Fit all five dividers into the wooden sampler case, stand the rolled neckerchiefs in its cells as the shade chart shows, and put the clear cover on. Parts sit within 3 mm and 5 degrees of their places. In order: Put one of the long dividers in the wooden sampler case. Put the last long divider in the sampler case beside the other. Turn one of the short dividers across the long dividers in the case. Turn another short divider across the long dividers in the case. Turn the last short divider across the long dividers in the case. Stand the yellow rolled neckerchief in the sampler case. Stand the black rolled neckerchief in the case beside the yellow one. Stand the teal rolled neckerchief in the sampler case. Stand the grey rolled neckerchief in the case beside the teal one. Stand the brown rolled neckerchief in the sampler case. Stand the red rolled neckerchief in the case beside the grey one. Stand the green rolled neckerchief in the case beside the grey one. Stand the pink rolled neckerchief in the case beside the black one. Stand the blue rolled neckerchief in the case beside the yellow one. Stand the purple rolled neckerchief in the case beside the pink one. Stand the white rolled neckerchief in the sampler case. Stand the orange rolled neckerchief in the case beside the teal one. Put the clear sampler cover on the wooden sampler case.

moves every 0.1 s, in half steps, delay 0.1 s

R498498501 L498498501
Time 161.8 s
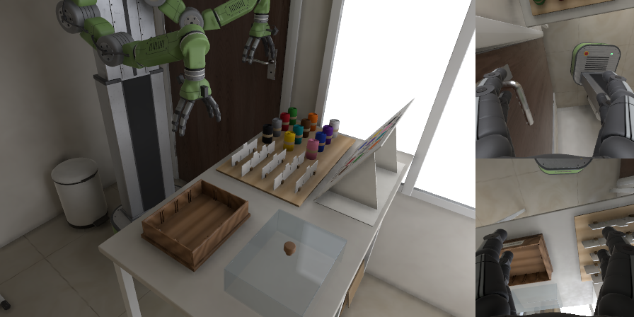C533 R471621489500600500572500570126t518426647i518574647m482574647r482426647e405574524 L528604617500600500428500431126t518574647i518426647m482426647r482574647e456565603

R498504501 L498504501
R498518501e500518500 L497518502e500518500
R496534501e498534501 L497534502e497534499
R496546501e498544501 L497546499e497546499
R498546501e498546501 L497546499e500548500
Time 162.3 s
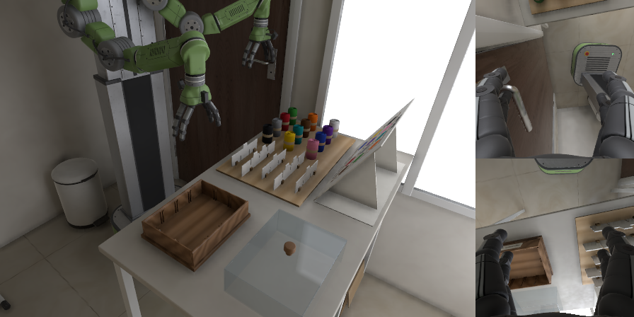C533 R471627489500600500572500570126t518426647i518574647m482574647r482426647e405577524 L528609617500600500428500431126t518574647i518426647m482426647r482574647e456569603

R498546501e500546500 L496550501e500548500
R501544502e500546500 L497562502m500506503e500548500
R505536504e500542500 L499566506m500511505e506542501
R508520509e500530500 L501558509m500520510e510530501
Lm500529514
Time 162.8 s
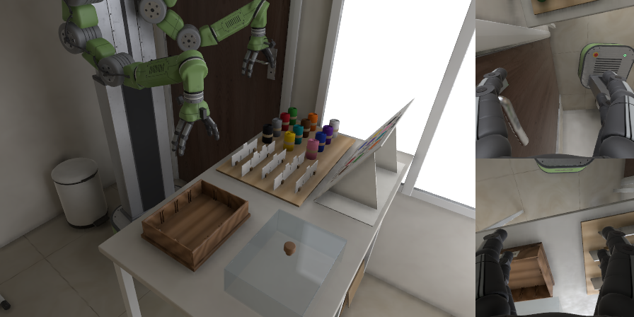C533 R471639488500600500572500569126t518426647i518574647m482574647r482426647e405591524 L528619615505600506426507433126t518574647i518426647m482407636r482574647e455583602

Lm500532515
R492496503 Lm500528511
Lm500524508
Lm500522507
B501498502
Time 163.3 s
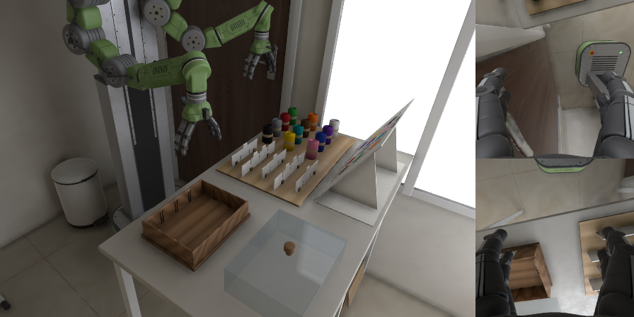C533 R471639488500600500572500570126t518426647i518574647m482574647r482426647e404591524 L528621616500600502426501433126t518574647i518426647m482438650r482574647e455583603

Lm500496499 B504492506
Lm500486496 B510484514
Lm500482495 B517475523
Lm500485495 B522466530
Lm500494498 B526459536
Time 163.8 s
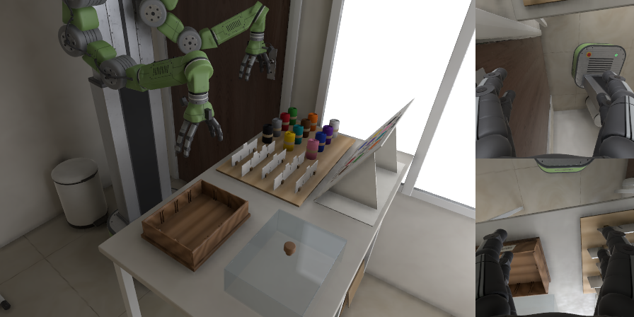C533 R475639482500600500567501574126t518426647i518574647m482574647r482426647e406591512 L522622614500600500433500426126t518574647i518426647m482427647r482574647e451583594

Lm500499499 B530454542
Lm500501500 B534449547
B535446549
B536445551
B537446551
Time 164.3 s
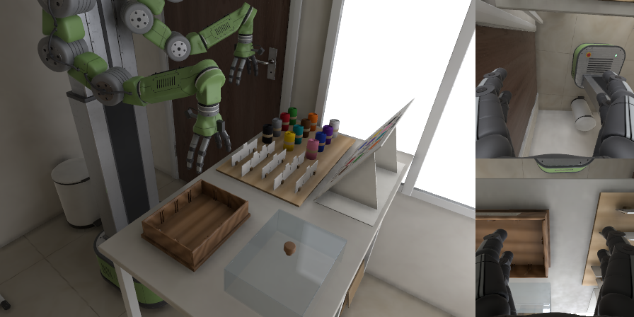C533 R486639462500600500553500585126t518426647i518574647m482574647r482426647e413591480 L509621600500600500447500415126t518574647i518426647m482426646r482574647e443583569

B536447549
B533450546
B529454542
B526460537
B521467531
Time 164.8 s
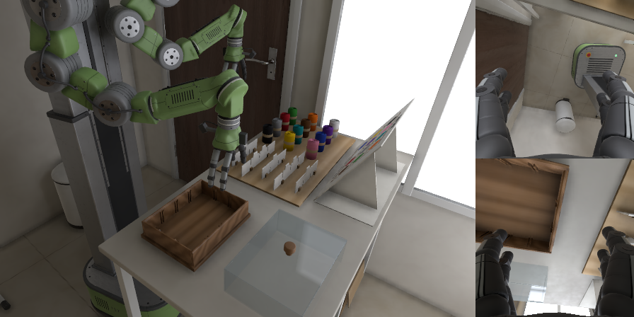C533 R499639446500600500539500592126t518426647i518574647m482574647r482426647e422591456 L500621586500600500461500408126t518574647i518426647m482426646r482574647e439583548

B516475523
B510483515
B505492507
hold
hold
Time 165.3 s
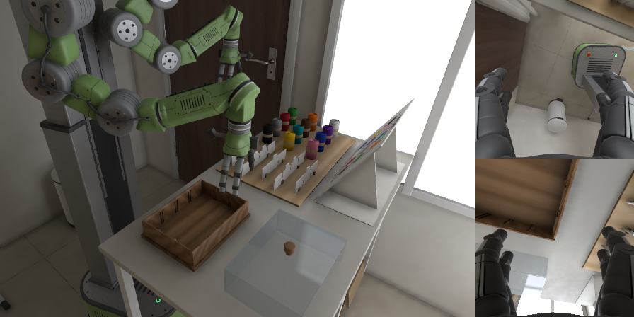C533 R504639441500600500533500595126t518426647i518574647m482574647r482426647e429591443 L496621581500600500467500406126t518574647i518426647m482426646r482574647e439583537

hold
hold
hold
hold
hold
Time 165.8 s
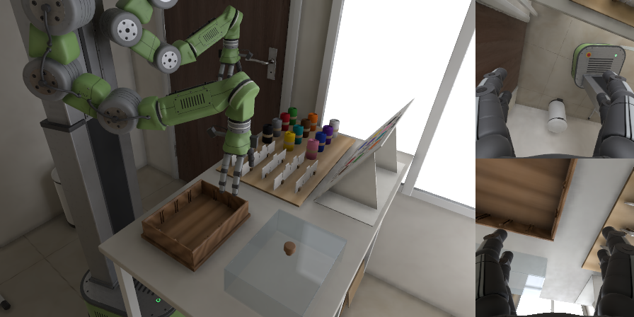C533 R504639442500600500533500594126t518426647i518574647m482574647r482426647e429591443 L497621582500600500467500406126t518574647i518426647m482426646r482574647e439583537

hold
hold
R486500476500502500500t500504500i500496500m500496500r500504500 L503500498500510500500t500495500i500505500m500505500r500495500
R475502444500504500500t500510500i500490500m500490500r500510500 L510502493500520500500t500490500i500510500m500510500r500490500e508506504
R464502420500506500500t500512500i500489500m500489500r500511500e488504493 L515504490500528500500t500488500i500512500m500512500r500488500e509510506
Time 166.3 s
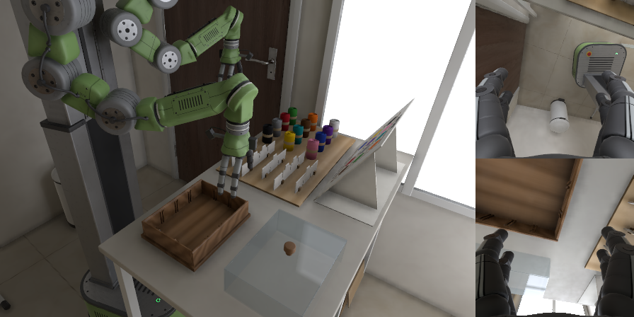C533 R503639438499600500534500594126t518429647i518571647m482571647r482429647e428591443 L497622581500600500462500408126t518571647i518429647m482429647r482571647e439583537

R457502406500508500500t500510500i500489500m500489500r500511500 L519504490500534500500t500490500i500511500m500511500r500489500
R454502401499508498500t500507500i500489500m500489500r500511500 L521504488500538500500t500493500i500511500m500511500r500489500
R454504401499508498500t500505500i500489500m500489500r500511500 L521504488499538498500t500495500i500511500m500512500r500489500
R454502401498508501500t500505500i500489500m500489500r500511500 L521504491499536498500t500495500i500511500m500511500r500489500
R452502402498508501500t500506500i500489500m500489500r500511500 L521506491499536498500t500494500i500511500m500511500r500489500
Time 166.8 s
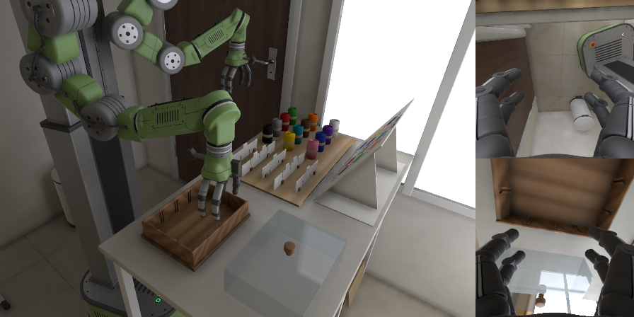C533 R492640412500600501541499591094t518443647i518553647m482553647r482447647e421593438 L503623578499600500434499425093t518557647i518447647m482448647r482553647e442584539

R449502404498508501500t500507500i500489500m500489500r500511500 L522504490502538499500t500493500i500511500m500512500r500489500
R443502406498510501500t500508500i500489500m500489500r500511500 L521506488502538499500t500492500i500511500m500512500r500489500
R436502410498510501500t500509500i500489500m500489500r500511500 L521504488499536498500t500491500i500512500m500512500r500488500
R431502414497508499500t500509500i500488500m500488500r500512500 L519504490499536498500t500491500i500512500m500512500r500488500
R425502418497508499500t500509500i500495500m500495500r500505500 L519504490500536500500t500491500i500512500m500512500r500488500
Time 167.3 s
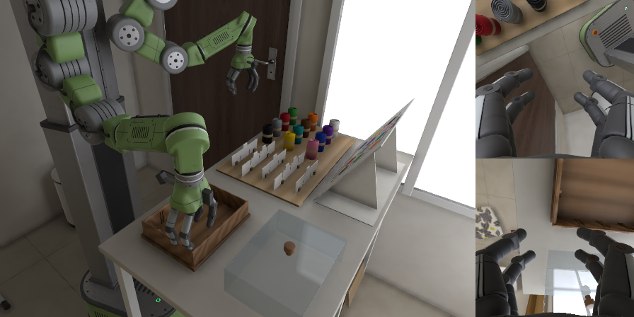C533 R477641386500600501548499588065t518455647i518537647m482537647r482463647e419594434 L510625576500600500412500453065t518545647i518464647m482465647r482536647e445584540

R422502422497508502500t500509500i500495500m500495500r500505500 L518506491500538500500t500490500i500513500m500512500r500487500
R421502423497508502500t500504499i500498499m500498499r500502499 L519506490499538498500t500488500i500507500m500506500r500489500
R422504425498508501500t500508499i500485497m500485497r500515497e495500489 L519504490499536498500t500488500i500506500m500506500r500494500e512510504
R423502426498508501500t500502500i500499500m500499500r500501500 L518506488500536500500t500487500i500504500r500497500
R428502430498508501500t500505500 L517506486500536500500t500496499i500508498m500508498r500493498
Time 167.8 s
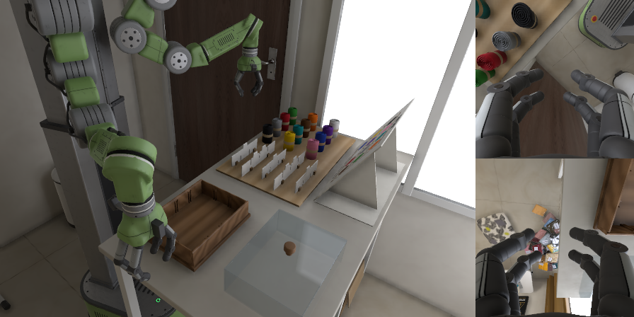C533 R456642365501600501554499584042t518467646i518525646m482525646r482475646e416595429 L516627573500600500401500487034t518528647i518477647m482478647r482521647e448584541

R442502445498506501500r500494501 L517504486500536500500t500488495i500521492m500521492r500480492
R460500461498504501500 L517504486499538498500t500498500i500501500m500501500r500499500
R478498481 L515506486499538498500t500491498i500507498m500507498r500493498
R491498494 L515506486500536500500t500502503i500489504m500489504r500511504
L515506486500536500500t500502501
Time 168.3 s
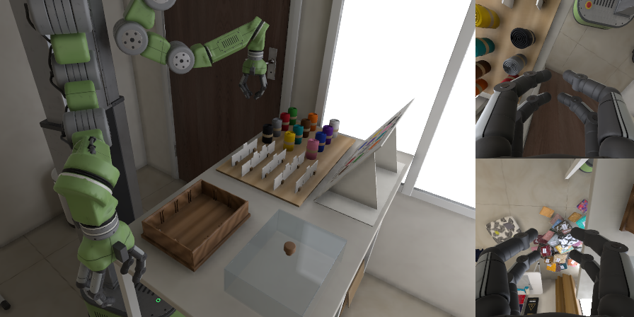C533 R445643353500600500558499582044t518470646i518530647m482530647r482470647e415594423 L521629568499600500403499526012t518516645i518488644m482488644r482512644e452584542

L515506486499536498500
L515506486499538498500
L513504484499538498500
L512504482500536500500
L511506483500536500500
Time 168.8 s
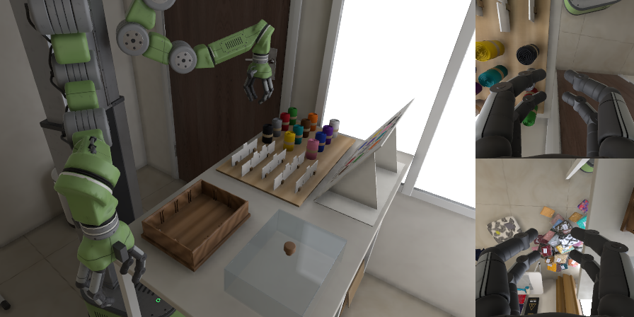C533 R445642353500600500558500582044t518470646i518530647m482530647r482470647e415594423 L525630564499600500417500555024t518520646i518480647m482480647r482520647e454584542

L511506481499536498500
L511506481499538498500
L511504481500538500500
L508504480500536500500
L508506480499536498500
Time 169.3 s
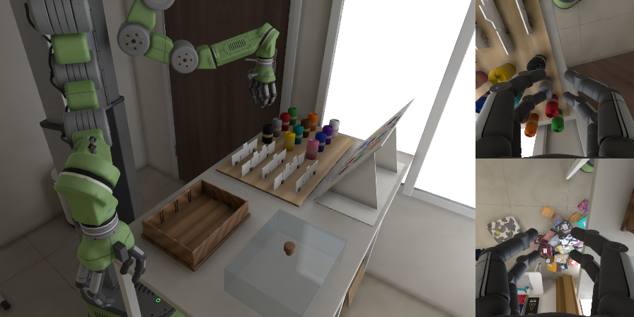C533 R445642353500600500558500582044t518470646i518530647m482530647r482470647e415594423 L529632558499600500444499583024t518520646i518480647m482480647r482520647e456583541

L508506480499536498500
L508504480500536500500
L509504477500538500500
L509506477499538498500
L506506477499536498500
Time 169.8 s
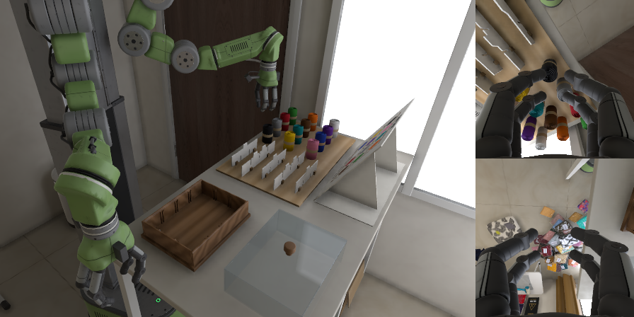C533 R445642353500600500558500582044t518470646i518530647m482530647r482470647e415594423 L532634552499600500474500596024t518520646i518480647m482480647r482520647e457583540

L506506480500536500500
L507504478500536500500
L506504477500536500500
L505506478499538498500
L506506480499538498500
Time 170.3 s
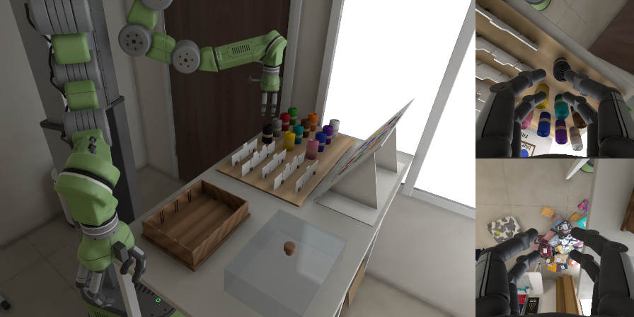C533 R445642353500600500558500582044t518470646i518530647m482530647r482470647e415594423 L534636545500600500512500599024t518520646i518480647m482480647r482520647e458582539

L505506478500536500500
L505504478500536500500
L503504479500536500500
L502504477499538498500
L500506478499538498500
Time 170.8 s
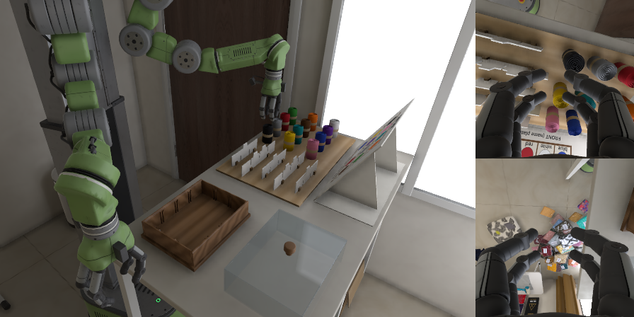C533 R445642353500600500558500582044t518470646i518530647m482530647r482470647e415594423 L536637539499600501543500590024t518520646i518480647m482480647r482520647e459582537

L498506479500536500500
L498506479500536500500
L498506479500536500500
L498506479500538500500
L497504481497538499500
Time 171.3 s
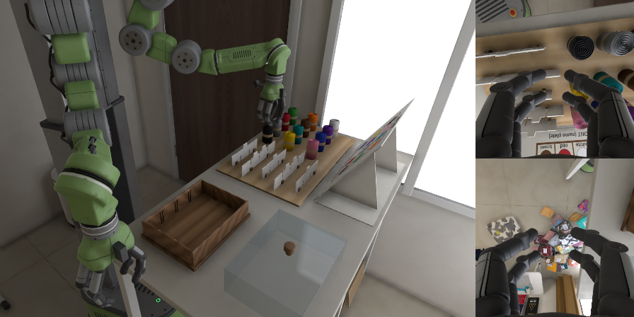C533 R445642353500600500558500582044t518470646i518530647m482530647r482470647e415594423 L536639533500600501572500570024t518520646i518480647m482480647r482520647e459582536

L496504479497536499500
L493506478500536500500
L491506479500536500500
L491504479500538500500
L492504481500538500500
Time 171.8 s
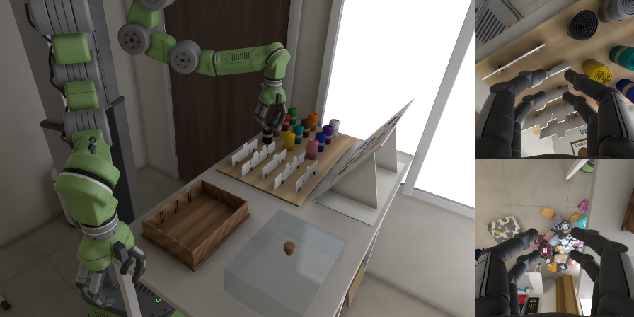C533 R445642353500600500558500582044t518470646i518530647m482530647r482470647e415594423 L535641527500600500592500540024t518520646i518480647m482480647r482520647e458582535

L490506481500536500500
L487506480499536498500
L487506480499536498500
L487504480500536500500
L485504481500538500500
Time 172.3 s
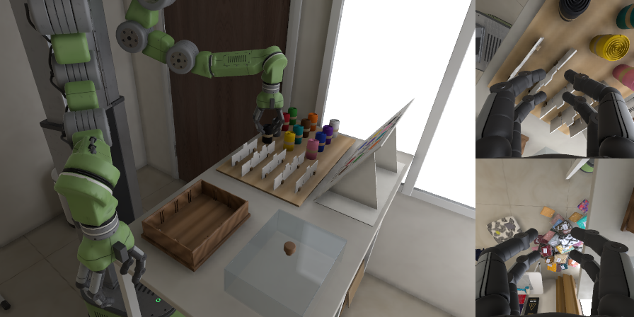C533 R445642353500600500558500582044t518470646i518530647m482530647r482470647e415594423 L532643521500600501600500506024t518520646i518480647m482480647r482520647e456581534

L485506481498538501500
L485506481498536501500
L484506479500536500500
L485506481500536500500
L485506481500536500500
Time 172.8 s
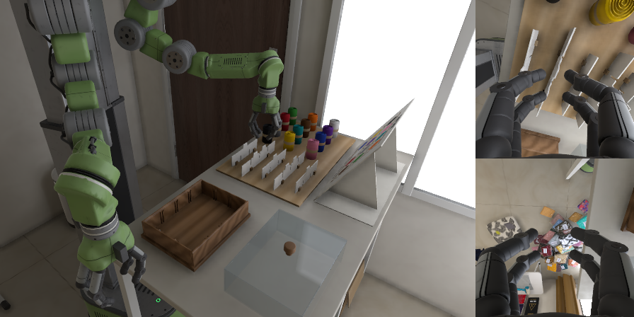C533 R445642353500600500558500582044t518470646i518530647m482530647r482470647e415594423 L528644515500600501595500470024t518520646i518480647m482480647r482520647e454581533

L485512481500536500500
L486518483497534499500
L490524488497526499500
L493526493500516500500
L496518498500508500500
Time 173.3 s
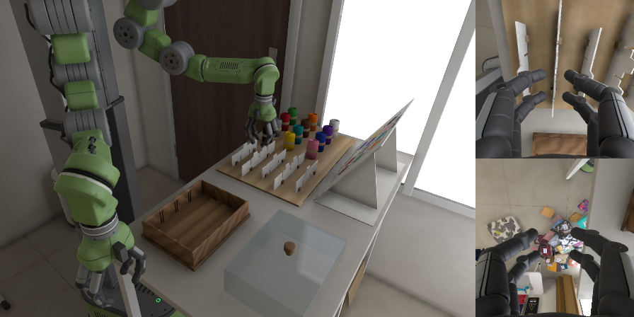C533 R445642353500600500558500582044t518470646i518530647m482530647r482470647e415594423 L525650510500600501582500443024t518520646i518480647m482480647r482520647e452583533

hold
hold
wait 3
R498498504
L497498502
hold
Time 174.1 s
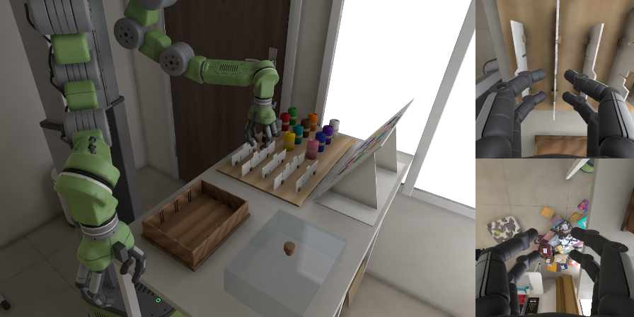C533 R445642353500600500558500582044t518470646i518530647m482530647r482470647e415594423 L525651510500600500581500442024t518520646i518480647m482480647r482520647e452583533

hold
hold
L500514500t500496500i500505500m500505500r500495500
L501528497
L499536498t500496500i500506500m500505500r500494500
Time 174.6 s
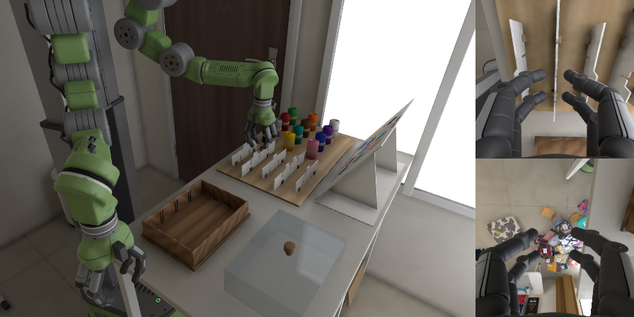C533 R445642354500600500558500582044t518470646i518530647m482530647r482470647e415594423 L525654509500600500581500442018t518517646i518483647m482483647r482517647e452584533

L498538501t500496500i500506500m500505500r500494500
L498532501t500496500i500506500m500505500r500494500
L498522501t500496501i500506500m500505500r500494500
L498512504t500496501i500506500m500506500r500494500
Lt500495500i500506500m500506500r500494500
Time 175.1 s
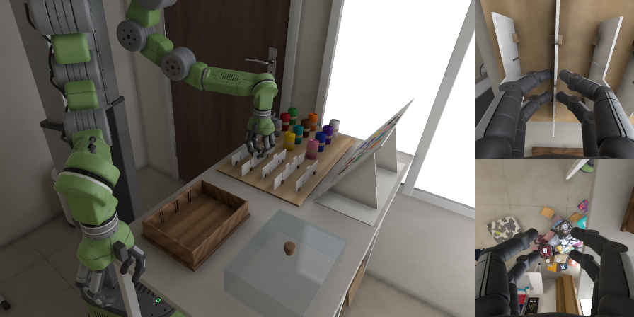C533 R445642354500600500558500582044t518470646i518530647m482530647r482470647e415594423 L525661509500600500581500442005t518512647i518490647m482489647r482509647e452587533

L498498501t500494500m500506500r500498500
Lt500498499i500503498m500502499r500496498
Lt500488493i500519489m500518490r500480489
L499496503t500477486i500533478m500533478r500466478
L499474503t500471481i500541469m500540469r500458468
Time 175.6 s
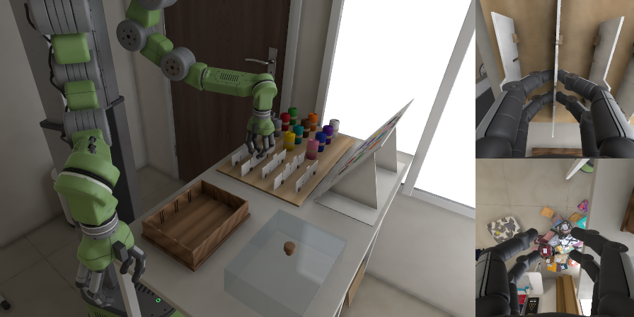C533 R445642354500600500558500582044t518470646i518530647m482530647r482470647e415594423 L525661509500600500581500442000t518508646i518494646m482493646r482507647e452587533

L497448499
L491430489r500460469
L482426476
R498498501 L466442455
L452464434
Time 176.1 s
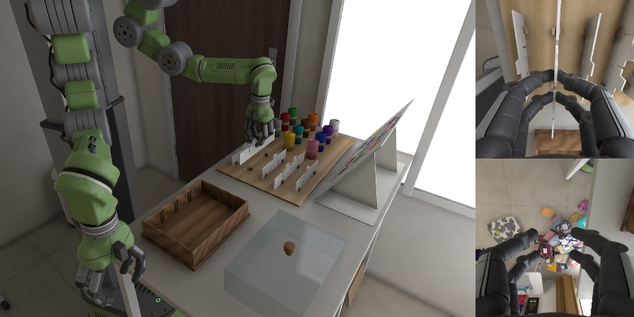C533 R445642354500600500558500582044t518470646i518530647m482530647r482470647e415594423 L522646506501600500581499442000t518507646i518494646m482494646r482506646e450582533

L442484423502500499500
L439496418
L439498418
L439500418
L439500418
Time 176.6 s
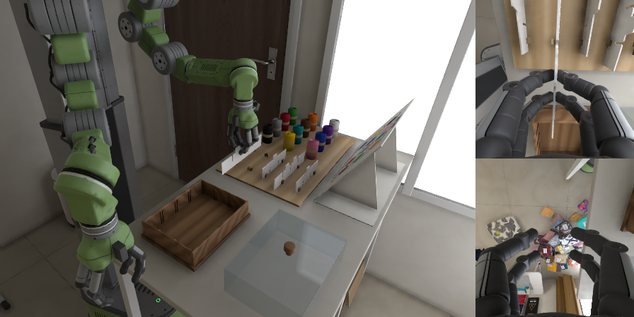C533 R445642353500600500558500582044t518470646i518530647m482530647r482470647e415594423 L507643484502600502581500442000t518506645i518494646m482494646r482506646e446582531

L438500416500500500500
L438500416
L441498417
L439500418
L438500416
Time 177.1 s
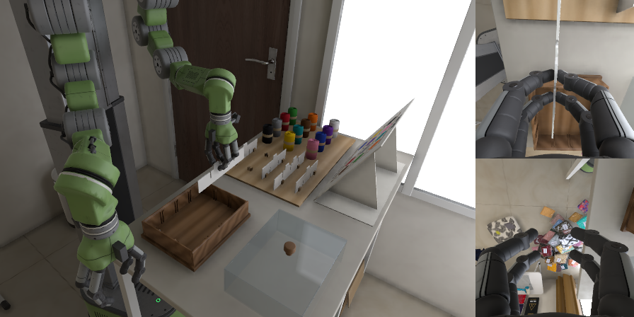C533 R445642353500600500558500582044t518470646i518530647m482530647r482470647e415594423 L491643460502600503581500442000t518506645i518494646m482494646r482506646e447584525

L440498415500500500500
L441498417
L441500421
L446502428
L458510446
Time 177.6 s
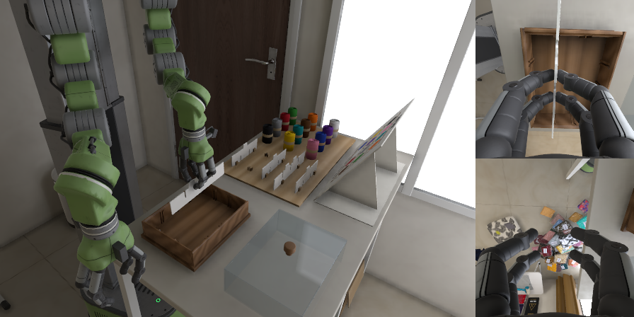C533 R445642353500600500558500582044t518470646i518530647m482530647r482470647e415594423 L473643436502600504581500442000t518506645i518494646m482494646r482506646e448584507

L474516467
L488512486
hold
hold
hold
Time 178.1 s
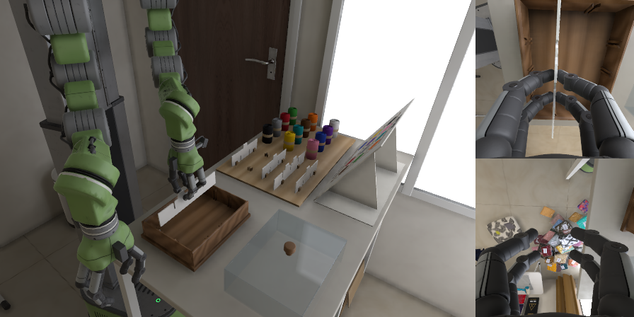C533 R445642353500600500558500582044t518470646i518530647m482530647r482470647e415594423 L470646431502600503581500442000t518506645i518494646m482494646r482506646e448585504

L500506500501498502500
L500514500
L500514500501498502500
L499512503
L498506501
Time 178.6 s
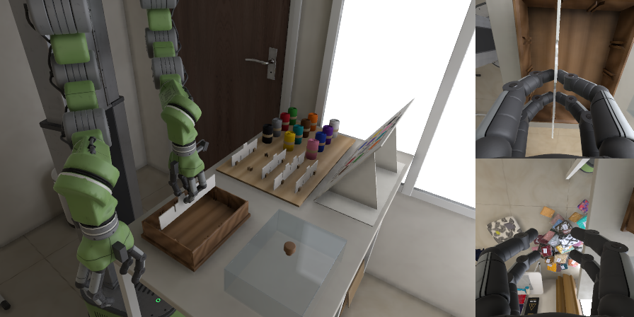C533 R445642353500600500558500582044t518470646i518530647m482530647r482470647e415594423 L470649430501600504582502443000t518506645i518494646m482494646r482506646e449585502

L496502501
L496504501497500502500
L499510503495500503500
L503514505
L502518506497500502500
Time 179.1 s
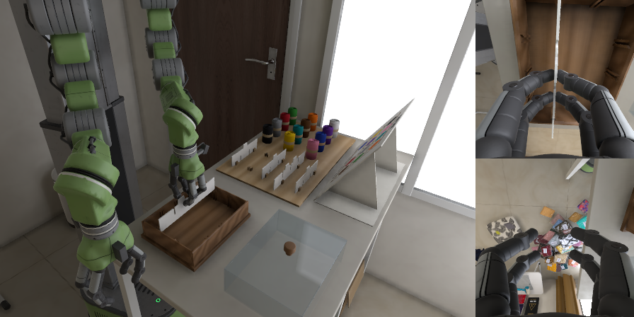C533 R445642353500600500558500582044t518470646i518530647m482530647r482470647e415594423 L470651430499600502582502443000t518506645i518494646m482494646r482506646e449587503

L501526504
L499532503
L499530503
L498524504
L499516503
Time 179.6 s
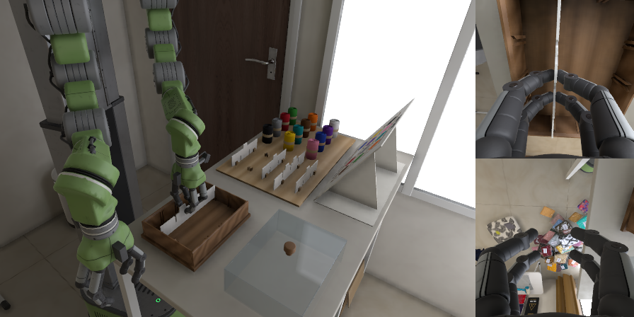C533 R445642353500600500558500582044t518470646i518530647m482530647r482470647e415594423 L470659431498600501582502443000t518507645i518494646m482494646r482506646e449590504

L499510503
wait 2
L499500503
hold
Lt500479488i500532480m500532479r500468480
Lt500493497i500512495m500512495r500488495
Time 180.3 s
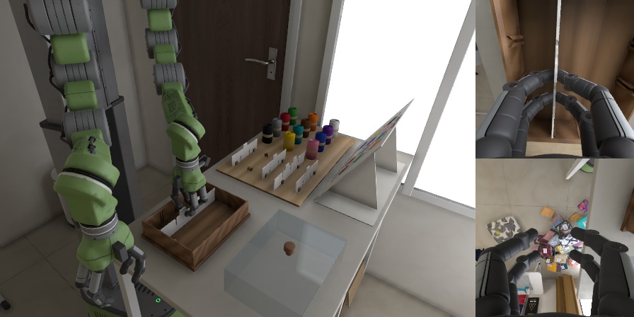C533 R445642353500600500558500582044t518470646i518530647m482530647r482470647e415594423 L470661431498600501582502443000t518507646i518494646m482494646r482506646e449590504

L499500503t500501500i500499500m500499500r500501500
Lt500501500
Lt500501499i500499499m500499499r500501499
Lt500502499i500499499m500499499r500501499
Lt500506500i500493500m500494500r500506500
Lt500512501i500486500m500487500r500513500
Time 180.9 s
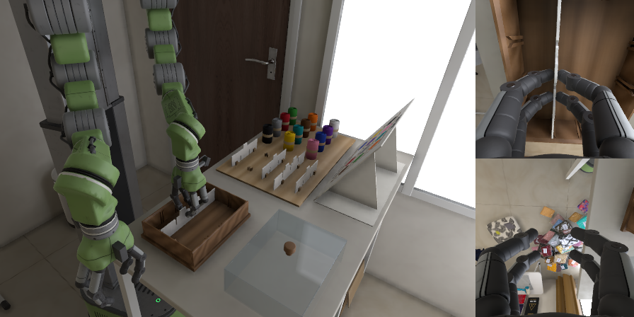C533 R445642353500600500558500582044t518470646i518530647m482530647r482470647e415594423 L470661431498600501582502443003t518510645i518491646m482491646r482509646e449591504

L499494503t500509501i500489501m500489501r500511501
L499474503m500494500r500507500
L503452505r500502500
L523448521
L547458539
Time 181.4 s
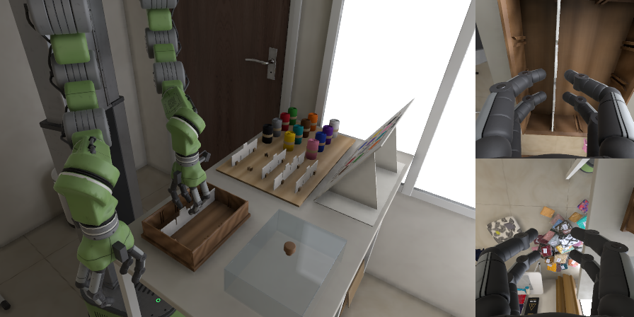C533 R445642353500600500558500582044t518470646i518530647m482530647r482470647e415594423 L471656431498600501582502443024t518520647i518480647m482480646r482520647e449589504

L567476551
L577492559
L581500562
L581500562501502497500
L581500562
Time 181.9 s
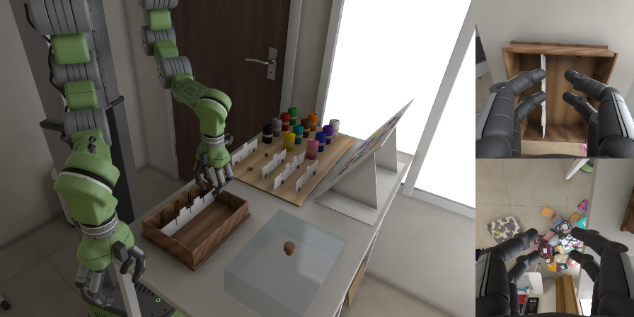C533 R445642353500600500558500582044t518470646i518530647m482530647r482470647e415594423 L489650444498600500582502443024t518520647i518480647m482480646r482520647e453588512

L581500562
L581500562
L581500562
L581500562501500497500
L581500562
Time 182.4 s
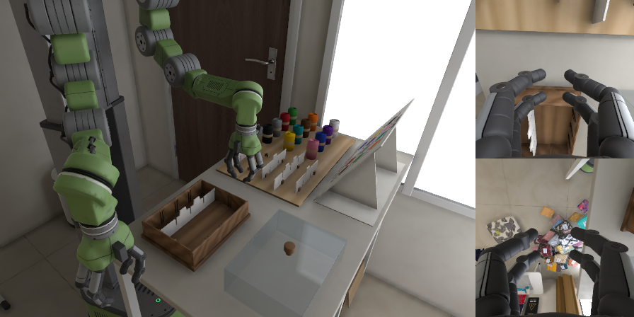C533 R445642353500600500558500582044t518470646i518530647m482530647r482470647e415594423 L514650463498600500582501442024t518520647i518480647m482480646r482520647e460587517

L579500563
L578500561
L580500560
L580500560
L577500559
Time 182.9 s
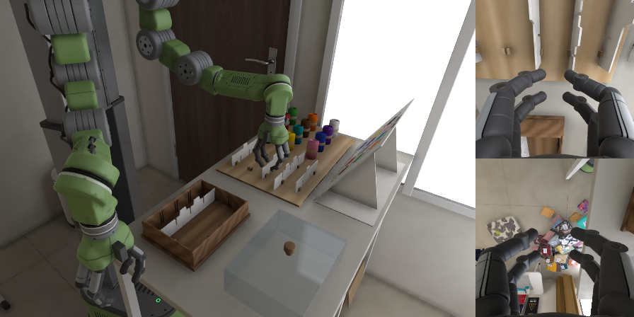C533 R445642353500600500558500582044t518470646i518530647m482530647r482470647e415594423 L534651478499600500582501442024t518520647i518480647m482480646r482520647e469585518

L570500555
L556500545499502496500
L537498531
L518498517
hold
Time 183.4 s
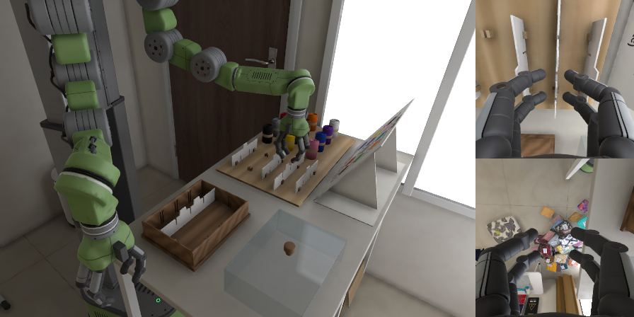C533 R445642353500600500558500582044t518470646i518530647m482530647r482470647e415594423 L551651491500600500581500441024t518520647i518480647m482480646r482520647e480583520

hold
hold
L497512499t500497500i500503500m500502501r500497500
L499526498t500495500i500506500m500504501r500495500
L500536500m500504500
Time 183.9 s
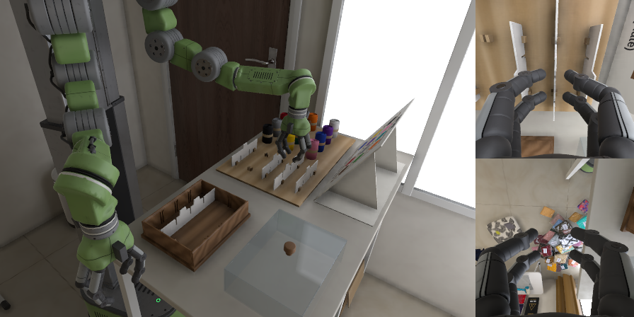C533 R445642353500600500558500582044t518470646i518530647m482530647r482470647e415594423 L552652491501600500581500442023t518520646i518480647m482480646r482520647e480583520

L500538500t500495500i500506500m500506500r500495500
L498532501t500495500i500506500m500506500r500495500
L497520502t500495500i500506500m500505500r500495500
L498508501t500495500i500506500m500506500r500495500
Lt500495500i500506500m500506500r500495500
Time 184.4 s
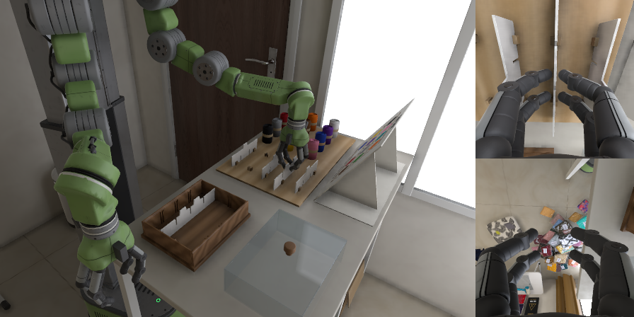C533 R445642353500600500558500582044t518470646i518530647m482530647r482470647e415594423 L552661491500600500581500442005t518511646i518490647m482489647r482512647e481586520

Lt500495500i500505500m500506500r500495500
Lt500501500i500501499m500505499r500495500
Lt500494497i500511495m500510495r500491496
L499496503t500482490i500527484m500526485r500475486
L499474503t500472482i500539472m500538472r500463472
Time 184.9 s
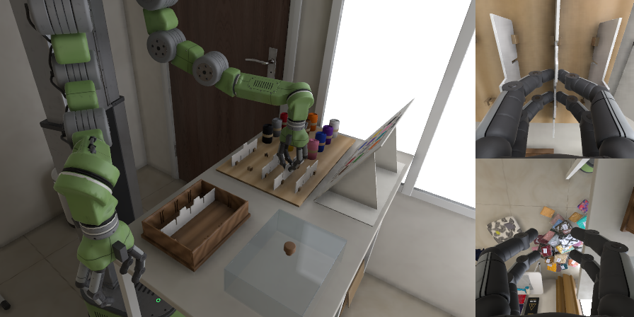C533 R445642353500600500558500582044t518470646i518530647m482530647r482470647e415594423 L552661491501600500581500442000t518508647i518493647m482493647r482508647e481586520

L497446499t500471481i500541469m500540470r500461470
L487428492i500540469m500539470
L475424480
L456442462501500502500
L439466444
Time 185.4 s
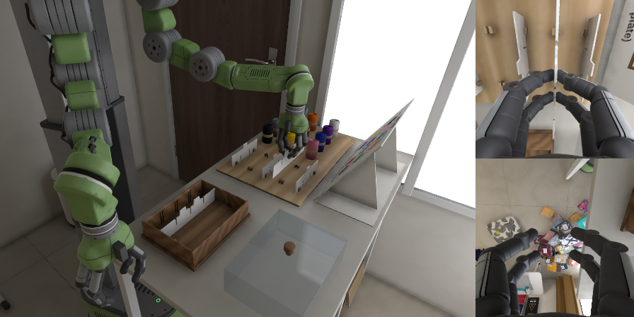C533 R445642353500600500558500582044t518470646i518530647m482530647r482470647e415594423 L548646487502600500581499442000t518507646i518494646m482494646r482506646e478583520

L427484433
L422494429
L422500429500500500500
L424500428
L425500430500500500500
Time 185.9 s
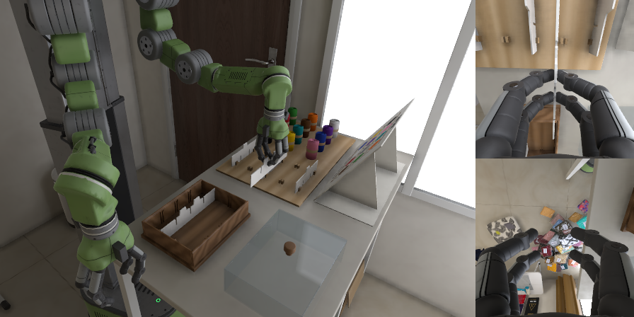C533 R445642353500600500558500582044t518470646i518530647m482530647r482470647e415594423 L528643468501600501581499442000t518506646i518494646m482494646r482506646e468584516

L423498431
L423498431501500502500
L425500430
L425500430500500500500
L423498431
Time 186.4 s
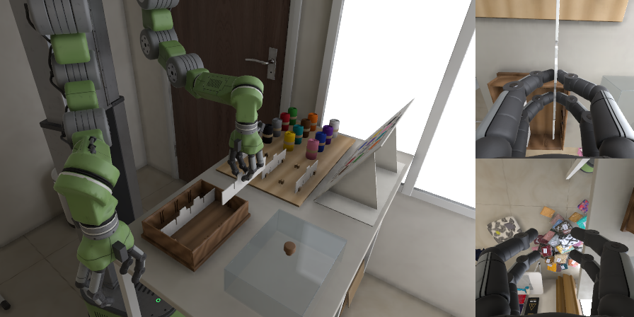C533 R445642353500600500558500582044t518470646i518530647m482530647r482470647e415594423 L506643445502600503581500442000t518506646i518494646m482494646r482506646e460585507

L423498431
L423498431500500500500
L427498433e484486458
L433502439
L450510454
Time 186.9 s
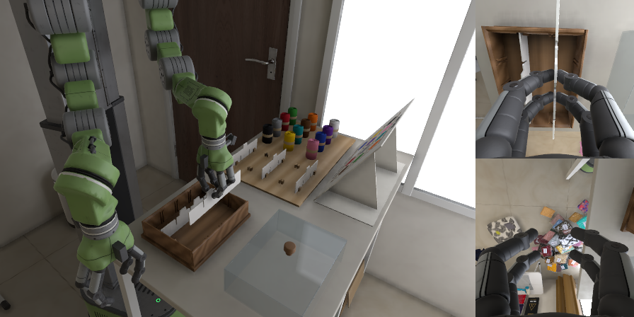C533 R445642353500600500558500582044t518470646i518530647m482530647r482470647e415594423 L486643426502600504581500442000t518506646i518494646m482494646r482506646e456583496

L468516473
L485512491
hold
hold
hold
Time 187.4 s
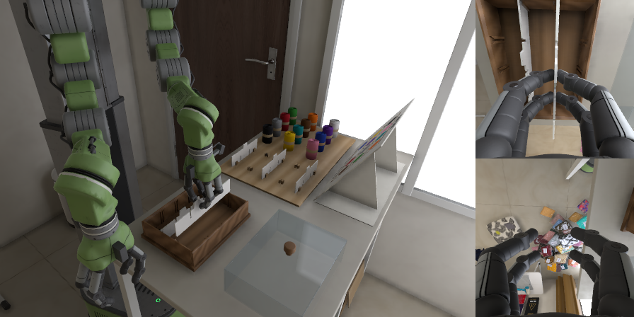C533 R445642353500600500558500582044t518470646i518530647m482530647r482470647e415594423 L482646422502600503581500442000t518506646i518494646m482494646r482506646e454583493

hold
hold
L500508500502500499500
L498516501503500501500
L499516503503500501500
L499512503
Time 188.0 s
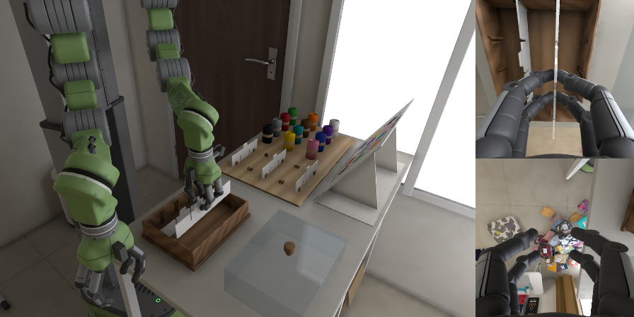C533 R445642353500600500558500582044t518470646i518530647m482530647r482470647e415594423 L482648422502600505581501442000t518506646i518494646m482494646r482506646e455584492

L496506501
L494502499
L498504501498500501500
L499510503497500502500
L501514504495500503500
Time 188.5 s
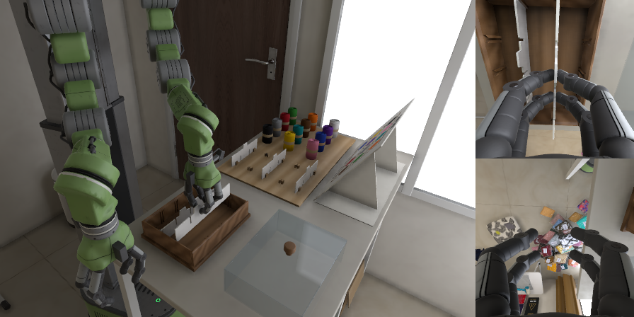C533 R445642353500600500558500582044t518470646i518530647m482530647r482470647e415594423 L482650422501600504581501442000t518506646i518494646m482494646r482506646e455585492

L501518504
L501528504497500499500
L499532503
L498530504
L499522503
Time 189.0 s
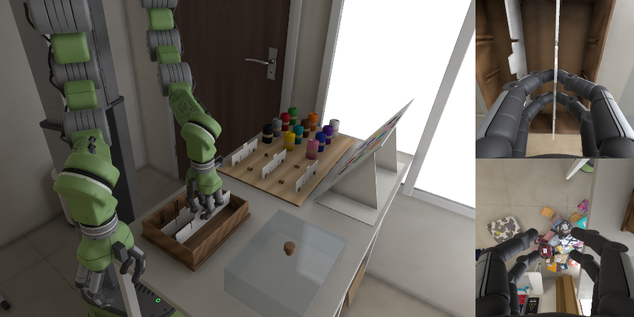C533 R445642353500600500558500582044t518470646i518530647m482530647r482470647e415594423 L482657422500600502581501442000t518506646i518494646m482494646r482506646e455588493

L499516503
L499510503
hold
hold
L498502501t500478487i500532479m500531480r500469480
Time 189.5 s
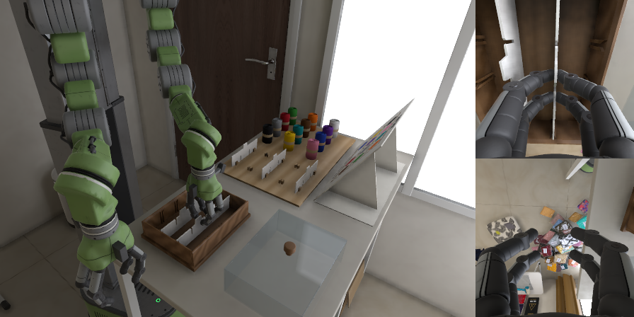C533 R445642353500600500558500582044t518470646i518530647m482530647r482470647e415594423 L482661422500600502581501442000t518506646i518494646m482494646r482506646e455589493

Lt500492497i500512495m500512495r500488495
Lt500501500i500499500m500500501r500501500
Lt500501500m500499500
Lt500502499i500499499m500499499r500501499
Lt500502500i500499500m500499499r500502500
Lt500506500i500493500m500494500r500505500
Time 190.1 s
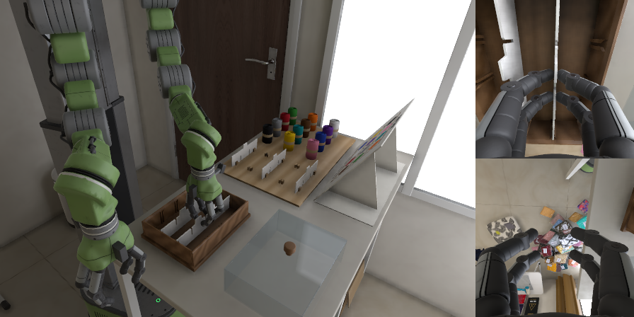C533 R445642353500600500558500582044t518470646i518530647m482530647r482470647e415594423 L482661422500600502581501442001t518509646i518492646m482492646r482509646e455589493

L499494503t500511501i500486500m500487500r500512501
L499472503t500508501i500489500m500489500r500510501
L501450509t500505500m500493500
L510448537i500499500m500498500r500502500
L518458567
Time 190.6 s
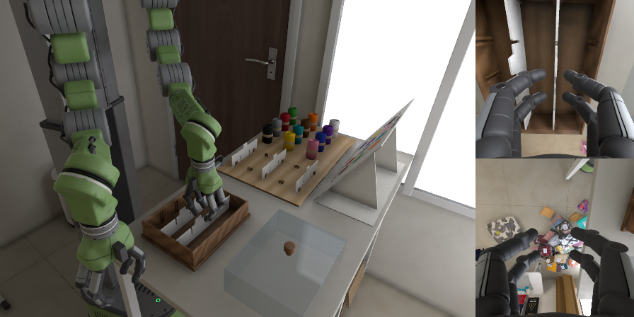C533 R445642353500600500558500582044t518470646i518530647m482530647r482470647e415594423 L482654423501600501581500442023t518519646i518480647m482480646r482520647e455588494

L523476590501500502500
L527492602
L529500606
L530502604
L529502603
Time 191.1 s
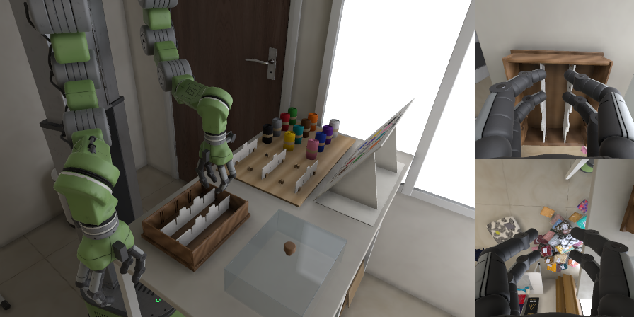C533 R445642354500600500558500582044t518470646i518530647m482530647r482470647e415594423 L490650451500600501581500442024t518520646i518480647m482480646r482520647e451591517

L528502604502500499500e475498564
Re500498500 L529502606e473494561
Re502522496 L529502606e487494530
L529504606500500500500e470496546
L530502607
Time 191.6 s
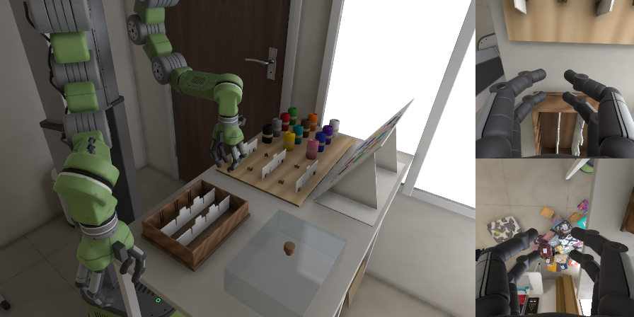C533 R445643353500600500558500582044t518470646i518530647m482530647r482470647e415596423 L497650476500600501581500442024t518520646i518480647m482480646r482520647e445591530

L529502606
L528504604
L528502601
L525502596
L519502576
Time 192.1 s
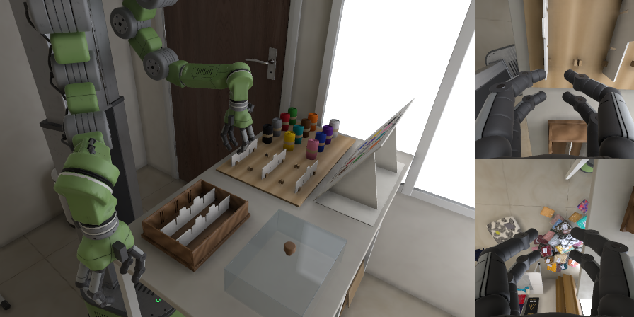C533 R445642353500600500558500582044t518470646i518530647m482530647r482470647e415596423 L505651504500600499581499442024t518520646i518480647m482480646r482520647e436589538

L514502553
L507502529
L500502512
hold
hold
L500510500t500498500i500503500m500502500r500497500
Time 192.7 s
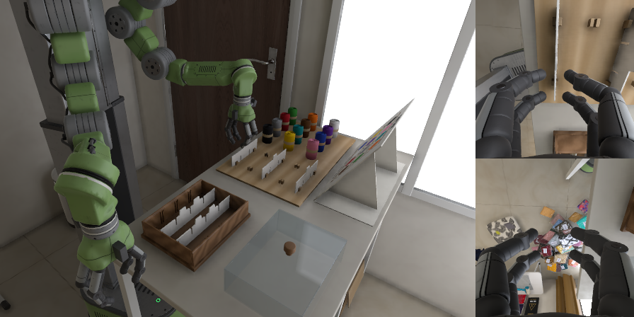C533 R445642353500600500558500582044t518470646i518530647m482530647r482470647e415596423 L508651514500600500581500442024t518520646i518480647m482480646r482520647e435589538

L500524500t500496500i500505500m500505500r500495500
L500534500i500505500r500495500
L500538500t500496500i500505500m500505500r500495500
L498532501t500496500i500505500m500505500r500495500
L498522504t500496500i500505500m500505500r500495500
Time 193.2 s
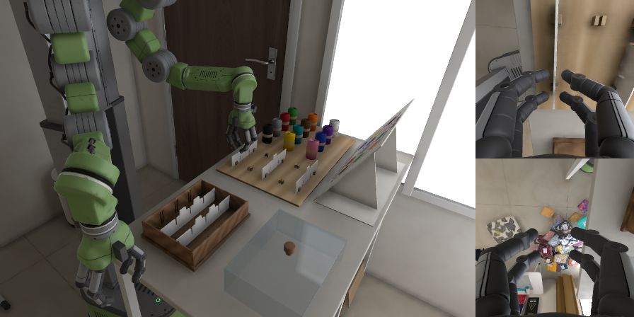C533 R445642353500600500558500582044t518470646i518530647m482530647r482470647e415596423 L508658513500600501581500442014t518516646i518485647m482485646r482515647e435591538

L497512502t500496500i500505500m500505500r500495500
Lt500496500i500505500m500505500r500494500
Lt500496500i500505500m500505500r500494500
L499498503t500496501i500505500m500505500
Lt500496500i500501499m500500499r500499499
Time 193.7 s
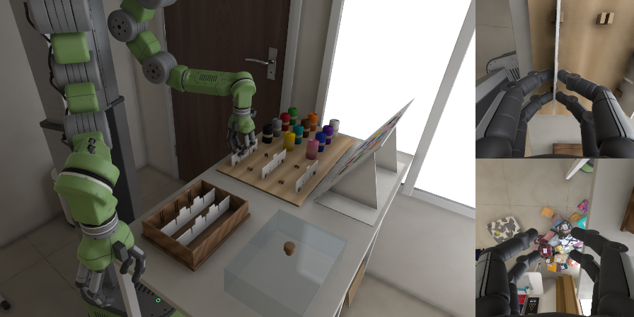C533 R445642353500600500558500582044t518470646i518530647m482530647r482470647e415596423 L508661513500600500581500442001t518509646i518492647m482491647r482508647e435592538

L499496503t500495497i500510495m500510495r500489494
L498472501t500484490i500527484m500526485r500473484
L498446501t500475483i500539472m500539473r500461472
L499426498t500473482i500541469m500540470r500459469
L495420492500496500500i500540470
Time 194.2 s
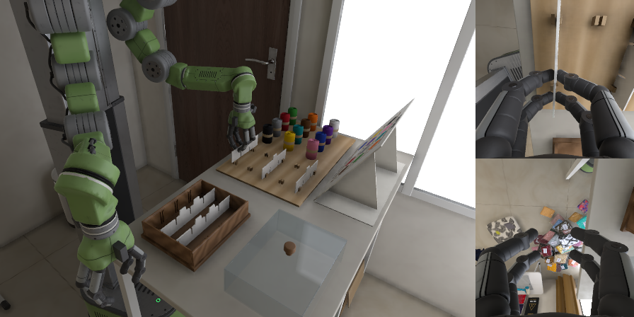C533 R445642353500600500558500582044t518470646i518530647m482530647r482470647e415596423 L508655513501600500581500442000t518507645i518494646m482493646r482506646e435591538

L487432466501484502500r500460470
Re500498500 L479454439499472503500e517500496
L474476424499466503500
L471494419501464502500
L469498417501464502500e522502486
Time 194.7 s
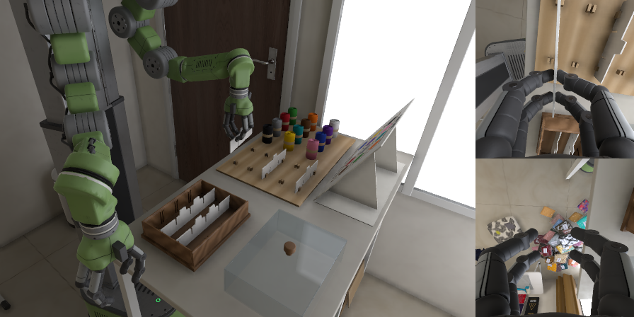C533 R445642353500600500558500582044t518470646i518530647m482530647r482470647e415596423 L504640501500600501591500458000t518506645i518494646m482493646r482505646e437588538

L469500417498464501500
L471500419498462501500
L471500419498462501500
L469500417500462500500
L469500417500464500500
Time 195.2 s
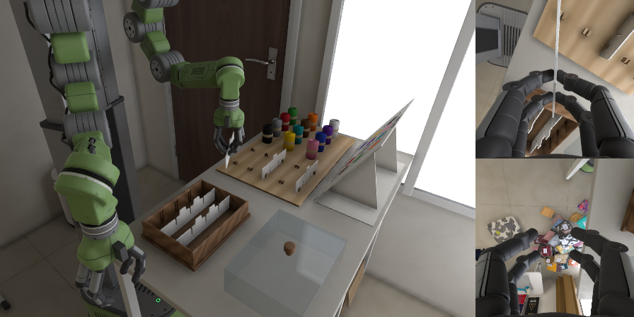C533 R445642353500600500558500582044t518470646i518530647m482530647r482470647e415596423 L496640476499600502600501495000t518506645i518494646m482493646r482505646e445591530

L472498418498464501500
L471498419498462501500
L469498417498462501500
L471500419498464501500
L471500419500464500500
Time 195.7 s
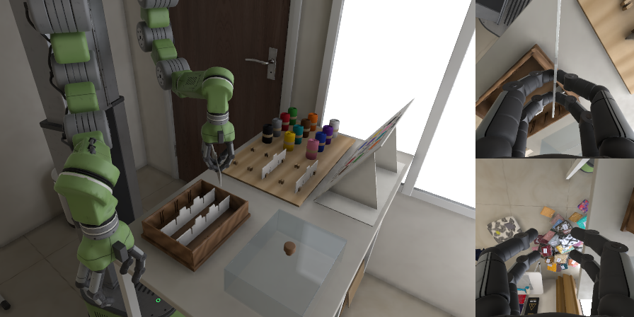C533 R445642353500600500558500582044t518470646i518530647m482530647r482470647e415596423 L488640453498600502596501530000t518506645i518494646m482493646r482505646e451592515

L471498419500462500500
L472498418500462500500
L472498418500464500500
L471498419498464501500
L471500419498462501500
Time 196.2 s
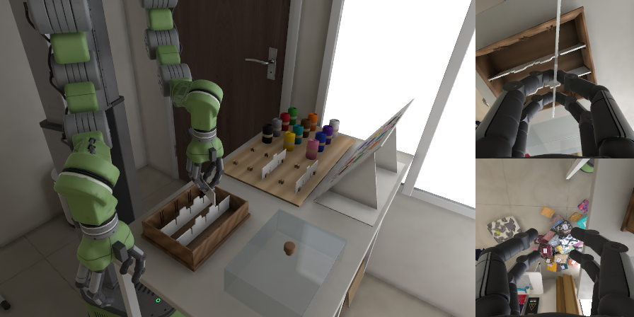C533 R445642353500600500558500582044t518470646i518530647m482530647r482470647e415596423 L480640430497600504580500560000t518506645i518494646m482493646r482505646e454590497

L472502421499464498500
L475508426499466498500
L480522448497476499500
L490530473497488499500
L497520492497494499500
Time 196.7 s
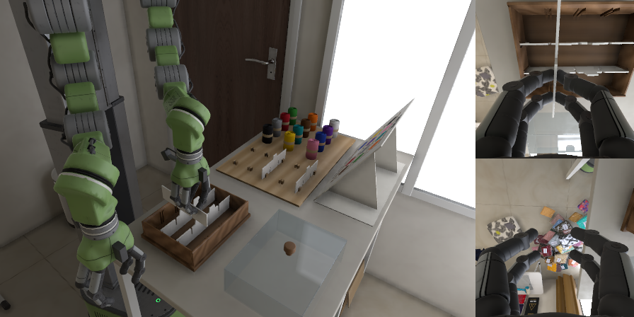C533 R445643353500600500558500582044t518470646i518530647m482530647r482470647e415596423 L474643412497600504560498580000t518506645i518494646m482493646r482505646e454586483

L500506500
hold
L499500503498500501500
hold
L499498503
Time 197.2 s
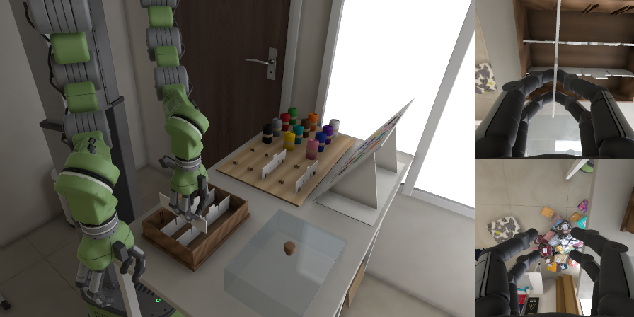C533 R445642353500600500558500582044t518470646i518530647m482530647r482470647e415596423 L474646410497600503558499581000t518506645i518494646m482493646r482505646e454586483

L499498503
L501506504498498501500
L501512504498496504500
L498514504498498504500
L499512503
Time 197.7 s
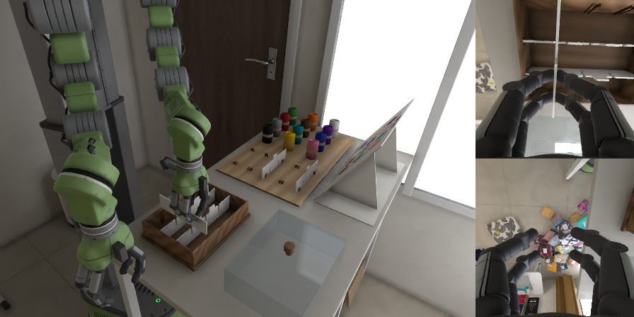C533 R445642353500600500558500582044t518470646i518530647m482530647r482470647e415596423 L474648411495600502557501582000t518506645i518494646m482493646r482505646e455587483

L501508502
L502502499
L500504500498500497500
L498508504497500495500
L496512505495500496500
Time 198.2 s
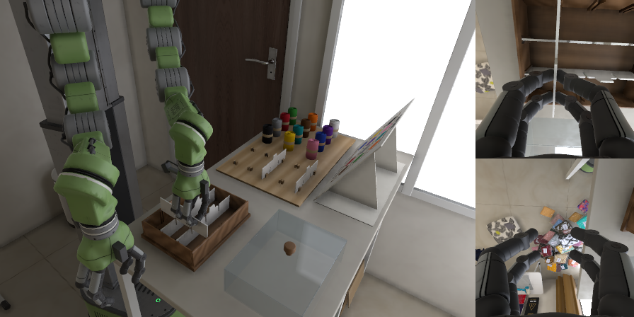C533 R445642353500600500558500582044t518470646i518530647m482530647r482470647e415596423 L474650410495600501557502582000t518506645i518494646m482493646r482505646e455588483

L496516505495500496500
L496526505
L498532504
L499530503
L499524503i500540469r500461471
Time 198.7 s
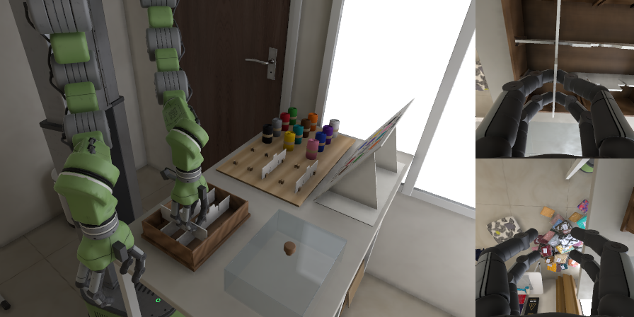C533 R445642353500600500558500582044t518470646i518530647m482530647r482470647e415596423 L474657411498600499557502582000t518506645i518494646m482493646r482505646e454591486

L499516503
L499508503
hold
L498500504
hold
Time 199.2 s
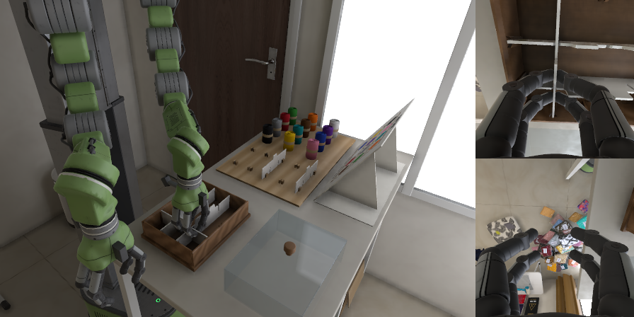C533 R445642353500600500558500582044t518470646i518530647m482530647r482470647e415596423 L474661411498600499557502582000t518506645i518494646m482493646r482505646e454592486

hold
L499500503t500480488i500532479m500532480r500469480
Lt500493497i500512495m500512495r500488495
Lt500501500i500499500m500499500r500501500
Lt500501500
L499502503t500501499i500499499m500499499r500501499
Lt500502500i500499500m500499500r500501500
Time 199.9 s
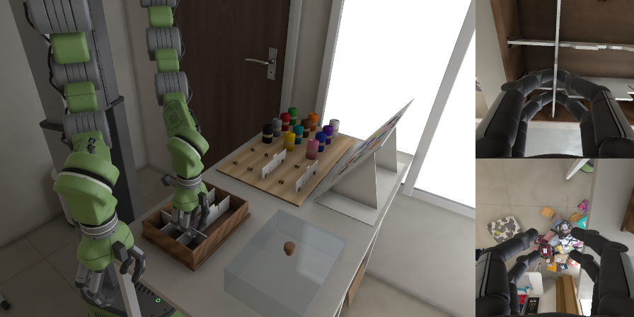C533 R445642353500600500558500582044t518470646i518530647m482530647r482470647e415596423 L474661411498600499557502582001t518508646i518492647m482491646r482508647e454592486

Lt500506500i500493500m500494500r500507500
L499494503t500512501i500487500m500488500r500514500
L499470503t500509501i500489500m500490500r500511500
L502448506500502500500i500494500
L515446526500514500500
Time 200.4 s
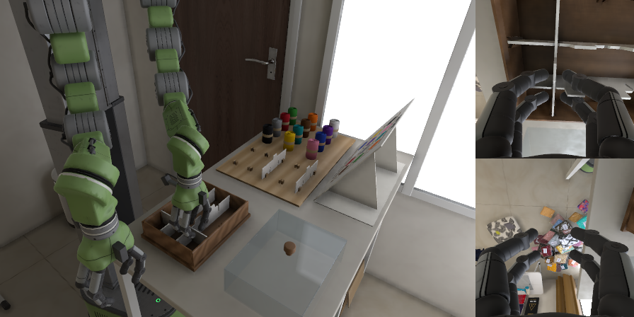C533 R445642353500600500558500582044t518470646i518530647m482530647r482470647e415596423 L474657411498600499557502582023t518519646i518481646m482481646r482519646e454591486

L533460550502526499500
L545478564502532499500
L548492569500536500500
L548500569500538500500
L550500568502538499500
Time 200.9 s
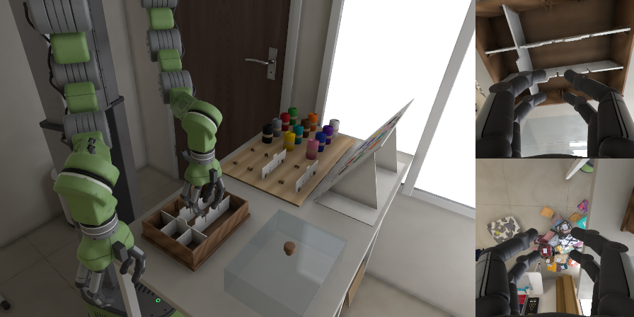C533 R445642353500600500558500582044t518470646i518530647m482530647r482470647e415596423 L483650423498600498575503567024t518520646i518480646m482480646r482520646e455594496

L548500569502536499500
L549500571502536499500
L549500571501538497500
L549500571501538497500
L548500569502536499500
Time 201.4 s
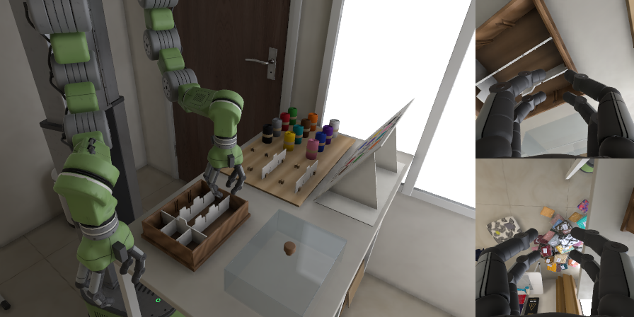C533 R445642353500600500558500582044t518470646i518530647m482530647r482470647e415596423 L496650442499600499593502536024t518520646i518480646m482480646r482520646e457597508

L548500569502536499500
L548500569502538499500
L548500569502538499500
L548500569501536497500
L548502569501536497500
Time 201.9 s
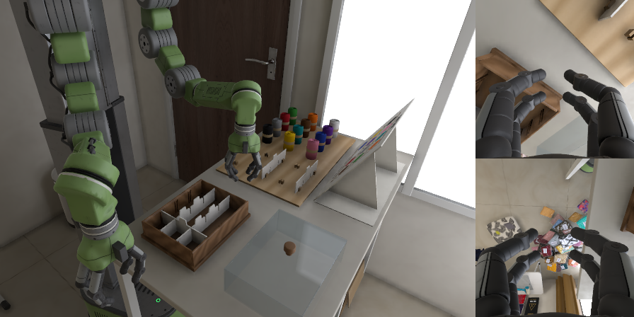C533 R445642353500600500558500582044t518470646i518530647m482530647r482470647e415596423 L511650463499600499600501498024t518520646i518480646m482480646r482520646e458597518

L548502569502536499500
L548502569502536499500
L548500569502538499500
L547500567502538499500e513488516
Re502506499 L546500566499536498500e514486515
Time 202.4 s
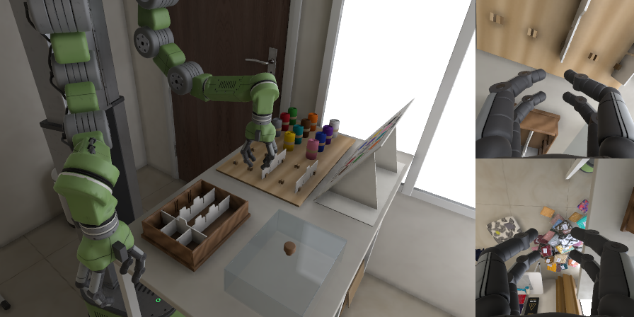C533 R445642353500600500558500582044t518470646i518530647m482530647r482470647e415596423 L523651480499600500594501467024t518520646i518480646m482480646r482520646e460596523

L543502562501532497500
L535502549502526499500
L525498534502518499500
L512498518501510497500
hold
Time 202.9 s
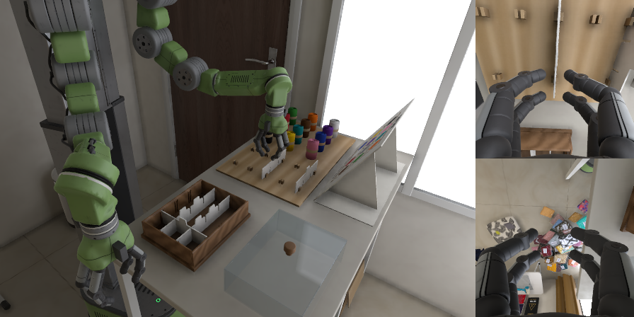C533 R445642354500600500558500582044t518470646i518530647m482530647r482470647e415596423 L534651494500600500582500442024t518520646i518480646m482480646r482520646e464593526

L498498504500500500500
hold
hold
L500512500t500497500i500502500m500502500r500498500
L500526500t500495500i500505500m500504500r500495500
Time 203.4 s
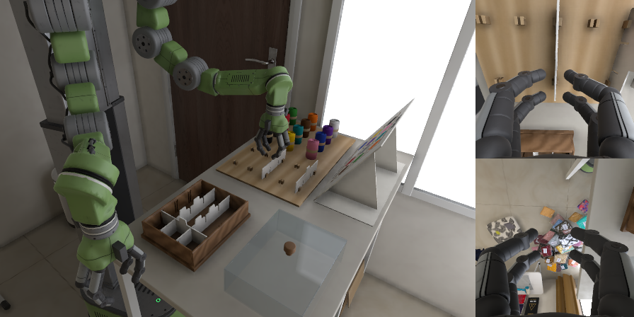C533 R445642353500600500558500582044t518470646i518530647m482530647r482470647e415596423 L534651495500600500581500442024t518520646i518480646m482480646r482520646e464593526

L500536500
L500538500t500495500i500505500m500504500r500495500
L498530501t500495500i500505500m500504500r500495500
L497522502t500495500i500505500m500504500r500495500
Lt500495500i500505500m500504500r500495500
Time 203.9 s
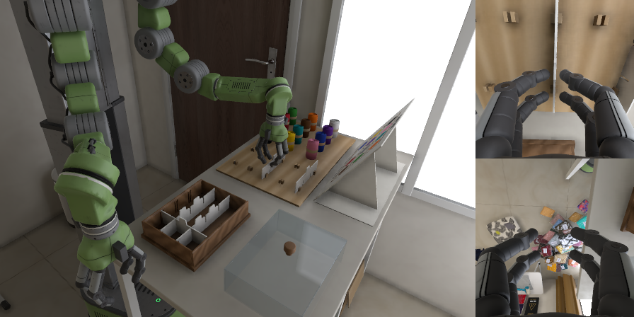C533 R445642353500600500558500582044t518470646i518530647m482530647r482470647e415596423 L534660494500600500581500442010t518513646i518486646m482485646r482514646e464596526

L498502501t500495500i500505500m500504500r500495500
Lt500495500i500505500m500504500r500495500
Lt500498500i500505500m500504500r500495500
Lt500501500i500500499m500504500r500495500
L499496503i500500499m500505500r500499500
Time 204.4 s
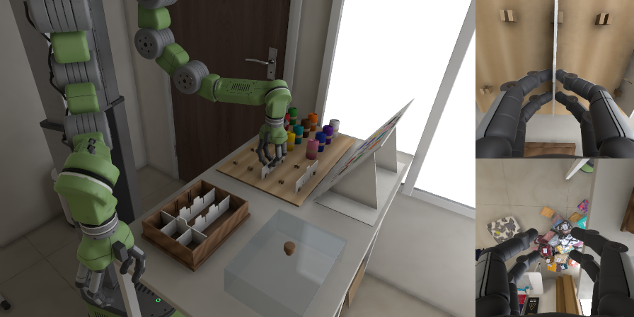C533 R445642353500600500558500582044t518470646i518530647m482530647r482470647e415596423 L534661494500600500581500442000t518507647i518491648m482490647r482507647e464596526

L499474503t500487494i500517492m500514493r500484492
L498446501t500476487i500533481m500530481r500469480
L496426501500498500500t500469480i500542470m500539470r500459468
L491420494500496500500
L479432475501484502500m500537472r500461470
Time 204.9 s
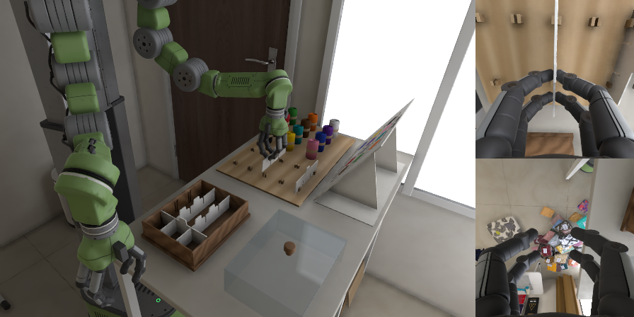C533 R445642353500600500558500582044t518470646i518530647m482530647r482470647e415596423 L534651494500600500582499442000t518505646i518493646m482493646r482505646e463593526

L467452457501472502500
L460476447501466502500t500471481
L458492444501464502500
L458498444501464502500
L455498443501464502500
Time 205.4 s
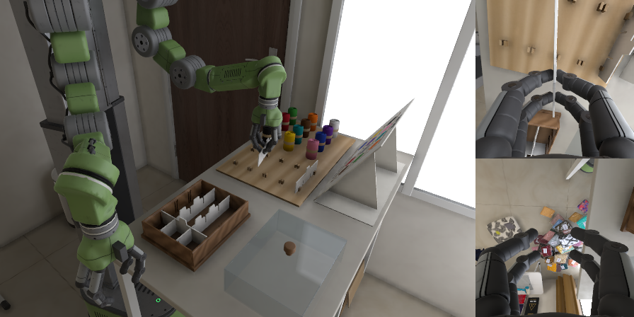C533 R445642353500600500558500582044t518470646i518530647m482530647r482470647e415596423 L525640481500600501595500468000t518505646i518493646m482493645r482505646e461591522

L457498445501464502500
L457500445498464501500
L457500445498464501500
L455498446501464502500
L457498445500464500500
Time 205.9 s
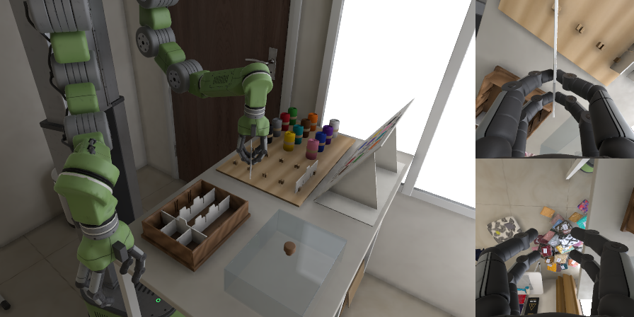C533 R445642353500600500558500582044t518470646i518530647m482530647r482470647e415596423 L514640466499600501600501499000t518505646i518493646m482493645r482505646e460593517

L457500445500464500500
L457498445501464502500
L457498445500464500500
L457498445498464501500
L457498445498464501500
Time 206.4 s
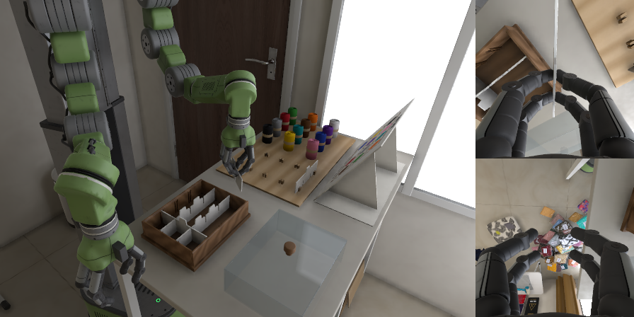C533 R445642353500600500558500582044t518470646i518530647m482530647r482470647e415596423 L501640449498600503593501536000t518505646i518493646m482493645r482505646e459594508

L457498445500464500500t500471480i500541469m500537474
L457498445500464500500
L457498445500464500500
L458500446501464502500
L458504446501464502500
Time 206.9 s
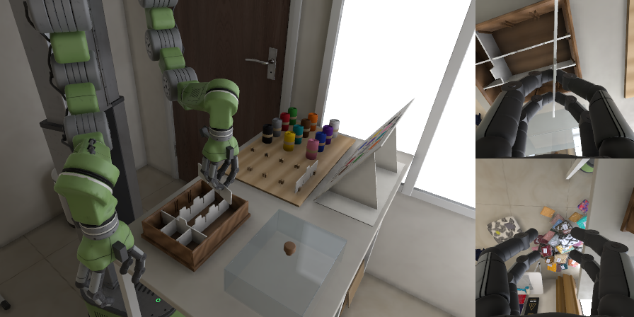C533 R445642353500600500558500582044t518470646i518530647m482530647r482470647e415596423 L490640432497600503575500566000t518505646i518493646m482493645r482505646e458593497

L460508450500466500500
L471520467499476498500
L483530482497486499500
L492522496
hold
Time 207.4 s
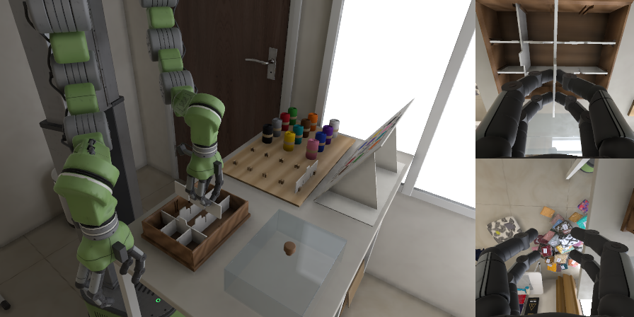C533 R445642353500600500558500582044t518470646i518530647m482530647r482470647e415596423 L482645422497600504559499581000t518505646i518493646m482493645r482505646e457593492

hold
hold
hold
hold
L501506502
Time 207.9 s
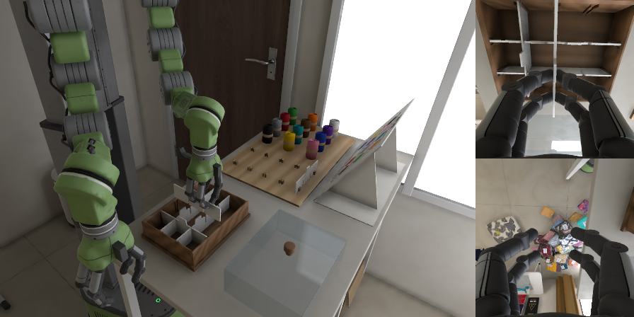C533 R445642353500600500558500582044t518470646i518530647m482530647r482470647e415596423 L482646422496600503559500581000t518505646i518493646m482493645r482505646e456594492

L501514504503500501500
L501516504i500541468m500536474r500462471
L501514504
L501506502
L500502500499500498500
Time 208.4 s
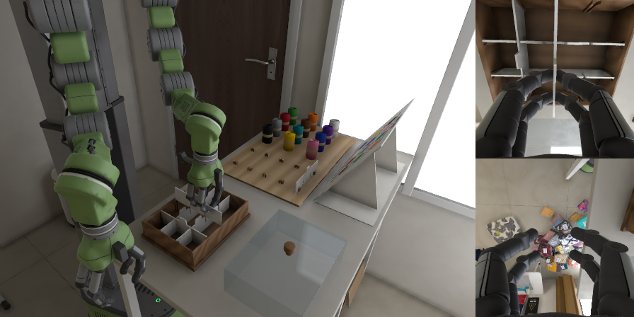C533 R445642353500600500558500582044t518470646i518530647m482530647r482470647e415596423 L482650422496600504559499581000t518505646i518493646m482493645r482505646e457594492

L501504502498500497500
L498506504497500495500
L496512505497500495500
L496518505497500495500
L498526504
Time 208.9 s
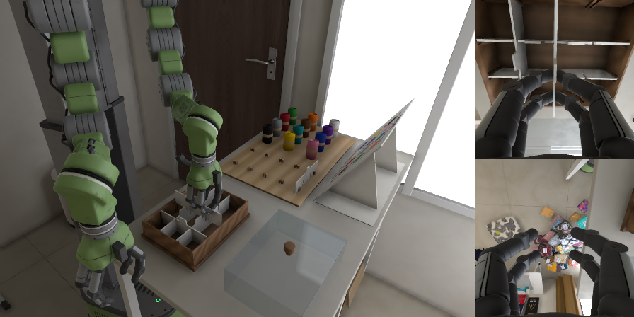C533 R445642353500600500558500582044t518470646i518530647m482530647r482470647e415596423 L482652423499600502559499581000t518505646i518493646m482493645r482505646e456595493

L499532503
L499530503
L498524504
L498516504
L499510503
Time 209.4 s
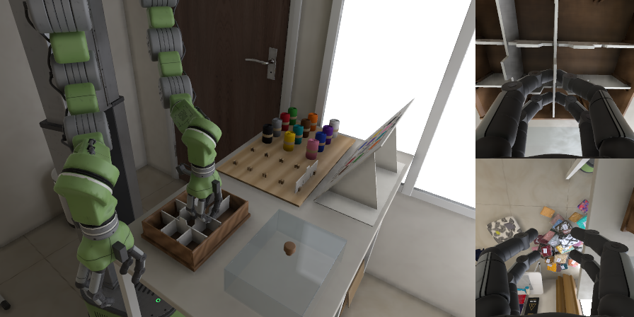C533 R445642353500600500558500582044t518470646i518530647m482530647r482470647e415596423 L482660423500600502558499581000t518505646i518493646m482493645r482505646e455597494

L499504503
hold
hold
hold
hold
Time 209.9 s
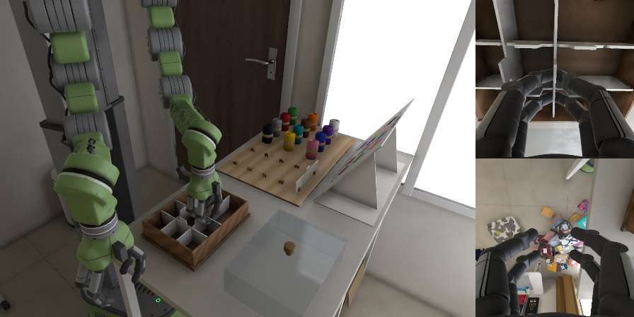C533 R445642353500600500558500582044t518470646i518530647m482530647r482470647e415596423 L482660422500600502559499581000t518505646i518493646m482493645r482505646e455597494

hold
L499502503t500484492i500524487m500520490r500479489
L499504503t500501500i500501500m500501500r500499500
Li500499500m500499500r500501500
Lt500501500i500499500m500499500r500501500
Lt500501499i500499499m500499499r500501499
Lt500502499i500499499m500498499r500502499
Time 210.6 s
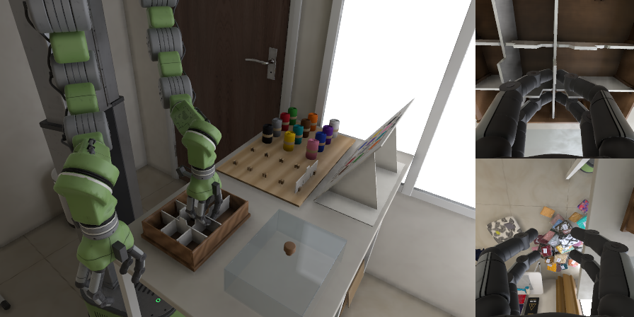C533 R445643353500600500558500582044t518470646i518530647m482530647r482470647e415596423 L482661422500600502558498581001t518508646i518490646m482490646r482508646e455598494

Lt500510500i500492500m500491500r500510500
L499492503t500512500i500487500m500487500r500512500
L499470503t500509501i500491501m500491501r500510501
L503450505500504500500m500497501
L522450519500514500500
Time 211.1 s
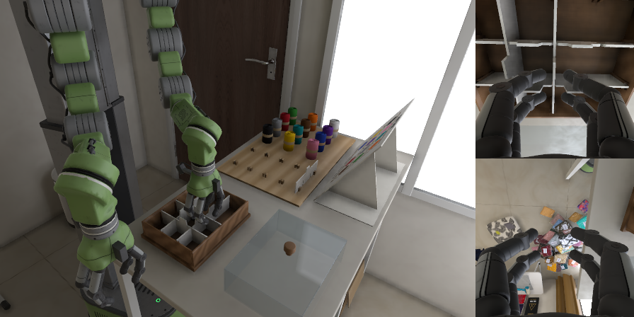C533 R445642353500600500558500582044t518470646i518530647m482530647r482470647e415596423 L483655423500600501559499580024t518520647i518480647m482479646r482519646e455597494

L543460532500526500500
L556478542501532502500
L562492543501534502500
L563500545500536500500
L563500545500536500500
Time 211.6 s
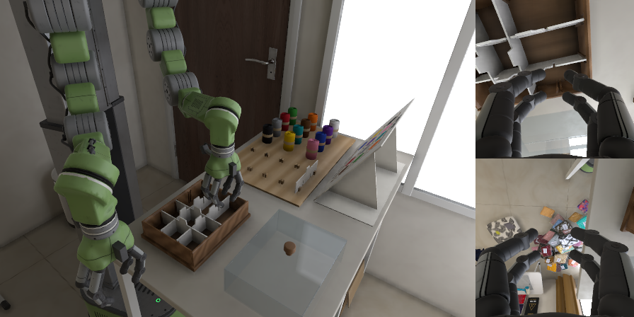C533 R445642353500600500558500582044t518470646i518530647m482530647r482470647e415596423 L498650433500600501580500559024t518520647i518479647m482480647r482520647e460597500

L562498543500536500500
L562498543502536499500
L561500546502536499500
L561500546499536498500
L562500543499536498500
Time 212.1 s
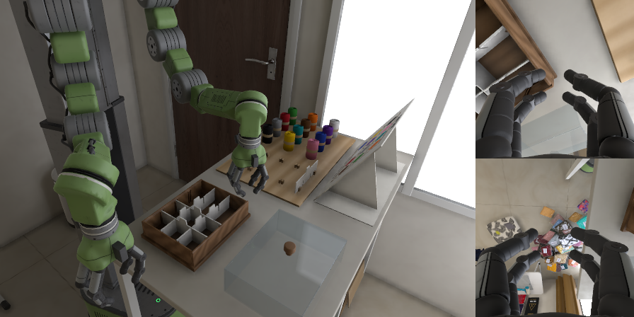C533 R445642353500600500558500582044t518470646i518530647m482530647r482470647e415596423 L513650444500600501595500532024t518520647i518479647m482480647r482520647e465596503

L560500544500536500500
L563498545500536500500
L563500545499536498500
L562500543501536497500
L560500544502536499500
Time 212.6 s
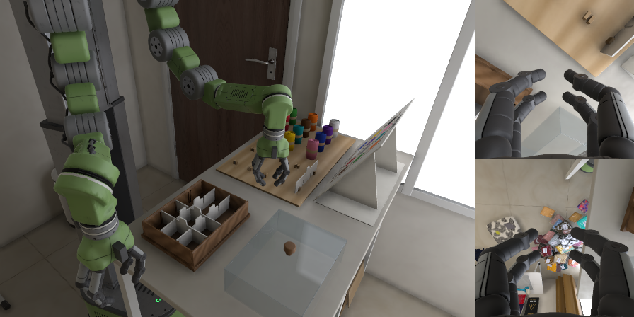C533 R445642353500600500558500582044t518470646i518530647m482530647r482470647e415596423 L532651457500600500600500494024t518520647i518479647m482480647r482520647e474593507

L560498544500536500500
L563500545499536498500
L563500545499536498500
L560500544500536500500
L559498543499536498500
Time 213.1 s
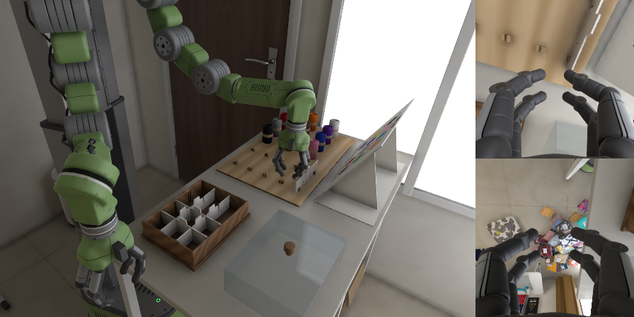C533 R445642353500600500558500582044t518470646i518530647m482530647r482470647e415596423 L550651469499600500592501460024t518520647i518479647m482480647r482520647e484588509

L555498540499532498500
L544500534501524497500
L530498523501518497500
L513498513500510500500
hold
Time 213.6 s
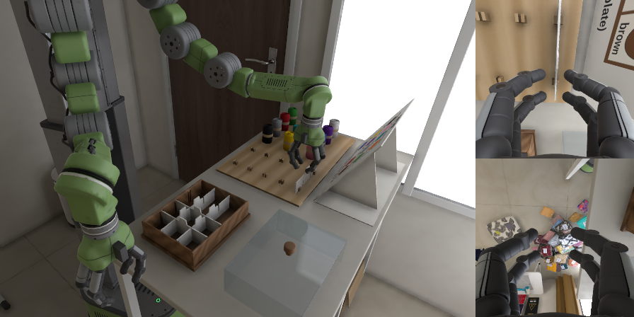C533 R445642353500600500558500582044t518470646i518530647m482530647r482470647e415596423 L560651476500600500581500442024t518520647i518479647m482480647r482520647e491584511

hold
hold
L500510500t500495500i500505500m500505500r500495500
L500524500
L500534500t500495500i500506500m500505500r500495500
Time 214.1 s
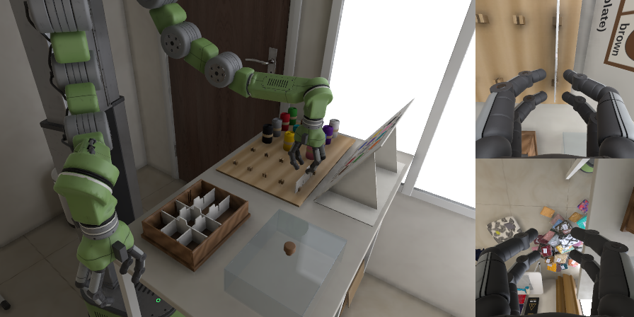C533 R445642353500600500558500582044t518470646i518530647m482530647r482470647e415596423 L561653476500600500581500442020t518517647i518482647m482482647r482518647e492584510

L498538501t500495500i500506500m500505500r500495500
L498530501499500498500t500495500i500506500m500505500r500495500
L497520502t500495500i500506500m500505500r500495500
L499510503t500495500i500506500m500506500r500494500
L499502503t500495500i500506500m500505500r500494500
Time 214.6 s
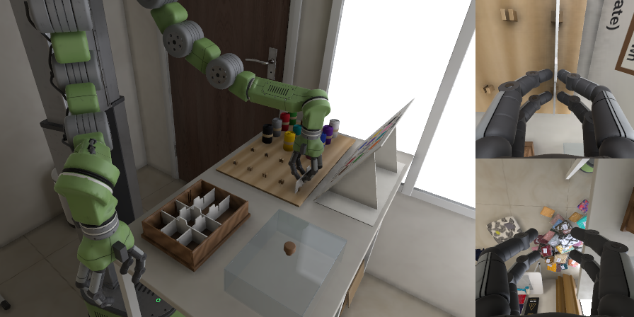C533 R445642353500600500558500582044t518470646i518530647m482530647r482470647e415596423 L560661475500600500581500442003t518509647i518490647m482490647r482511647e493585510

Lt500495500i500505500m500506500r500494500
Lt500489494i500517491m500516492r500485492
Lt500479487i500532479m500531480r500470480
L497494502t500471479i500541467m500540468r500460468
L498472501i500540469m500539470r500461470
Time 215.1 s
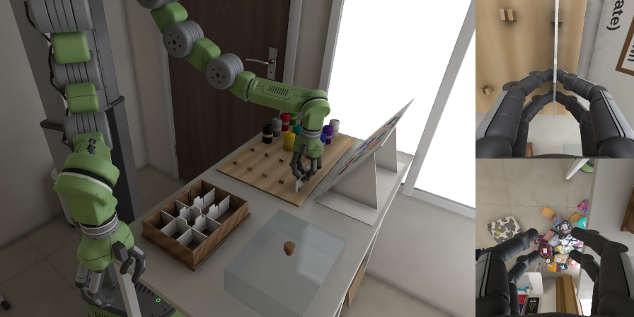C533 R445642353500600500558500582044t518470646i518530647m482530647r482470647e415596423 L561661475500600500581500442000t518506646i518494646m482494646r482506646e492585510

L499446503t500472481r500462471
L497426502t500473482i500539470m500538471
L491418497500496500500
Re502502499 L472430487501482502500e487482494
L453452476501470502500
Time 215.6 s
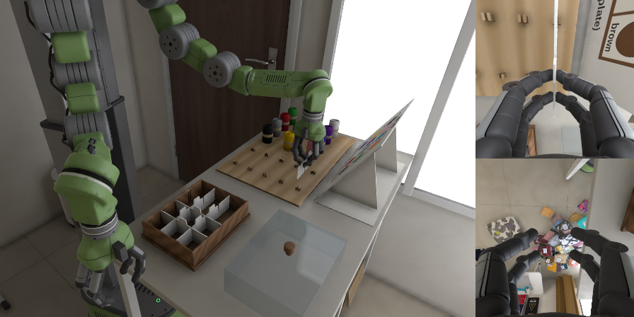C533 R445642353500600500558500582044t518470646i518530647m482530647r482470647e415596423 L559645474501600500583499444000t518506646i518494646m482494646r482506646e490584511

L444476470501466502500
L441492469502464503500
L441498469502464503500
L443498468501464502500
L441500469501464502500
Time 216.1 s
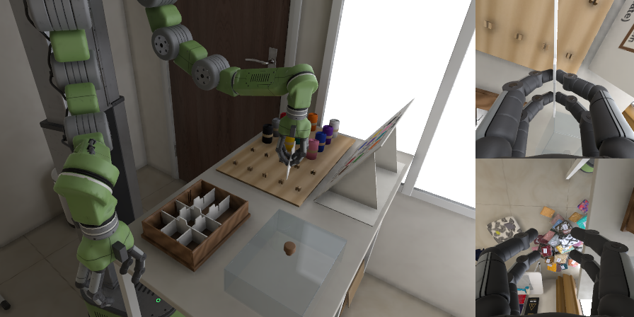C533 R445642353500600500558500582044t518470646i518530647m482530647r482470647e415597423 L544640466500600501597501475000t518506646i518494646m482494646r482506646e482586509

L441500469499464503500
L442500471501464502500
L444498470501464502500
L443498468500464500500
L441500469501464502500
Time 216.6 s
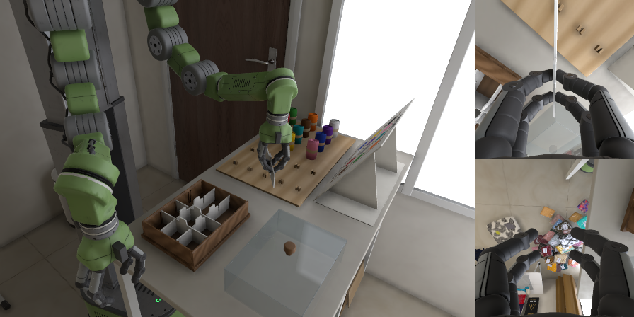C533 R445642353500600500558500582044t518470646i518530647m482530647r482470647e415597423 L529640456499600501600501509000t518506646i518494646m482494646r482506646e474590507

L442500471501464502500
L442498471501464502500
L442498471501464502500
L444500470501464502500
L444500470500464500500
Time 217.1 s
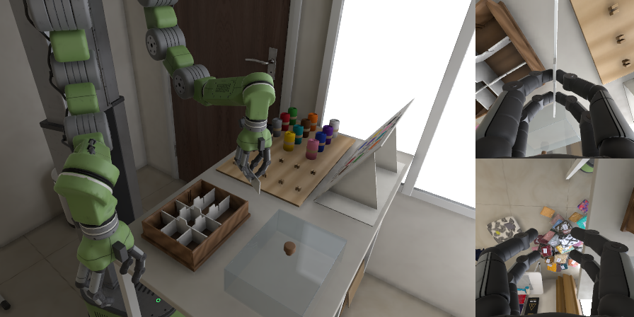C533 R445642353500600500558500582044t518470646i518530647m482530647r482470647e415597423 L513640447498600502590501543000t518506646i518494646m482494646r482506646e467593505

L442498471500464500500
L442498471501464502500
L444500470501464502500
L444502470501466502500
L446510473501468502500
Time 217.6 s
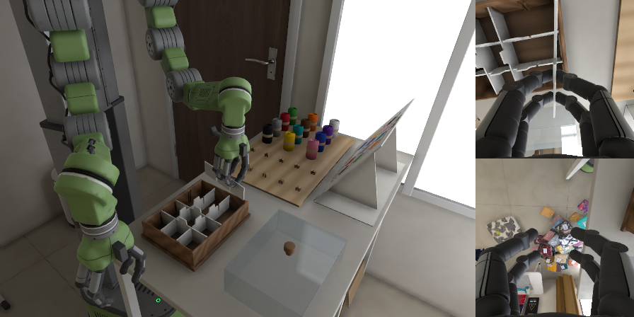C533 R445642353500600500558500582044t518470646i518530647m482530647r482470647e415597423 L498640438497600503570500571000t518506646i518494646m482494646r482506646e461595501

L461522480500476500500
L479530490500486500500
L492520498
hold
hold
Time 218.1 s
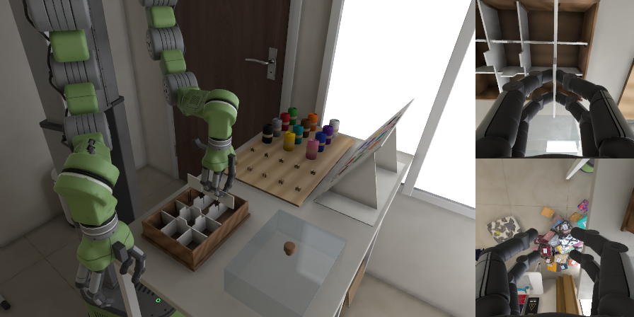C533 R445642353500600500558500582044t518470646i518530647m482530647r482470647e415597423 L491646434496600503558500581000t518506646i518494646m482494646r482506646e458597500

hold
L498498501
L498504501498500501500i500540469r500463472e502512499
L499514503495500503500
L501518504495502503500
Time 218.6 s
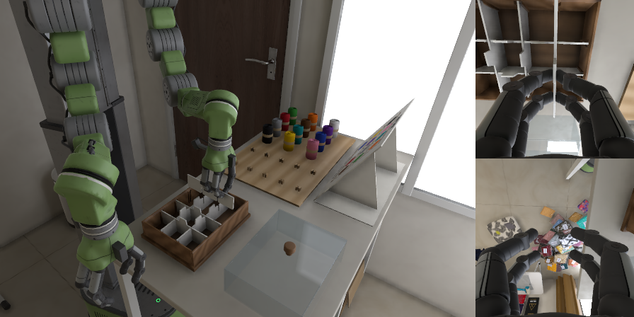C533 R445643353500600500558500582044t518470646i518530647m482530647r482470647e415597423 L491647434495600502559501581000t518506646i518494646m482494646r482506646e458598500

L499514503
L501510502
hold
L501504502
L499506503496500498500
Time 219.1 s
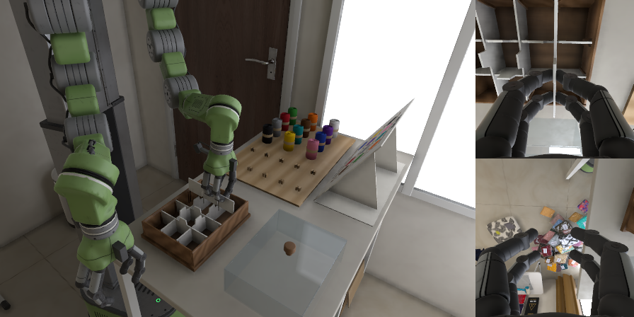C533 R445642353500600500558500582044t518470646i518530647m482530647r482470647e415598423 L491650434494600500559503581000t518506646i518494646m482494646r482506646e458600501

L498510504495500496500
L495514503497500495500
L495520503497500495500
L498528504
L498532504
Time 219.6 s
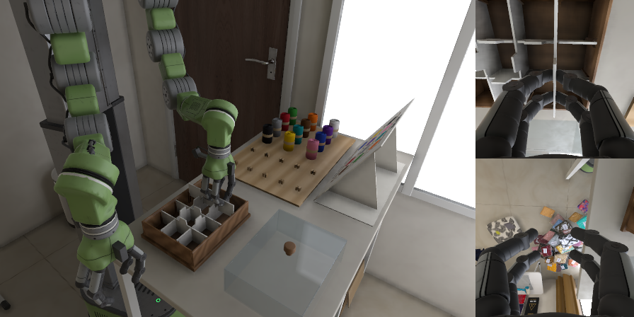C533 R445642353500600500558500582044t518470646i518530647m482530647r482470647e415597423 L491655434498600497559503580000t518506646i518494646m482494646r482506646e457602503

L498528504
L498520501
L499512503
L499506503500500500500
hold
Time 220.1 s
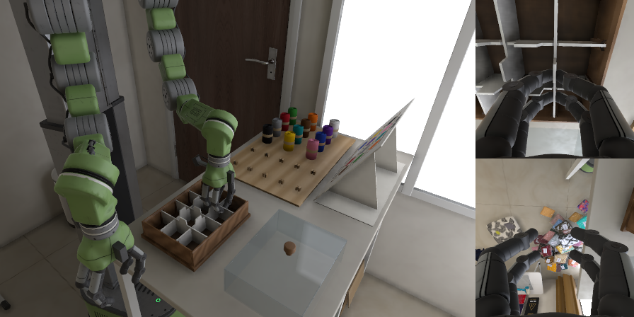C533 R445642353500600500558500582044t518470646i518530647m482530647r482470647e415598423 L491661434498600497559503580000t518506646i518494646m482494646r482506646e456603504

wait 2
Lt500486492i500523487m500522488r500479489
L499504503t499500500i500501500m500501500r500499500
Lt500501500i500499500m500499500r500501500
Lt500501500i500499500m500499500r500501500
Lt500501499i500499499m500499499r500501499
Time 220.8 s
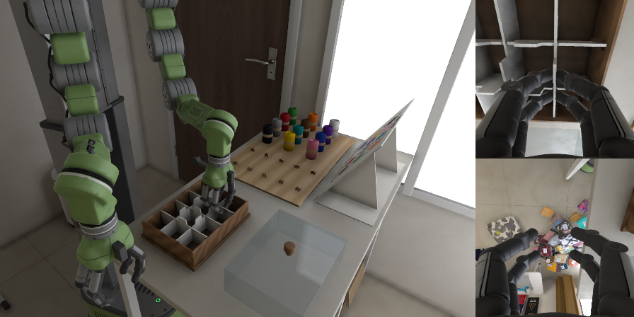C533 R445642353500600500558500582044t518470646i518530647m482530647r482470647e415598422 L491661434498600498559503580001t518508646i518491647m482492647r482509646e456603504

Lt500502499i500498499m500498499r500502499
Lt500509500i500491500m500491500r500509500
L498494504t500515501i500485500m500485500r500515500
L498470504t500518501i500482501m500482501r500518501
L503446508t500514500i500485500m500485500r500515500
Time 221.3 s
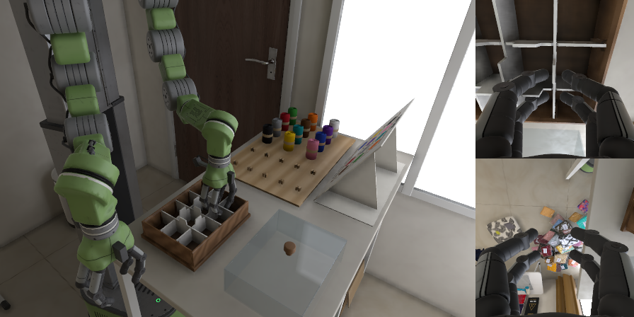C533 R445642353500600500558500582044t518470646i518530647m482530647r482470647e415598423 L491659434498600498559503580029t518523647i518478647m482479646r482522646e456603504

L520446530t500508500r500509500
R499498503 L537460560
L551476581m500498500
L558490591502500499500
L560496595
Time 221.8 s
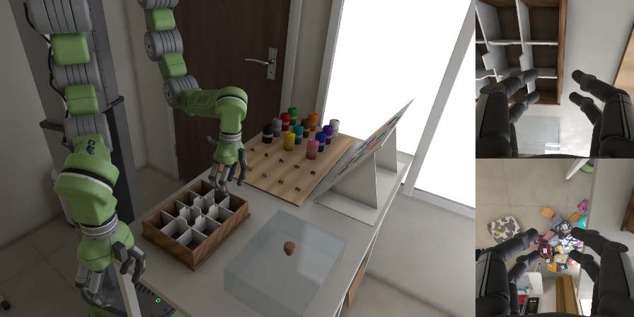C533 R445642353500600500558500582044t518470646i518530647m482530647r482470647e415597423 L501650450498600497559504580046t518531646i518469647m482469646r482531646e457604513

L560498595
L559498593
L559498593503498498500
L560498595
L560498595
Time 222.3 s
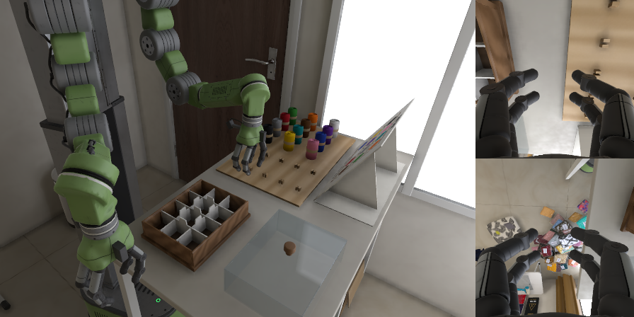C533 R445642353500600500558500582044t518470646i518530647m482530647r482470647e415597422 L515649473498600498559503581046t518531646i518469647m482469646r482531646e458605521

L560498595
L558498596503500498500
L557498594
L559496593
L559496593
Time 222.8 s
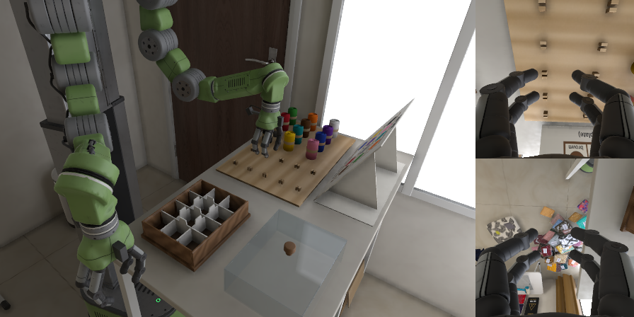C533 R445642353500600500558500582044t518470646i518530647m482530647r482470647e415597422 L533649501499600498559502581046t518531646i518469647m482469646r482531646e463603528

L559498593
L559498593
L559496593503498498500
L557496590
L552496583
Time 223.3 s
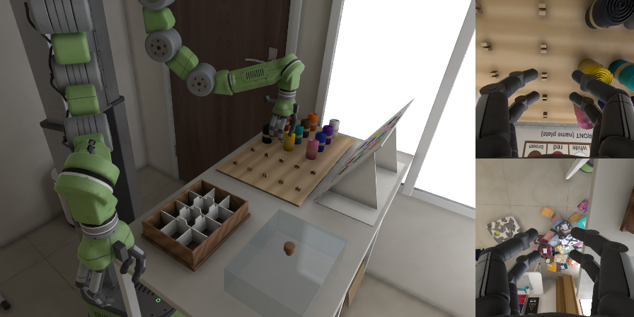C533 R445642354500600500558500582044t518470646i518530647m482530647r482470647e415597422 L548648523499600499558501581046t518531646i518469647m482469646r482531646e472600532

L541496566
L529498548
L514498524
hold
L498498501
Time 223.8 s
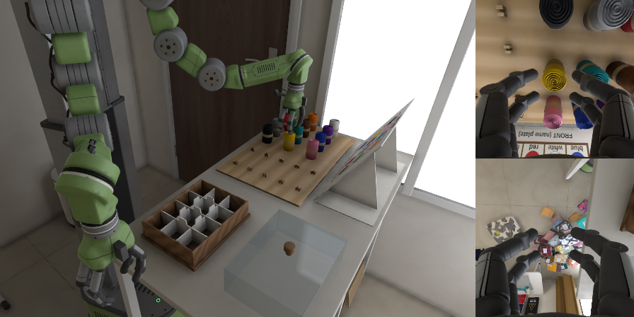C533 R445642354500600500558500582044t518470646i518530647m482530647r482470647e415597423 L556648537499600500558501581046t518531646i518469647m482469646r482531646e480597537

hold
L498502501t500497500i500503500m500502500r500498500
L499514498t500495500i500505500m500504500r500496500
L499526498m500504500
L498526501t500495500i500505500m500504500r500496500
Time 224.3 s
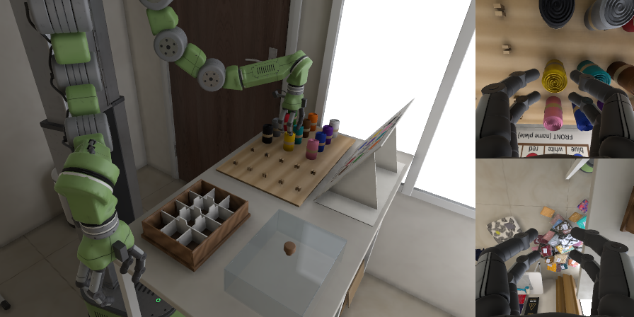C533 R445642354500600500558500582044t518470646i518530647m482530647r482470647e415597423 L556650536499600500558500581039t518527646i518472647m482472646r482528646e480597537

L498520501t500495500i500505500m500504500r500496500
L498510501t500495500i500505500m500504500r500496500
Lt500495500i500505500m500504500r500496500
Lt500495500i500505500m500504500r500496500
L497496499t500501500i500505500m500499500r500496500
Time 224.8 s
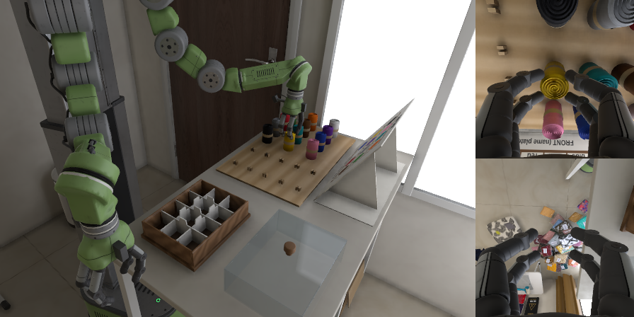C533 R445642354500600500558500582044t518470646i518530647m482530647r482470647e415597423 L557654536499600500558500581027t518521647i518478647m482476646r482523646e480599537

L494476494i500500499m500499500r500499501
L485458484t500495498i500505498m500506498r500496499
L464460457t500490497i500511496m500511497r500491497
L443474428t500489497i500515495m500515496r500487495
L434482414500500500500
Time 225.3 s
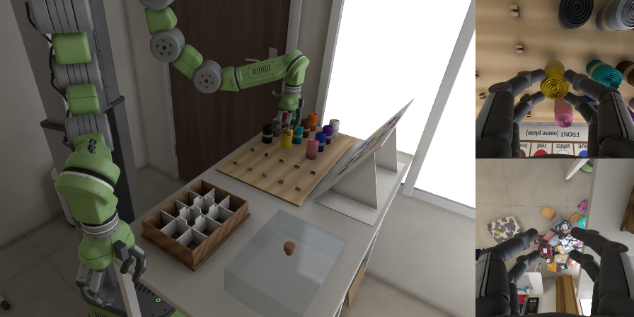C533 R445642354500600500558500582044t518470646i518530647m482530647r482470647e415597423 L551647529500600500558500581023t518519646i518480646m482478646r482521646e477599535

L433486412m500513496r500488496
L434486414
L434486414
L434486414
L433486412
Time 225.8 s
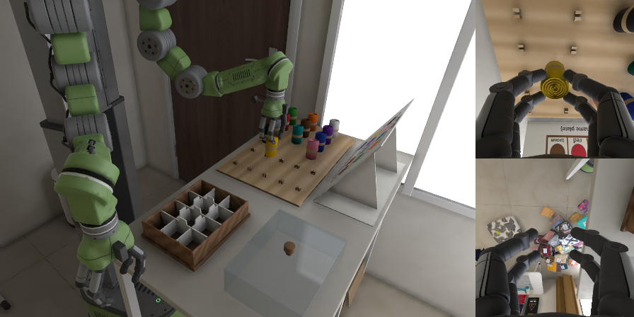C533 R445642353500600500558500582044t518470646i518530647m482530647r482470647e415597422 L532642503501600501558499582022t519519646i518481646m482479646r482521646e462602528

L433486412
Re500502500 L433486412e477490484
L433484412
L431484414
L432486415
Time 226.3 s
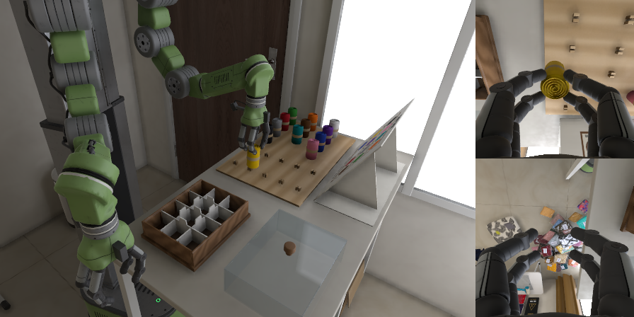C533 R445642353500600500558500582044t518470646i518530647m482530647r482470647e415598422 L514638478501600501558499581022t519519646i518481646m482479646r482521646e456600523

L434486414
L434486414
L434484414
L436488418
L439492423
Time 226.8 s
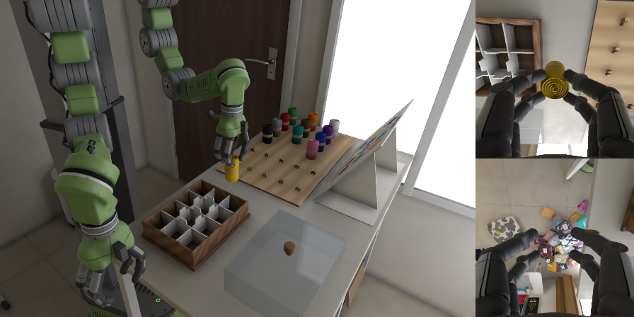C533 R445642353500600500558500582044t518470646i518530647m482530647r482470647e415598422 L496635454500600501558499581022t519519646i518481646m482479646r482521646e455599514

L450498439
L465504458
L482502480
hold
Lt500492497i500511496m500510497r500490497
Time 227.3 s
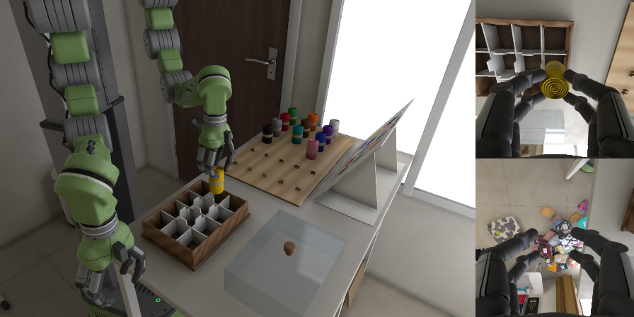C533 R445642353500600500558500582044t518470646i518530647m482530647r482470647e415598423 L489635444500600500558500581022t519519646i518481646m482479646r482521646e454599508

Lt500494498i500509497m500508498r500492498
L498502501
L498520501
L498542504
L498556504e493518512
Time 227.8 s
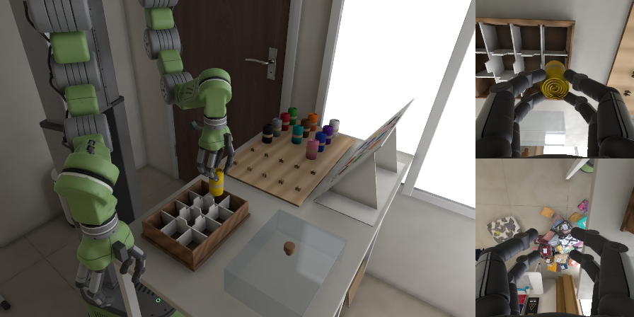C533 R445642353500600500558500582044t518470646i518530647m482530647r482470647e415598422 L489640444500600500558500581023t519519646i518481646m482478646r482521646e454601509

L499560503
L498552504t499492497i500511496m500510497r500490497
L498540504t499491497i500512496m500512496r500488496
L498524501i500513496
L499512503
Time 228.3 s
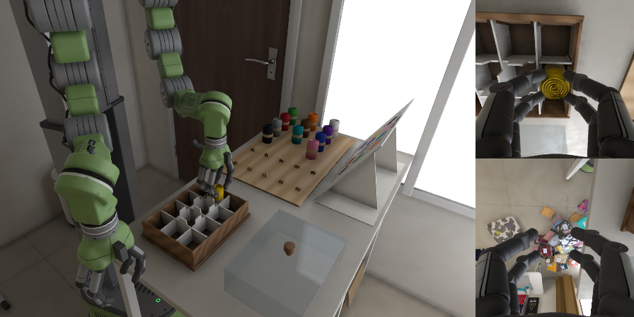C533 R445642353500600500558500582044t518470646i518530647m482530647r482470647e415598423 L489653444500600500558500581022t518519646i518481646m482478646r482521646e453604511

Lt500492497i501511496m501510497r501491497
Lt500491497i501512496m501511497r501489497
Li501513496m501512497
hold
L499504503t500493498i500510497m500509498r500491498
Lt500498499i500503499m500503499r500497499
L499506503t500501500i500499500m500499500r500501500
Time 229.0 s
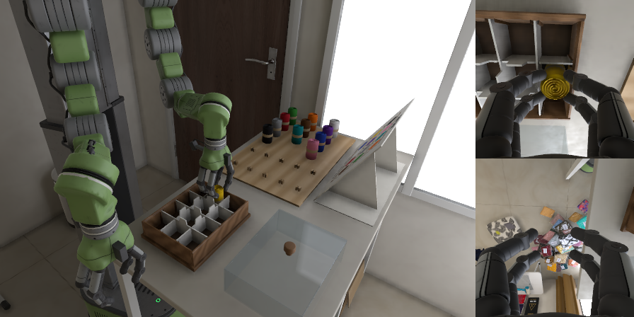C533 R445642353500600500558500582044t518470646i518530647m482530647r482470647e415598422 L489653444500600500558500581022t519519646i518481646m482479646r482521646e453605511

Lt500501500i500499500m500499500r500501500
Lt500502500i500498500m500498500r500502500
Lt500502500i500498500m500497500r500502500
L501498504t500507500i500493500m500494500r500506500
L500476507t499511500i500490500m500492500r500509500
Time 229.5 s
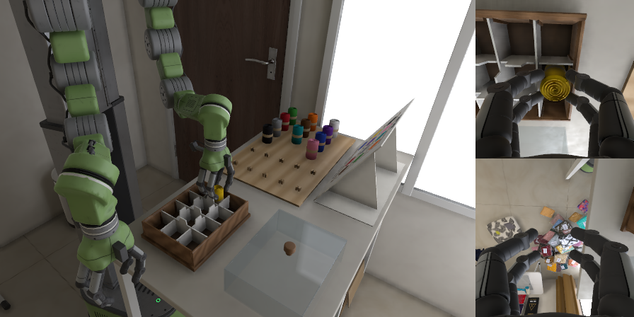C533 R445642353500600500558500582044t518470646i518530647m482530647r482470647e415598422 L489654444500600500558500581028t519522646i518478646m482475646r482524646e453605511

L505456516t499508500i500492500m500495500r500506500
L522464545
L539484575
L549496590
L552500593
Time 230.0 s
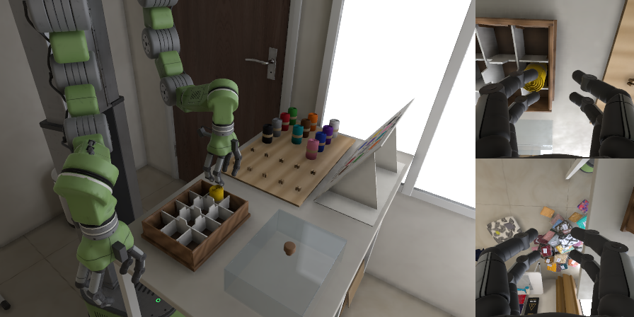C533 R445642353500600500558500582044t518470646i518530647m482530647r482470647e415598423 L496647458500600499558501581046t518531646i518469646m482470646r482531646e452605519

L549502592
L550500591
L550500591
L550502591
L549502592
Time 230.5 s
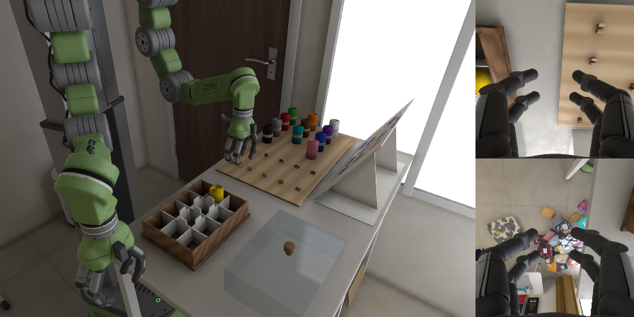C533 R445642353500600500558500582044t518470646i518530647m482530647r482470647e415598422 L510647483500600499558501581046t518531646i518469646m482470646r482531646e451605528

L549502592
L550500594
L548500595
L544502596
L539502596
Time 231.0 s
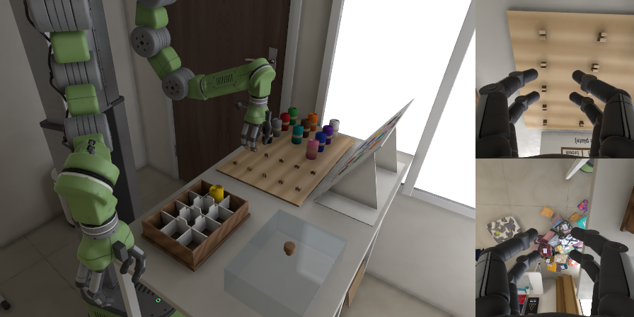C533 R445642353500600500558500582044t518470646i518530647m482530647r482470647e415598422 L522647505499600499558501581046t518531646i518469646m482470646r482531646e452604532

L536500598
L534500600
L530500600
L525500601
L523500597
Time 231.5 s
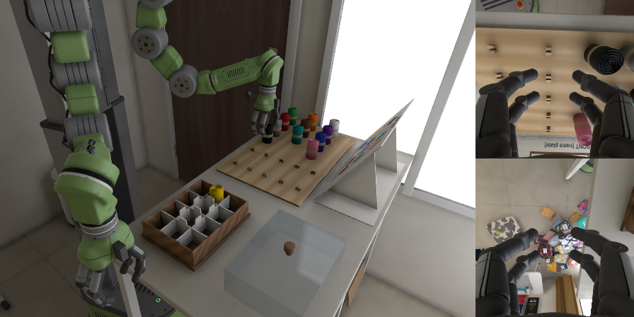C533 R445642354500600500558500582044t518470646i518530647m482530647r482470647e415598422 L531648532500600499558501581046t518531646i518469646m482470646r482531646e456603536

L523500590
L518500572
L511500550
L506500527
hold
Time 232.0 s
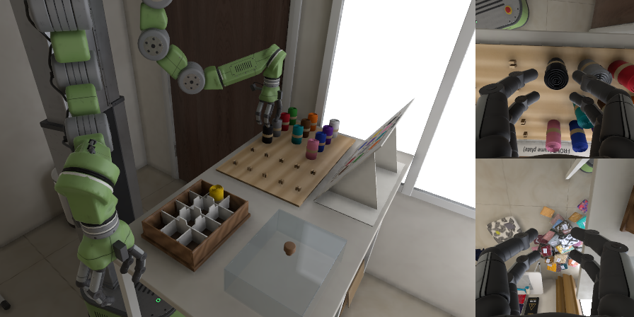C533 R445642354500600500558500582044t518470646i518530647m482530647r482470647e415598422 L536648551500600499558501581046t518531646i518469646m482470646r482531646e462602540

hold
L497498499
hold
hold
L500514500t500496500i500504500m500504500r500496500
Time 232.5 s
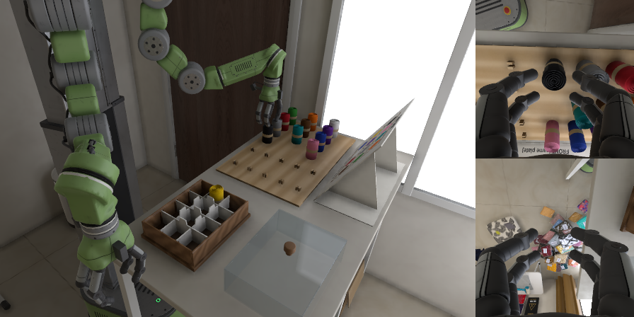C533 R445642354500600500558500582044t518470646i518530647m482530647r482470647e415598422 L536648551500600500558500581046t518531646i518469646m482470646r482531646e462602540

L499528498
L499528498t500496500i500504500m500504500r500496500
L500520500t500496500i500504500m500504500r500496500
L498510501t500496500i500504500m500504500r500496500
Lt500496500i500504500m500504500r500496500
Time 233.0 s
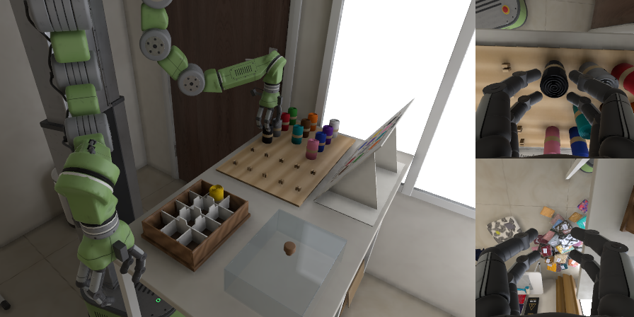C533 R445642354500600500558500582044t518470646i518530647m482530647r482470647e415598422 L536654551500600500558500581035t518526646i518474646m482475646r482526646e461603540

L498500501t500496500i500504500m500504500r500496500
L498496501t500496500i500504500m500504500r500496500
L497476495t500496500i500504500m500499500r500496500
L493456483t501500500i500501500m500501500r500499500
L484460451t500497499i500506498m500507498r500494498
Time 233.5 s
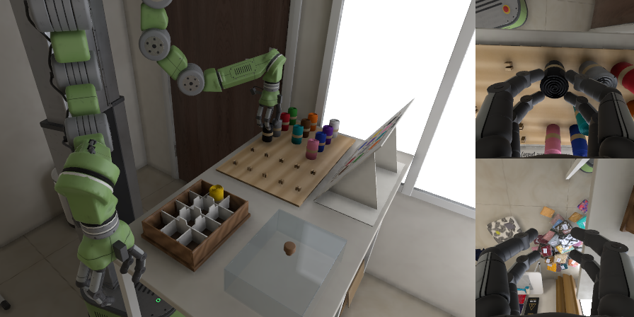C533 R445642354500600500558500582044t518470646i518530647m482530647r482470647e415598422 L536649549500600500558500581027t518521647i518478647m482476647r482522647e461602540

L477474417t500493497i500511496m500513496r500489496
L474482402t500491497i500513496m500514496r500487496
L473484401m500512497
L471486402i500511497
L471484402r500488496
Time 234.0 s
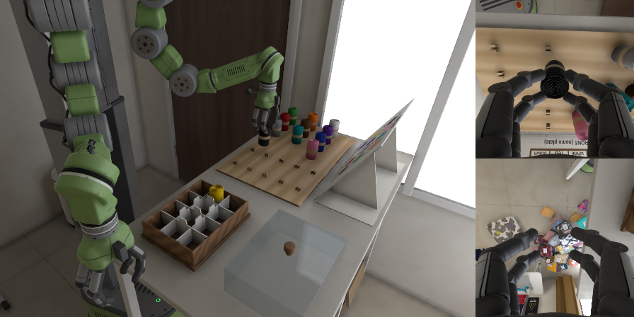C533 R445642353500600500558500582044t518470646i518530647m482530647r482470647e415598422 L530644526500600501558499581024t519520646i518480646m482480646r482521646e456602535

L470484400m500511496
L468484401
L467484402
L467484402
L467484402
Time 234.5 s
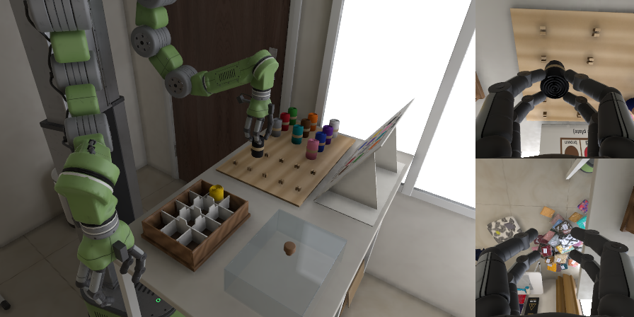C533 R445642353500600500558500582044t518470646i518530647m482530647r482470647e415598422 L521640496500600501558499581024t519520646i518480646m482480646r482521646e455601528

L465484403
L465484403
L465484403
L465482403
L465484403
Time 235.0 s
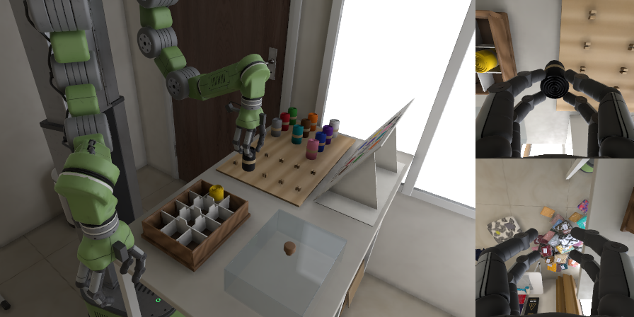C533 R445642353500600500558500582044t518470646i518530647m482530647r482470647e415598422 L512636469500600501558499581024t519520646i518480646m482480646r482521646e459599518

L465484403
L465482403
L465484406
L467486414
L475492433
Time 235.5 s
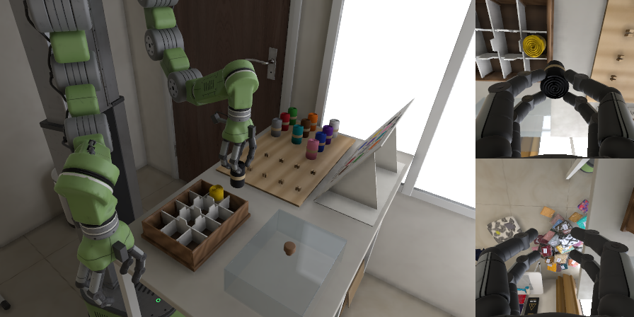C533 R445642353500600500558500582044t518470646i518530647m482530647r482470647e415598423 L503632442500600501558499581024t519520646i518480646m482480646r482521646e462595502

L482500454
L491502479
L498500497
hold
hold
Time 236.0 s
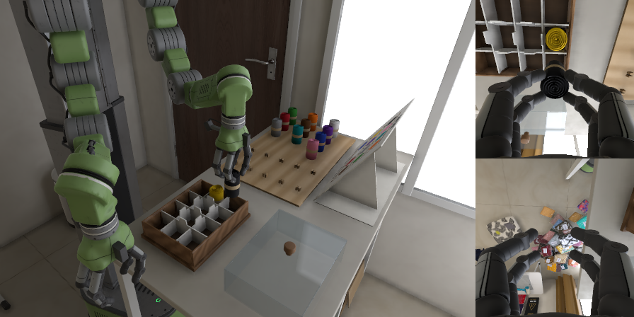C533 R445642353500600500558500582044t518470646i518530647m482530647r482470647e415598423 L501632436500600500558500581024t519520646i518480646m482480646r482521646e463595498

hold
hold
L499514503
L499532503
L499544503
L499548503
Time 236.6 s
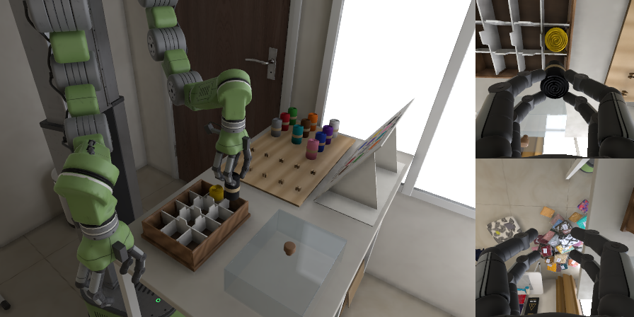C533 R445642353500600500558500582044t518470646i518530647m482530647r482470647e415598423 L501637436500600500558500581024t519520646i518480646m482480646r482521646e462597499

L499554503
L499554503499502498500
L497546502
L497534502
L499520503
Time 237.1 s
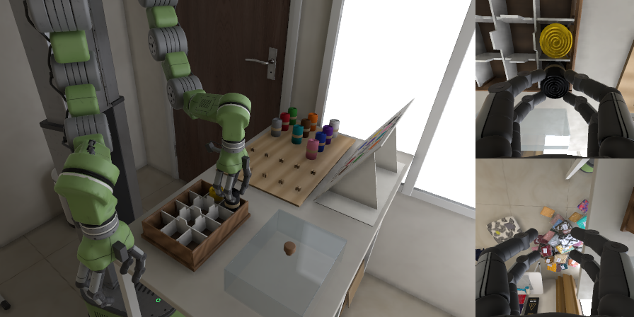C533 R445642353500600500558500582044t518470646i518530647m482530647r482470647e415598423 L501651436500600501559500581024t519520646i518480646m482480646r482521646e461601501

L499510503
hold
hold
hold
L499502503t500497499i500505498m500506498r500494498
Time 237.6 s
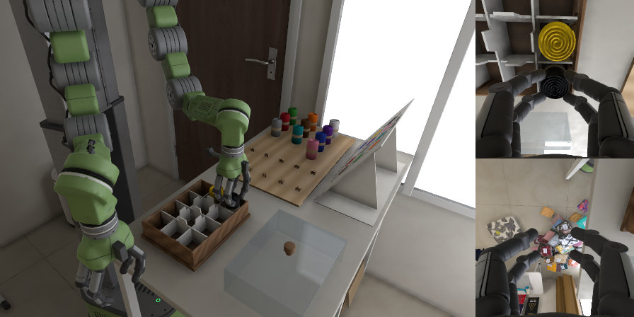C533 R445642353500600500558500582044t518470646i518530647m482530647r482470647e415598423 L501653436500600500559500581024t519520646i518480646m482480646r482521646e461601501

L499504503t500500501i500501500m500501500r500499500
Lt500501500i500499500m500499500r500501500
Lt500502500i500498500m500498500r500501500
Lt500502499i500498500m500498500r500502500
L499498506t500503500i500497500m500497500r500503500
L501476509t500508500i500491500m500491500r500509500
L505456516r500507500
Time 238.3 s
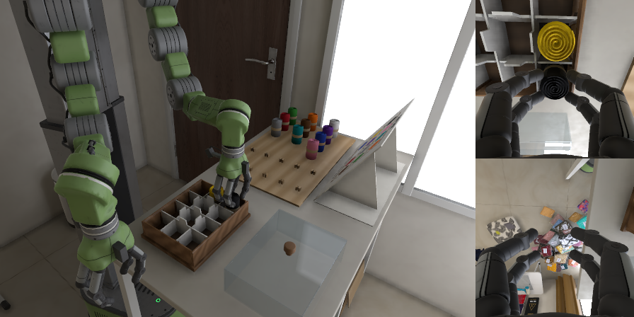C533 R445642353500600500558500582044t518470646i518530647m482530647r482470647e415598423 L501652436500600500559500581034t519525646i518475646m482475646r482526646e461601501

L524464547
L542484578t500502501i500498501m500498501
L550496591
L554500594
L554500594
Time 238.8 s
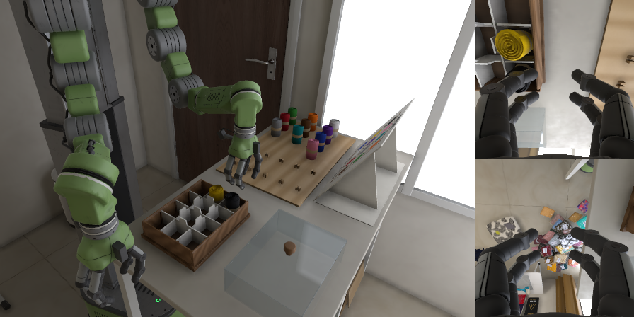C533 R445642354500600500558500582044t518470646i518530647m482530647r482470647e415598423 L510647452500600499559500581045t519530647i518469647m482469647r482531646e461603509

L553500592
L552500593
L552500593
L552500593
L552500593
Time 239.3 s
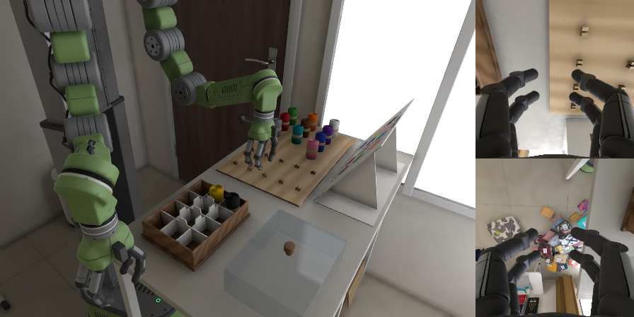C533 R445642353500600500558500582044t518470646i518530647m482530647r482470647e415598422 L525647478500600499559501581045t519530647i518469647m482469647r482531646e463604520

L552502593
L553500592
L553498592
L552500593
L552500593502498499500
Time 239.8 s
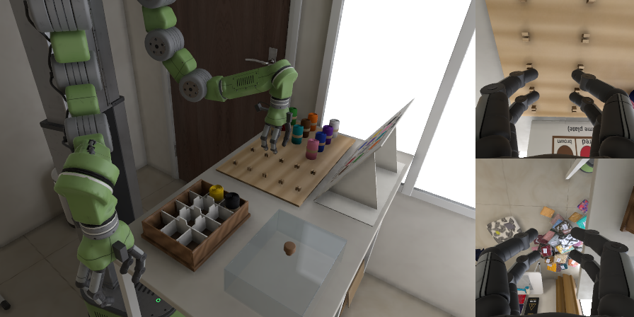C533 R445642353500600500558500582044t518470646i518530647m482530647r482470647e415598422 L541648506500600499559501581045t519530647i518469647m482469647r482531646e469603528

L552500593
L550500591
L550500591
L550498591
L552498590
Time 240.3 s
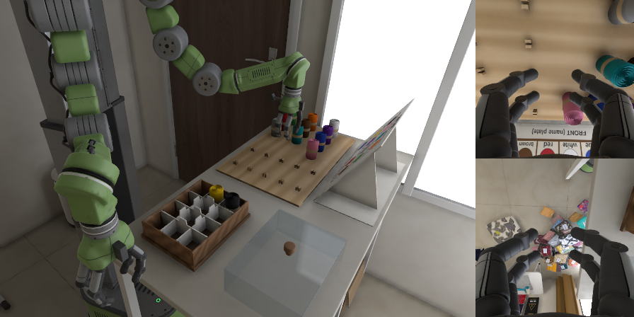C533 R445642354500600500558500582044t518470646i518530647m482530647r482470647e415598422 L554648528500600500558501581045t519530647i518469647m482469647r482531646e477600533

L551498589
L545500583
L536500565
L524498544
L512496521
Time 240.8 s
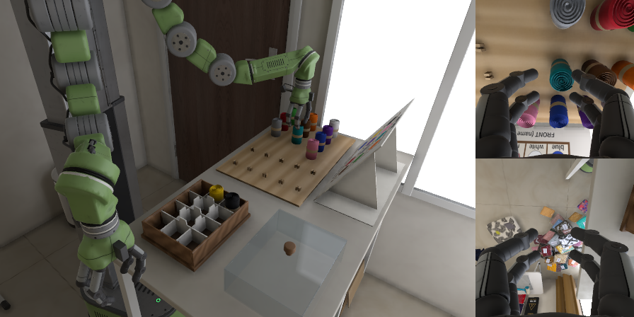C533 R445642354500600500558500582044t518470646i518530647m482530647r482470647e415598423 L566648551500600500558500581045t519530647i518469647m482469647r482531646e490593543

L502498506
hold
L497498499
hold
hold
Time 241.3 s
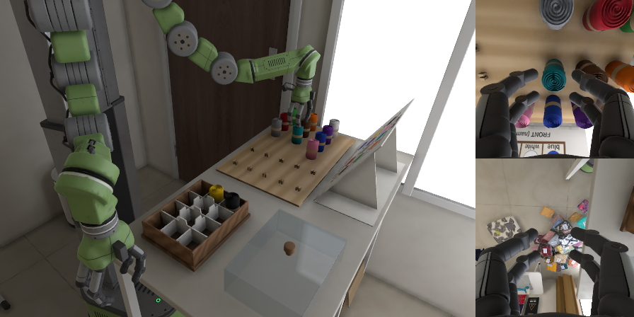C533 R445642354500600500558500582044t518470646i518530647m482530647r482470647e415598423 L567648551500600500558500581045t519530647i518469647m482469647r482531646e490593543

hold
L499498498
hold
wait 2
L497514499t500494500i500505500m500506500r500496501
L499528498
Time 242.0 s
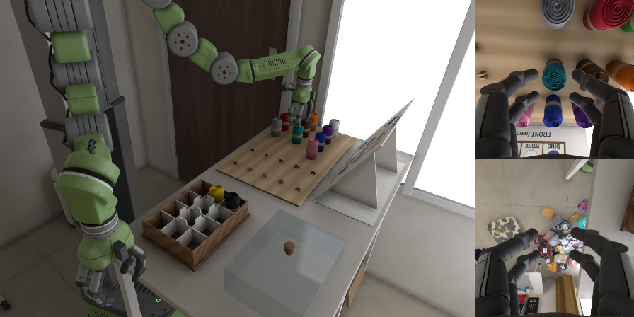C533 R445642354500600500558500582044t518470646i518530647m482530647r482470647e415598423 L567649551500600500558500581043t519529647i518470647m482470647r482530646e490593543

L499528498t500494500i500505500m500506500r500495500
L500520500t500494500i500505500m500506500r500494500
L498512501t500494500i500505500m500506500r500494500
Lt500494500i500505500m500506500r500495500
Lt499500500i500506500m500501500r500494500
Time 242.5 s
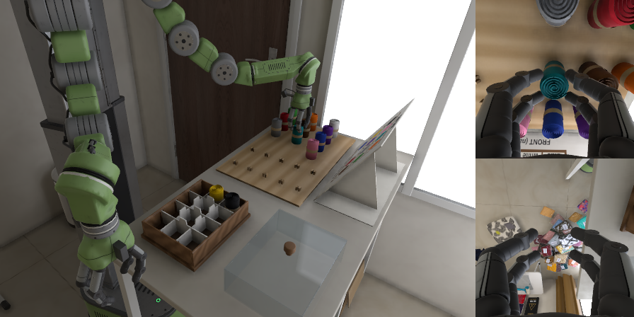C533 R445642354500600500558500582044t518470646i518530647m482530647r482470647e415598423 L567654551500600500558500581028t519521647i518477647m482477647r482523647e490594543

L497496499i500501499r500494499
L494476494t500496499i500503499m500505499r500497499
L486456483t500491498i500507498m500511497r500494498
L468460452t500488496i500513496m500516495r500489496
L451472422t500488496i500515495m500517494r500487495
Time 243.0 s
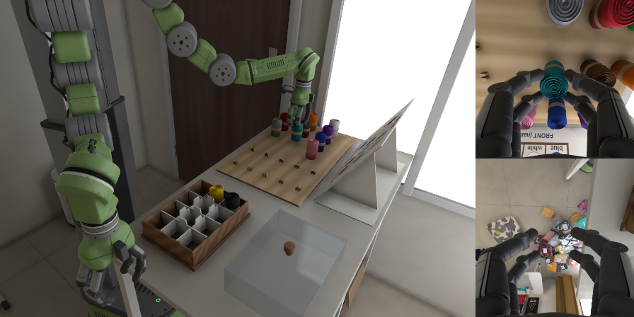C533 R445642354500600500558500582044t518470646i518530647m482530647r482470647e415598423 L564648546501600500558499581025t519519647i518479647m482479647r482520647e487595540

L442480409
L441484407
L441484407m500515495
L442484409
L441486407
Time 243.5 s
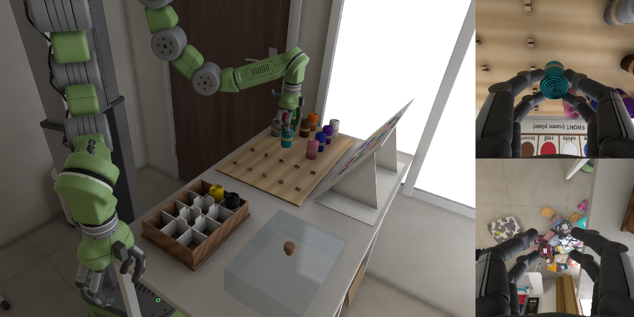C533 R445642353500600500558500582044t518470646i518530647m482530647r482470647e415598422 L550643523501600501558499581024t519519647i518479647m482479647r482519646e477600533

L441486407
L441484407
L441484407
L441486410
L441486410
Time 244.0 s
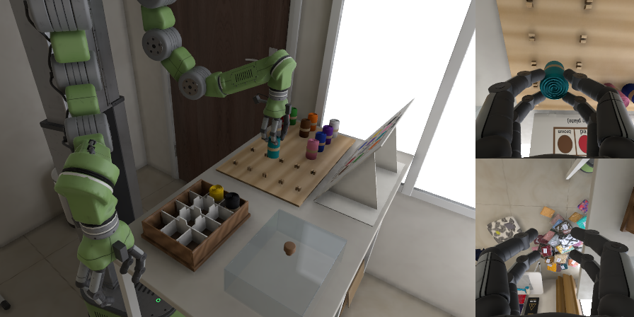C533 R445642353500600500558500582044t518470646i518530647m482530647r482470647e415598422 L533639495501600501558499581024t519519647i518479647m482479647r482519646e466601524

L442484409
L442484409
L442484409
L442484409
L442484409
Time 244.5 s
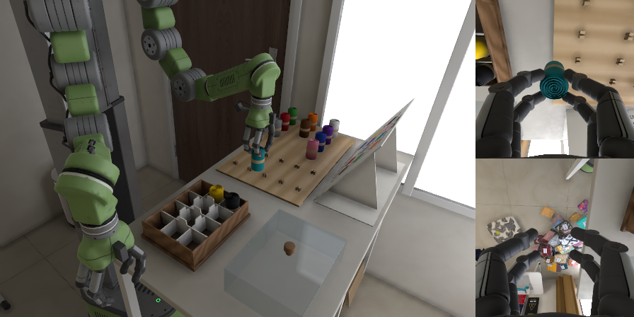C533 R445642353500600500558500582044t518470646i518530647m482530647r482470647e415598422 L518635469501600501558499581024t519519647i518479647m482479647r482519646e463600516

L441484410
L442484411
L442488411
L443492410
L443494410
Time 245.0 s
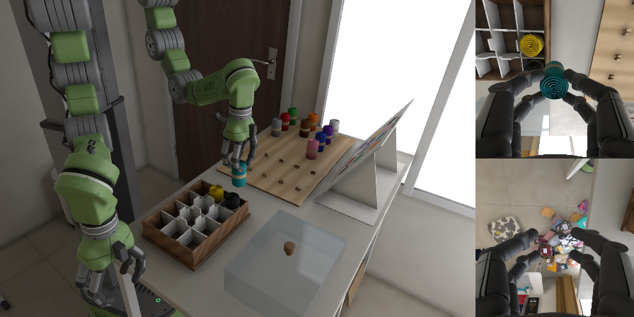C533 R445642353500600500558500582044t518470646i518530647m482530647r482470647e415598423 L502632443501600501558499581024t519519647i518479647m482479647r482519646e462597502

L442496409
L441500410
L443508413
L448512421
L459512438
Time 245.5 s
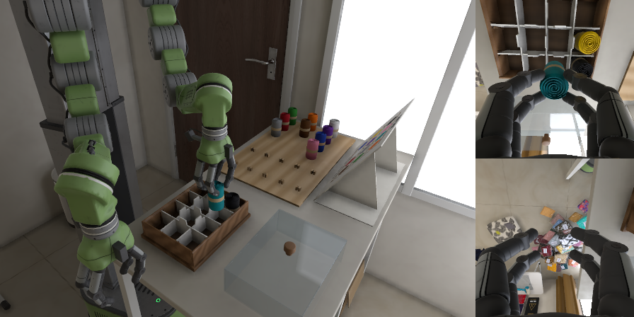C533 R445642353500600500558500582044t518470646i518530647m482530647r482470647e415598423 L487634418500600501558499581024t519519647i518479647m482479647r482519646e459592486

L473512458
L487508480
hold
hold
hold
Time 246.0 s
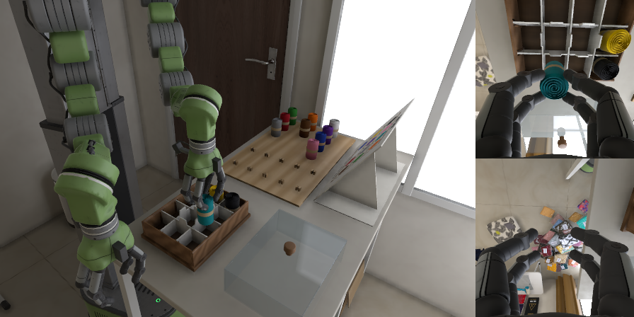C533 R445642353500600500558500582044t518470646i518530647m482530647r482470647e415598423 L484636412500600500558499581024t519519647i518479647m482479647r482519646e458590483

hold
hold
hold
L499498506
hold
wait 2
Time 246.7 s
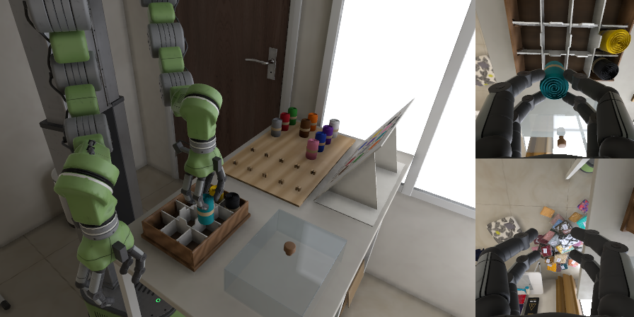C533 R445642353500600500558500582044t518470646i518530647m482530647r482470647e415598423 L484636412500600500558500581024t519519647i518479647m482479647r482519646e458591483

L499520503
L501542504
L501556504
L499558503
L499552503
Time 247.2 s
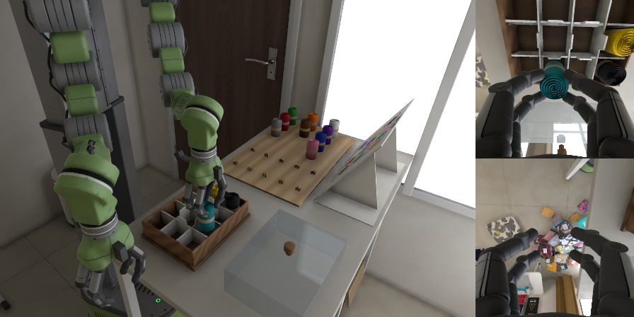C533 R445642353500600500558500582044t518470646i518530647m482530647r482470647e415598423 L484646412500600501558499581024t519519647i518479647m482479647r482519646e458592485

L499538503
L499522503
L498512504
hold
hold
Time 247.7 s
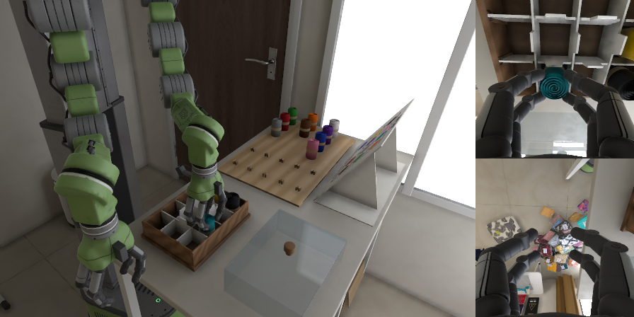C533 R445642353500600500558500582044t518470646i518530647m482530647r482470647e415598423 L484653412500600500558500581023t519519647i518479646m482479647r482519646e458593485

L499502503t499492497i500511497m500511496r500491497
Lt500497499i500504499m500504499r500497499
Lt500501500i500499500m500499500r500501500
Lt500501500m500499500r500501500
Lt500502500i500498500m500498500r500502500
L498498504t500502500i500498500m500498500r500502500
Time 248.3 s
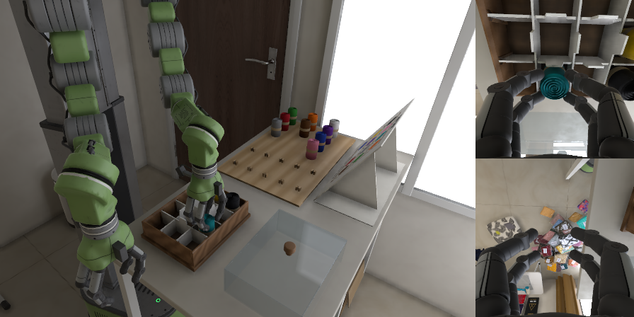C533 R445642353500600500558500582044t518470646i518530647m482530647r482470647e415598423 L484653412500600500558500581027t519521647i518477646m482478647r482521646e458593485

L500476507t500507500i500494500m500494500r500506500
L505456516t500511500i500488500m500489500r500510500
L521464546t499508500i500491500m500492500r500508500
L534484581i500497500m500496500
L542494597
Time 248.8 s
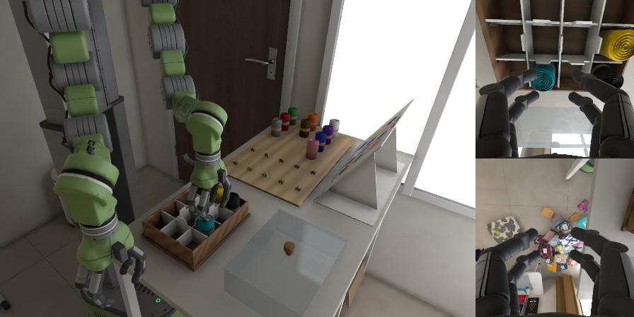C533 R445643353500600500558500582044t518470646i518530647m482530647r482470647e415598423 L487647419500600500558500581048t519531647i518467647m482468647r482530646e458595489

L543498598m500501500
L543500598
L542500597
L544500596
L544500596
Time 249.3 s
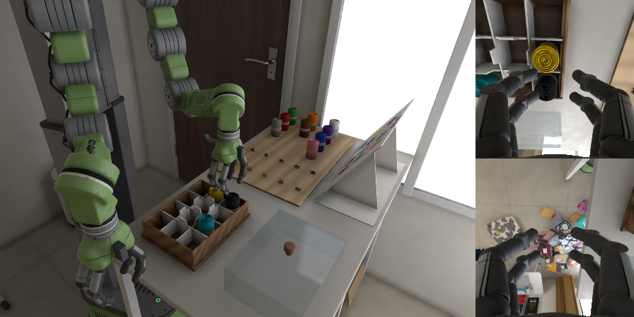C533 R445642353500600500558500582044t518470646i518530647m482530647r482470647e415598422 L500647448500600499558501581047t518531647i518469647m482469647r482531646e458605510

L543500598
L543502598
L543502598
L543500598
L543500598
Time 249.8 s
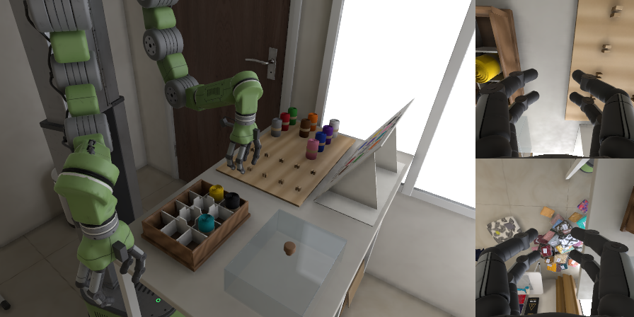C533 R445642353500600500558500582044t518470646i518530647m482530647r482470647e415598422 L512647474500600499558501581047t518531647i518469647m482469647r482531646e456608522

L545502597
L543502598
L543500598
L543500598
L540502598
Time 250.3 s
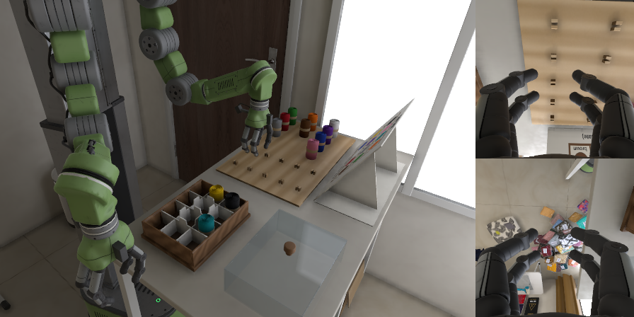C533 R445642353500600500558500582044t518470646i518530647m482530647r482470647e415598422 L524647500500600499558501581047t518531647i518469647m482469647r482531646e456608530

L539502599
L539500599
L537498600
L535500601
L534500602
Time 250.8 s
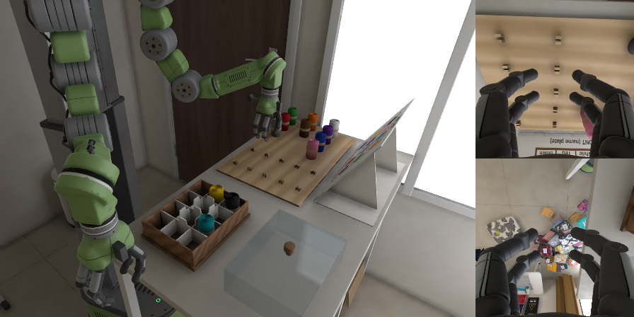C533 R445642354500600500558500582044t518470646i518530647m482530647r482470647e415598422 L534647527500600499558501581047t518531647i518469647m482469647r482531646e460607535

L533500601
L533500601
L533500601
L532500596
L529500591
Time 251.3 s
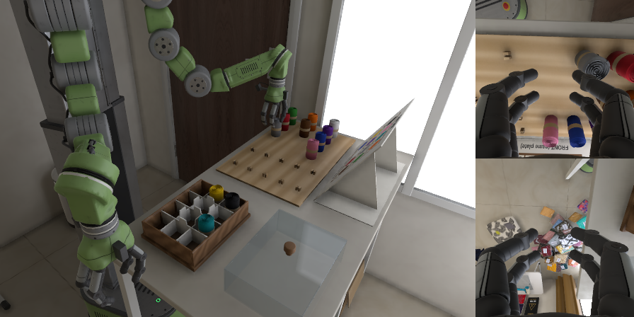C533 R445642354500600500558500582044t518470646i518530647m482530647r482470647e415598422 L542648552500600499558501581047t518531647i518469647m482469647r482531646e467605540

L523498571
L515498548
L507498524
hold
hold
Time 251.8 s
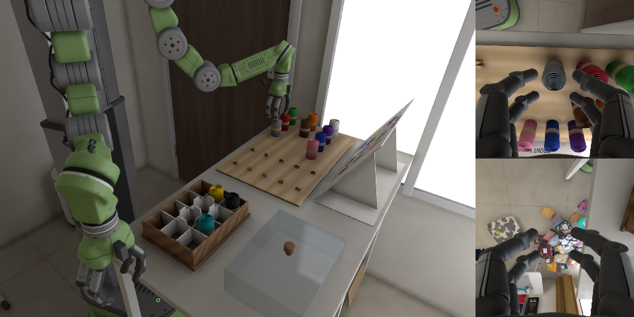C533 R445642354500600500558500582044t518470646i518530647m482530647r482470647e415598422 L547648566500600500558500581047t518531647i518469647m482469647r482531646e474602546

hold
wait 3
L497500499
hold
hold
hold
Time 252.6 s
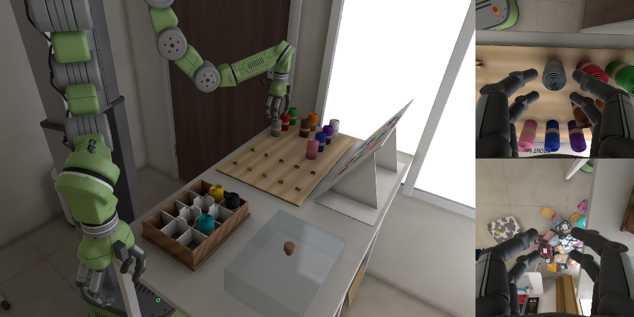C533 R445642354500600500558500582044t518470646i518530647m482530647r482470647e415598422 L547648566500600500558500581047t518531647i518469647m482469647r482531646e474602546

L500512500t500494500i500505500m500506500r500495500
L502526499
L499528498t500494500i500505500m500506500r500495500
L497520499t500494500i500505500m500506500r500495500
L497510499500500500500t500494500i500505500m500506500r500495500
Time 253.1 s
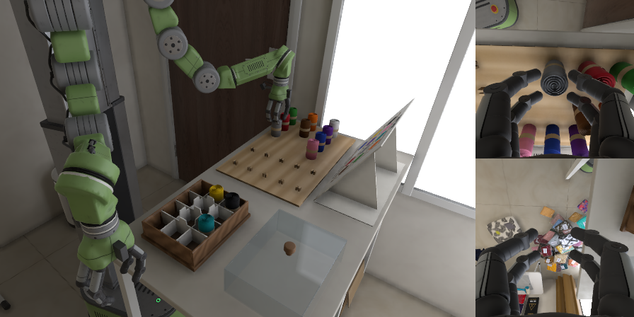C533 R445642354500600500558500582044t518470646i518530647m482530647r482470647e415598422 L547653565500600500558500581035t518525647i518474647m482475647r482526646e473603546

L498502501t500494500i500505500m500506500r500495500
Lt500499499i500505500m500501499r500495500
L497496499i500502500m500501499r500499500
L495476492t500494498i500505498m500507497r500495498
L491456479t500490498i500509497m500513497r500491497
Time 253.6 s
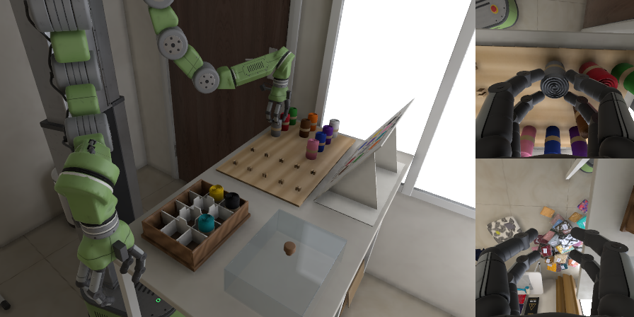C533 R445642354500600500558500582044t518470646i518530647m482530647r482470647e415598422 L547653565500600500558500581027t518522647i518478647m482478647r482522647e473603546

L478460448t500488496i500513495m500516495r500487495
L464474413r500487496
L457482399i500513496
L458484396t500491497
L459486398
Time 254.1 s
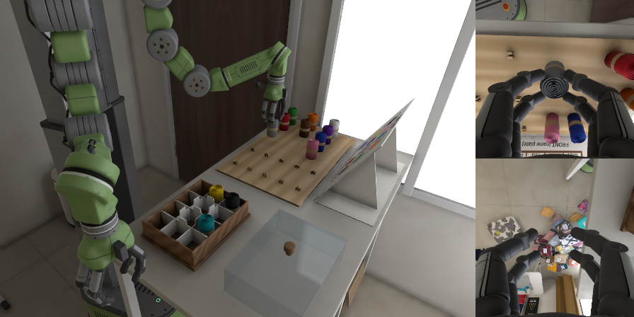C533 R445642354500600500558500582044t518470646i518530647m482530647r482470647e415598422 L538644543501600501558499581023t519519646i518479646m482479646r482520646e464605538

L459486398
Re500502500 L457484399e471492478
L457484399
L453486399
L448486400
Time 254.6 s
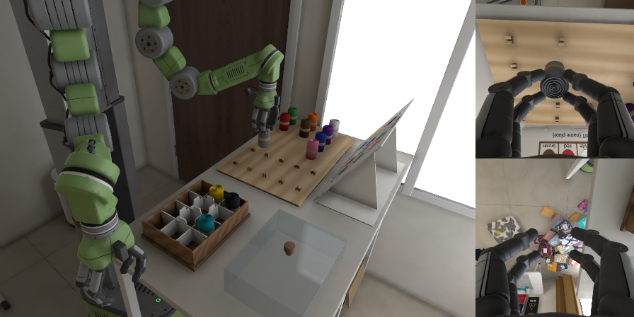C533 R445642354500600500558500582044t518470646i518530647m482530647r482470647e415598422 L528641517501600501558499581023t519519646i518479646m482480646r482520646e458604533

L448484403
L445484405
L443484406
L441484407
L441484407
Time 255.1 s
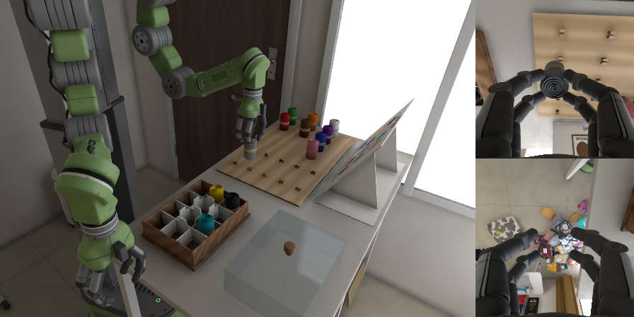C533 R445642353500600500558500582044t518470646i518530647m482530647r482470647e415598422 L512636488501600501558499581023t519519646i518479646m482480646r482520646e452602528

L441484407
L441484407
L441484407
L440486405
L438488406
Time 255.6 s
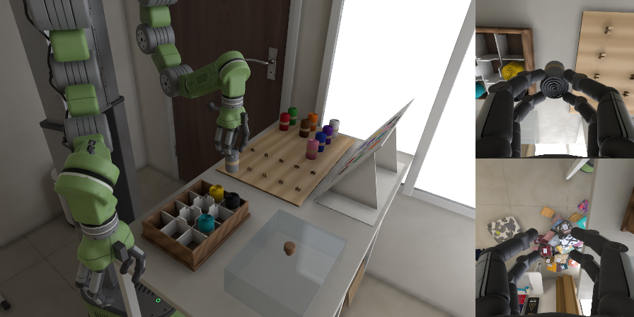C533 R445642353500600500558500582044t518470646i518530647m482530647r482470647e415598422 L498633464500600501558499581023t519519646i518479646m482480646r482520646e453598521

L440490408
L441494407
L442498409
L443498410
L446500414
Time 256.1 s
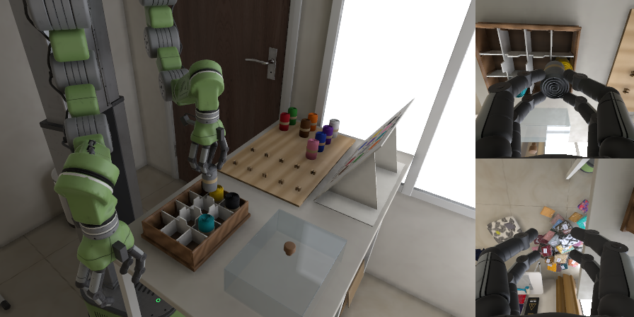C533 R445642353500600500558500582044t518470646i518530647m482530647r482470647e415598422 L481631436500600501558499581023t519519646i518479646m482480646r482520646e453596502

L448500421
L457500438
L469500456
L483498478
hold
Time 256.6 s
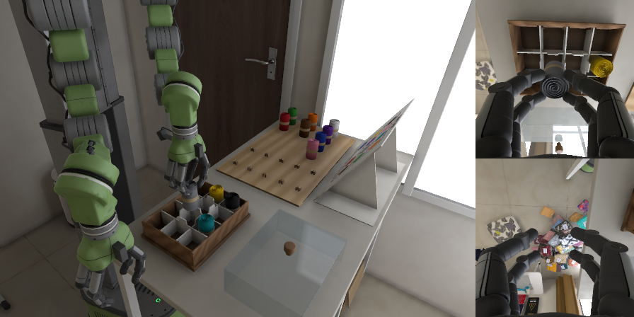C533 R445642353500600500558500582044t518470646i518530647m482530647r482470647e415598423 L472632421500600501558499581023t519519646i518479646m482480646r482520646e452594492

L499498503
hold
hold
L498498501t499491497i501513496m501514496r501488496
Re502510496 L498508501i501513496m501514496r501488496e502514496
L499524503i501513496m501514496r501488496e500520500
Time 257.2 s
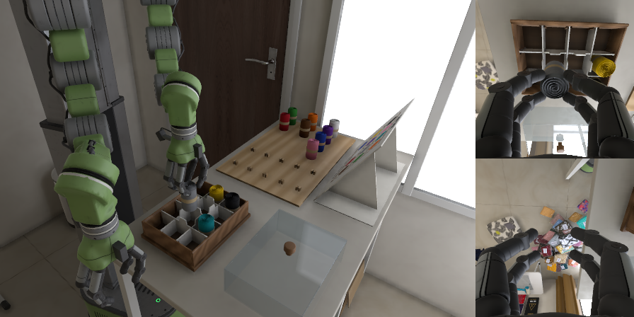C533 R445642353500600500558500582044t518470646i518530647m482530647r482470647e415599422 L472632420500600500558500581023t519519646i518479646m482480646r482520646e452595491

L499538503i501513495m501514495r501488496
L499544503i501513495m501514495r501488496
L499550503i501513496m501514495r501488496
L499554503i501512496m501514496r501488496
L499552503i501512496m501514496r501488496
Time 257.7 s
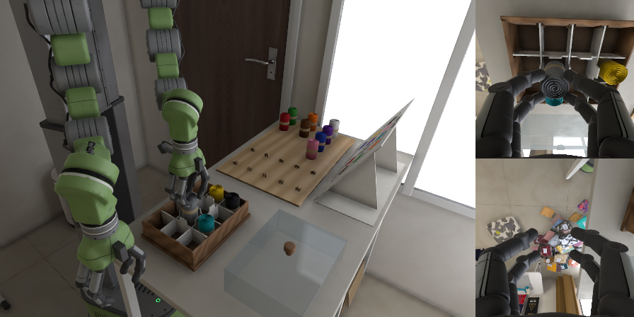C533 R445642353500600500558500582044t518470646i518530647m482530647r482470647e415599422 L472643420500600501558500581023t519519646i518480646m482480646r482520646e452599492

L498542504i502512496m502514496r502488496
L498526504i502512496m502514495r502488496
L499514503i502512496m502514495r502488496
L499506503i502512496m502514495r502488496
Li502512496m502514496r502488496
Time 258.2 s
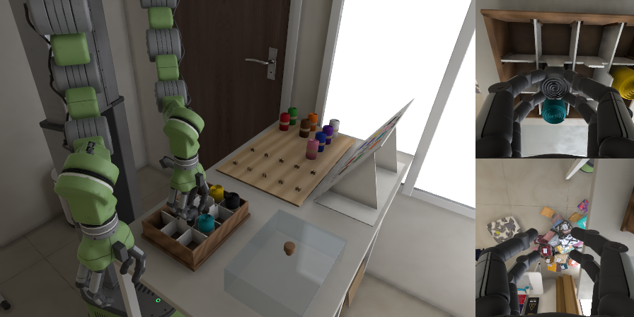C533 R445642353500600500558500582044t518470646i518530647m482530647r482470647e415599422 L472653420500600500558500581023t519519646i518480646m482480646r482520646e451601494

Li502512496m502514496r502488496
L499502503500502500500i502512496m502514496r502488496
Li502512496m502514495r502488496
Li502512496m502514495r502488496
Lt500495499i501506498m501507498r501494498
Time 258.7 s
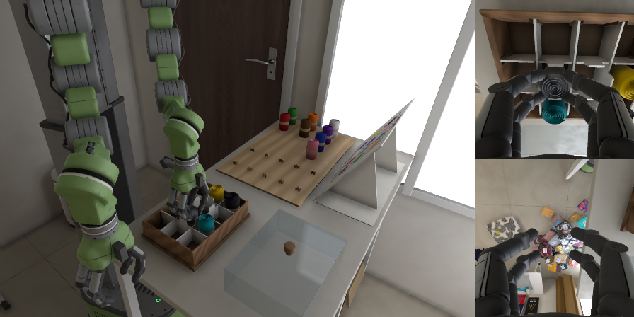C533 R445642353500600500558500582044t518470646i518530647m482530647r482470647e415599422 L472653420500600500559500581023t519519646i518480646m482480646r482520646e451601494

Lt500499500i500501500m500500501r500499500
L499504503t500501500i500499500m500499500r500501500
Lt500502500i500499500m500499500r500501500
Lt500502500i500498500m500498500r500502500
Lt500503500i500497500m500497500r500503500
L501488504t500510500i500490500m500491500r500510500
L504462509i500490500m500490499
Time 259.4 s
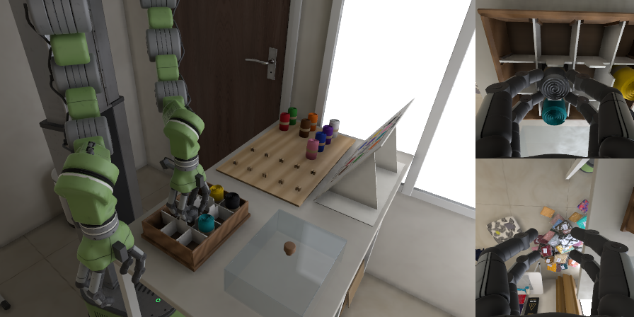C533 R445642353500600500558500582044t518470646i518530647m482530647r482470647e415599422 L472654420500600500559500581031t519523647i518476646m482476647r482524646e451601494

L517458530i500494501m500494500r500505501
L540476560i500499500r500501500
L556490581
L563496588
L563500588
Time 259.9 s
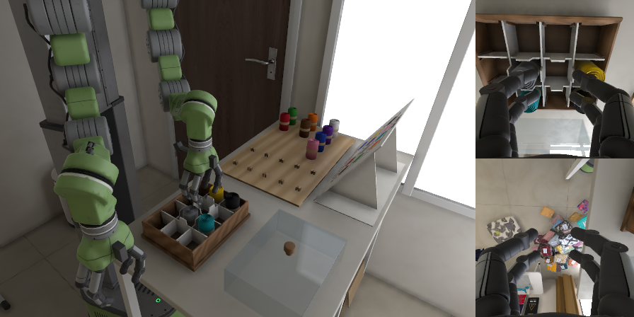C533 R445642354500600500558500582044t518470646i518530647m482530647r482470647e415599422 L483647436500600499559501581046t519531647i518469646m482469647r482531646e453605505

L563500588
L562500586
L562500586
L563500588
L563500588
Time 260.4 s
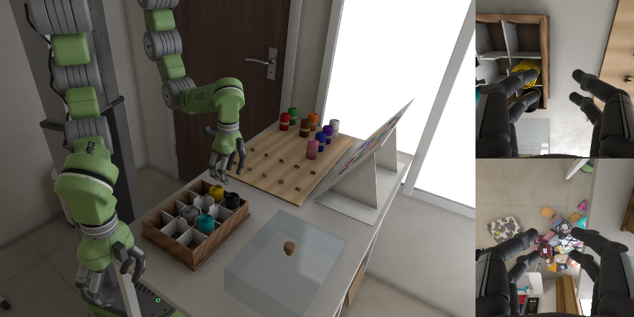C533 R445642353500600500558500582044t518470646i518530647m482530647r482470647e415599422 L500647460500600499559501581046t519531647i518469646m482469647r482531646e454607518

L563500588
L563500588
L563500588
L562500586
L562502586
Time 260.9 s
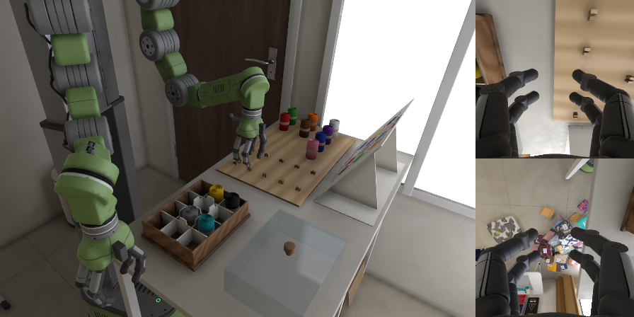C533 R445642353500600500558500582044t518470646i518530647m482530647r482470647e415599422 L516647481499600499559501581046t519531647i518469646m482469647r482531646e456607524

L563500588
L563498588
L562500586
L562500586
L562500586
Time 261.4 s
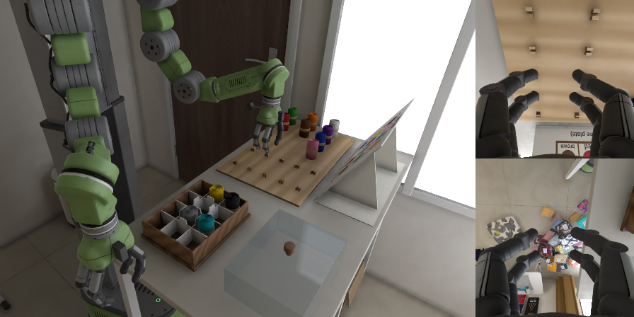C533 R445642353500600500558500582044t518470646i518530647m482530647r482470647e415599422 L533647504499600499559501581046t519531647i518469646m482469647r482531646e462606528

L562500586
L562500586
L562500586
L560500587
L562498586
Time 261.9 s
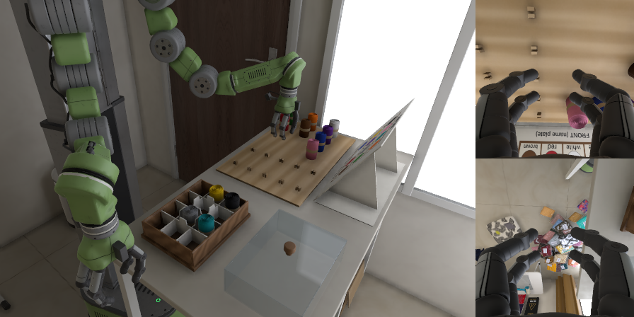C533 R445642354500600500558500582044t518470646i518530647m482530647r482470647e415599422 L550648528499600500559501581046t519531647i518469646m482469647r482531646e474602533

L560498585
L560498585
L562500586
L560498585
L557498580
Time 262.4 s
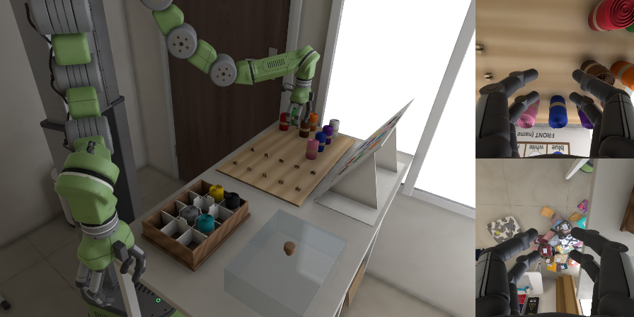C533 R445642354500600500558500582044t518470646i518530647m482530647r482470647e415599422 L567648552499600500559501581046t519531647i518469646m482469647r482531646e490594542

L550498568501498497500
L537498552
L521496532
L508496512
hold
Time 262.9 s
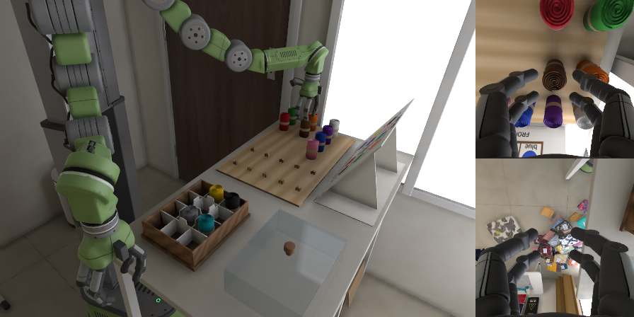C533 R445642354500600500558500582044t518470646i518530647m482530647r482470647e415599422 L577648566499600500558501581046t519531647i518469646m482469647r482531646e502583550

hold
hold
hold
L499514498t500497500i500502500m500503500r500498500
L501528497t500495500i500504500m500505500r500496500
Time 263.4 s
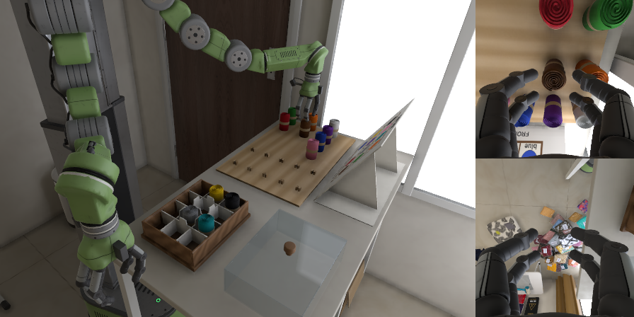C533 R445642354500600500558500582044t518470646i518530647m482530647r482470647e415599422 L578649566500600500558500581045t519531647i518469646m482469647r482530646e502584550

L499528498t500495500i500504500m500505500r500496500
L499520498t500495500i500504500m500505500r500496500
L497510499t500495500i500504500m500505500r500496500
Lt500495500i500504500m500505500r500496500
Lt500495500i500504500m500505500r500496500
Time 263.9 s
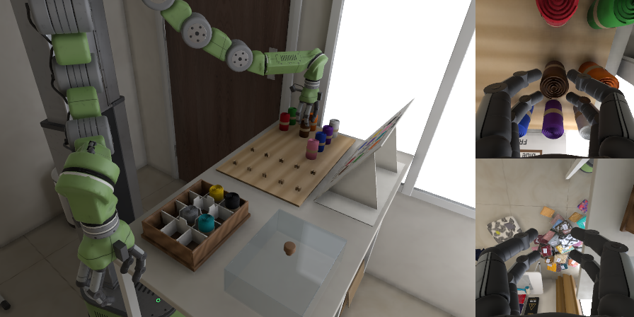C533 R445642354500600500558500582044t518470646i518530647m482530647r482470647e415599422 L578654565500600500558500581032t519523647i518475646m482476647r482525646e502583550

L497494499t500495500i500504501m500505500r500496501
L492474496t499500500i500504501m500501500r500496501
L485456484i500501500r500495500
L461462459t500498499i500502499m500502499r500499499
L439476433t500493498i500507498m500508498r500495498
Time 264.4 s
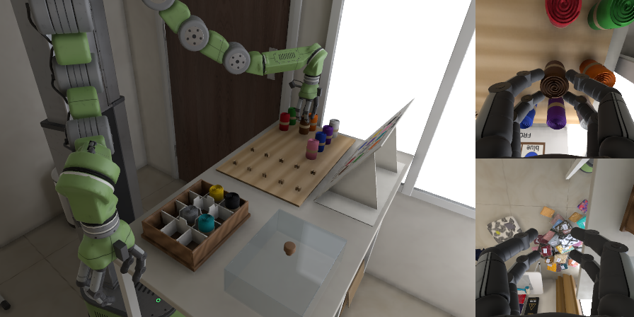C533 R445642354500600500558500582044t518470646i518530647m482530647r482470647e415599422 L576648563501600500558500581028t518522647i518477647m482478647r482521647e500585549

L428484420t500489497i500512496m500514496r500490496
L427486419t500488496i500515495m500516494r500486495
L427488419m500515495
L427488419r500487496
L428488420
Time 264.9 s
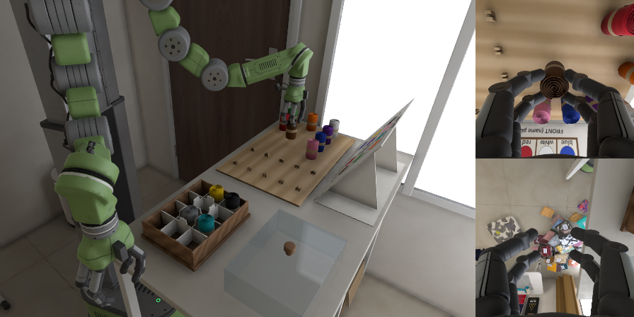C533 R445642354500600500558500582044t518470646i518530647m482530647r482470647e415599422 L557644541501600500558499581024t519519647i518479646m482480647r482519646e483598539

L428488420
L427488419
L427488419
Re502502499 L430488419e453496483
L430488419
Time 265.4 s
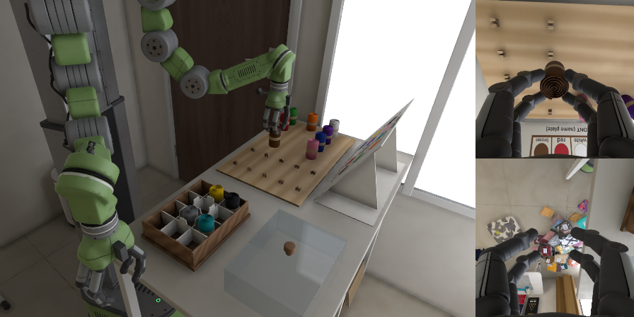C533 R445642354500600500558500582044t518470646i518530647m482530647r482470647e415599422 L538641518501600500558499581024t519519647i518479646m482480647r482519646e467603532

L428488420
L426488420
L428486420
L428488420
L428488420
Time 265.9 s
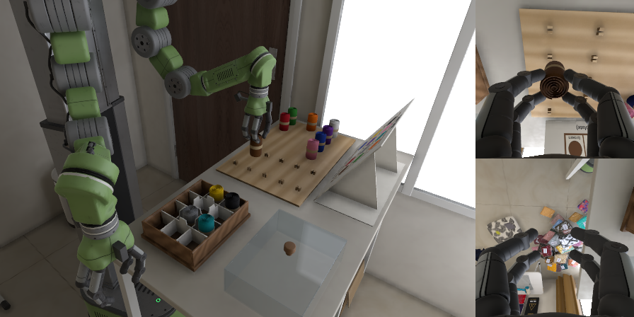C533 R445642353500600500558500582044t518470646i518530647m482530647r482470647e415599422 L519637496501600500558499581024t519519647i518479646m482480647r482519646e455602529

L428486420
L428486420
L428488420
L428488420
L428488420
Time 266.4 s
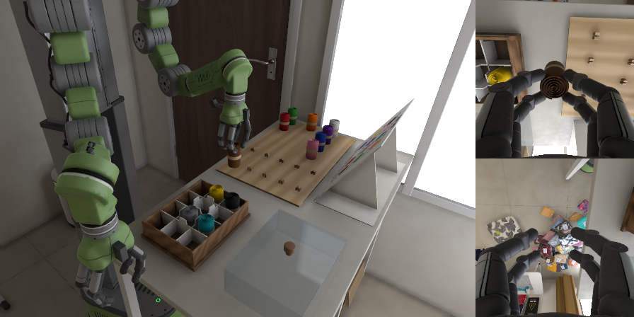C533 R445642353500600500558500582044t518470646i518530647m482530647r482470647e415599422 L498633471501600501558499581024t519519647i518479646m482480647r482519646e450599525

L428488420
L427490421
L428492420
L428496420
L427496419
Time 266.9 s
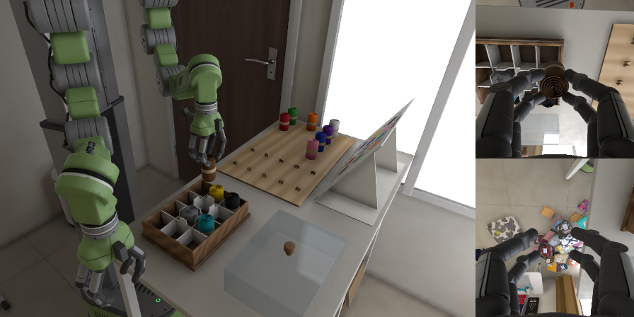C533 R445642353500600500558500582044t518470646i518530647m482530647r482470647e415599422 L481631451501600501558499581024t519519647i518479646m482480647r482519646e449597517

L426498420
L427500421
L428500420498502501500
L431504424
L435512430
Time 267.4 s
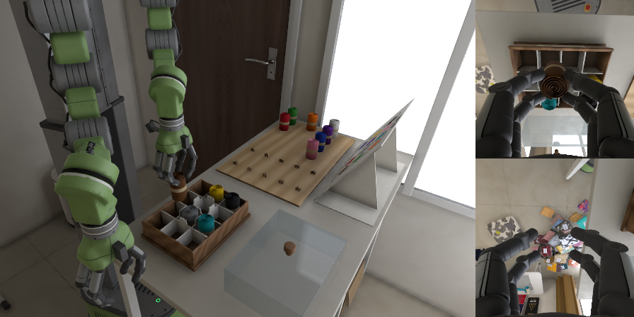C533 R445642353500600500558500582044t518470646i518530647m482530647r482470647e415599422 L460632426500600501559499581024t519519647i518479646m482480647r482519646e446596497

L449514445
L464514464
L482508483
hold
hold
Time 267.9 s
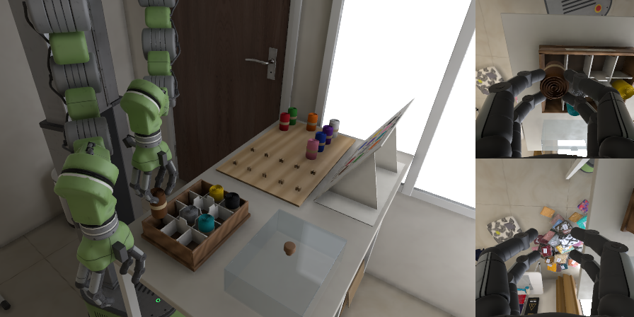C533 R445642353500600500558500582044t518470646i518530647m482530647r482470647e415599422 L452635417500600501559499581024t519519647i518479646m482480647r482519646e444596490

hold
hold
hold
L498520501
L499544503
L498556504
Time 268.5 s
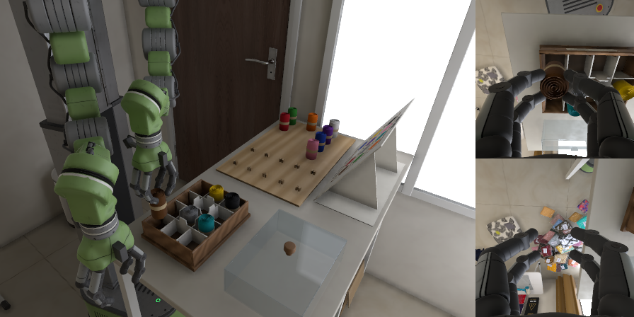C533 R445642353500600500558500582044t518470646i518530647m482530647r482470647e415599422 L452639417500600501559500581024t519519647i518479646m482480647r482519646e444598491

L499558503
L499552503
L499540503
L498524504
L498512504
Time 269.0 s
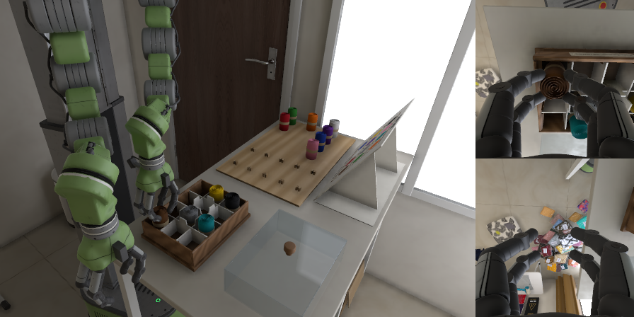C533 R445642353500600500558500582044t518470646i518530647m482530647r482470647e415599422 L452652417500600501559500581024t519519647i518479646m482480647r482519646e444600493

L499504503
hold
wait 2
L498502501t500495498i500507498m500507498r500494498
Lt500499500i500501500m500501500r500499500
L498502504t500501500i500499500m500499500r500501500
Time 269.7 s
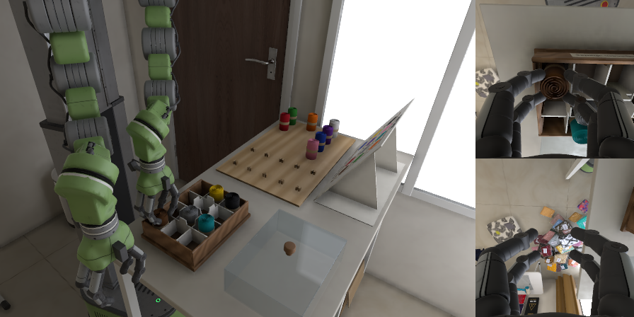C533 R445642353500600500558500582044t518470646i518530647m482530647r482470647e415599422 L452653417500600500559500581026t519521647i518478646m482479647r482521646e444600493

Lt500501500i500498500m500498500r500501500
Lt500502500i500498500m500498500r500502500
L501498504t500503500i500497500m500497500r500502500
L503478508t499509500i500491500m500491500r500509500
L508456516t499509500i500489500m500489500r500509500
L533462543i500493500m500493500
L556484571500498500500t500502500i500498500m500498500r500503500
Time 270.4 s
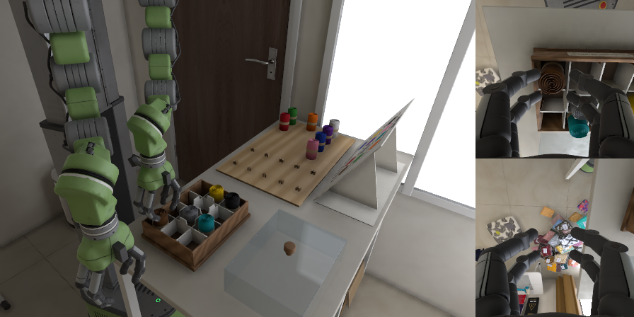C533 R445642353500600500558500582044t518470646i518530647m482530647r482470647e415599422 L454648419500600500559500581045t518530647i518469647m482469647r482529646e445601497

L565496584i500501500
L569498586
L569500586
L568500585
L568500585
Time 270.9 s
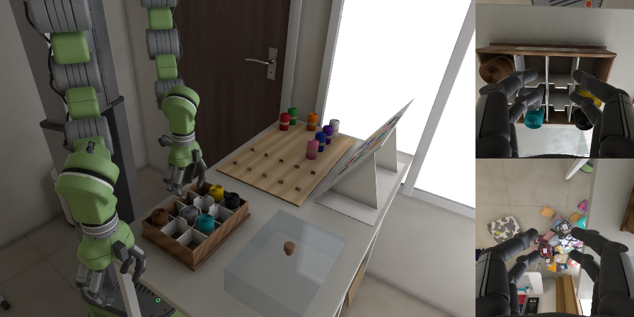C533 R445642354500600500558500582044t518470646i518530647m482530647r482470647e415599422 L472647442499600499558501581047t518531647i518468647m482469647r482531646e448607514

L569502586
L569502586
L569500586
L569500586
L569500586
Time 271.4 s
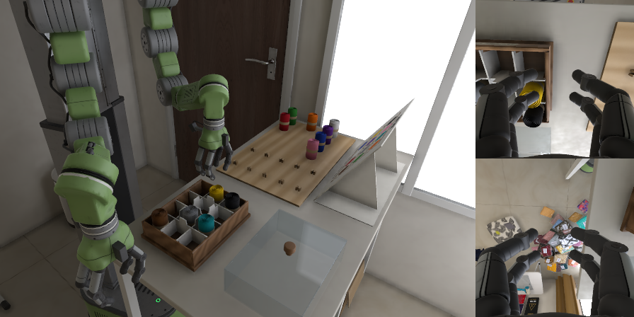C533 R445642353500600500558500582044t518470646i518530647m482530647r482470647e415599422 L488647463499600499558501581047t518531647i518469647m482469647r482531646e448608524

L569500586
L569502586
L569502586
L569500586
L567500588
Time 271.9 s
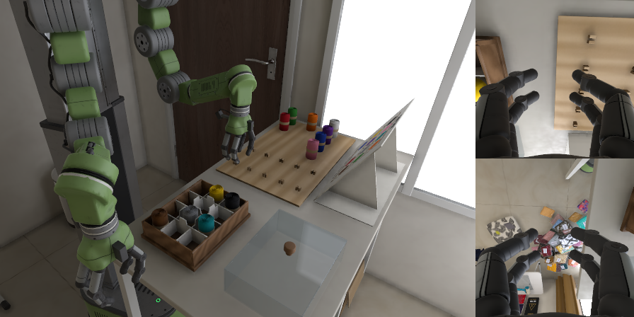C533 R445642353500600500558500582044t518470646i518530647m482530647r482470647e415599422 L507647486499600499558501581047t518531647i518469647m482469647r482531646e448607530

L565500589
L564500590
L560500592
L557500597
L553500599
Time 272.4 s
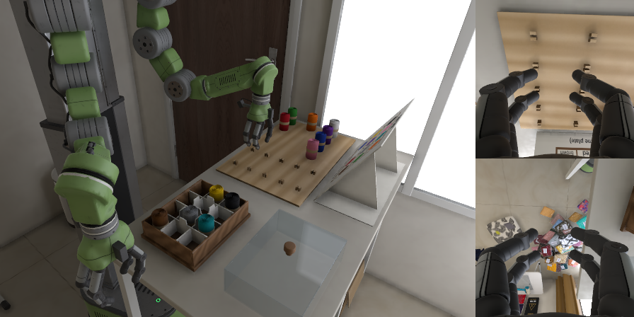C533 R445642353500600500558500582044t518470646i518530647m482530647r482470647e415599422 L525647509499600499558501581047t518531647i518469647m482469647r482531646e454606532

L547500601
L544500600
L543500601
L543500601
L545500602
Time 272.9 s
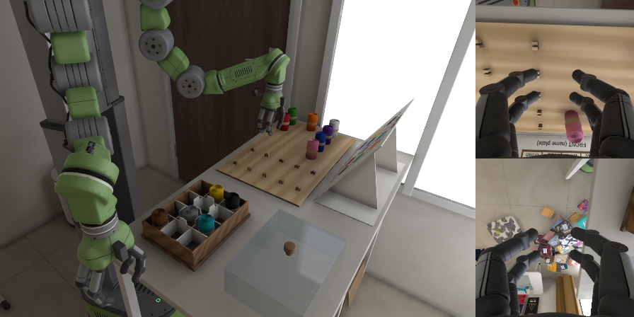C533 R445642354500600500558500582044t518470646i518530647m482530647r482470647e415599422 L539648539500600499558501581047t518531647i518469647m482469647r482531646e465603538

L544500600
L544500600
L544498600
L542498600
L539498592
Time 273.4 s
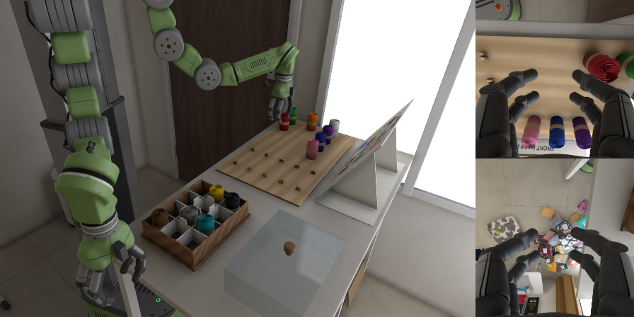C533 R445642354500600500558500582044t518470646i518530647m482530647r482470647e415599422 L550648563499600499558501581046t518531647i518469647m482469647r482531646e476599546

L531498573
L521498551
L510498527
hold
hold
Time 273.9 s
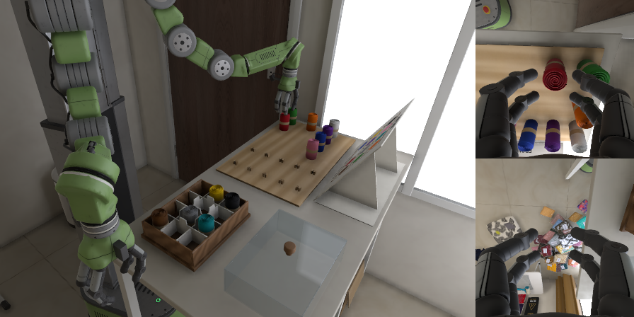C533 R445642354500600500558500582044t518470646i518530647m482530647r482470647e415599422 L557648580500600499558501581046t518531647i518469647m482469647r482531646e485593554

hold
L497498499
L497502499t500497500i500503500m500503500r500498500
L499514498t500494500i500505500m500505500r500495500
L499526498i500505500m500505500
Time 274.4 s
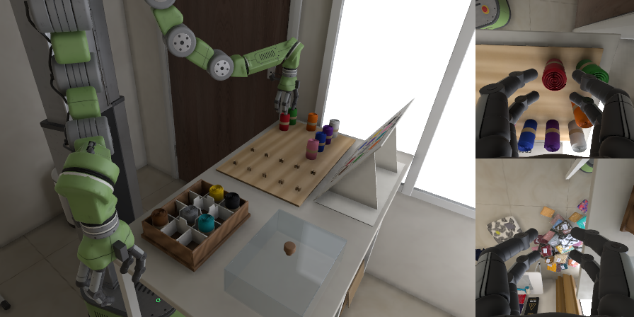C533 R445642354500600500558500582044t518470646i518530647m482530647r482470647e415599422 L557649580500600500558500581044t518530647i518470647m482470647r482530646e485594554

L500526500t500494500i500505500m500505500r500495500
L500520500t500494500i500505500m500505500r500496500
L498510501t500494500i500505500m500505500r500496500
Lt500494500i500505500m500505500r500496500
Lt500499500i500501500m500505500r500496500
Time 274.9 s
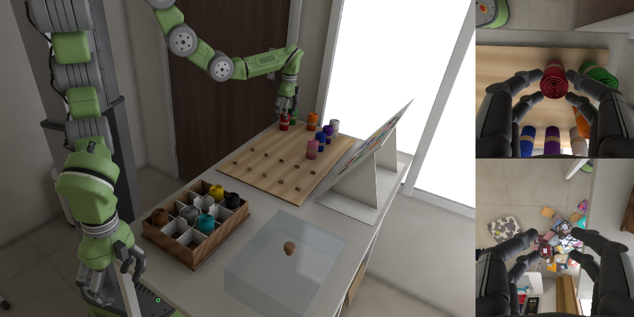C533 R445642354500600500558500582044t518470646i518530647m482530647r482470647e415599422 L558654580500600500558500581029t518521647i518476647m482477647r482524646e485595554

L497494499i500499500m500500499r500496500
L496476493t500497499i500501499m500502499r500499500
L491458482t500493498i500507498m500507498r500495499
L475462452t500490497i500513496m500513496r500491497
L461476418t500489496i500516495m500516495r500487495
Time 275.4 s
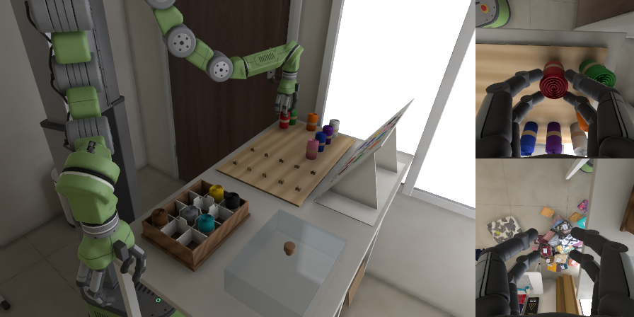C533 R445642354500600500558500582044t518470646i518530647m482530647r482470647e415599422 L556648577501600500558500581026t519520647i518477646m482478647r482521647e482596551

L453482404t500489496i500514496
L453486399r500488496
L454488401
L455488403
L455488403
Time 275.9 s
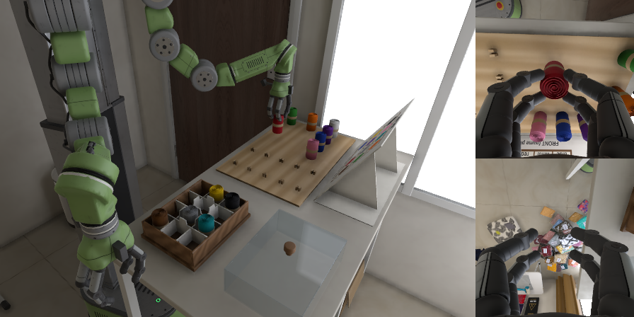C533 R445642353500600500558500582044t518470646i518530647m482530647r482470647e415599422 L546644553501600501558499581024t519519647i518478646m482480646r482520646e471600542

L452488402
L452488402
L452488402
Re500502500 L452488402e469492482
L450488406
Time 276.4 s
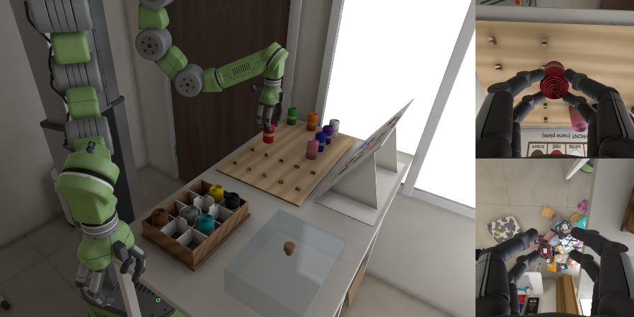C533 R445642354500600500558500582044t518470646i518530647m482530647r482470647e415600422 L532641524501600501558499581024t519519647i518478646m482480646r482520646e458602533

L444488408
L441488410
L437488412
L434488414
L432486418
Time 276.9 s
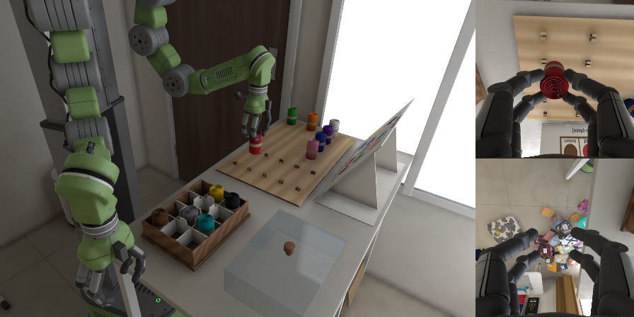C533 R445642353500600500558500582044t518470646i518530647m482530647r482470647e415600422 L519638501501600501558499581024t519519647i518478646m482480646r482520646e452601531

L430488419
L429488417
L429486417
L430488419
L430488419
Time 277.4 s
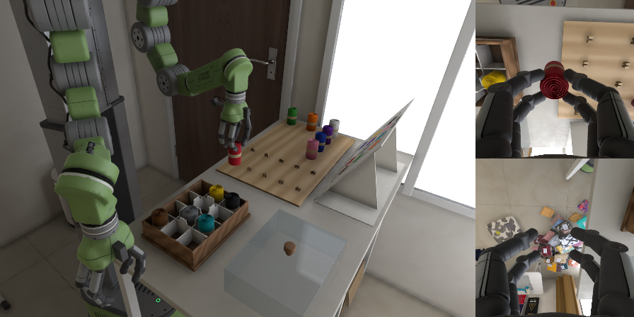C533 R445642353500600500558500582044t518470646i518530647m482530647r482470647e415600422 L500634478501600501558499581024t519519647i518478646m482480646r482520646e448600528

L430488419
L429488417
L429492417
L430494419
L432498422
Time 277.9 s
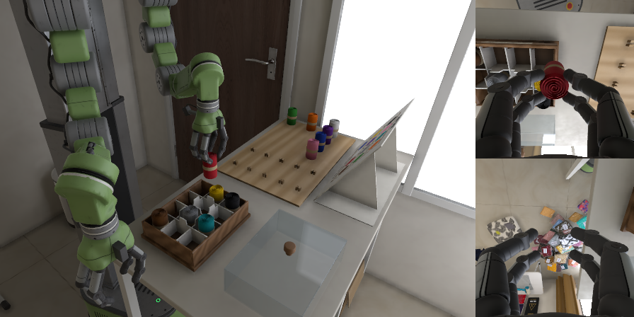C533 R445642353500600500558500582044t518470646i518530647m482530647r482470647e415600422 L482632455501600501558499581024t519519647i518478646m482480646r482520646e448597518

L434500426
L438500431
L441502436
L450500446
L465498461t499490496i501514496m501513496r501488496
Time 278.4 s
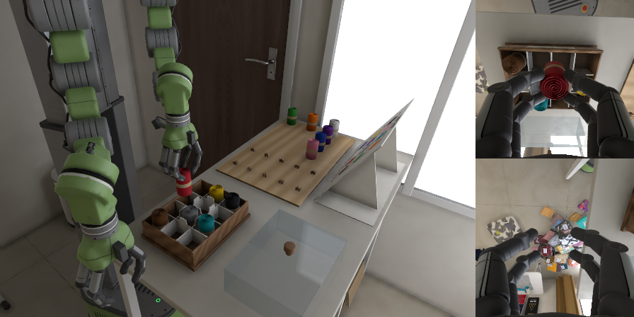C533 R445642353500600500558500582044t518470646i518530647m482530647r482470647e415600422 L465632434500600501558499581024t519519647i518478646m482480646r482520646e447597504

L481498482
hold
L499498503
hold
L499502503
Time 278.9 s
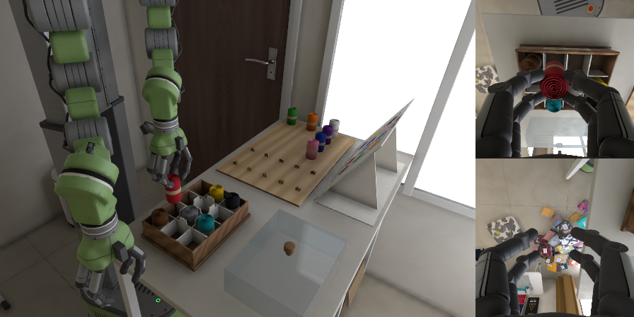C533 R445642353500600500558500582044t518470646i518530647m482530647r482470647e415600422 L460632429500600500558500581024t519519647i518478646m482480646r482520646e446597500

L499516503
L499532503
L499542503
L499548503
L499554503
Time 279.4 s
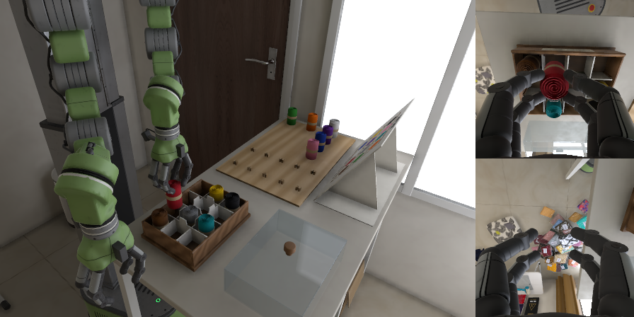C533 R445642353500600500558500582044t518470646i518530647m482530647r482470647e415600422 L460639429500600500558500581024t519519647i518479646m482480646r482520646e446600501

L498556504
L499546503
L499534503t499490497i501514496m501513496r501488496
L499520503i501514496m501513496r501488496
L499510503i501514496m501513496r501488496
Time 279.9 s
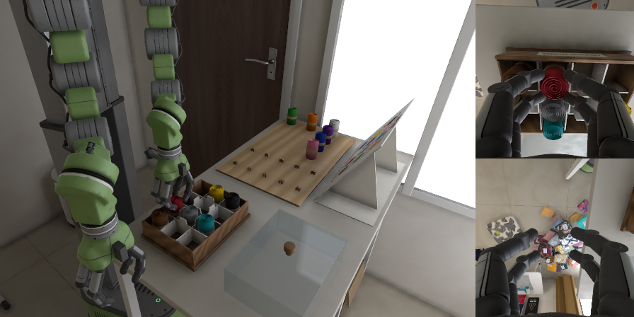C533 R445642353500600500558500582044t518470646i518530647m482530647r482470647e415600422 L460652429500600500558500581024t519519647i518478646m482480646r482520646e446604503

Li501513496m501513496r501488496
L498502504i501513496m501513496r501488496
Li501513496m501513496r501488496
Li501513496m501513496r501488496
Lt500492497i501510497m501510497r501491497
Lt500497499i500503499m500504499r500497499
L498504504t500501500i500499500m500499500r500501500
Lt500501500i500499500r500501500
Lt500502500i500498500m500498500r500502500
Lt500502500i500498500m500498500r500502500
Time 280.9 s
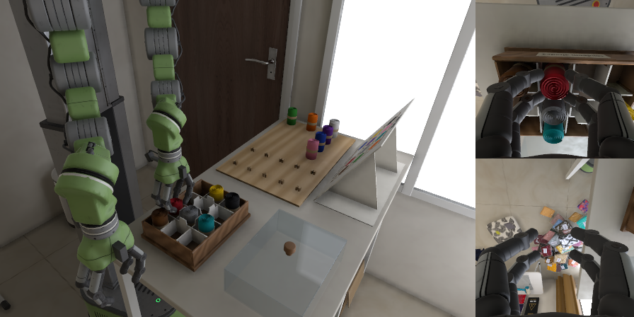C533 R445642353500600500558500582044t518470646i518530647m482530647r482470647e415600422 L460653429500600500558500581027t519521647i518477646m482478646r482521646e446604504

L499498506t500507500i500494500m500494500r500506500
L503474508t500510500i500491500m500489500r500510500
L511454517t500508500i500494500m500492500r500507501
L534466545m500496500
L557486572
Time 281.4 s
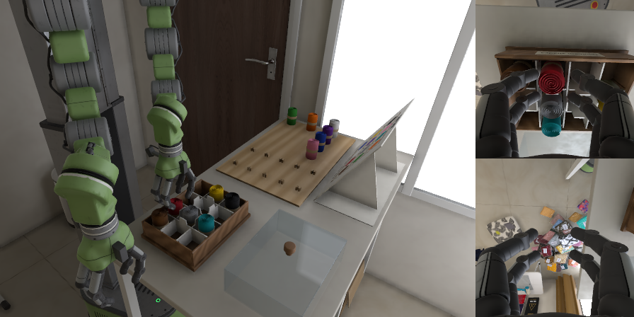C533 R445642353500600500558500582044t518470646i518530647m482530647r482470647e415600422 L462648431500600499558501581046t519531647i518469647m482468647r482530647e446604507

L566496586m500501500
L569498586t500499500
L569500586
L569500586
L569500586
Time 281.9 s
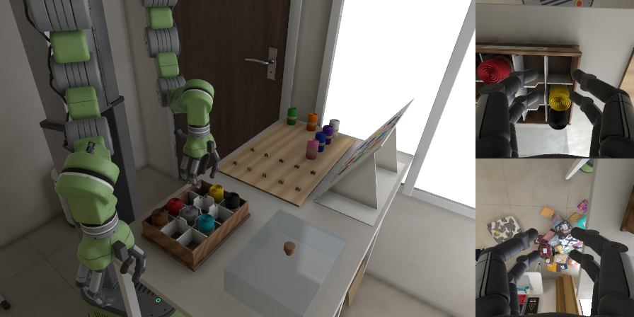C533 R445642354500600500558500582044t518470646i518530647m482530647r482470647e415600422 L481647454499600499558501581046t519531647i518469647m482469647r482531647e447607522

L570502588
L570502588
L570502588
L569500586
L567500588
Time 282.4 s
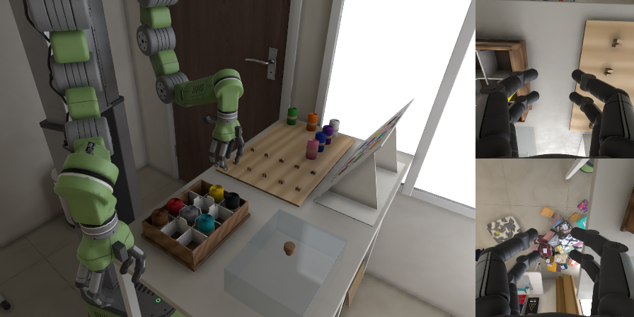C533 R445642353500600500558500582044t518470646i518530647m482530647r482470647e415600422 L498647475499600499558501581046t519531647i518469647m482469647r482531647e447607529

L570500588
L570502588
L567500588
L565500589
L565500591
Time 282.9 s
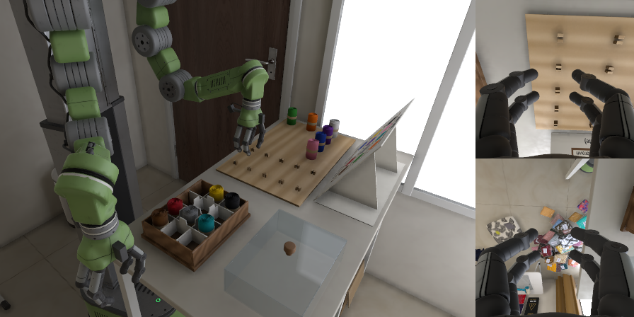C533 R445642353500600500558500582044t518470646i518530647m482530647r482470647e415600422 L518647501499600499558501581046t519531647i518469647m482469647r482531647e452606532

L562500594
L557500597
L553500599
L552500600
L549500600
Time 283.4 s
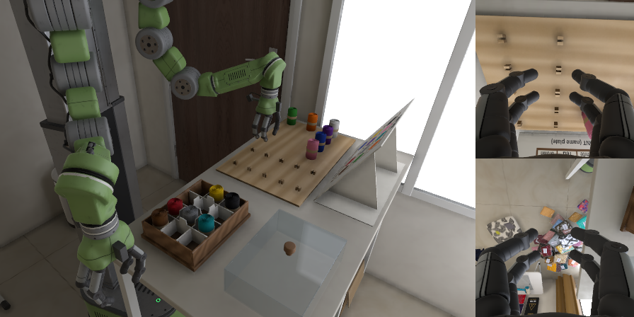C533 R445642353500600500558500582044t518470646i518530647m482530647r482470647e415600422 L534647527499600499558501581046t519531647i518469647m482469647r482531647e461604535

L549500600
L547500601
L547500601
L550498601
L549498600
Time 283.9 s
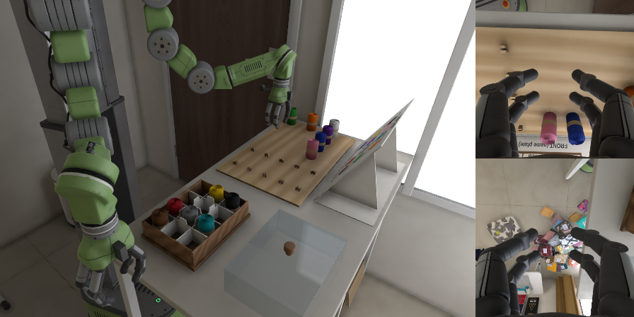C533 R445642354500600500558500582044t518470646i518530647m482530647r482470647e415600422 L547648554499600499558501581046t519531647i518469647m482469647r482531647e475599543

L549498600
L547500601
L547500601
L547498596
L543496591
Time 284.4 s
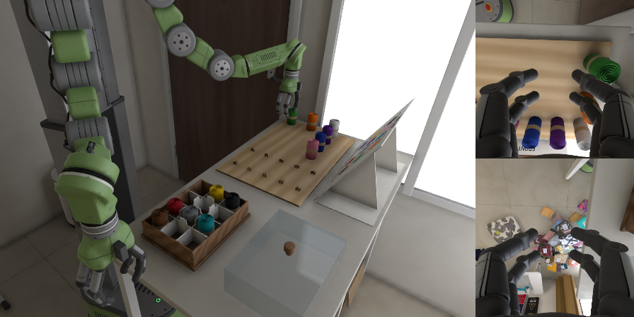C533 R445642354500600500558500582044t518470646i518530647m482530647r482470647e415600422 L561648581499600499558501581046t519531647i518469647m482469647r482531647e490589556

L534498573
L524498551
L510496527
hold
hold
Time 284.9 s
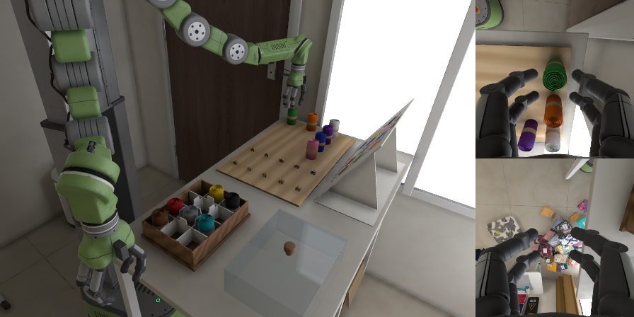C533 R445642354500600500558500582044t518470646i518530647m482530647r482470647e415600422 L568648595499600499558501581046t519531647i518469647m482469647r482531647e498581564

L499498498
hold
L499502498t500497500i500503500m500503500r500497500e502512499
L499514498t500494500i500505500m500505500r500494500e502512499
L499526498i500505500m500505500
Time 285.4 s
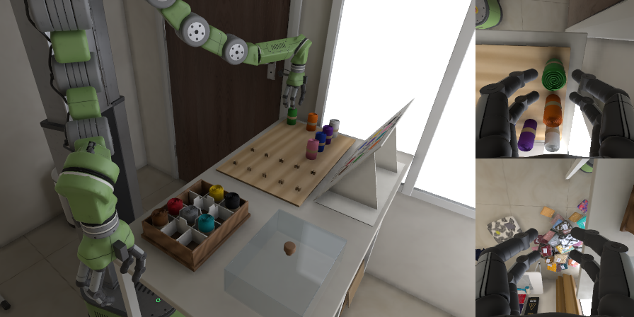C533 R445642354500600500558500582044t518470646i518530647m482530647r482470647e415601422 L568649595500600500558500581043t519529647i518470647m482470647r482529647e497583563

L500524500t500494500i500505500m500505500r500494500
L499520498t500494500i500505500m500505500r500494500
L497510499t500494500i500505500m500505500r500494500
Lt500494500i500505500m500505500r500494500
Lt499500500i500499500m500501500r500494500
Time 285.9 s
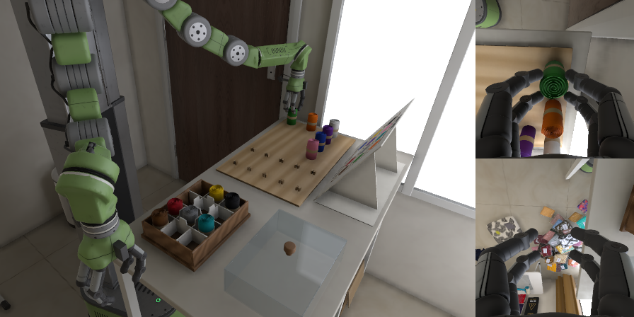C533 R445642354500600500558500582044t518470646i518530647m482530647r482470647e415600422 L568654595500600500558500581028t519520647i518477647m482477647r482521647e498583564

L496496498t500497499i500504499m500504499r500496499
L495476492t500493497i500510497m500509497r500491496
L488456479t500492497i500512496m500511496r500491496
L473460448t500492497m500512496r500490496
L455476417i500512496m500512496r500489496
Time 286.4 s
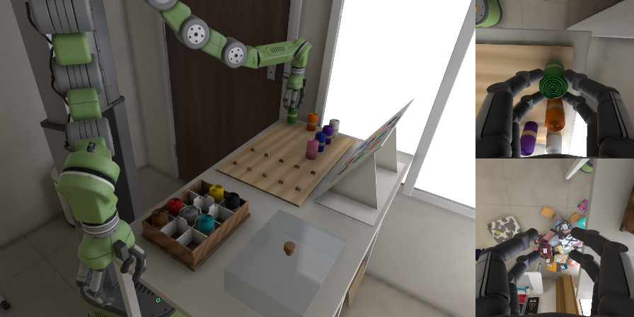C533 R445642354500600500558500582044t518470646i518530647m482530647r482470647e415600422 L567649593500600500558500581025t519519647i518477646m482478646r482519646e496585562

L448484403t500491497i500513496m500513496r500488496
L448486400i500514496r500487496
L448488400
L448488400m500513496
L448488400i500513496
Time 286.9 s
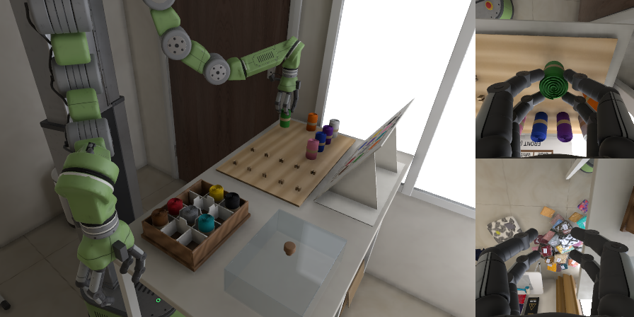C533 R445642354500600500558500582044t518470646i518530647m482530647r482470647e415601422 L553644565501600501558499581025t519519647i518478646m482479646r482519647e478598546

L450488402
L448488403
L447488401
L448488400
Re500502500 L450490402e462494475
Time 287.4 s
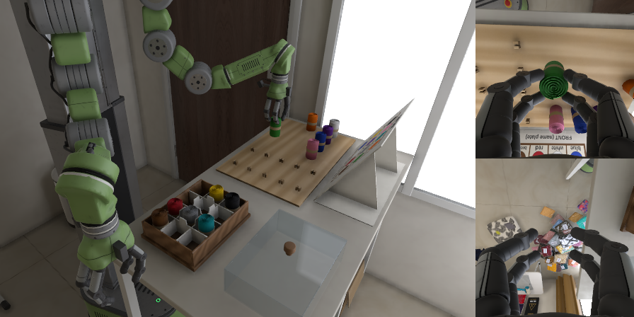C533 R445642354500600500558500582044t518470646i518530647m482530647r482470647e415601422 L541641540501600501558499581025t519519647i518478646m482479646r482519647e467601538

L450490402
L448488403
L446488404
L445488405
L443488406
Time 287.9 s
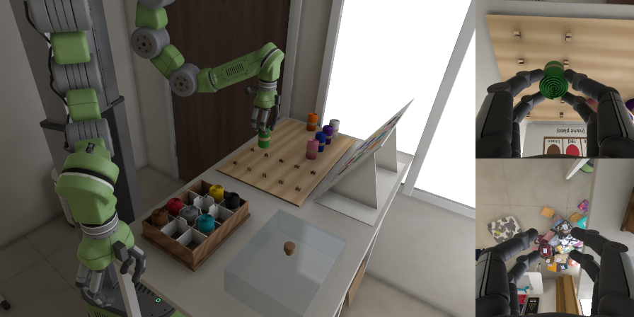C533 R445642353500600500558500582044t518470646i518530647m482530647r482470647e416601422 L526638510501600501558499581025t519519647i518478646m482479646r482519647e456601531

L442488404
L440488405
L441486407
L440486408
L440488408
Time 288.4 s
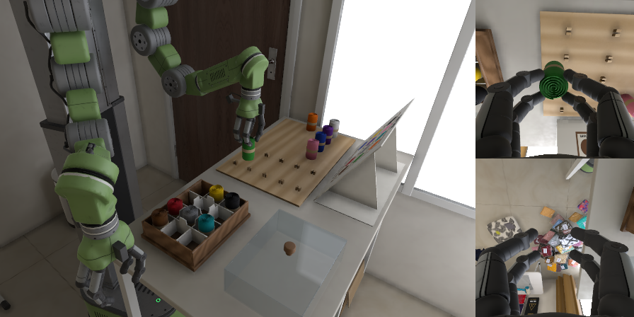C533 R445642353500600500558500582044t518470646i518530647m482530647r482470647e416601422 L511635484501600501558499581025t519519647i518478646m482479646r482519647e453600526

L440488408
L440488408
L440488408
L440492408
L440494408
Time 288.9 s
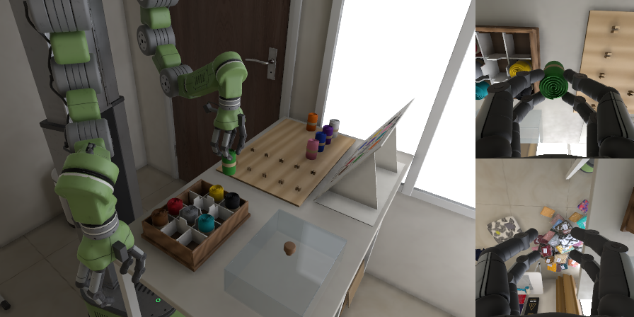C533 R445642353500600500558500582044t518470646i518530647m482530647r482470647e416601422 L495632458500600501558499581025t519519647i518478646m482479646r482519647e453597515

L438494406
L437496408
L438496409
L440496408
L440498408
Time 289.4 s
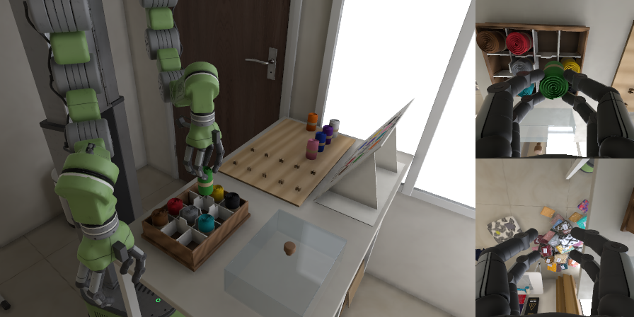C533 R445642353500600500558500582044t518470646i518530647m482530647r482470647e416601422 L478631432500600501558499581025t519519647i518478646m482479646r482519647e453595498

L442498411
L443498418
L454500434
L468500454
L484500479
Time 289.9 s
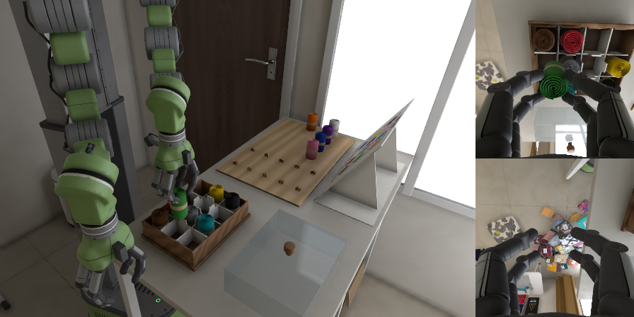C533 R445642353500600500558500582044t518470646i518530647m482530647r482470647e415601422 L465632410500600501558499581025t519519647i518478646m482479646r482519647e450590482

L495498496
Lt499492497i500511497m500511497r500489496
Lt499493498i500509498m500509498r500491497
hold
Li500510497
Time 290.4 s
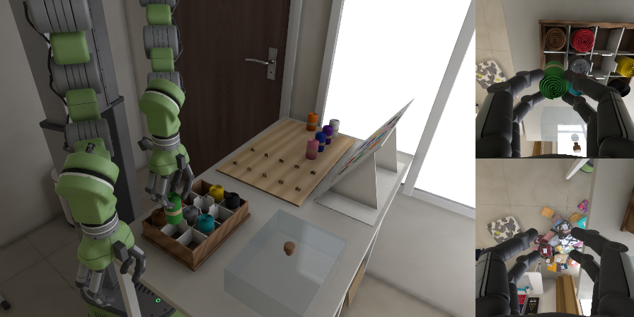C533 R445642354500600500558500582044t518470646i518530647m482530647r482470647e416601422 L464632409500600500558500581025t519519647i518478647m482478646r482519647e450590482

hold
L498498504
hold
hold
hold
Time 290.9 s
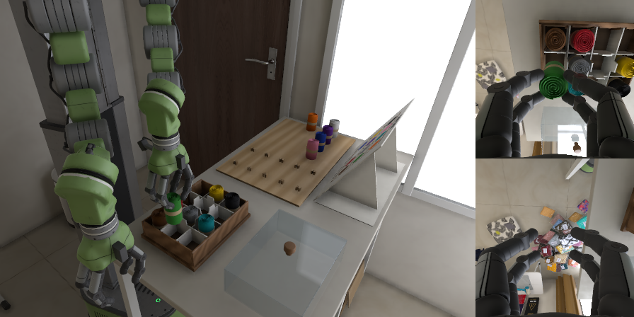C533 R445642353500600500558500582044t518470646i518530647m482530647r482470647e415601422 L464632409500600500558500581025t519519647i518478646m482478647r482519647e449590482

L501516504
L499534506
L499544506500502500500
L498546504i500511496m500511496r500490496
L499552503t500492497i500512496m500512496r500489496
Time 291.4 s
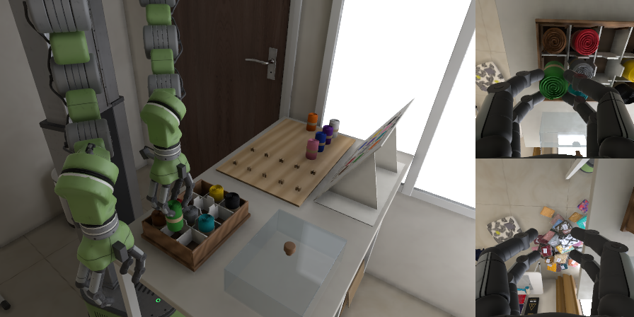C533 R445642353500600500558500582044t518470646i518530647m482530647r482470647e416601422 L464641409500600500559500581025t519519647i518478646m482478646r482519647e449593484

L499554503t500491497i500513496m500513496r500488496
L499546503i500513496m500513496
L498534504
L499520503
L499510503t500492497i500511497m500511497r500489496
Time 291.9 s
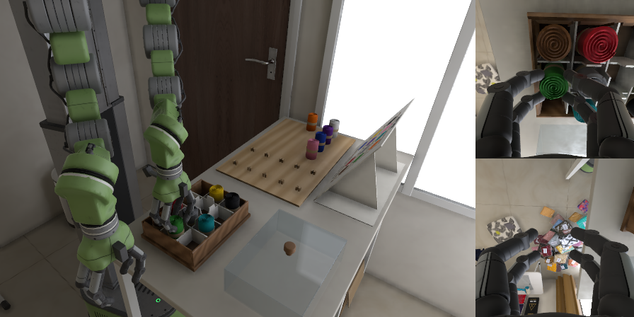C533 R445642353500600500558500582044t518470646i518530647m482530647r482470647e416601422 L464653409500600500559500581025t519519647i518478646m482479646r482519646e449595485

Lt500493497i500509497m500509497r500491497
hold
Lt499493498
hold
Lt500495499i500507498m500507498r500493498
L498500504t500498499i500502499m500502499r500498499
Lt501500500i500499500m500499500r500501500
L499502503t500501500i500499500m500499500r500501500
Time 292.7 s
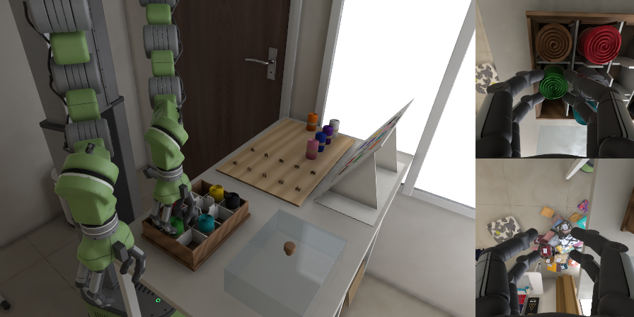C533 R445642353500600500558500582044t518470646i518530647m482530647r482470647e416601422 L464653409500600500559500581026t519519647i518477646m482478646r482519647e449595485

Lt500502500i500498500m500498500r500502500
Lt500503500i500498500m500498500r500502500
L498496504t500507500i500494500m500494500r500508500
L501474509t500509500i500492500m500491500r500510500
L509454518500498500500t499507500i500495500m500493500r500508500
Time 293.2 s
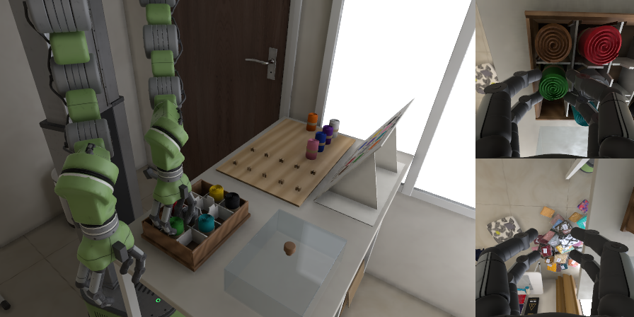C533 R445642353500600500558500582044t518470646i518530647m482530647r482470647e416601422 L464653409500600500559500581034t519524647i518474646m482474646r482523647e449595485

L529462548500496500500m500498500
L547482579500496500500
L558494596500494500500t500501500
L559496597502494499500
L558496596502494499500
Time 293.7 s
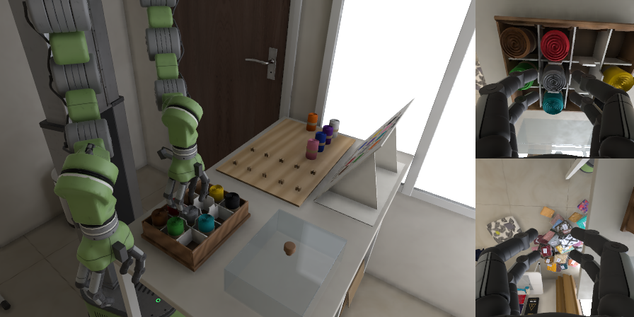C533 R445642353500600500558500582044t518470646i518530647m482530647r482470647e416601422 L473646424500600499556501583046t518531647i518469646m482469646r482531647e451601497

L558496596502494499500
L558498596503494501500
L558498596503496501500
L558498596502496499500
L559498597502494499500
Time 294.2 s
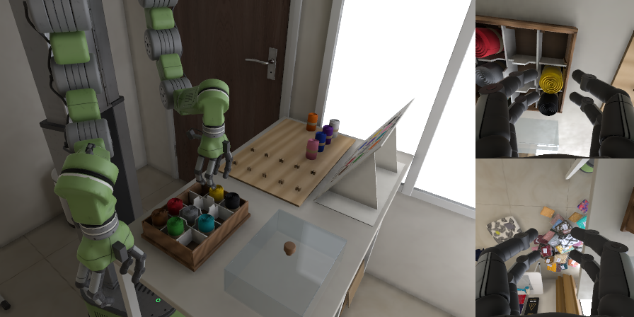C533 R445642353500600500558500582044t518470646i518530647m482530647r482470647e416601422 L489645450499600499552501586046t518531647i518469646m482469646r482531647e452606514

L559498597502494499500
L558496596502494499500
L558496596503494498500
L558498596503494498500
L558498596502494499500
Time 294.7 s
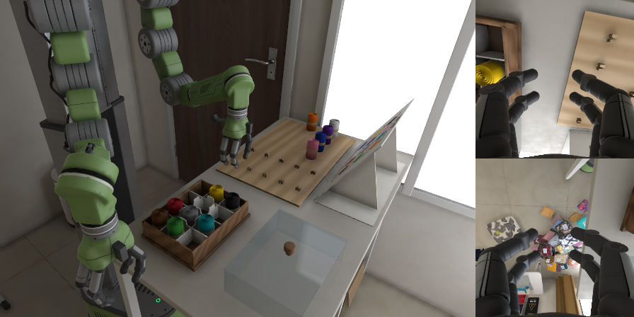C533 R445642353500600500558500582044t518470646i518530647m482530647r482470647e416601422 L506645478500600499546501589046t518531647i518469646m482469646r482531647e451607527

L558496599502494499500
L558496599502494499500
L557498597
L558496599502496499500
L556496600502494499500
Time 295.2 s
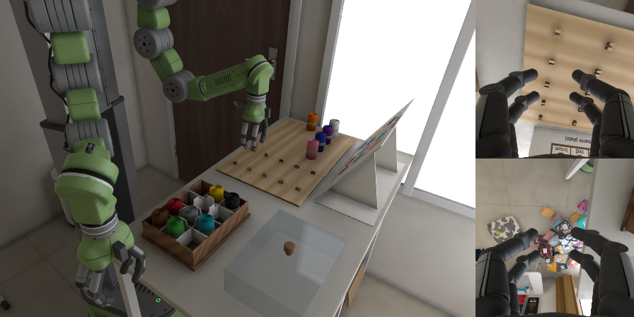C533 R445642353500600500558500582044t518470646i518530647m482530647r482470647e416601422 L520644502500600499542501591046t518531647i518469646m482469646r482531647e453606531

L555496598502494499500
L553496599503494498500
L552496600503494498500
L550496601502494499500
L549496600502494499500
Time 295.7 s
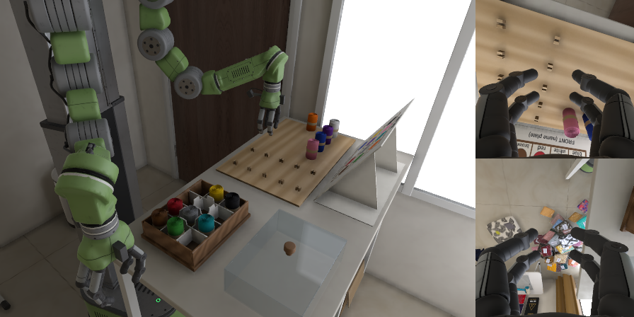C533 R445642353500600500558500582044t518470646i518530647m482530647r482470647e416601422 L536643531500600499537501593046t518531647i518469646m482469646r482531647e464603536

L544496593502496499500
L535496575502496499500
L525496553
L513496530
hold
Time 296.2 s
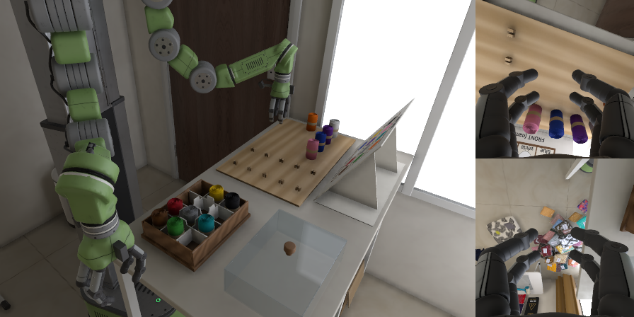C533 R445642354500600500558500582044t518470646i518530647m482530647r482470647e416601422 L546643550499600499533501594046t518531647i518469646m482469646r482531647e472601541

hold
hold
hold
B500501499
B503505490
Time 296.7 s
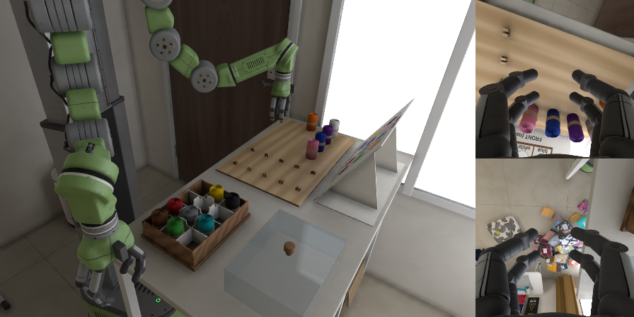C533 R445642354500600500558500582044t518470646i518530647m482530647r482470647e416601422 L546643551500600500533500594046t518531647i518469646m482469646r482531647e473601541

B508514474
B514523457
B518529445
L506506506 B520532440
B519531441
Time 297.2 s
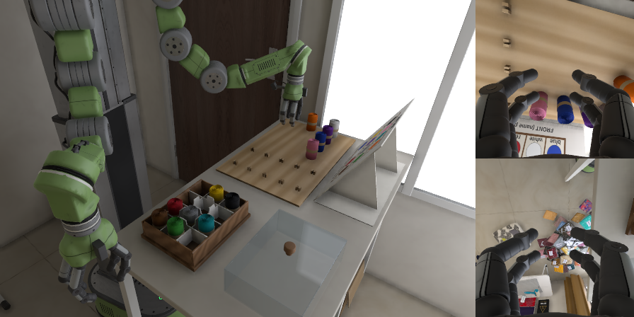C533 R434642357500600500569500573044t518470646i518530647m482530647r482470647e415601430 L562642538500600500546500589046t518531647i518469646m482469646r482531647e491601538

B517527448
B513520461
B507511478
hold
hold
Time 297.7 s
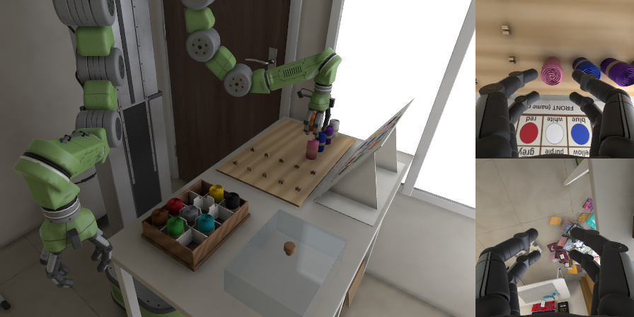C533 R424642362500600500579500562044t518470646i518530647m482530647r482470647e415601435 L578643522500600500559500581046t518531647i518469646m482469646r482531647e503601534

hold
hold
hold
hold
hold
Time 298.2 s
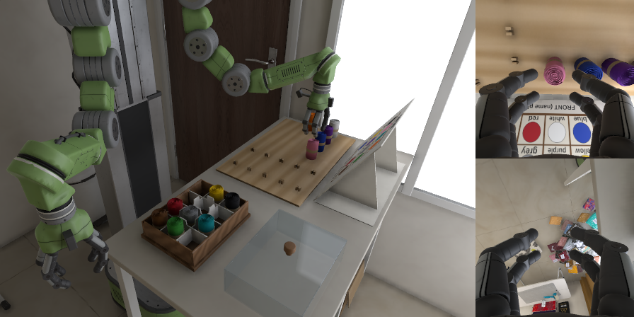C533 R424642362500600500579500562044t518470646i518530647m482530647r482470647e415601435 L577643522500600500559500581046t518531647i518469646m482469646r482531647e504601534

hold
hold
L497508499
L497520499
L500522500
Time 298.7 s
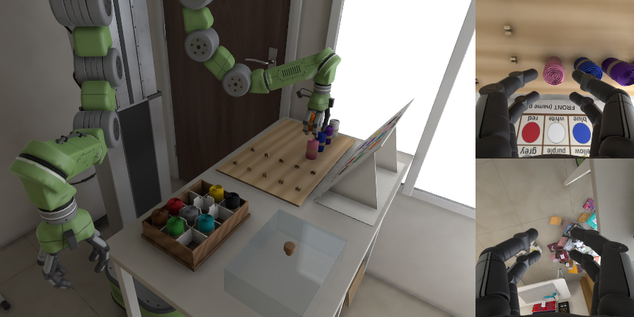C533 R423642362500600500579500562044t518470646i518530647m482530647r482470647e415601435 L577644522500600500559500581046t518531647i518469646m482469646r482531647e503601534

L500518500500498500500
hold
L497502502
hold
hold
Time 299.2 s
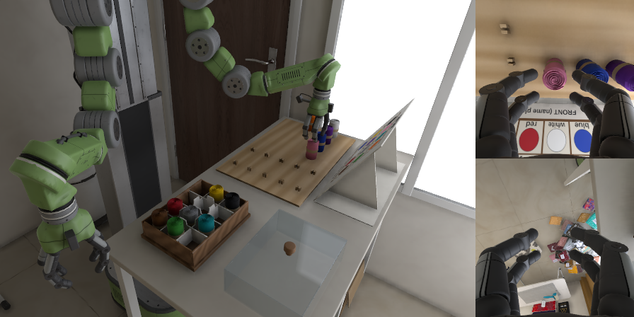C533 R424642362500600500579500562044t518470646i518530647m482530647r482470647e415601435 L577648522500600500558500581046t518531647i518469646m482469646r482531647e503602534

L500514500t500497500i500502500m500502500r500497500
L499528498t500495500i500504500m500504500r500495500
L497528499t500495500m500504500r500495500
L498522501501500497500t500495500i500504500m500504500r500495500
Lt500495500i500504500m500504500r500495500
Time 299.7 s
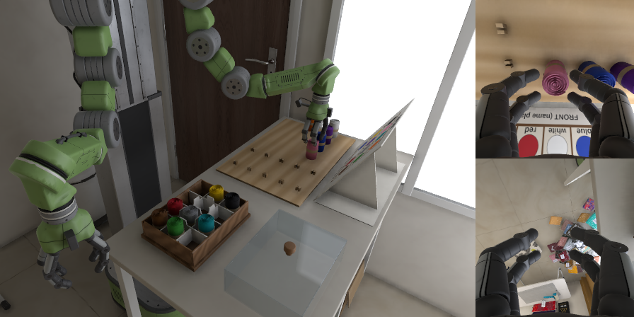C533 R424642362500600500579500562044t518470646i518530647m482530647r482470647e415601435 L577652521499600500558500581039t518527647i518472646m482472646r482527647e502603534

Lt500495500i500504500m500504500r500495500
Lt500495500i500504500m500504500r500495500
L498496501t500495500i500504500m500504500r500495500
L493478497t500499500i500504500m500501500r500498500
L488458489t500497499i500504499m500504499r500496499
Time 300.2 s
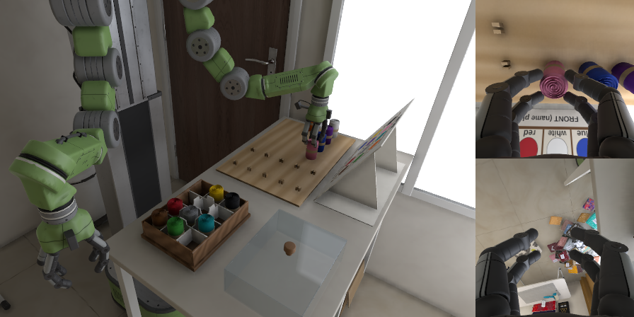C533 R424642362500600500579500562044t518470646i518530647m482530647r482470647e415601435 L576653521500600500558500581027t518520647i518476647m482477647r482521647e501604534

L467460464t500494497i500509497m500509497r500491496
L443472439t500490496i500513496m500514496r500486495
L432480425
L431482424r500488496
L431482424
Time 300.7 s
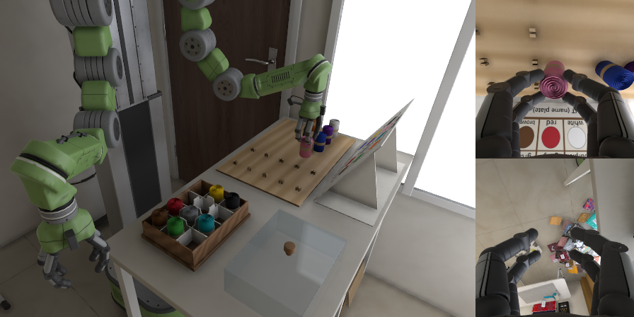C533 R424642362500600500579500562044t518470646i518530647m482530647r482470647e415601435 L566645509501600500558499581024t519518646i518478646m482478646r482519646e495604531

L432484425
L432484425
L432484425
L432484425
L432482425
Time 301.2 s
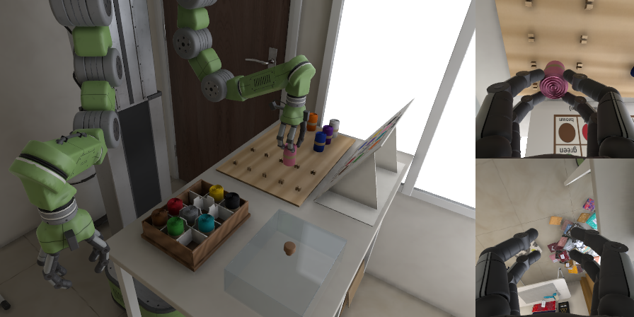C533 R424642362500600500579500562044t518470646i518530647m482530647r482470647e415601435 L546640486501600501558499581024t519518646i518478646m482479646r482519646e485604527

L432482425
L432484425
L432482425
L432482425
L433482427
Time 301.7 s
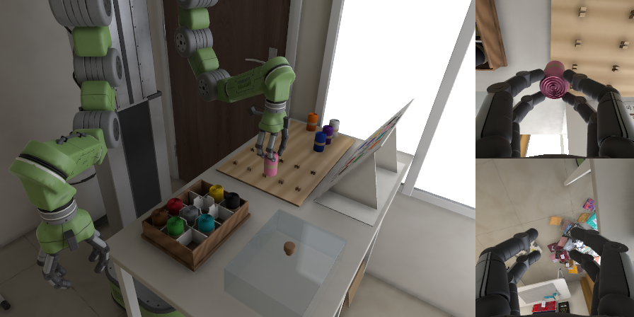C533 R424642362500600500579500562044t518470646i518530647m482530647r482470647e415601435 L527635464501600501558499581024t519518646i518478646m482479646r482519646e483600521

L433482427
L432486425
L432486425
L432490425
L432492425
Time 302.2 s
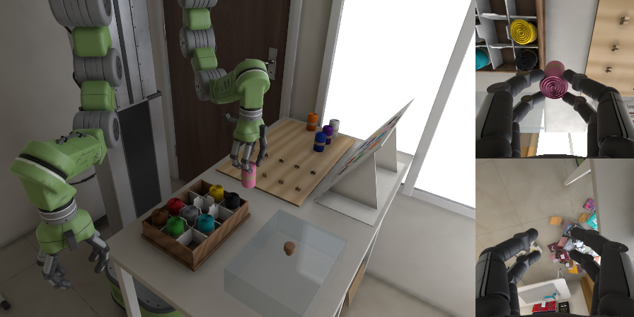C533 R424642362500600500579500562044t518470646i518530647m482530647r482470647e415601435 L509632443501600501558499581024t519518646i518478646m482479646r482519646e481597508

L436496427
L440498434
L453500450
L468502466
L483502485
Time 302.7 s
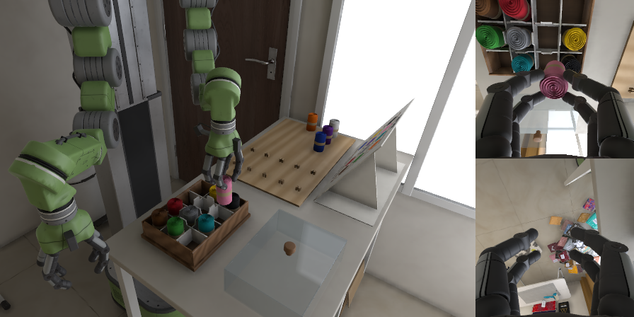C533 R423642361500600500579500562044t518470646i518530647m482530647r482470647e415601435 L494632426501600501558499581024t519518646i518478646m482479646r482519646e479595497

L494500499498502501500
hold
L502498503
L501500502
L501514502
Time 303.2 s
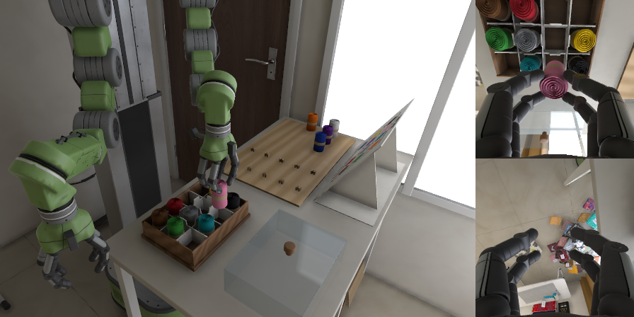C533 R424642362500600500579500562044t518470646i518530647m482530647r482470647e415601435 L492632424500600500559499581024t519518646i518478646m482479646r482519646e478596495

L501532502498500501500
L502544503
L501548504
L501554504
L499554503
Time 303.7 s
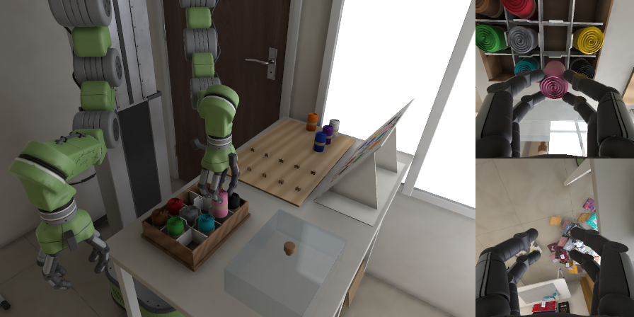C533 R424642362500600500579500562044t518470646i518530647m482530647r482470647e415601435 L492643424500600500559500581024t519518646i518478646m482479646r482519646e478600497

L499546503
L499534503
L499520503
L499510503t499493498i501513496m501512496
hold
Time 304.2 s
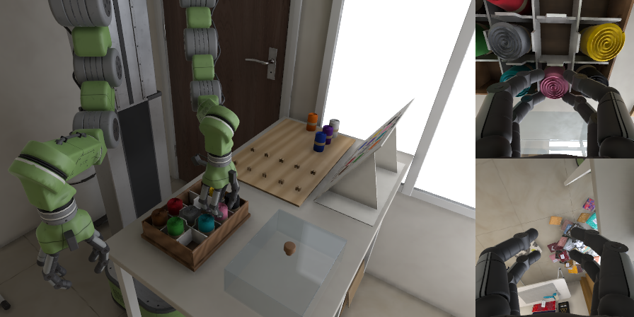C533 R423642362500600500579500562044t518470646i518530647m482530647r482470647e415601435 L492653424500600500559500581024t519518646i518478646m482479646r482519646e478602499

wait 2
L499502503t500494498i500509497m500509497r500491497
Lt500498499i500503499m500503499r500497499
Lt500501500i500499500m500499500r500501500
Lt500501500i500498500m500498500
Lt500501500i500498500m500498500r500501500
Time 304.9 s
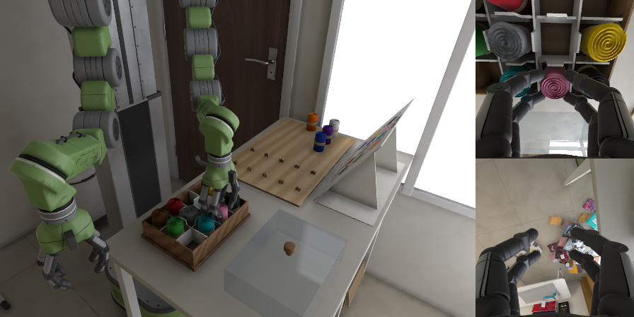C533 R423642362500600500579500562044t518470646i518530647m482530647r482470647e415601435 L492653424500600500559500581027t519521646i518477646m482478646r482521646e478602499

L501496504t500502500i500497500m500497500r500502500
L504476509t500507500i500494500m500494500r500506500
L512458518t500511500i500492501m500491501r500510500
L536466543t500508500m500494500r500508500
L558486570i500497500m500497500r500504500
L568496582
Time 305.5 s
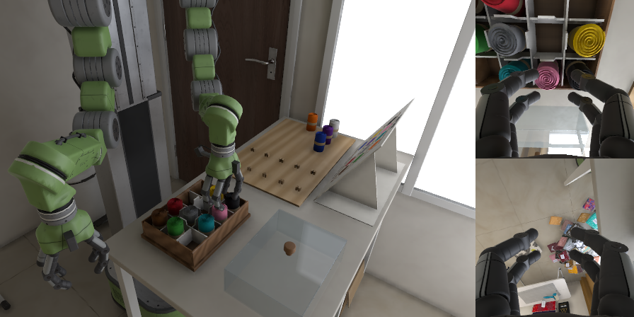C533 R423643361500600500579500562044t518470646i518530647m482530647r482470647e415601435 L496647428500600499559501581045t519531646i518469647m482470646r482530646e479603502

L570500585
L570500585
L569500584
L569500584
L569502584
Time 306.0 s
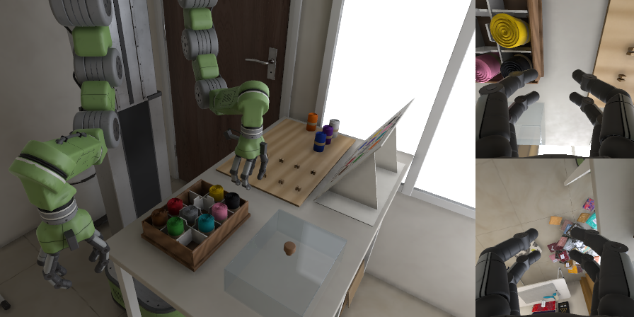C533 R424642362500600500579500562044t518470646i518530647m482530647r482470647e415601435 L517646453499600499559501581046t519531646i518469646m482469646r482531646e482607519

L569502584
L570502585
L572500584
L570502585
L570502585
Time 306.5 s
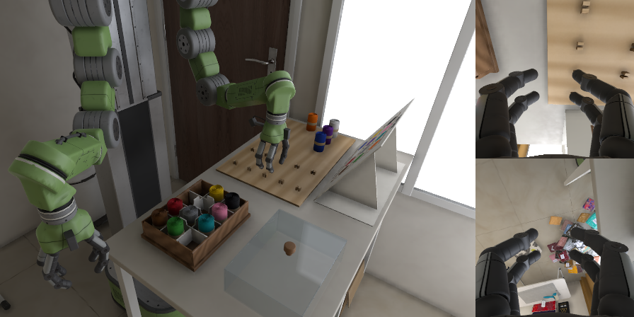C533 R424642362500600500579500562044t518470646i518530647m482530647r482470647e415601435 L534647473499600499559501581046t519531646i518469646m482469646r482531646e483607526

L569500584
L569500584
L570500585
L570500585
L569500584
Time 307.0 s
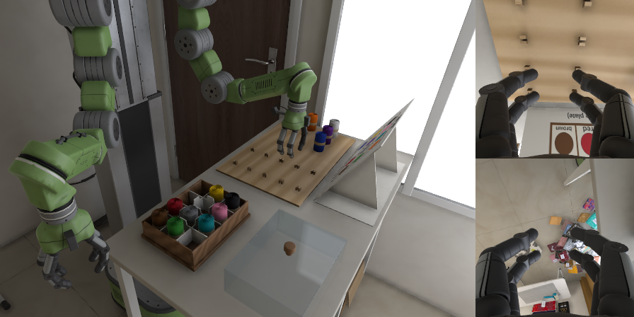C533 R424642362500600500579500562044t518470646i518530647m482530647r482470647e415601435 L555647498499600499559501581046t519531646i518469646m482469646r482531646e489606531

L569502584502498499500
L571500583
L569500584
L569500584
L567500580
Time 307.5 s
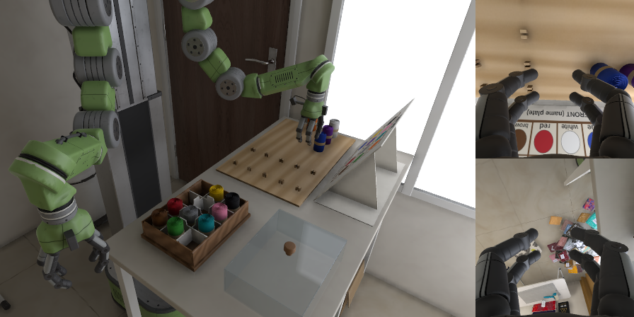C533 R424642362500600500579500562044t518470646i518530647m482530647r482470647e415601435 L572647518499600499558501581046t519531646i518469646m482469646r482531646e499603533

L562500576
L550498561
L535498542
L517498522
hold
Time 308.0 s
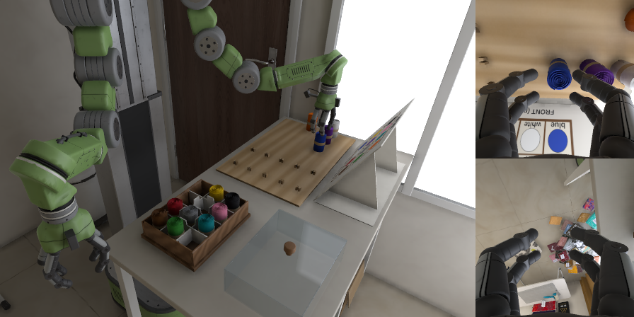C533 R424642362500600500579500562044t518470646i518530647m482530647r482470647e415601435 L587648535499600499558501581046t519531646i518469646m482469646r482531646e512599538

hold
hold
L498498501
hold
L498508501t500495500i500504500m500504500r500496500
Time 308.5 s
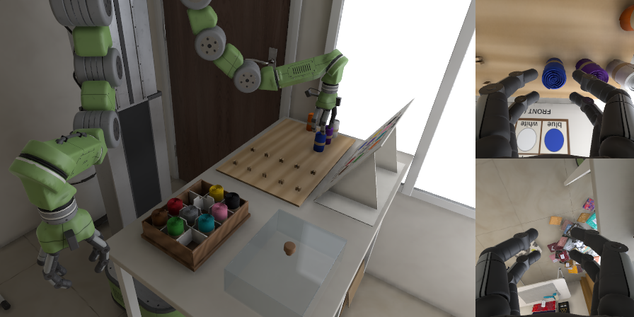C533 R424642362500600500579500562044t518470646i518530647m482530647r482470647e415601435 L588648536500600500558500581046t519531646i518469646m482469646r482531646e512599538

L497522499
L497528499t500495500i500504500r500496500
L497526499t500495500i500504500m500504500r500496500
L498516501t500495500i500504500m500504500r500496500
L498506501t500495500i500504500r500496500
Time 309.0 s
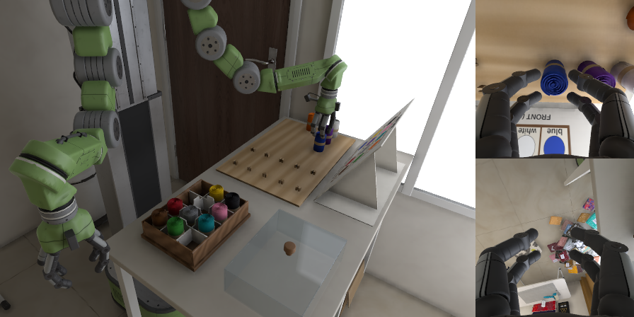C533 R424642362500600500579500562044t518470646i518530647m482530647r482470647e415601435 L588653536500600500558500581036t519525646i518473646m482473646r482526646e511600538

Lt500495500i500504500m500504500r500496500
Lt500495500i500504500r500496500
L494486499t500501500i500499500m500504500r500496500
L491464494m500499500r500496500
L477458477t500498499i500502500m500501500r500499500
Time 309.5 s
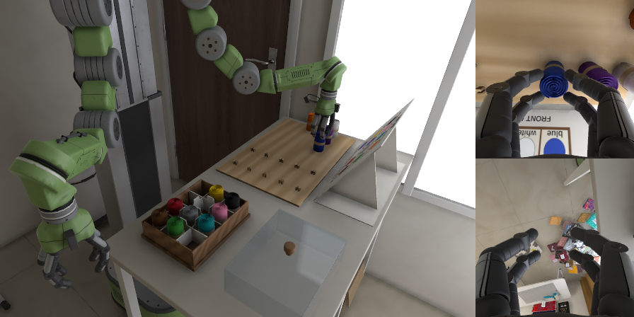C533 R424642362500600500579500562044t518470646i518530647m482530647r482470647e415601435 L587652536500600500558500582029t519521647i518476646m482477646r482521647e511600538

L454468449t500493498i500508498m500506498r500494498
L437480429t500490497i500513496m500512496r500489496
L431484424t500489497i500514496m500514496r500487496
L431486424r500488496
L431488424
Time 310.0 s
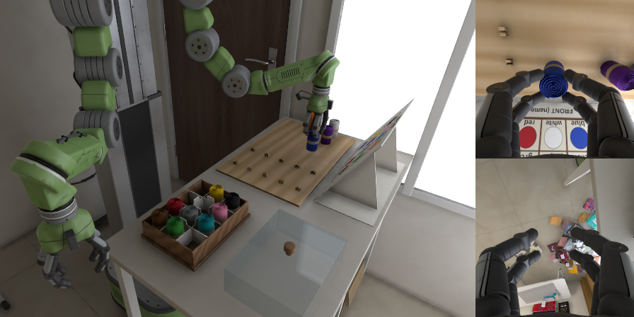C533 R424642362500600500579500562044t518470646i518530647m482530647r482470647e415601435 L573645520501600500558499581025t519519646i518478646m482479646r482519646e498603533

L431488424t499491497
L431488424
L432486425
L430486426
L427488429
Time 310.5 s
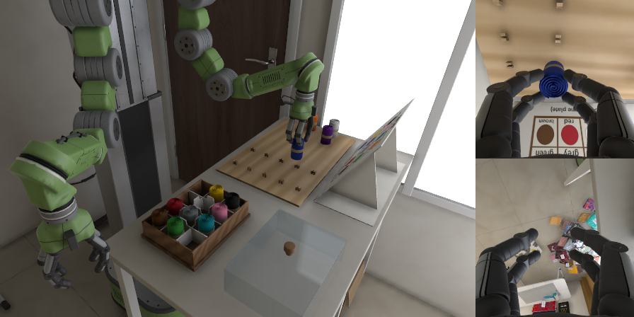C533 R424642362500600500579500562044t518470646i518530647m482530647r482470647e415601435 L555641498501600500558499581025t519518646i518478646m482479646r482519646e488604530

L422488432
L418486437
L415486443
L411486448
L409486452
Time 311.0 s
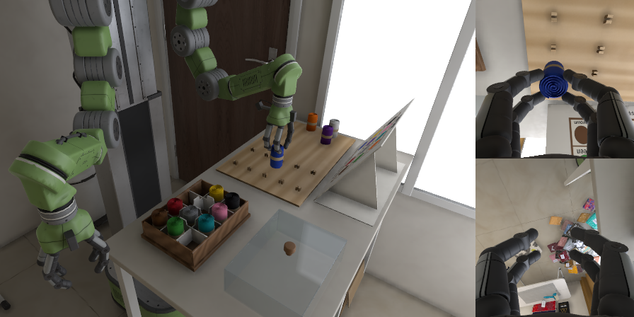C533 R424642362500600500579500562044t518470646i518530647m482530647r482470647e415601435 L533638480501600500558499582025t519518646i518478646m482479646r482519646e479603530

L407486456
L408488458
L408488458
L407486456
L405486457
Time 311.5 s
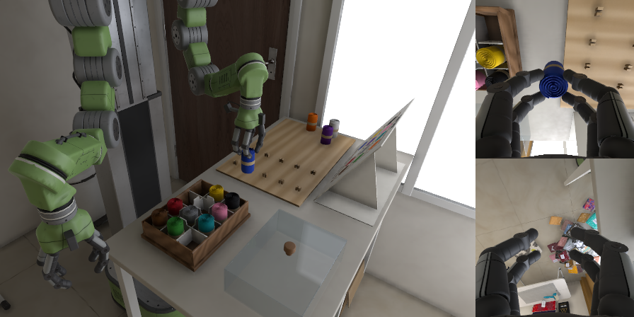C533 R423642362500600500579500562044t518470646i518530647m482530647r482470647e415601435 L510634469501600500558499581025t519518646i518478646m482479646r482519646e474600531

L406488459
L409490460
L413492459
L424496464
L443502475
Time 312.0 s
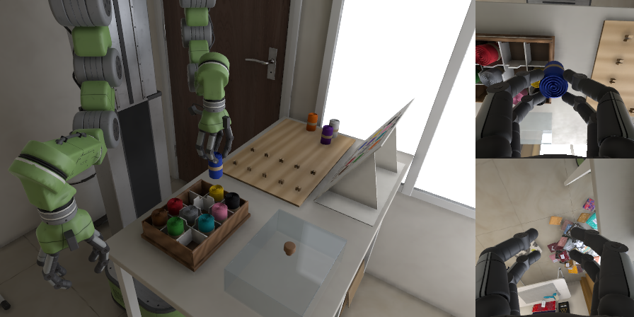C533 R423642362500600500579500562044t518470646i518530647m482530647r482470647e415601435 L483631456501600500558499581025t519518646i518478646m482479646r482519646e472597526

L465504487
L485500495
L497500502
hold
hold
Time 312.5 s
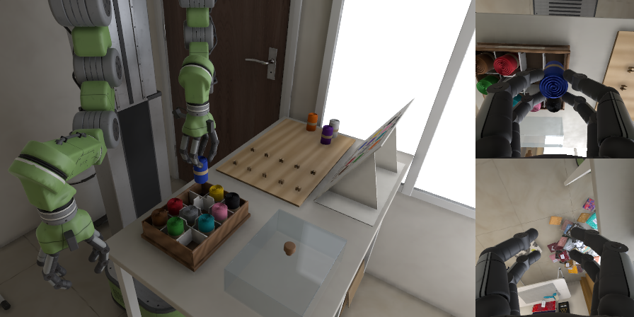C533 R424642362500600500579500562044t518470646i518530647m482530647r482470647e415601435 L477632452500600500558500581025t519518646i518478646m482479646r482519646e471598524

L499516503
L501534504e499516510
L502544506e499512513
L502550506e499514513
L501554504
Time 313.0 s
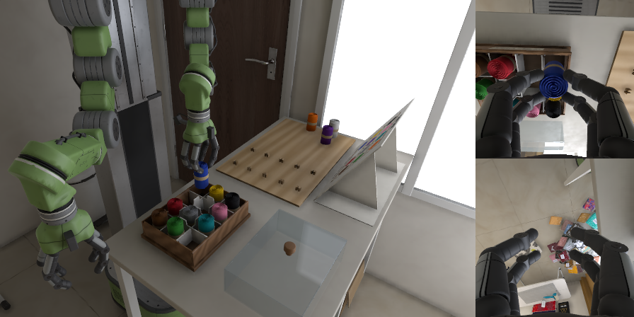C533 R423642361500600500579500562044t518470646i518530647m482530647r482470647e415601435 L477639453500600500558500581025t519518646i518478646m482479646r482519646e471600526

L499554503
L499546503
L499536503
L499520503
L499508503
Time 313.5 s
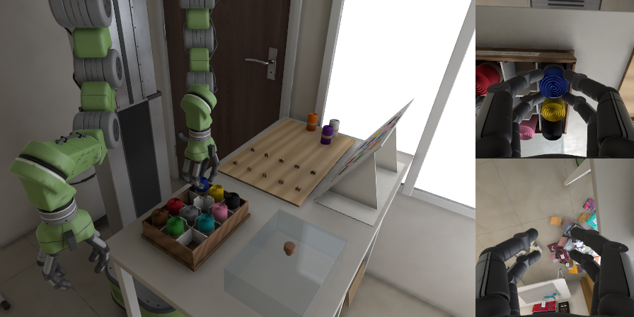C533 R424642361500600500579500562044t518470646i518530647m482530647r482470647e415601435 L477653453500600500558500581025t519518646i518478646m482479646r482519646e471606528

L499504503
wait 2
Lt500493497i500510497m500509497r500492497
L501504504t500498499i500504499m500503499r500497499
Lt500501500i500499500m500499500r500501500
L499504506t500501500m500499500r500501500
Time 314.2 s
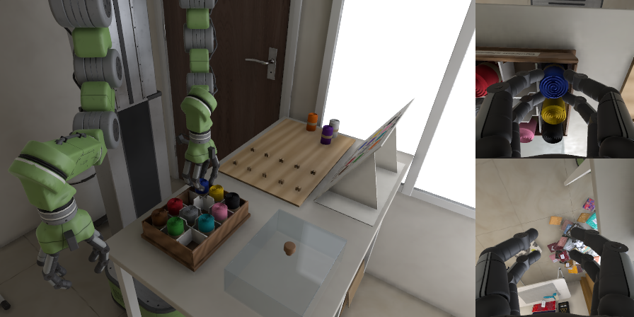C533 R423642362500600500579500562044t518470646i518530647m482530647r482470647e415601435 L477653453500600500558501581027t519520646i518477646m482478646r482520646e471606528

Lt500502500i500498500m500498500r500502500
L501500504t500502500i500498500m500498500r500502500
L504478507t500507500i500494500m500494500r500506500
L515456512t500510500i500491500m500489500r500509500
L546464527i500494500m500493500
L576484543502502499500i500498500m500497500
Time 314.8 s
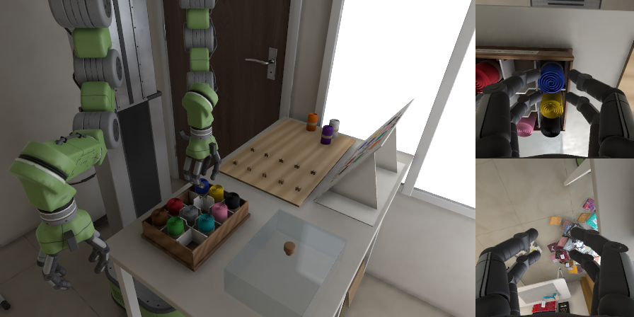C533 R423642361500600500579500562044t518470646i518530647m482530647r482470647e415601435 L480648454500600499558501581043t519529646i518469646m482469646r482527646e471604530

L592496549
L597500549
L597502549
L595500550
L595500550
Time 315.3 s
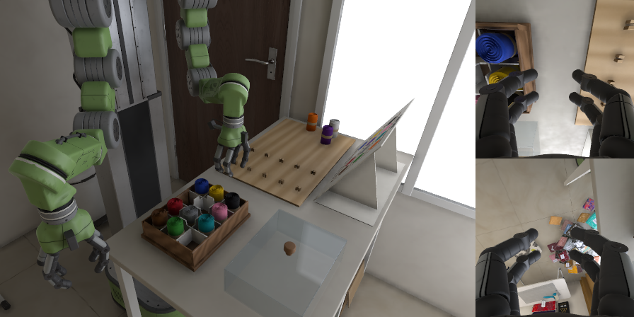C533 R424642362500600500579500562044t518470646i518530647m482530647r482470647e415601435 L505647467499600500559501581046t519531646i518469646m482468646r482530646e472603535

L595500550
L595500550
L596500552
L595500553
L591500558
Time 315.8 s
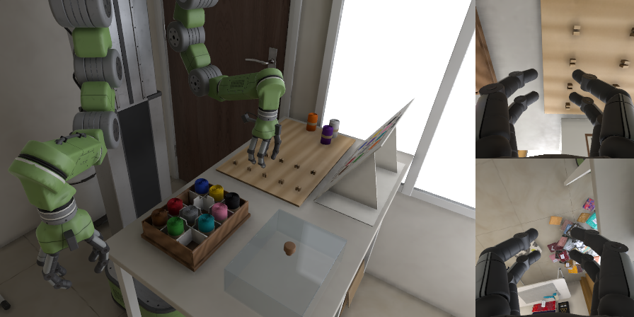C533 R423642362500600500579500562044t518470646i518530647m482530647r482470647e415601435 L529647479499600500559501581046t519531646i518469646m482468646r482530646e476602533

L588500564
L584500569
L577500574
L575500578
L573500581
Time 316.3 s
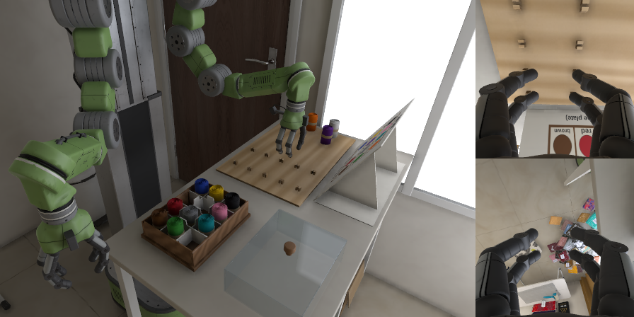C533 R424642362500600500579500562044t518470646i518530647m482530647r482470647e415601435 L554648499499600500559501581046t519531646i518469646m482468646r482530646e487600532

L569500584
L569500584
L569500584
L569498584
L571498583
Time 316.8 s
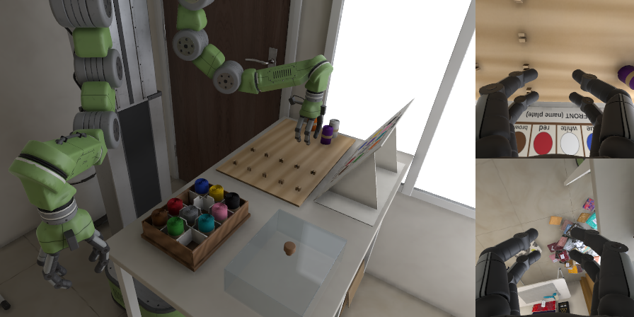C533 R424642362500600500579500562044t518470646i518530647m482530647r482470647e415601435 L573648522500600500559500581046t519531646i518469646m482468646r482530646e500597535

L571498583
L569500584
L567500580
L561498575
L548498559
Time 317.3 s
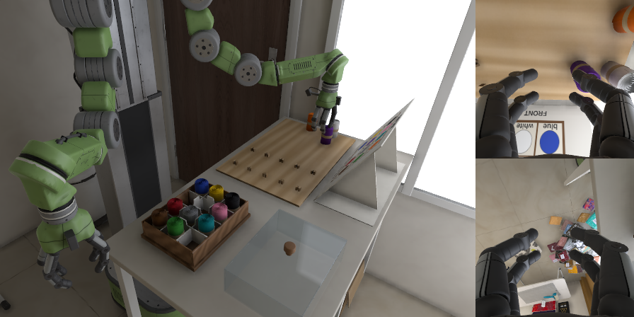C533 R424642362500600500579500562044t518470646i518530647m482530647r482470647e415601435 L590648542499600500559501581046t519531646i518469646m482468646r482530646e514592540

L535498542e533474517
L517496522
hold
hold
hold
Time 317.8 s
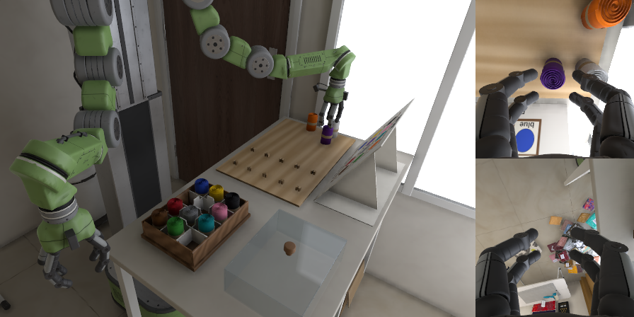C533 R424642362500600500579500562044t518470646i518530647m482530647r482470647e415601435 L598648551500600500559500581046t519531646i518469646m482468646r482530646e521587544

hold
hold
L498514501t499496500i500505500m500504500r500496500
L497528499
L496528498t500496500m500504500
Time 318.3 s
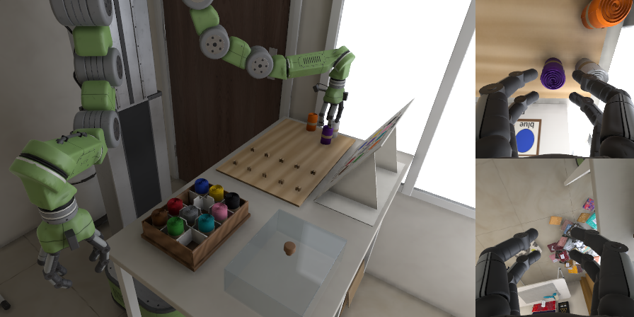C533 R424642362500600500579500562044t518470646i518530647m482530647r482470647e415601435 L598649551500600500559500581045t519530646i518469646m482469646r482530646e521588544

L497522499t500496500i500504500m500504500r500496500
Lt500496500i500504500m500504500r500496500
Lt500496500i500504500m500504500
L498498501t500496500i500504500m500504500r500496500
L497496499t500496500i500504500m500504500
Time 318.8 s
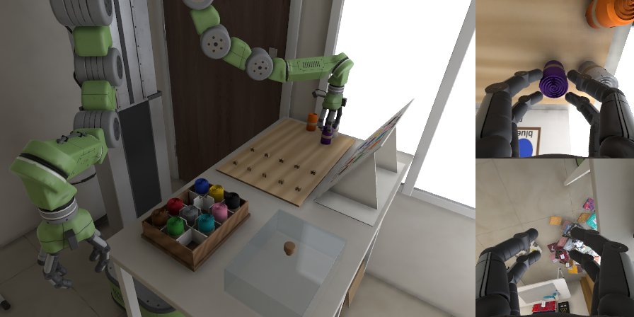C533 R424642362500600500579500562044t518470646i518530647m482530647r482470647e415601435 L598654551500600500559500581030t518523646i518477646m482476646r482523646e521589544

L494476494t500496500i500504500m500504500r500496500
L486456485t500501500i500499500m500499500r500500501
L463462462t500497499i500505498m500504499r500496499
L441476436498498501500t500493498i500510497m500509497r500491497
L431484421t500490497i500514496m500513496r500487496
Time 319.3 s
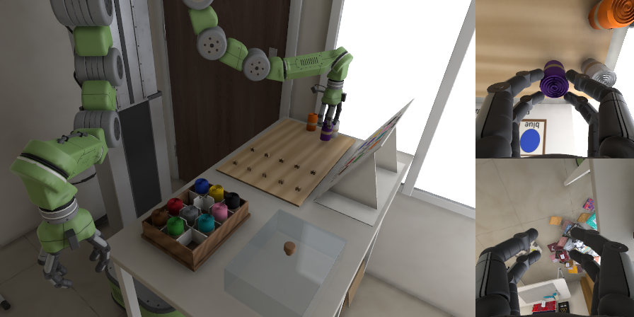C533 R424642362500600500579500562044t518470646i518530647m482530647r482470647e415601435 L595648547501600500559499581028t518522647i518478646m482477646r482522647e517590542

L430486419r500488496
L428488420
L428488420
L431488421
L431488421
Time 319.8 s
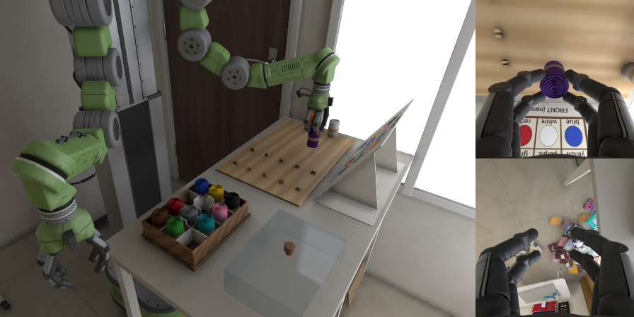C533 R424642362500600500579500562044t518470646i518530647m482530647r482470647e415601435 L574643523501600500558499582025t519520646i518479646m482479646r482520646e497596534

L430488419
L428488420
L429488422
L429488422
L428488423
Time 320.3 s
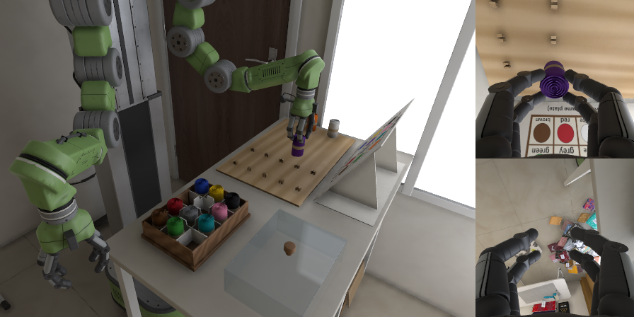C533 R424642362500600500579500562044t518470646i518530647m482530647r482470647e415601435 L556640501501600500558499582025t519520646i518479646m482479646r482520646e486597531

L424488425
L424488428
L422488429
L419488431
Re500502500 L418488434e483486492
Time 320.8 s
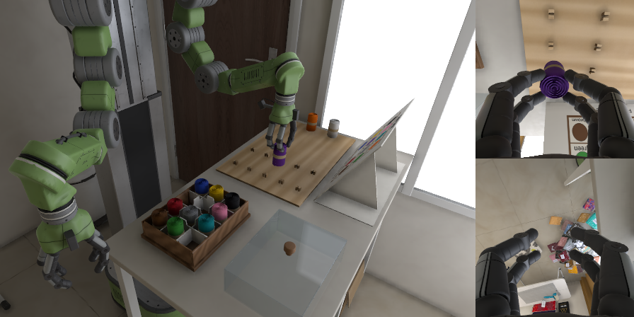C533 R424642362500600500579500562044t518470646i518530647m482530647r482470647e415601435 L538637482501600500558499582025t519520646i518479646m482479646r482520646e481597530

Re500504500 L418488434e486482490
Re500504500 L420488433498502501500e490484485
Re499504498 L418488434e494488480
Re501504497 L418486434e495484474
L417488432e495488467
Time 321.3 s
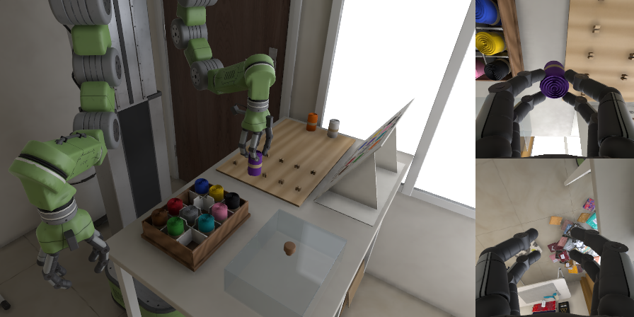C533 R423642362500600500579500562044t518470646i518530647m482530647r482470647e415602435 L514633461501600500559499581025t519520646i518479646m482479646r482520646e477593525

L417492432e495494460
L418492434
L418494434
L422498436
L427500440
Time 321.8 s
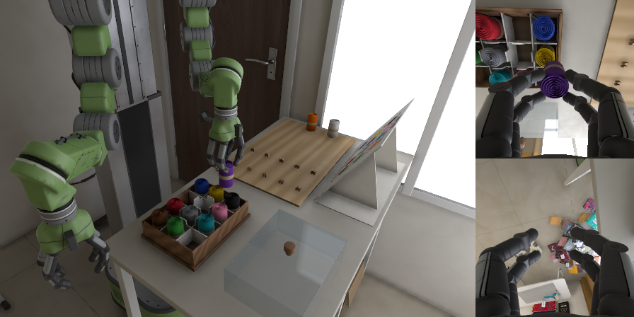C533 R424642362500600500579500562044t518470646i518530647m482530647r482470647e415602435 L494631444501600500559499581025t519520646i518479646m482479646r482520646e476592515

L441502455
L459504470
L478502485
Lt500493498i500510497m500509498r500491497
Lt500494498i500508497m500507498r500492497
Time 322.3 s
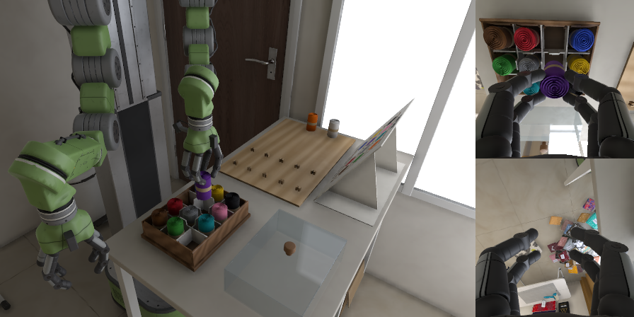C533 R423642361500600500579500562044t518470646i518530647m482530647r482470647e415602435 L480632432501600500559499581025t519520646i518479646m482479646r482520646e473592506

Li500508498r500493498
L499502503
L499516503
L499532503502500499500
L499544503
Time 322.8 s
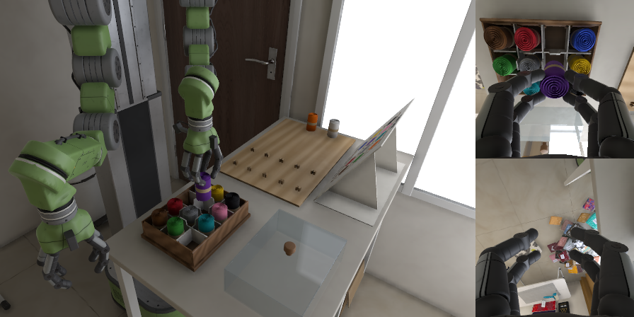C533 R423642362500600500579500562044t518470646i518530647m482530647r482470647e415602435 L480635432500600500559500581025t519520646i518479646m482479646r482520646e473594506

L499548503i500509497r500492497
L501552504t500493498i500511497m500509498r500490497
L501554504t500492497i500512496m500510497r500489496
L499546503i500513496m500511496
L499534503
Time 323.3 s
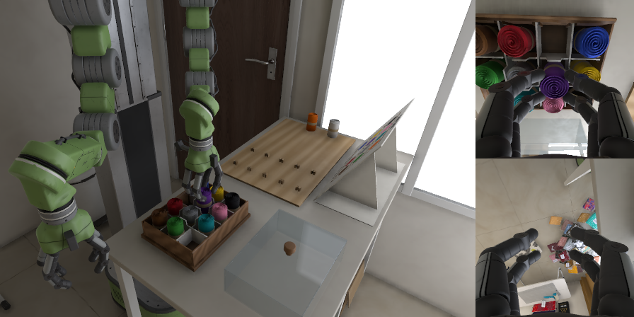C533 R424642362500600500579500562044t518470646i518530647m482530647r482470647e415602435 L481649432501600501559499581025t519520646i518479646m482479646r482520646e473599508

L499520503
L499510503t499493498i501510497m501509498r501491498
Lt499495498i501508497m501507498r501493498
Li501509497r501492498
Lt500493498i501510497m501509498r501490497
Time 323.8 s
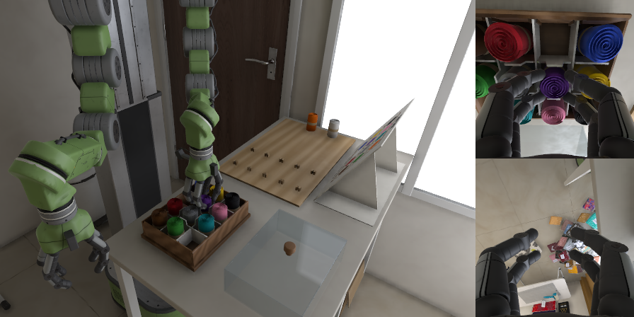C533 R423642362500600500579500562044t518470646i518530647m482530647r482470647e415602435 L480653432501600500559499581025t518520646i518479646m482479646r482520646e473600509

Lt500492498i501511497m501510497r501489497
Lt500494498i500509497m500508497r500491497
L498502504t500498499i500503499m500503499r500497499
L499504503t500501500i500499500m500499500r500501500
Lt500502500i500499500m500499500r500501500
L501502504502500499500t500502500i500498500m500498500r500502500
Lt500503500i500497500m500497500r500502500
L499498503t500506500i500494500m500494500r500506500
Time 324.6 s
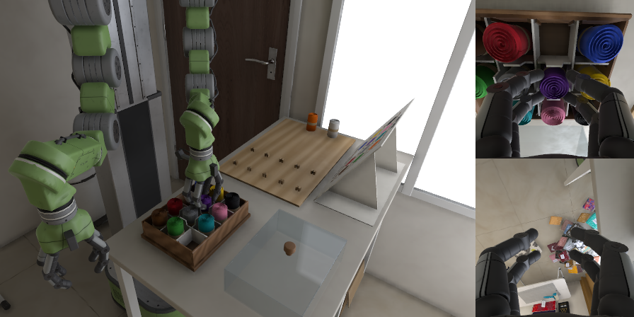C533 R423642362500600500579500562044t518470646i518530647m482530647r482470647e415602435 L481654433501600501559498581030t519523646i518477646m482476646r482523646e473600508

L504474507t500507500i500492500m500492500r500508500
L513454516
L540464539t500503500m500497500
L568484560m500499501r500502501
L582496570
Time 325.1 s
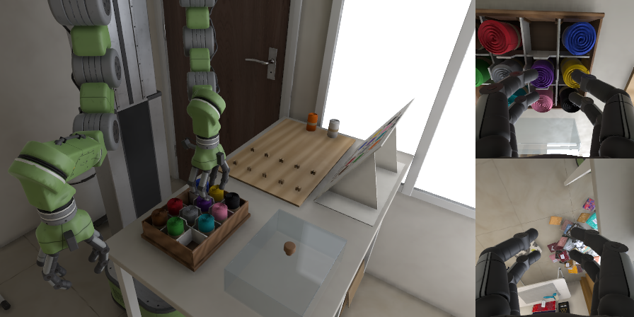C533 R423642361500600500579500562044t518470646i518530647m482530647r482470647e415602435 L487647438501600501559499581045t519530646i518469646m482469646r482530646e474599511

L585500571
L585500571
L583500572
L583500572
L583502572
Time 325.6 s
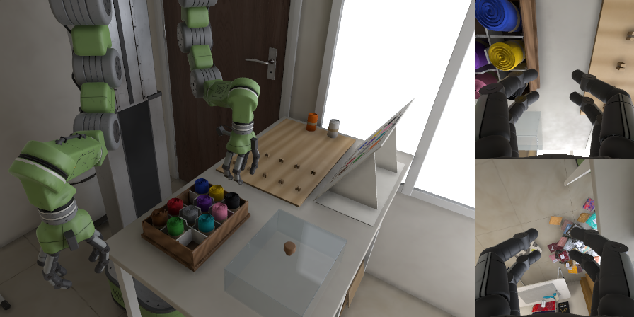C533 R423642362500600500579500562044t518470646i518530647m482530647r482470647e415602435 L512647459501600500559499581046t519531646i518469646m482469647r482531647e477600526

L583502572
Re500502500 L584500574e508490516
Re500504500 L585500571500500500500e510488512
L583502572
L581502576
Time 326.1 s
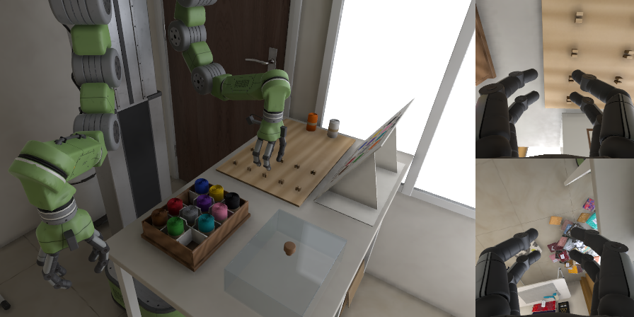C533 R423642362500600500579500562044t518470646i518530647m482530647r482470647e415602435 L532647477500600500559500581046t519531646i518469646m482469647r482531647e478599530

L579500577
L579500580
L575498582
L572500584
L572500587
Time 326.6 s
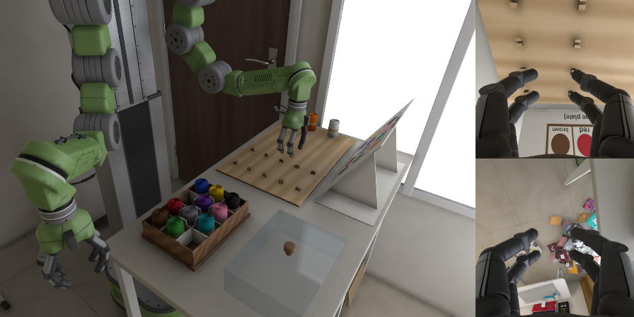C533 R424642362500600500579500562044t518470646i518530647m482530647r482470647e415602435 L555647500500600500559500581046t519531646i518469646m482469647r482531647e486597532

L572500587
L570500585
L569500586
L569500586
L569500586
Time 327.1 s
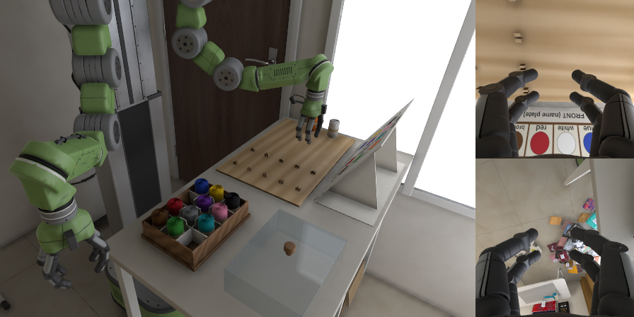C533 R424642362500600500579500562044t518470646i518530647m482530647r482470647e415602435 L574648523500600500559500581046t519531646i518469646m482469647r482531647e499595535

L570500588
L572498587
L570498585
L569498586
L568498585
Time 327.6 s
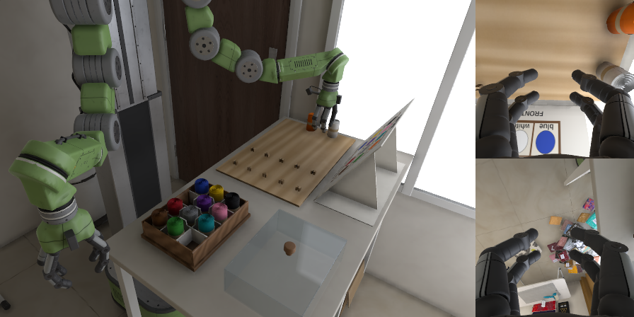C533 R424642362500600500579500562044t518470646i518530647m482530647r482470647e415602435 L591648544500600500559500581046t519531646i518469646m482469647r482531647e513590540

L567498583
Re499486503 L563498578501498497500e538480521
L551498562
L535498546500500500500
L518496524
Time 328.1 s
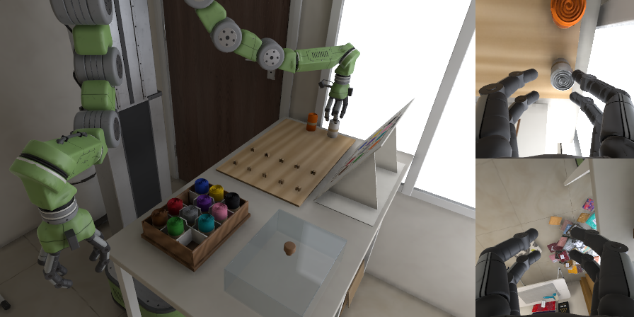C533 R424642362500600500579500562044t518470646i518530647m482530647r482470647e415601435 L607648564500600500558500581046t519531646i518469646m482469647r482531647e530582550

hold
hold
L497496499
hold
hold
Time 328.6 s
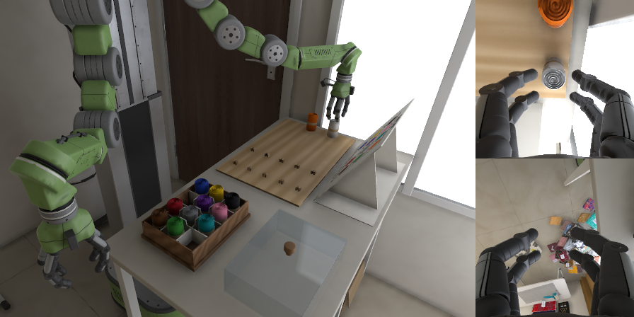C533 R424642362500600500579500562044t518470646i518530647m482530647r482470647e415601435 L609648566500600500558500581046t519531646i518469646m482469647r482531647e533579551

Re501508497 L497514499t500496501i500504501m500505500r500494500e500514500
L497528499
L497528499t500495500i500505500m500506500r500494500
L497518499t500494500i500506500m500506500r500494500
Lt500494500i500506500m500506500r500494500
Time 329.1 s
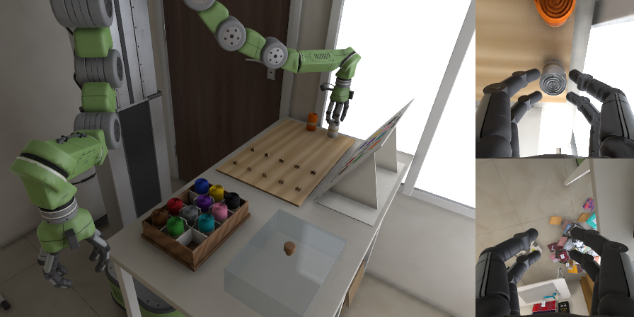C533 R424642362500600500579500562044t518470646i518530647m482530647r482470647e415602435 L609653566500600500558500581037t519526647i518473647m482474647r482525647e533581551

L497502499t500495500i500505500m500506500r500494500
Lt500494500i500506500m500506500r500494500
L497494499t500498499i500502499m500502499r500498499
L491474494t500495498i500507498m500507497r500493497
L485456484t500492497i500512496m500513496r500488496
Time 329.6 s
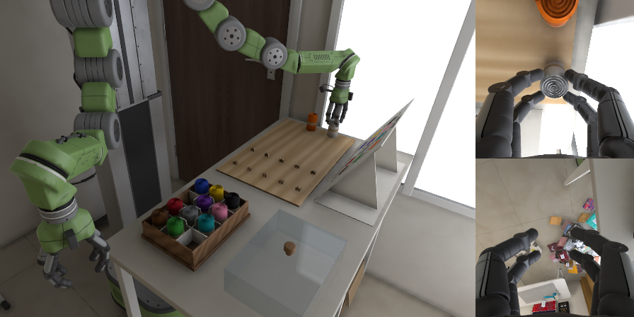C533 R424642362500600500579500562044t518470646i518530647m482530647r482470647e415602435 L608653565500600500558500581027t519521647i518477647m482478647r482521647e533581551

L461462456t500490497i500515495m500515495r500486495
L438476428i500514495
L427484414
L426486412i500513496
L426488412
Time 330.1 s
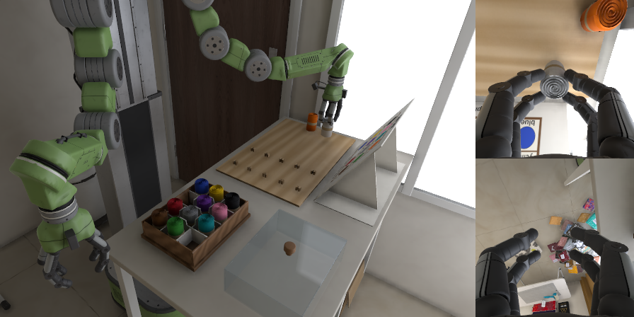C533 R424642362500600500579500562044t518470646i518530647m482530647r482470647e415602435 L593645547501600501558499581025t519520647i518479646m482479646r482520646e516592542

L427488414
L428490416
L428490416
L427488414
L427488414
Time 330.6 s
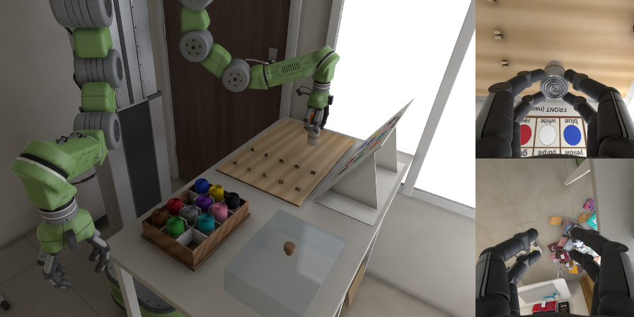C533 R424642362500600500579500562044t518470646i518530647m482530647r482470647e415602435 L576642526501600501558499581025t519520647i518479646m482479646r482520646e502597536

L427488414
L430488415
L428488416
L425488415
L423488419
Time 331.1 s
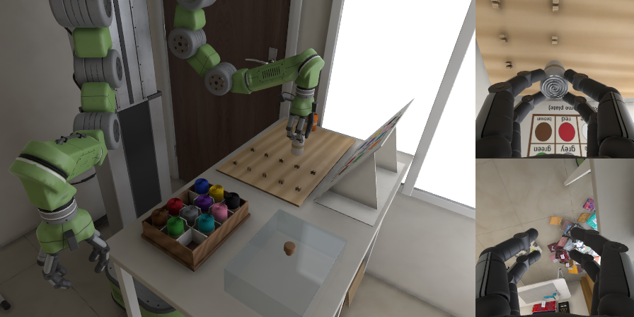C533 R424642362500600500579500562044t518470646i518530647m482530647r482470647e415602435 L557639502501600501558499581025t519520647i518479646m482479646r482520646e489599531

Re500502500 L421488423e466490496
L414488427
L410490432
L407490439
L407488442
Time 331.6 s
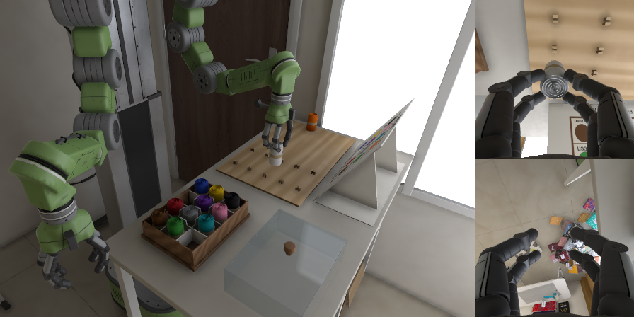C533 R423642362500600500579500562044t518470646i518530647m482530647r482470647e415602435 L534636481501600501558499581025t519520647i518479646m482479646r482520646e480598530

L405486443
L403488444
L403488444
L403490444
L403490444
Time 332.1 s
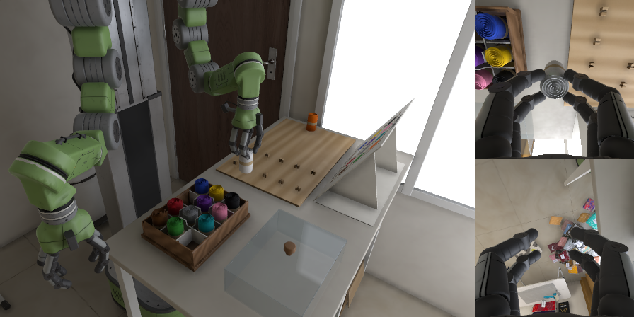C533 R424642362500600500579500562044t518470646i518530647m482530647r482470647e415602435 L508633465501600501558499581025t519520647i518479646m482479646r482520646e475598530

L403490444
L403492444
L403494444
L404498446
L412500450
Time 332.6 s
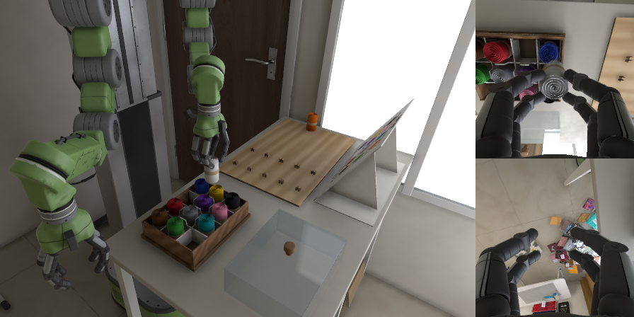C533 R423642362500600500579500562044t518470646i518530647m482530647r482470647e415602435 L480631448501600501558499581025t519520647i518479646m482479646r482520646e472596519

L429502461
L449502474
L472502487
hold
L499498503
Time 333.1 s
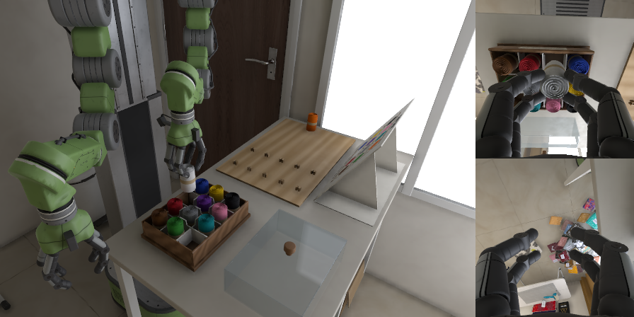C533 R423642362500600500579500562044t518470646i518530647m482530647r482470647e415602435 L468632441500600500558499581025t519520647i518479646m482479646r482520646e469597513

hold
L499500503
L499516503
L501532504e500514507
L501542504e502512513
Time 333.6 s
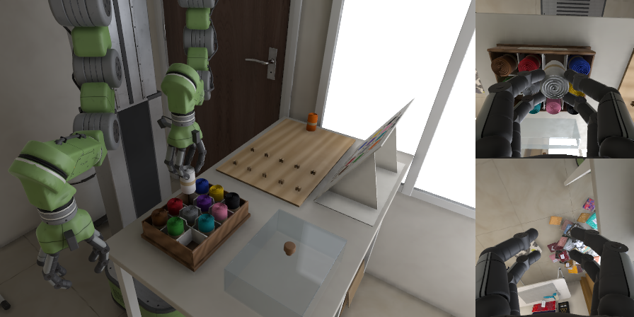C533 R423642362500600500579500562044t518470646i518530647m482530647r482470647e415602435 L469636441500600500558500581025t519520647i518479646m482479646r482520646e470599513

L501550504e500514512
L498554504
L498554504
L499544503
L499534503
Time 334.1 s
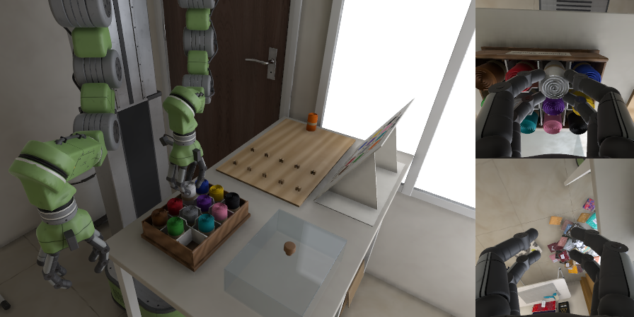C533 R423642362500600500579500562044t518470646i518530647m482530647r482470647e415602435 L468649441500600501558499581025t519520647i518479646m482479646r482520646e470603516

L499522503
L499510503
hold
hold
L499502503t499493497i501510497m501510497r501490497
Lt500498499i500503499m500504499r500497499
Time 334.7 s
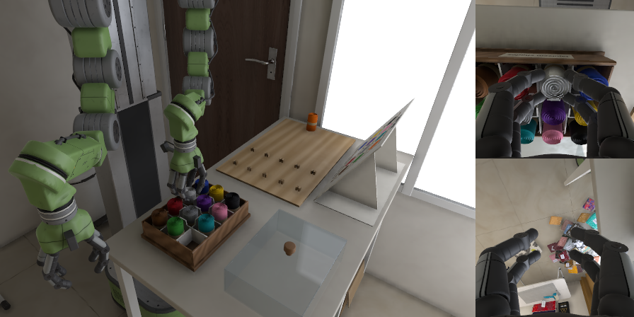C533 R423642362500600500579500562044t518470646i518530647m482530647r482470647e415602435 L468653441500600500558500581025t519520647i518479646m482479646r482520646e470605517

Lt500501500i500499500m500499500r500501500
Lt500501500i500499500m500499500r500501500
Lt500502500i500498500m500498500r500502500
L501498504t500502500i500498500m500498500r500502500
L504476507t500506500i500494500m500494500r500506500
L514456510t500508500i500491500m500491500r500509500
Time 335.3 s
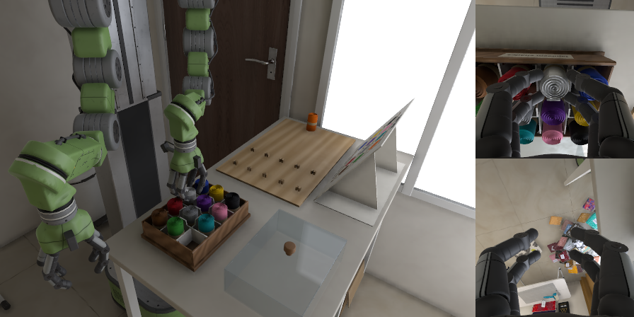C533 R424642361500600500579500562044t518470646i518530647m482530647r482470647e415602435 L469652441500600500558500581033t519524647i518475647m482475647r482524647e470605517

L544464526i500494500m500493500
L575484544
L588496554m500499500
L591500558
L592500557
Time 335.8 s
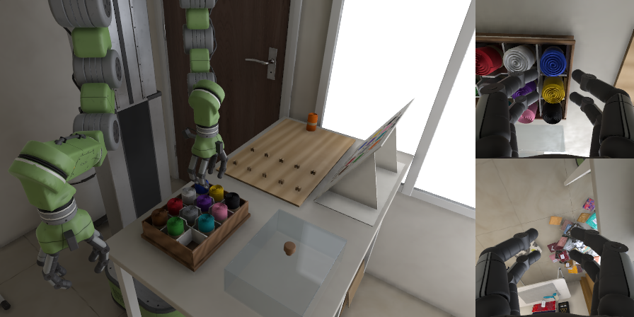C533 R424642362500600500579500562044t518470646i518530647m482530647r482470647e415602435 L488647453499600499558501581045t519531647i518469647m482469647r482531647e473604526

L591500555
L590500553
L591502555
L592500557
L591500558
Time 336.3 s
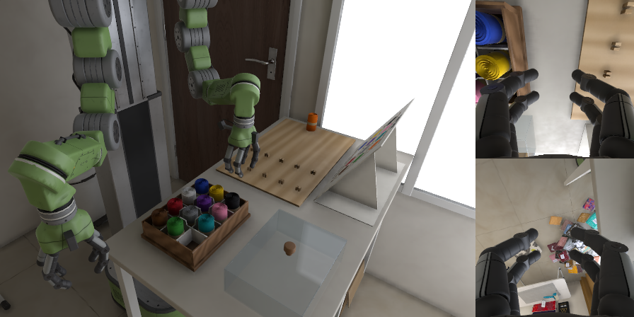C533 R423642362500600500579500562044t518470646i518530647m482530647r482470647e415602435 L513647467499600500558501581045t519531647i518469647m482469647r482531647e475603532

L591500555
L591502555
L591500558
L588500562
L581500569
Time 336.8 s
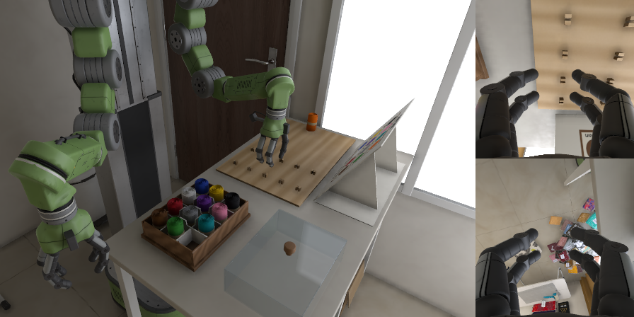C533 R424642362500600500579500562044t518470646i518530647m482530647r482470647e415602435 L535647481499600500558501581045t519531647i518469647m482469647r482531647e478602531

L576500575
L565500584
L558500591
L551500596
L548500598
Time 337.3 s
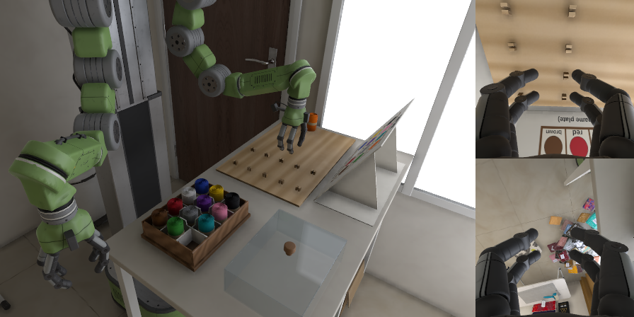C533 R424642362500600500579500562044t518470646i518530647m482530647r482470647e415602435 L554647506499600499558501581045t519531647i518469647m482469647r482531647e485601534

L545500597
L547500596
L545500597
L546500599
L545500597
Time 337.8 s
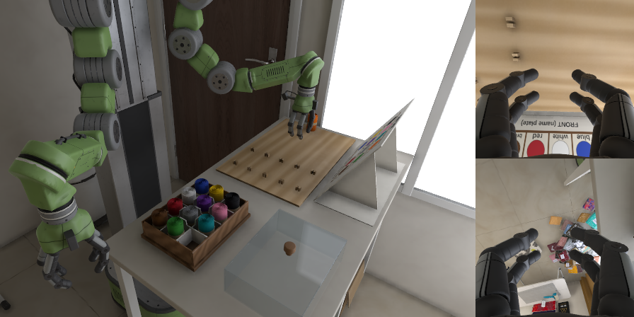C533 R424642362500600500579500562044t518470646i518530647m482530647r482470647e415602435 L566647530500600499558501581045t519531647i518469647m482469647r482531647e490600537

L543500598
L543500598
L545500597
L545498597
L544498596
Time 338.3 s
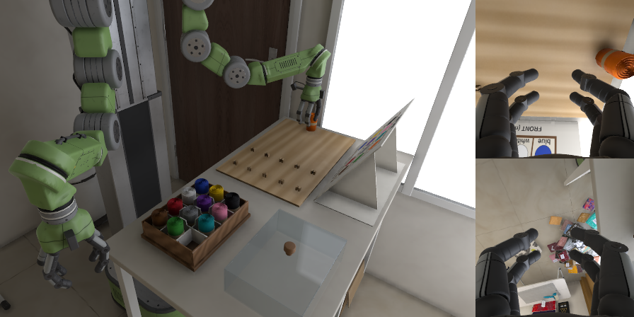C533 R424642362500600500579500562044t518470646i518530647m482530647r482470647e415602435 L579648559499600499558501581045t519531647i518469647m482469647r482531647e504596546

L542498592
L539500589
L532498570
L522498548
L509498525e512486511
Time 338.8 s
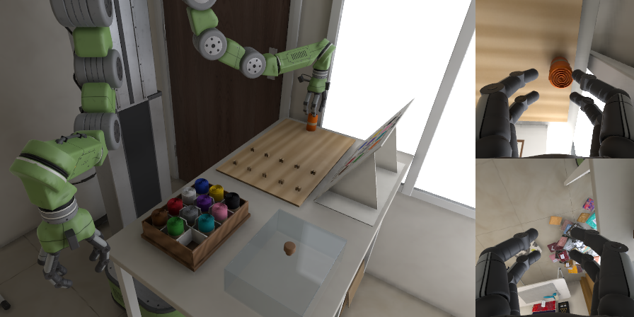C533 R424642362500600500579500562044t518470646i518530647m482530647r482470647e415602435 L588648580499600500558501581045t519531647i518469647m482469647r482531647e516590555

hold
hold
hold
hold
hold
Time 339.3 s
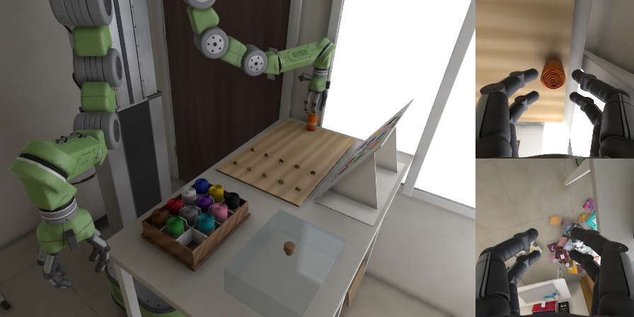C533 R424642362500600500579500562044t518470646i518530647m482530647r482470647e415602435 L589648580500600500558500581045t519531647i518469647m482469647r482531647e516589555

L497514499t500495500i500505500m500505500r500495500
L497528499
L497528499t500495500i500505500m500505500r500495500
L497520499t500495500i500505500m500505500r500495500
L497510499t500495500i500505500m500505500r500495500
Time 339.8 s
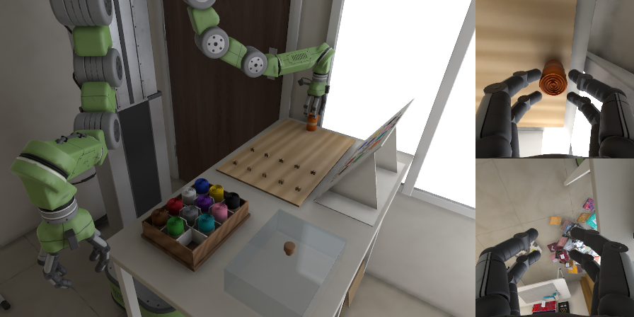C533 R424642362500600500579500562044t518470646i518530647m482530647r482470647e415602435 L588653580500600500558500581035t519525647i518474647m482474647r482526647e516590555

Lt500495500i500505500m500505500r500495500
Lt500495500i500505500m500505500r500495500
L497494499t499500500i500501500m500505500r500495500
L496476493t500498499i500504499m500504499r500497499
L492458484t500494498i500509497m500509497r500492497
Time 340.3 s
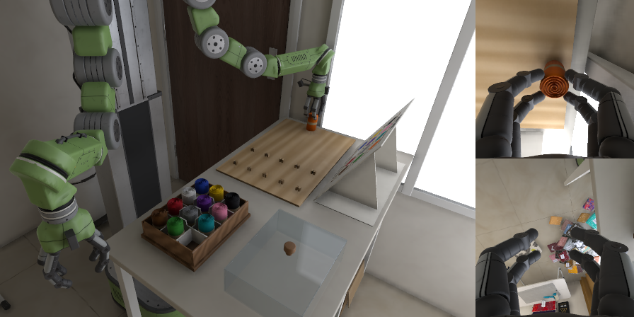C533 R424642362500600500579500562044t518470646i518530647m482530647r482470647e415602435 L588652580500600500558500581027t518521647i518478647m482478647r482522647e515591555

L478462452t500490496i500513495m500513495r500488495
L463476419i500514495m500513495r500487495
L455486405t500491497i500513496
L455488403r500488496
L456488404
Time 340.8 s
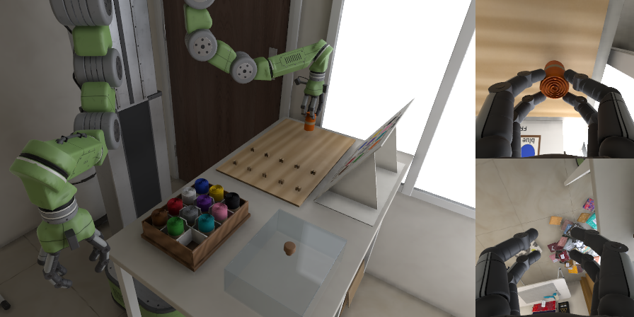C533 R424642362500600500579500562044t518470646i518530647m482530647r482470647e415602435 L581646562501600501558499581024t519519646i518480646m482480646r482520646e507594548

L456488404
L458490403
L458490403
L456490404
L455488403
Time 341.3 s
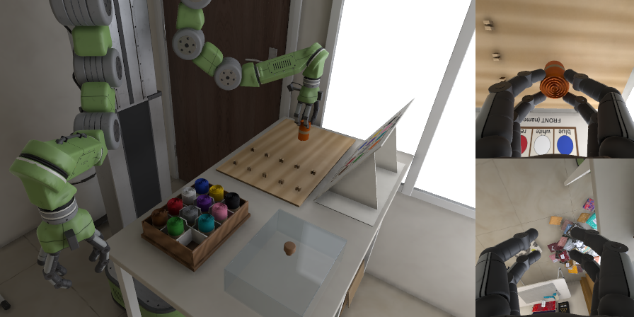C533 R424642362500600500579500562044t518470646i518530647m482530647r482470647e415602435 L568642533501600501558499581024t519519646i518480646m482480646r482520646e493597538

L455490403
L456490404
L456488404
L457488406
L453490407
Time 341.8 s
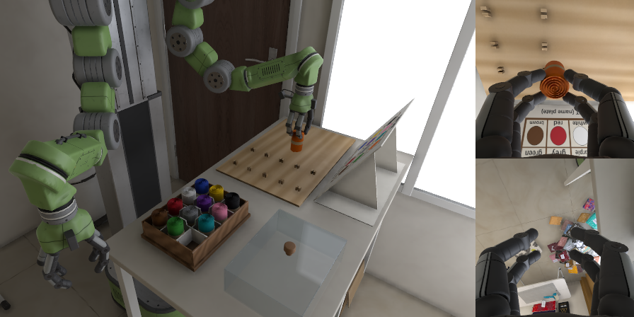C533 R424642362500600500579500562044t518470646i518530647m482530647r482470647e415602435 L557639506501600501558499581024t519519646i518480646m482480646r482520646e487598532

L447490408
L445488412
L441488414
Re500502500 L436488418e489488483
Re500504500 L433488420e487484484
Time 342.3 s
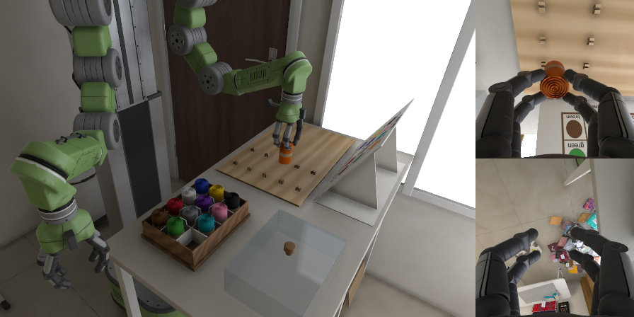C533 R424642362500600500579500562044t518470646i518530647m482530647r482470647e415602435 L542636481501600501558499581024t519519646i518480646m482480646r482520646e484597527

L431488421e493492478
Re501504497 L431490421e493490476
L434488421e496488472
L434488421e497492466
Re500502500 L431488421e496486462
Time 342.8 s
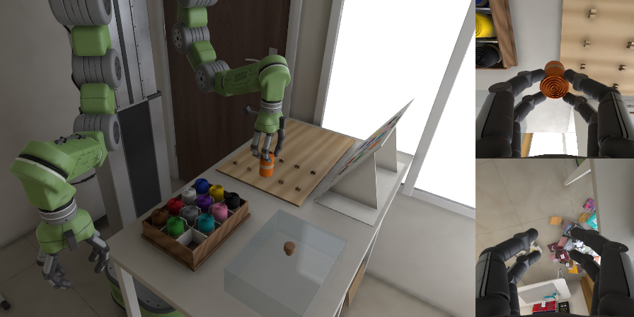C533 R424642362500600500579500562044t518470646i518530647m482530647r482470647e415603435 L525634461501600501558499581024t519519646i518480646m482480646r482520646e483594522

L431490421e496486457
L431490421e495490453
L431492421
L432494422
L432496422
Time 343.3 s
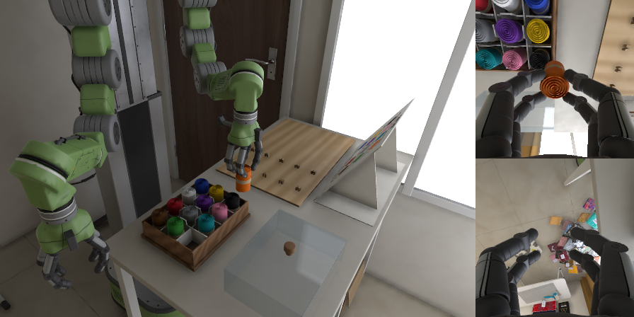C533 R423642362500600500579500562044t518470646i518530647m482530647r482470647e415603435 L507631439501600501558499581024t519519646i518480646m482480646r482520646e481591509

L433498420
Re501490502 L433498420e493498464
L431498421e480484434
L432496422e479474432
L435498423
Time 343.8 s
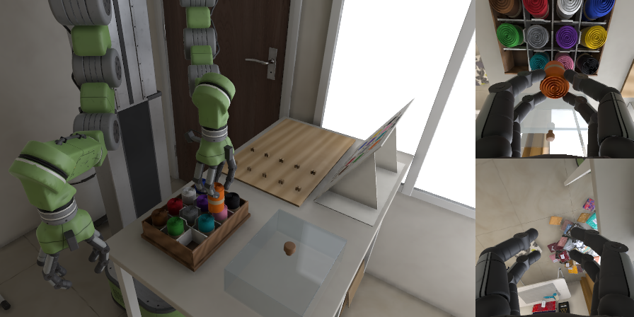C533 R423642362500600500579500562044t518470646i518530647m482530647r482470647e415602435 L488632416500600501558499581024t519519646i518480646m482480646r482520646e478587492

L439498430
L452500445
L469502463
L483500482
hold
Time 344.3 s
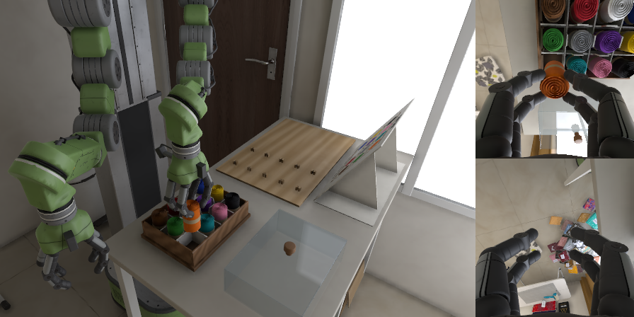C533 R423642361500600500579500562044t518470646i518530647m482530647r482470647e415602435 L475632401500600501558499581024t519519646i518480646m482480646r482520646e473580477

Lt499493498i500510497m500510497r500490498
Lt499494498i500508497m500508497r500493498
hold
Lr500492497
L499508503
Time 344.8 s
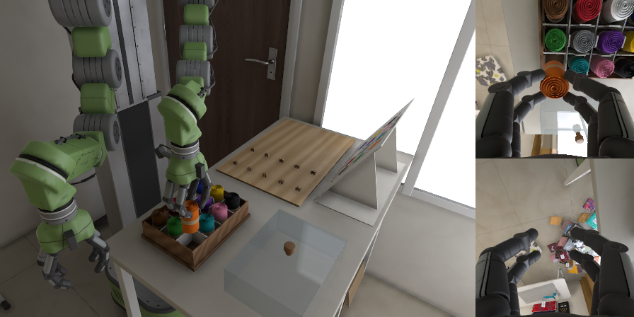C533 R424642362500600500579500562044t518470646i518530647m482530647r482470647e415602435 L475632400500600500558500581024t519520646i518480646m482480646r482521646e472580477

L501524504
L501538504
L501546504
L501550504
L501554504t500492498i500511497m500511497r500490497
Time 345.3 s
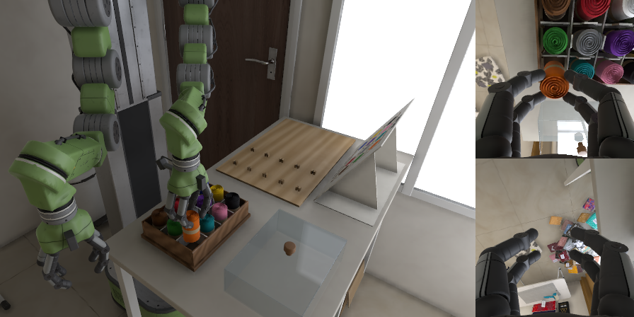C533 R424642362500600500579500562044t518470646i518530647m482530647r482470647e415602435 L475643401500600501558500581024t519520646i518479646m482480646r482520646e472583478

L499550503t500491497i500512496m500512496r500489496
L499540503i500513496m500513496r500488496
L499526503
L499514503
L499506503t500493497i500510497m500510497r500490497
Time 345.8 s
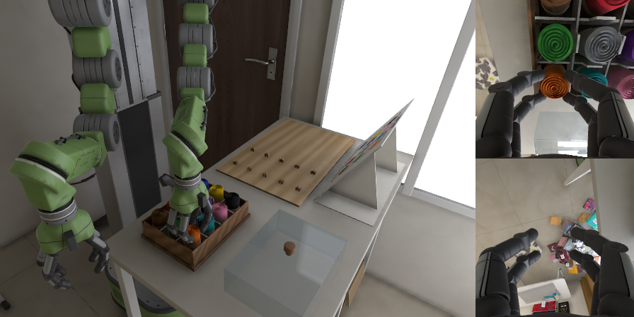C533 R423642362500600500579500562044t518470646i518530647m482530647r482470647e415602435 L475653400500600500558500581023t519519646i518480646m482480646r482520646e472585478

Lt500494498i500508498m500508498r500493498
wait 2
Lt499494498
Lt499496499i500507498m500507498r500494499
Lt500499500i500502500m500502500r500498500
L501500504t501500500i500499500m500499500r500501500
L501502504t500501500i500499500m500499500
Lt500502500i500498500m500498500r500502500
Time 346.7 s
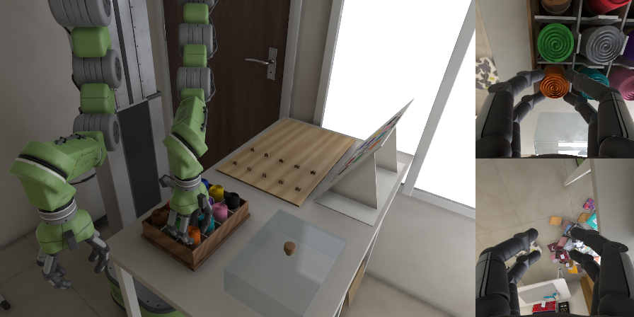C533 R423642362500600500579500562044t518470646i518530647m482530647r482470647e415602435 L475653400500600500558500581027t519520646i518478646m482478647r482521646e472585478

Lt500503500i500498500m500498500r500503500
R505498504500502500500 L499496506t500507500i500494500m500494500r500507500
R527498508500508500500 L501474509t500508500i500491500m500491500r500509500
R553496515500516500500 L508452519t499507500i500492500m500491500r500506500
R578496520500526500500 L522460552i500496500m500496500
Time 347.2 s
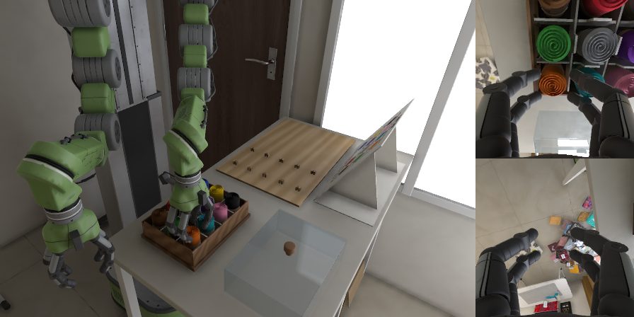C533 R428643362500600500581500558044t518470646i518530647m482530647r482470647e416602435 L476650401500600500558500581042t519529647i518471647m482471647r482529646e472585479

R595496524500532500500 L536480587
R601496527500532500500 L544492603i500501500m500501500r500501500
R604496527499532498500 L547494603
R605496524499534498500 L547494603
R604496523501534497500 L544494603
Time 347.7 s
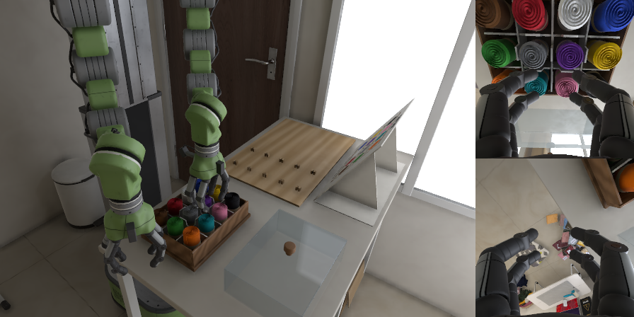C533 R454642369499600500595501532044t518470646i518530647m482530647r482470647e422600437 L486645425500600499558501581046t518531646i518469647m482469647r482531646e475596499

R602496524501534497500 L544496603
R602498524499534498500 L544496603
R603496526499534498500 L545496605
R603496526501532497500 L547496603
R605496524501532497500 L547494603
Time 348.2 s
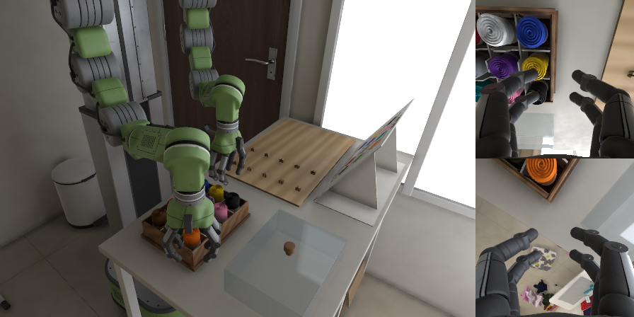C533 R486642376499600500600501497044t518470646i518530647m482530647r482470647e436594432 L499643456500600499558501581046t518531646i518469647m482469647r482531646e474602527

R604496523499534498500 L544494603
R602496524499534498500 L542496600
R602496524499534498500 L540496593e473488554
R602494524499534498500e568472487 L533498576e475484538
R602496524499532496500 L524498554
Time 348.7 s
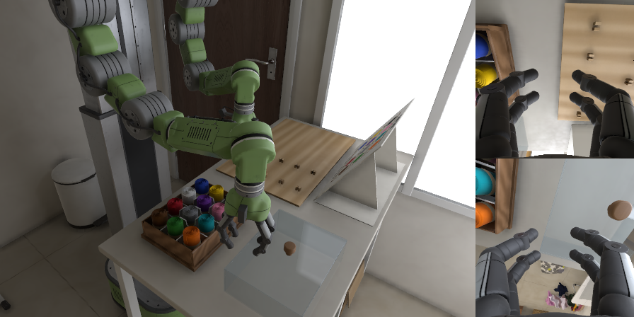C533 R515641383498600500594502465044t518470646i518530647m482530647r482470647e454585428 L510642481500600499558501581046t518531646i518469647m482469647r482531646e467599543

R600498521499532496500 L511500528
R594496519499530498500
R573496517499524498500 L499500503
R548494511499516498500
R523496506501508497500
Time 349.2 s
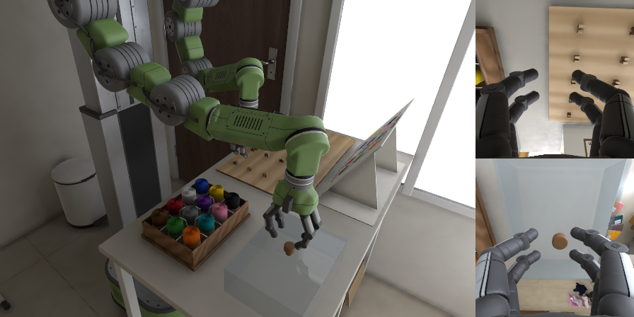C533 R536641388499600500583501444044t518470646i518530647m482530647r482470647e468576426 L512642484500600500558500581046t518531646i518469647m482469647r482531646e466599544

hold
R497498499
R497496499499500498500
R497498499
hold
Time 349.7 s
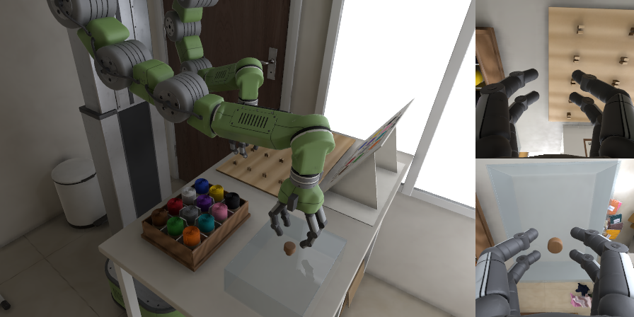C533 R538641388500600500581500442044t518470646i518530647m482530647r482470647e471573426 L511642484500600500558500581046t518531646i518469647m482469647r482531646e466599544

hold
hold
R497500499
hold
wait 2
R497516502
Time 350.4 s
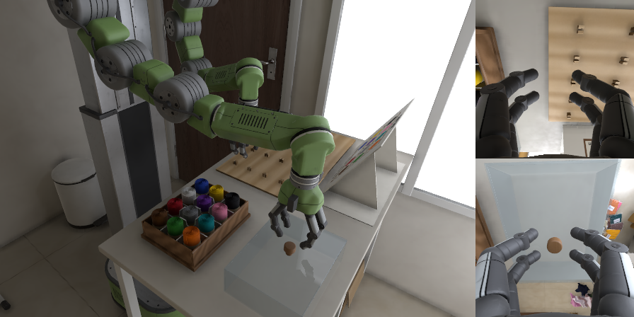C533 R538641388500600500581500442044t518470646i518530647m482530647r482470647e471573426 L512642484500600500558500581046t518531646i518469647m482469647r482531646e466599544

R497532502
R498532501
R498522501
R497512502499500498500
hold
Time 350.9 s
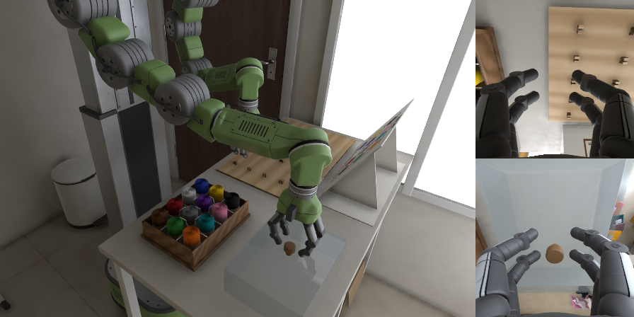C533 R538648388500600500582501442044t518470646i518530647m482530647r482470647e471575426 L512642484500600500558500581046t518531646i518469647m482469647r482531646e466599544

hold
hold
hold
R498500501m500491501r500509501
Rm500483496r500517496
Rm500483495r500517495
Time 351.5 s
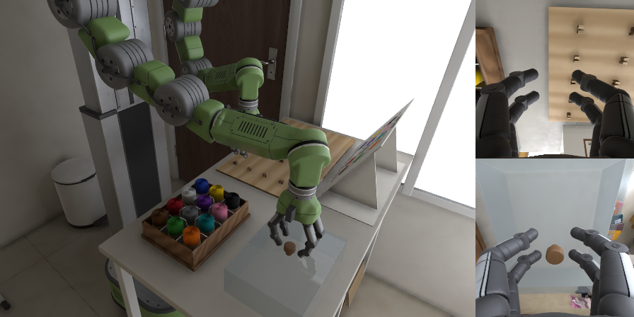C533 R538648388500600500581500442044t518470646i518530647m482526647r482474647e471575426 L512642484500600500558500581046t518531646i518469647m482469647r482531646e466599544

Rm500484494r500516494
Rm500484494r500516494
Rm500484494r500516494
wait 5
R499494503
hold
hold
hold
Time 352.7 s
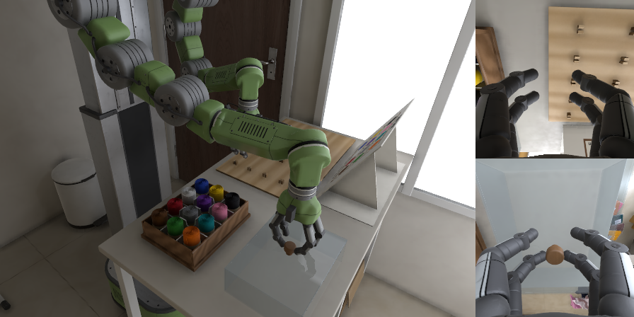C533 R538648388500600500581500442044t518470646i518530647m482519645r482481645e471575426 L512642484500600500558500581046t518531646i518469647m482469647r482531646e466599544

R492470505
R485442510
R481424515
R476416518
R468418524
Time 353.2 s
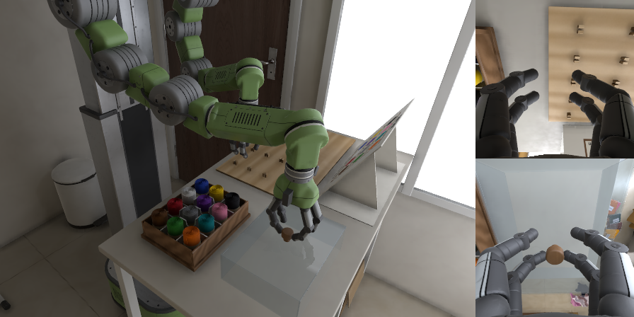C533 R535637390501600500581499442044t518470646i518530647m482519645r482481645e467576428 L512642484500600500558500581046t518531646i518469647m482469647r482531646e466599544

R459428529
R448446537
R439462545
R432478550e448520534
R430490551e447524535
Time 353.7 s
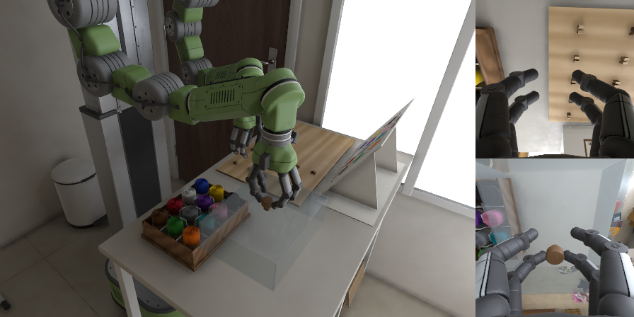C533 R520622401501600499581498442044t518470646i518530647m482519645r482481645e453578437 L512642484500600500558500581046t518531646i518469647m482469647r482531646e466599544

R430496551
R430496551
R429498552
R430498553
R430498553
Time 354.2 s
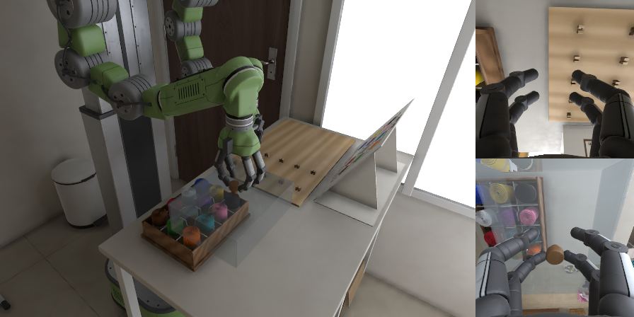C533 R503622413501600499581499442044t518470646i518530647m482519645r482481645e438582446 L512642484500600500558500581046t518531646i518469647m482469647r482531646e466598544

R430498551
R430498551
R430500551
R439510545
R450522537
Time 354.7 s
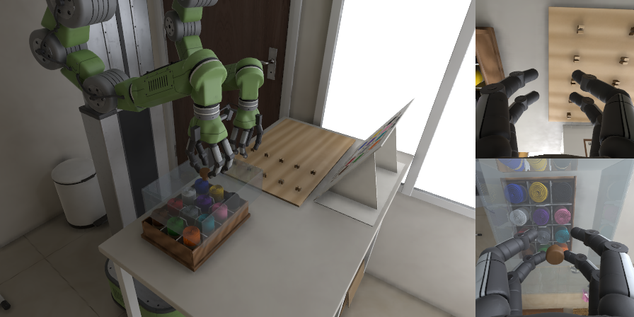C533 R483623427501600499581499442044t518470646i518530647m482519645r482481645e415583458 L512642484500600500558500581046t518531646i518469647m482469647r482531646e466598544

R469532523
R487532509
R497520502
hold
hold
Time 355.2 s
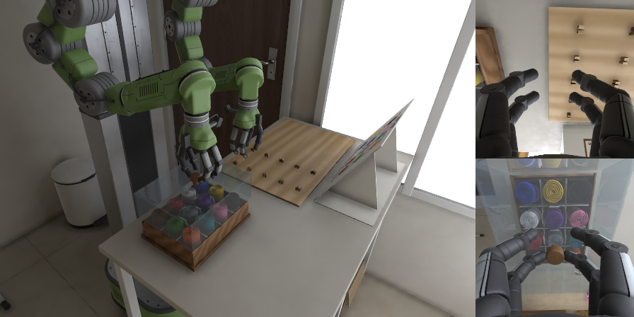C533 R479629430500600500581500442044t518470646i518530647m482519645r482481645e410586460 L512642484500600500558500581046t518531646i518469647m482469647r482531646e466598544

hold
hold
hold
R498498501
R498500501
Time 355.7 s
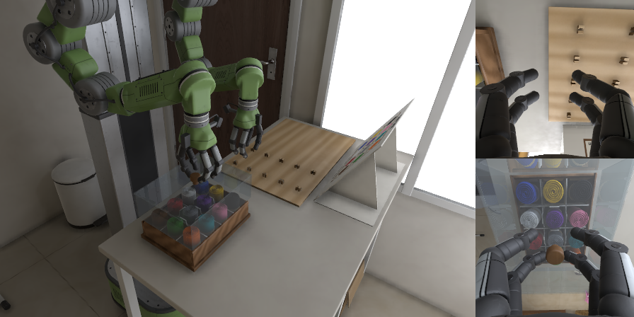C533 R479629430500600500581500442044t518470646i518530647m482519645r482481645e410586460 L512642484500600500558500581046t518531646i518469647m482469647r482531646e466598544

hold
hold
hold
R499500503
R499506503
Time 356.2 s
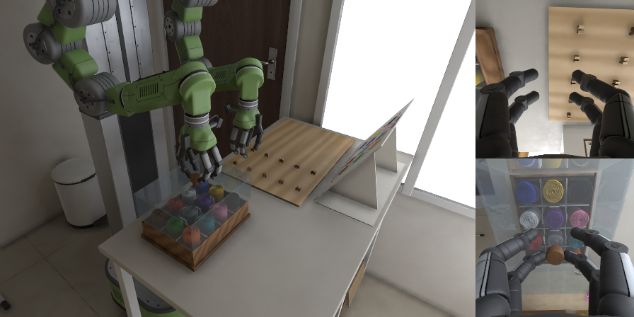C533 R479630430500600500581500442044t518470646i518530647m482519645r482481645e410587460 L512642484500600500558500581046t518531646i518469647m482469647r482531646e466598544

R498508501
R500508500
R498508501
R498508501
R498512501
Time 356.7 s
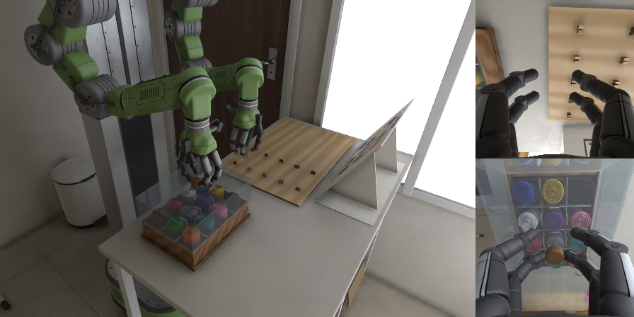C533 R479633430500600500581500442044t518470646i518530647m482519645r482481645e410588460 L512642484500600500558500581046t518531646i518469647m482469647r482531646e466598544

R498518501
R498526501
R499534503
R498534501
R498528501
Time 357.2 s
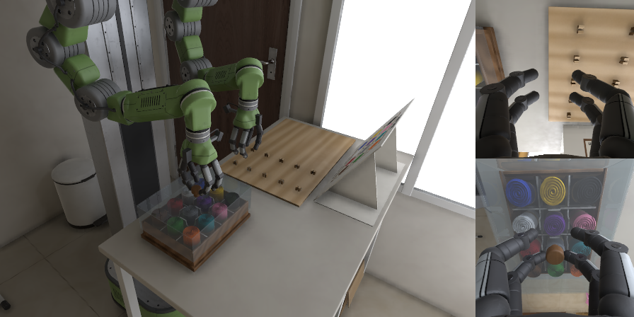C533 R479642430500600500581500442044t518470646i518530647m482519645r482481645e409592460 L512642484500600500558500581046t518531646i518469647m482469647r482531646e466598544

R498518501
R497510502
hold
R499498503
hold
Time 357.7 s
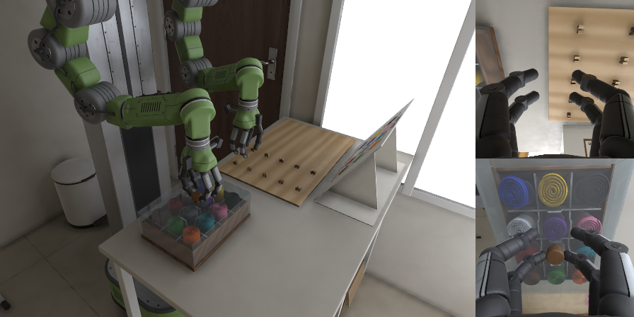C533 R479645430500600500581500442044t518470646i518530647m482519645r482481645e409593461 L512642484500600500558500581046t518531646i518469647m482469647r482531646e466598544

hold
R498498501m500488496r500512496
Rm500496499r500504499
Rt500499500m500501500r500499500
Rt500498500i500502500m500501500r500499500
R498500501t500497500i500503500m500502500r500498500
Rt500497500i500504500m500502500r500498500
Rt500494500i500506500m500507500r500493500
Rt500490500i500510500m500517501r500483501
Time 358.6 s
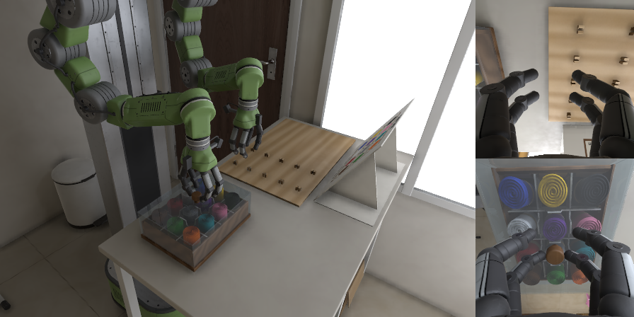C533 R479645430500600500581500442050t518467646i518533647m482522646r482478646e409593461 L512642484500600500558500581046t518531646i518469647m482469647r482531646e466598544

Rt500489500i500510500m500519501r500481501
Rt500494500i500506500m500515501
Rt500499500m500508500
Rr500497500
R498496501
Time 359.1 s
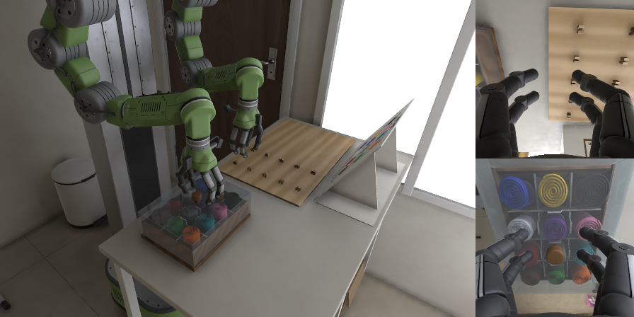C533 R479645430500600500581500442069t518457646i518542647m482542647r482458647e409593461 L512642484500600500558500581046t518531646i518469647m482469647r482531646e466598544

R498476501r500499500
R500454500
R508440495
R518430488
R529432479
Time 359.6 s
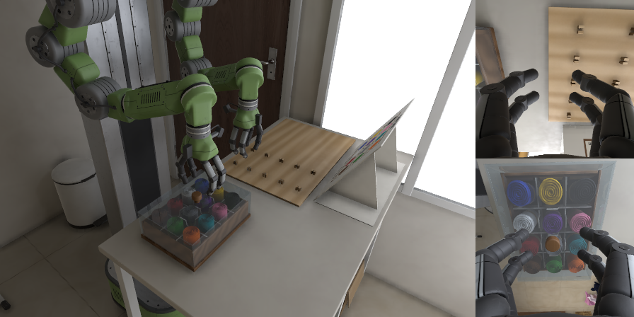C533 R481633429501600500581499442069t518457646i518542647m482543647r482458647e412588459 L511642485500600500558500581046t518531646i518469647m482469647r482531646e466598544

R535440472
R531452477
R521468484e531488485
R509484492
R502494499
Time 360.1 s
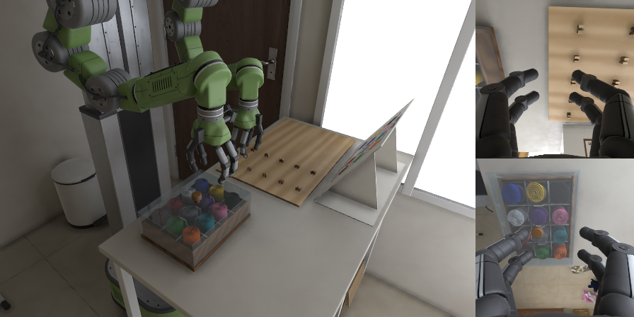C533 R488622424500600500581500442069t518457646i518542647m482543647r482458647e421582455 L512642484500600500558500581046t518531646i518469647m482469647r482531646e466599544

hold
hold
hold
hold
hold
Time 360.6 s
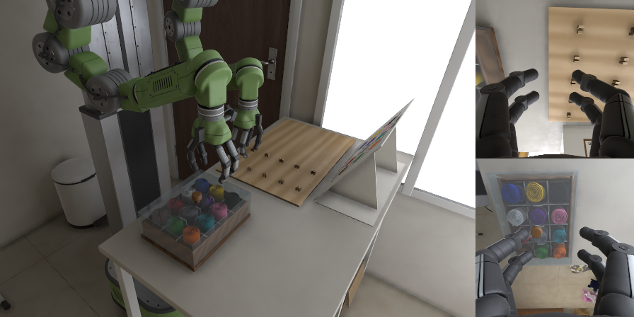C533 R488622424500600500581500442069t518457646i518542647m482543647r482458647e421582455 L512642484500600500558500581046t518531646i518469647m482469647r482531646e466599544

hold
R498498501
hold
hold
hold
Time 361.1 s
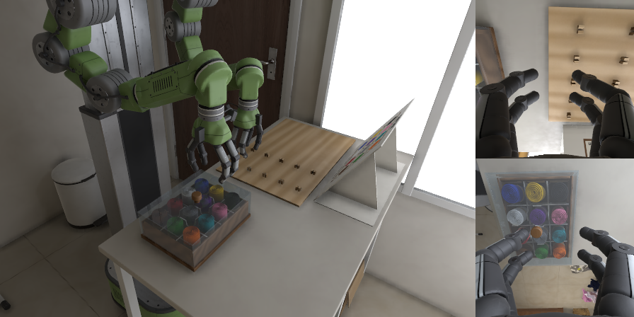C533 R488622424500600500581500442069t518457646i518542647m482543647r482458647e421582455 L512642484500600500558500581046t518531646i518469647m482469647r482531646e466599544

done
